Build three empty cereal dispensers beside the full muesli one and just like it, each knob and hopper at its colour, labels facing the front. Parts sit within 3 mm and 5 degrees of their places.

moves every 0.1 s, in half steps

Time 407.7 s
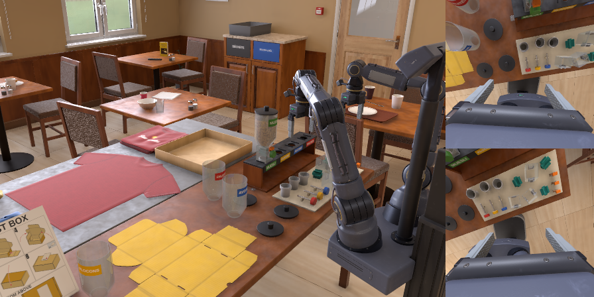C522 R641645698500600500581500558110e707600658 L581648664500600500581500558110e587601587

R501498498 L501498498
B503496505
B511487519
L502500501 B521476538
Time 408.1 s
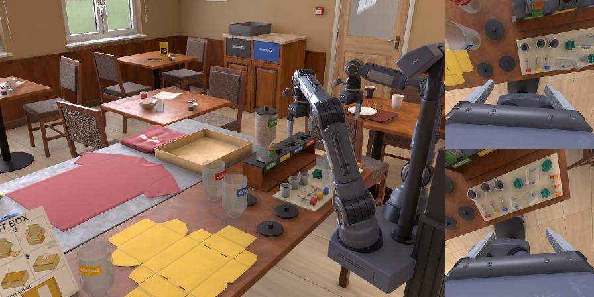C522 R638645701500600500579500561110e706600661 L579648665500600500579500561110e587601588

B530467553
B536461562
B536461561
B532464556
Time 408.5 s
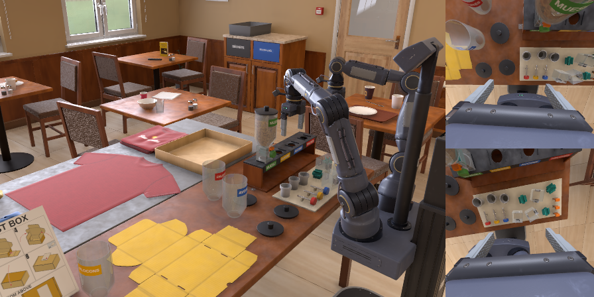C522 R623645717500600500568500573110e697600687 L571648671500600499568500573110e592601596

B525471545
B515483527
hold
hold
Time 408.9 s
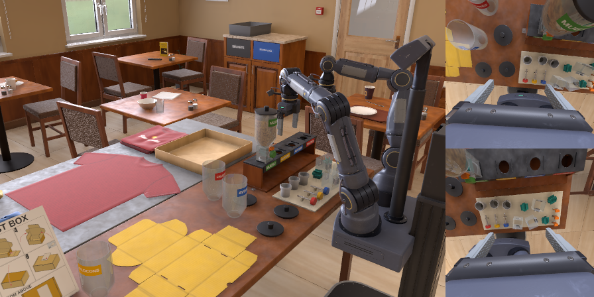C522 R616645722500600500563500578110e691600700 L568648673500600500563500578110e594601599

hold
hold
hold
hold
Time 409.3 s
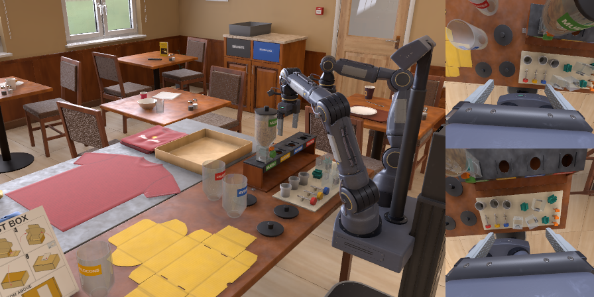C522 R617645722500600500563500578110e691600700 L568648673500600500563500578110e594601600

hold
R484506484500496500460 L496504475
R467518467500488500460 L487512451500498500500
R449540453500478500460 L477524426500494500500
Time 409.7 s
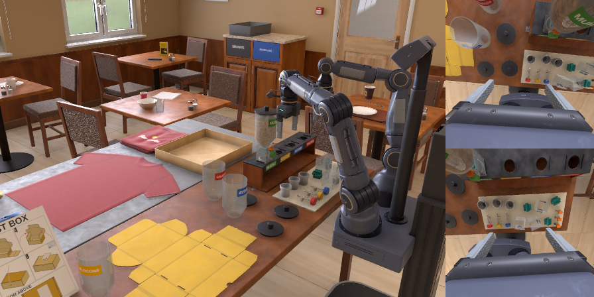C522 R612648718500600500558500581110e688600701 L566650666500600500562500578110e595600596

R442560446500470500500 L472534410500492500500
R444568449500466500460 L473540402500490500500
R449568453499462502473 L473544402500490500500
R454566456499460502500 L473546402500488500500
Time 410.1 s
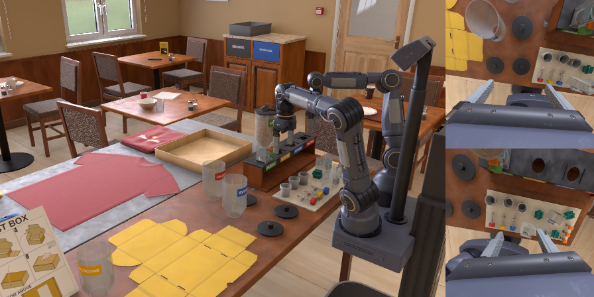C522 R600662707500600500536500593066e679602703 L560659646500600500556500583110e599599581

R457564460499462502500 L472546404500488500500
R458560462500462500500 L472546404500488500500
R459560465500462500500 L474544404499486502500
R459560465499462502500 L474544404499486502500
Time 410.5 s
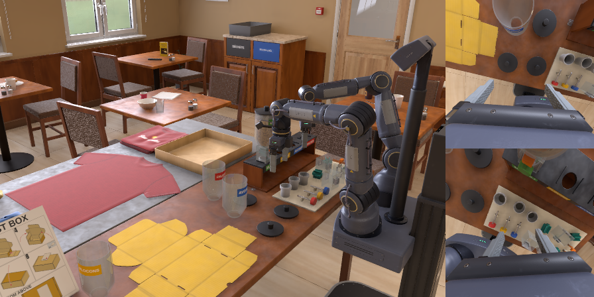C522 R591676700501600500508500600066e669604705 L554669626500600500548500588110e606600570

R461560465501460503500 L474546404500486500500
R461560465501462503500 L472546404500488500500
R461564465500462500500 L472546404500488500500
R460570463500462500500 L472544404499488502500
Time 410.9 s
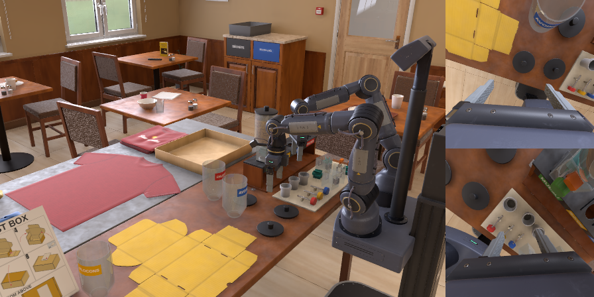C522 R583687693500600500484500599066e658608706 L548678608501600501541499591110e611600565

R456576462499462502500 L473544402499488502500
R456580462499464502500 L474542404499490502500
R457586464499466502500 L473540406498492499500
R471578475500474500500 L479528421498494499500
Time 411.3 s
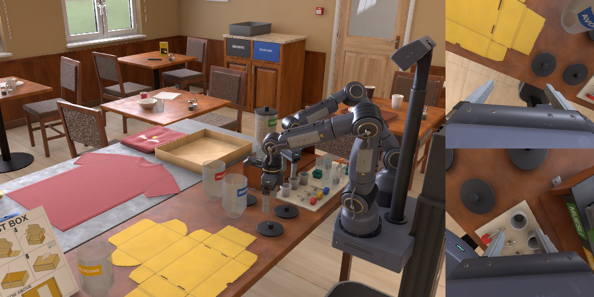C522 R574704685500600500458500591066e643616706 L542687588500600501534499594110e612600566

R486560487500486500500 L483516439
R498532495499494502500 L493506466499498502500
hold
hold
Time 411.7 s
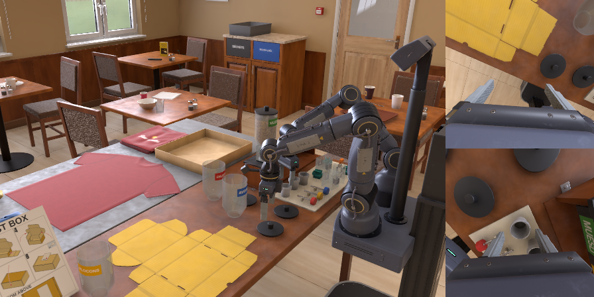C522 R572713683500600500452500588066e639620706 L540690580500600500532500595110e611600567

hold
R502498501
hold
L504496501
L506496502
hold
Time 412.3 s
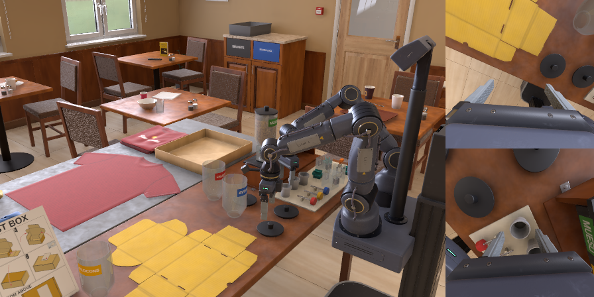C522 R572713683500600500452500588066e639620706 L540690580500600500532500595110e611600567

hold
hold
R502510501 L502498501
R504522501
R504530501
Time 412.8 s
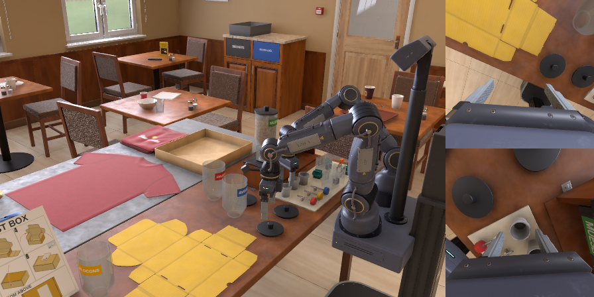C522 R572714684500600500452500588066e638621707 L540690580500600500532500595110e611600567

R502530501
R502524501
R502516501
hold
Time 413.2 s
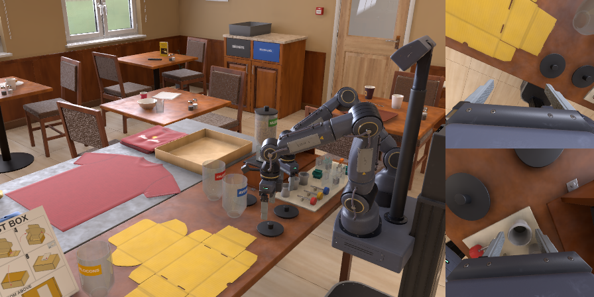C522 R572720684500600500452500588066e636623707 L540690580500600500532500595110e611600567

R502502501
hold
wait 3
R504496501
hold
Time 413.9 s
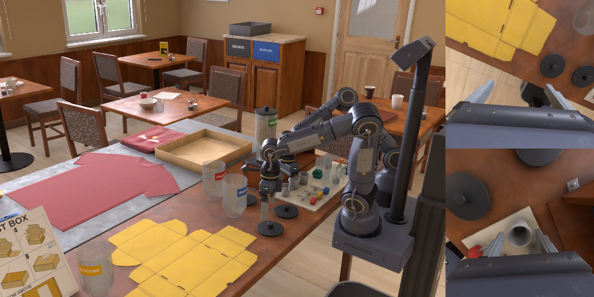C522 R572720684500600500452500588066e636623707 L540690580500600500532500595110e611600567

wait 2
R503498499500500500460
R503498499500500500460
R502498501502500501460
Re500504506
R504500501500500500460
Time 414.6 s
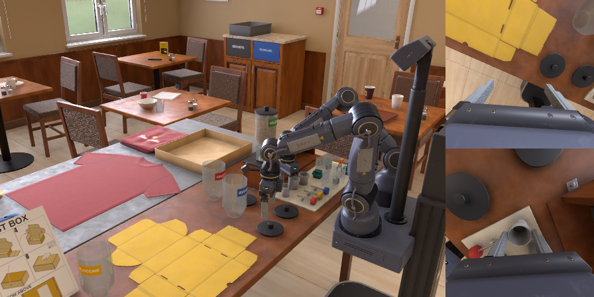C522 R572720684500600501452499588051e636623707 L540690580500600500532500595110e611600567

R504500499498500499490
R504486499500500500490
R504464499499500502490
R511436506
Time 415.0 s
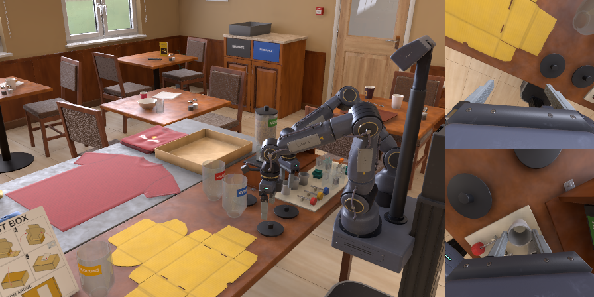C522 R572715684499600500452500588051e638622708 L540690580500600500532500595110e611600567

R521416518499500504500
R530408536496500505500
R533416556495500507500
R529426576495500507500
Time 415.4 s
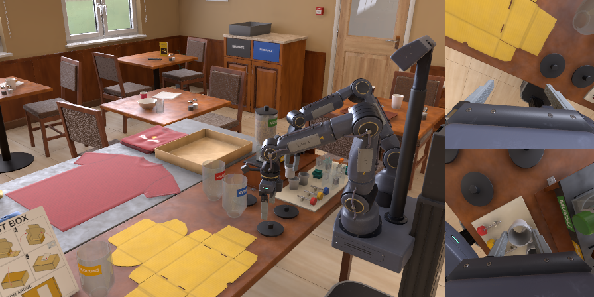C522 R578698693495600498452500588051e651614710 L540690580500600500532500595110e611600567

R520440588495500507500
R511448597495500509500
R503456602495500509500
R494462604495500509500
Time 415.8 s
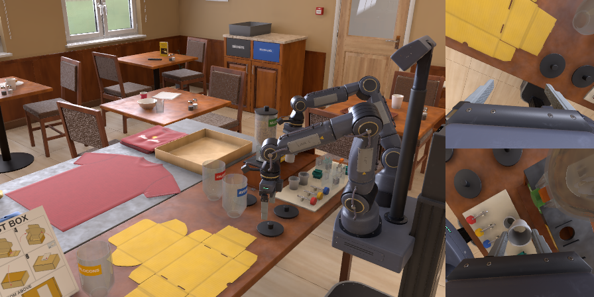C522 R579687713489599494452500588051e662612716 L540690580500600500532500595110e611600567

R489468606497500509500
R483476604497500508500
R478480607497500508500
R477492598497500508500
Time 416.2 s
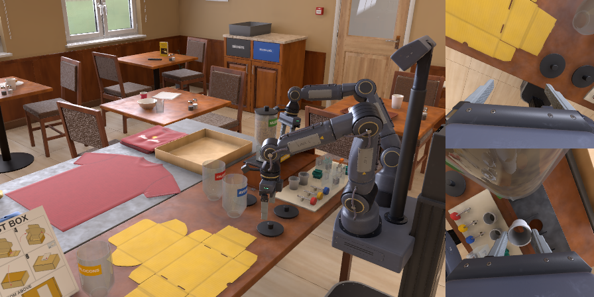C522 R575683735484598491451500587051e661617722 L540689580500600500532500595110e611600567

R480504576498502506500
R487516550
R493528525
R499526508
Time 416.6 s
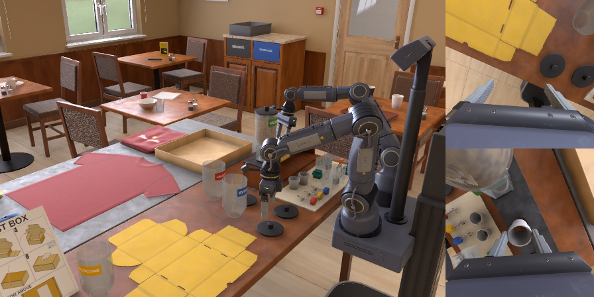C522 R572687745482598490452500588051e658623726 L540689580500600500532500595110e611600567

hold
R503502499
hold
hold
R499508497
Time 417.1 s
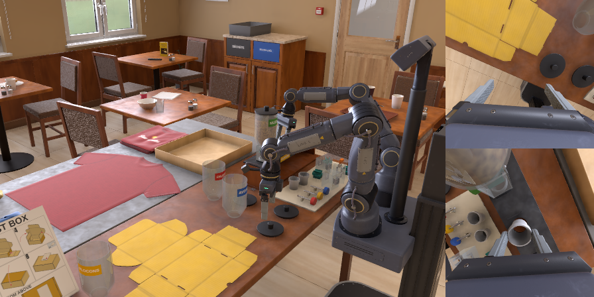C522 R572688745482598490452500588051e657623727 L540689580500600500532500595110e611600567

R497516497500498500500
R496516499
R500508500
R506502502
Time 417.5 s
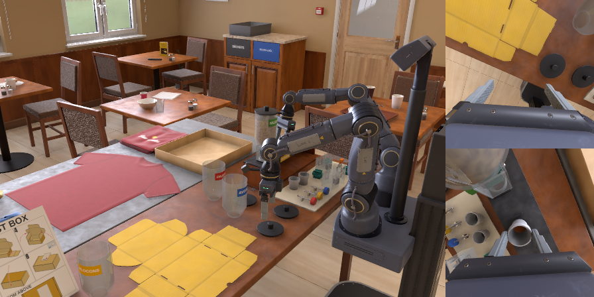C522 R571691744482598490451500587051e656624727 L540689580500600500532500595110e611600567

R509500503
R506500502503500497500
R501502498505500493500
R499506497506500487500
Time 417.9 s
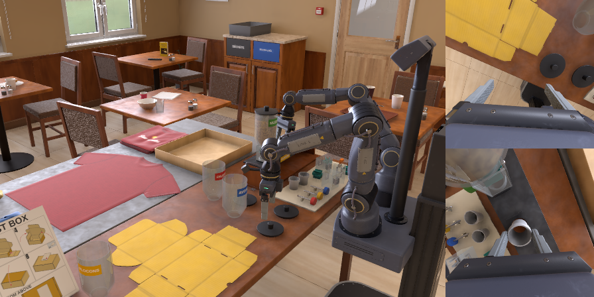C522 R572691744484598492451500587051e656624727 L540689580500600500532500595110e611600567

R497508497507500486500
R495512496509500486500
R495518496508500488500
R497524497508500488500
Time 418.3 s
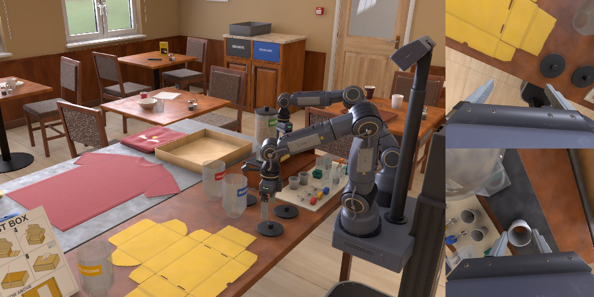C522 R571694744494600498451499587051e649626724 L540689580500600500532500595110e611600567

R497526497506500487500
R499526497
R501524498
R504516499
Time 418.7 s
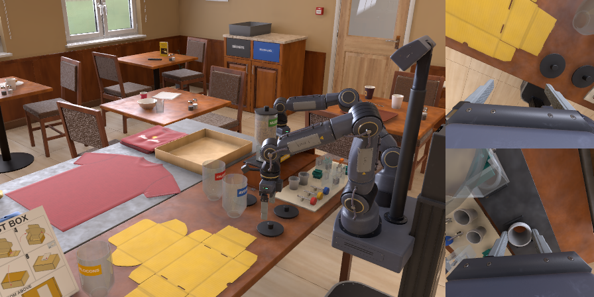C522 R570699744500600500451500587051e645629724 L540690580500600500532500595110e611600567

R503510499
hold
hold
R502498501
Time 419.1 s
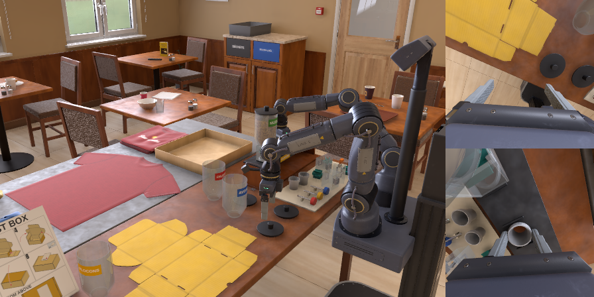C522 R570701744500600501452499587051e645629724 L540689580500600500532500595110e611600567

hold
hold
hold
R503498499500500500515
hold
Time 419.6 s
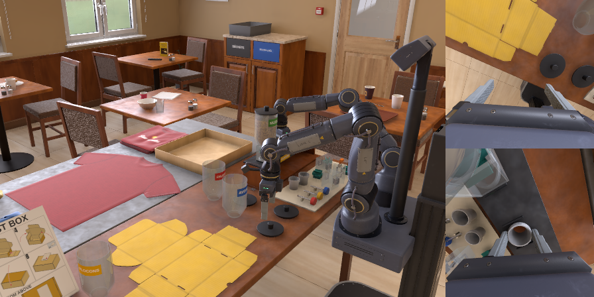C522 R570701744500600500451500587052e645629724 L540689580500600500532500595110e611600567

hold
hold
hold
R503484499
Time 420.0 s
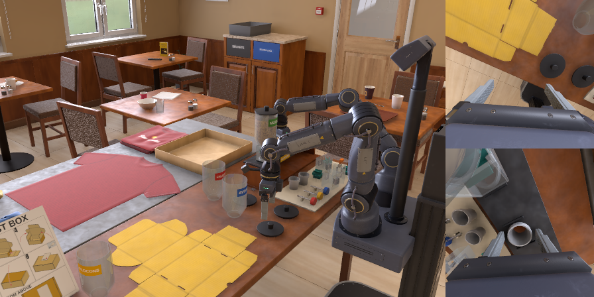C522 R570701744500600500451500587066e645629724 L540689580500600500532500595110e611600567

R503466499
R510452489
R521450476
R538462452
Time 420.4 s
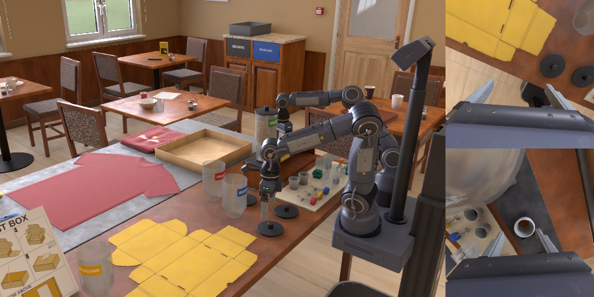C522 R573692740500600500451500587066e648625722 L540689580500600500532500595110e611600567

R550480430
R552498412
R544514403
R535532400
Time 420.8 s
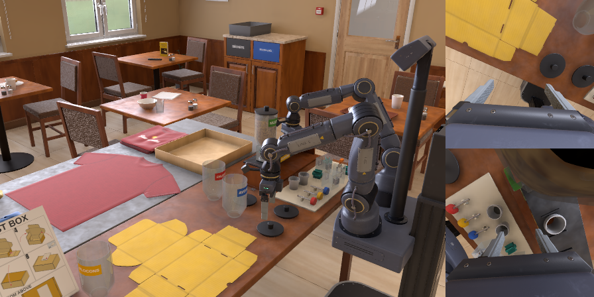C522 R582692724500600501451499587066e658615717 L540689580500600500532500595110e611600567

R525544405
R514558410
R506568422
R501568443
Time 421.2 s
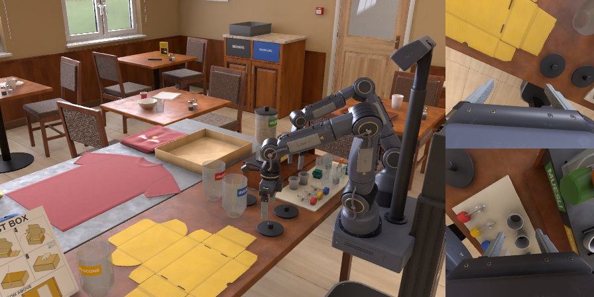C522 R585706704500600501451500587066e656613713 L540689580500600500532500595110e611600567

R500560470
R501538490
R503516497
hold
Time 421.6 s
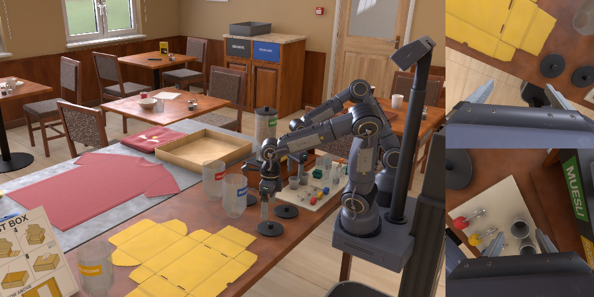C522 R584713701500600500451500587066e652615713 L540690580500600500532500595110e611600567

hold
R501510503499502502500
R501522503
R501530503
R502530501
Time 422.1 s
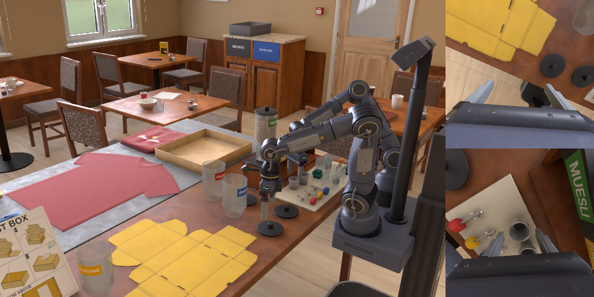C522 R584716702500600500452500588066e650617714 L540690580500600500532500595110e611600567

R502524501
R502516501
R502508501
hold
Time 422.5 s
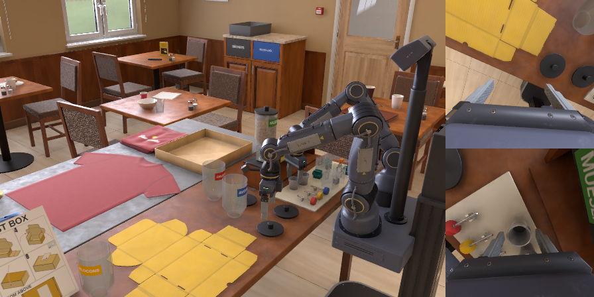C522 R584720702500600500452500588066e648618714 L540690580500600500532500595110e611600567

hold
hold
R503498499500500500460
R503498499500500500460
R502498501500500500460
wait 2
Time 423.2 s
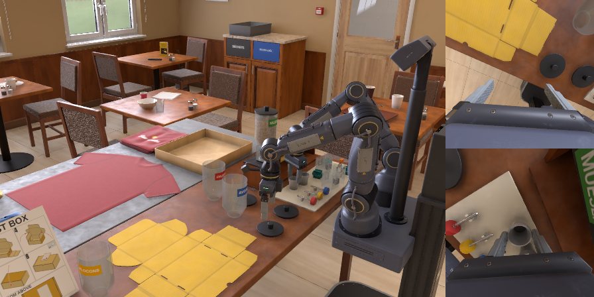C522 R584720702500600500452500588051e648618714 L540690580500600500532500595110e611600567

R503500499500500500460
R503500499500500500490
R503500499500500500490
R502488501500500500490
R502466501499500502500
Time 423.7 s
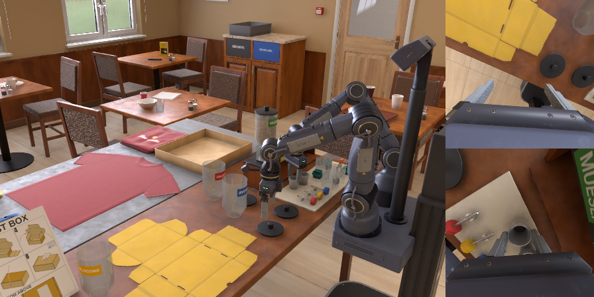C522 R584719702500600500452500588050e649618714 L540690580500600500532500595110e611600567

R501436504
R504414512497500503500e544478502
R505404527496500505500
R509406548496500505500
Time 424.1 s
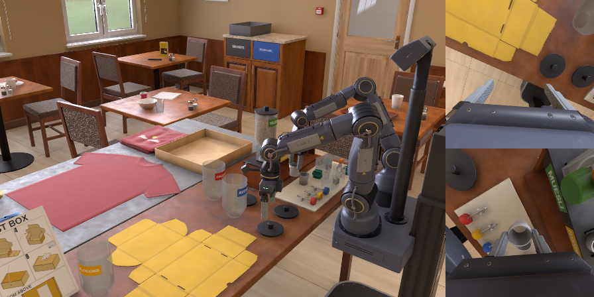C522 R584704705497600498452500588050e657613714 L540690580500600500532500595110e611600567

R511418567498500506500
R512434582497500508500
R514450594495500507500
R514464600495500507500
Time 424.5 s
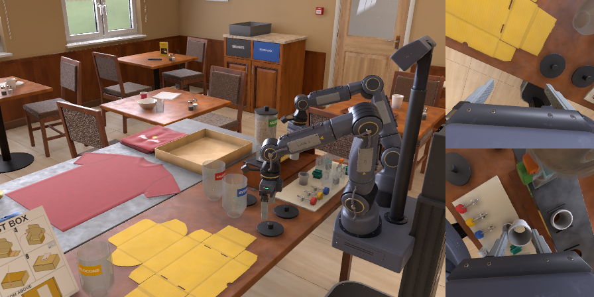C522 R587689724492600495452500588050e667611717 L540690580500600500532500595110e611600567

R515472603495500509500
R515478603497500508500
R515480603497500508500
R513482602497500508500
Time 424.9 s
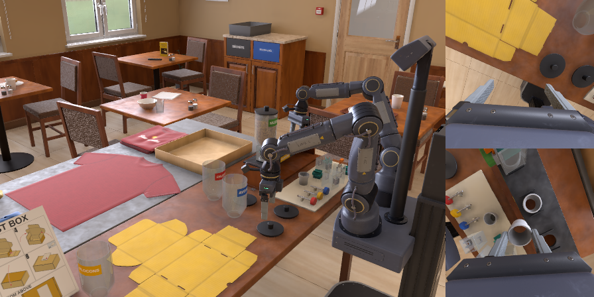C522 R590684745486599492452500588050e670614722 L540689580500600500532500595110e611600567

R515484603497500508500
R515488605498500506500
R513496591498500506500
R511508572
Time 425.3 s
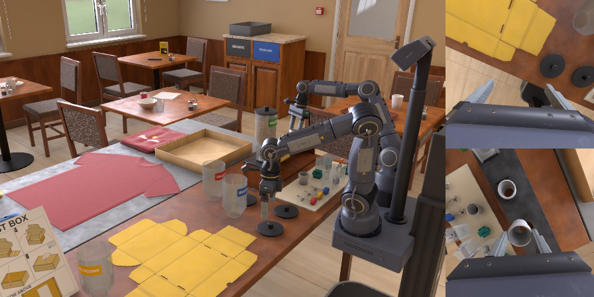C522 R592683766482598490452500588050e669621729 L540689581500600500532500595110e611600567

R508520543
R505530521
R502528505499500502500
R500514500
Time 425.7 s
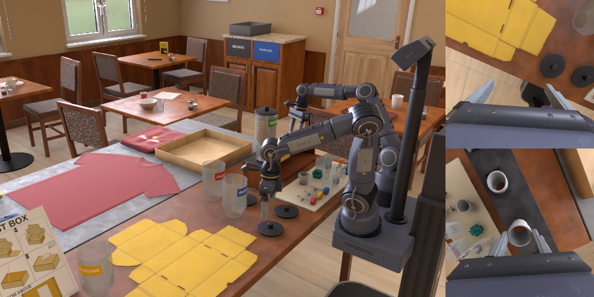C522 R593688770482598490452500588050e668624732 L540689580500600500532500595110e611600567

hold
R501498498
hold
R501504498
R499512497
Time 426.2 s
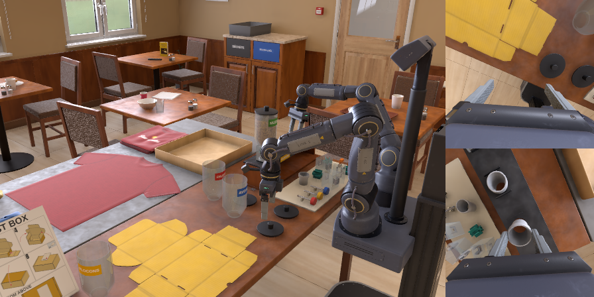C522 R593689770481598490452500588050e668624732 L540689580500600500532500595110e611600567

R499516496501500498500
R501512496
R503504499
R508500503
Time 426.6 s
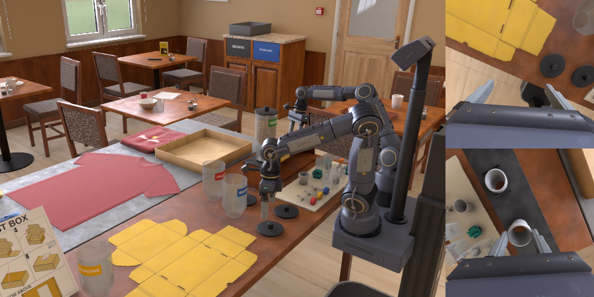C522 R592691769482598490452500588050e668625732 L540689580500600500532500595110e611600567

R508500503503502499500
R504500501504502495500
R499504497506500489500
R497506497507500486500
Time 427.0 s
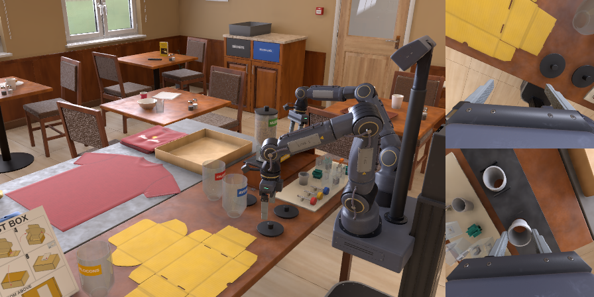C522 R593692770486599492452500588050e666625732 L540689580500600500532500595110e611600567

R495510496509500486500
R494514494509500486500
R496520494506498487500
R495524496506500487500
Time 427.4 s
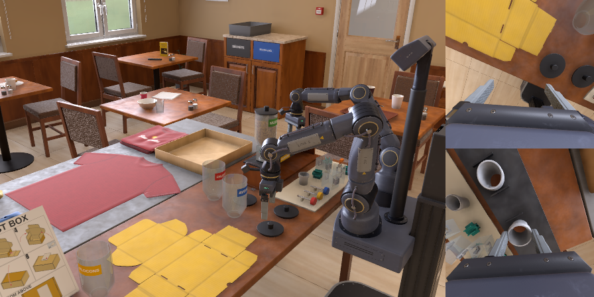C522 R591695769496600498452500588050e661626731 L540689580500600500532500595110e611600567

R499528497505500491500
R499524497
R503518499
R503514499
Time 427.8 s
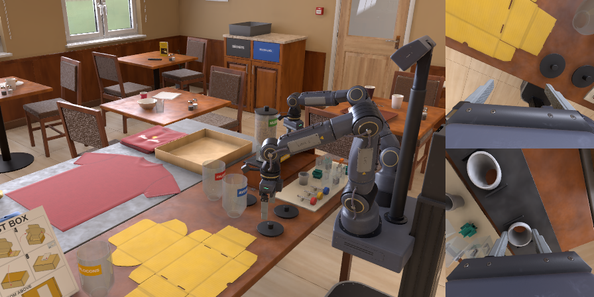C522 R591700769500600500452500588050e658627731 L540689580500600500532500595110e611600567

R503508499
hold
hold
R502502501500500500515
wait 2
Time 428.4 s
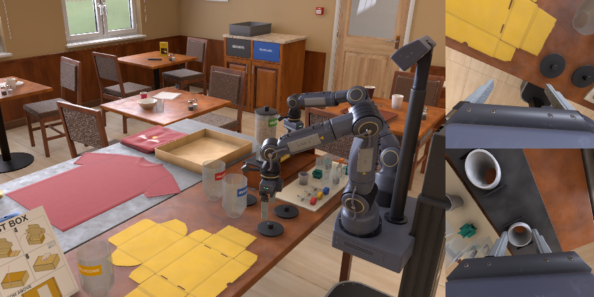C522 R591701769500600500452500588050e658628731 L540689580500600500532500595110e611600567

hold
hold
hold
R503488499
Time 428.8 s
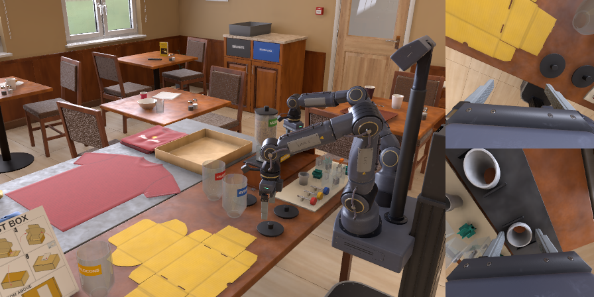C522 R591702769500600500452500588065e658628731 L540689580500600500532500595110e611600567

R503472499
R506460489
R512462470
R523468447e536464483
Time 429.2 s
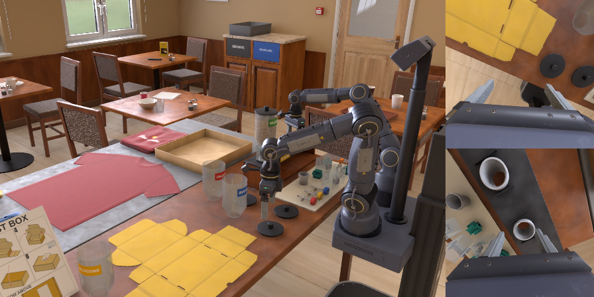C522 R592694765500600500452500588065e660624729 L540689580500600500532500595110e611600567

R533478423
R537490405
R532506395
R522526400
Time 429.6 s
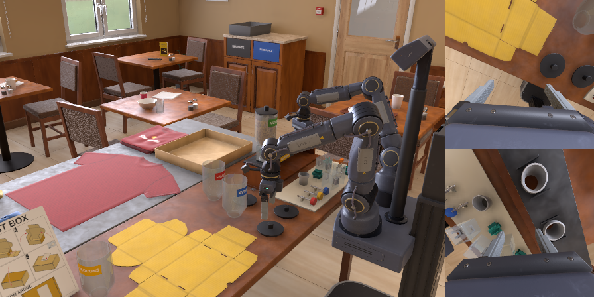C522 R598693748500600501452499588065e670614722 L540689580500600500532500595110e611600567

R510544410
R495558428
R483566452
R479562469
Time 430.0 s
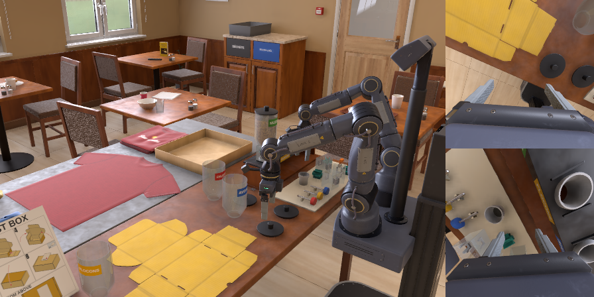C522 R597707732500600500452500588065e668614720 L540689580500600500532500595110e611600567

R484546480
R492526487
hold
hold
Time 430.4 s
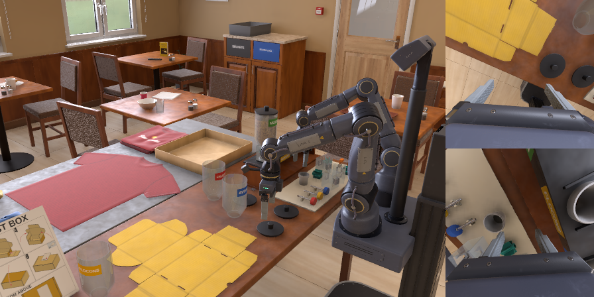C522 R595712730500600500452500588065e664616721 L540689580500600500532500595110e611600567

hold
R502496501 L502496501
R502484501e501488503 L502486501e500488500
R503470499e501472503 L503470499e500470500
R503456499e499460502 L503456499e499458502
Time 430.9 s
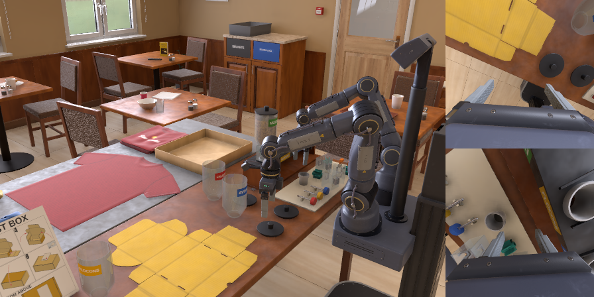C522 R595708730500600500452500588065e664613722 L540686580500600500532500595110e611597566

R503448499e503454499 L503446499e503456499
R502448501e501456498 L502448501e501458498
R502450501e501456498 L502450501e500458500
R502454501e500458500 L501456498e497458501
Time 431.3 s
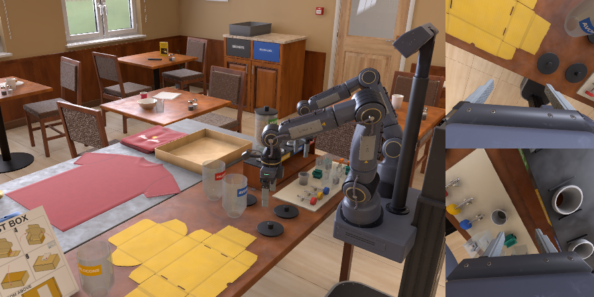C522 R595698730500600500452500588065e665603721 L540676581500600500532500595110e612588566

R501458498e499458502 L501458498e497458501
R501458498e497458501 L502456501e497456501
R503458499e497458501 L504456501e499456502
R503456499e500458500 L503456499e500456500
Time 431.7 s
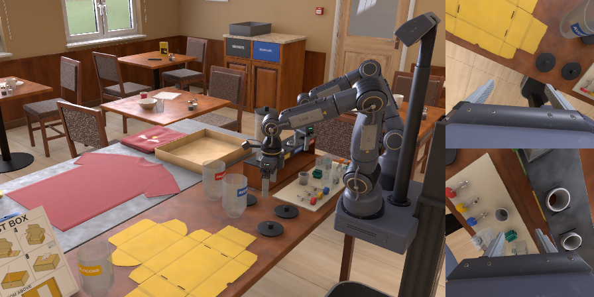C522 R595689730500600500452500588065e664594721 L540667581500600500532500595110e612579566

R503458499e500460500 L503458499e498458499
R502464501e497460501 L503464499e495458502
R502476501e494468504 L503476499e494464504
hold
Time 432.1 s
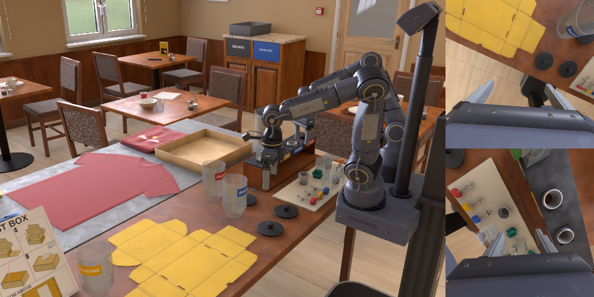C522 R595682730500600500452500588065e664586722 L540660580500600500532500595110e611570566

hold
hold
hold
hold
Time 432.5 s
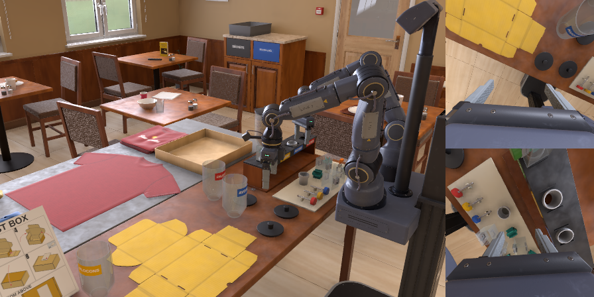C522 R595682730500600500452500588065e664586722 L540660580500600500532500595110e611570567

R505502485 L502498501
R508512471
R510534459
R509554456
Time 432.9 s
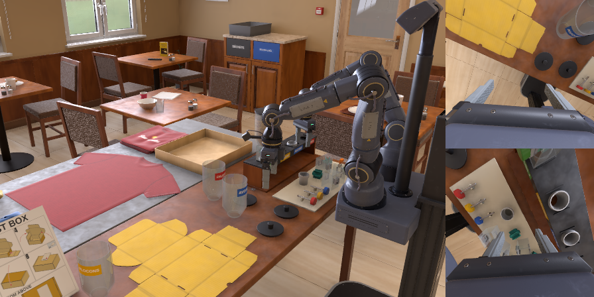C522 R596685725500600500452500588065e663586721 L540660580500600500532500595110e611570567

R511570457
R510580459
R508582465
R506578470
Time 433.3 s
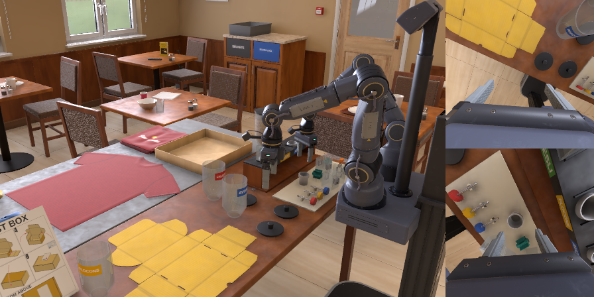C522 R598701716500600500452500588065e655590722 L540660580500600500532500595110e611570567

R507566481
R505546491
R503524497
hold
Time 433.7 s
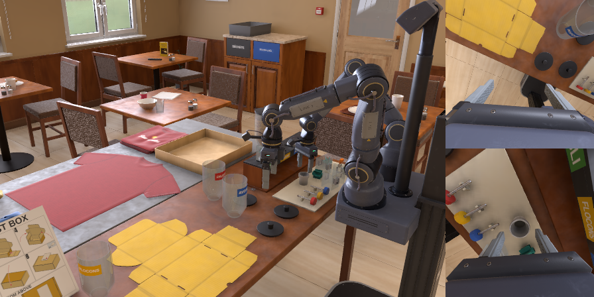C522 R598712714500600500452500588065e649594722 L540660580500600500532500595110e611570567

hold
hold
R500510500
R500522500
R500528500
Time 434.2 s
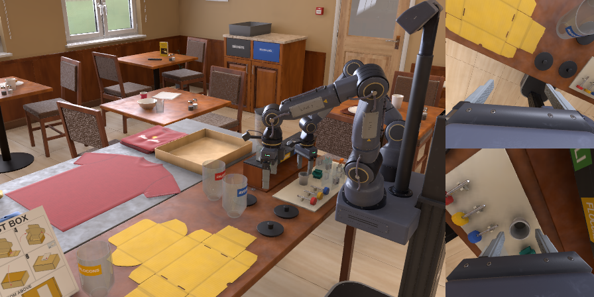C522 R598714714500600500452500588065e647596723 L540660580500600500532500595110e611570567

R502528501
R503524499
R503516499
R502508501
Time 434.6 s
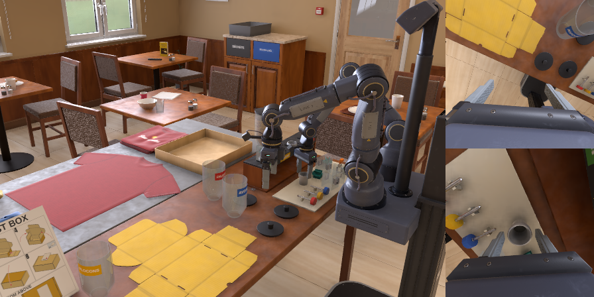C522 R598720714500600500452500588065e644599723 L540660580500600500532500595110e611570567

R502502501
hold
hold
R503498499500500500460
R503498499500500500460
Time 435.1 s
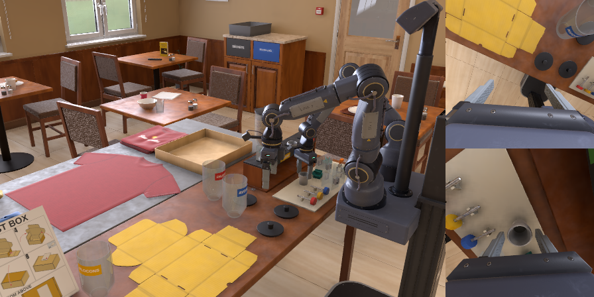C522 R598720714500600500452500588064e644599723 L540660580500600500532500595110e611570567

R502498501500498500460
R502500501500498500460
R502500501499500502490
R503500499499500502490
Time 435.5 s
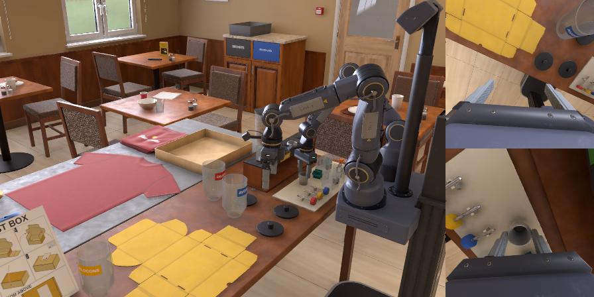C522 R598720714500600500451500587050e644599723 L540660580500600500532500595110e611570567

R502486501500500500490
R502464505
R505440521499500502500
R510424544497500503500
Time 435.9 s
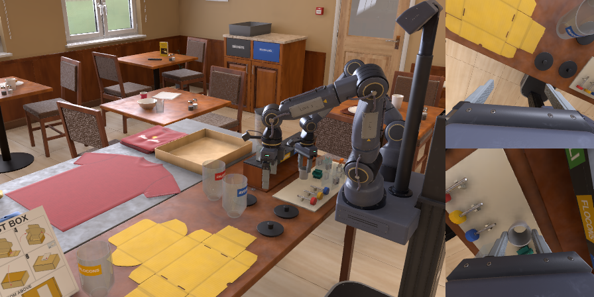C522 R598714716499600500451500587050e649595723 L540660580500600500532500595110e611570567

R515420567496500505500
R516426582496500505500
R519434593495500507500
R519440598495500507500
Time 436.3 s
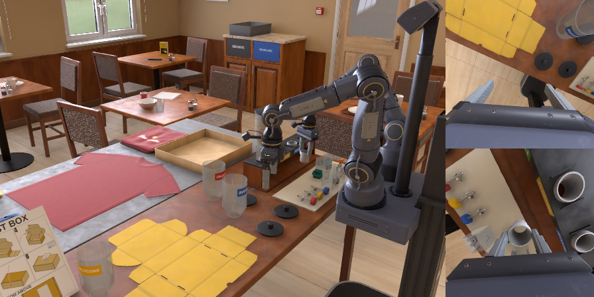C522 R602697734495600497451500587050e665590727 L540660580500600500532500595110e611570567

R520446600497502508500
R520450602497500508500
R521454605495500507500
R521460605495500507500
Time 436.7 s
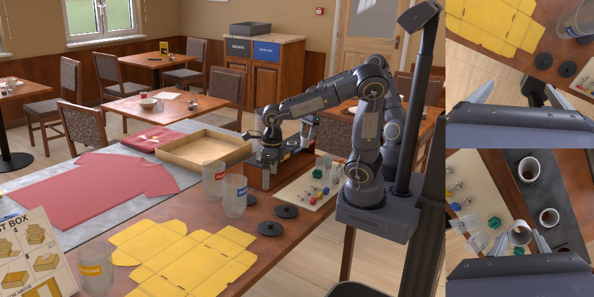C522 R606686756490599494451501587050e674591731 L540660581500600500532500595110e611570567

R520466606497500508500
R522470607497500508500
R521476609497500508500
R523482612497502508500
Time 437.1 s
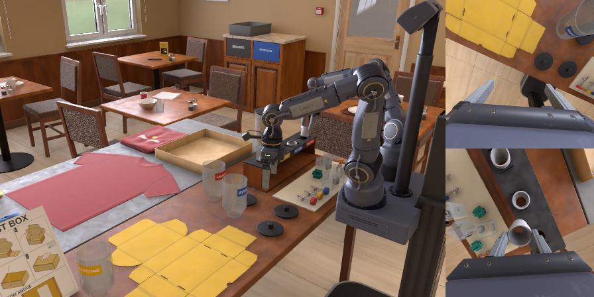C522 R610681779484598491451500587050e677597737 L540660581500600500532500595110e611570567

R520498600498502506500
R516512582499500504500
R511528553
R507538528
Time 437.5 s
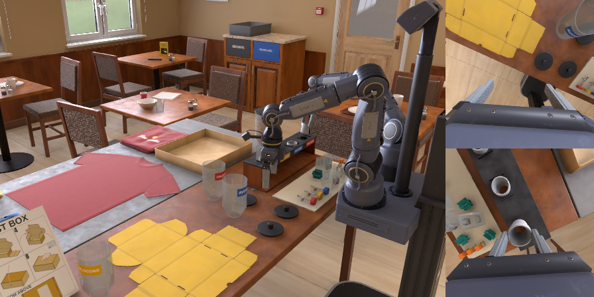C522 R613684794482598489451501587050e675608743 L540660581500600500532500595110e611570567

R503534510e502526513
R502518501e504514508
hold
R501498498
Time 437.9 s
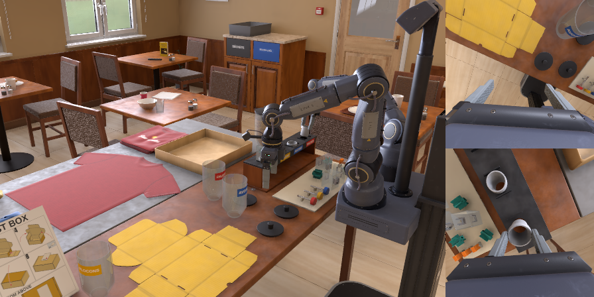C522 R613688795482598490451500587050e675611745 L540659581500600500532500595110e611570566

hold
R501504498
R499512496
R499516496500502500500
R501512496
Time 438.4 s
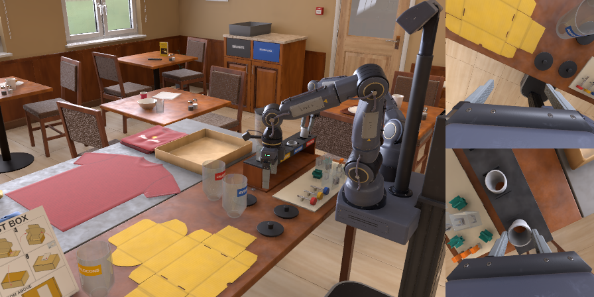C522 R613690795482598490452500588050e675612745 L540660581500600500532500595110e611570567

R504506499
R506500502
R506500502503500499500
R503500499504500495500
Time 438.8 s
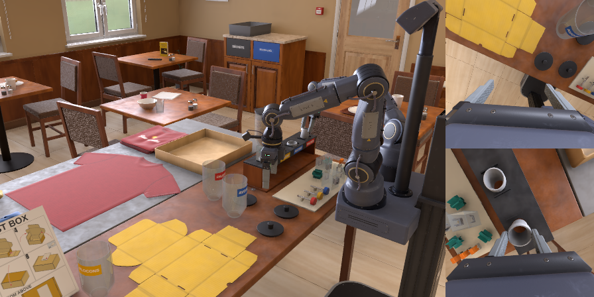C522 R613691795482598491452500588050e675612746 L540660581500600500532500595110e611570567

R499502497506500489500
R497506497507500486500
R495510496509500486500
R496514494508500488500
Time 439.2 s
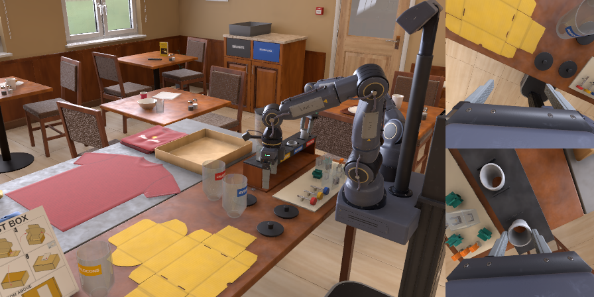C522 R612693795491599495452500588050e671611744 L540660581500600500532500595110e611570567

R496520494506500487500
R495524496506500487500
R497526497506500489500
R499526497
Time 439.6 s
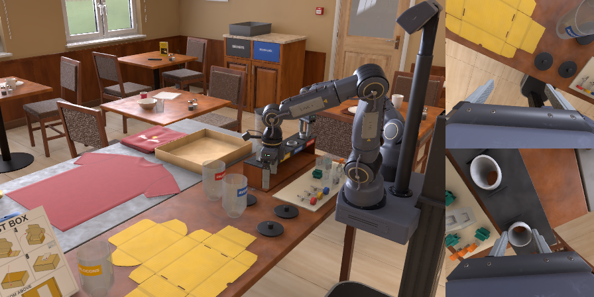C522 R611698794500600500452500588050e666613744 L540660581500600500532500595110e611570567

R501520498
R503514499
R503506499
hold
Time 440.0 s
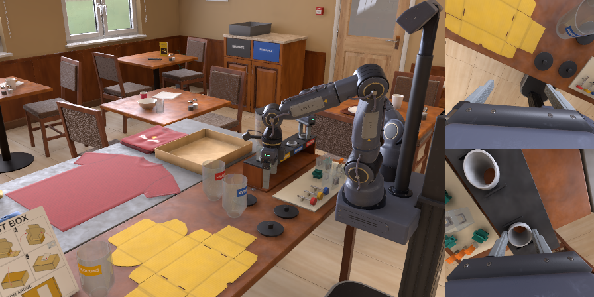C522 R611701794500600501452500588050e665614744 L540660581500600500532500595110e611570567

hold
R501502498500500500525
hold
hold
hold
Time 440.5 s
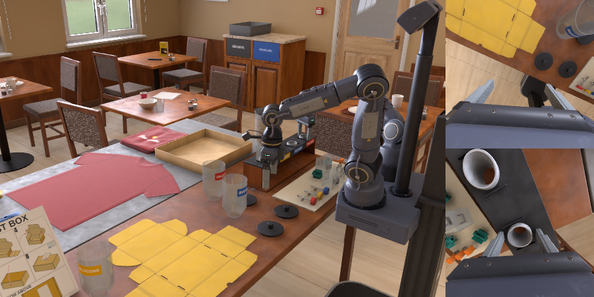C522 R611702794500600500452500588075e665614744 L540660581500600500532500595110e611570567

hold
R503496499
R503488499
R503470499
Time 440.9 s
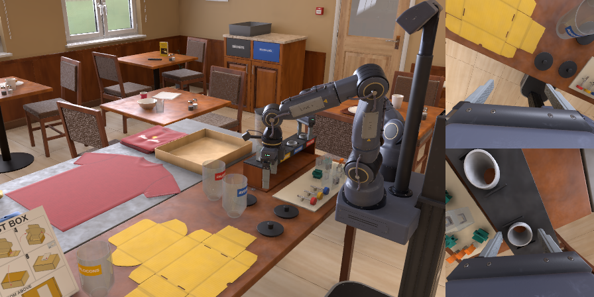C522 R611700794500600500452500588075e665614744 L540660581500600500532500595110e611570566

R506460487500496500500
R514464467500492500500
R527472440500486500500
R540480414500478500500
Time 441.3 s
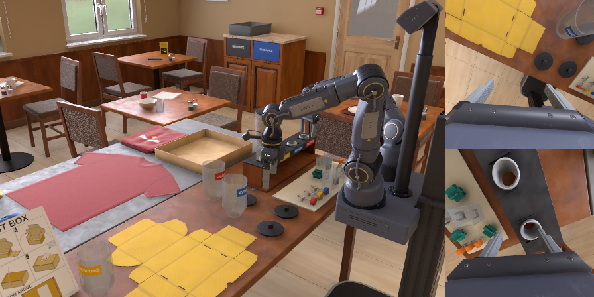C522 R615694785500600501446499584075e670605741 L540660581500600500532500595110e611570566

R548488398500472500500
R551494391497468501500
R548500392497464501500
R549504390498462499500
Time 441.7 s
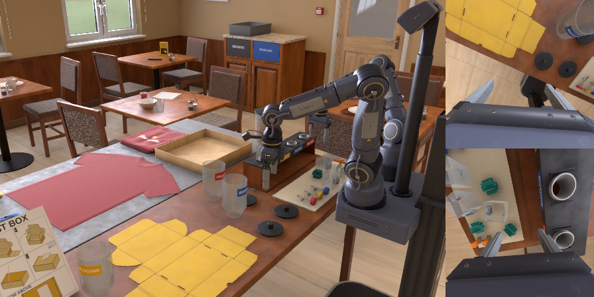C522 R625693763500600501427499568075e681592732 L540660581500600500532500595110e611570567

R549508390498462499500
R547512394498462499500
R549518394500462500500
R547522394500466500500
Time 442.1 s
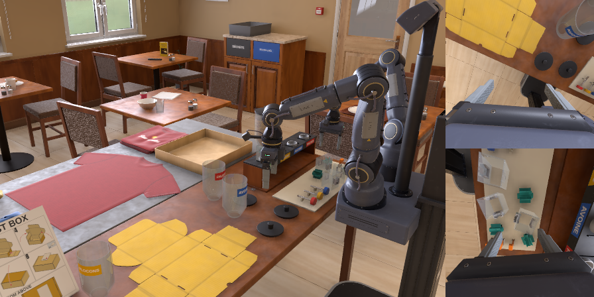C522 R635696741500600501411499546075e688584724 L540660581500600500532500595110e611570567

R544526399498470499500
R540532408498474499500
R531538428500482500500e496502505
R519538456500490500500e486512516
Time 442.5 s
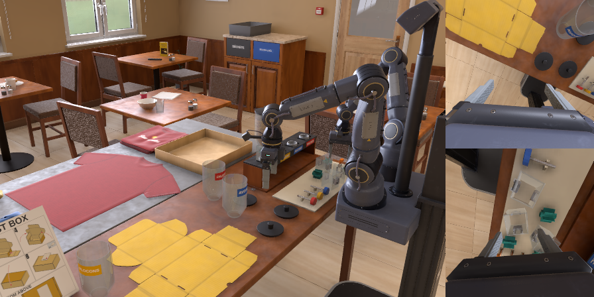C522 R642704723500600501405500531075e689582721 L540660580500600500532500595110e611570567

R509530480498496499500
R505514493
hold
hold
hold
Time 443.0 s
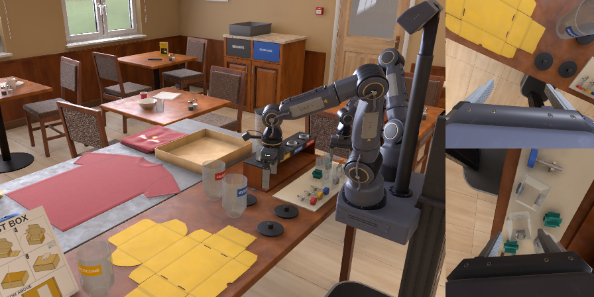C522 R643706722500600500405500530075e687583723 L540660581500600500532500595110e611570567

R501516503
R501532503
R502542501500498500500
R501542498
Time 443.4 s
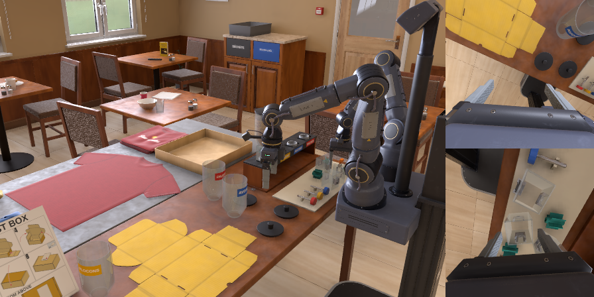C522 R643712723500600500404500530075e683587727 L540660581500600500532500595110e611570567

R503534499
R503522499
R503510499
hold
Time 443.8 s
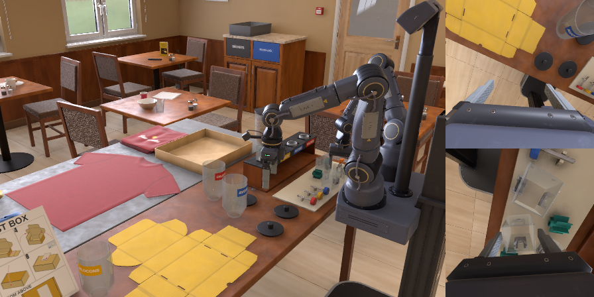C522 R643718722500600500404500529075e679590730 L540660581500600500532500595110e611570567

hold
hold
R500498500500500500460
R500500500500500500460
R503500499500500500460
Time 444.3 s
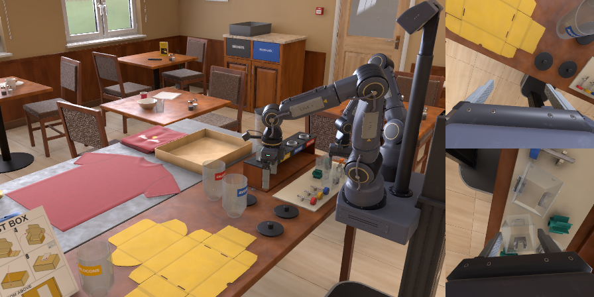C522 R642718722500600500404500529075e679590730 L540660581500600500532500595110e611570567

hold
hold
R500498500500500500460
R500498500500500500490
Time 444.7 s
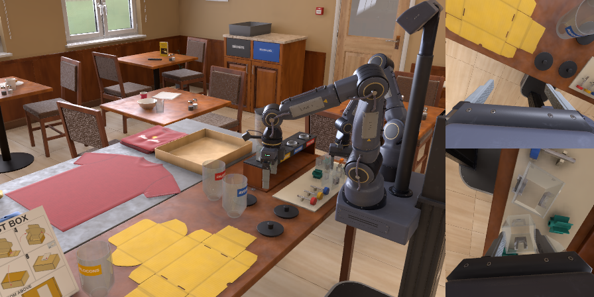C522 R642718722500600500404500529059e679590730 L540660581500600500532500595110e611570567

R501498498502500501490
R503486499502502501490
R502462501500508500500
R503434510498518499500
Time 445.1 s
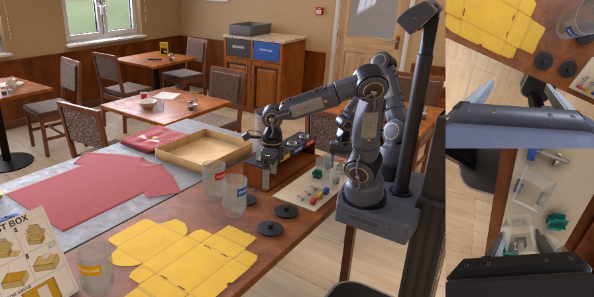C522 R643713723500600500406500533059e681588728 L540660581500600500532500595110e611570567

R507410522498532499500
R506400538496544501500
R502408556496552501500
R487422574496560501500
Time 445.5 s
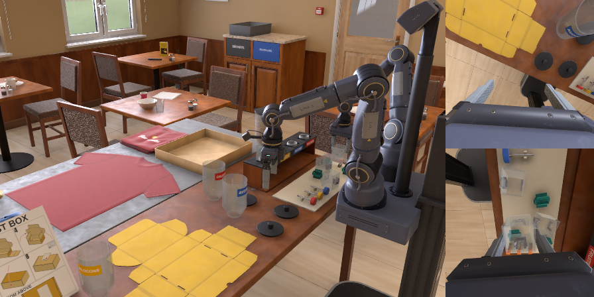C522 R643695730500600498419501558059e694579716 L540660580500600500532500595110e611570567

R466442581496564499500
R443456578496568501500
R420466565496570501500
R406476546496572501500
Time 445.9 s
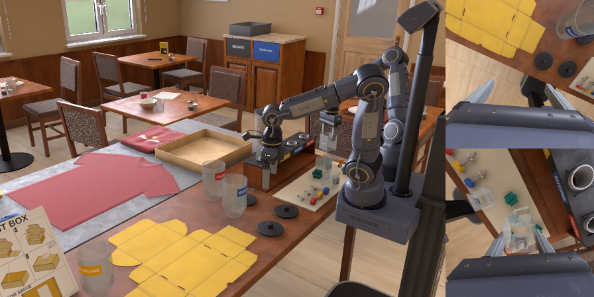C522 R629684747498600494461504592059e690581720 L540660581500600500532500595110e611570567

R397480528497572501500
R394482514499572504500
R389482504499570504500
R387484495498570506500
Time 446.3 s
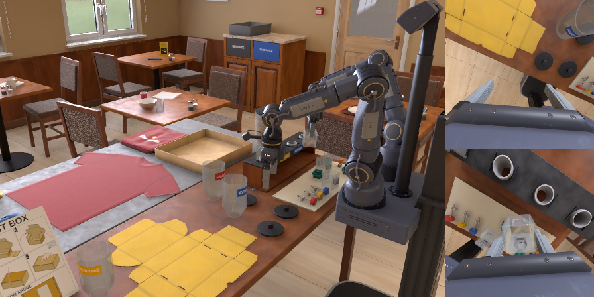C522 R606681750494600494512506599059e675585725 L540660581500600500532500595110e611570567

R386484488498566506500
R388486482499562504500
R389488478499556504500
R400492476501546504500
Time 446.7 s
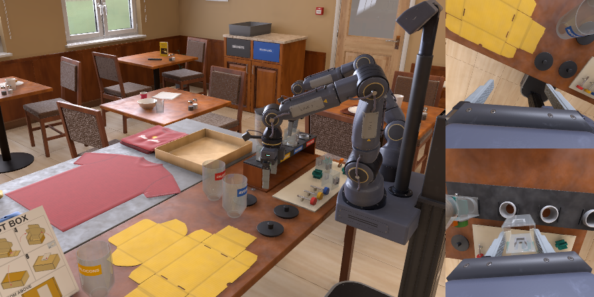C522 R582678746489599497552508585059e659589723 L540660581500600500532500595110e611570567

R419498478501532504500
R450510485499520502500e460522499
R475520491
R494520498499504502500
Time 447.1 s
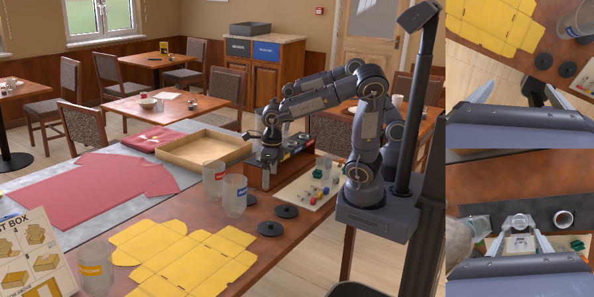C522 R573681744488599498563509578059e649594722 L540660580500600500532500595110e611570567

R503512499
hold
hold
R502496501
R502502501
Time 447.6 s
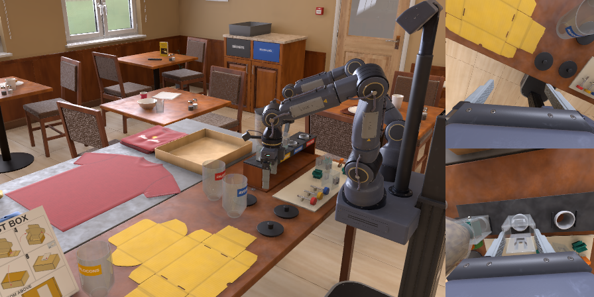C522 R573682744487599498563509577059e649594722 L540660580500600500532500595110e611570567

R502512501502500501500
R502516501
R500510500
R499504497
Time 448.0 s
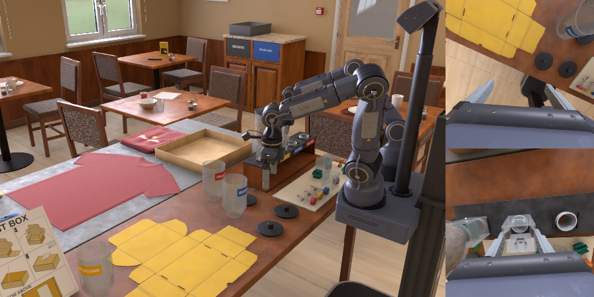C522 R572685744487599499563509577059e648595723 L540660580500600500532500595110e611570567

R496502499
R494500498499500497500
R496502501498500495500
R497502501494498494500
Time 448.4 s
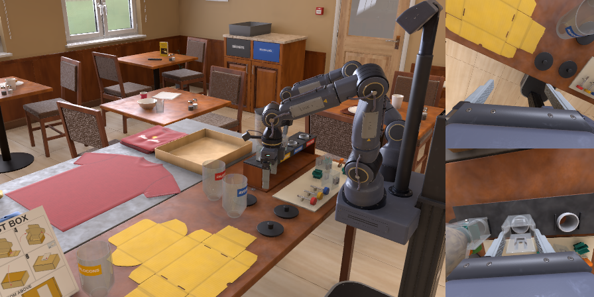C522 R571686744490599498563508577059e646597723 L540660580500600500532500595110e611570567

R501504504493498491500
R502502505494500492500
R503502503498500495500
R504502501501500498500
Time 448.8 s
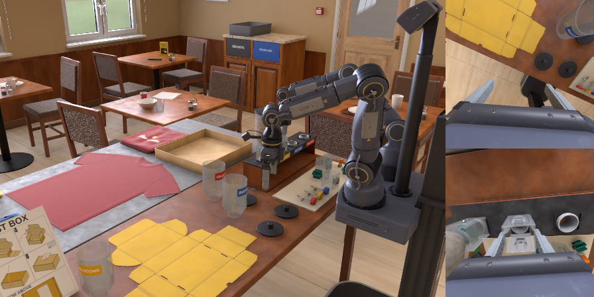C522 R571687744495600494563508577059e643600724 L540660580500600500532500595110e611570567

R503504499506500496500
R499506496508500494500
R498506495509500493500
R499504496508500494500
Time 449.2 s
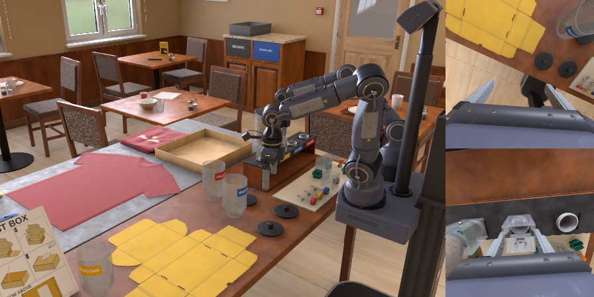C522 R570688744499600499563501578059e641600722 L540660580500600500532500595110e611570567

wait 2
R502498501
hold
R502500501500500500517
R503498499
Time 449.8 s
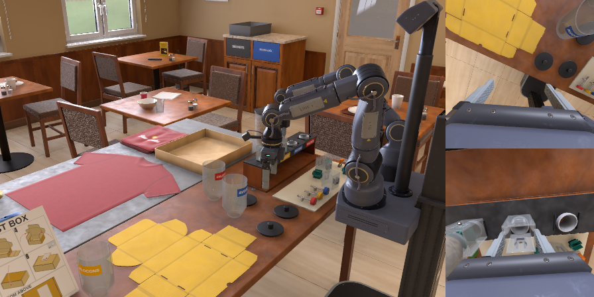C522 R570688744500600501563500578059e640600721 L540660580500600500532500595110e611570567

hold
hold
hold
hold
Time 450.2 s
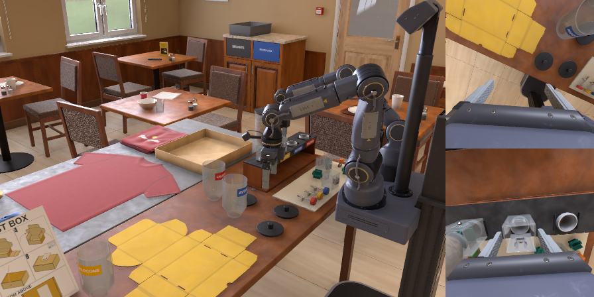C522 R570688743500600501563500578076e640600721 L540660580500600500532500595110e611570567

R503488499
R503468499
R504454499
R510458501
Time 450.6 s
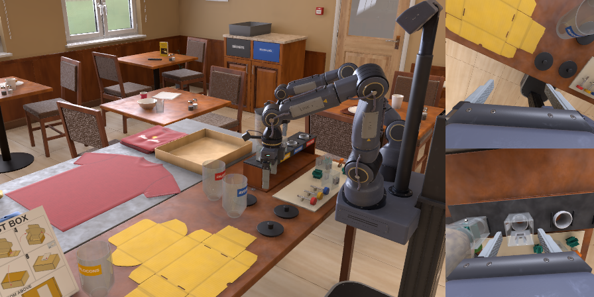C522 R571682743500600501563500578076e641598720 L540660580500600500532500595110e611570567

R529468502498502499500
R559474501
R585480493500504500500
R602490480500506500500
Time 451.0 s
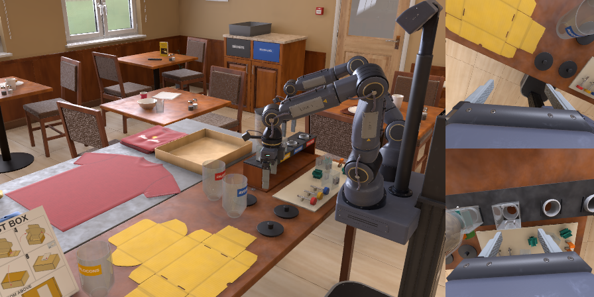C522 R583677743499600501565500576076e651590719 L540660580500600500532500595110e611570567

R607506467500506500500
R604518456500506500500
R594528448498508499500
R588538442498508499500
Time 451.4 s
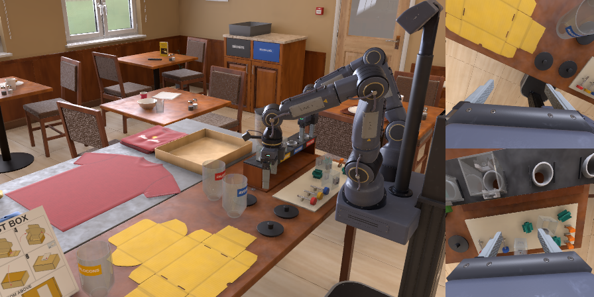C522 R604682733499600500569500573076e666581715 L540660580500600500532500595110e611570567

R583544438500508500500
R579550432501508498500
R571554429499508497500
R565558427498506499500
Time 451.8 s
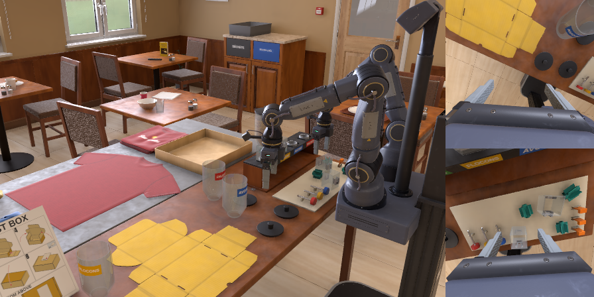C522 R619693719500600500573500569076e672577711 L540660580500600500532500595110e611570567

R558558429500504500500e493500495
R548556436500504500500e478504497
R537550449
R521538471
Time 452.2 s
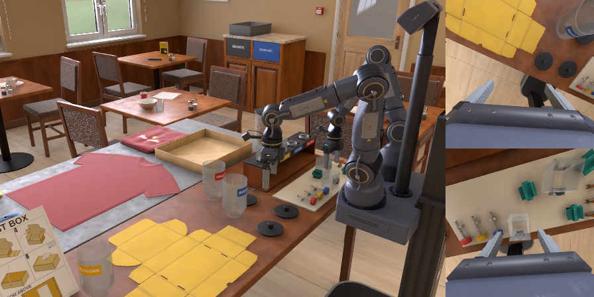C522 R628704707500600500574500567076e668577710 L540660580500600500532500595110e611570567

R509524486
R504510495500502500500
hold
hold
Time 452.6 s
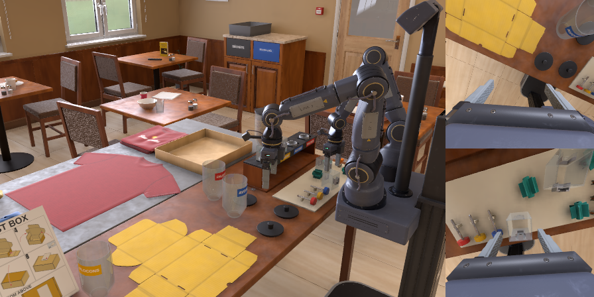C522 R629707706500600500575500567076e664578710 L540660580500600500532500595110e611570567

R504514501
R502530501
R503540499498500499500
R503540499
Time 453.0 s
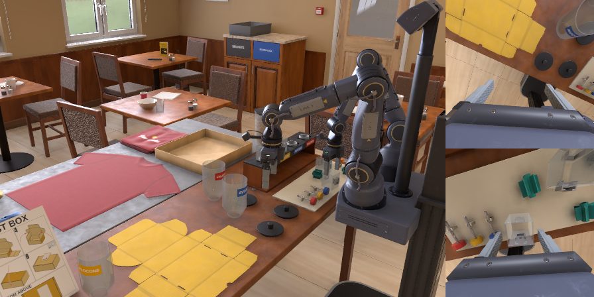C522 R629713706500600499575500567076e658581711 L540660580500600500532500595110e611570567

R503536499
R503524499
R502510501
hold
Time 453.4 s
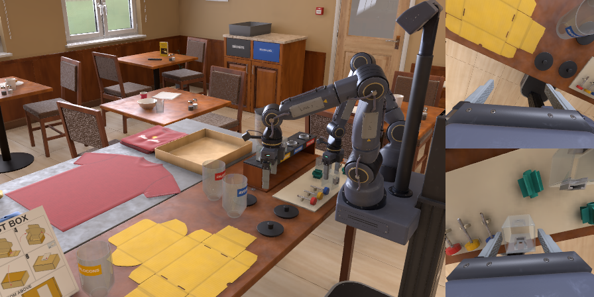C522 R629717706500600499575500567076e652584711 L540660580500600500532500595110e611570567

R502500501
hold
R503500499500500500460
R503498499500500500460
R503498499500500500460
hold
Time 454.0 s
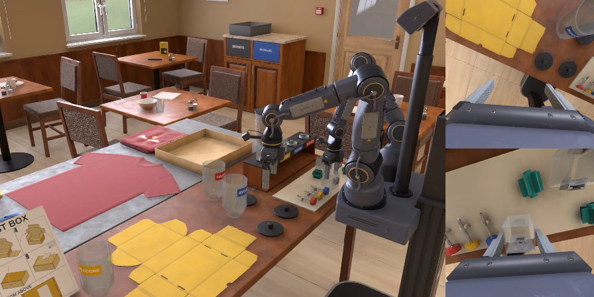C522 R629717706500600499575500567059e652584711 L540660580500600500532500595110e611570567

R502500501500500500460
R502500501500500500490
R502496501500500500490
R500478500499500502490
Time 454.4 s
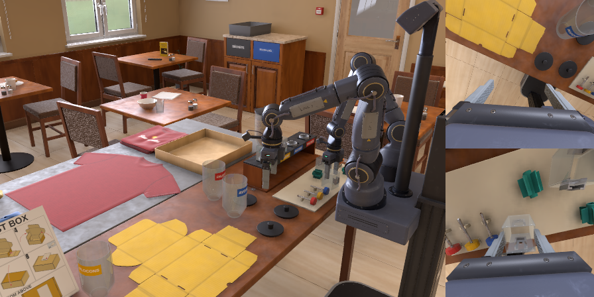C522 R629717706501600499575500567059e652584711 L540660580500600500532500595110e611570567

R498456506501498503500
R489434519501498503500
R481422538499496502500
R468422557499496504500
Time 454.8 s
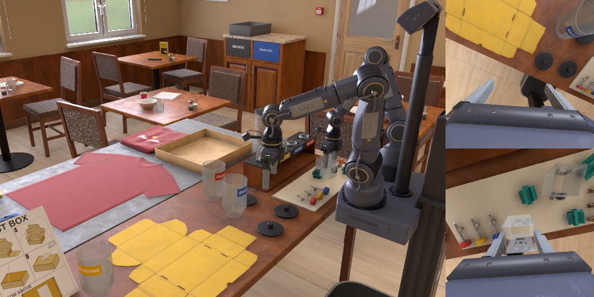C522 R626703712499600500573501568059e666579712 L540660580500600500532500595110e611570567

R462432567501496504500
R458440572501494504500
R456446578501494504500
R454450584500494506500
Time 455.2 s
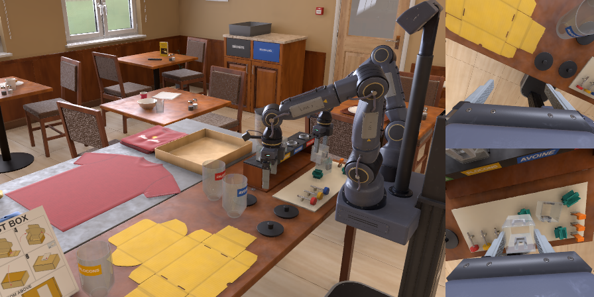C522 R616691727496600500570503571059e674578714 L540660581500600500532500595110e611570567

R452454583500494506500
R452458585500492506500
R451462587502492507500
R453468587502494505500
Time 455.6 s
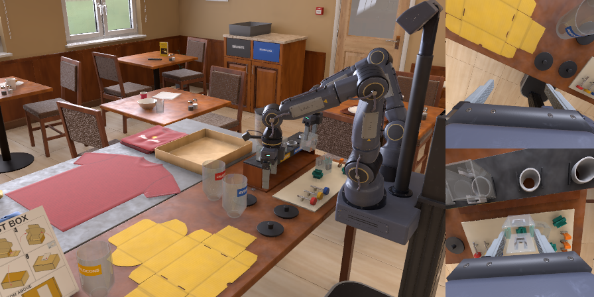C522 R606682745491600499566506575059e673582719 L540660581500600500532500595110e611570567

R452468589501496504500
R453474587501496504500
R454482584501496504500
R463494570501496504500
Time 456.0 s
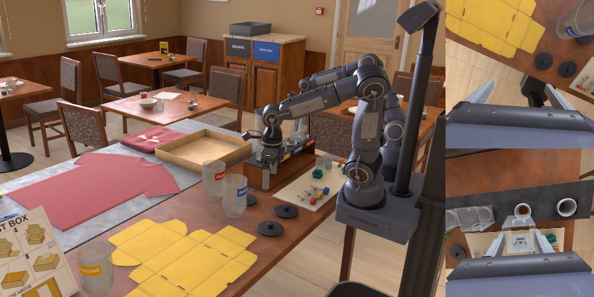C522 R596678764489599498564508577059e666589726 L540660581500600500532500595110e611570567

R473506552
R486518529
R496524511
R502516501
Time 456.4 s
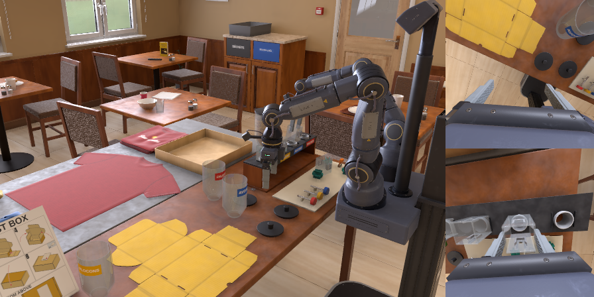C522 R593682769488599498563509577059e661595730 L540660581500600500532500595110e611570566

R503504499
hold
hold
R501508498
R501518496
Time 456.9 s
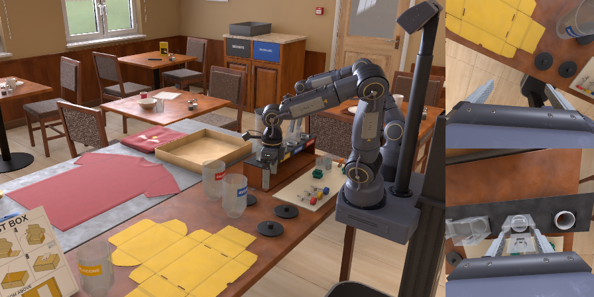C522 R593683769488599499563509577059e661595730 L540660581500600500532500595110e611570566

R503516497
R501506498
R496502499
R492500497
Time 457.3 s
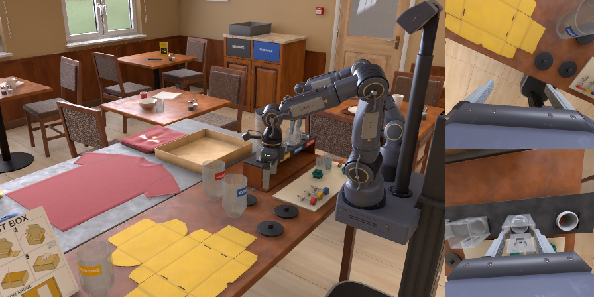C522 R592686769488599499563509577059e660596731 L540660581500600500532500595110e611570567

R494502500497500497500
R497502501494498494500
R499504502493498491500
R501502503493498491500
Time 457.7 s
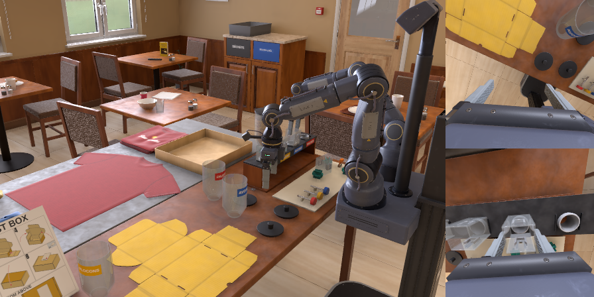C522 R591686769493600494563509577059e657599732 L540660581500600500532500595110e611570567

R503502503496500492500
hold
R503502499503500497500
R499504496508500496500
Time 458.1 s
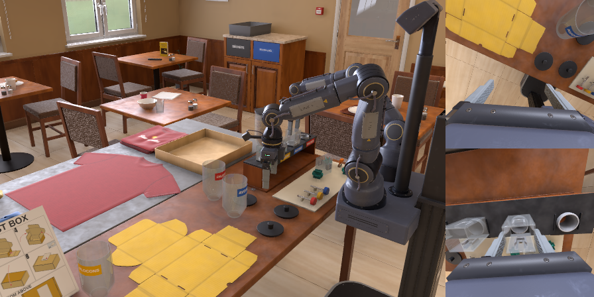C522 R591687770496600495563507577059e655601732 L540660581500600500532500595110e611570566

R498508495509500493500e489502496
R498506495509500493500
R499502496
hold
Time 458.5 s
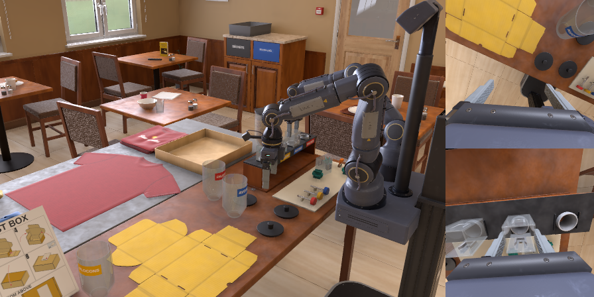C522 R591688769500600500563500577059e653601731 L540660580500600500532500595110e611570567

hold
hold
R502500501500500500517
hold
hold
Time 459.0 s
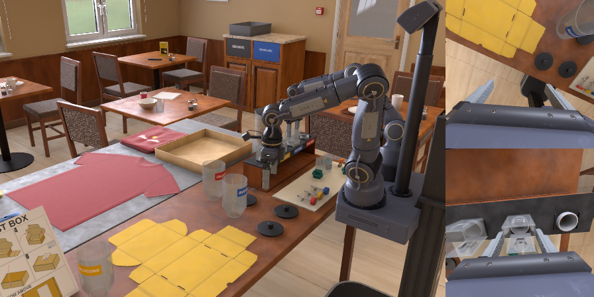C522 R591688769501600500563500578067e653601731 L540660580500600500532500595110e611570567

hold
R501498498
hold
R501486498
R503466499
R505448498
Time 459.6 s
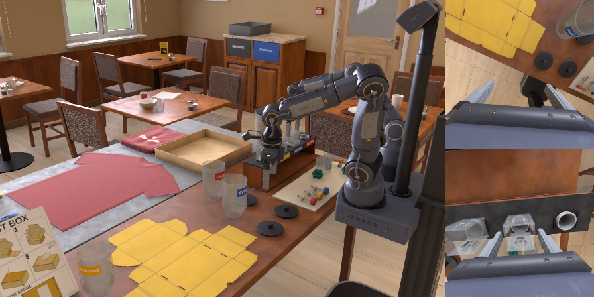C522 R591685769500600500563500577076e653600730 L540660581500600500532500595110e611570567

R508446494500502500500
R522456486500504500500
R543474475500506500500
R566494463500508500500
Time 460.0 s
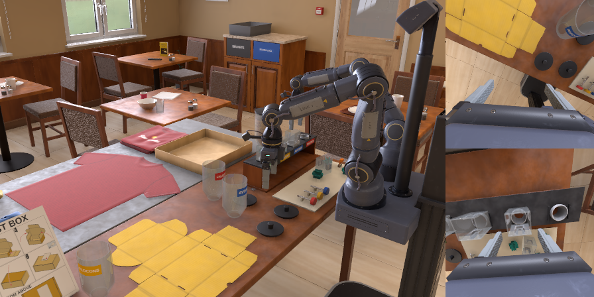C522 R595677766500600500565500576076e659593727 L540660581500600500532500595110e611570567

R581512456500510500500
R591528451500514500500
R592538449500516500500
R587548452500516500500
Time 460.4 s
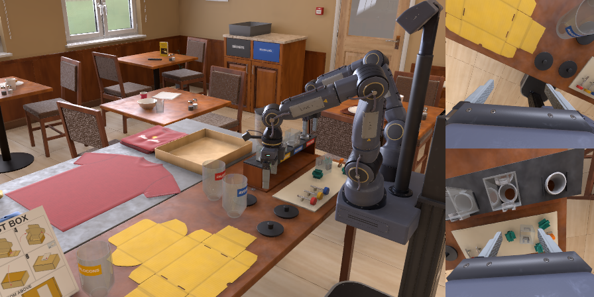C522 R612682756500600500572500570076e671584722 L540660580500600500532500595110e611570567

R579558455500516500500
R571570461498516499500
R557580469498514499500
R542580476500510500500
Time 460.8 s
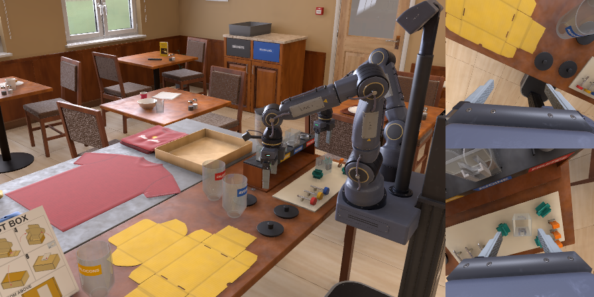C522 R627696748500600500579500561076e675582721 L540660580500600500532500595110e611570567

R521566488500506500500
R508546494
R503520499
hold
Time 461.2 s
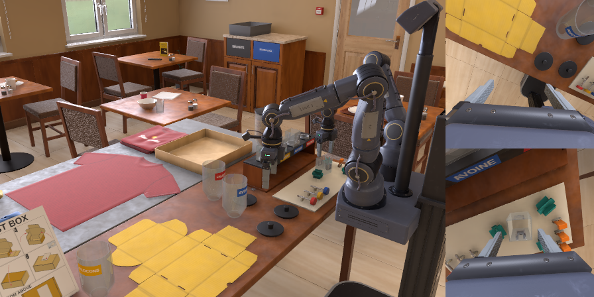C522 R629707747500600500581500559076e672586724 L540660581500600500532500595110e611570567

R503498499
hold
R503506499
R503520499502500501500
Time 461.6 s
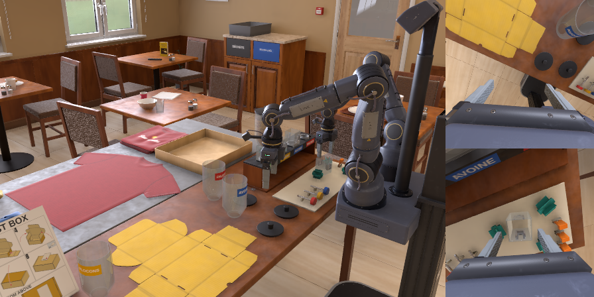C522 R630708747500600500581500559076e671586725 L540660581500600500532500595110e611570567

R503534499
R501542498
R500538500
R502530501
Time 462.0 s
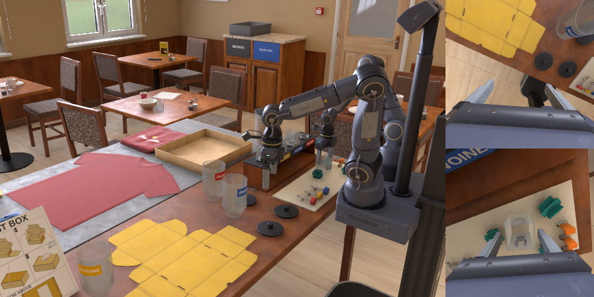C522 R629716747500600500581500559076e667590728 L540660581500600500532500595110e611570567

R502518501
hold
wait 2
R503498499500500500460
R503498499500500500460
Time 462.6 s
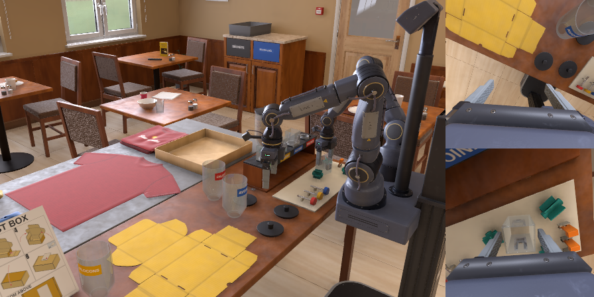C522 R630718747500600500581500559076e666591729 L540660581500600500532500595110e611570567

R503500499500500500460
R501500498500500500460
R501500498500500500460
R501500498500500500490
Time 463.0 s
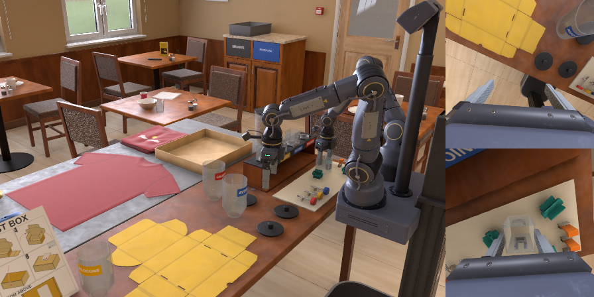C522 R630718746500600500581500559059e665591729 L540660581500600500532500595110e611570567

R502486501500500500490
R502464501499498502490
R497436508
R492410518501494504500
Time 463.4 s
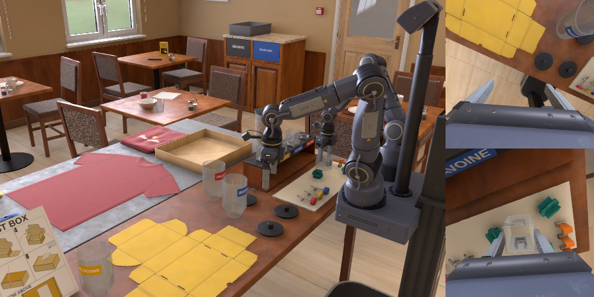C522 R629711747499600500580500560059e670588726 L540660581500600500532500595110e611570567

R484402535501490504500
R480406550501488504500
R475416567500486506500e529498502
R471428577500486506500e516512514
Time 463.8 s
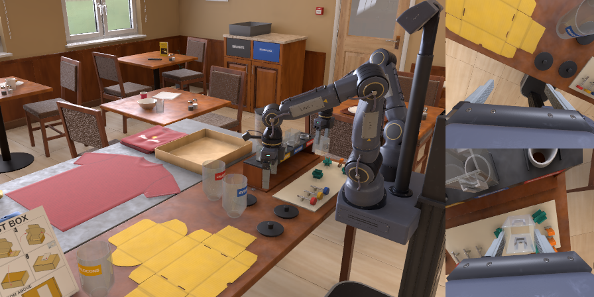C522 R625691757496600500575503566059e678583723 L540660580500600500532500595110e611570567

R470438587500486506500
R468448593499486508500
R470460600501486509500
R470470604502488507500
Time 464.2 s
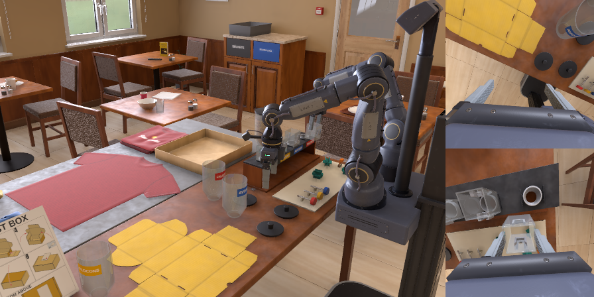C522 R618680776490600499567507573059e677589729 L540660581500600500532500595110e611570567

R475484595501490504500
R479498578501492504500
R489510551
R495522526
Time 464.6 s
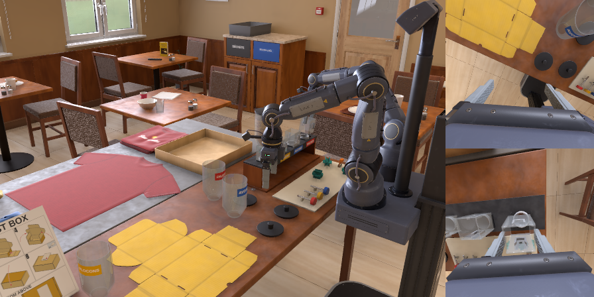C522 R614679793488599498563509577059e671600737 L540660581500600500532500595110e611570566

R499522508
hold
hold
hold
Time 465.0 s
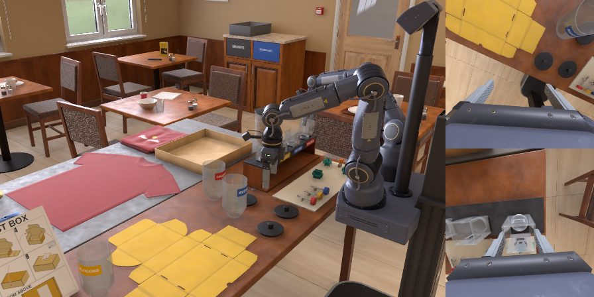C522 R614683794488599499563509577059e670602738 L540660581500600500532500595110e611570566

R501498498
hold
R499498497
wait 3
R503508499
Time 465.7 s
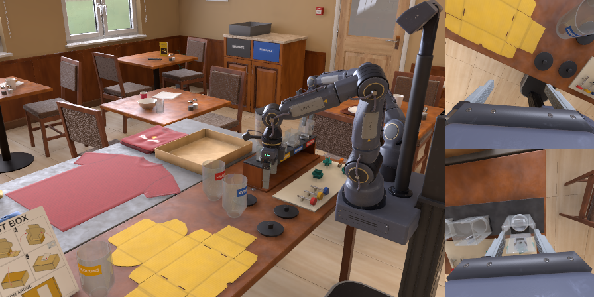C522 R613683794488599499563509577059e670602738 L540660581500600500532500595110e611570566

R503516497
R503516497
R501508498
R496502499
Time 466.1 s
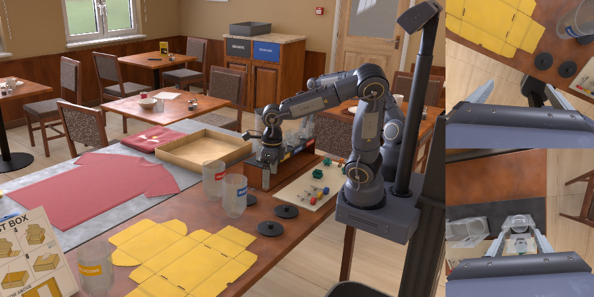C522 R613686794488599499563509577059e670602739 L540660581500600500532500595110e611570566

R492500497
R494500498499500497500
R496502499496498494500
R497504501493498491500
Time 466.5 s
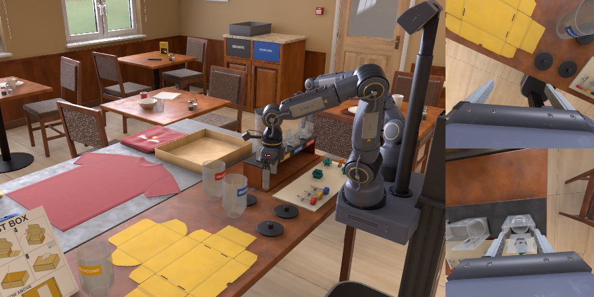C522 R612686794491600497563508577059e668604739 L540660581500600500532500595110e611570566

R499504502493498491500
R501502503496500494500
R504500501499500496500
R503502499503500497500
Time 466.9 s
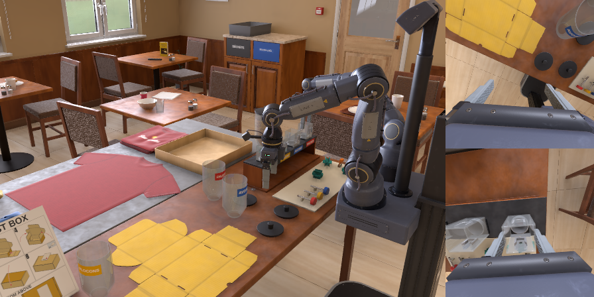C522 R612687795496600494563507577059e664608741 L540660581500600500532500595110e611570566

R499504496506500496500
R498506495508500494500
R498504493509500493500
R499502496506500496500
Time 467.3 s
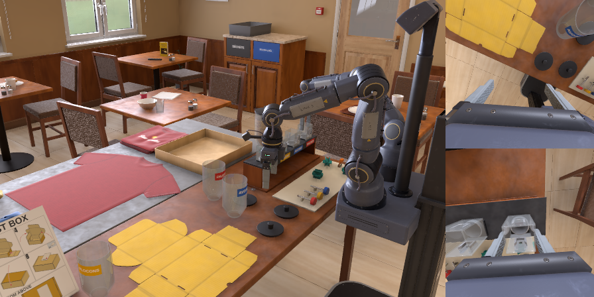C522 R611688794500600500563500578059e662606739 L540660581500600500532500595110e611570566

hold
R501500498
hold
R501502498500500500510
R503502499500500500506
hold
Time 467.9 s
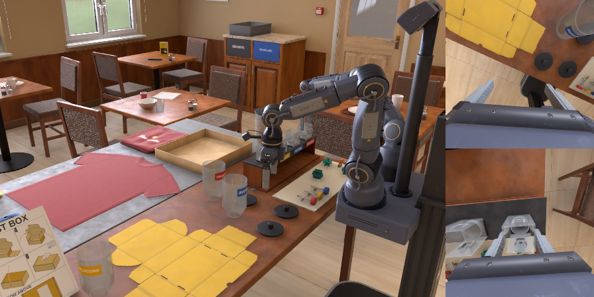C522 R611688794500600500563500578059e662606739 L540660581500600500532500595110e611570566

hold
hold
hold
R501494498
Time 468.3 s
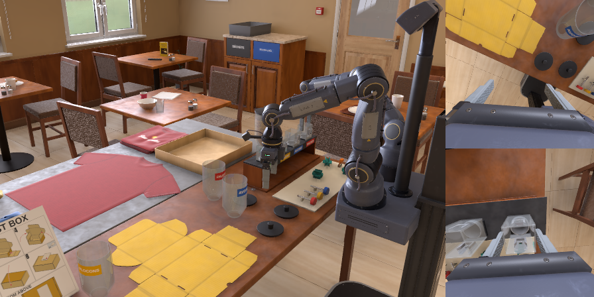C522 R611689794500600500563500578065e662606739 L540660581500600500532500595110e611570566

R501474498
R501454498
R506448496500504500500
R513456488500508500500
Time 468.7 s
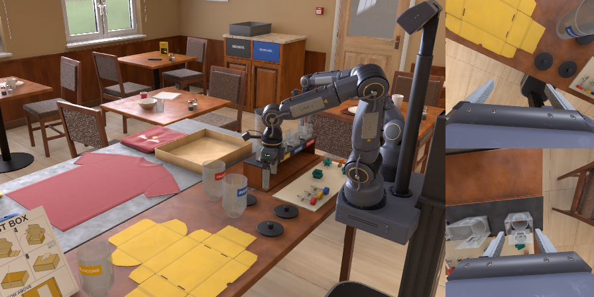C522 R612681793500600500565500576065e663603737 L540660581500600500532500595110e611570566

R528468474500518500500
R542480459500526500500
R551496452500532500500
R551508452500534500500
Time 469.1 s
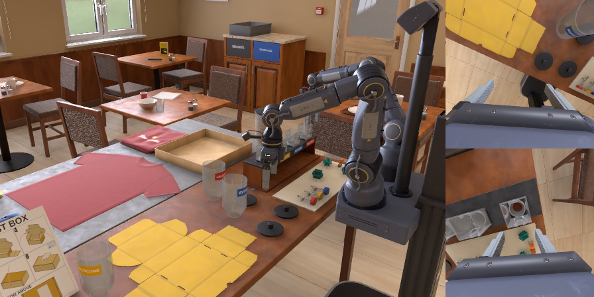C522 R620678785500600501578499563065e670594732 L540660580500600500532500595110e611570566

R547518455498536499500
R544522458498538499500
R539528461500538500500
R535532466500536500500
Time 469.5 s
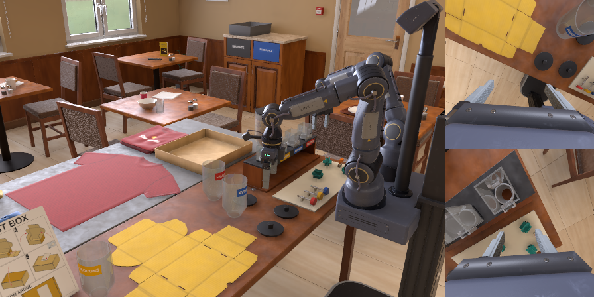C522 R629683777500600501592500540065e675587727 L540660581500600500532500595110e611570567

R534536469500536500500
R533538471500538500500
R528542474499536502500
R526546475499536502500
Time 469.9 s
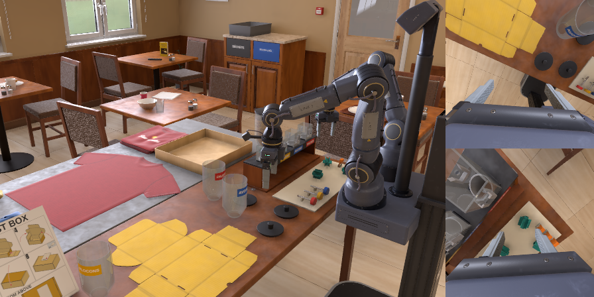C522 R634691772500600500599500517065e677586725 L540660581500600500532500595110e611570567

R524554479500536500500
R520560479500538500500
R516568484500536500500e484522522
R513572488500534500500
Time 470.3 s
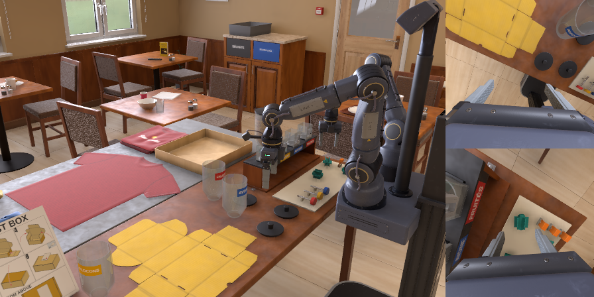C522 R638705768500600500599500487065e674588727 L540660581500600500532500595110e611570567

R509568493500526500500
R506556496500518500500
R503530497
hold
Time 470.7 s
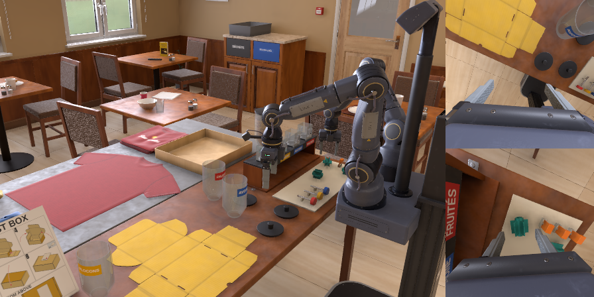C522 R639715767500600500597500476065e670593732 L540660581500600500532500595110e611570567

hold
hold
R500510500500500500467
R500524500
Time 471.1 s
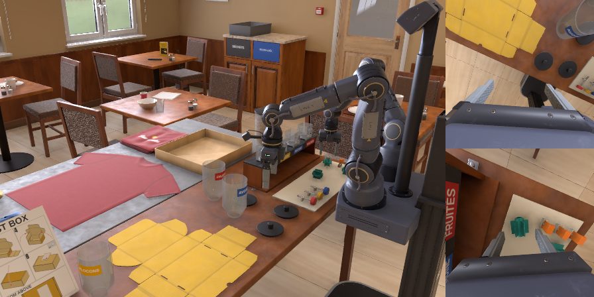C522 R639717767500600500597500476063e669594732 L540660581500600500532500595110e611570567

R500532500
R501530498
R503524499
R503518499
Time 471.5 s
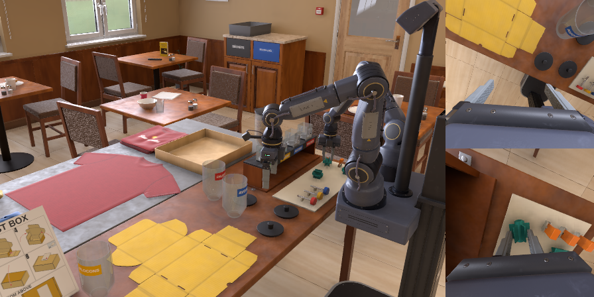C522 R639723767500600500597500476032e667598735 L540660581500600500532500595110e611570567

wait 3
R501498498500500500468
hold
hold
R502500501
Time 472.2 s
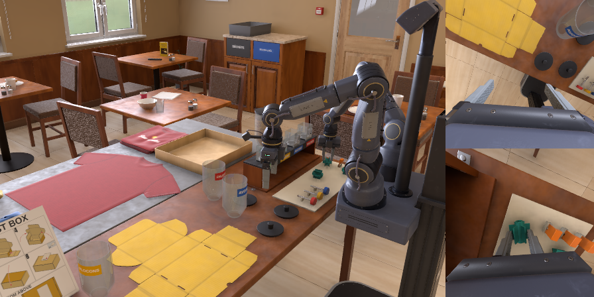C522 R639723767500600500597500476032e667599735 L540660581500600500532500595110e611570567

hold
hold
hold
hold
R501488498
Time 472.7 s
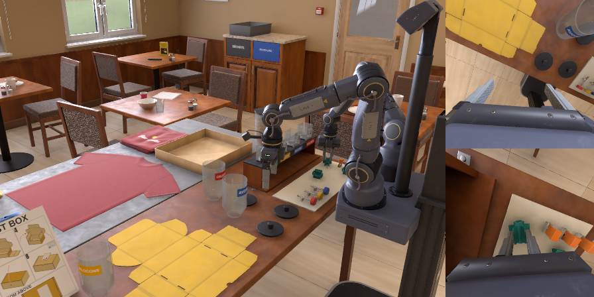C522 R639723767500600500597500476024e667599735 L540660581500600500532500595110e611570567

R503466499502496501500
R504438495502488501500
R506414487502478501500
R507404481502470501500
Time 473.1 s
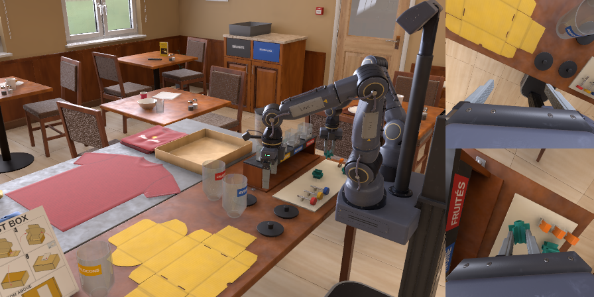C522 R640709765500600502599501487024e672591730 L540660581500600500532500595110e611570567

R505406480503466499500
R500412487503464499500
R494416494503464499500
R488422504502464501500
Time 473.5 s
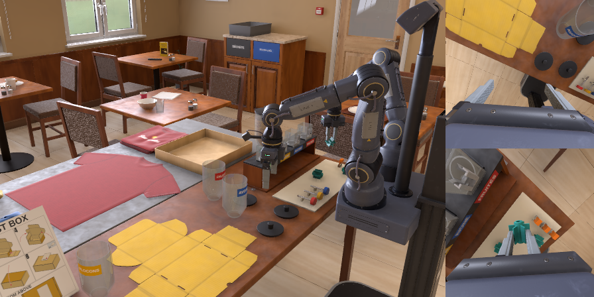C522 R639691763500600504599500513024e680581720 L540660581500600500532500595110e611570567

R479426512504464501500
R474434521504464501500
R467440529504462501500
R462448537502464501500
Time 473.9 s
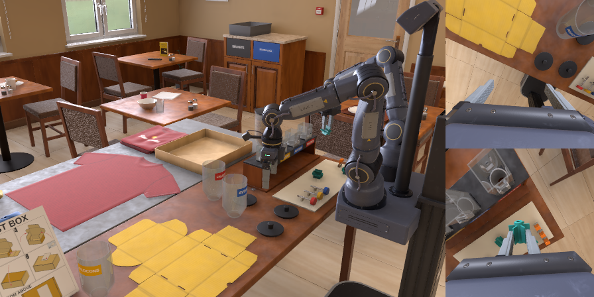C522 R633678769497600506592500540024e683579718 L540660581500600500532500595110e611570567

R459454545504464501500
R456462548504464501500
R453464556503464503500
R447472562503464503500
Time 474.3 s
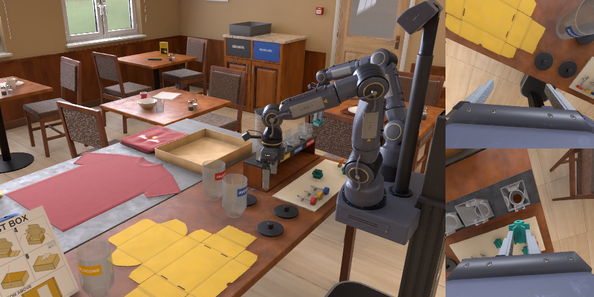C522 R623670780495600506578500562024e678583722 L540660581500600500532500595110e611570567

R442480571503466503500
R443490567504470501500
R456504555502478501500
R472516537501486503500
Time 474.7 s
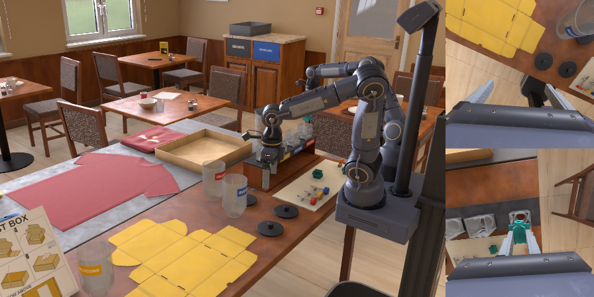C522 R612669792493600506565500576024e669593731 L540660581500600500532500595110e611570567

R488524517501492503500
R496522505
hold
hold
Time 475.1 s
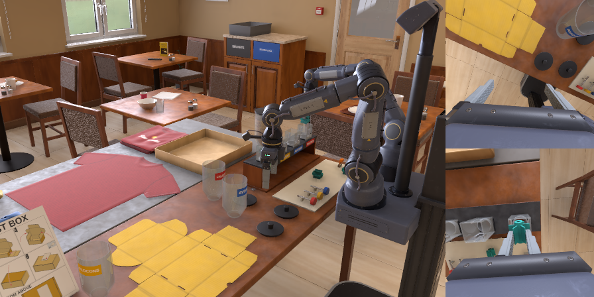C522 R611673794492599506563500578024e667597734 L540660581500600500532500595110e611570566

R503498499
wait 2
R501512498
R501526498
R503526499e501510509
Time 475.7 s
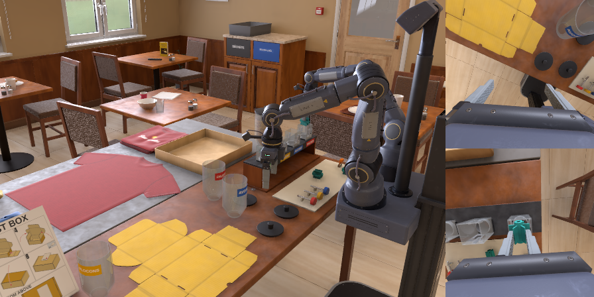C522 R611676794492599506563500578024e667597734 L540660581500600500532500595110e611570566

R503516499e504506508
R506506496e504500501
R508504494e504498499
R506504496501502498500e499502502
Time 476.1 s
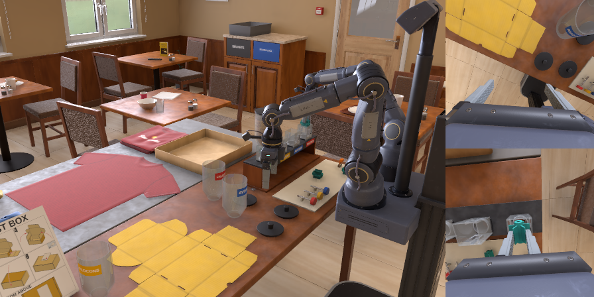C522 R612678793492599506563500578024e668598735 L540660581500600500532500595110e611570567

R503506499498502495500
R500514500494500492500
R497522501491500490500
R497528501493500491500
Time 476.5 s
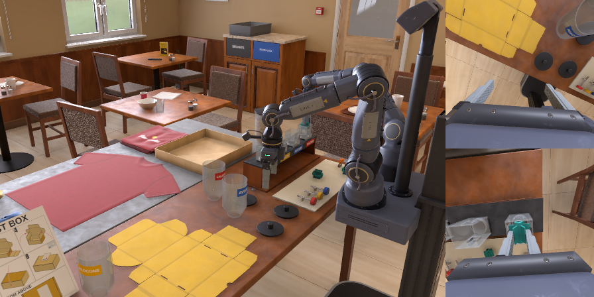C522 R611682794498600502563500577024e665601737 L540660581500600500532500595110e611570567

R500528500496500494500
R503524499
R503520499499500497500
R503516499
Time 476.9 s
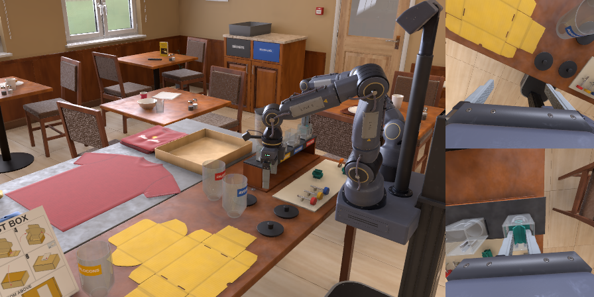C522 R611687794501600500563500577024e662605738 L540660581500600500532500595110e611570567

R500510500500500500500
hold
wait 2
R503500499500500500510
R503500499500500500508
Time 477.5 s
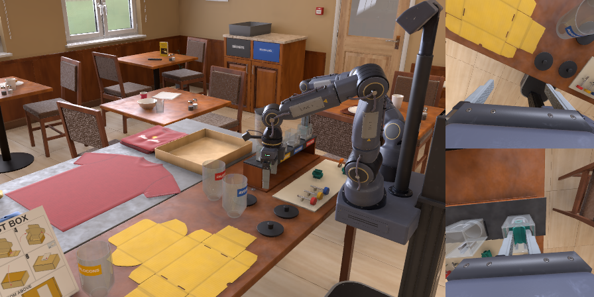C522 R611688794500600500563500577024e662606739 L540660581500600500532500595110e611570567

hold
hold
hold
hold
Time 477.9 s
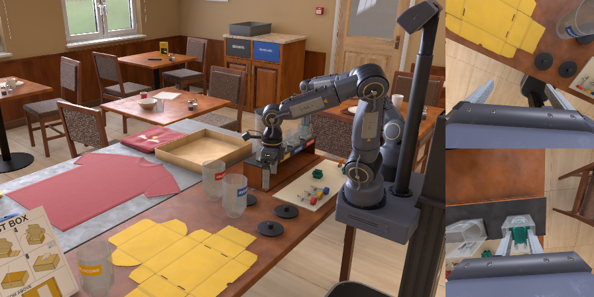C522 R611688794500600500563500577032e662606739 L540660581500600500532500595110e611570567

R501486498
R501464498
R504450495
R507454492
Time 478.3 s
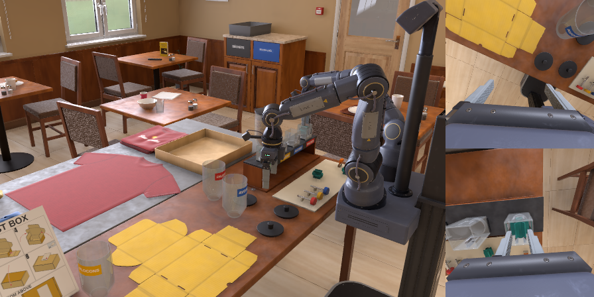C522 R612681794500600500563500577032e662604737 L540660581500600500532500595110e611570567

R519466477500498500500
R537480456
R554494436500498500500
R566510426500496500500
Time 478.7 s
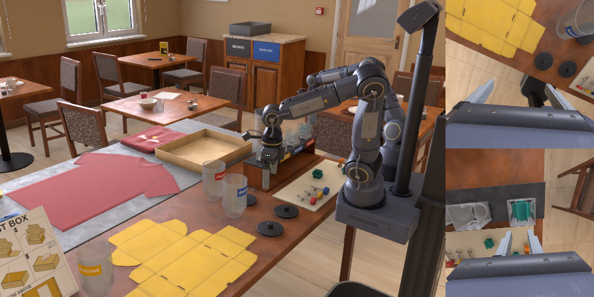C522 R620679784500600501562499578032e670594732 L540660581500600500532500595110e611570567

R571522419500494500500
R571528419498494499500
R571534419498494499500
R569540422
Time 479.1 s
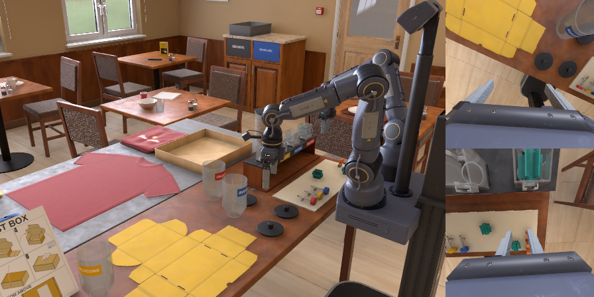C522 R634685767500600501559499581032e681584724 L540660581500600500532500595110e611570567

R569546424500496500500
R568550426500494500500
R565554427497492501500
R565558429497494501500
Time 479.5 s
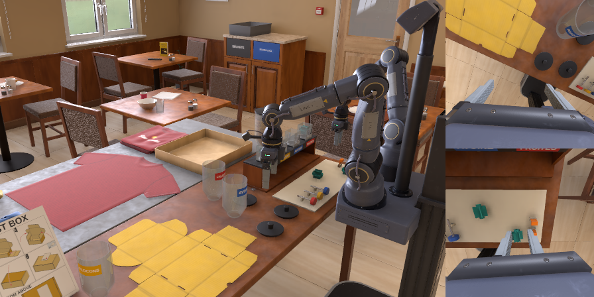C522 R648696752500600500555500583032e688580719 L540660581500600500532500595110e611570567

R561564434500496500500
R554572441500496500500
R541570455
R526564473
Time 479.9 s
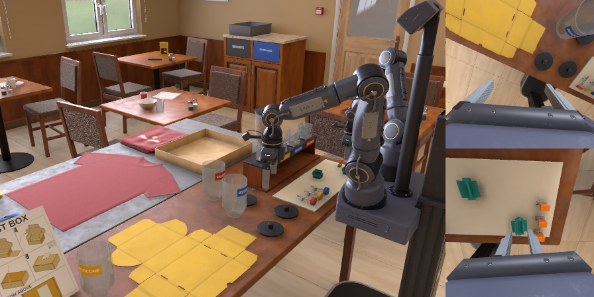C522 R658711741500600500553500585032e687581721 L540660581500600500532500595110e611570567

R513544488500498500500
hold
R503502499
hold
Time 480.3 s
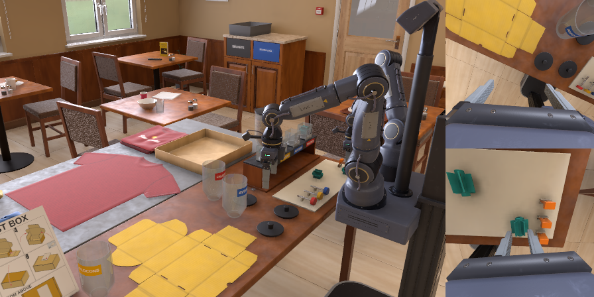C522 R659715740500600500553500585032e684584724 L540660581500600500532500595110e611570567

hold
hold
hold
R502500501
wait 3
R501508498
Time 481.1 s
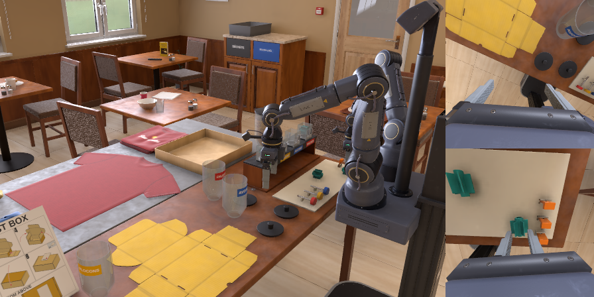C522 R659715740500600500553500585032e684584725 L540660581500600500532500595110e611570567

R501520498501502498500
R500528500e480520521
R500530500
R501526498
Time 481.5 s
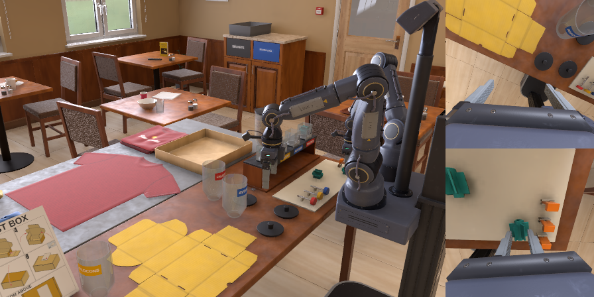C522 R658721740501600500553500585032e680588728 L540660581500600500532500595110e611570567

R501518498
hold
hold
hold
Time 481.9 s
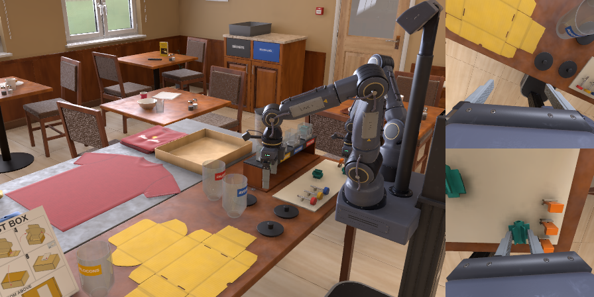C522 R658723740501600500553500585032e678590730 L540660581500600500532500595110e611570567

hold
R503500499500500500468
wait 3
R501498498
hold
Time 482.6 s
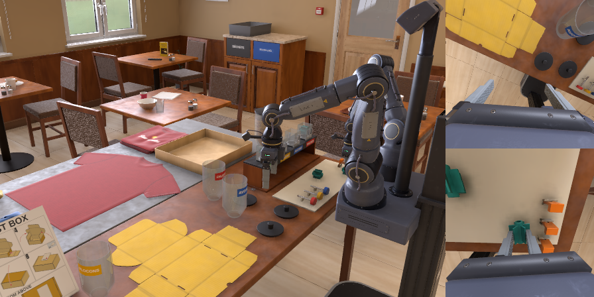C522 R658723740501600500553500585025e678590730 L540660581500600500532500595110e611570567

hold
hold
R502494501
R500474500
R493448502501500503500
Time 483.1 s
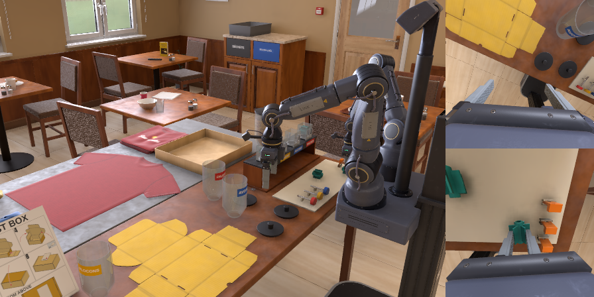C522 R658721740501600500553500585024e680588729 L540660581500600500532500595110e611570567

R478422507
R461406516501502503500
R443404525501504503500
R431410529501506503500
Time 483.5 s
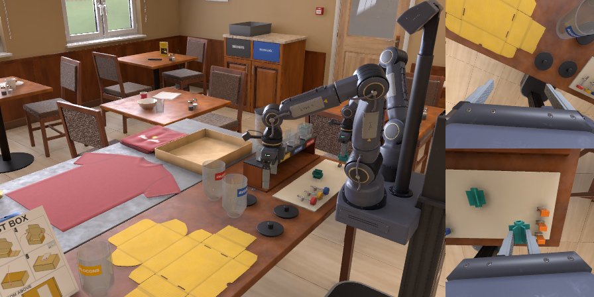C522 R651703743499600502555499584024e688580719 L540660580500600500532500595110e611570567

R424416531501504503500
R421422534501504504500
R416426534502506505500
R414430536502506505500
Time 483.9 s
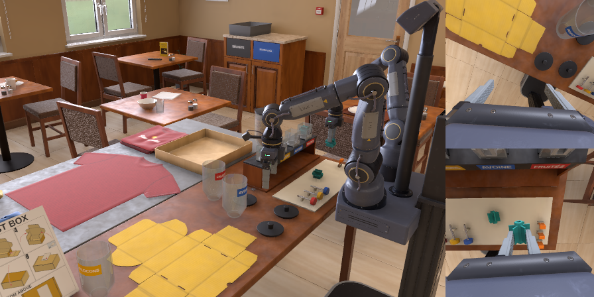C522 R634687750496600502558500582024e686578716 L540660581500600500532500595110e611570567

R411432537503504503500
R408436538503504503500
R408442540503504503500
R408448540502506505500
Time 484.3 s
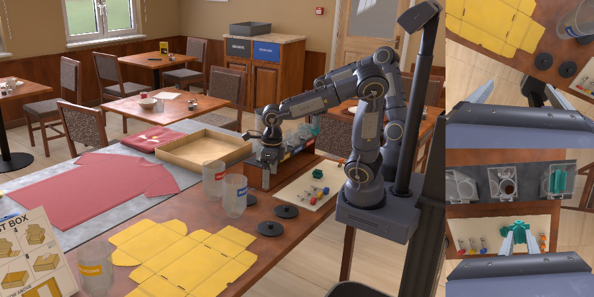C522 R614673759495600504560500580024e678581719 L540660581500600500532500595110e611570567

R403456541502504505500
R404466539503504503500
R419486533
R440506526503502503500
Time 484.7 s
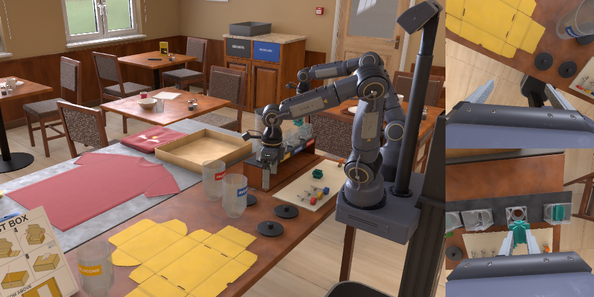C522 R595667767493600506563500578024e664588724 L540660581500600500532500595110e611570567

R469526515
R487534506
R499524502
R502508501
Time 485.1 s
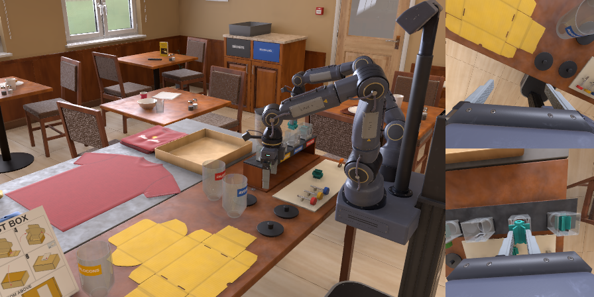C522 R590672769492599507563500578024e659592726 L540660581500600500532500595110e611570566

R503500499
hold
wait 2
R503512499499500497500
R504526499
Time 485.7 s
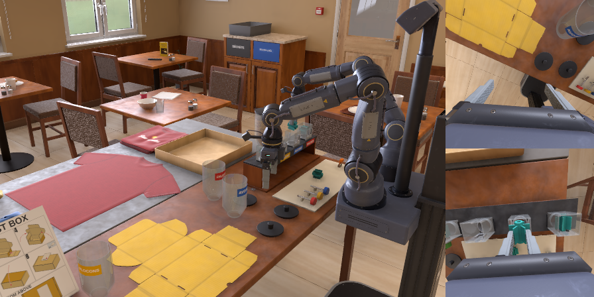C522 R590673769492599506563500578024e659592726 L540660580500600500532500595110e611570567

R504526501499502497500
R504514499
R506506496
R508504494
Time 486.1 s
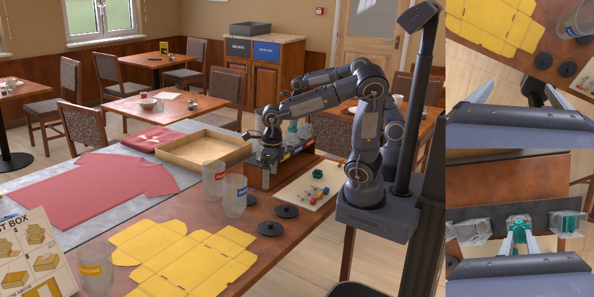C522 R591678769494600506564500577024e658593727 L540660581500600500532500595110e611570567

R506504496498500499500
R503508499497500497500
R499514502494500492500
R499522502491500489500
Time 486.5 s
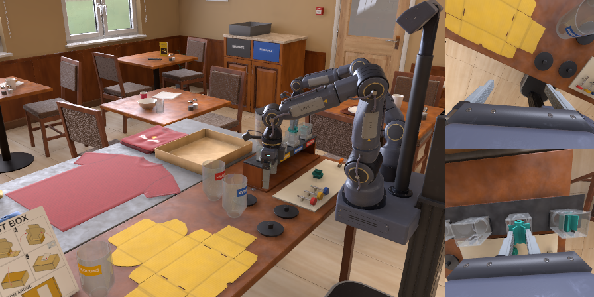C522 R591680769496600504564500577024e656595728 L540660580500600500532500595110e611570567

R499528502493500491500
R500528500496500494500
R500524500
R503520499
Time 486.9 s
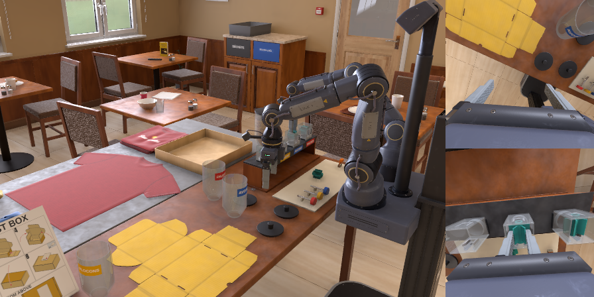C522 R591685769502600500564499577024e652600730 L540660581500600500532500595110e611570566

R503514499
R503510499
hold
hold
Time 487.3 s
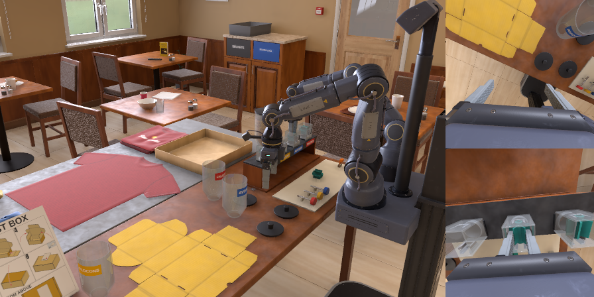C522 R591688769501600500564499577024e652601730 L540660581500600500532500595110e611570566

hold
R501500498498500499510
R501500498498500499508
hold
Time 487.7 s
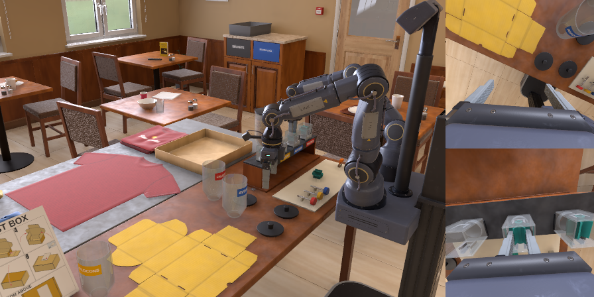C522 R591688769502600499564500577024e652601730 L540660581500600500532500595110e611570567

R503500499
hold
hold
R502486501
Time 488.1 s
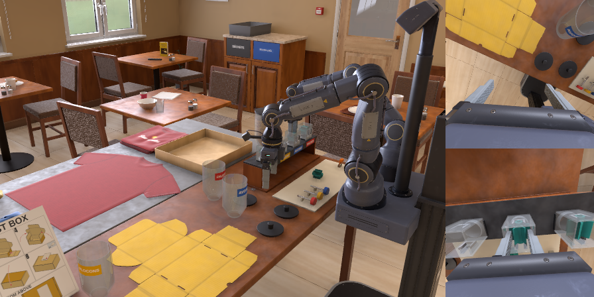C522 R591688769502600499564500577032e652601730 L540660581500600500532500595110e611570567

R502466501
R501452498e512488496
R505452493
R515462482500498500500
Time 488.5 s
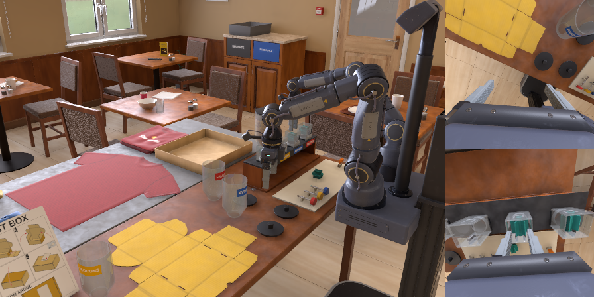C522 R591680768502600499564500577032e654599729 L540660580500600500532500595110e611570566

R527476465
R540494446502496501500
R554512430502496501500
R559526421500494500500
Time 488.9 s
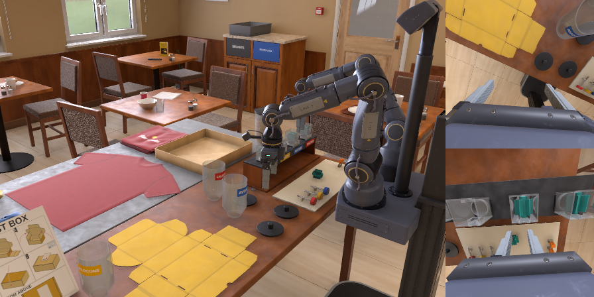C522 R600679756501600500561499579032e662590725 L540660580500600500532500595110e611570567

R558536423499494502500
R554548423499494502500
R553556427500494500500
R548562434500494500500
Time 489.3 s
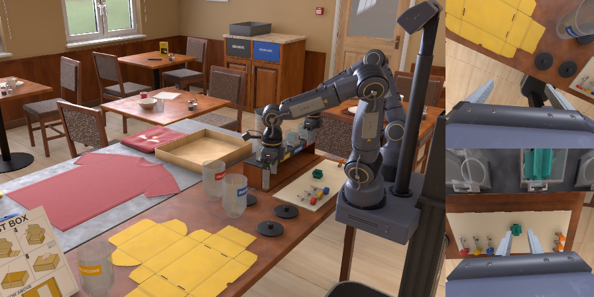C522 R611690741501600500557499582032e669584720 L540660580500600500532500595110e611570567

R546570442500494500500
R541580449500494500500
R531588458499494502500
R521582471
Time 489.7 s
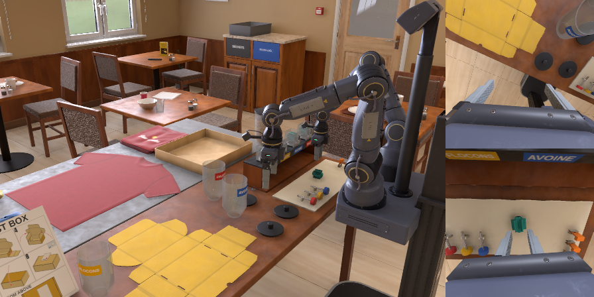C522 R618708731500600500554500584032e665585721 L540660580500600500532500595110e611570567

R511564487500498500500
R506542496
R503520499
hold
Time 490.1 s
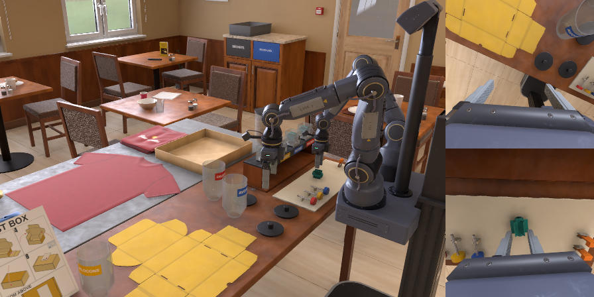C522 R619715730500600500554500584032e659590724 L540660581500600500532500595110e611570567

hold
hold
R500510500
R500522500
R502530501
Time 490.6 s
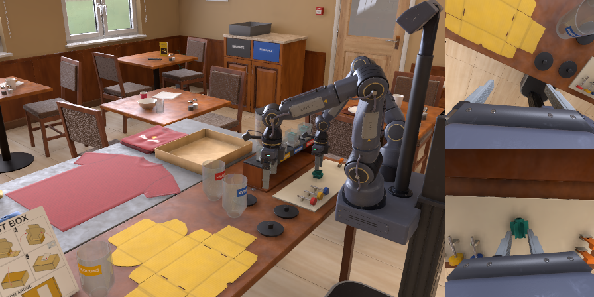C522 R618718730500600500554500584032e658591724 L540660580500600500532500595110e611570567

R503530499
R503524499
R503518499
hold
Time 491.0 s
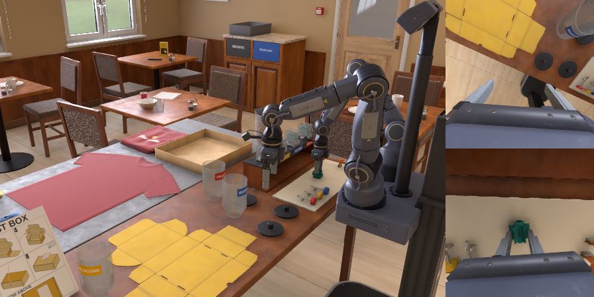C522 R619723730500600500554500584032e654594725 L540660580500600500532500595110e611570567

hold
hold
R501500498500500500468
hold
R502500501
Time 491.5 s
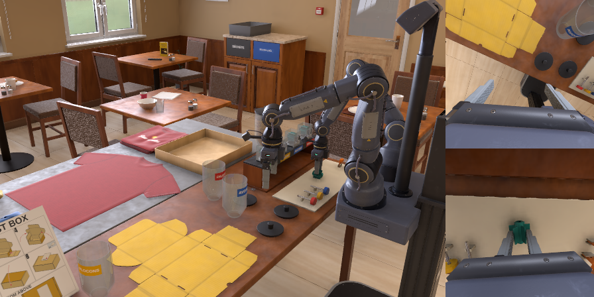C522 R618723730500600500554500584025e653595725 L540660580500600500532500595110e611570567

hold
hold
hold
R501484498
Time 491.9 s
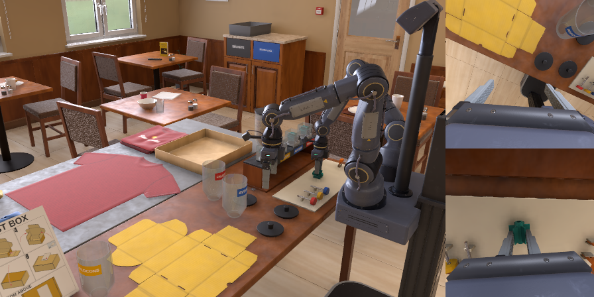C522 R619723730500600500554500584024e653595726 L540660581500600500532500595110e611570567

R500460500499500502500
R499430504e554464491
R496404511501502503500
R486390521501504503500
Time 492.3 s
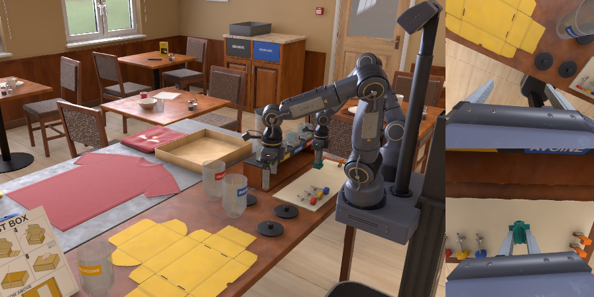C522 R618707731499600501554500584024e663588723 L540660581500600500532500595110e611570567

R476388528501504503500
R465394532501504503500
R456400536503506503500
R445406536503506503500
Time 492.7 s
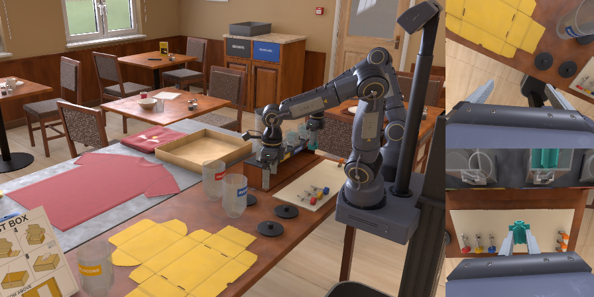C522 R611688737497600502557500582024e672581718 L540660581500600500532500595110e611570567

R433414534503506503500
R419420531502506505500
R411432526502506505500
R403446517503504503500
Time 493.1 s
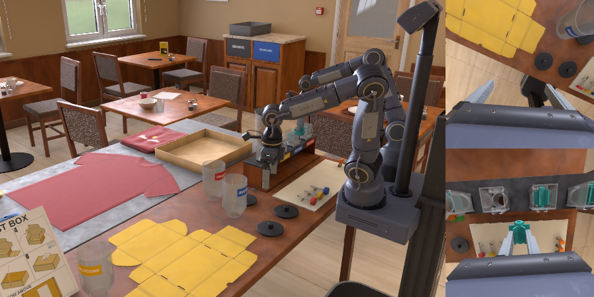C522 R592670745494600504561500579024e666582717 L540660581500600500532500595110e611570567

R394460508503504503500
R401482499503504503500
R415502494503504503500
R441522492503502503500
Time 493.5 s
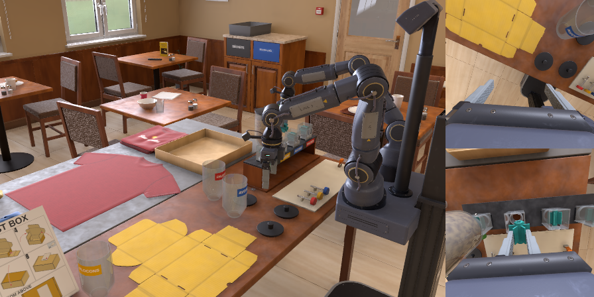C522 R572667744493600506563500578024e651589717 L540660580500600500532500595110e611570566

R470534494
R492530497
R503518499
hold
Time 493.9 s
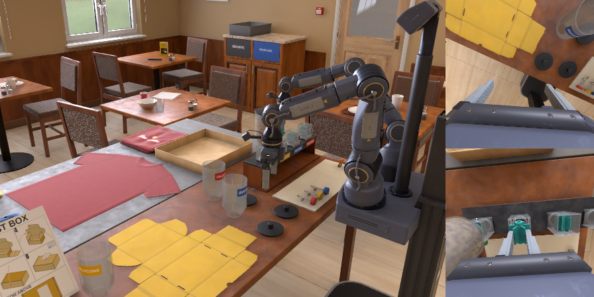C522 R570673744492599507563500578024e647592718 L540660580500600500532500595110e611570566

hold
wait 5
R502512501500502500500
R502524501
R502524501
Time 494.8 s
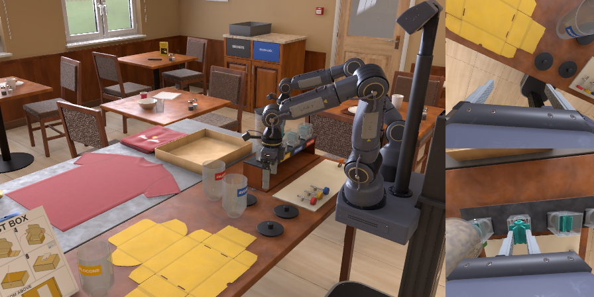C522 R570675744492599507564500577024e646593718 L540660580500600500532500595110e611570566

R503516499
R508508496
R510504495
R508502496499500497500
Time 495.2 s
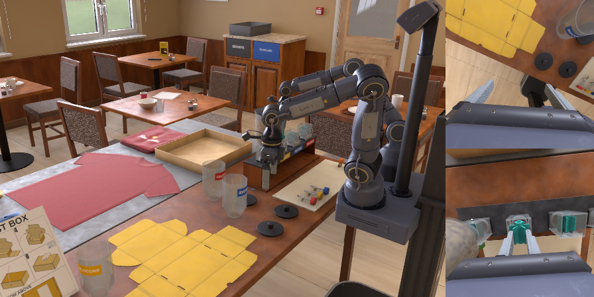C522 R571678743492599507564500577024e646593718 L540660580500600500532500595110e611570566

R503508499496500494500
R499516502493500491500
R499522502491500490500
R499526502493500491500
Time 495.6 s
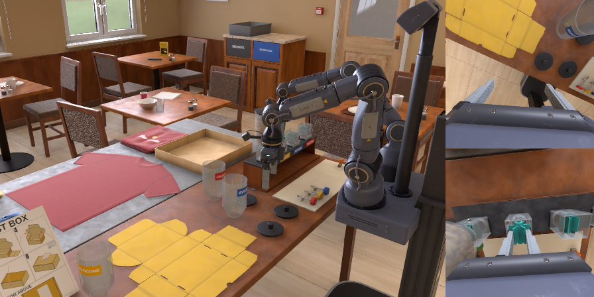C522 R570681744498600502564500577024e643597720 L540660580500600500532500595110e611570567

R499528502496500494500
R502526501
R503520499
R503514499
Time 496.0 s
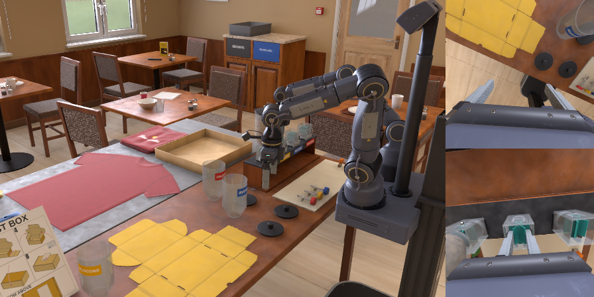C522 R570686744501600500564500577024e640600721 L540660580500600500532500595110e611570566

R502510501e499510510
hold
R502500501
hold
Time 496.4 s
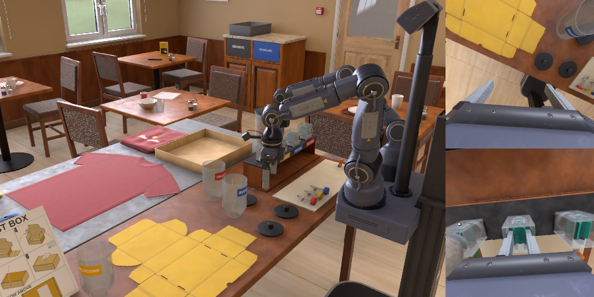C522 R570688744501600500564499577024e640601722 L540660580500600500532500595110e611570567

hold
R503498499500500500510
R503498499500500500508
hold
hold
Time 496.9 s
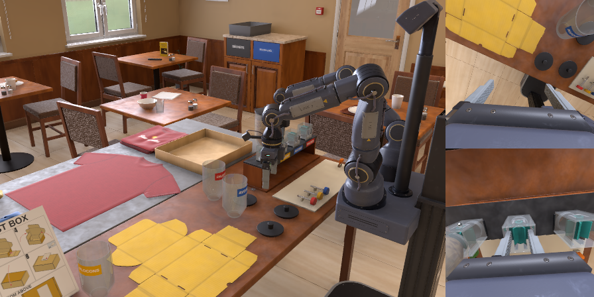C522 R570688744501600500564499577033e640601722 L540660580500600500532500595110e611570567

hold
hold
hold
hold
hold
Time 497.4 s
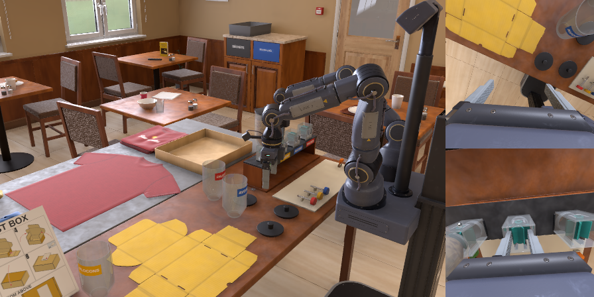C522 R570688744501600500564499577032e640601722 L540660580500600500532500595110e611570567

hold
R502496501
R502478501
R503460499
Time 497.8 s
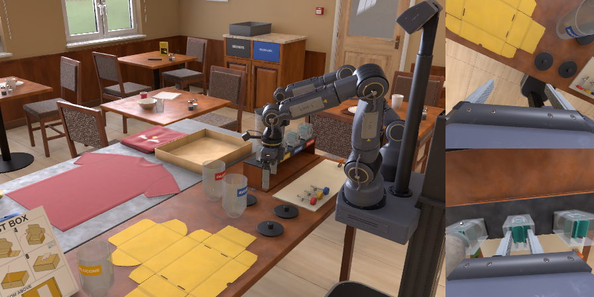C522 R570685744501600500564499577032e640601722 L540660580500600500532500595110e611570567

R507456498
R513466498
R535476491
R559484482
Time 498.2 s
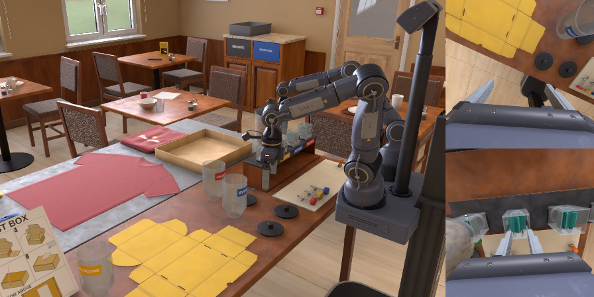C522 R575679742501600500563499577032e644596721 L540660581500600500532500595110e611570567

R579492466
R589504450
R587516437
R581526431
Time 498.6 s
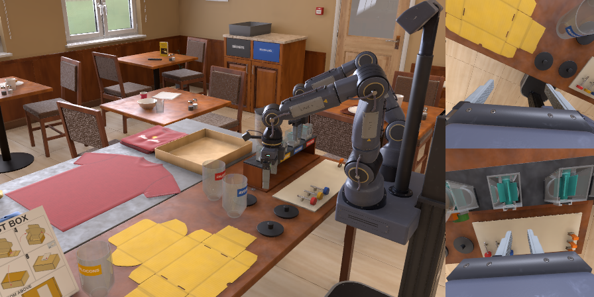C522 R592681732500600500564499577032e658585717 L540660580500600500532500595110e611570567

R575534424
R569540422
R562546420
R555550420
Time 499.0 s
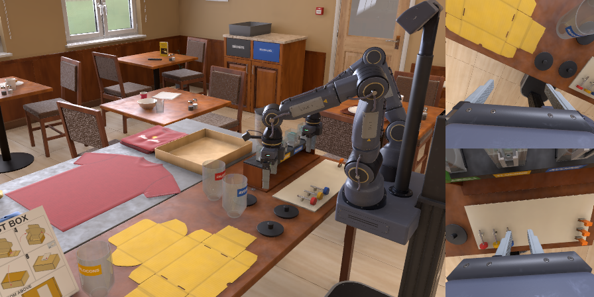C522 R606690715500600500564499577032e664580713 L540660580500600500532500595110e611570567

R554554417
R549556420
R545560418
R542562421499500502500
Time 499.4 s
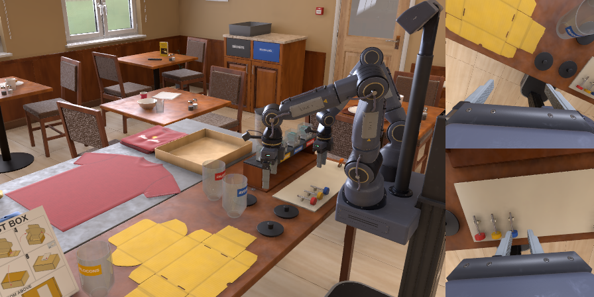C522 R615702698501600500564499577032e659579708 L540660580500600500532500595110e611570567

R536562428e438514470
R529562434e428520462
R519554456
R512542477
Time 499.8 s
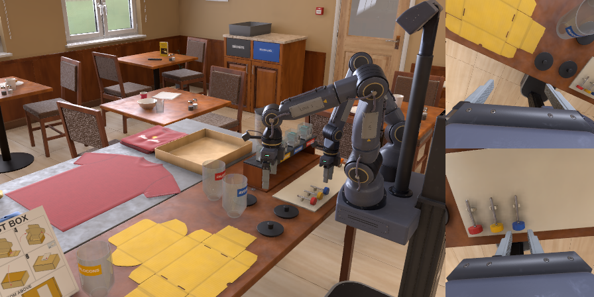C522 R620715687500600500564500577032e646582701 L540660580500600500532500595110e611570567

R505524491
hold
hold
hold
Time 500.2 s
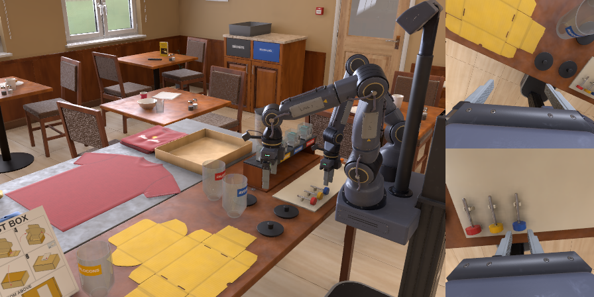C522 R620717686500600500564500577032e642584698 L540660580500600500532500595110e611570567

R502500501500500500514
hold
hold
hold
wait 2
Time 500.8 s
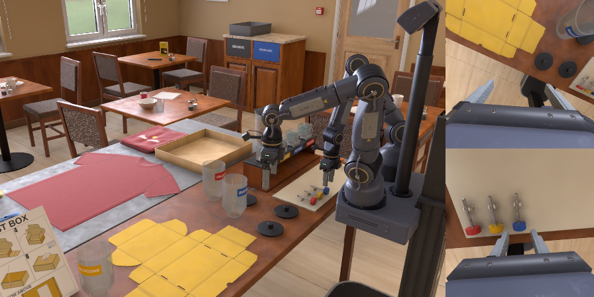C522 R620717686500600500564500577046e642584698 L540660580500600500532500595110e611570567

R502508501
R502524501
R502538501500498500500
R502546501
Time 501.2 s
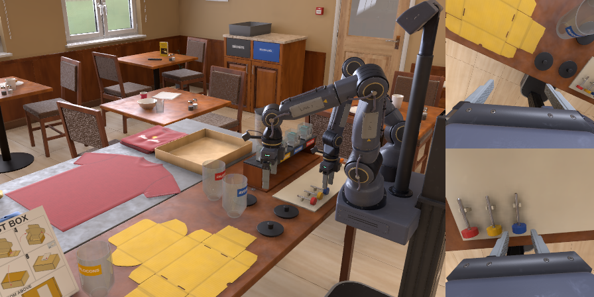C522 R620722686500600500563500578046e636587697 L540660580500600500532500595110e611570567

R502542501
R502530501
R503518499
hold
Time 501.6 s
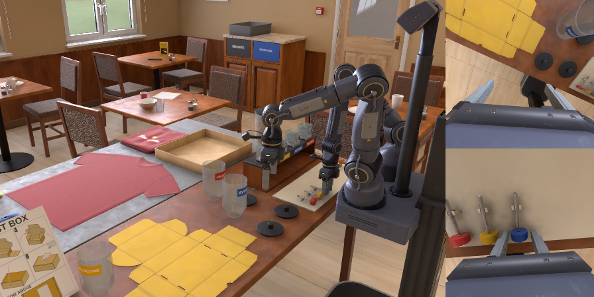C522 R620729686500600500563500578046e629592692 L540660580500600500532500595110e611570567

R502502501
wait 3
R503498499500500500460
R503498499500500500460
R502498501500500500460
hold
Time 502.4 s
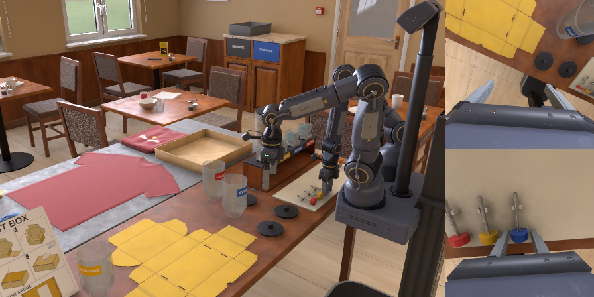C522 R620729686500600500563500578046e628593692 L540660580500600500532500595110e611570567

hold
R503500499500500500465
R503496499
R504478501
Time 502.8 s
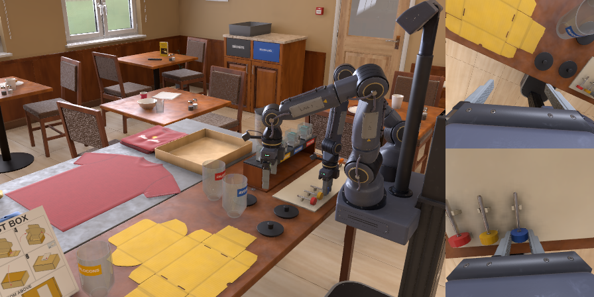C522 R620729686500600500563500578034e628592692 L540660580500600500532500595110e611570567

R502458507
R503438527
R506428549
R511426572
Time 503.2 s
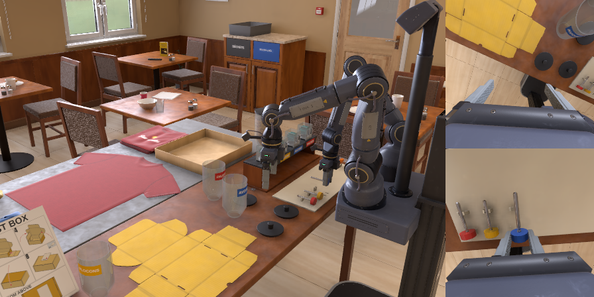C522 R621717692500600500563500578034e644584703 L540660580500600500532500595110e611570567

R514432583
R514438594
R516446594
R515450598500502500500
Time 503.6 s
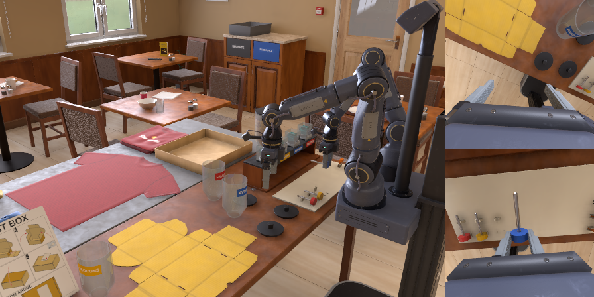C522 R623704710500600500563500578034e666580713 L540660580500600500532500595110e611570567

R513454602
R506460604
R497464605
R483472598
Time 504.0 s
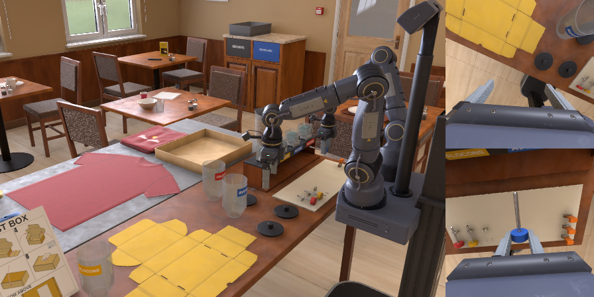C522 R624695732500600499564500577034e676580717 L540660581500600500532500595110e611570567

R470478591
R462488572
R462496548
R475498523
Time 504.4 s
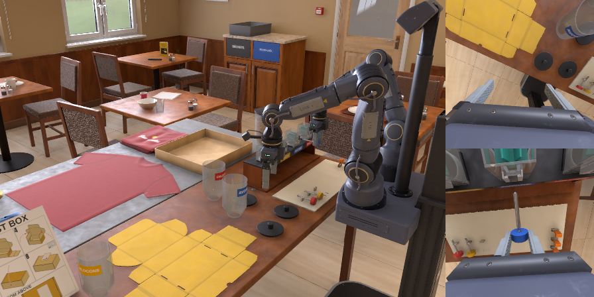C522 R617693747501600499564500577034e672584722 L540660581500600500532500595110e611570567

hold
hold
hold
R491500507e499508510
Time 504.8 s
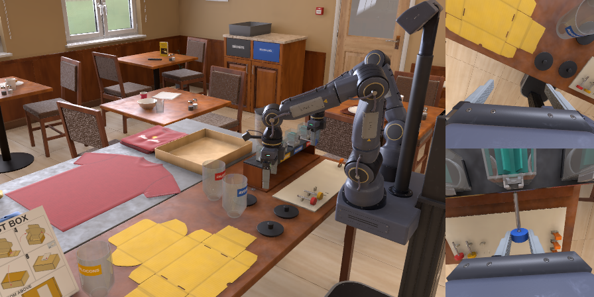C522 R616692748500600500564500577034e671585723 L540660580500600500532500595110e611570567

R482500515
R482500515
R486500510501500503500
R491498507
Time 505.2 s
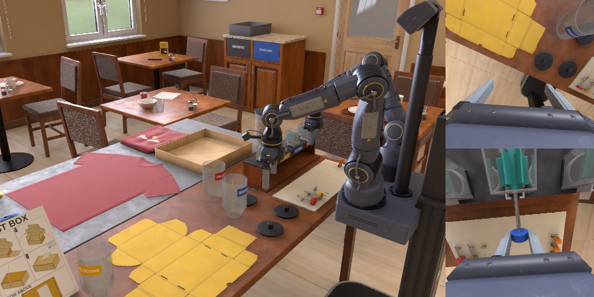C522 R612693751500600500564500577034e670587725 L540660581500600500532500595110e611570567

R493498508
hold
hold
hold
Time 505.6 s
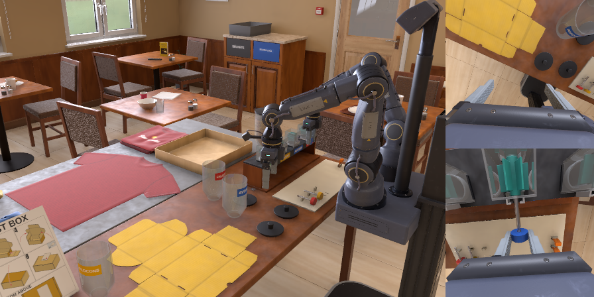C522 R611693752499600500564500577034e669588726 L540660581500600500532500595110e611570567

R494500504
R486500510
R479500518
R473498522
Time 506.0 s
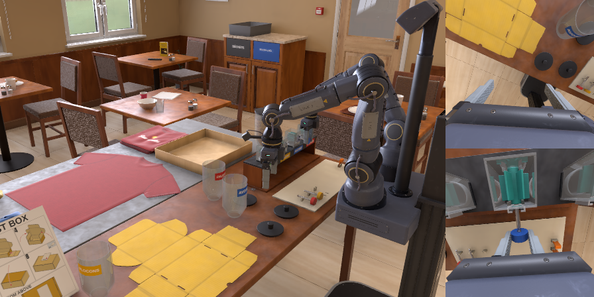C522 R607693755499600500564500577034e667589727 L540660581500600500532500595110e611570567

R470498526
R473498522
R478498520
R485500514
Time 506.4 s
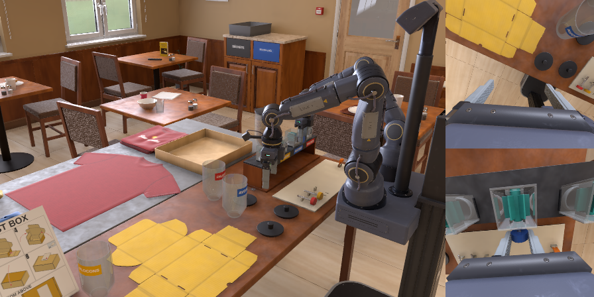C522 R602693760500600500564500577034e662593729 L540660581500600500532500595110e611570567

R490500509
R492500506
R494498506
R496498505
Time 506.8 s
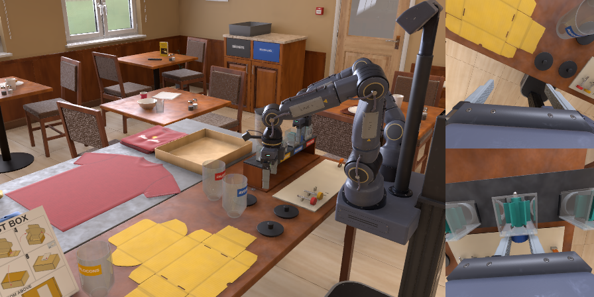C522 R600693761499600500563500577034e661595730 L540660581500600500532500595110e611570567

R499496502
hold
R503496499
R503496497
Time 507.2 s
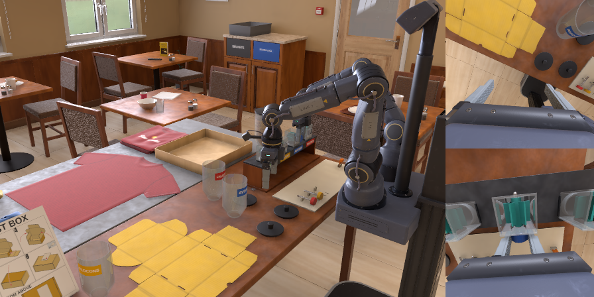C522 R600692761500600500564500577034e661595730 L540660581500600500532500595110e611570567

R505500498
hold
hold
R503500499
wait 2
R500498500500500500512
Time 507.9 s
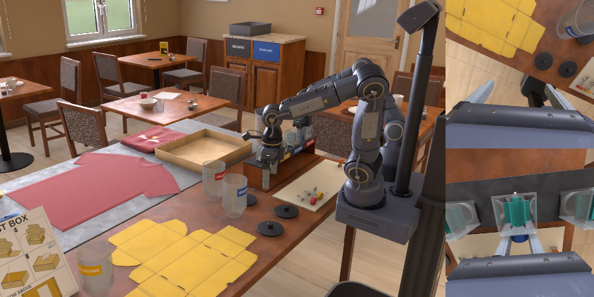C522 R600693761499600500564500577034e661595730 L540660581500600500532500595110e611570567

hold
hold
R503500499
hold
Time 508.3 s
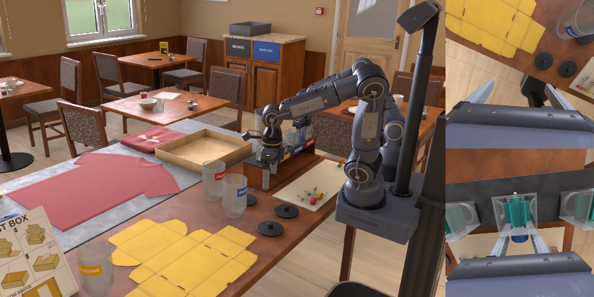C522 R600693761499600500564500577046e661595730 L540660581500600500532500595110e611570567

hold
R503494499
R503476499
R501456498
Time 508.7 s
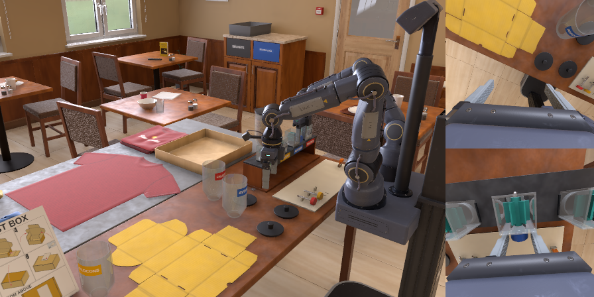C522 R600692761499600500564500577046e661594729 L540660581500600500532500595110e611570567

R502454494
R503464484
R506478458
R510492429
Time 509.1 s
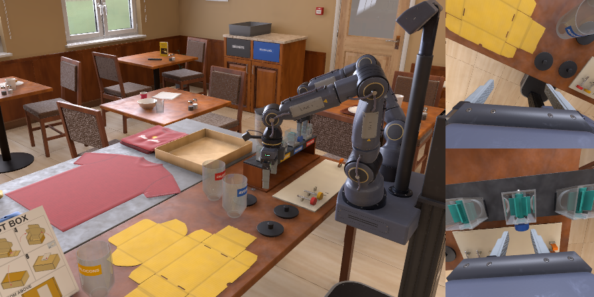C522 R601684757499600500564500577046e664590726 L540660581500600500532500595110e611570567

R513504407
R515514395
R515522389
R515524391
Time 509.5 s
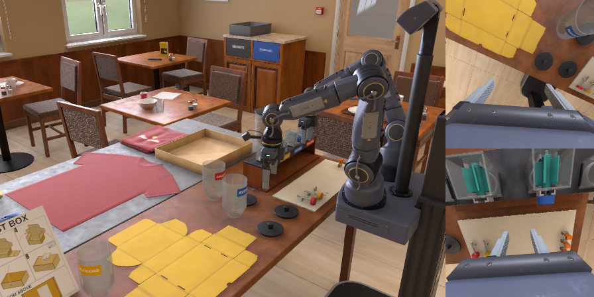C522 R603686736499600501564500577046e666583719 L540660580500600500532500595110e611570567

R515526389
R516530391498500499500
R516532393
R514534397e471498479
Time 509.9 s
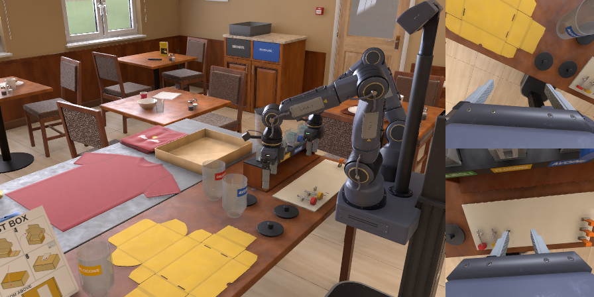C522 R606693714500600500564500577046e663580713 L540660580500600500532500595110e611570567

R513536395e464500477
R513540395
R514544399
R515548402
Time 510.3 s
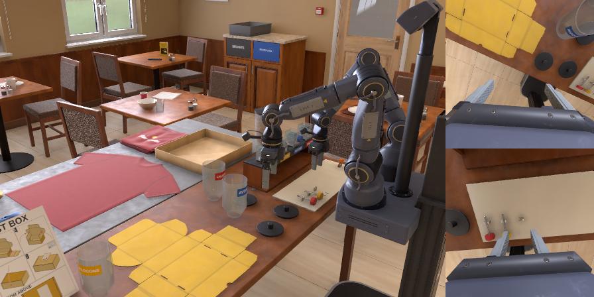C522 R608701692500600500564500577046e653580706 L540660580500600500532500595110e611570567

R516554406
R512556422
R509554448
R505548472
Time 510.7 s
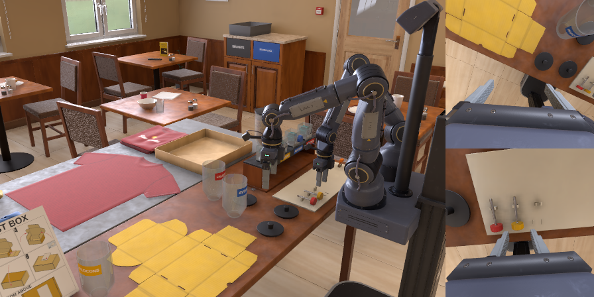C522 R610713675500600500564500577046e639584694 L540660580500600500532500595110e611570567

R503526491
hold
hold
hold
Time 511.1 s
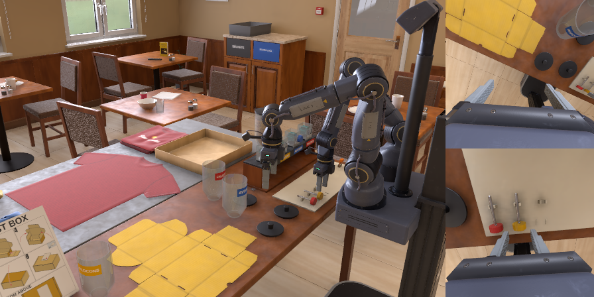C522 R611717674500600500564500577046e635586692 L540660580500600500532500595110e611570567

R500516500500498500500
R499534502
R501544503
R502544501
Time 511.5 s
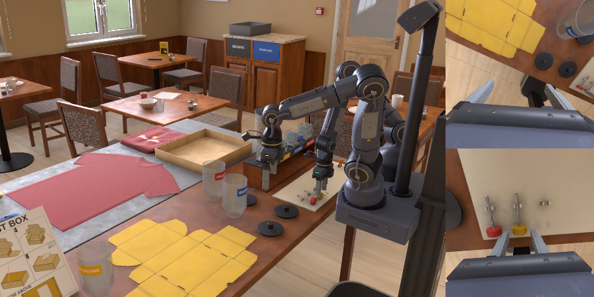C522 R610723674500600500563500578046e630590690 L540660580500600500532500595110e611570567

R503538499
R503526499
R502512501
hold
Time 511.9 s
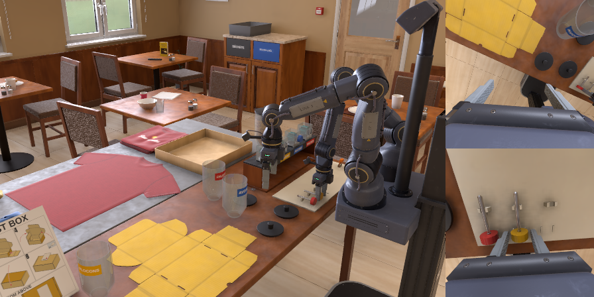C522 R610729674500600500563500578046e625594686 L540660580500600500532500595110e611570567

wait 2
R503500499500500500460
R502500501500500500460
R502498501500500500460
hold
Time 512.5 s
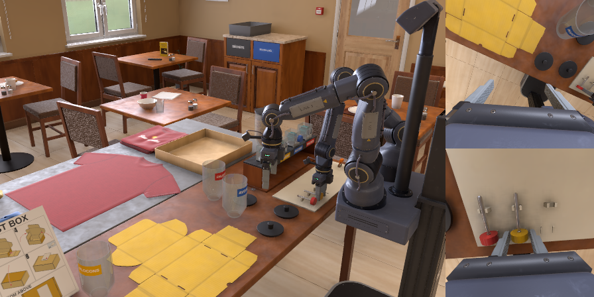C522 R610729674500600500563500578035e625594686 L540660580500600500532500595110e611570567

R503500499500500500465
hold
R502488501
R503466503
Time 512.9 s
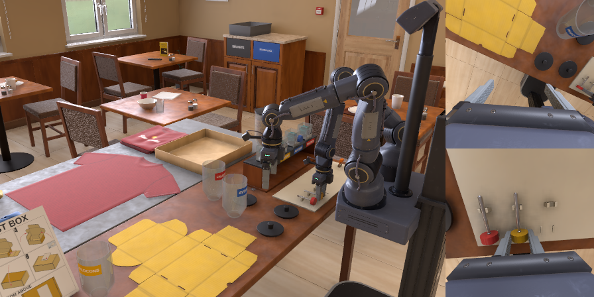C522 R610728674500600500563500578034e625594687 L540660580500600500532500595110e611570567

R501444515
R500430536e569460568
R499424559e584464582
R495426576e590470578
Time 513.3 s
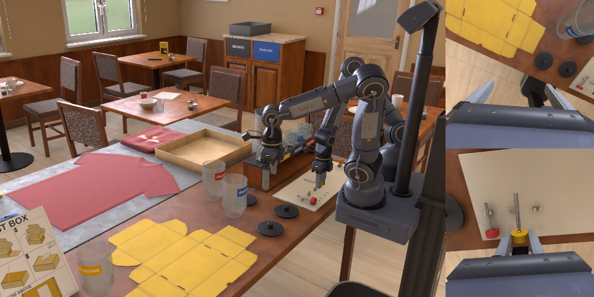C522 R610715681500600500563500578034e639586699 L540660580500600500532500595110e611570567

R490432583500502500500e581478564
R488436591
R484442594
R479446597
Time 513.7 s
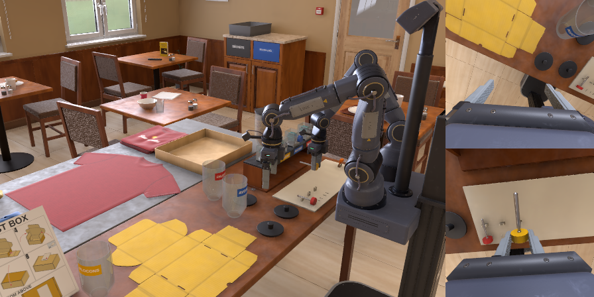C522 R607701700500600500564500577034e655582711 L540660580500600500532500595110e611570567

R471452596
R463460593
R458472579
R457486557502502501500
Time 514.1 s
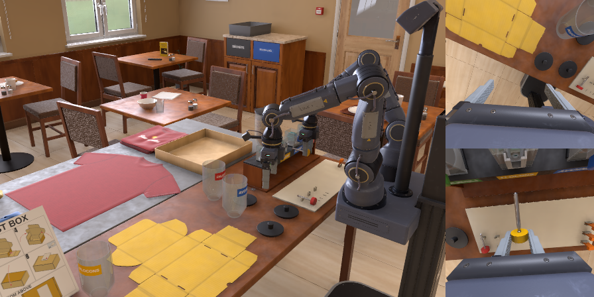C522 R599693719500600500564500577034e659584717 L540660581500600500532500595110e611570567

R470496532
R487498514
hold
hold
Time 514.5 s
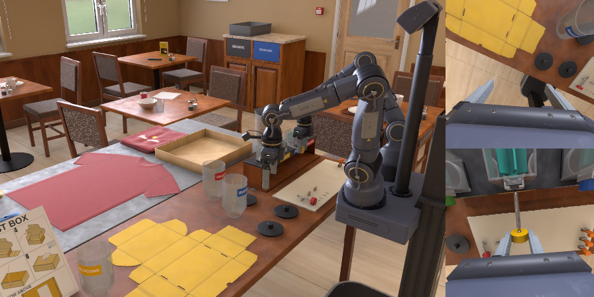C522 R595692723500600500564500577034e657586718 L540660580500600500532500595110e611570567

hold
R492500506
R483500511
R483500513
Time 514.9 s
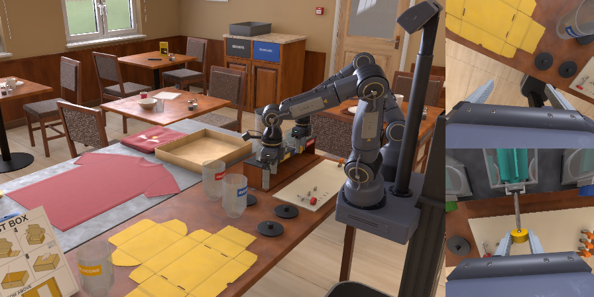C522 R593693725500600500564500577034e656587718 L540660580500600500532500595110e611570567

R487498512
R490500509
R493498508
R496498505
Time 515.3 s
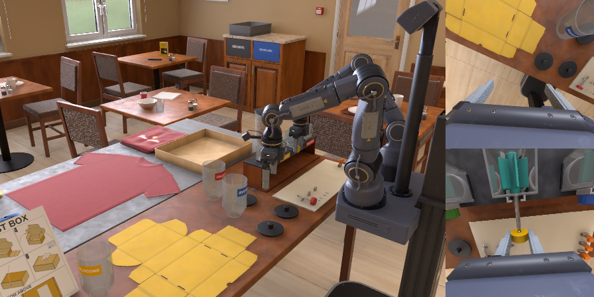C522 R590693727500600500564500577034e654588719 L540660580500600500532500595110e611570567

R499498502
hold
hold
R496498505
R488500511
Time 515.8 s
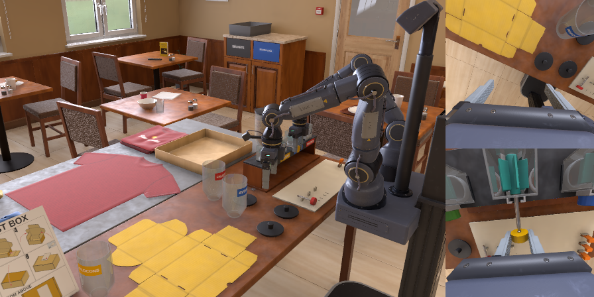C522 R590693727500600500564500577034e654589719 L540660580500600500532500595110e611570567

R479500518
R473498522
R472498526
R473500524
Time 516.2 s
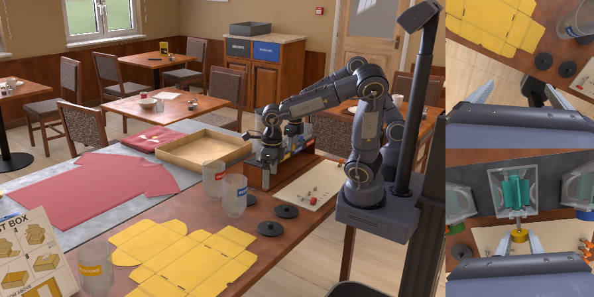C522 R584693732500600500564500577034e650592721 L540660580500600500532500595110e611570567

R478500520
R485498514
R490498509
R494498506
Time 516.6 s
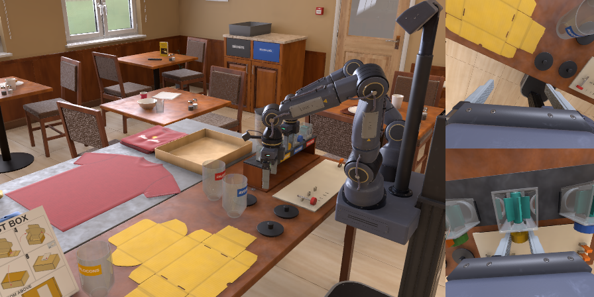C522 R580693735500600500564500577034e647595721 L540660580500600500532500595110e611570567

R494498506
R496498505
R499496502
hold
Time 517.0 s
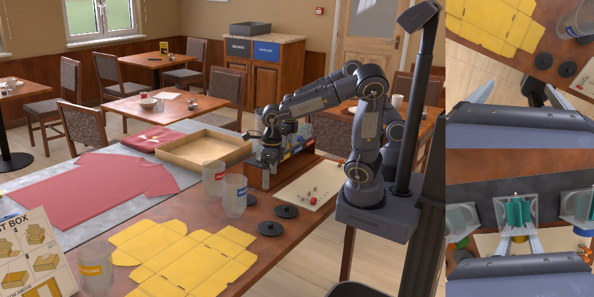C522 R579693736500600500564500577034e646596722 L540660580500600500532500595110e611570567

R503496499
R505496498
R505500498
hold
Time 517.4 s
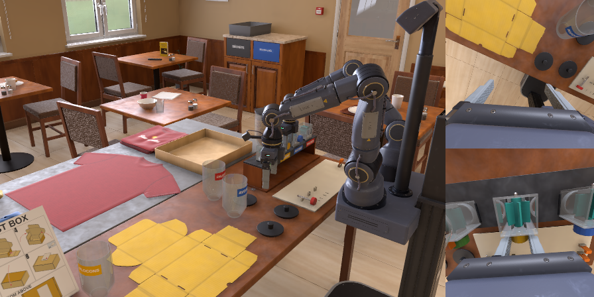C522 R579693736500600500564500577034e647595722 L540660580500600500532500595110e611570567

hold
R502500501
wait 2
R503498499498500499512
hold
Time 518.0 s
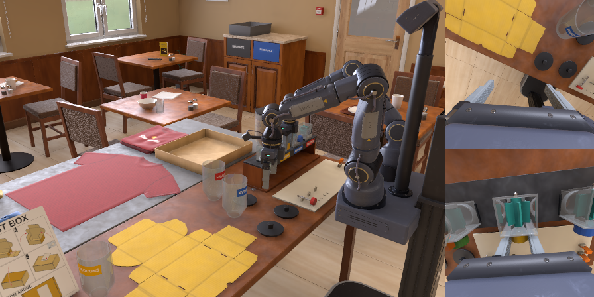C522 R579693736500600500564500577034e646596722 L540660580500600500532500595110e611570567

hold
hold
hold
hold
R502496501
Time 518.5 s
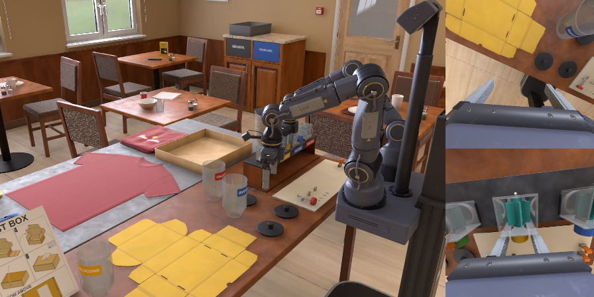C522 R579693735500600500564500577046e646596722 L540660580500600500532500595110e611570567

R502476501
R503454499
R506452496
R513462488
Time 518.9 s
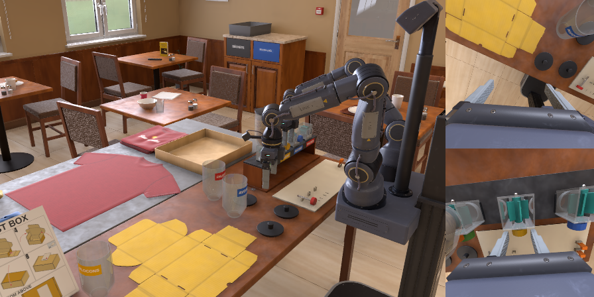C522 R580686735500600500564500577046e649593721 L540660580500600500532500595110e611570567

R527484465e526478492
R539502442
R547518419
R547526408
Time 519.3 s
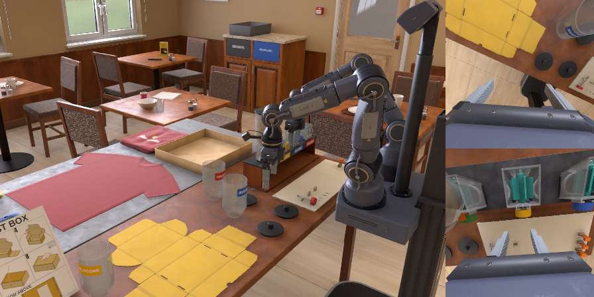C522 R587686724500600500564500577046e654587717 L540660580500600500532500595110e611570567

R545532399500498500500
R540534397
R534536395
R530538394
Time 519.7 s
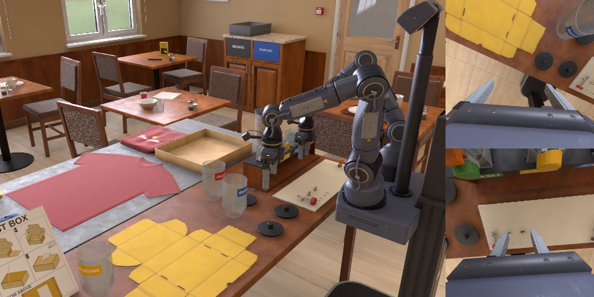C522 R595693703500600500564500577046e653583711 L540660580500600500532500595110e611570567

R526540395
R521540395
R520542395
R516544398e446512448
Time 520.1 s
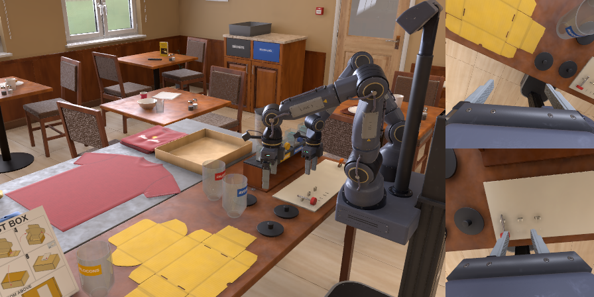C522 R599701683500600500564500577046e644583701 L540660580500600500532500595110e611570567

R513550403e440520441
R508554416e439524437
R506554445e448528448
R503548472e459526467
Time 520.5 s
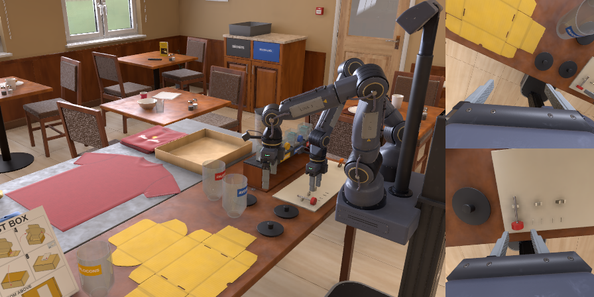C522 R600713663501600500563500577046e632588688 L540660580500600500532500595110e611570567

R503528491e477518486
R503508497499498502500e493506495
hold
hold
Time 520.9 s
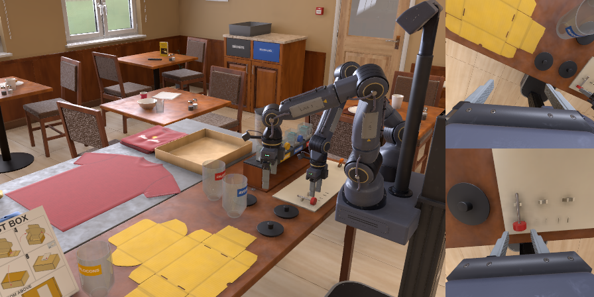C522 R601717662500600500563500578046e629590686 L540660580500600500532500595110e611570567

R501516503
R501532503
R501544503
R502544501
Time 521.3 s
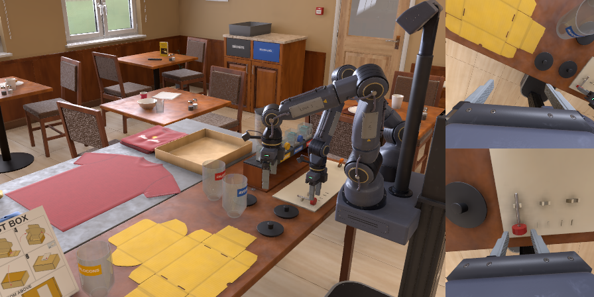C522 R600723662500600500563500578046e626593684 L540660580500600500532500595110e611570567

R502538501
R503526499
R502512501502500501500
hold
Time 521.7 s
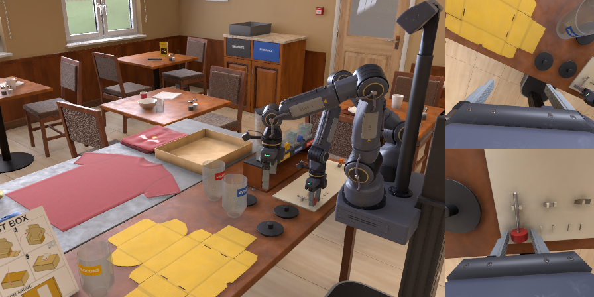C522 R600729662500600500563500578046e622597681 L540660580500600500532500595110e611570567

hold
hold
R503500499500500500460
R503500499500500500460
R502498501500500500460
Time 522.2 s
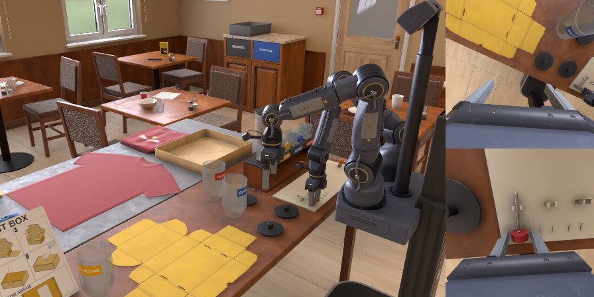C522 R600729662500600501563499578044e621597681 L540660580500600500532500595110e611570567

R504498501
R504498501500500500462
hold
R502490501
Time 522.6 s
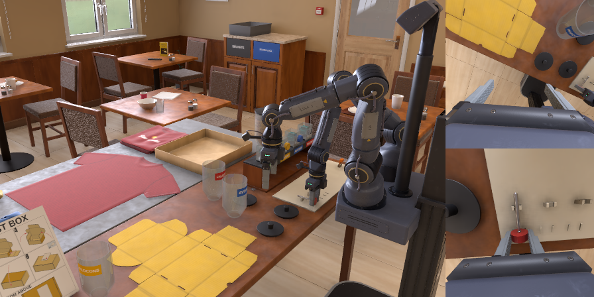C522 R601729662500600501563499578034e622597681 L540660580500600500532500595110e611570567

R502472501
R508456513
R515452535
R524454559
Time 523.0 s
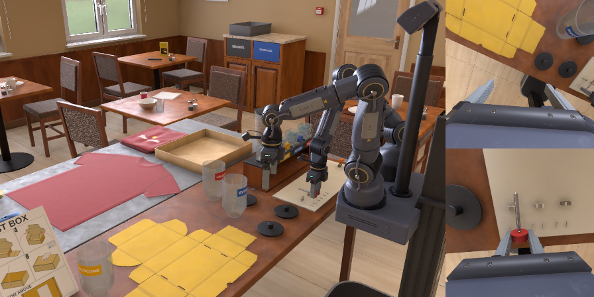C522 R602720667500600501563500578034e627592686 L540660580500600500532500595110e611570567

R533456581e562468579
R537460593
R540464599
R541468597500500500500
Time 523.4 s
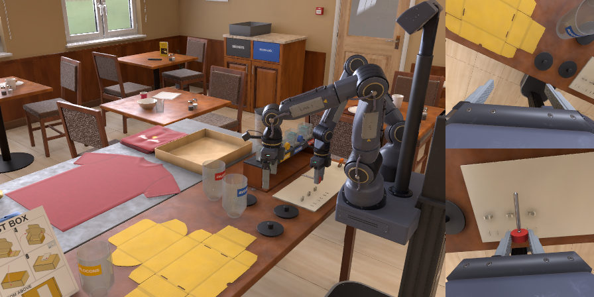C522 R610712686500600500563500578034e641586701 L540660580500600500532500595110e611570567

R543470602
R544472600
R543474602
R544474600
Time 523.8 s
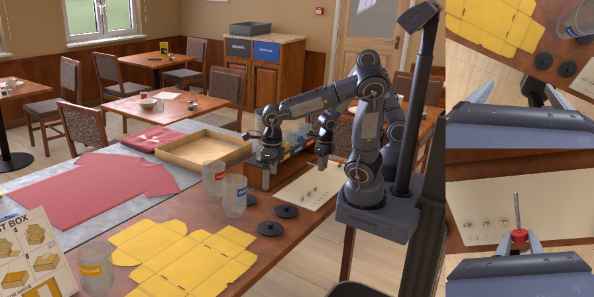C522 R618707708500600500563500578034e658582713 L540660580500600500532500595110e611570567

R544476598
R544476600
R545476602
R545476602
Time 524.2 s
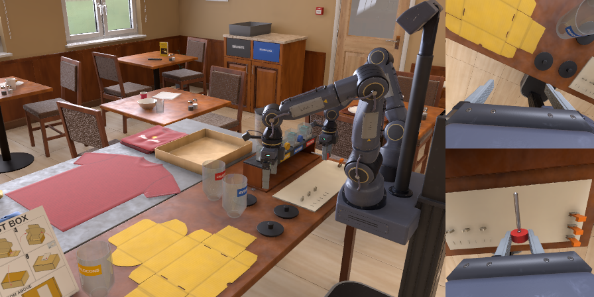C522 R627702729500600500563500578034e673581719 L540660580500600500532500595110e611570567

R544476600
R542476597
R542476599
R542476599500500500500
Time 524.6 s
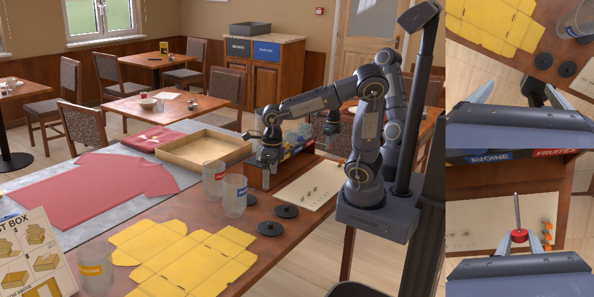C522 R636697750500600500563500578034e683582721 L540660581500600500532500595110e611570567

R537476600e528514522
R527478592
R512482582
R491488563
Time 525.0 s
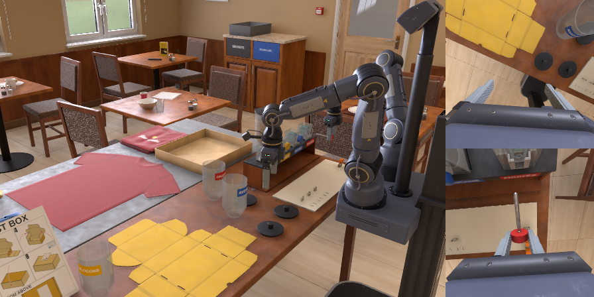C522 R640693768500600500563500578034e686585726 L540660581500600500532500595110e611570567

R475492548
R473496529
R485498512
hold
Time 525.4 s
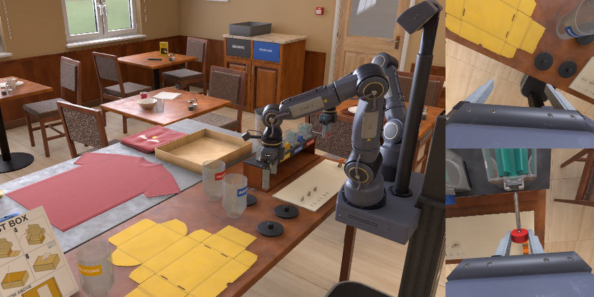C522 R636692774500600500563500578034e683589730 L540660581500600500532500595110e611570567

hold
hold
R492500504
R484500509
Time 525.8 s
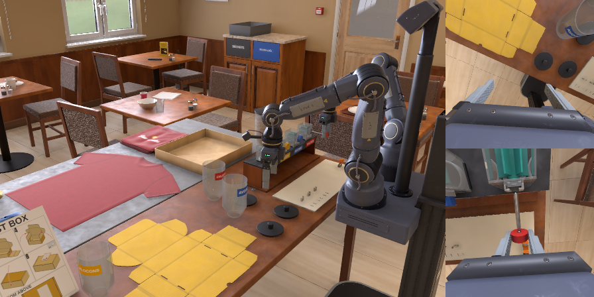C522 R635693775500600500563500578034e682589730 L540660581500600500532500595110e611570567

R483500511
R486498510
R489498509
R491498507
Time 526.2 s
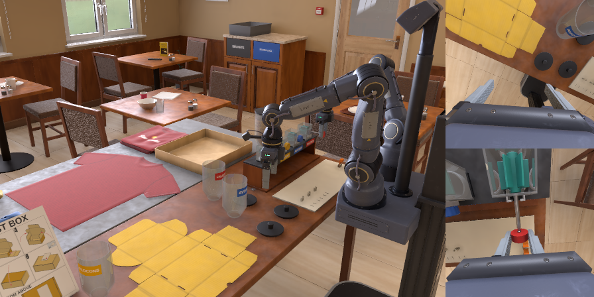C522 R632693777500600500563500578034e680591732 L540660581500600500532500595110e611570567

hold
hold
hold
hold
R494500504
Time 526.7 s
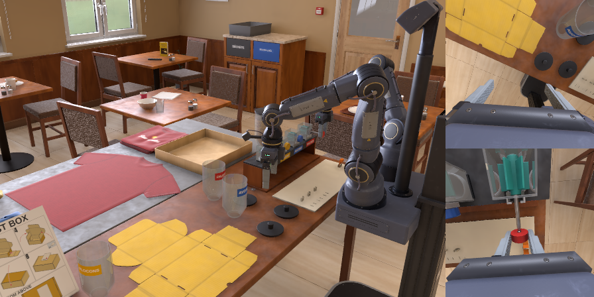C522 R632693777500600500563500578034e680591732 L540660581500600500532500595110e611570567

R486500510
R477498517
R473498522
R471500524
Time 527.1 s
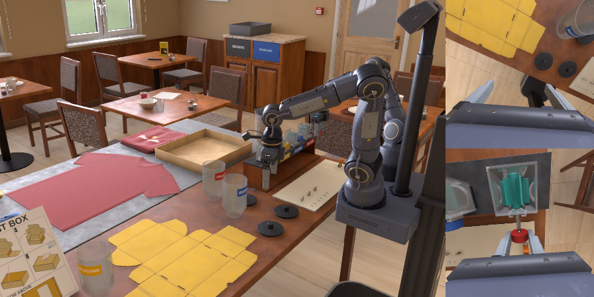C522 R627693781500600500563500578034e676594734 L540660581500600500532500595110e611570567

R471498524
R477498517
R485498512
R490498509
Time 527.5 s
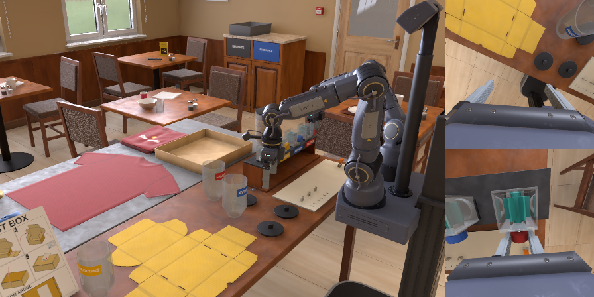C522 R622693785500600500563500578034e672598736 L540660581500600500532500595110e611570567

R491500507
R492500506
R495498502
R499496502
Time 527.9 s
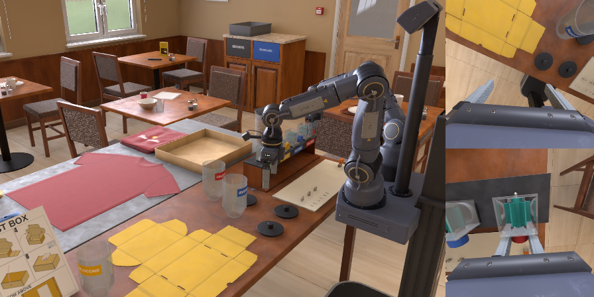C522 R620693786500600500563500578034e671599737 L540660581500600500532500595110e611570567

R500494500
R503494497
hold
R503500497
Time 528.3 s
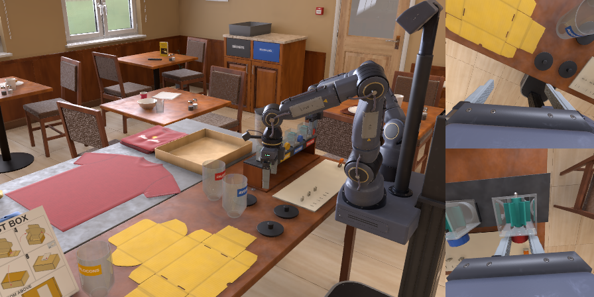C522 R621692786500600500563500578034e671599737 L540660581500600500532500595110e611570567

R503502499
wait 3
R501500498500500500510
hold
hold
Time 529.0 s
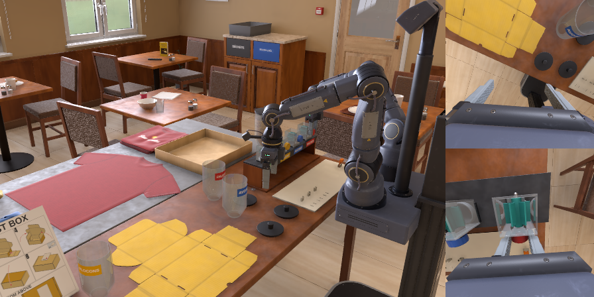C522 R621693786500600500563500578034e671599737 L540660581500600500532500595110e611570567

R503498499
hold
hold
R501486498
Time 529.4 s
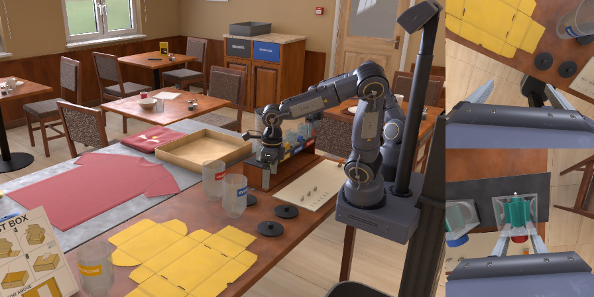C522 R621693786500600500563500578044e671599737 L540660581500600500532500595110e611570567

R501466498
R503456499
R506460496
R517474487
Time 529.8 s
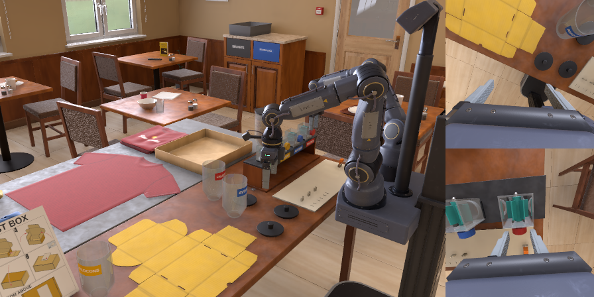C522 R621685786500600500563500578044e672596735 L540660581500600500532500595110e611570567

R536492474
R557510463501500503500
R571526453
R580540447501500503500
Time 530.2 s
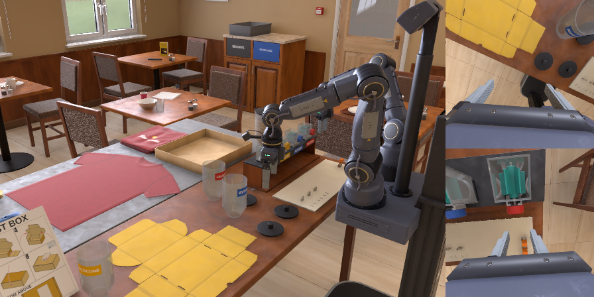C522 R634688777499600501563500578044e680590730 L540660581500600500532500595110e611570567

R580548445
R577552448502500501500
R575558448501502503500
R570564452501502503500
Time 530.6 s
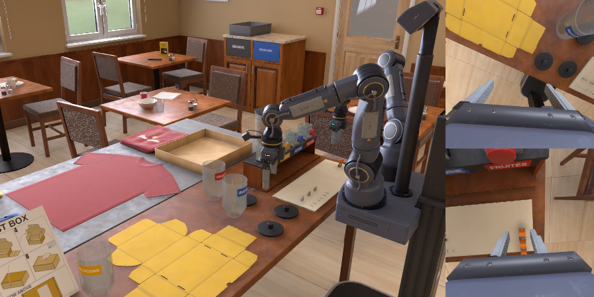C522 R649700767497600502564500577044e688586726 L540660581500600500532500595110e611570567

R563570458e520510509
R547568468502500501500
R527560482
R511540493
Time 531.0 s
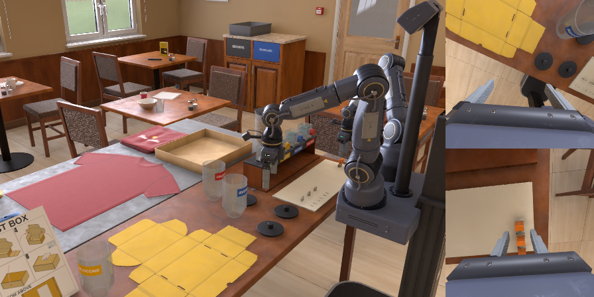C522 R657714761497600503564500577044e690589729 L540660581500600500532500595110e611570567

R503520497
hold
hold
hold
R501508498500498500490
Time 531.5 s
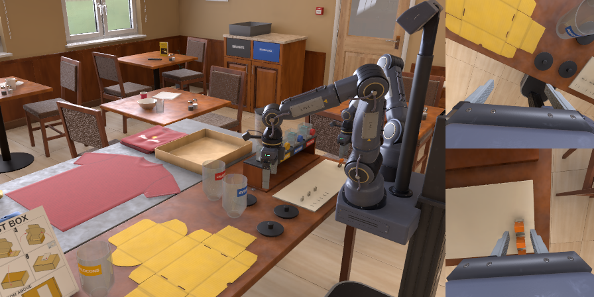C522 R658715761497600503564500577044e689590731 L540660581500600500532500595110e611570567

R500520500
R500530500
R500530500
R501526498
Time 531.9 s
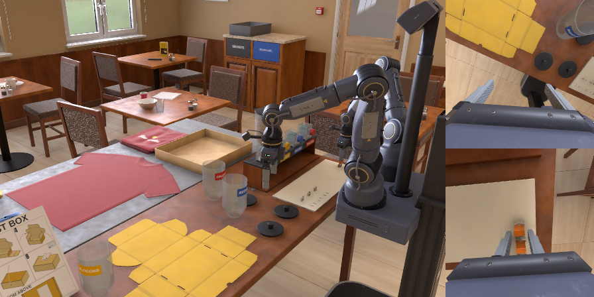C522 R657721761497600503563500578034e687594734 L540660581500600500532500595110e611570567

R501516498
R500508500
hold
hold
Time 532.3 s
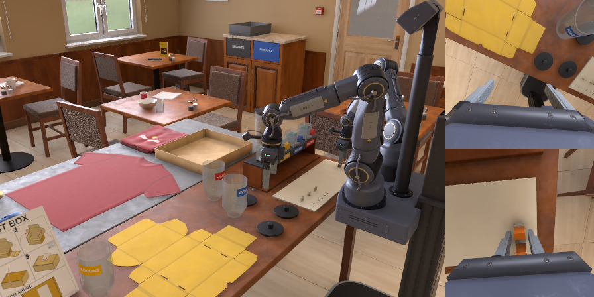C522 R657723761497600503563500578034e686595736 L540660581500600500532500595110e611570567

hold
R501498498499500502466
hold
R503498499500500500500
hold
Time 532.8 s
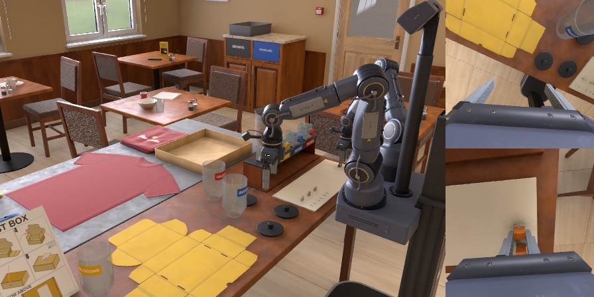C522 R657723761496600503563500578022e686595736 L540660581500600500532500595110e611570567

hold
hold
R501490498
R503474499
R503460499
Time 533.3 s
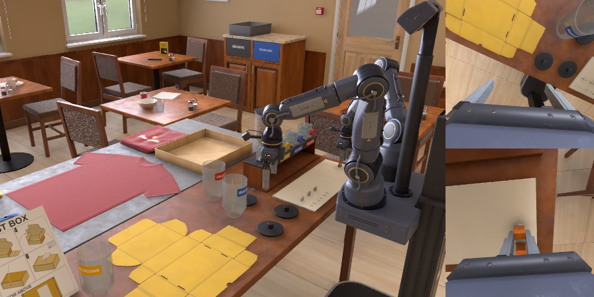C522 R657722761497600503563500578022e687594734 L540660581500600500532500595110e611570567

R501454498
R490444503
R476426515
R461410527498500499500
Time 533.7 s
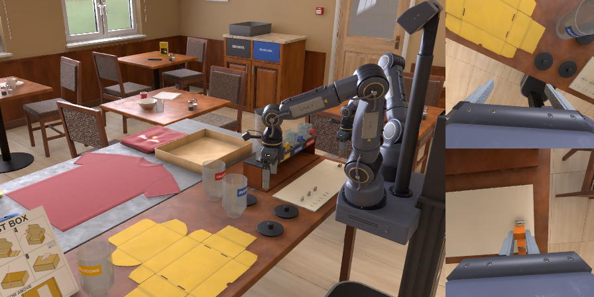C522 R655709763497600503563500578022e690588728 L540660581500600500532500595110e611570567

R448408535499500497500
R439410540499500497500
R436412544499500497500
R436418544
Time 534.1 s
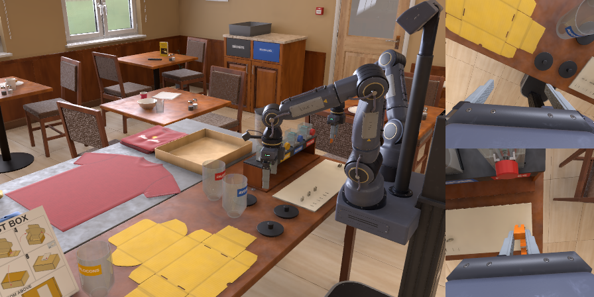C522 R643690771498600502563500578022e688585725 L540660581500600500532500595110e611570567

R430420548498500499500
R428424549498500499500
R428434549499500497500
R434448545
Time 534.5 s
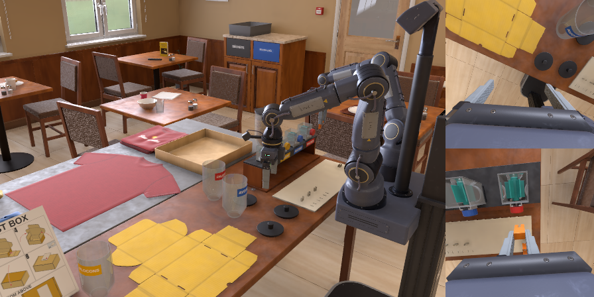C522 R628674781499600500563500578022e680588729 L540660581500600500532500595110e611570567

R450472535
R469500523500500500500
R485522512
R496526505
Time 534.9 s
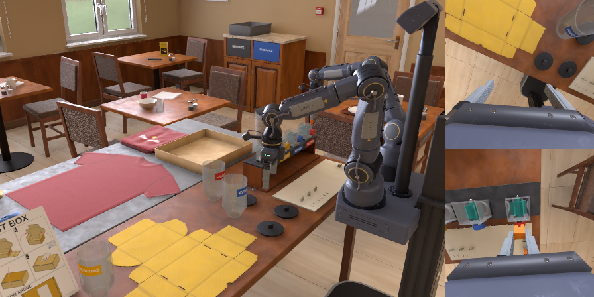C522 R620673787500600500563500578022e673594733 L540660581500600500532500595110e611570566

R500516500
hold
hold
hold
hold
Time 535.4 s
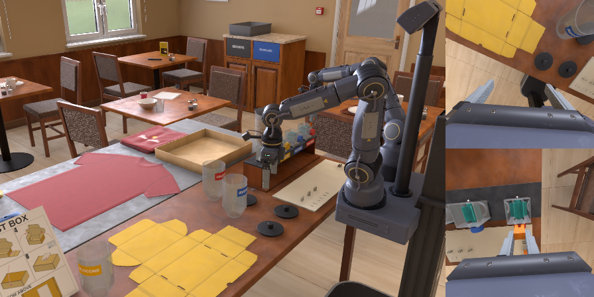C522 R620675787500600500563500578022e672594733 L540660581500600500532500595110e611570566

R500506500
R500512500
R499514502
R499510502
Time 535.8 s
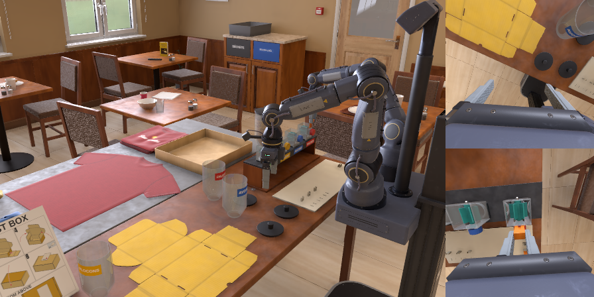C522 R619678787500600500563500578022e672595734 L540660581500600500532500595110e611570567

R500508500
R501510498
R501512498
R503512499
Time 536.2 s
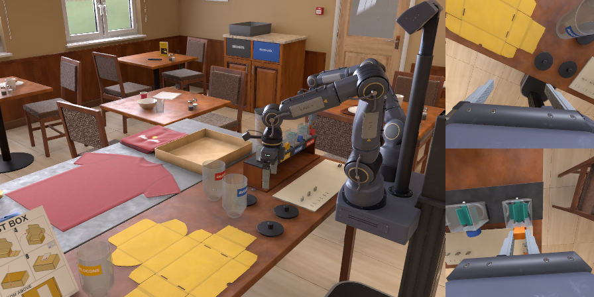C522 R619680787500600500563500578022e671596734 L540660581500600500532500595110e611570567

R503512499e502508507
R503512497e504508508
R503514497
R503514499
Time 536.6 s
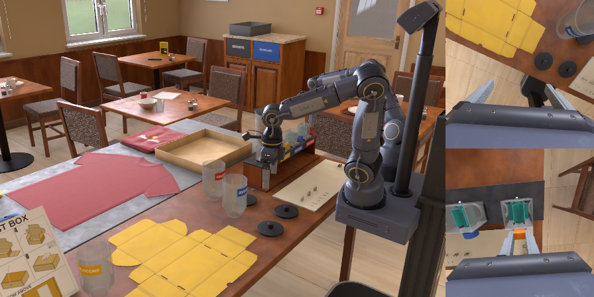C522 R619683787500600500563500578022e672597735 L540660581500600500532500595110e611570566

R500516500
R500514500
R500512500
R503506499
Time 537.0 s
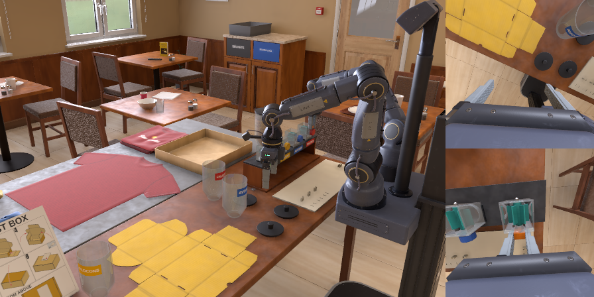C522 R619686787500600500563500578022e671599736 L540660581500600500532500595110e611570566

R503502499
hold
hold
R501502498501500498512
hold
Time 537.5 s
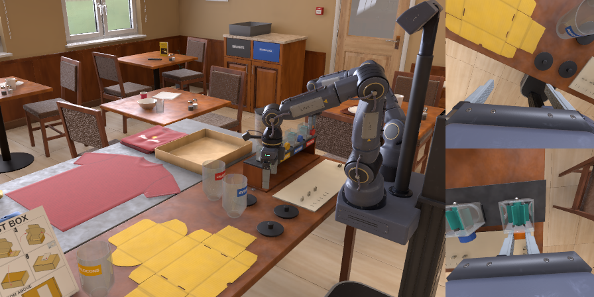C522 R619686787500600500563500578022e671599736 L540660581500600500532500595110e611570567

hold
hold
R502498501
hold
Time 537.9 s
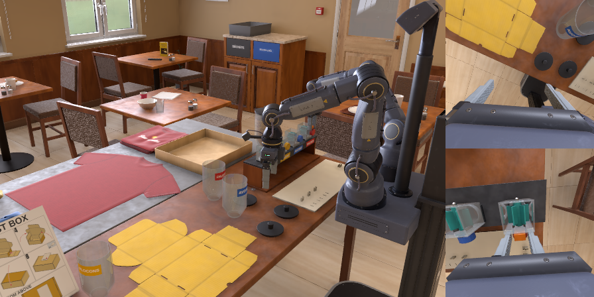C522 R619687787501600500563500578034e671599736 L540660581500600500532500595110e611570567

R503488499
R503470499
R506462496
R512468489
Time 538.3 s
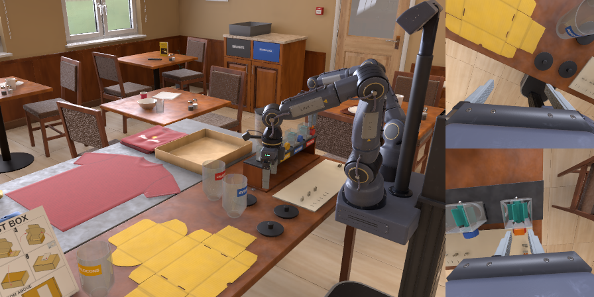C522 R620681787501600500563499578034e672597735 L540660581500600500532500595110e611570566

R529484478
R550498465499500502500
R569514454
R576526446501500503500
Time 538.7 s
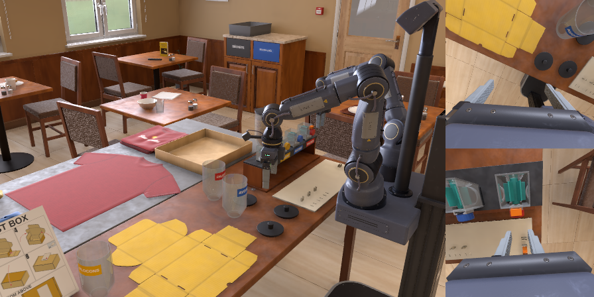C522 R631682779500600500563500578034e679590730 L540660581500600500532500595110e611570566

R582536442
R582542442
R577546444501500503500
R577550444
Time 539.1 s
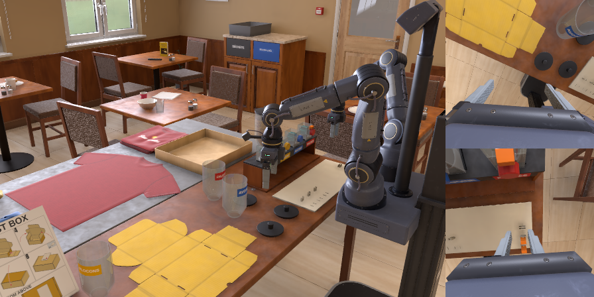C522 R647692768498600502563500578034e689584724 L540660581500600500532500595110e611570567

R578552447501500503500
R573556449
R568564451
R559568457502500501500
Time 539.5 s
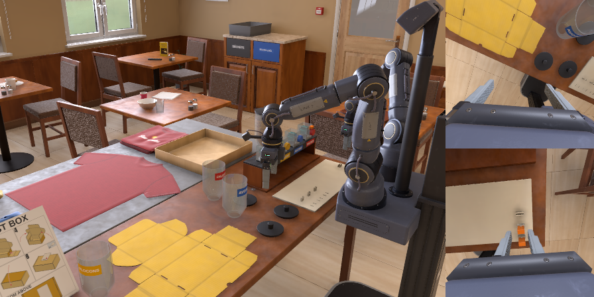C522 R661704757497600502563500578034e694582721 L540660581500600500532500595110e611570567

R545566467
R526558481
R511540493
hold
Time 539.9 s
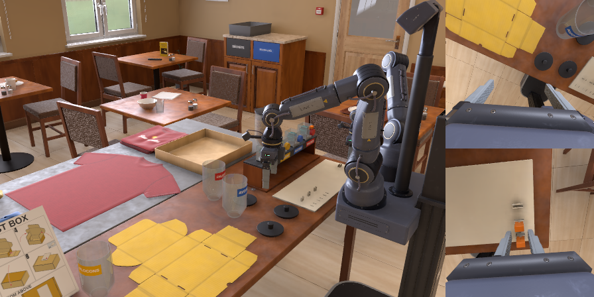C522 R666715754497600503563500578034e693586727 L540660581500600500532500595110e611570567

R501502498
hold
hold
hold
R502510501499500502500
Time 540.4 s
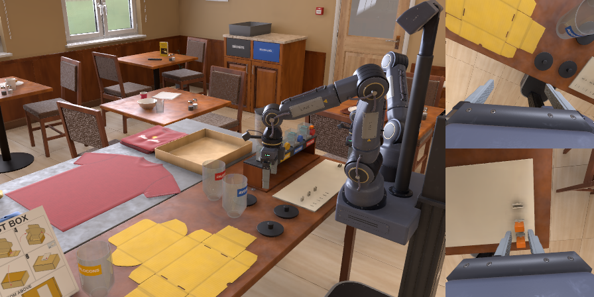C522 R666715754497600503563500578034e693587727 L540660581500600500532500595110e611570567

R500522500
R500530500
R500530500
R500526500
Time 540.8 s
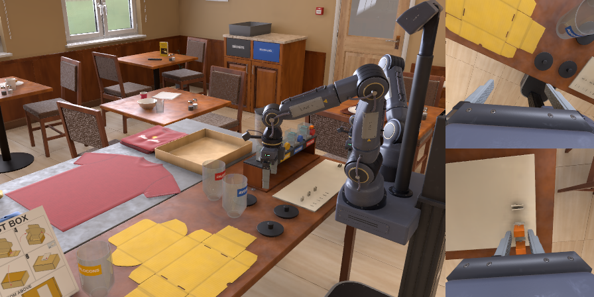C522 R666722754496600502563500578034e691590731 L540660581500600500532500595110e611570567

R501518498
R501508498
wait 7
R501500498500500500466
hold
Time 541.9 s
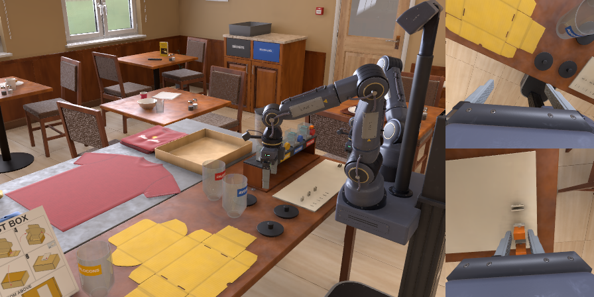C522 R666723754496600502563500578034e689592733 L540660581500600500532500595110e611570567

R501498498
hold
hold
hold
R503492499
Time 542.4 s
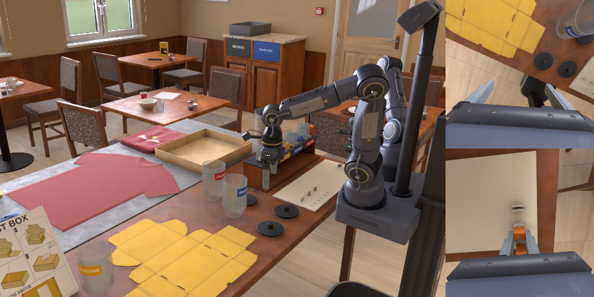C522 R666723754496600502563500578022e689592733 L540660581500600500532500595110e611570567

R503476499
R503462497
R501458496
R492450497e521472469
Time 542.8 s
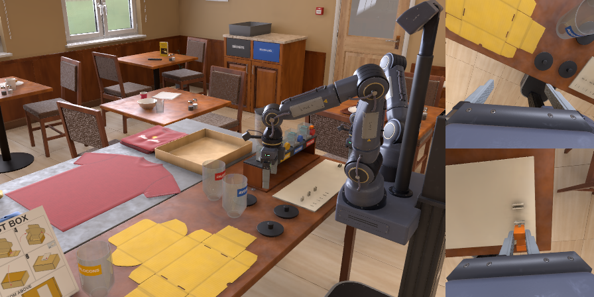C522 R666717754496600503563500578022e692588728 L540660581500600500532500595110e611570567

R477434498e519468462
R458424500
R439422500
R423426501499500497500
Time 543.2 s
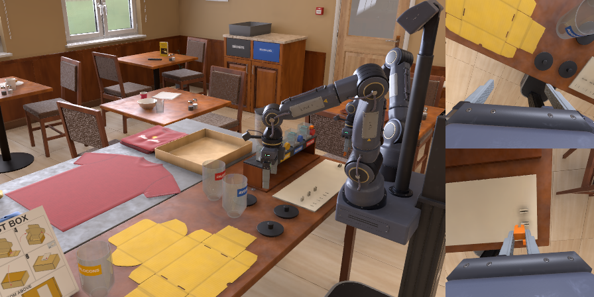C522 R658702754496600503563500578022e694581720 L540660581500600500532500595110e611570567

R416432503
R413436506
R413440508498502499500
R408442508
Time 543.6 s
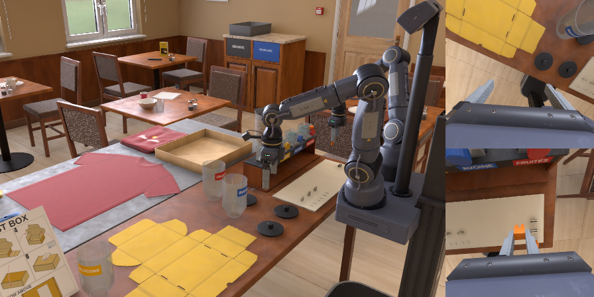C522 R640689755498600502563500577022e689580719 L540660581500600500532500595110e611570567

R406446510498500499500
R406448510498500499500
R405452512
R404456513501500498500
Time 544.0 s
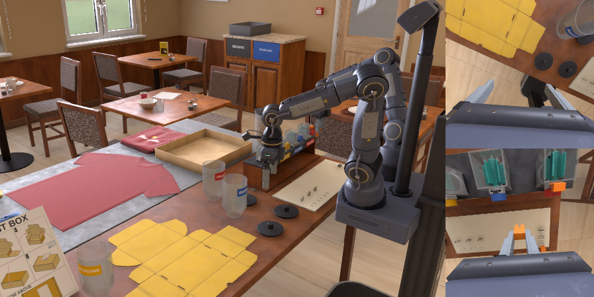C522 R620678758499600500564501577022e680582722 L540660581500600500532500595110e611570567

R406460516
R416470515500500500500
R436484514
R458502511
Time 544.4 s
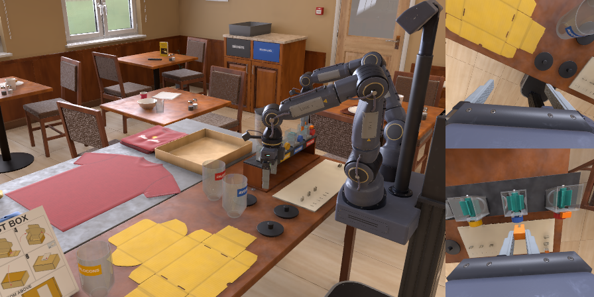C522 R602672761500600500564500577022e667588725 L540660581500600500532500595110e611570567

R481518506500500500500
R496522501
hold
hold
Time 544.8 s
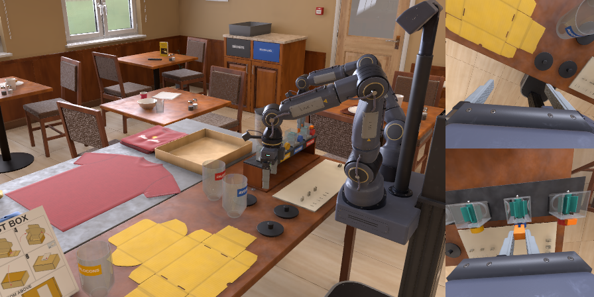C522 R599675761500600500564500577022e664590727 L540660581500600500532500595110e611570567

hold
hold
R499506502
R497514503500498500500
R499516504
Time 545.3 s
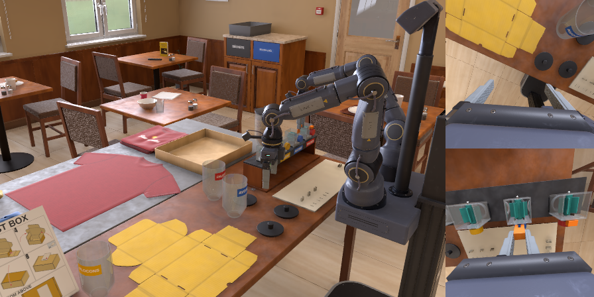C522 R599676762500600500564500577022e663591727 L540660580500600500532500595110e611570567

R499510502
R500508500
R500510500
R502512501
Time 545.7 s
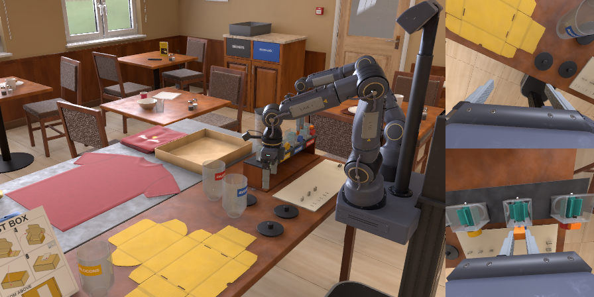C522 R598679762500600500563500578022e663592728 L540660581500600500532500595110e611570567

R503512499
R503512497
R503514497
R503514499
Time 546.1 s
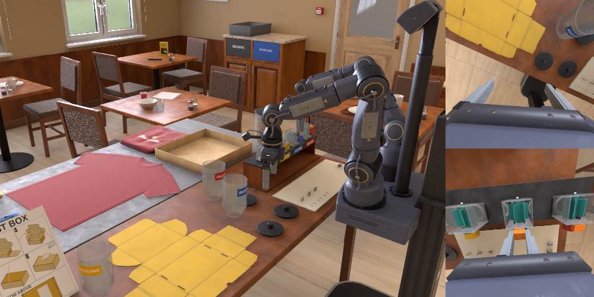C522 R598682762500600500563500578022e662593728 L540660581500600500532500595110e611570567

R503514499
R505514498
R508514496
R505508498
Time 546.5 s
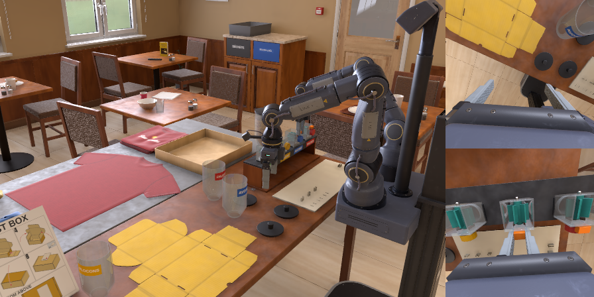C522 R599685762500600500563500578022e662593729 L540660581500600500532500595110e611570567

R503504499
hold
R500502500
R500504500
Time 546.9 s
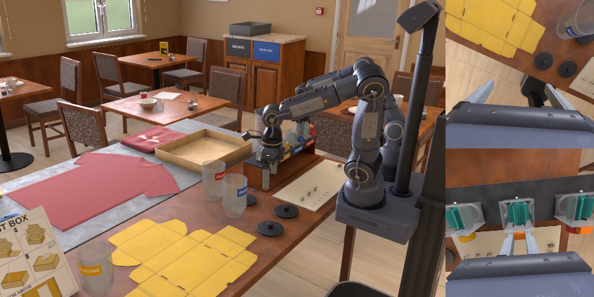C522 R599686762500600500563500578022e662594729 L540660581500600500532500595110e611570567

hold
R502500501
hold
hold
R503500499500500500512
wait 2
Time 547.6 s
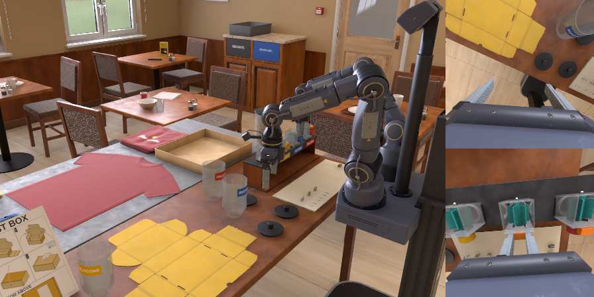C522 R599686762500600500563500578022e662594729 L540660581500600500532500595110e611570567

hold
hold
hold
R500488500e505502504
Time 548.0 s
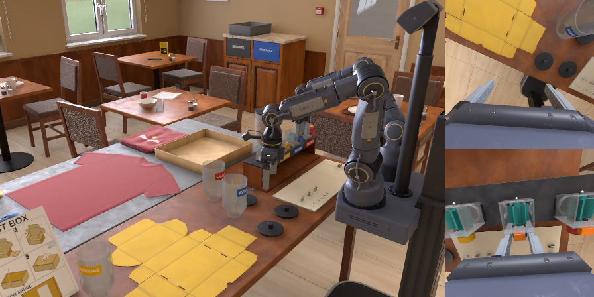C522 R599687762500600500563500578034e661594729 L540660581500600500532500595110e611570567

R500470500
R509462499
R521470495
R544486490
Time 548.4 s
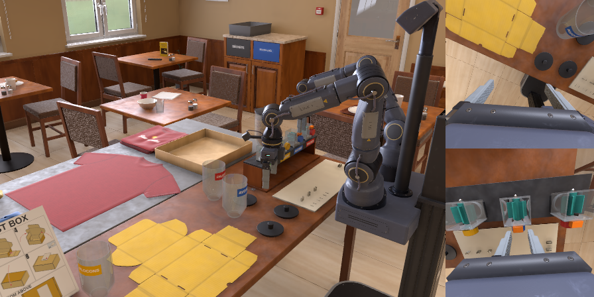C522 R601681761500600500563500578034e665592728 L540660580500600500532500595110e611570567

R571502484
R595514482502500501500
R605522479501500503500
R609528479
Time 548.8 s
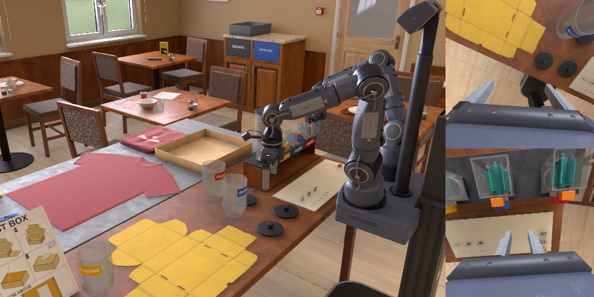C522 R621684758499600501563500578034e677585724 L540660580500600500532500595110e611570567

R607532478
R605534479502500501500
R605536479
R605540479501500503500
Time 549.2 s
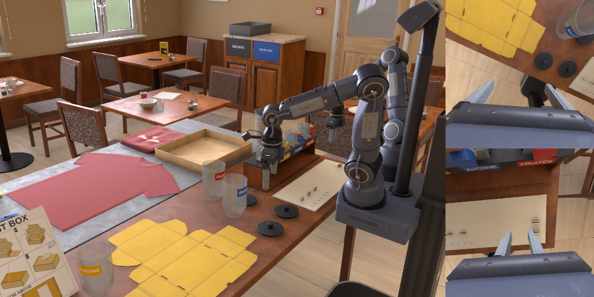C522 R642692753498600502563500578034e689580719 L540660581500600500532500595110e611570567

R603544478
R603548478
R598550479502498501500
R594554480
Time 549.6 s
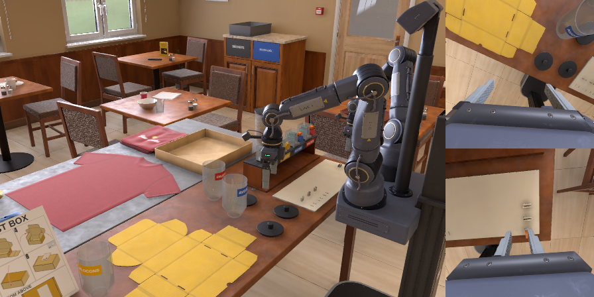C522 R663702749497600502562500578034e696579717 L540660581500600500532500595110e611570567

R587560481
R566558487
R539552492
R516538497
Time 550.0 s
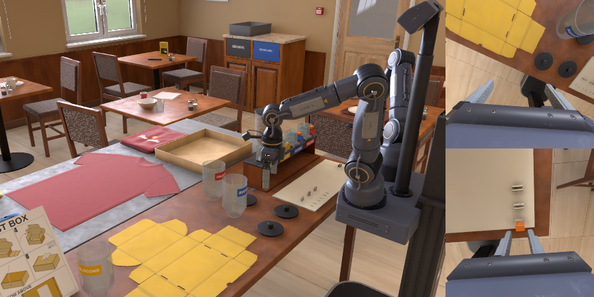C522 R675714747497600502562500578034e697583722 L540659581500600500532500595110e611570567

R504516499
R503502499502500501500
hold
hold
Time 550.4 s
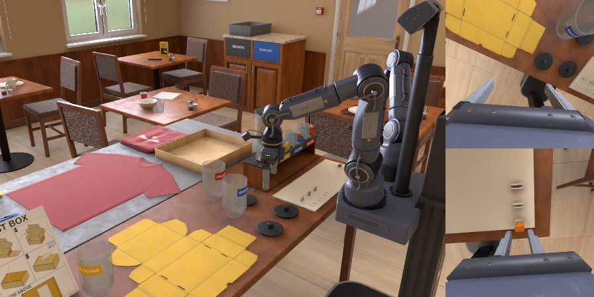C522 R675715747497600503562500578034e697584723 L540660581500600500532500595110e611570567

hold
hold
R499510502500502500500
R499522502
R498530499
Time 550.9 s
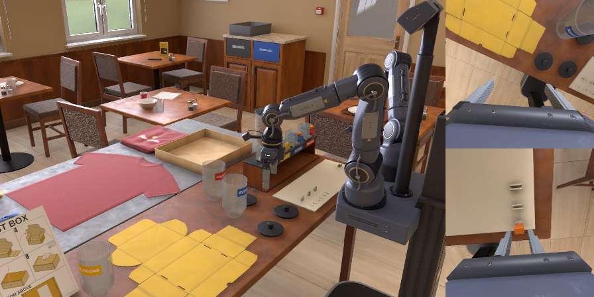C522 R675718747497600503563500578034e695586726 L540660581500600500532500595110e611570567

R500532500
R500526500
R501518498
R501508498
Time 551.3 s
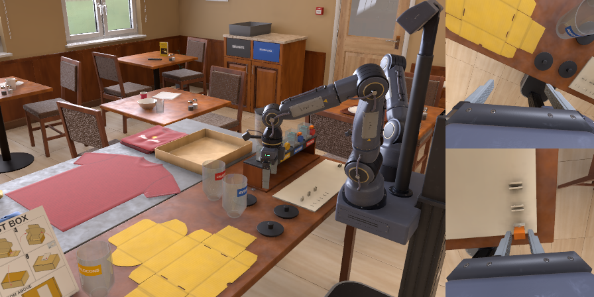C522 R675723747497600503563500578034e692589730 L540660581500600500532500595110e611570567

hold
hold
R500498500500500500466
hold
hold
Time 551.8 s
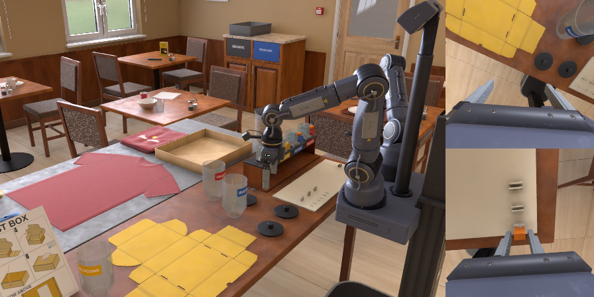C522 R674723747497600503563500578034e692590730 L540660581500600500532500595110e611570567

hold
hold
hold
R503496499
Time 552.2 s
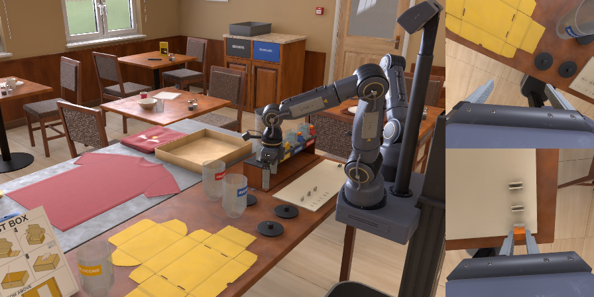C522 R674723747497600503563500578022e692590730 L540660581500600500532500595110e611570567

R503484499
R503468497
R503458497
R498456495
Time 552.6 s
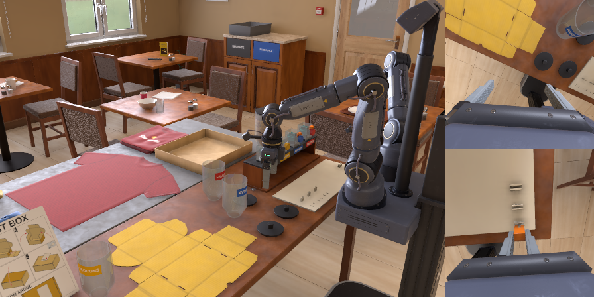C522 R675717747497600503563500578022e695586726 L540660581500600500532500595110e611570567

R480448495
R460440494
R435436492e500474462
R419438489498502499500
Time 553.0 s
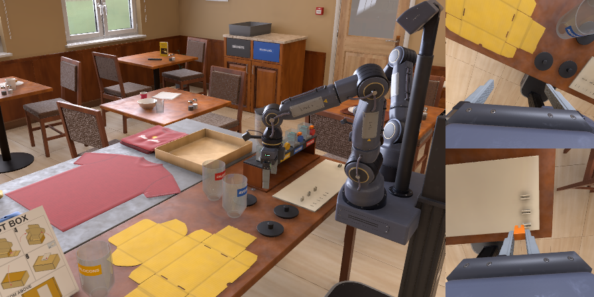C522 R665705746497600503563500578022e696580717 L540660581500600500532500595110e611570567

R409440488
R405444488
R402448489498500499500
R400452489
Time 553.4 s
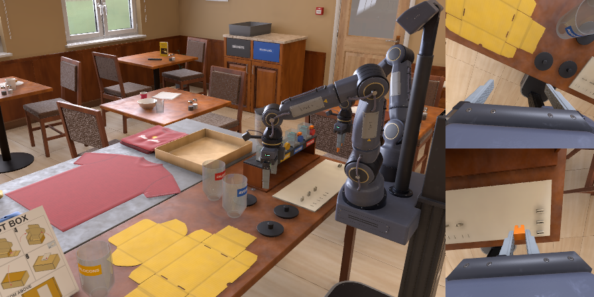C522 R644693744498600502564500577022e692577715 L540660581500600500532500595110e611570567

R401454487
R401454487
R400456489498500499500
R398458490
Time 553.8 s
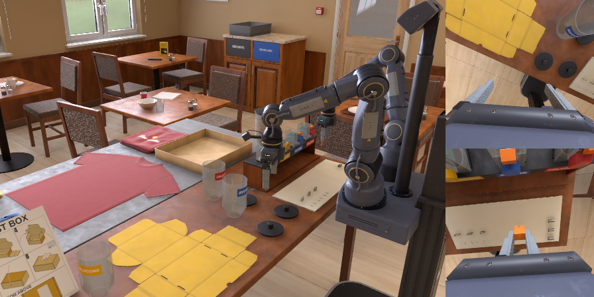C522 R626685741498600501564500577022e684578716 L540660581500600500532500595110e611570567

R398460488
R401462487500500500500
R400464489
R396466489500500500500
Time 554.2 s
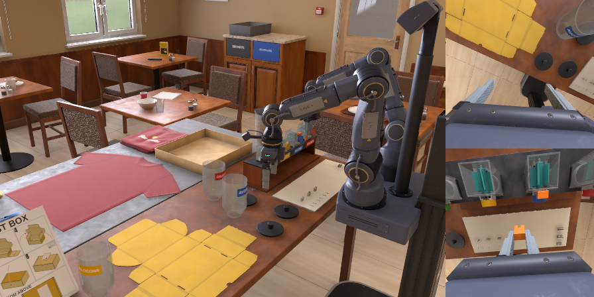C522 R601676739499600500564500577022e671582719 L540660580500600500532500595110e611570567

R394468489
R398474488500500500500
R419486491
R441498492500500500500
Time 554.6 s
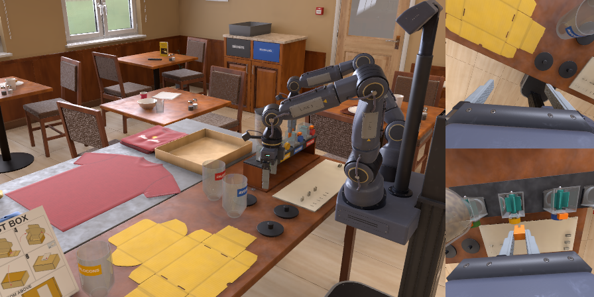C522 R583672737500600500564500577022e656588719 L540660580500600500532500595110e611570567

R467512497
R488522498
R500518500
hold
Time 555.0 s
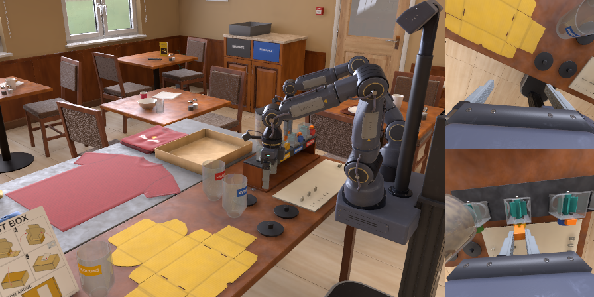C522 R579675736500600500564500577022e651591720 L540660580500600500532500595110e611570566

hold
R502498501
hold
R499506502501502503500e499506508
R497512501
R497512501
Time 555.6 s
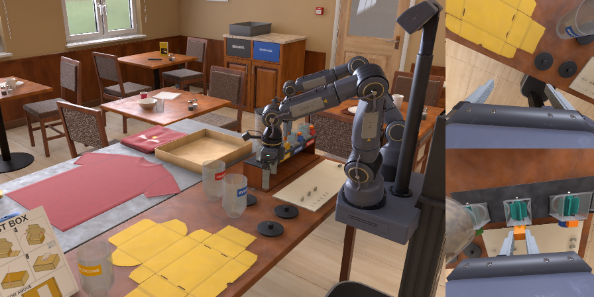C522 R578677737499600501565500576022e651592721 L540660580500600500532500595110e611570567

R499510502
R501510503
R502510501
R503512499
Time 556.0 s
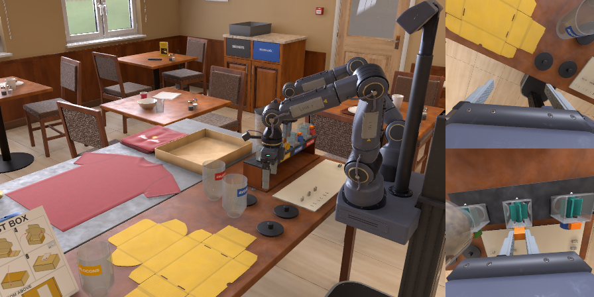C522 R578679737499600501565500576022e650593721 L540660580500600500532500595110e611570567

R503512499
R504512499
R504512499
R503514499
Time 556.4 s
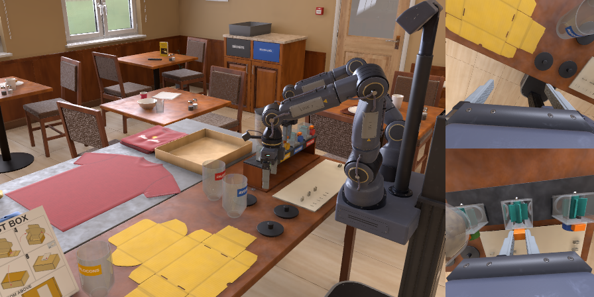C522 R578682737499600501565500576022e650593722 L540660580500600500532500595110e611570567

R503514499
R502516501
R502514501
R502510501
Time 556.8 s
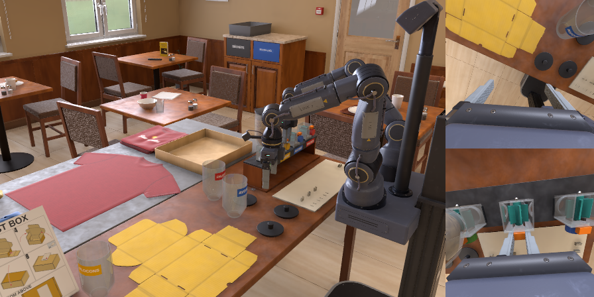C522 R578686737499600501565500576022e649595722 L540660580500600500532500595110e611570567

R502506501
R502504501
hold
hold
R503502499502500501540
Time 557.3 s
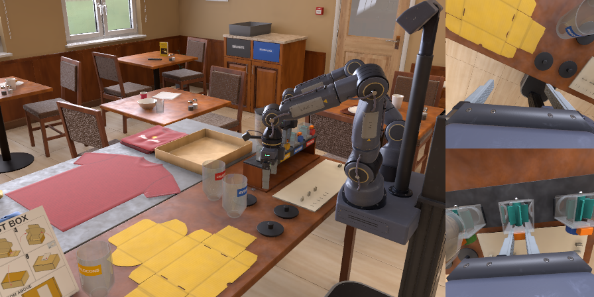C522 R578686737499600501565500576022e648595723 L540660580500600500532500595110e611570567

R503502499502500501540
R503502499500500500540
R502500501500500500540
R502498501500500500540
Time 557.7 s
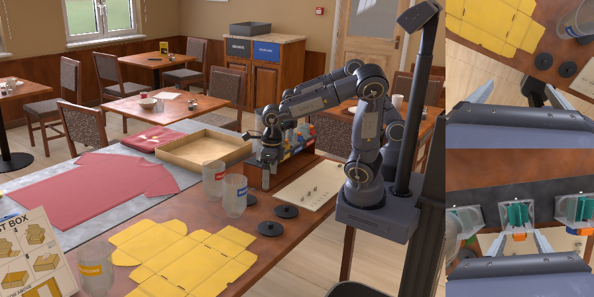C522 R578687737499600501565500576057e648595722 L540660581500600500532500595110e611570567

R503498499499500502540
R503498499499500502538
hold
hold
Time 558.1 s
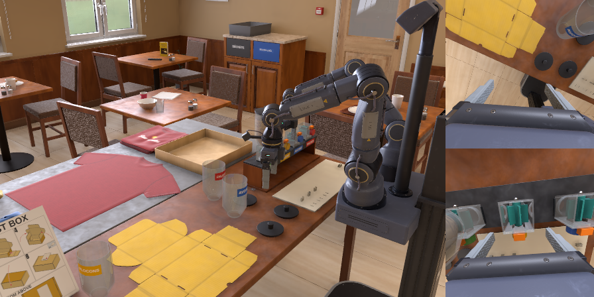C522 R578687737498600501565500576110e649595722 L540660580500600500532500595110e611570567

hold
R501490498
R503472499
R508466496
R516480491501504503500
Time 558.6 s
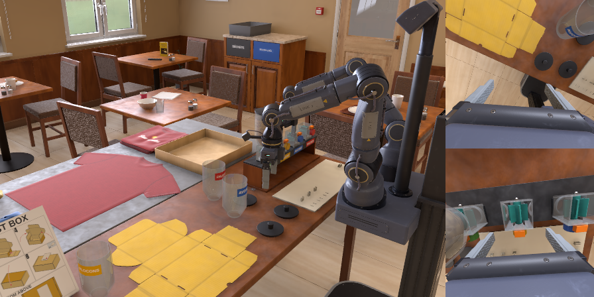C522 R578683737498600501565500576110e650593722 L540660580500600500532500595110e611570567

R526496479506510506500
R536508468511518510500
R536510457516524516500
R530510451518526517500
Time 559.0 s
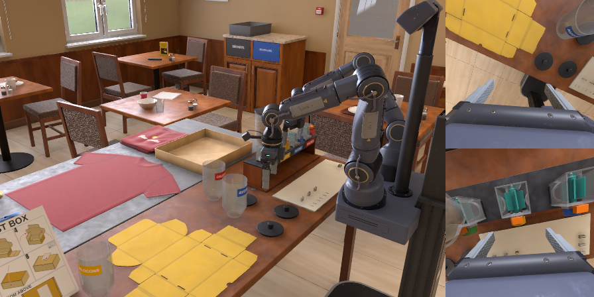C522 R584684731492599509573500568110e656585717 L540660580500600500532500595110e611570567

R516504448520526515500
R501500449520528515500
R489496452521528514500
R482492454521528514500
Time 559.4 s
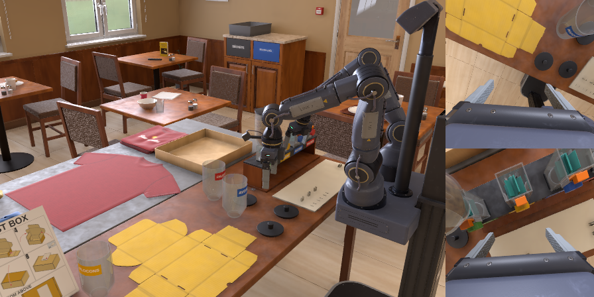C522 R585684720484595526585500553110e655579705 L540660580500600500532500595110e611570567

R475488451521528512500e465492437
R469488449521528512500e457500434
R471492450520524509500e455504436
R479500450516518508500
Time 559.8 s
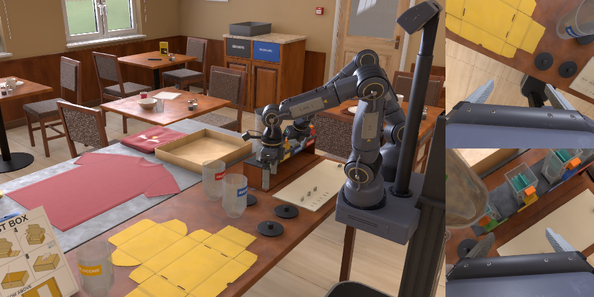C522 R578682710484589543593500535110e647578691 L540660580500600500532500595110e611570567

R492504463509510503500
R500502483504504501500
hold
R504500501
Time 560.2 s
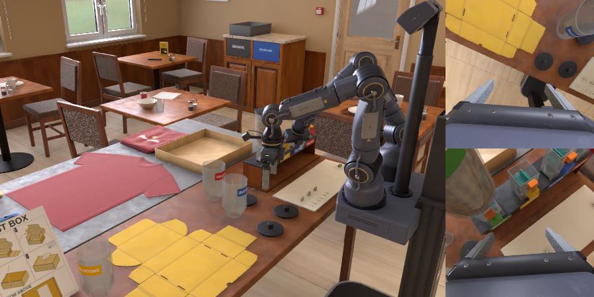C522 R577683705484587548595500531110e643579686 L540660580500600500532500595110e611570567

hold
B501502500
B504509500
B508519500
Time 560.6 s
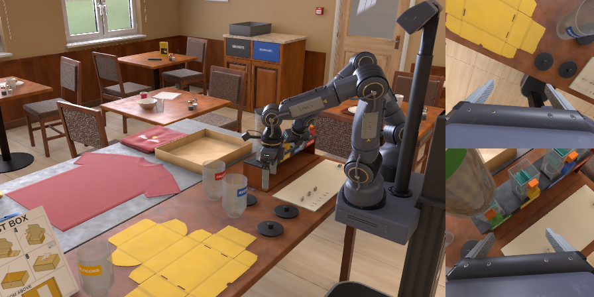C522 R576683705484587547595500531110e642579685 L539659580500600500532500595110e610570566

B513530500
B517539500
B520546500
B523554499
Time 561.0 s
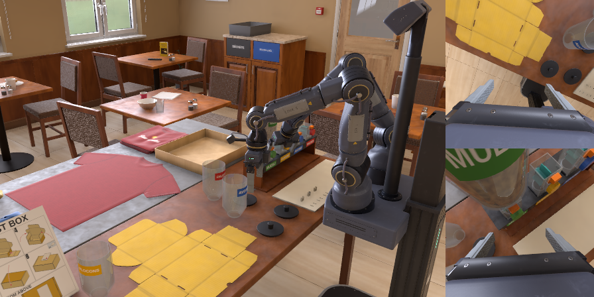C522 R564683698484587547595500531110e627579677 L527659574500600500532500595110e595570558

B525558499
B527562500
B527564500
B527564500
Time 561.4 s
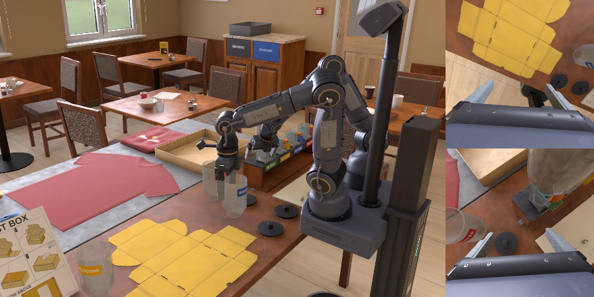C522 R537683684484587547595500531110e603579664 L499660559500600500533500595110e570570545

B526562499
B526559500
B523552500
B520546500
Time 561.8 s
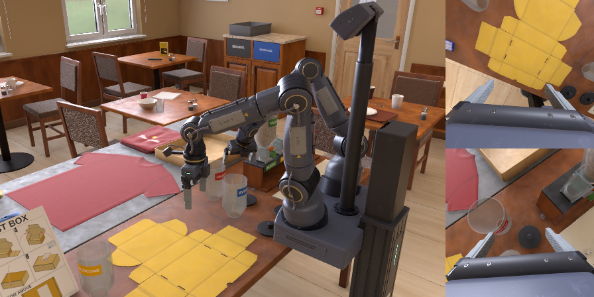C522 R513683671485587547595500531110e579579652 L475660547500600500533500595110e547570533

B516538499
B512529500
B508519500
B503508500
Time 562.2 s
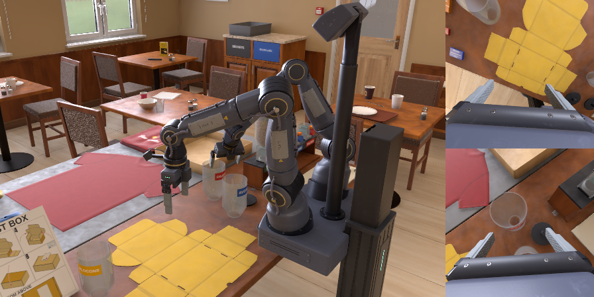C522 R501683665485587548595500531110e567579645 L463660540500600500533500594110e535570526

hold
hold
hold
hold
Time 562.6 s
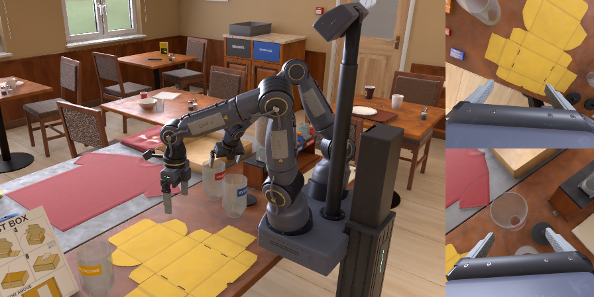C522 R501683665484587547595500531110e567579645 L463660540500600500533500594110e534570526

hold
hold
hold
R489496513
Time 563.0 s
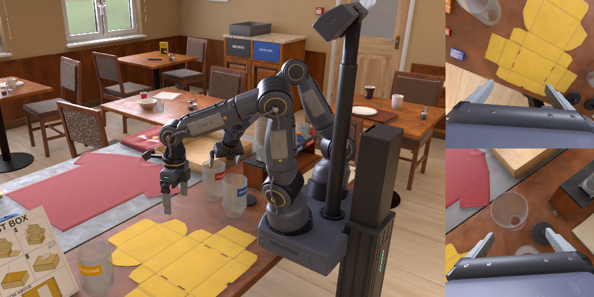C522 R500683665485587547595500531110e567579645 L463660540500600500533500594110e534570526

R474492525
R465490532
R463490534
R473500529
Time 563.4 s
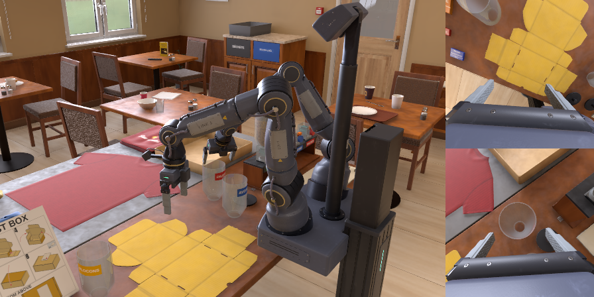C522 R493681672485587547595500531110e564581648 L463660540500600500533500594110e534570526

R487510519
R499508510
hold
hold
hold
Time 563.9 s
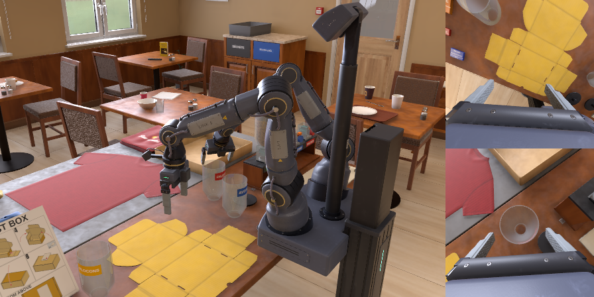C522 R492683674485587547595500531110e562583649 L463660540500600500533500594110e534570526

R498514506500504500500
R495530515500506500500
R493546525
R494554530
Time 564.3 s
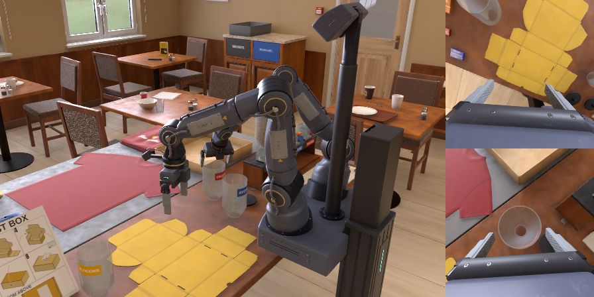C522 R491687675486587548596500528110e558586649 L463660540500600500533500594110e534570526

R494554530
R495544528
R497536522
R499524515
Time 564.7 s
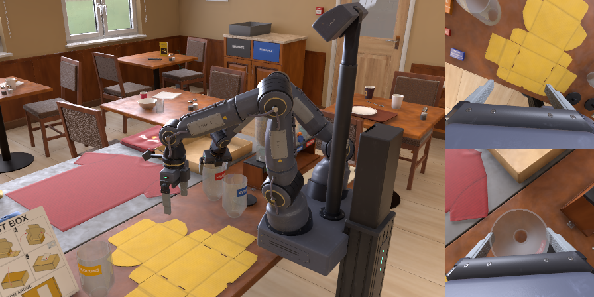C522 R489699682486587548596500528110e552592651 L463660540500600500533500594110e534570526

R500512506
hold
R502498501
hold
hold
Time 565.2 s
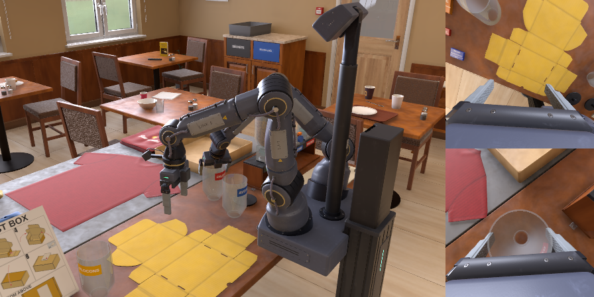C522 R489700683486587548596500528110e551593652 L463660540500600500533500594110e534570526

hold
R502498501500500500460
R502498501500500500460
R504498499500500500460
hold
R502498501500500500460
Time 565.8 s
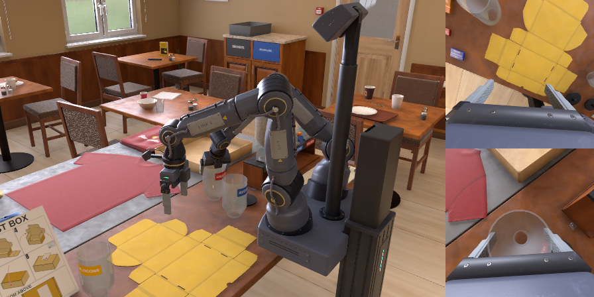C522 R489700683486587548596500528102e551593652 L463660540500600500533500594110e534570526

R502498501500500500490
R501486503499500502490
R505464504501500503490
R506438519
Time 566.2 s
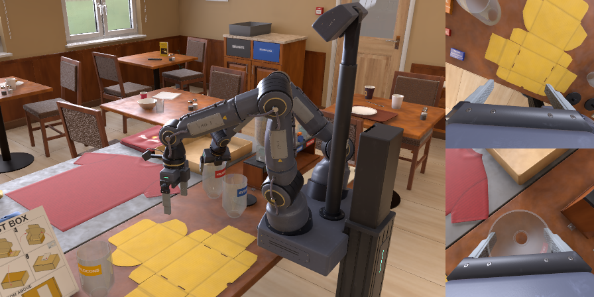C522 R489696683485586548596500528101e553591652 L463660540500600500533500594110e534570526

R513418541
R519416562e557468543
R525416574499500502500e561472544
R529424580
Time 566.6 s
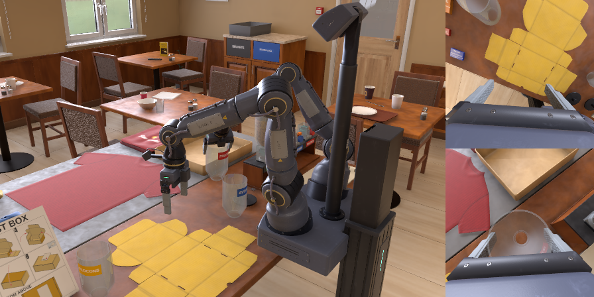C522 R492681695485586548596501528101e564585659 L463660540500600500533500594110e534570526

R533426583
R535428588501500503500
R539436588
R543438591
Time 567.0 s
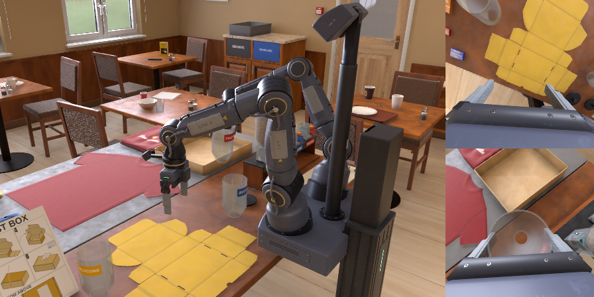C522 R500665715484586548596502529101e576581665 L463660540500600500533500594110e534570526

R547440590499500502500
R550442589
R552446588501500503500
R557448587501502503500
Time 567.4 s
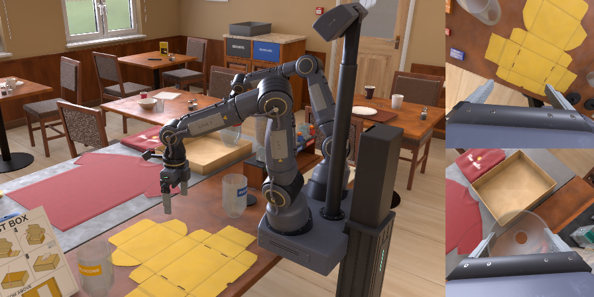C522 R509655732483586548596503529101e586580671 L463660540500600500533500594110e534570526

R559452586
R562454585501500504500
R566456584
R572458584
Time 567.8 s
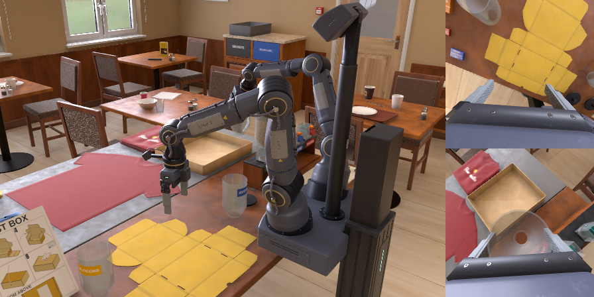C522 R523645751481586548596505529101e594580675 L463660540500600500533500594110e534570526

R575462583499500502500
R578464580
R578468574501500503500
R586472574
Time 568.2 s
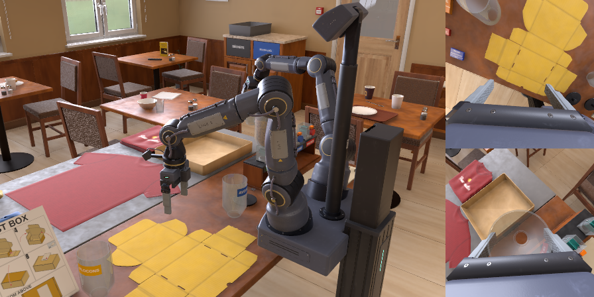C522 R539638768480586547596507529101e600582680 L463660540500600500533500594110e534570526

R588478569501500503500
R590480565
R595484562501502503500
R601488558
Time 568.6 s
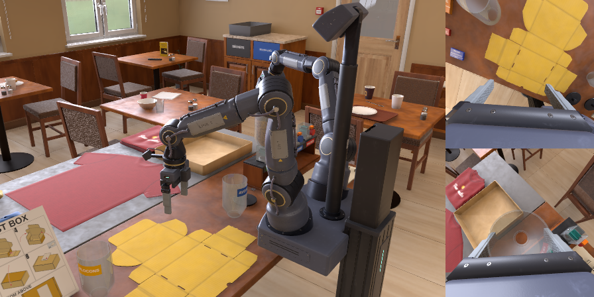C522 R558635782479585548596508528101e606585684 L463660540500600500533500594110e534570526

R604494553499500502500e540522526
R604496547499500502500
R608502542
R606508535501500503500
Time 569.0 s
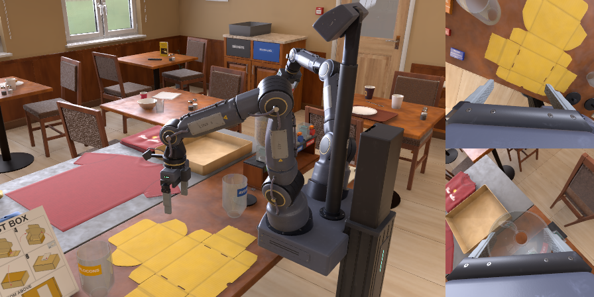C522 R580635792478585547595509528101e614589689 L463659541500600500533500594110e534570526

R612514530
R611518522
R611524515
R599526507499500502500
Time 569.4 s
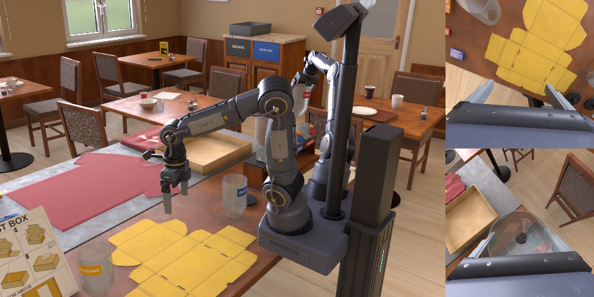C522 R603640797477585547595510529101e623592691 L463659541500600500533500594110e534570526

R582528501
R560528498
R531530496
R510522497
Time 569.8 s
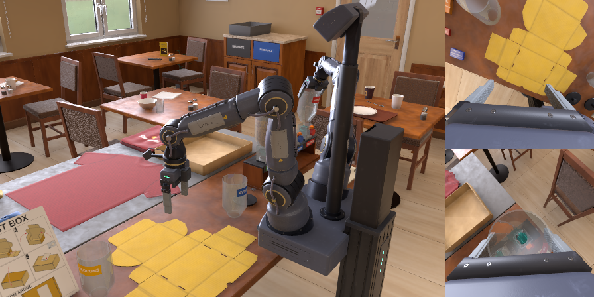C522 R613646797476585547595511529101e629594691 L463659541500600500533500594110e534570526

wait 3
R501496496
hold
R499494496
R498496495
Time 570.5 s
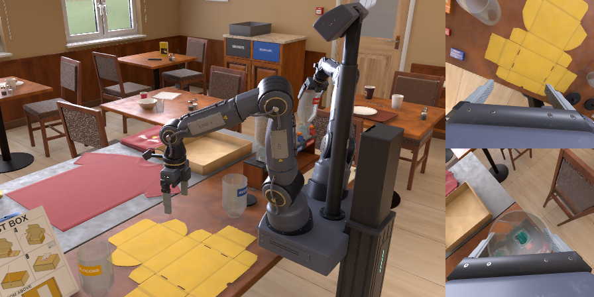C522 R613647797476585547595511529101e629594691 L463659541500600500533500594110e534570526

R498504495
R499512496
R501512496
R505506498
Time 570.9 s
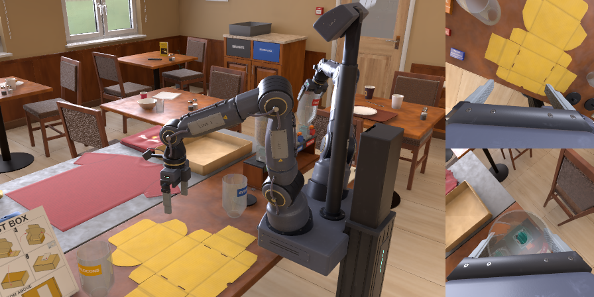C522 R613649797476585547595511529101e629594691 L463659541500600500533500594110e534570526

R509500499
R513498498
R509500499
R501502498501500496500
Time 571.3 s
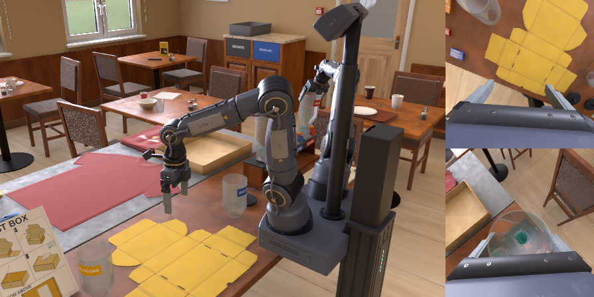C522 R615650797476585547595511529101e630594691 L463659541500600500533500594110e534570526

R489504496501500492500
R483502494500500487500
R480502495503500486500
R485500495502500488500
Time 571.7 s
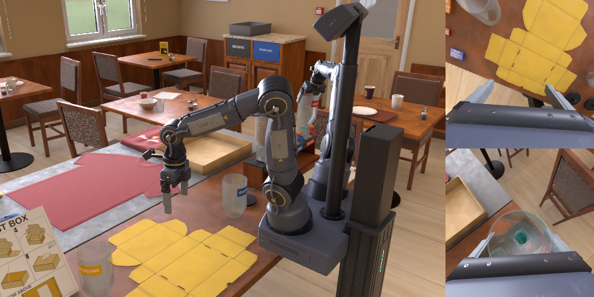C522 R611651797483586548596503529101e626593691 L463659541500600500533500594110e534570526

R493500495
R499498497
hold
hold
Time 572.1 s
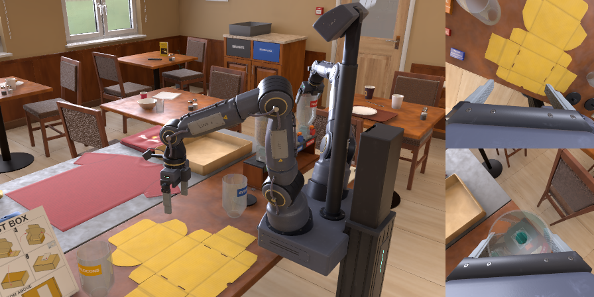C522 R611652797485587548596500529101e625592691 L463659541500600500533500594110e534570526

hold
hold
R499498496
R498500495
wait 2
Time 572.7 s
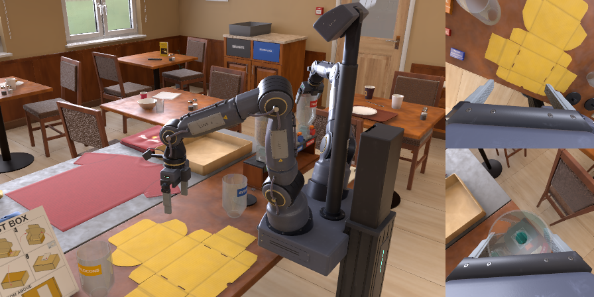C522 R610652796486587548596500529101e625592690 L463659541500600500533500594110e534570526

hold
R501496498500500500500
hold
hold
hold
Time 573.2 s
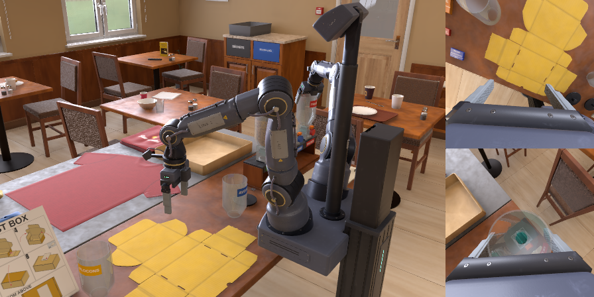C522 R610652796486587548596499529101e625592691 L463660541500600500533500594110e534570526

R501496496500500500510 L478500484501504503500
R502494494 L452502468502510507500
R503480486 L428506452504518512500
R507460475 L417510440509526518500
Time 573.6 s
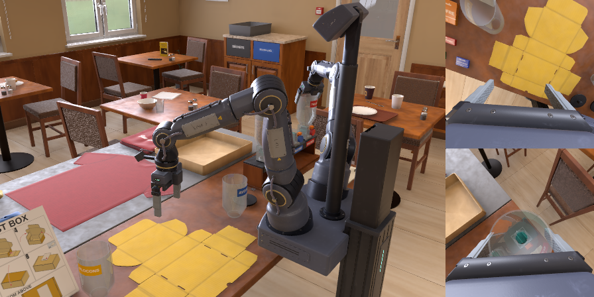C522 R610650796486587548596499529110e625591690 L455660536496600502539500592110e529570530

R510442465499500502500 L415514434510532520500
R511436462 L420516438510534520500
R511444463 L426518445512534519500
R506460460498498499500 L428520450514534520500
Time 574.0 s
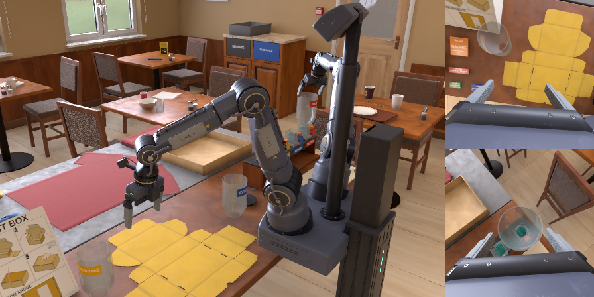C522 R612639789486587548596500529110e626585683 L438663524485598512560499580110e516573535

R501480441492496497500 L427522454514534520500
R497496418489494496500 L427524460515532518500
R494514401483492494500 L423530467518532517500
R491526393479490493500 L422536475518532515500
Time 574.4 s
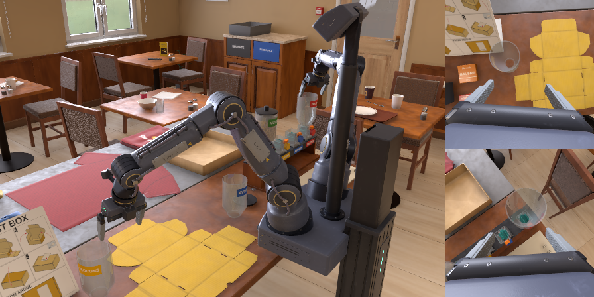C522 R611637773486590541595500532110e627578672 L422669515478593528577500564110e499583532

R490536389475488491500 L414546485518532515500
R490540389474488491500 L416552498517530512500
R489542390474488489500 L439552511512522508500
R491542393474486489500 L464544517508512507500
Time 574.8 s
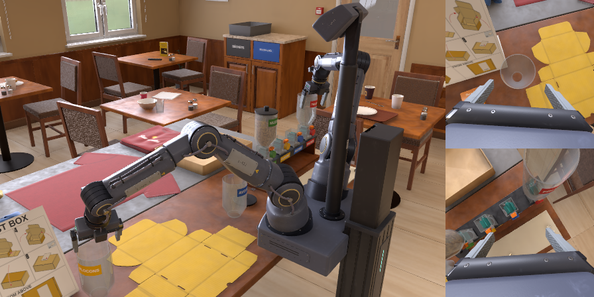C522 R608646750490597524591500540110e628573661 L406679514478588543589499546110e483602525

R491544393474486489500 L484526516
R490544395476488490500
R489542397480490491500 L504498501500500500500
R490540399482492492500
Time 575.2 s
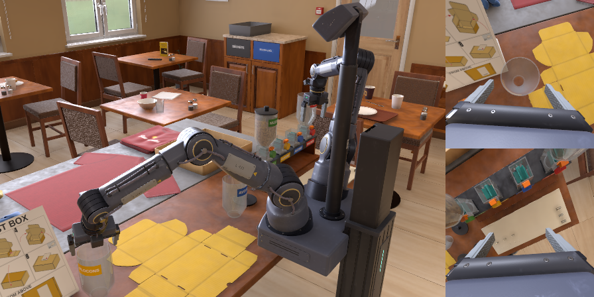C522 R606655728496600507588500548110e629570653 L404683516477586545590500544110e481604525

R493530415486494493500 L503498499
R496518437491496495500
R499508466
hold
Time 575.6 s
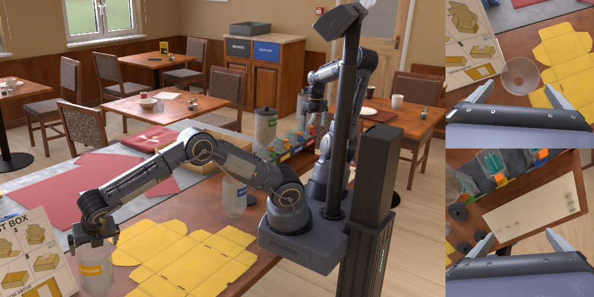C522 R604659714500600500586500551110e630569648 L403683516478586545590500544110e481605525

R503500499
hold
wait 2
R504500501
R505500504 L503498499
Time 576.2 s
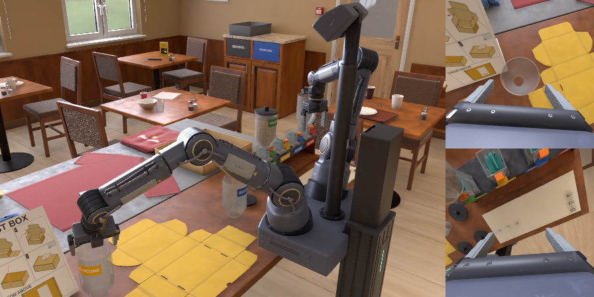C522 R604660714500600500586500551110e630569648 L403683516478586545590500544110e481605525

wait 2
R504498499
hold
L501502503
L499516508
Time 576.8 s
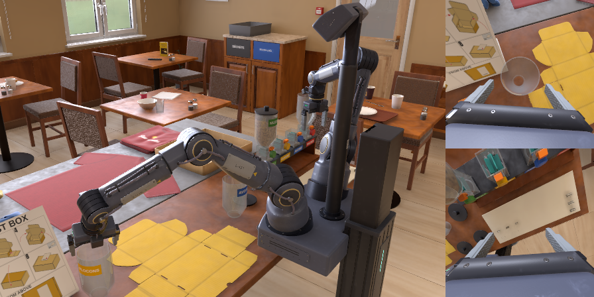C522 R605659715500600500586500551110e630569648 L403683516478586545590500544110e481605525

L496532518
L491546525
L488552530498502499500
L488552528
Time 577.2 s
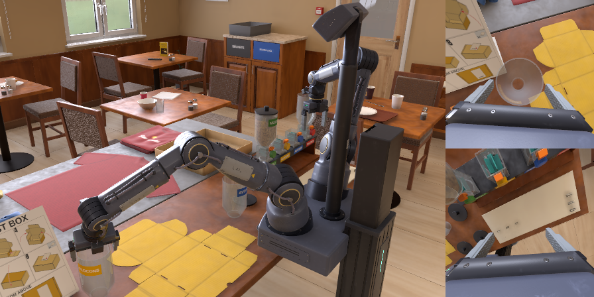C522 R605659715500600500586500551110e630569648 L401692521478587545590500544110e478609526

L490544524500500500500
L494530517
L496518511
L501506504
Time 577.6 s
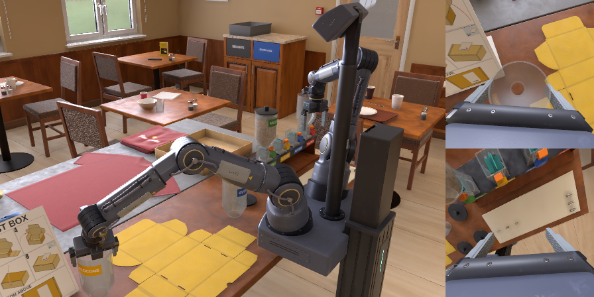C522 R605659715500600500586500551110e630569648 L399700525479587545590500544110e475613527

hold
L503498499
hold
L503498499500500500460
L503498499500500500460
L502498501500500500460
L502498501
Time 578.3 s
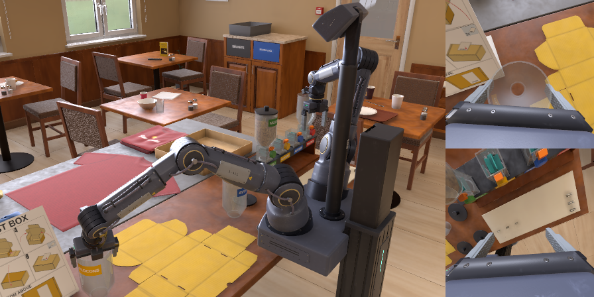C522 R605659715500600500586500551110e630569648 L399700525479587545590500544106e475613527

hold
L503498499499500502490
L503490499499500502490
L503472499500500500490
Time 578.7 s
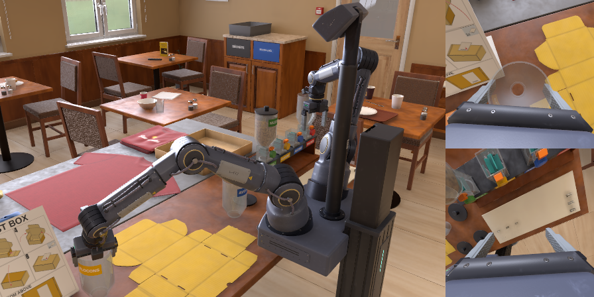C522 R605659715500600500586500551110e630569648 L400699525478587545590500544101e476612527

L502446501
L502422501
L502414501
L502428501
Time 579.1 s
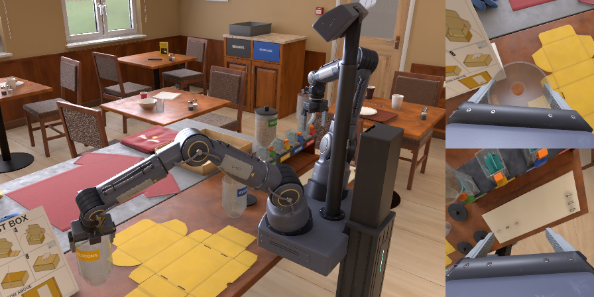C522 R605659715500600500586500551110e630569648 L399685525479587545590500544101e479606528

L502448501
L502474501
hold
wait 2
B500497500
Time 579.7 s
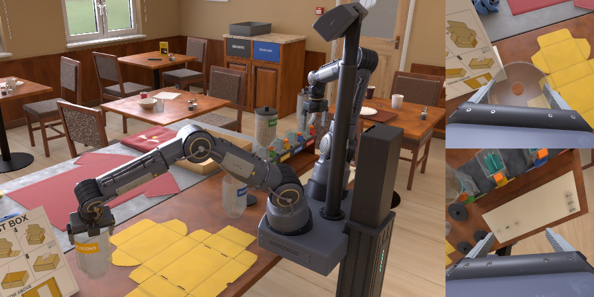C522 R605659715500600500586500551110e630569648 L399680525479587545590500544101e480604528

B499490500
B498480500
B497472500
B496463500
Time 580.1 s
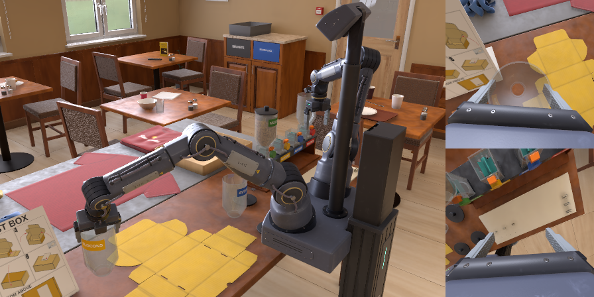C522 R610659720500600500586500551110e635569653 L404680530479587545590500544101e486604534

B495456500
B494449501
B494442501
B493438500
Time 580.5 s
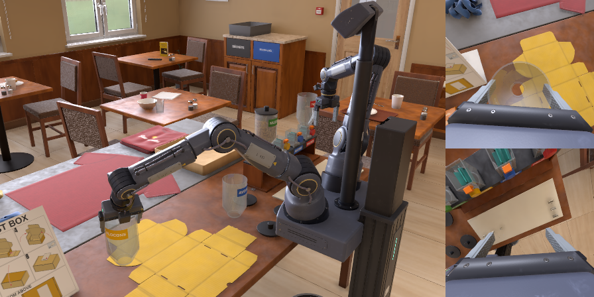C522 R622659732500600500586500551110e649569668 L417680542479587545590500544101e500604548

B493433500
B493431501
B492428501
B492428500
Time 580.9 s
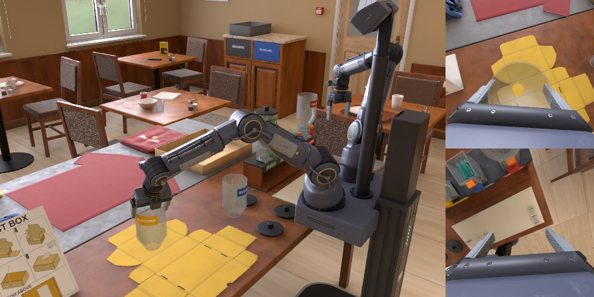C522 R645659755500600500586500551110e670569688 L440680565478587545590500544101e521604568

B492428500
B493430500
B493431501
B493435501
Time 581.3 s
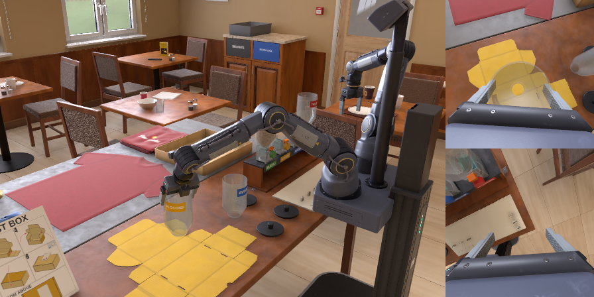C522 R666659776500600500586500551110e691569709 L461680586478587545590500544101e542604589

B493440500
B494446500
B495454500
B496462500
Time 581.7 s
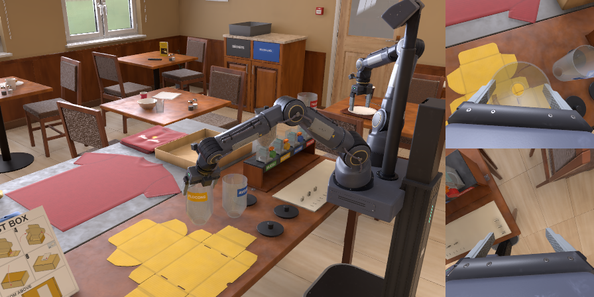C522 R683660793500600500586500552110e707569726 L478680602478587545590500544101e558604605

B497470500
B497478501
B498487500
hold
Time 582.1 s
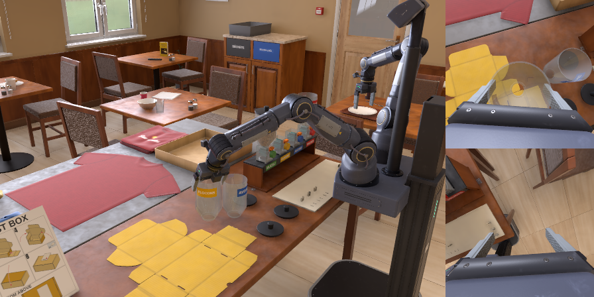C522 R690660800500600500586500552110e714569733 L485680609478587545590500544101e566604612

hold
hold
hold
hold
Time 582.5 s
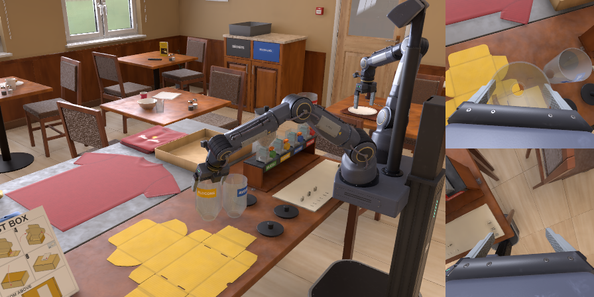C522 R689659800500600500586500552110e715569733 L485680609478587545590500544101e565604612

L509486510
L515474518
L525450532
L532430543
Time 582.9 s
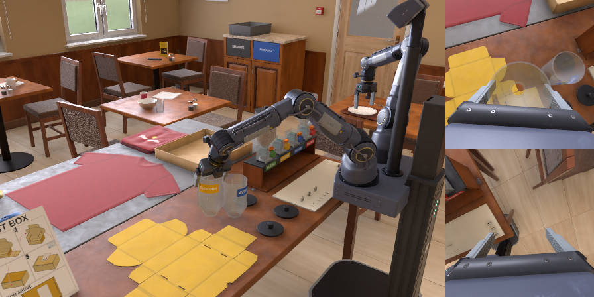C522 R689659800500600500586500552110e715569733 L487676612478587545590500544101e569599614

L537414551500500500500
L540408554500498500500
L542406555
L542408555
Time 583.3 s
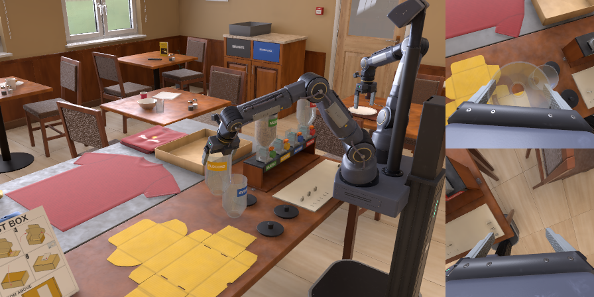C522 R689659800500600500586500552110e715569733 L495657623477587544589500545101e581585619

L542408557502498501500
L542410557502496501500
L543408559
L543410559500496500500
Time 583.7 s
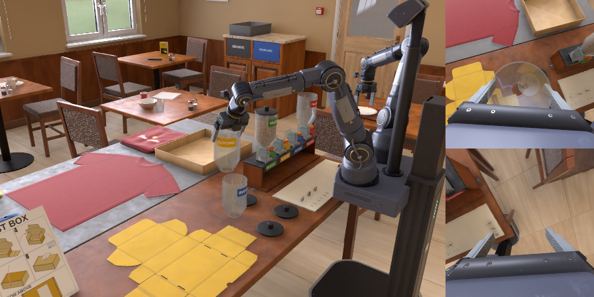C522 R689659800500600500586500552110e714569733 L503638636476587544588500547101e594576620

L542412561
L544412562502494501500
L545414560502494501500
L545416560502494501500
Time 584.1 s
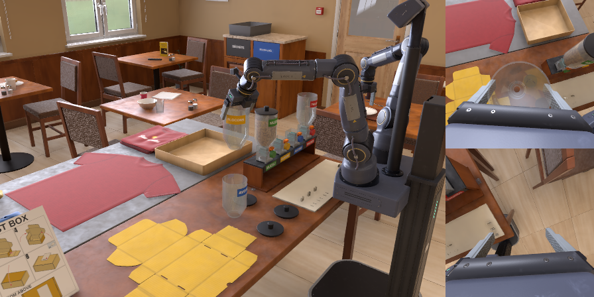C522 R689659800500600500586500552110e714569733 L512621649474586543586500551101e606572618

L544416564502492501500
L544418564502492501500
L545418564502490501500
L547420565502490501500
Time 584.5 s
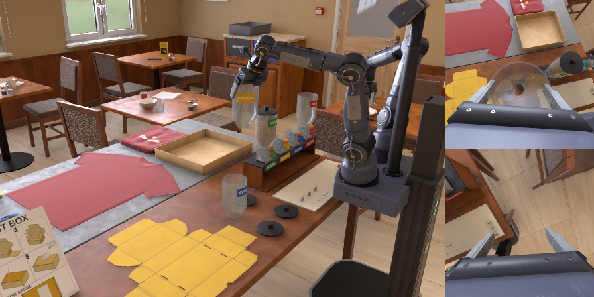C522 R689659800500600500586500552110e714569733 L521603662471586542583500556101e611570616

L548422570502490501500
L548424570502488501500
L549426572502486501500
L549430572502486501500
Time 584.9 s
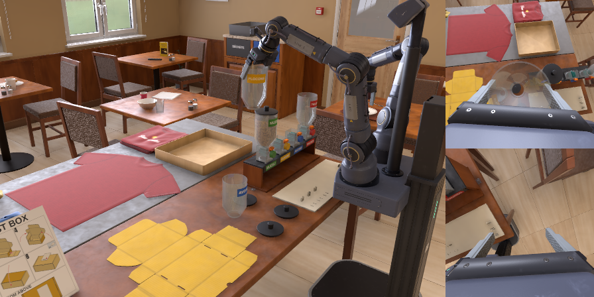C522 R689659800500600500586500552110e714569733 L531588677467586539577500564101e611570617

L552432577501486503500
L552436577503486503500
L553442580504484501500
L556448583502484501500
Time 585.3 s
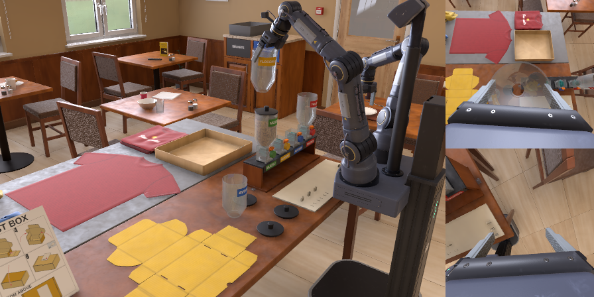C522 R689659800500600500586500552110e714569733 L541575693462585536569501572101e607570625

L557458587501484503500
L558466590501482503500
L560482591501482503500
L560500591501482503500
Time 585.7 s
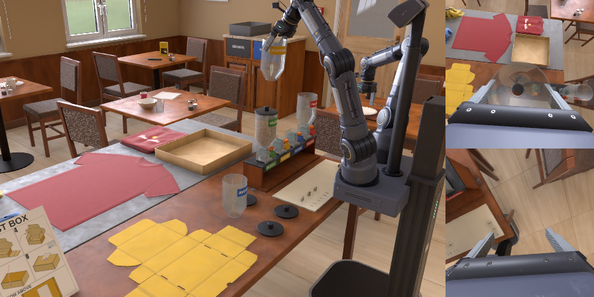C522 R689660800500600500586500552110e715569733 L553568712456584531560501580101e606569641

L556522589501482503500
L552542583502480501500
L543562572502480501500
L537576559501482503500
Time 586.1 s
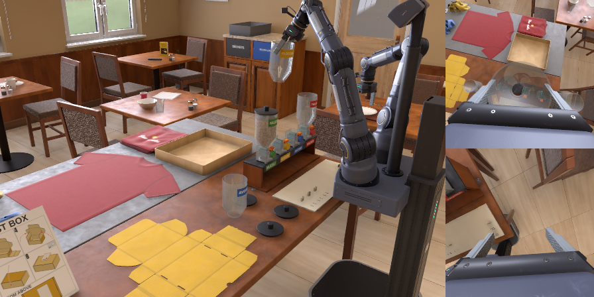C522 R690660800500600500586500552110e715569733 L564576730451583525547501588101e609570652

L530590548501482503500
L522596539501482503500
L517602531502482501500
L515606524500482500500
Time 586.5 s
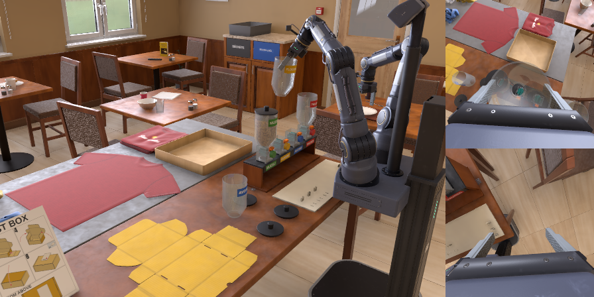C522 R690660800500600500586500552110e715569733 L569597740446582519535502594101e611570654

L511608518499482502500
L510610514499482502500
L507608509501482503500
L502610505500484500500
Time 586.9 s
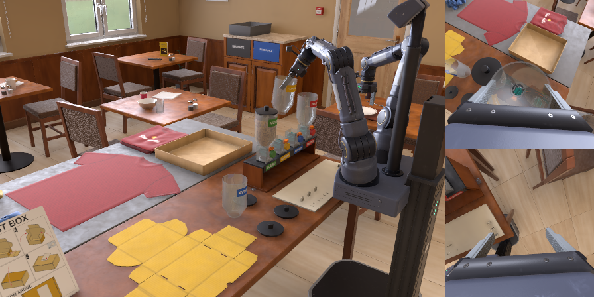C522 R690660800500600500586500552110e715569733 L570620744443581511522502598101e611571659

L501608503500486500500
L500604500500488500500
L501586498499490502500
L499564496
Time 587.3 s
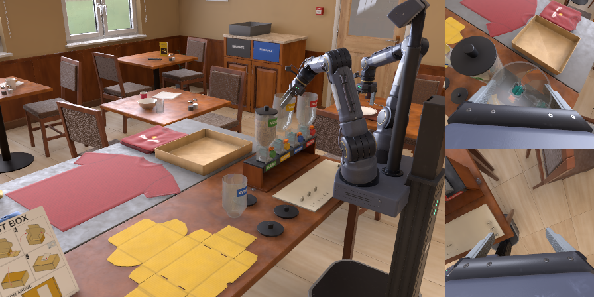C522 R690660800500600500586500552110e714569733 L570642745441581506513502599101e611573666

L501532496500498500500
L501510496
hold
hold
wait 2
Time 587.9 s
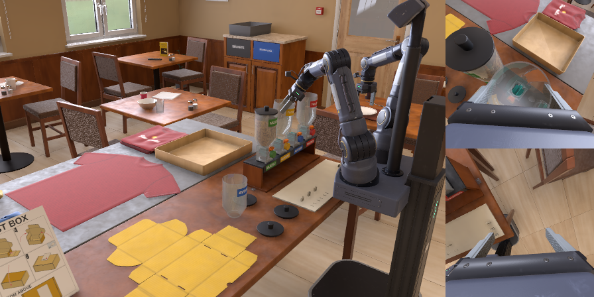C522 R690660800500600500586500552110e714569733 L570646745441581505512503599101e611574667

L499498496
hold
hold
L499498496
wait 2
L499506496502500501500
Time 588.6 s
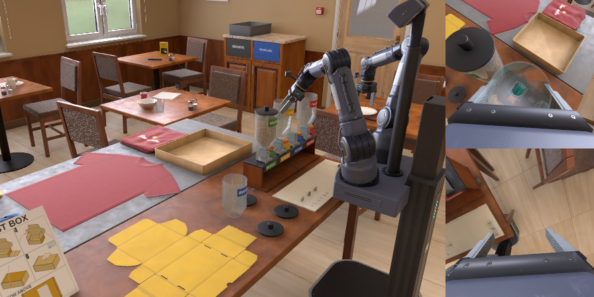C522 R690660800500600500586500552110e715569733 L570647744441581505512503599101e611574667

L498514493
L500514494
L503506497
L509500499
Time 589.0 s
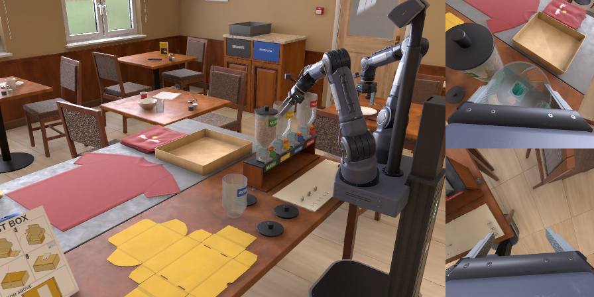C522 R690660800500600500586500552110e715569733 L570649744441581505512502599101e611574668

L513500498
L510502497
L499504496501500496500
L489504496501500490500
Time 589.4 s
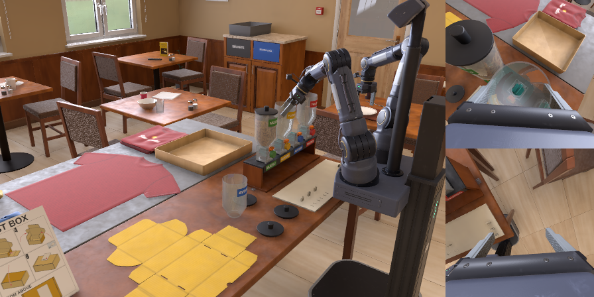C522 R690660800500600500586500552110e715569733 L572650744441581505512502599101e611574668

L480504495503500486500
L480504495503498486500
L485504495501496490500
L491502495500496494500
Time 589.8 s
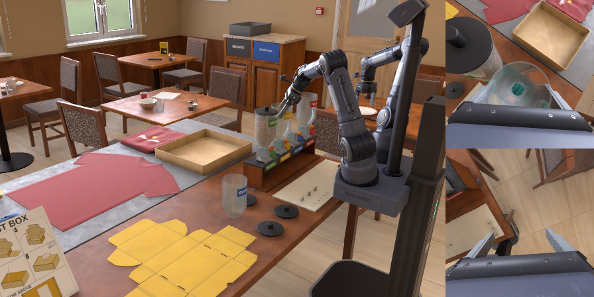C522 R690660800500600500586500552110e715569733 L568651744449586506511500599101e607575667

hold
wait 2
L499500496500500500510
hold
hold
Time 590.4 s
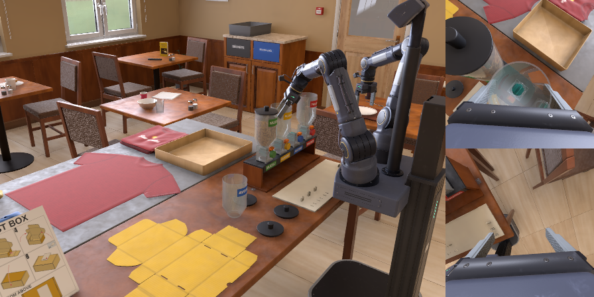C522 R690660800500600500586500552110e715569733 L567651744450587505510500600101e607575667

hold
hold
hold
L507488498
L518468496
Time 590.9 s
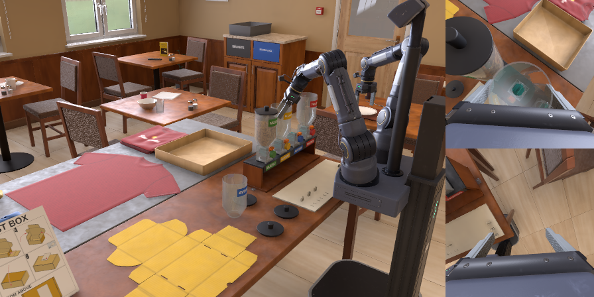C522 R690660800500600500586500552110e715569733 L568651743450587505510500600110e607575667

L530448493
L536436493
L535438491
L528450486
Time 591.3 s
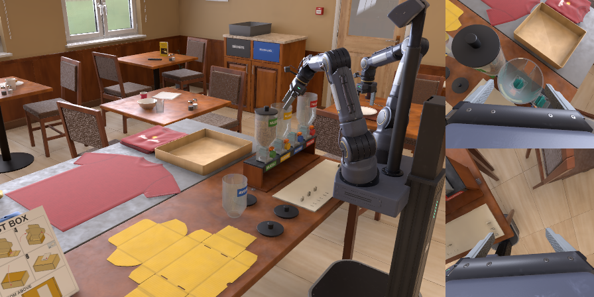C522 R690660800500600500586500552110e715569733 L574639743450587505510500599110e610572663

L516458465500498500500
L505462436500494500500
L493466409500492500500
L484476393500492500500
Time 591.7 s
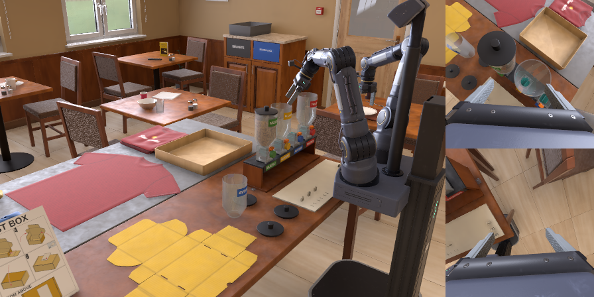C522 R690660800500600500586500552110e715569733 L576632731450587504507499600110e612569651

L475484388500492500500
L468492385500490500500
L461502387498488499500
L458510390498486499500
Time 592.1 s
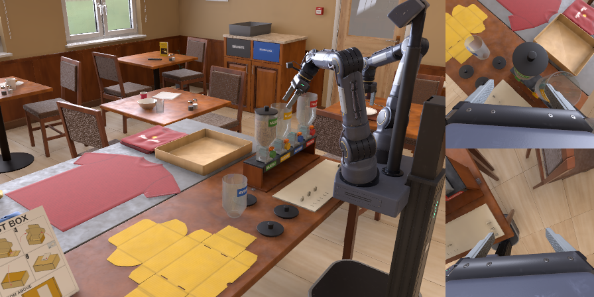C522 R690660800500600500586500552110e714569733 L569630708450587501500499600110e612568631

L456516396500486500500
L451522398500488500500
L448528399500488500500
L446534405498486499500
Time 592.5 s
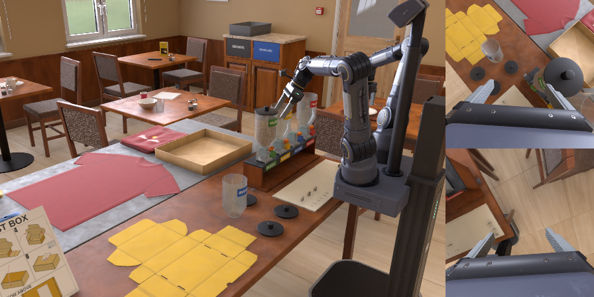C522 R690660800500600500586500552110e714569733 L559635687450587496491499600110e614570616

L444540406497486501500
L442548412499486502500
L440554418500486500500
L438558423500486500500
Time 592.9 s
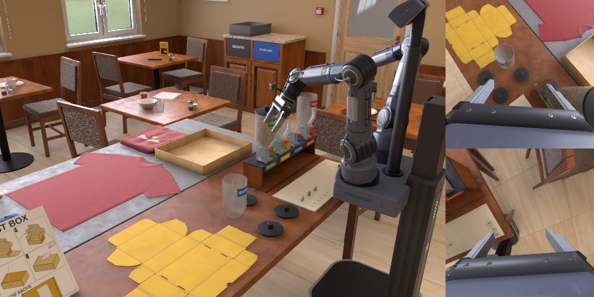C522 R690659800500600500586500552110e714569733 L547644669451587491481500598110e616571611

L440564428500488500500
L441568437499490502500
L441574444500490500500
L440580447500488500500
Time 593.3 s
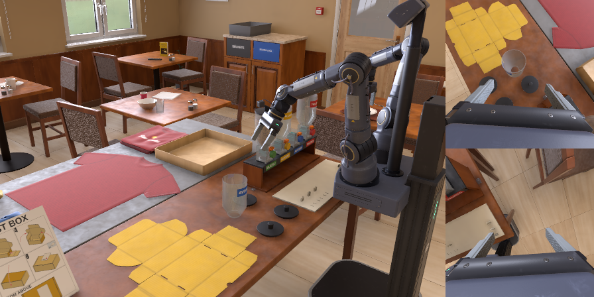C522 R690659800500600500586500552110e714569733 L534659655452587486473500596110e612570617

L441582456500490500500
L441588463499492502500
L448582472499494502500
L462566481
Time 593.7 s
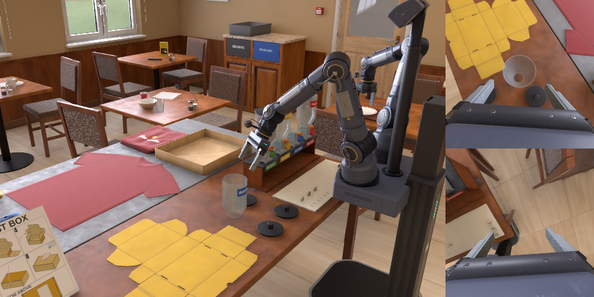C522 R689660800500600500586500552110e715569733 L522677647453587483467501594110e600572632

L476544490502498501500
hold
L498502499
hold
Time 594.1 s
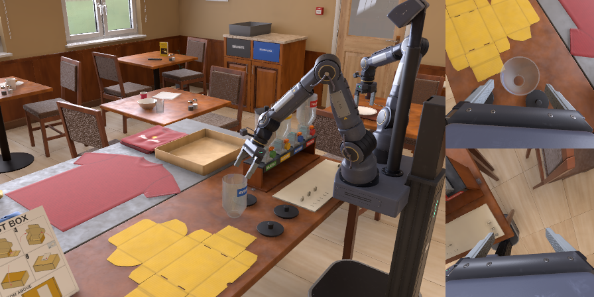C522 R689659800500600500586500552110e714569733 L519683646453587483466500594110e595574636

hold
hold
L500500500
L502500501
hold
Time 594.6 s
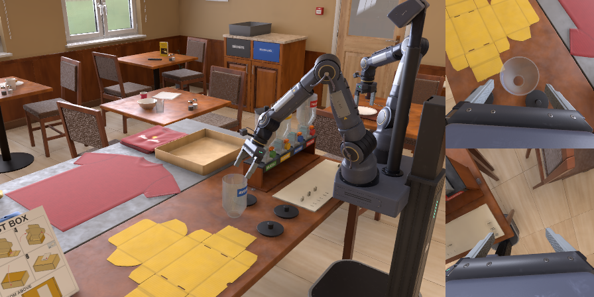C522 R689660800500600500586500552110e714569733 L519683646453587483466500594110e595574636

hold
hold
L493514495
L484530490
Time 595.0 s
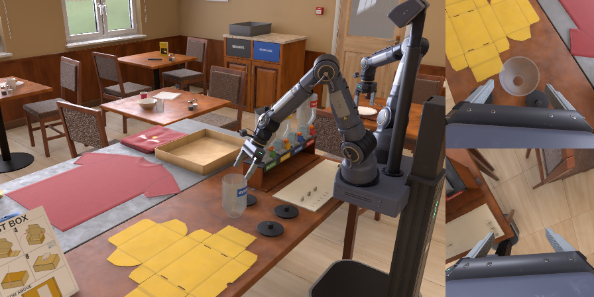C522 R690660800500600500586500552110e714569733 L518685646453587483466500594110e594574637

L475546487
L473552486
L473554486
L476546490
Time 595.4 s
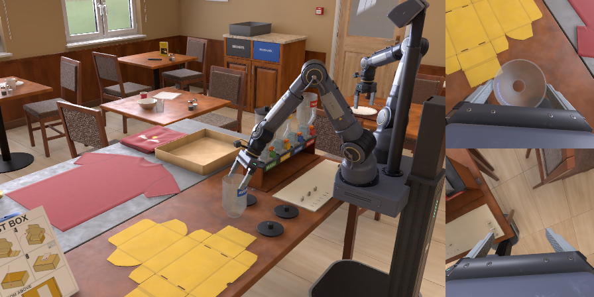C522 R689660800500600500586500552110e714569733 L512696643453587483466500594110e585580644

L480534491
L487524494
L495512496
hold
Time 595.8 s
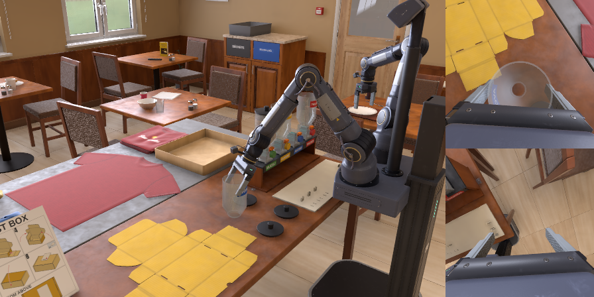C522 R689659800500600500586500552110e715569733 L509701642453587483466500594110e580584647

hold
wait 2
L501498498500500500460
L501498498500500500460
L501498498500500500460
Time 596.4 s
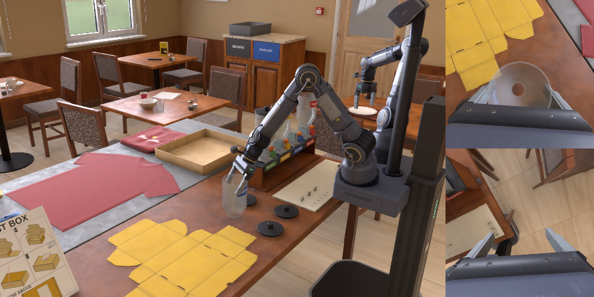C522 R689659800500600500586500552110e715569733 L509700642453587483466500594101e580584647

L501500498500500500460
L501500498499500502490
L503500499499500502490
L502490501500500500490
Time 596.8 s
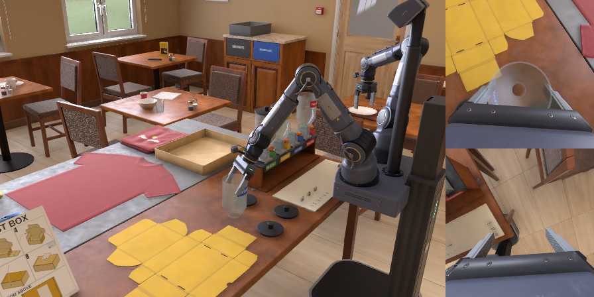C522 R690660800500600500586500552110e715569733 L509700642453586483466500594101e580584648

L504472501
L518454508
L542446519
L563446532501500503500
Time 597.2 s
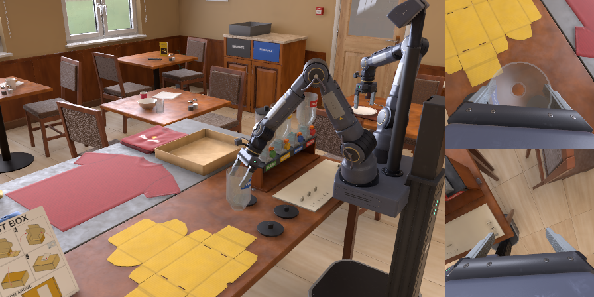C522 R689659800500600500586500552110e715569733 L515691645453587483466500594101e587579643

L579450542
L589456550
L590462552500500500500
L589464554500502500500
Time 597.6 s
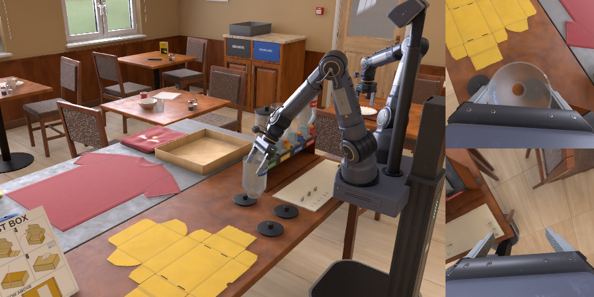C522 R690660800500600500586500552110e715569733 L531683655452586483466499594101e601571639

L589466556
L592466559501502503500
L591468561
L587470562
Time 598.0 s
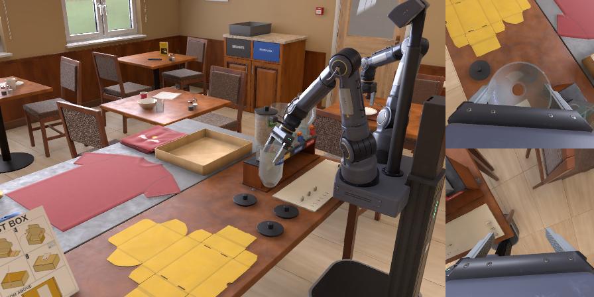C522 R690660800500600500586500552110e714569733 L551675669450585484468499595101e609568633

L584470563500500500500
L583470567
L583468571501502503500
L582468575
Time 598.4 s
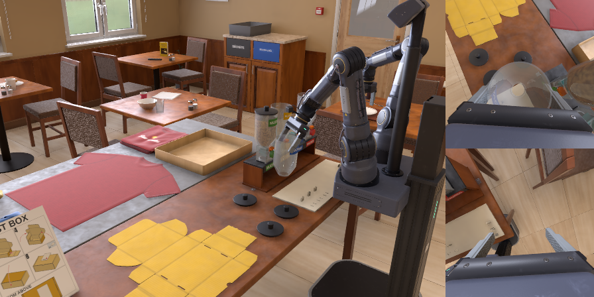C522 R690660800500600500586500552110e714569733 L569669683449585485469498595101e613567635

L578468574
L575468577502502501500
L572468580
L569468581
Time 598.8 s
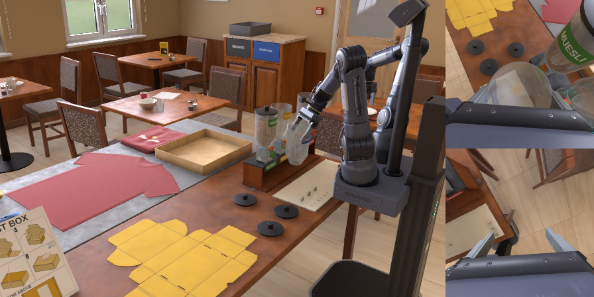C522 R690660800500600500586500552110e714569733 L584663699449585486469497595101e617567643

L565466586501502503500
L560464589
L554464589
L547464590
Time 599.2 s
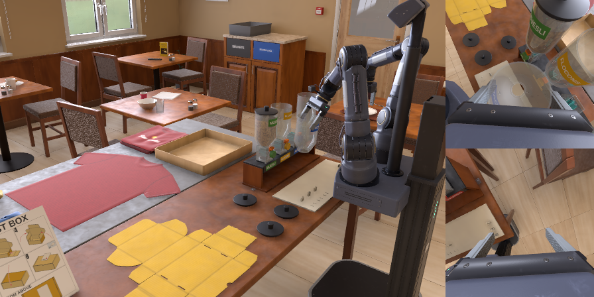C522 R690660800500600500586500552110e715569733 L596655718448584486470497595101e623568656

L539464596501502503500
L529462599
L518462600
L504464599502502501500
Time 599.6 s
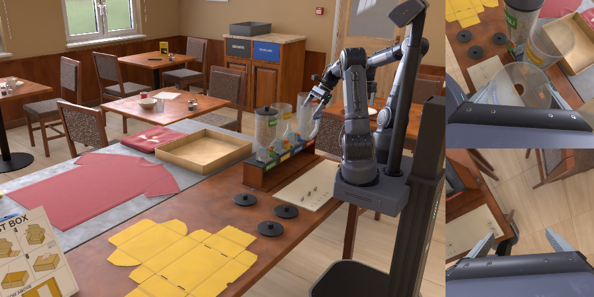C522 R690660800500600500586500552110e715569733 L602648739447584486471497596101e628573671

L491464600503502503500
L477468598
L462474597
L455484580
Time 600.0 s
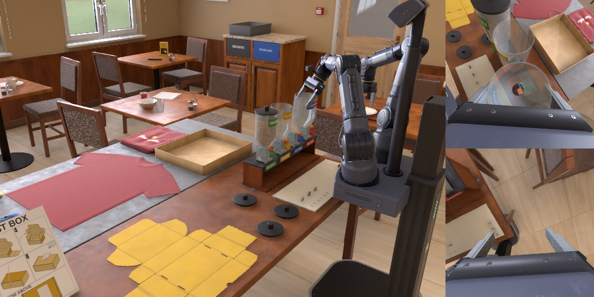C522 R690660800500600500586500552110e715569733 L596642760446583487471496596101e629582687

L454496560
L467510535
L481524517
L495524502
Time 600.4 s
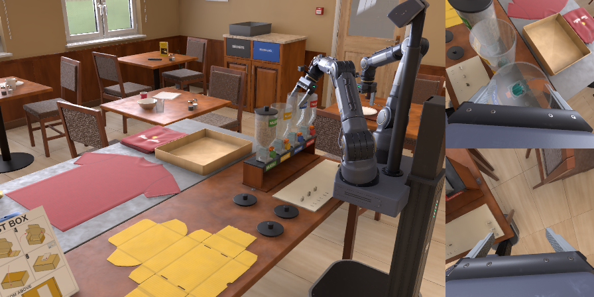C522 R690660800500600500586500552110e715569732 L590646768446583488471495596101e626590696

L499512497
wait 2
L501498496
hold
L501496492
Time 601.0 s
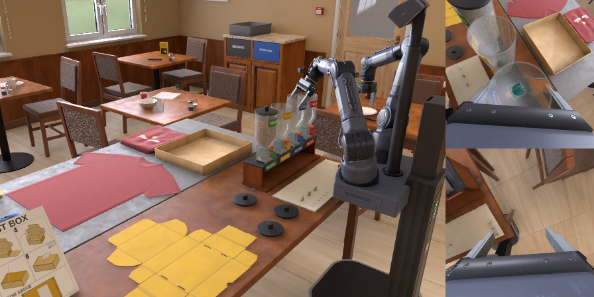C522 R690660800500600500586500552110e715569732 L590647768446583488471495596101e626590696

L499500491
L498510493
L499516496499500502500
L501510496
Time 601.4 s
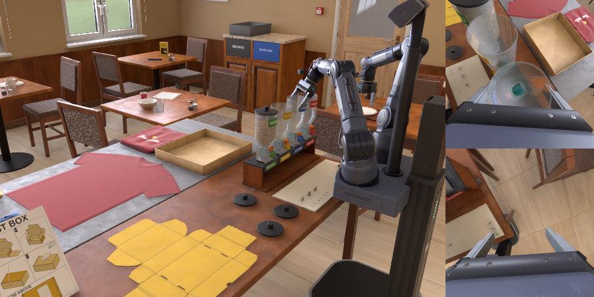C522 R690660800500600500586500552110e715569732 L590649767445583488471495596101e626590696

L506504496
L508500494
L508500494
L503502497501500498500
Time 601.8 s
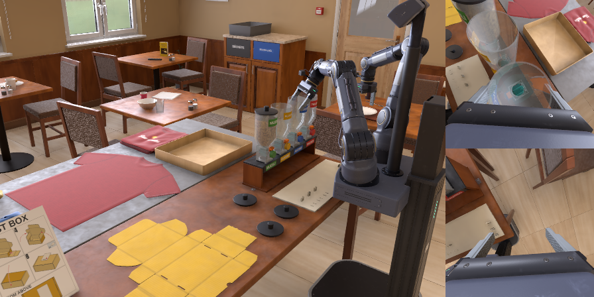C522 R690660800500600500586500552110e715569732 L591650766445583488471495596101e627590696

L496504499499500496500
L489506501497500490500
L487504502497500490500
L487504502497500490500
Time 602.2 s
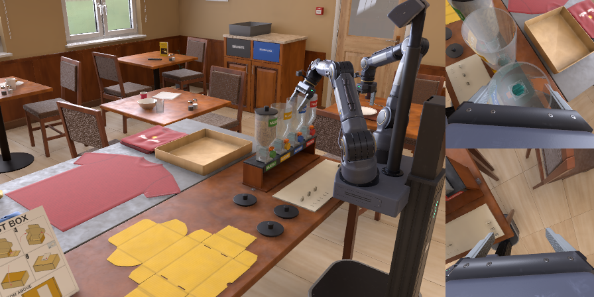C522 R690660800500600500586500552110e715569732 L590651767449585487471498596101e624591697

L491502501498500493500
hold
L499500497
hold
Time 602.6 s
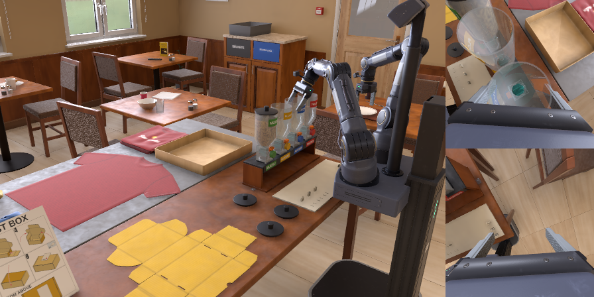C522 R690660800500600500586500552110e715569732 L588652768452587485471500596101e623593698

hold
L499500497500500500510
hold
hold
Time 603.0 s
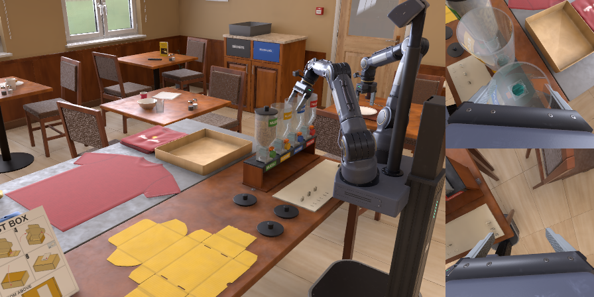C522 R690660800500600500586500552110e715569733 L588652768452587485471500596101e623593698

hold
hold
hold
L507486498
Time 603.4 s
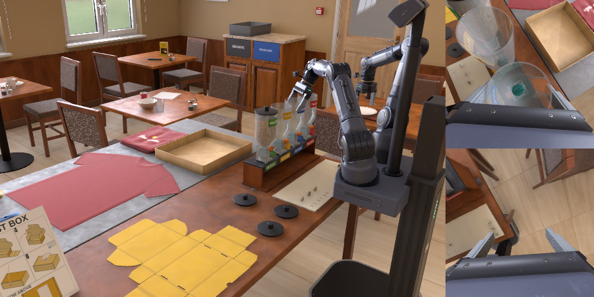C522 R690660800500600500586500552110e715569733 L588652768452587485471500596110e623593698

L518466502
L530448504
L536438506
L533438503
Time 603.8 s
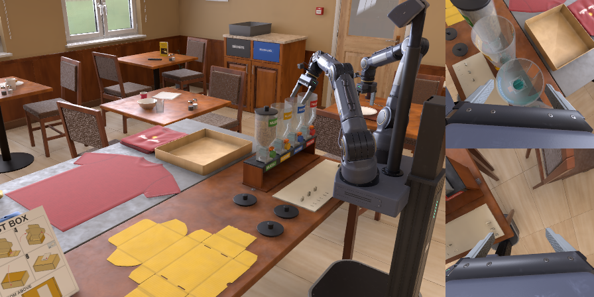C522 R690660800500600500586500552110e715569732 L594641769452587485471500596110e626593699

L527446497
L517454474501498498500
L507458443501494496500
L496464414501492496500
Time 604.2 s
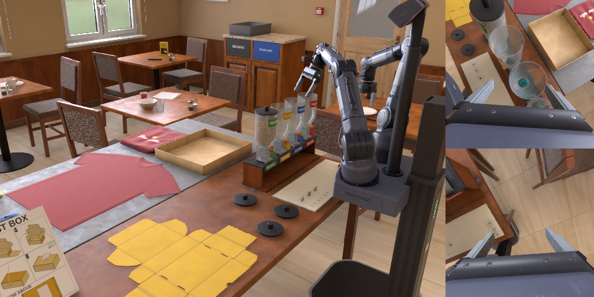C522 R690660800500600500586500552110e715569732 L597631762454587485469500595110e627588695

L487478396502492494500
L482490388503490492500
L479500383503490492500
L478510387503490492500
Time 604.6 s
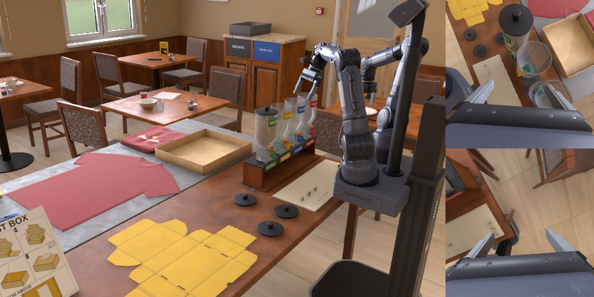C522 R690660800500600500586500552110e715569733 L593630739459590484463500593110e623574673

L477516390503488492500
L472522386503488491500
L472528391503488491500
L470532390503488492500
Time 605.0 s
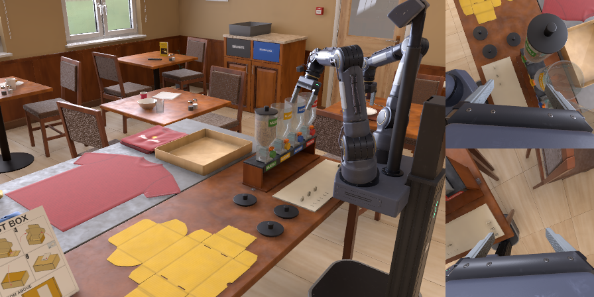C522 R690660800500600500586500552110e714569733 L587636717466592483455500589110e618568652

L471536395503488492500
L472538397505490493500
L470542397505490493500
L469544400505490493500
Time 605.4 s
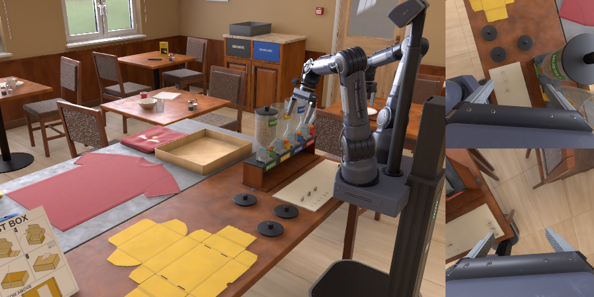C522 R690660800500600500586500552110e714569733 L581645695472594483448499586110e614567634

L470548403503490492500
L470552403502490494500
L469554405504490495500
L468558404504490495500
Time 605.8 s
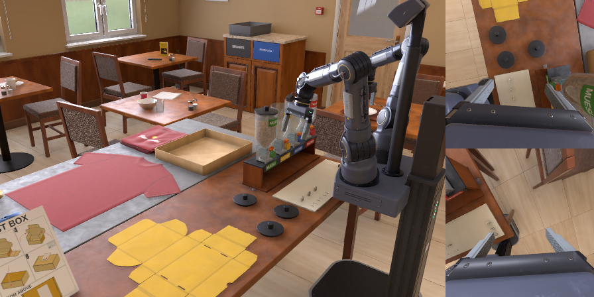C522 R690660800500600500586500552110e714569733 L574656675477596484442500582110e614569619

L468558409503492497500
L469560411501494496500
L469562411501494496500
L468564415503494497500
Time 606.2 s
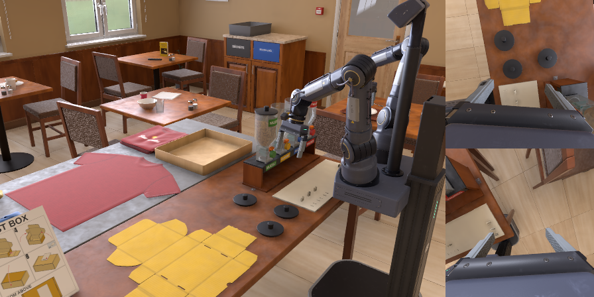C522 R690660800500600500586500552110e714569733 L567669657481597485438500579110e615571611

L466568414
L467570417501496498500
L469572419501496498500
L468574421
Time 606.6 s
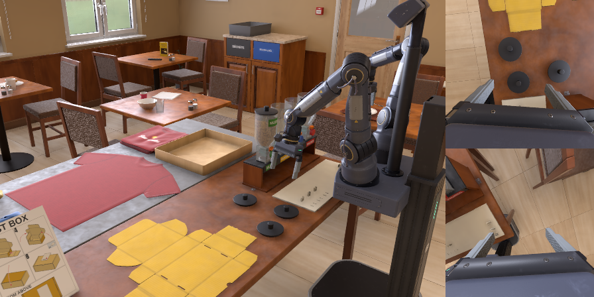C522 R690659800500600500586500552110e714569733 L560685640483598486436500577110e614570615

L465576422502498501500
L466578427
L465580429500498500500
L466586433
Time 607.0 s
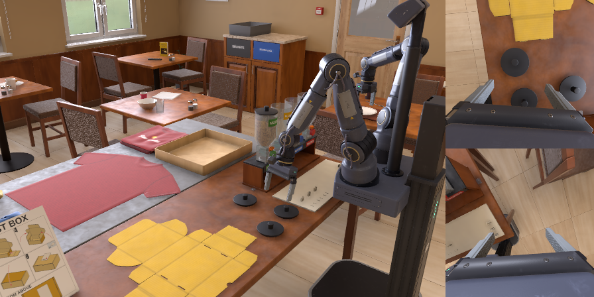C522 R690660800500600500586500552110e714569733 L554699626484598486435500576110e599572629

L468590438500498500500
L475584451
L481570468
L491548484
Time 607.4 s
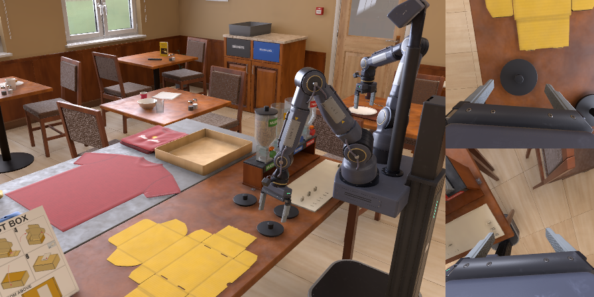C522 R689659800500600500586500552110e714569733 L548718616484598486435500576110e579584631

L498520495
hold
hold
hold
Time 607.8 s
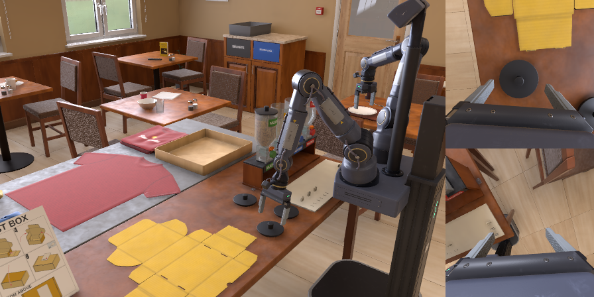C522 R689659800500600500586500552110e714569733 L548719615484598486435500576110e576587632

L499512496500500500460
L498524493500500500460
L498534493500500500460
L498534493
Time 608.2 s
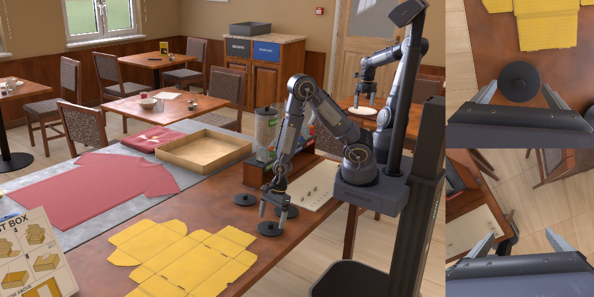C522 R689659800500600500586500552110e714569733 L547725614484598486435500576090e572590632

L498528495500500500460
L498518495500500500460
L501508498500500500472
hold
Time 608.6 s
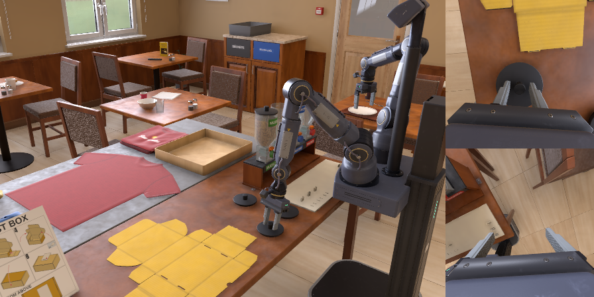C522 R689659800500600500586500552110e714569733 L547728614484598486435500576040e569594633

hold
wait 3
L500500500502500501460
hold
hold
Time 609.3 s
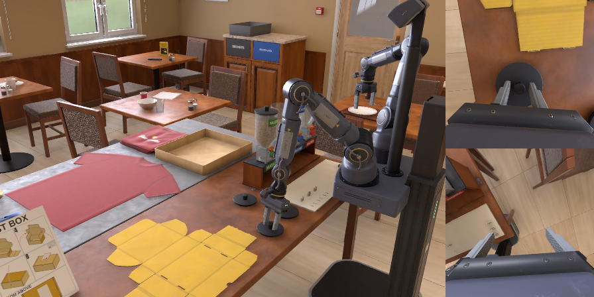C522 R689659800500600500586500552110e714569733 L547728614484598487435500576033e569594632

L503498499
hold
hold
L501484498
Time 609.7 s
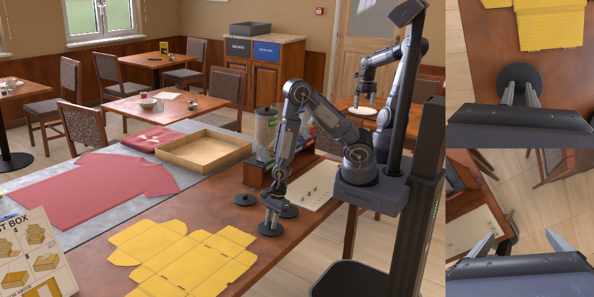C522 R689659800500600500586500552110e714569733 L547728614484598487435500576022e569594632

L502460501500502500500
L502432505500504500500
L503406510497506501500
L504392518497508501500
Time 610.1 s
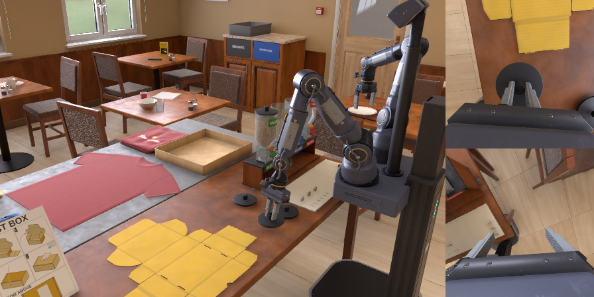C522 R689659800500600500586500552110e715569733 L547715615483598487437500577022e580584629

L507392528500508500500e610432470
L507394534500508500500e610446458
L509396541500510500500
L510398550500512500500
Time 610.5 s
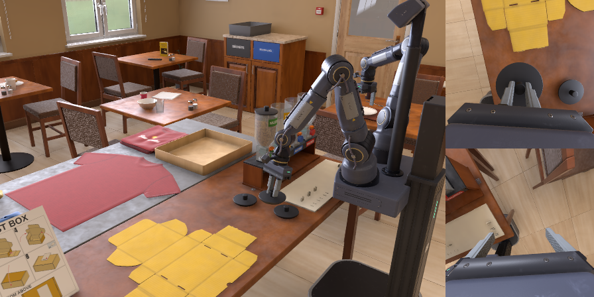C522 R689659800500600500586500551110e714569733 L548696621482598487441500581022e603572622

L510404556500512500500
L510408563499512502500
L512408570499512502500
L513414572500514500500
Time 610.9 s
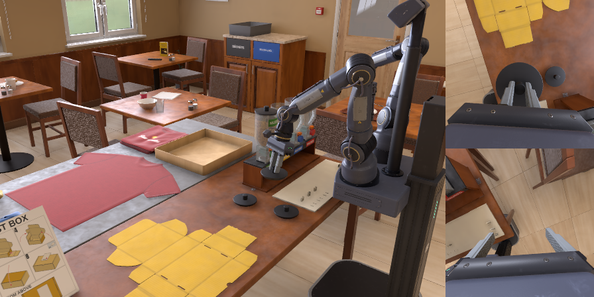C522 R690659800500600500586500552110e714569733 L551673635480597489449500586022e618570611

L512416576498514499500
L512420580499514502500
L514422583499514502500
L515426586500516500500
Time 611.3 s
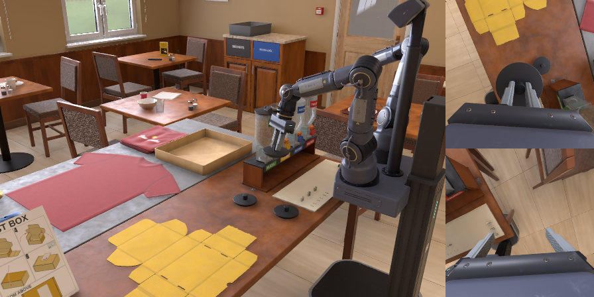C522 R690659800500600500586500552110e714569733 L553657651478597490458500591022e620571607

L516430588500516500500
L516434588499514502500
L517434593499514502500
L517438593500514500500
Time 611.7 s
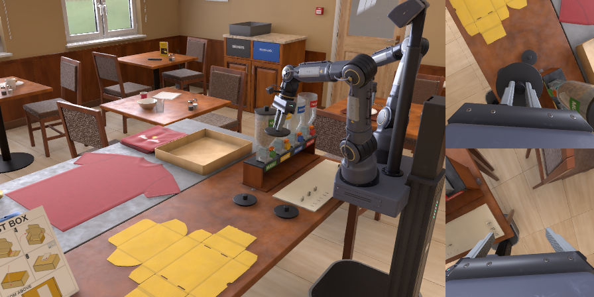C522 R690659800500600500586500552110e714569733 L556642670476597492468500595022e615570612

L517440597502516501500
L518446595501514503500
L519448598499514502500
L519450598499514502500
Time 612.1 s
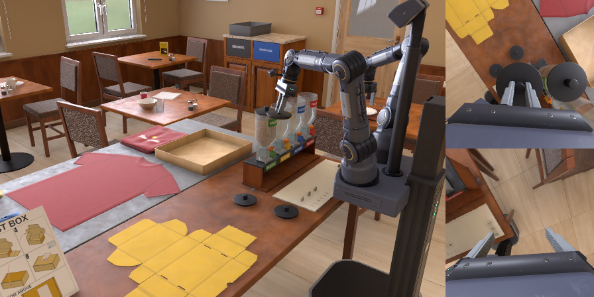C522 R690660800500600500586500552110e714569733 L560630691475597494478500598022e610569624

L518452600499514502500
L520456602501512503500
L519462604502512501500
L520468602502512501500
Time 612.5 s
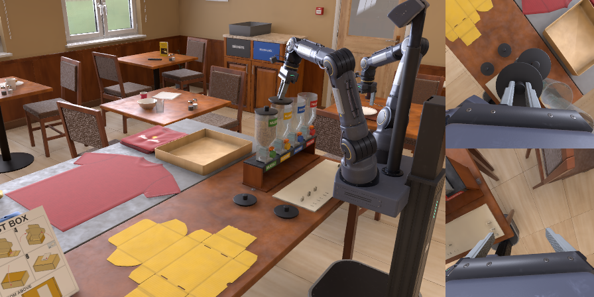C522 R690660800500600500586500552110e714569733 L564621712474596496487500599022e605570641

L520474606499512502500
L520488602499510502500
L519504598501508503500
L515524579502508501500
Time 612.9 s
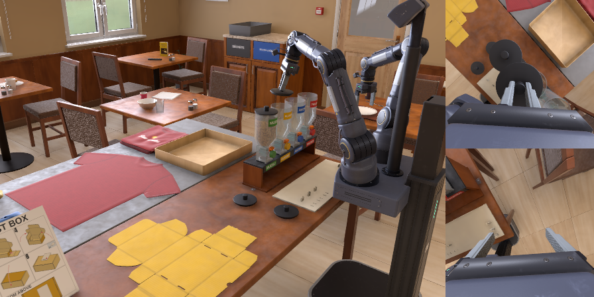C522 R690660800500600500586500552110e715569733 L568619734473596498495501600022e604574660

L512544557502506501500
L506556532502504501500
L504560514502504501500
L501546503
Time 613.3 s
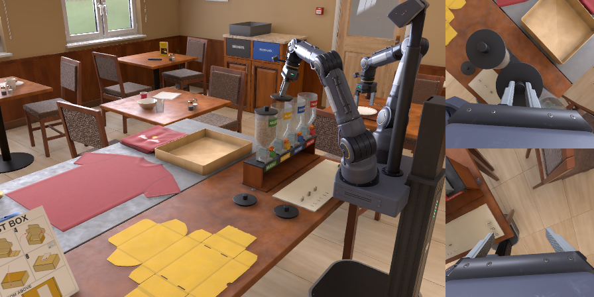C522 R690660800500600500586500552110e715569733 L570630744472596499498500600022e603577667

L501522496
hold
hold
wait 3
L499498496
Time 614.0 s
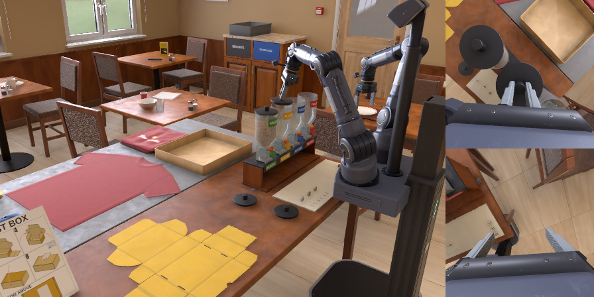C522 R690660800500600500586500552110e715569733 L570633743472596500499500600022e603576667

hold
L499498496
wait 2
L499508496
L499516496
L499516496
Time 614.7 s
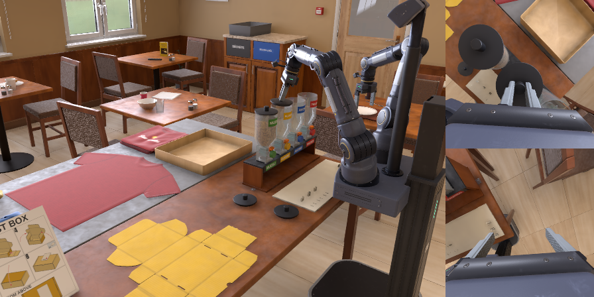C522 R690660800500600500586500552110e714569733 L569634743472596500499500600022e602576667

L501508498
L505502498
L508500496
L508502496
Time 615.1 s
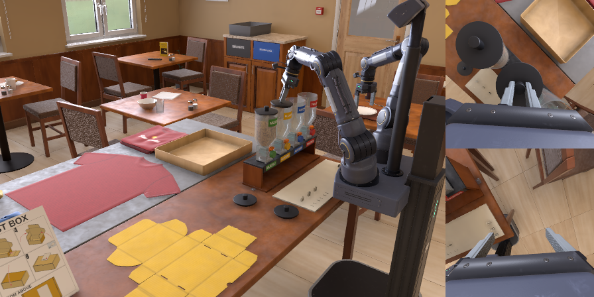C522 R690660800500600500586500552110e715569733 L570636743472596500499500600022e603576666

L503506497499500496500
L499508497500500494500
L495508496501500492500
L497506497501500492500
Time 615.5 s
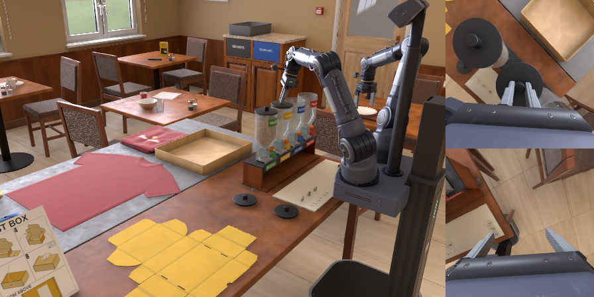C522 R690660800500600500586500552110e714569733 L570638743476597500499500600022e601577667

L499502497500500494500
L499500497
hold
hold
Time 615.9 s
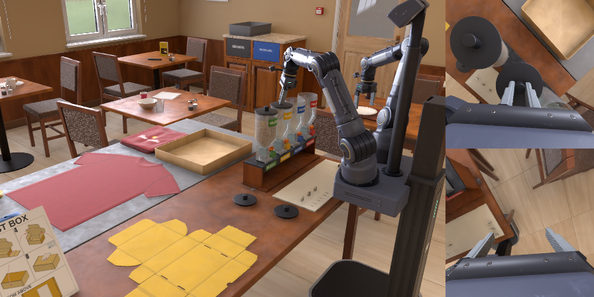C522 R690660800500600500586500552110e715569733 L570638743479598500499500600022e600578667

L501498496500500500518
hold
hold
hold
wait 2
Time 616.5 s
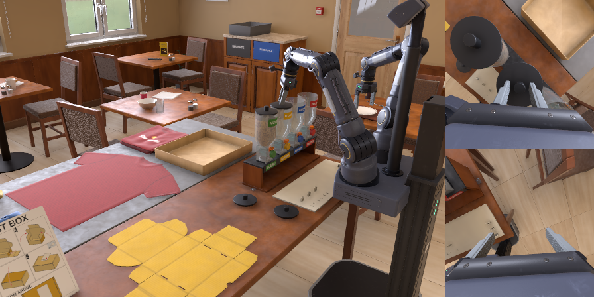C522 R690660800500600500586500552110e715569733 L570638743479598500499500600040e601577667

L501496498
L505480498
L510462495
L512460483
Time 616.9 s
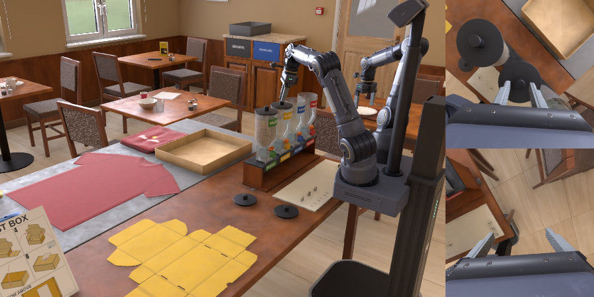C522 R690660800500600500586500552110e715569733 L571633743479598500499500600040e601577667

L511468468502498501500
L512480436501496503500
L511486408499496504500
L509496389499494504500
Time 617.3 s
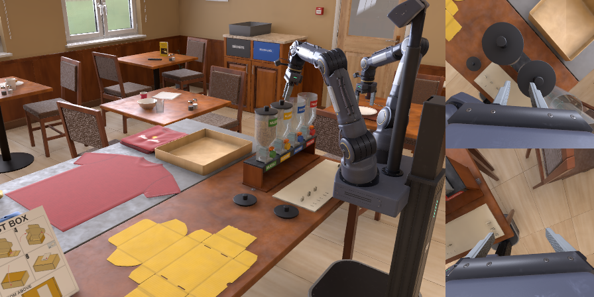C522 R690660800500600500586500552110e714569733 L573629729477597499497500600040e604572655

L505506383499492504500
L497520380499492504500
L489532386501492504500
L478546393501492504500
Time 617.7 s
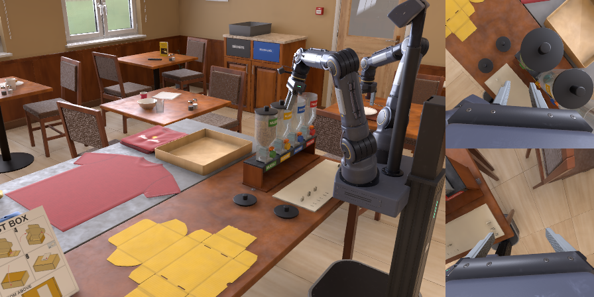C522 R690660800500600500586500551110e714569733 L572635705474596498491499600040e608569633

L472556404498490506500
L463570417498490506500
L457580430498490506500
L450588442498490506500
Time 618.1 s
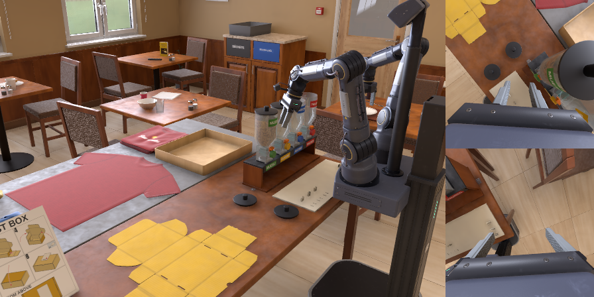C522 R690660800500600500586500552110e714569733 L563650689470595495484500599040e610569623

L448592454497490508500
L447594465499490508500
L447596471500490506500
L445598477500490506500
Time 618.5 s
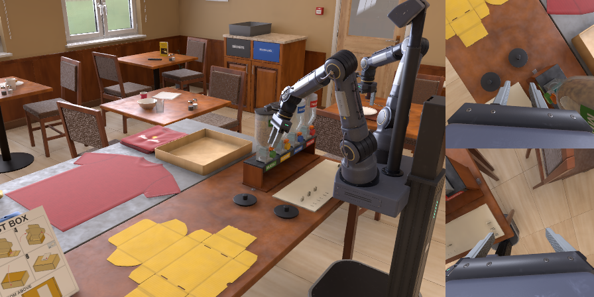C522 R690660800500600500586500552110e714569733 L553668682466594492477500597040e605570630

L448598480498490506500
L447600482498490506500
L448598484500492506500
L446602485499492508500
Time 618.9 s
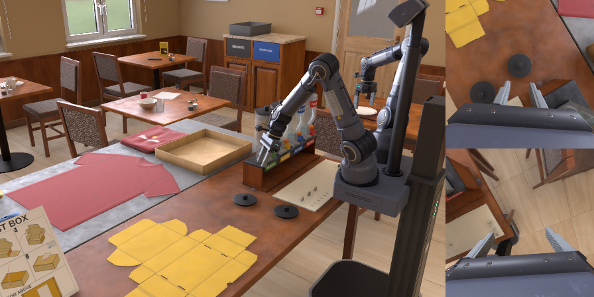C522 R689660800500600500586500552110e714569733 L541692678463592488470500595040e594575645

L448602484500492506500
L452600486498494506500
L453600484499494504500
L460584488501496504500
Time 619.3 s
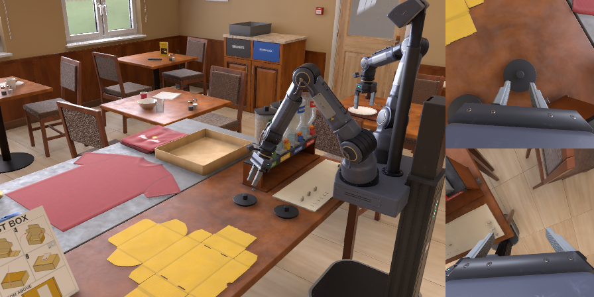C522 R690660800500600500586500552110e715569733 L531714675461591485465501594040e582587663

L470564490
L483532494
hold
L500500500
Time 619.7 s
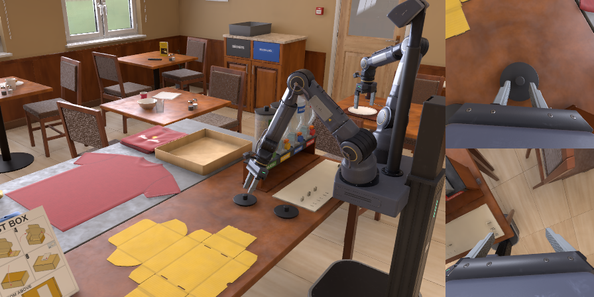C522 R690660800500600500586500552110e715569733 L527720674460591485465500594040e578594670

hold
hold
hold
L501498498
L499504497
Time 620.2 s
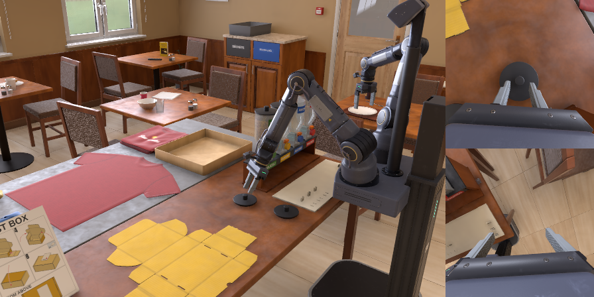C522 R690660800500600500586500552110e715569733 L527720674460591485465500594040e578594671

L494516494e487516502
L490526492498498499500e481524506
L486530493
L487528494500500500500
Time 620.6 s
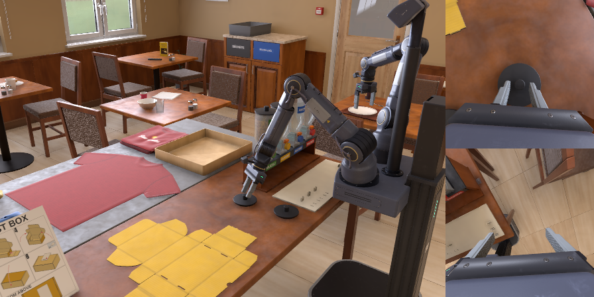C522 R689659800500600500586500552110e715569733 L525725673461591484464501593040e575599672

L491522495
L495512496
hold
hold
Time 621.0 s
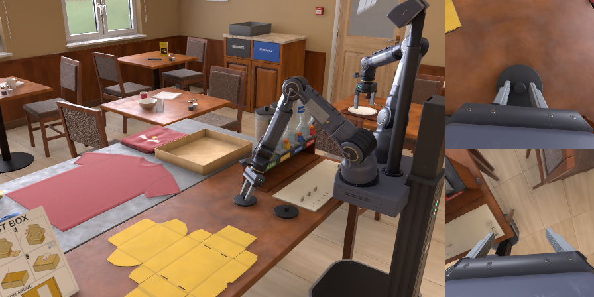C522 R690660800500600500586500552110e715569733 L524728673461591485464500593040e574602674

hold
L501500498500500500460
hold
hold
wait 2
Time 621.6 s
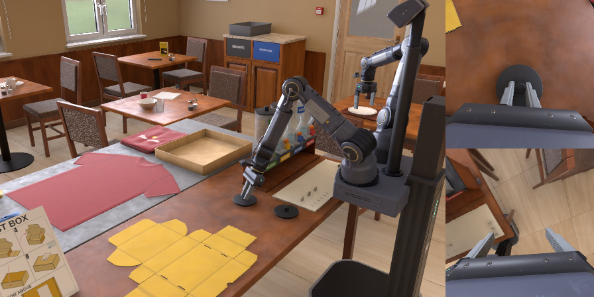C522 R690660800500600500586500552110e714569733 L524728673461591485464501593023e574602674

hold
L503486499
L505462498
L516436497500502500500
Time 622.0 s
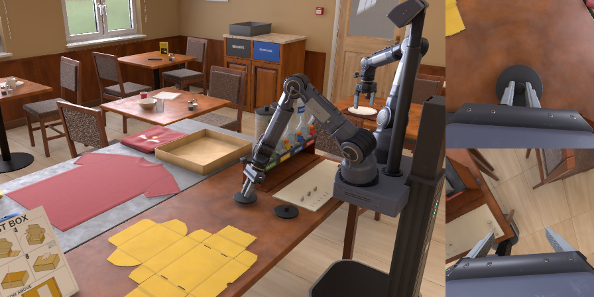C522 R689660800500600500586500552110e714569733 L524723672461591485464501593022e575599672

L533416497
L550406496499504502500
L563406496499504502500
L568412498500504500500
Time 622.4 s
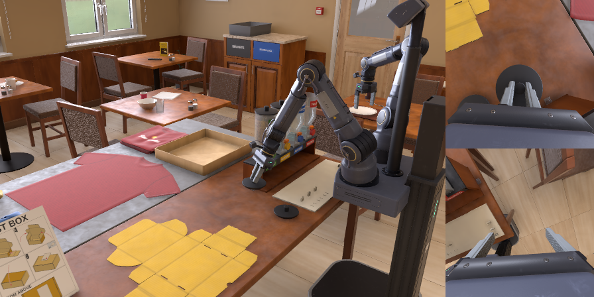C522 R690660800500600500586500551110e715569733 L535704672459590486467500594022e586583660

L571416501500506500500
L575420503500506500500
L578420506499506502500
L578422512499506502500
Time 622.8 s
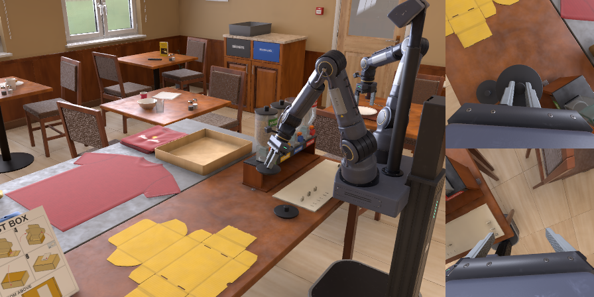C522 R690660800500600500586500552110e715569733 L551687673458590488472500596022e600572644

L581424517499506502500
L581424522498506499500
L578426525498506499500
L577424533500508500500
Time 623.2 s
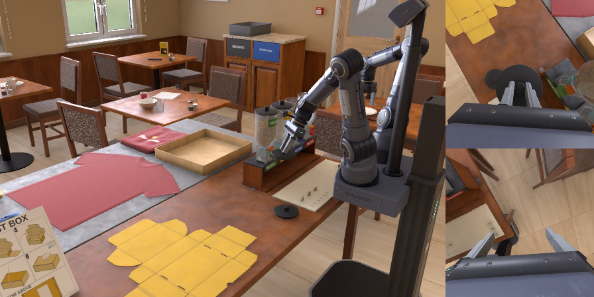C522 R690660800500600500586500552110e714569733 L567672678457590489476500597022e610568629

L574428538499508502500
L571428546499506502500
L570428556499506502500
L566430561500508500500
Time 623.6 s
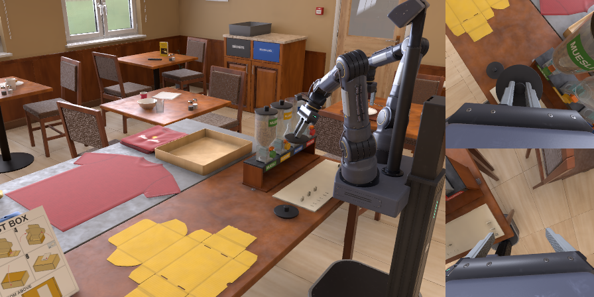C522 R690660800500600500586500552110e714569733 L580659687455589491481500598022e613568624

L561432568500508500500
L554434576499506502500
L548438582499506502500
L540444586499508502500
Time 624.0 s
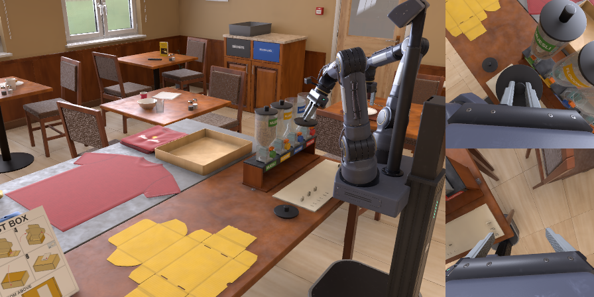C522 R690660800500600500586500552110e715569733 L593643705454589493486501599022e614567633

L531448589502508501500
L522450595502508501500
L516454601501506503500
L509462603501506503500
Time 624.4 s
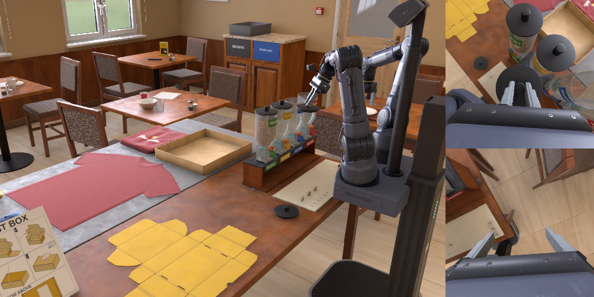C522 R690660800500600500586500552110e715569733 L597633725453588496491500600022e616567649

L502466604501508503500
L494470604
L487476604501506503500
L480482605501506503500
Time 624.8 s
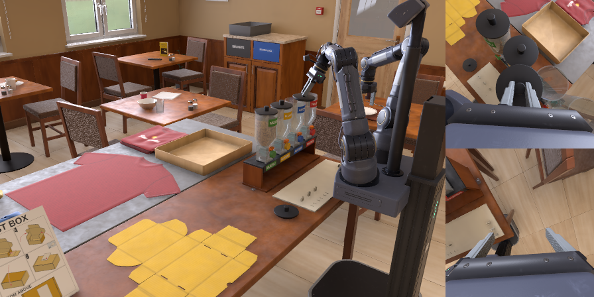C522 R690660800500600500586500552110e715569733 L596628748452588497496501600022e619573669

L475488603501506503500
L472498592
L474508574502504501500
L481516548
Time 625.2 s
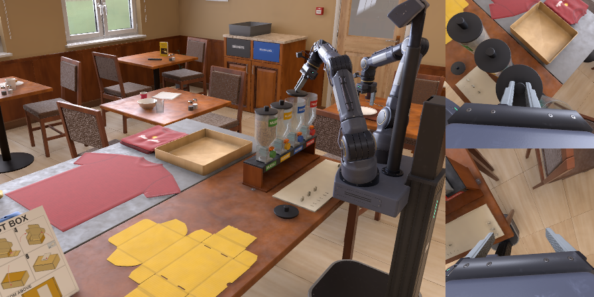C522 R690660800500600500586500552110e715569732 L591628765452588498498501600022e620583687

L490524522
L496522505
L499512497
hold
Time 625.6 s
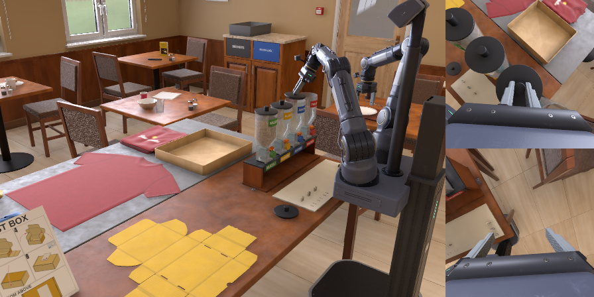C522 R690660800500600500586500552110e715569732 L590632768451587499499500600022e619586690

hold
hold
L501508498
L501516498
L499514496
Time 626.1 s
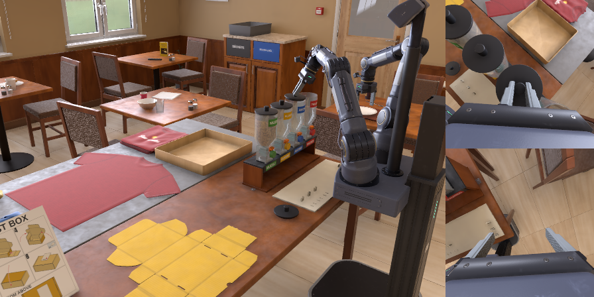C522 R690660800500600500586500552110e715569732 L590635769452587499499500600022e619586690

L501506496
L506502496
L510502497
L508502496501500498500
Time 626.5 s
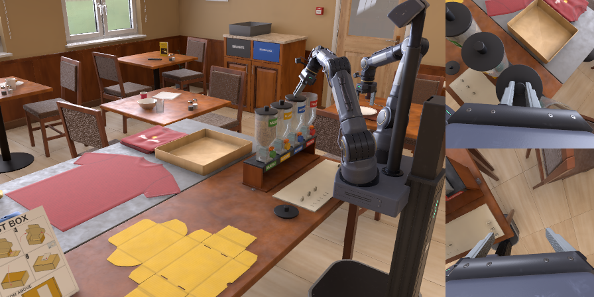C522 R690660800500600500586500552110e715569733 L590636768452587499499500600022e619586690

L501506496499500496500
L497508497500500494500
L494506498501500492500
L497504497501500492500
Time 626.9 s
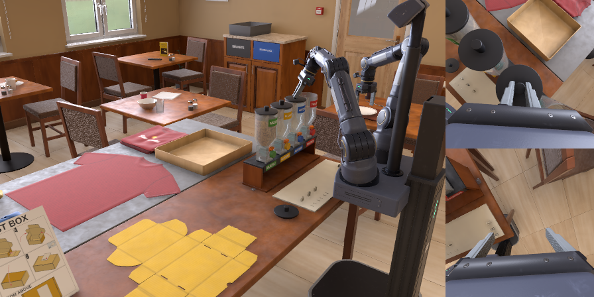C522 R690660800500600500586500552110e715569733 L590637769456590499499500600022e618586690

L499504496500500494500
hold
hold
hold
R482500479502496501460 L501498498500500500514
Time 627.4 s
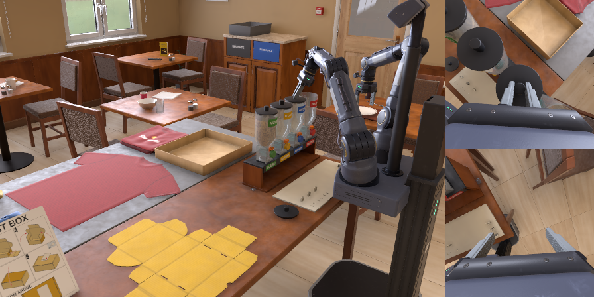C522 R690660800500600500586500552110e715569732 L590638768458591499499500600022e617586690

R462502457502492501460 L501496496
R439508439502486501460 L508480496
R422516431503480503500 L517462495
R411522427505474504500 L521458488
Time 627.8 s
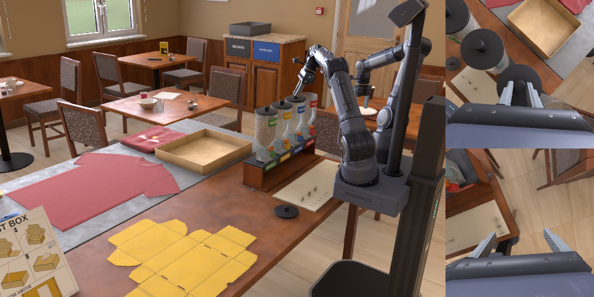C522 R680661791500600501582499558101e716569728 L591636768458591499499500600027e618586690

R410526429504472506460 L517468474501500498500
R410528431504470506460 L510482446501502496500e486464449
R409530428504468506500 L505492419499504496500e475450419
R409530426504466506500 L497504399500504494500
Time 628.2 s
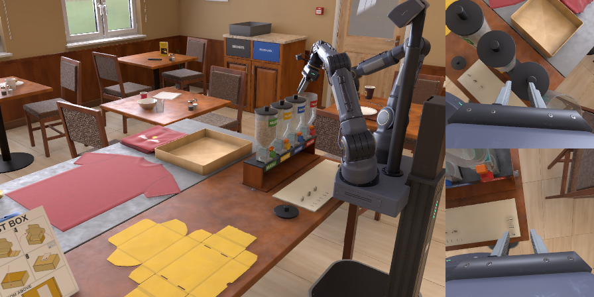C522 R659668775496600505565499576040e716569732 L594630759460591500500500600036e616579680

R411530427504464508500 L494512396500504494500
R411532427504462508500 L489520392501506492500
R412530425503460510500 L485524391499506491500
R417528422501460509500 L478528393499506491500
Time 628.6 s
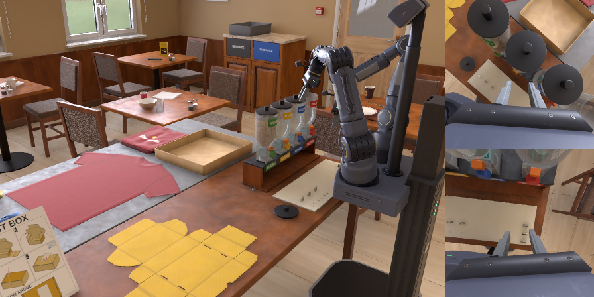C522 R643674762490599506546499589040e709571744 L592633740464593502504500600036e611571658

R419528423501460509500 L475530394498508489500
R421528422501462509500 L473532395498508489500
R424528421503460510500e422526553 L468532396498508489500
R428526420501460509500 L467532400499508489500
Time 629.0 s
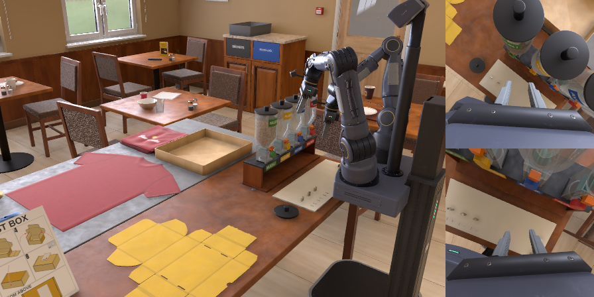C522 R624681744483598503516500599040e695576756 L586641716472596503510500599036e609568638

R429526418501460511500 L464532401499508489500
R431524417499460510500 L463532400497508490500
R434526416499460510500 L461530400497508490500
R438524417499462508500 L461528404498508489500
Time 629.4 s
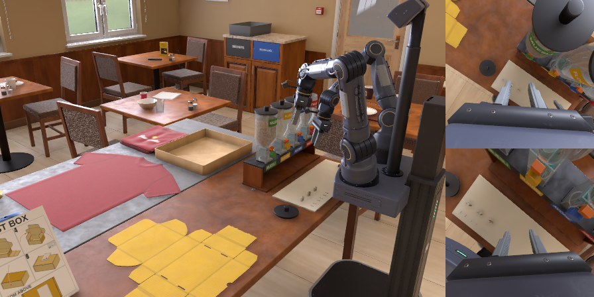C522 R609686727476597497487500599040e676581761 L577648695479598503516500599036e611569621

R439524413499462508500 L459528403498508489500
R440524409497460509500 L458526403497508490500
R443524408497460509500e412542491 L459524405497508490500
R443524402495460509500 L458522401497508490500
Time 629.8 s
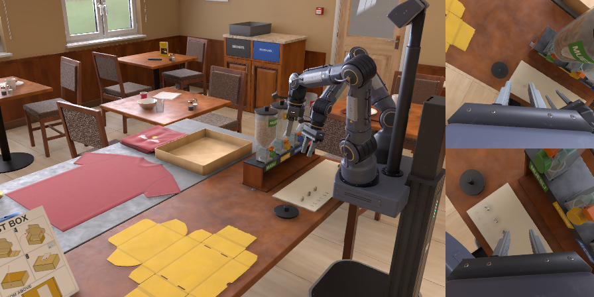C522 R596692708473596488459500591040e657589759 L568654675487599503522500598036e616571611

R444526400495462507500 L458520401497508490500
R448528399495464507500 L458516401496506492500
R451528396495464509500 L458512401496506492500
R453530397495466509500 L461510400496506492500
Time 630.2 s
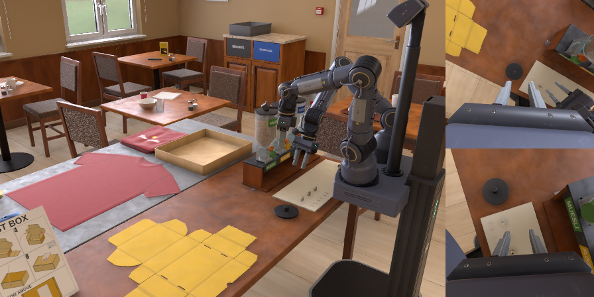C522 R584698687473594477436500577040e639599752 L559658654494600502527500596036e620571607

R457532398495468507500e428566458 L464508401496506494500
R459536399494470504500e432572457 L467506400496506494500
R463542400494472504500e437572449 L468504402498506495500
R467550406494474504500 L476502417
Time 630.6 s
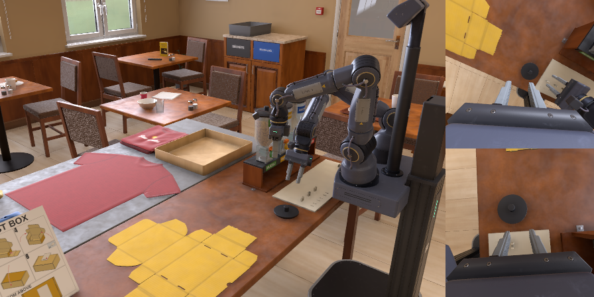C522 R576705668476592469422500562040e624614742 L552659635499600501531500595036e620571609

R470560416496476505500 L484500437498502499500
R477560437497484503500 L493498466
R484552461497490501500
R493528485 L503498499498500499500
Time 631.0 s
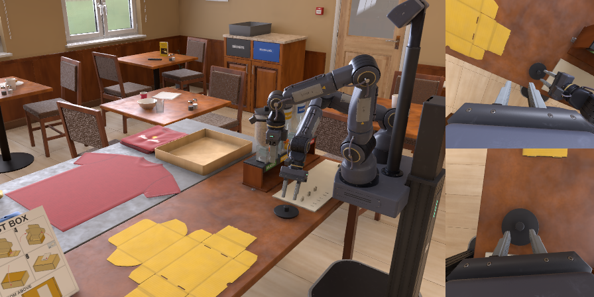C522 R570718651480591464413500550040e616627732 L548660624500600500532500595036e620571610

R499510496499498502500
hold
hold
hold
hold
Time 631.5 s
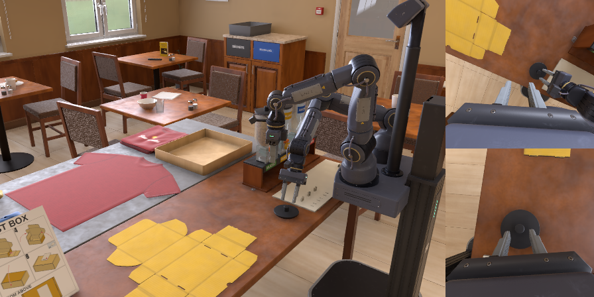C522 R569720650479591463413500549040e615628731 L548660624500600500532500595036e619570610

L505498504
hold
L505498504
hold
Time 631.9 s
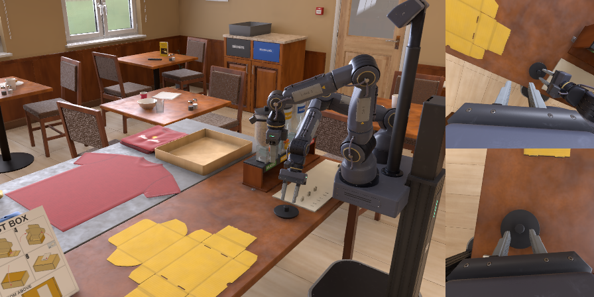C522 R569720650479591463413500549040e615628731 L549660625500600500532500595036e620571610

hold
hold
R499510496
R495522490
R494530485
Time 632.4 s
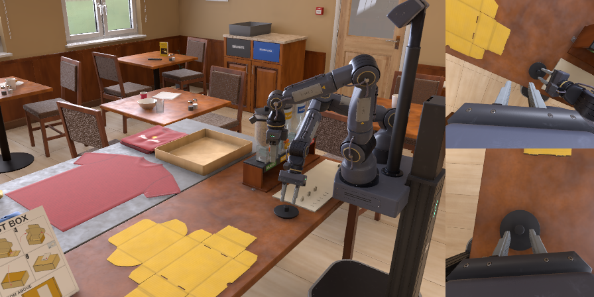C522 R569722649480591463413500549040e615630730 L549660625500600500532500595036e620571610

R496530488
R497524490
R498516493
R499508496
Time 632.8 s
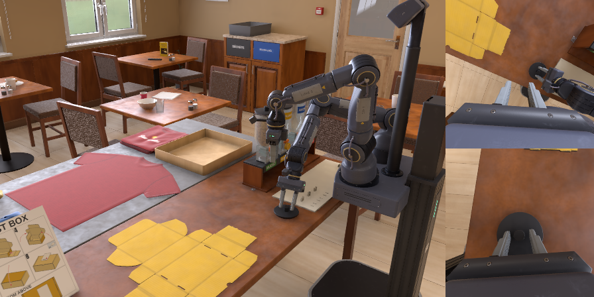C522 R567728647480591463413500549040e613634727 L549660625500600500532500595036e620571610

hold
hold
hold
R502498501499500502460
hold
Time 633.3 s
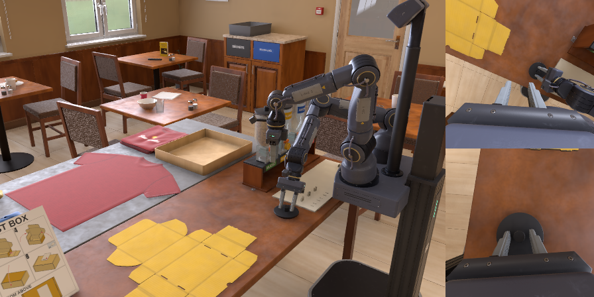C522 R567728647479591463413500549040e613634727 L549660625500600500532500595036e620571610

R504498501500500500500
hold
hold
hold
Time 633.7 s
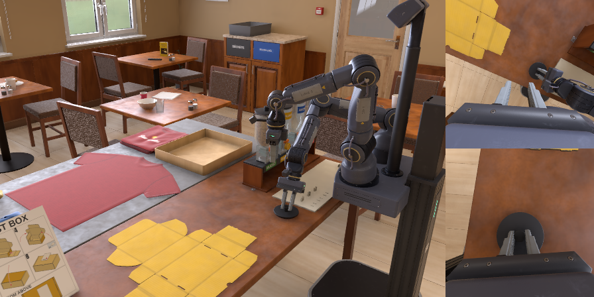C522 R567728647479591463413500549022e613634727 L549660625500600500532500595036e620571610

R503488503500502500500
R506470506500504500500
R512446519500510500500e514456522
R522424535499518502500e525430532
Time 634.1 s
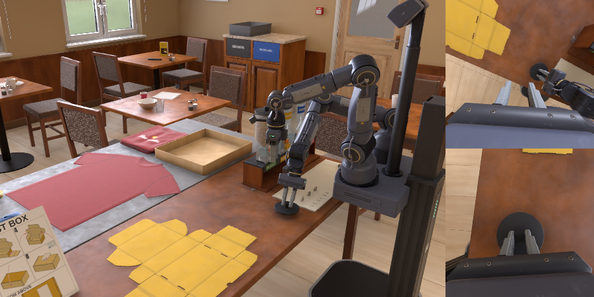C522 R568724648478591464414500551022e615629729 L549660625500600500532500595036e620570610

R527408552497526501500e539408541
R530404559498530499500
R531408564498532499500
R533408564499536502500
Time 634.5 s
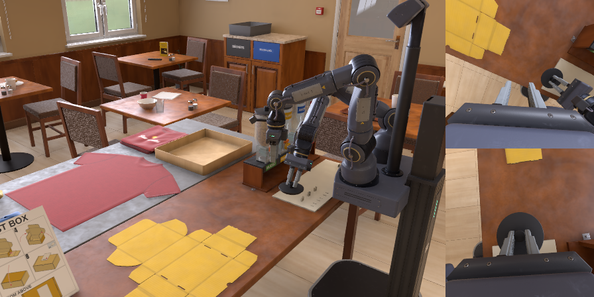C522 R573706659471590467425500566022e625609737 L549660625500600500532500595036e620570610

R533408569499538502500
R531412568500538500500e576422531
R530412572498538499500e581432534
R531414574497538501500e587436530
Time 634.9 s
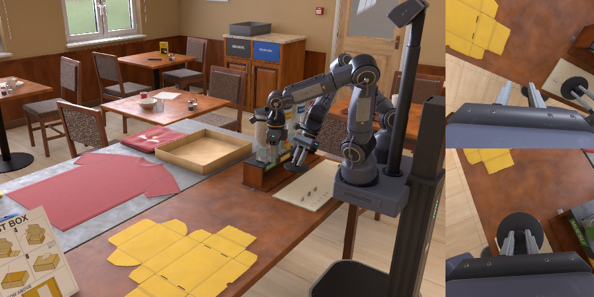C522 R580685675461589477449500586022e642591743 L549660625500600500532500595036e619570610

R533414577499538502500e595440526
R534414579499540502500e598448523
R534418579500538500500
R533418583500536500500
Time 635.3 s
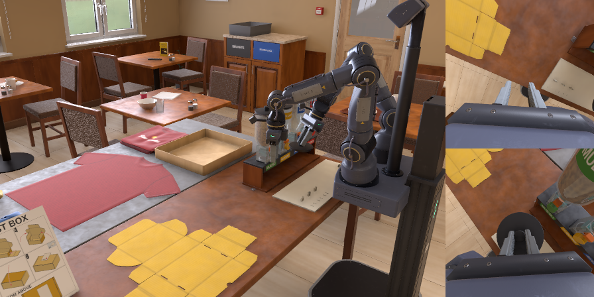C522 R586669689456589486471500596022e662579748 L549660625500600500532500595036e619570610

R533422583500534500500
R531422587499532502500
R532424590499530502500
R532428590500528500500
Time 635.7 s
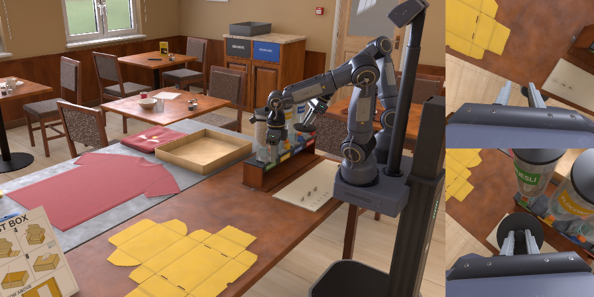C522 R593651710453588498498501600022e684573749 L549660625500600500532500595036e619570610

R532432591502526501500
R531434593502524501500
R530438597500522500500
R529442599500520500500
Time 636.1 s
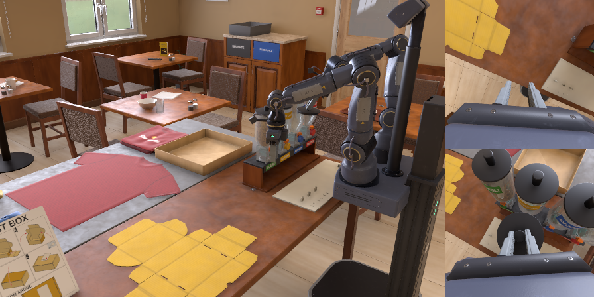C522 R600638729453588507515500599022e701571746 L549660625500600500532500595036e619570610

R528446603501518503500
R529450605501514503500
R527460607500512500500
R525466610500510500500
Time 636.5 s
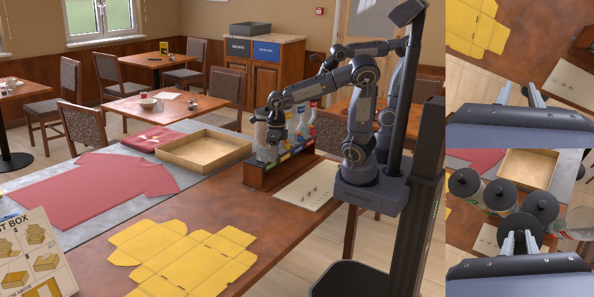C522 R605628751453588512526501597022e711570741 L549660625500600500532500595036e619570610

R523474612500510500500
R521482615502508501500
R518496614502506501500
R514508613
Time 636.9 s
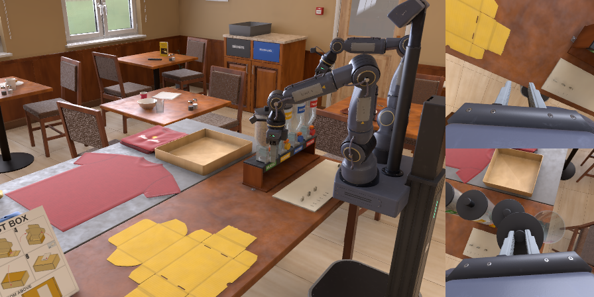C522 R609624775454588515531501595022e710571741 L549660625500600500532500595036e619570610

R510518605500504500500
R506526587
R503530558502502501500
R502530526 L503498499
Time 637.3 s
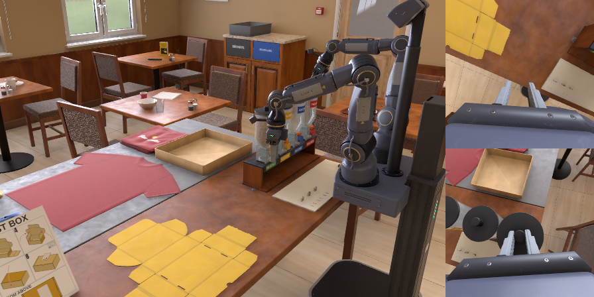C522 R610630793454588515533501594022e706572748 L549660625500600500532500595036e619570610

R504522508
hold
R503500499
hold
hold
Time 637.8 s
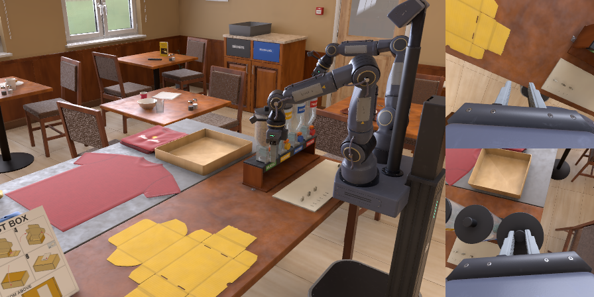C522 R610633794454587516533500594022e706573748 L549660625500600500532500595036e619570610

hold
hold
R501498496
hold
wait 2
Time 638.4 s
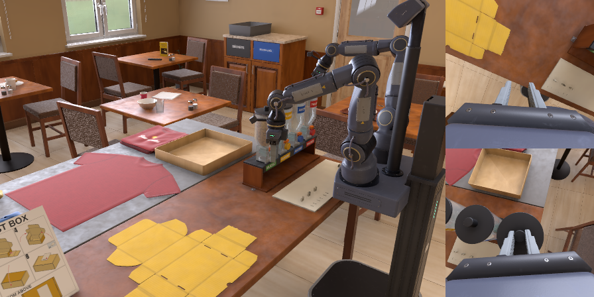C522 R610633794454587516533500594022e706573748 L549660625500600500532500595036e619570610

R503506499
R503516497
R503516497
R505508498
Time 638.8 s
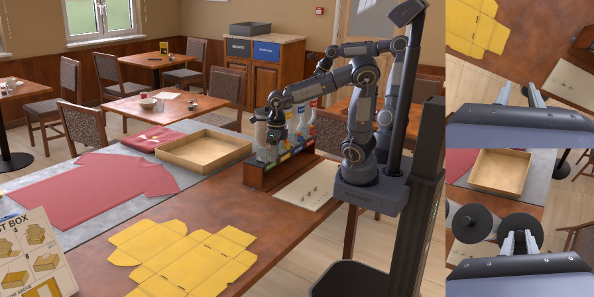C522 R610635794454587516533500594022e706573749 L549660625500600500532500595036e619570610

R507502498
R510500497
R508502496
R505506498499500497500
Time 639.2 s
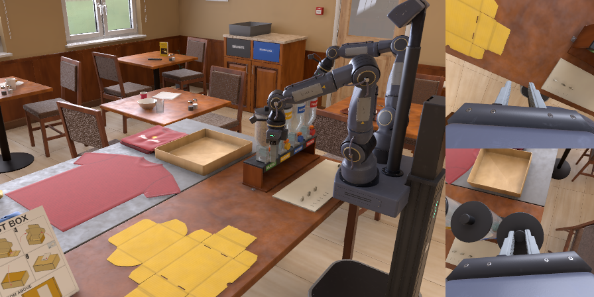C522 R611636793454587516533500594022e707572748 L549660625500600500532500595036e619570610

R500508500498500493500
R497506501497500490500
R498506499496500492500
R500504500498500495500
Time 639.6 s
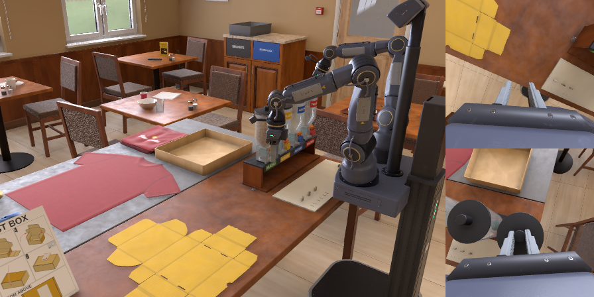C522 R611638794459590514533500594022e704573751 L549660625500600500532500595036e619570610

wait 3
R503500499500500500540
R503500499500500500540
R503498499500500500540
R503498499500500500540
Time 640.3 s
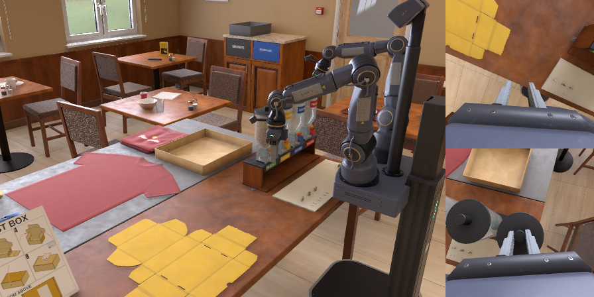C522 R611638794460591514533500594030e703573751 L549660625500600500532500595036e619570610

R503498499500500500540
hold
hold
hold
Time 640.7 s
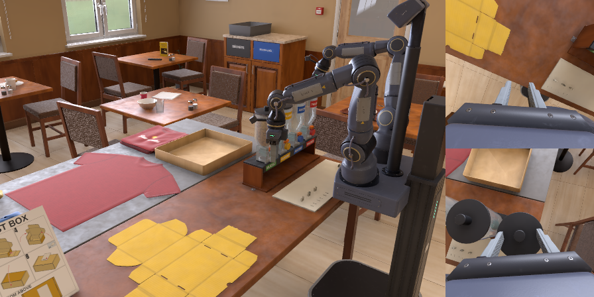C522 R611638794460591514533500594070e703573751 L549660625500600500532500595036e619570610

R507490498
R515472494
R525456490
R534452482
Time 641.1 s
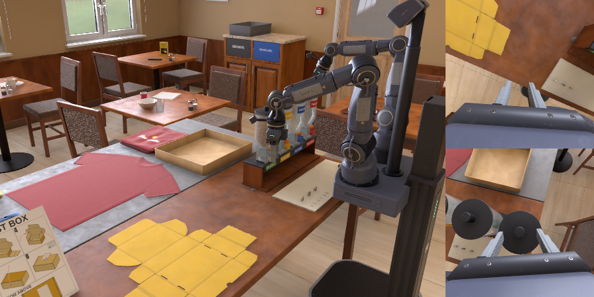C522 R613633793460591514533500594070e706572748 L549660625500600500532500595036e620570610

R547462470
R564472455
R577482444
R579492438
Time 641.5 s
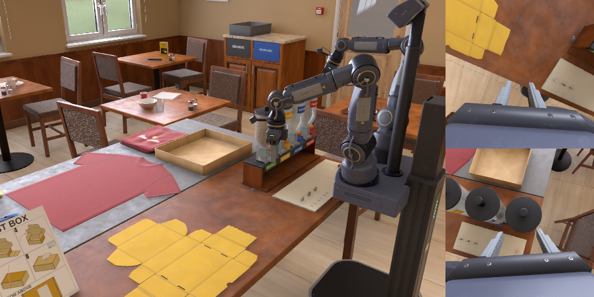C522 R625627784460590514533500594070e715570735 L549660625500600500532500595036e619570610

R568498443e545496412
R554500455
R535502472
hold
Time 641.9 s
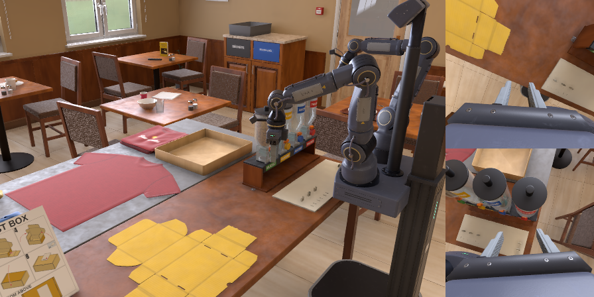C522 R636627775460590514533500594070e723570720 L549660625500600500532500595036e619570610

R504500499
hold
hold
hold
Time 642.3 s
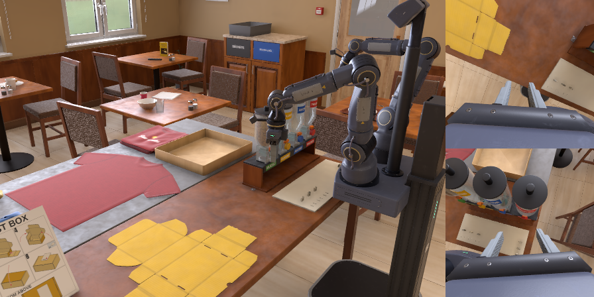C522 R637627775460591514533500594070e723570720 L549660625500600500532500595036e619570610

hold
hold
R502500501
hold
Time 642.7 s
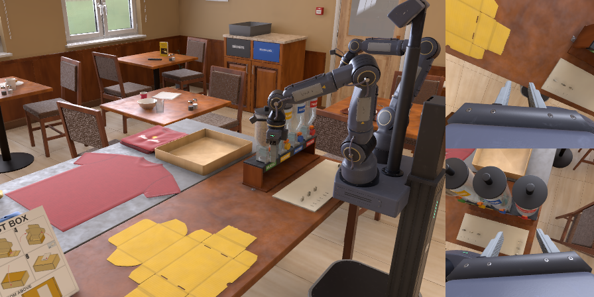C522 R637627775460591514533500594070e723570720 L549660625500600500532500595036e619570610

hold
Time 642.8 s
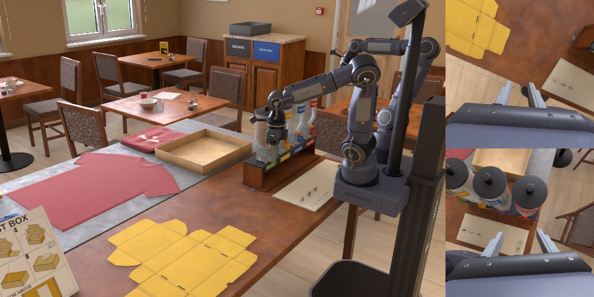C522 R637627775460591514533500594070e723570720 L549660625500600500532500595036e619570610

hold
hold
hold
R502498501
done
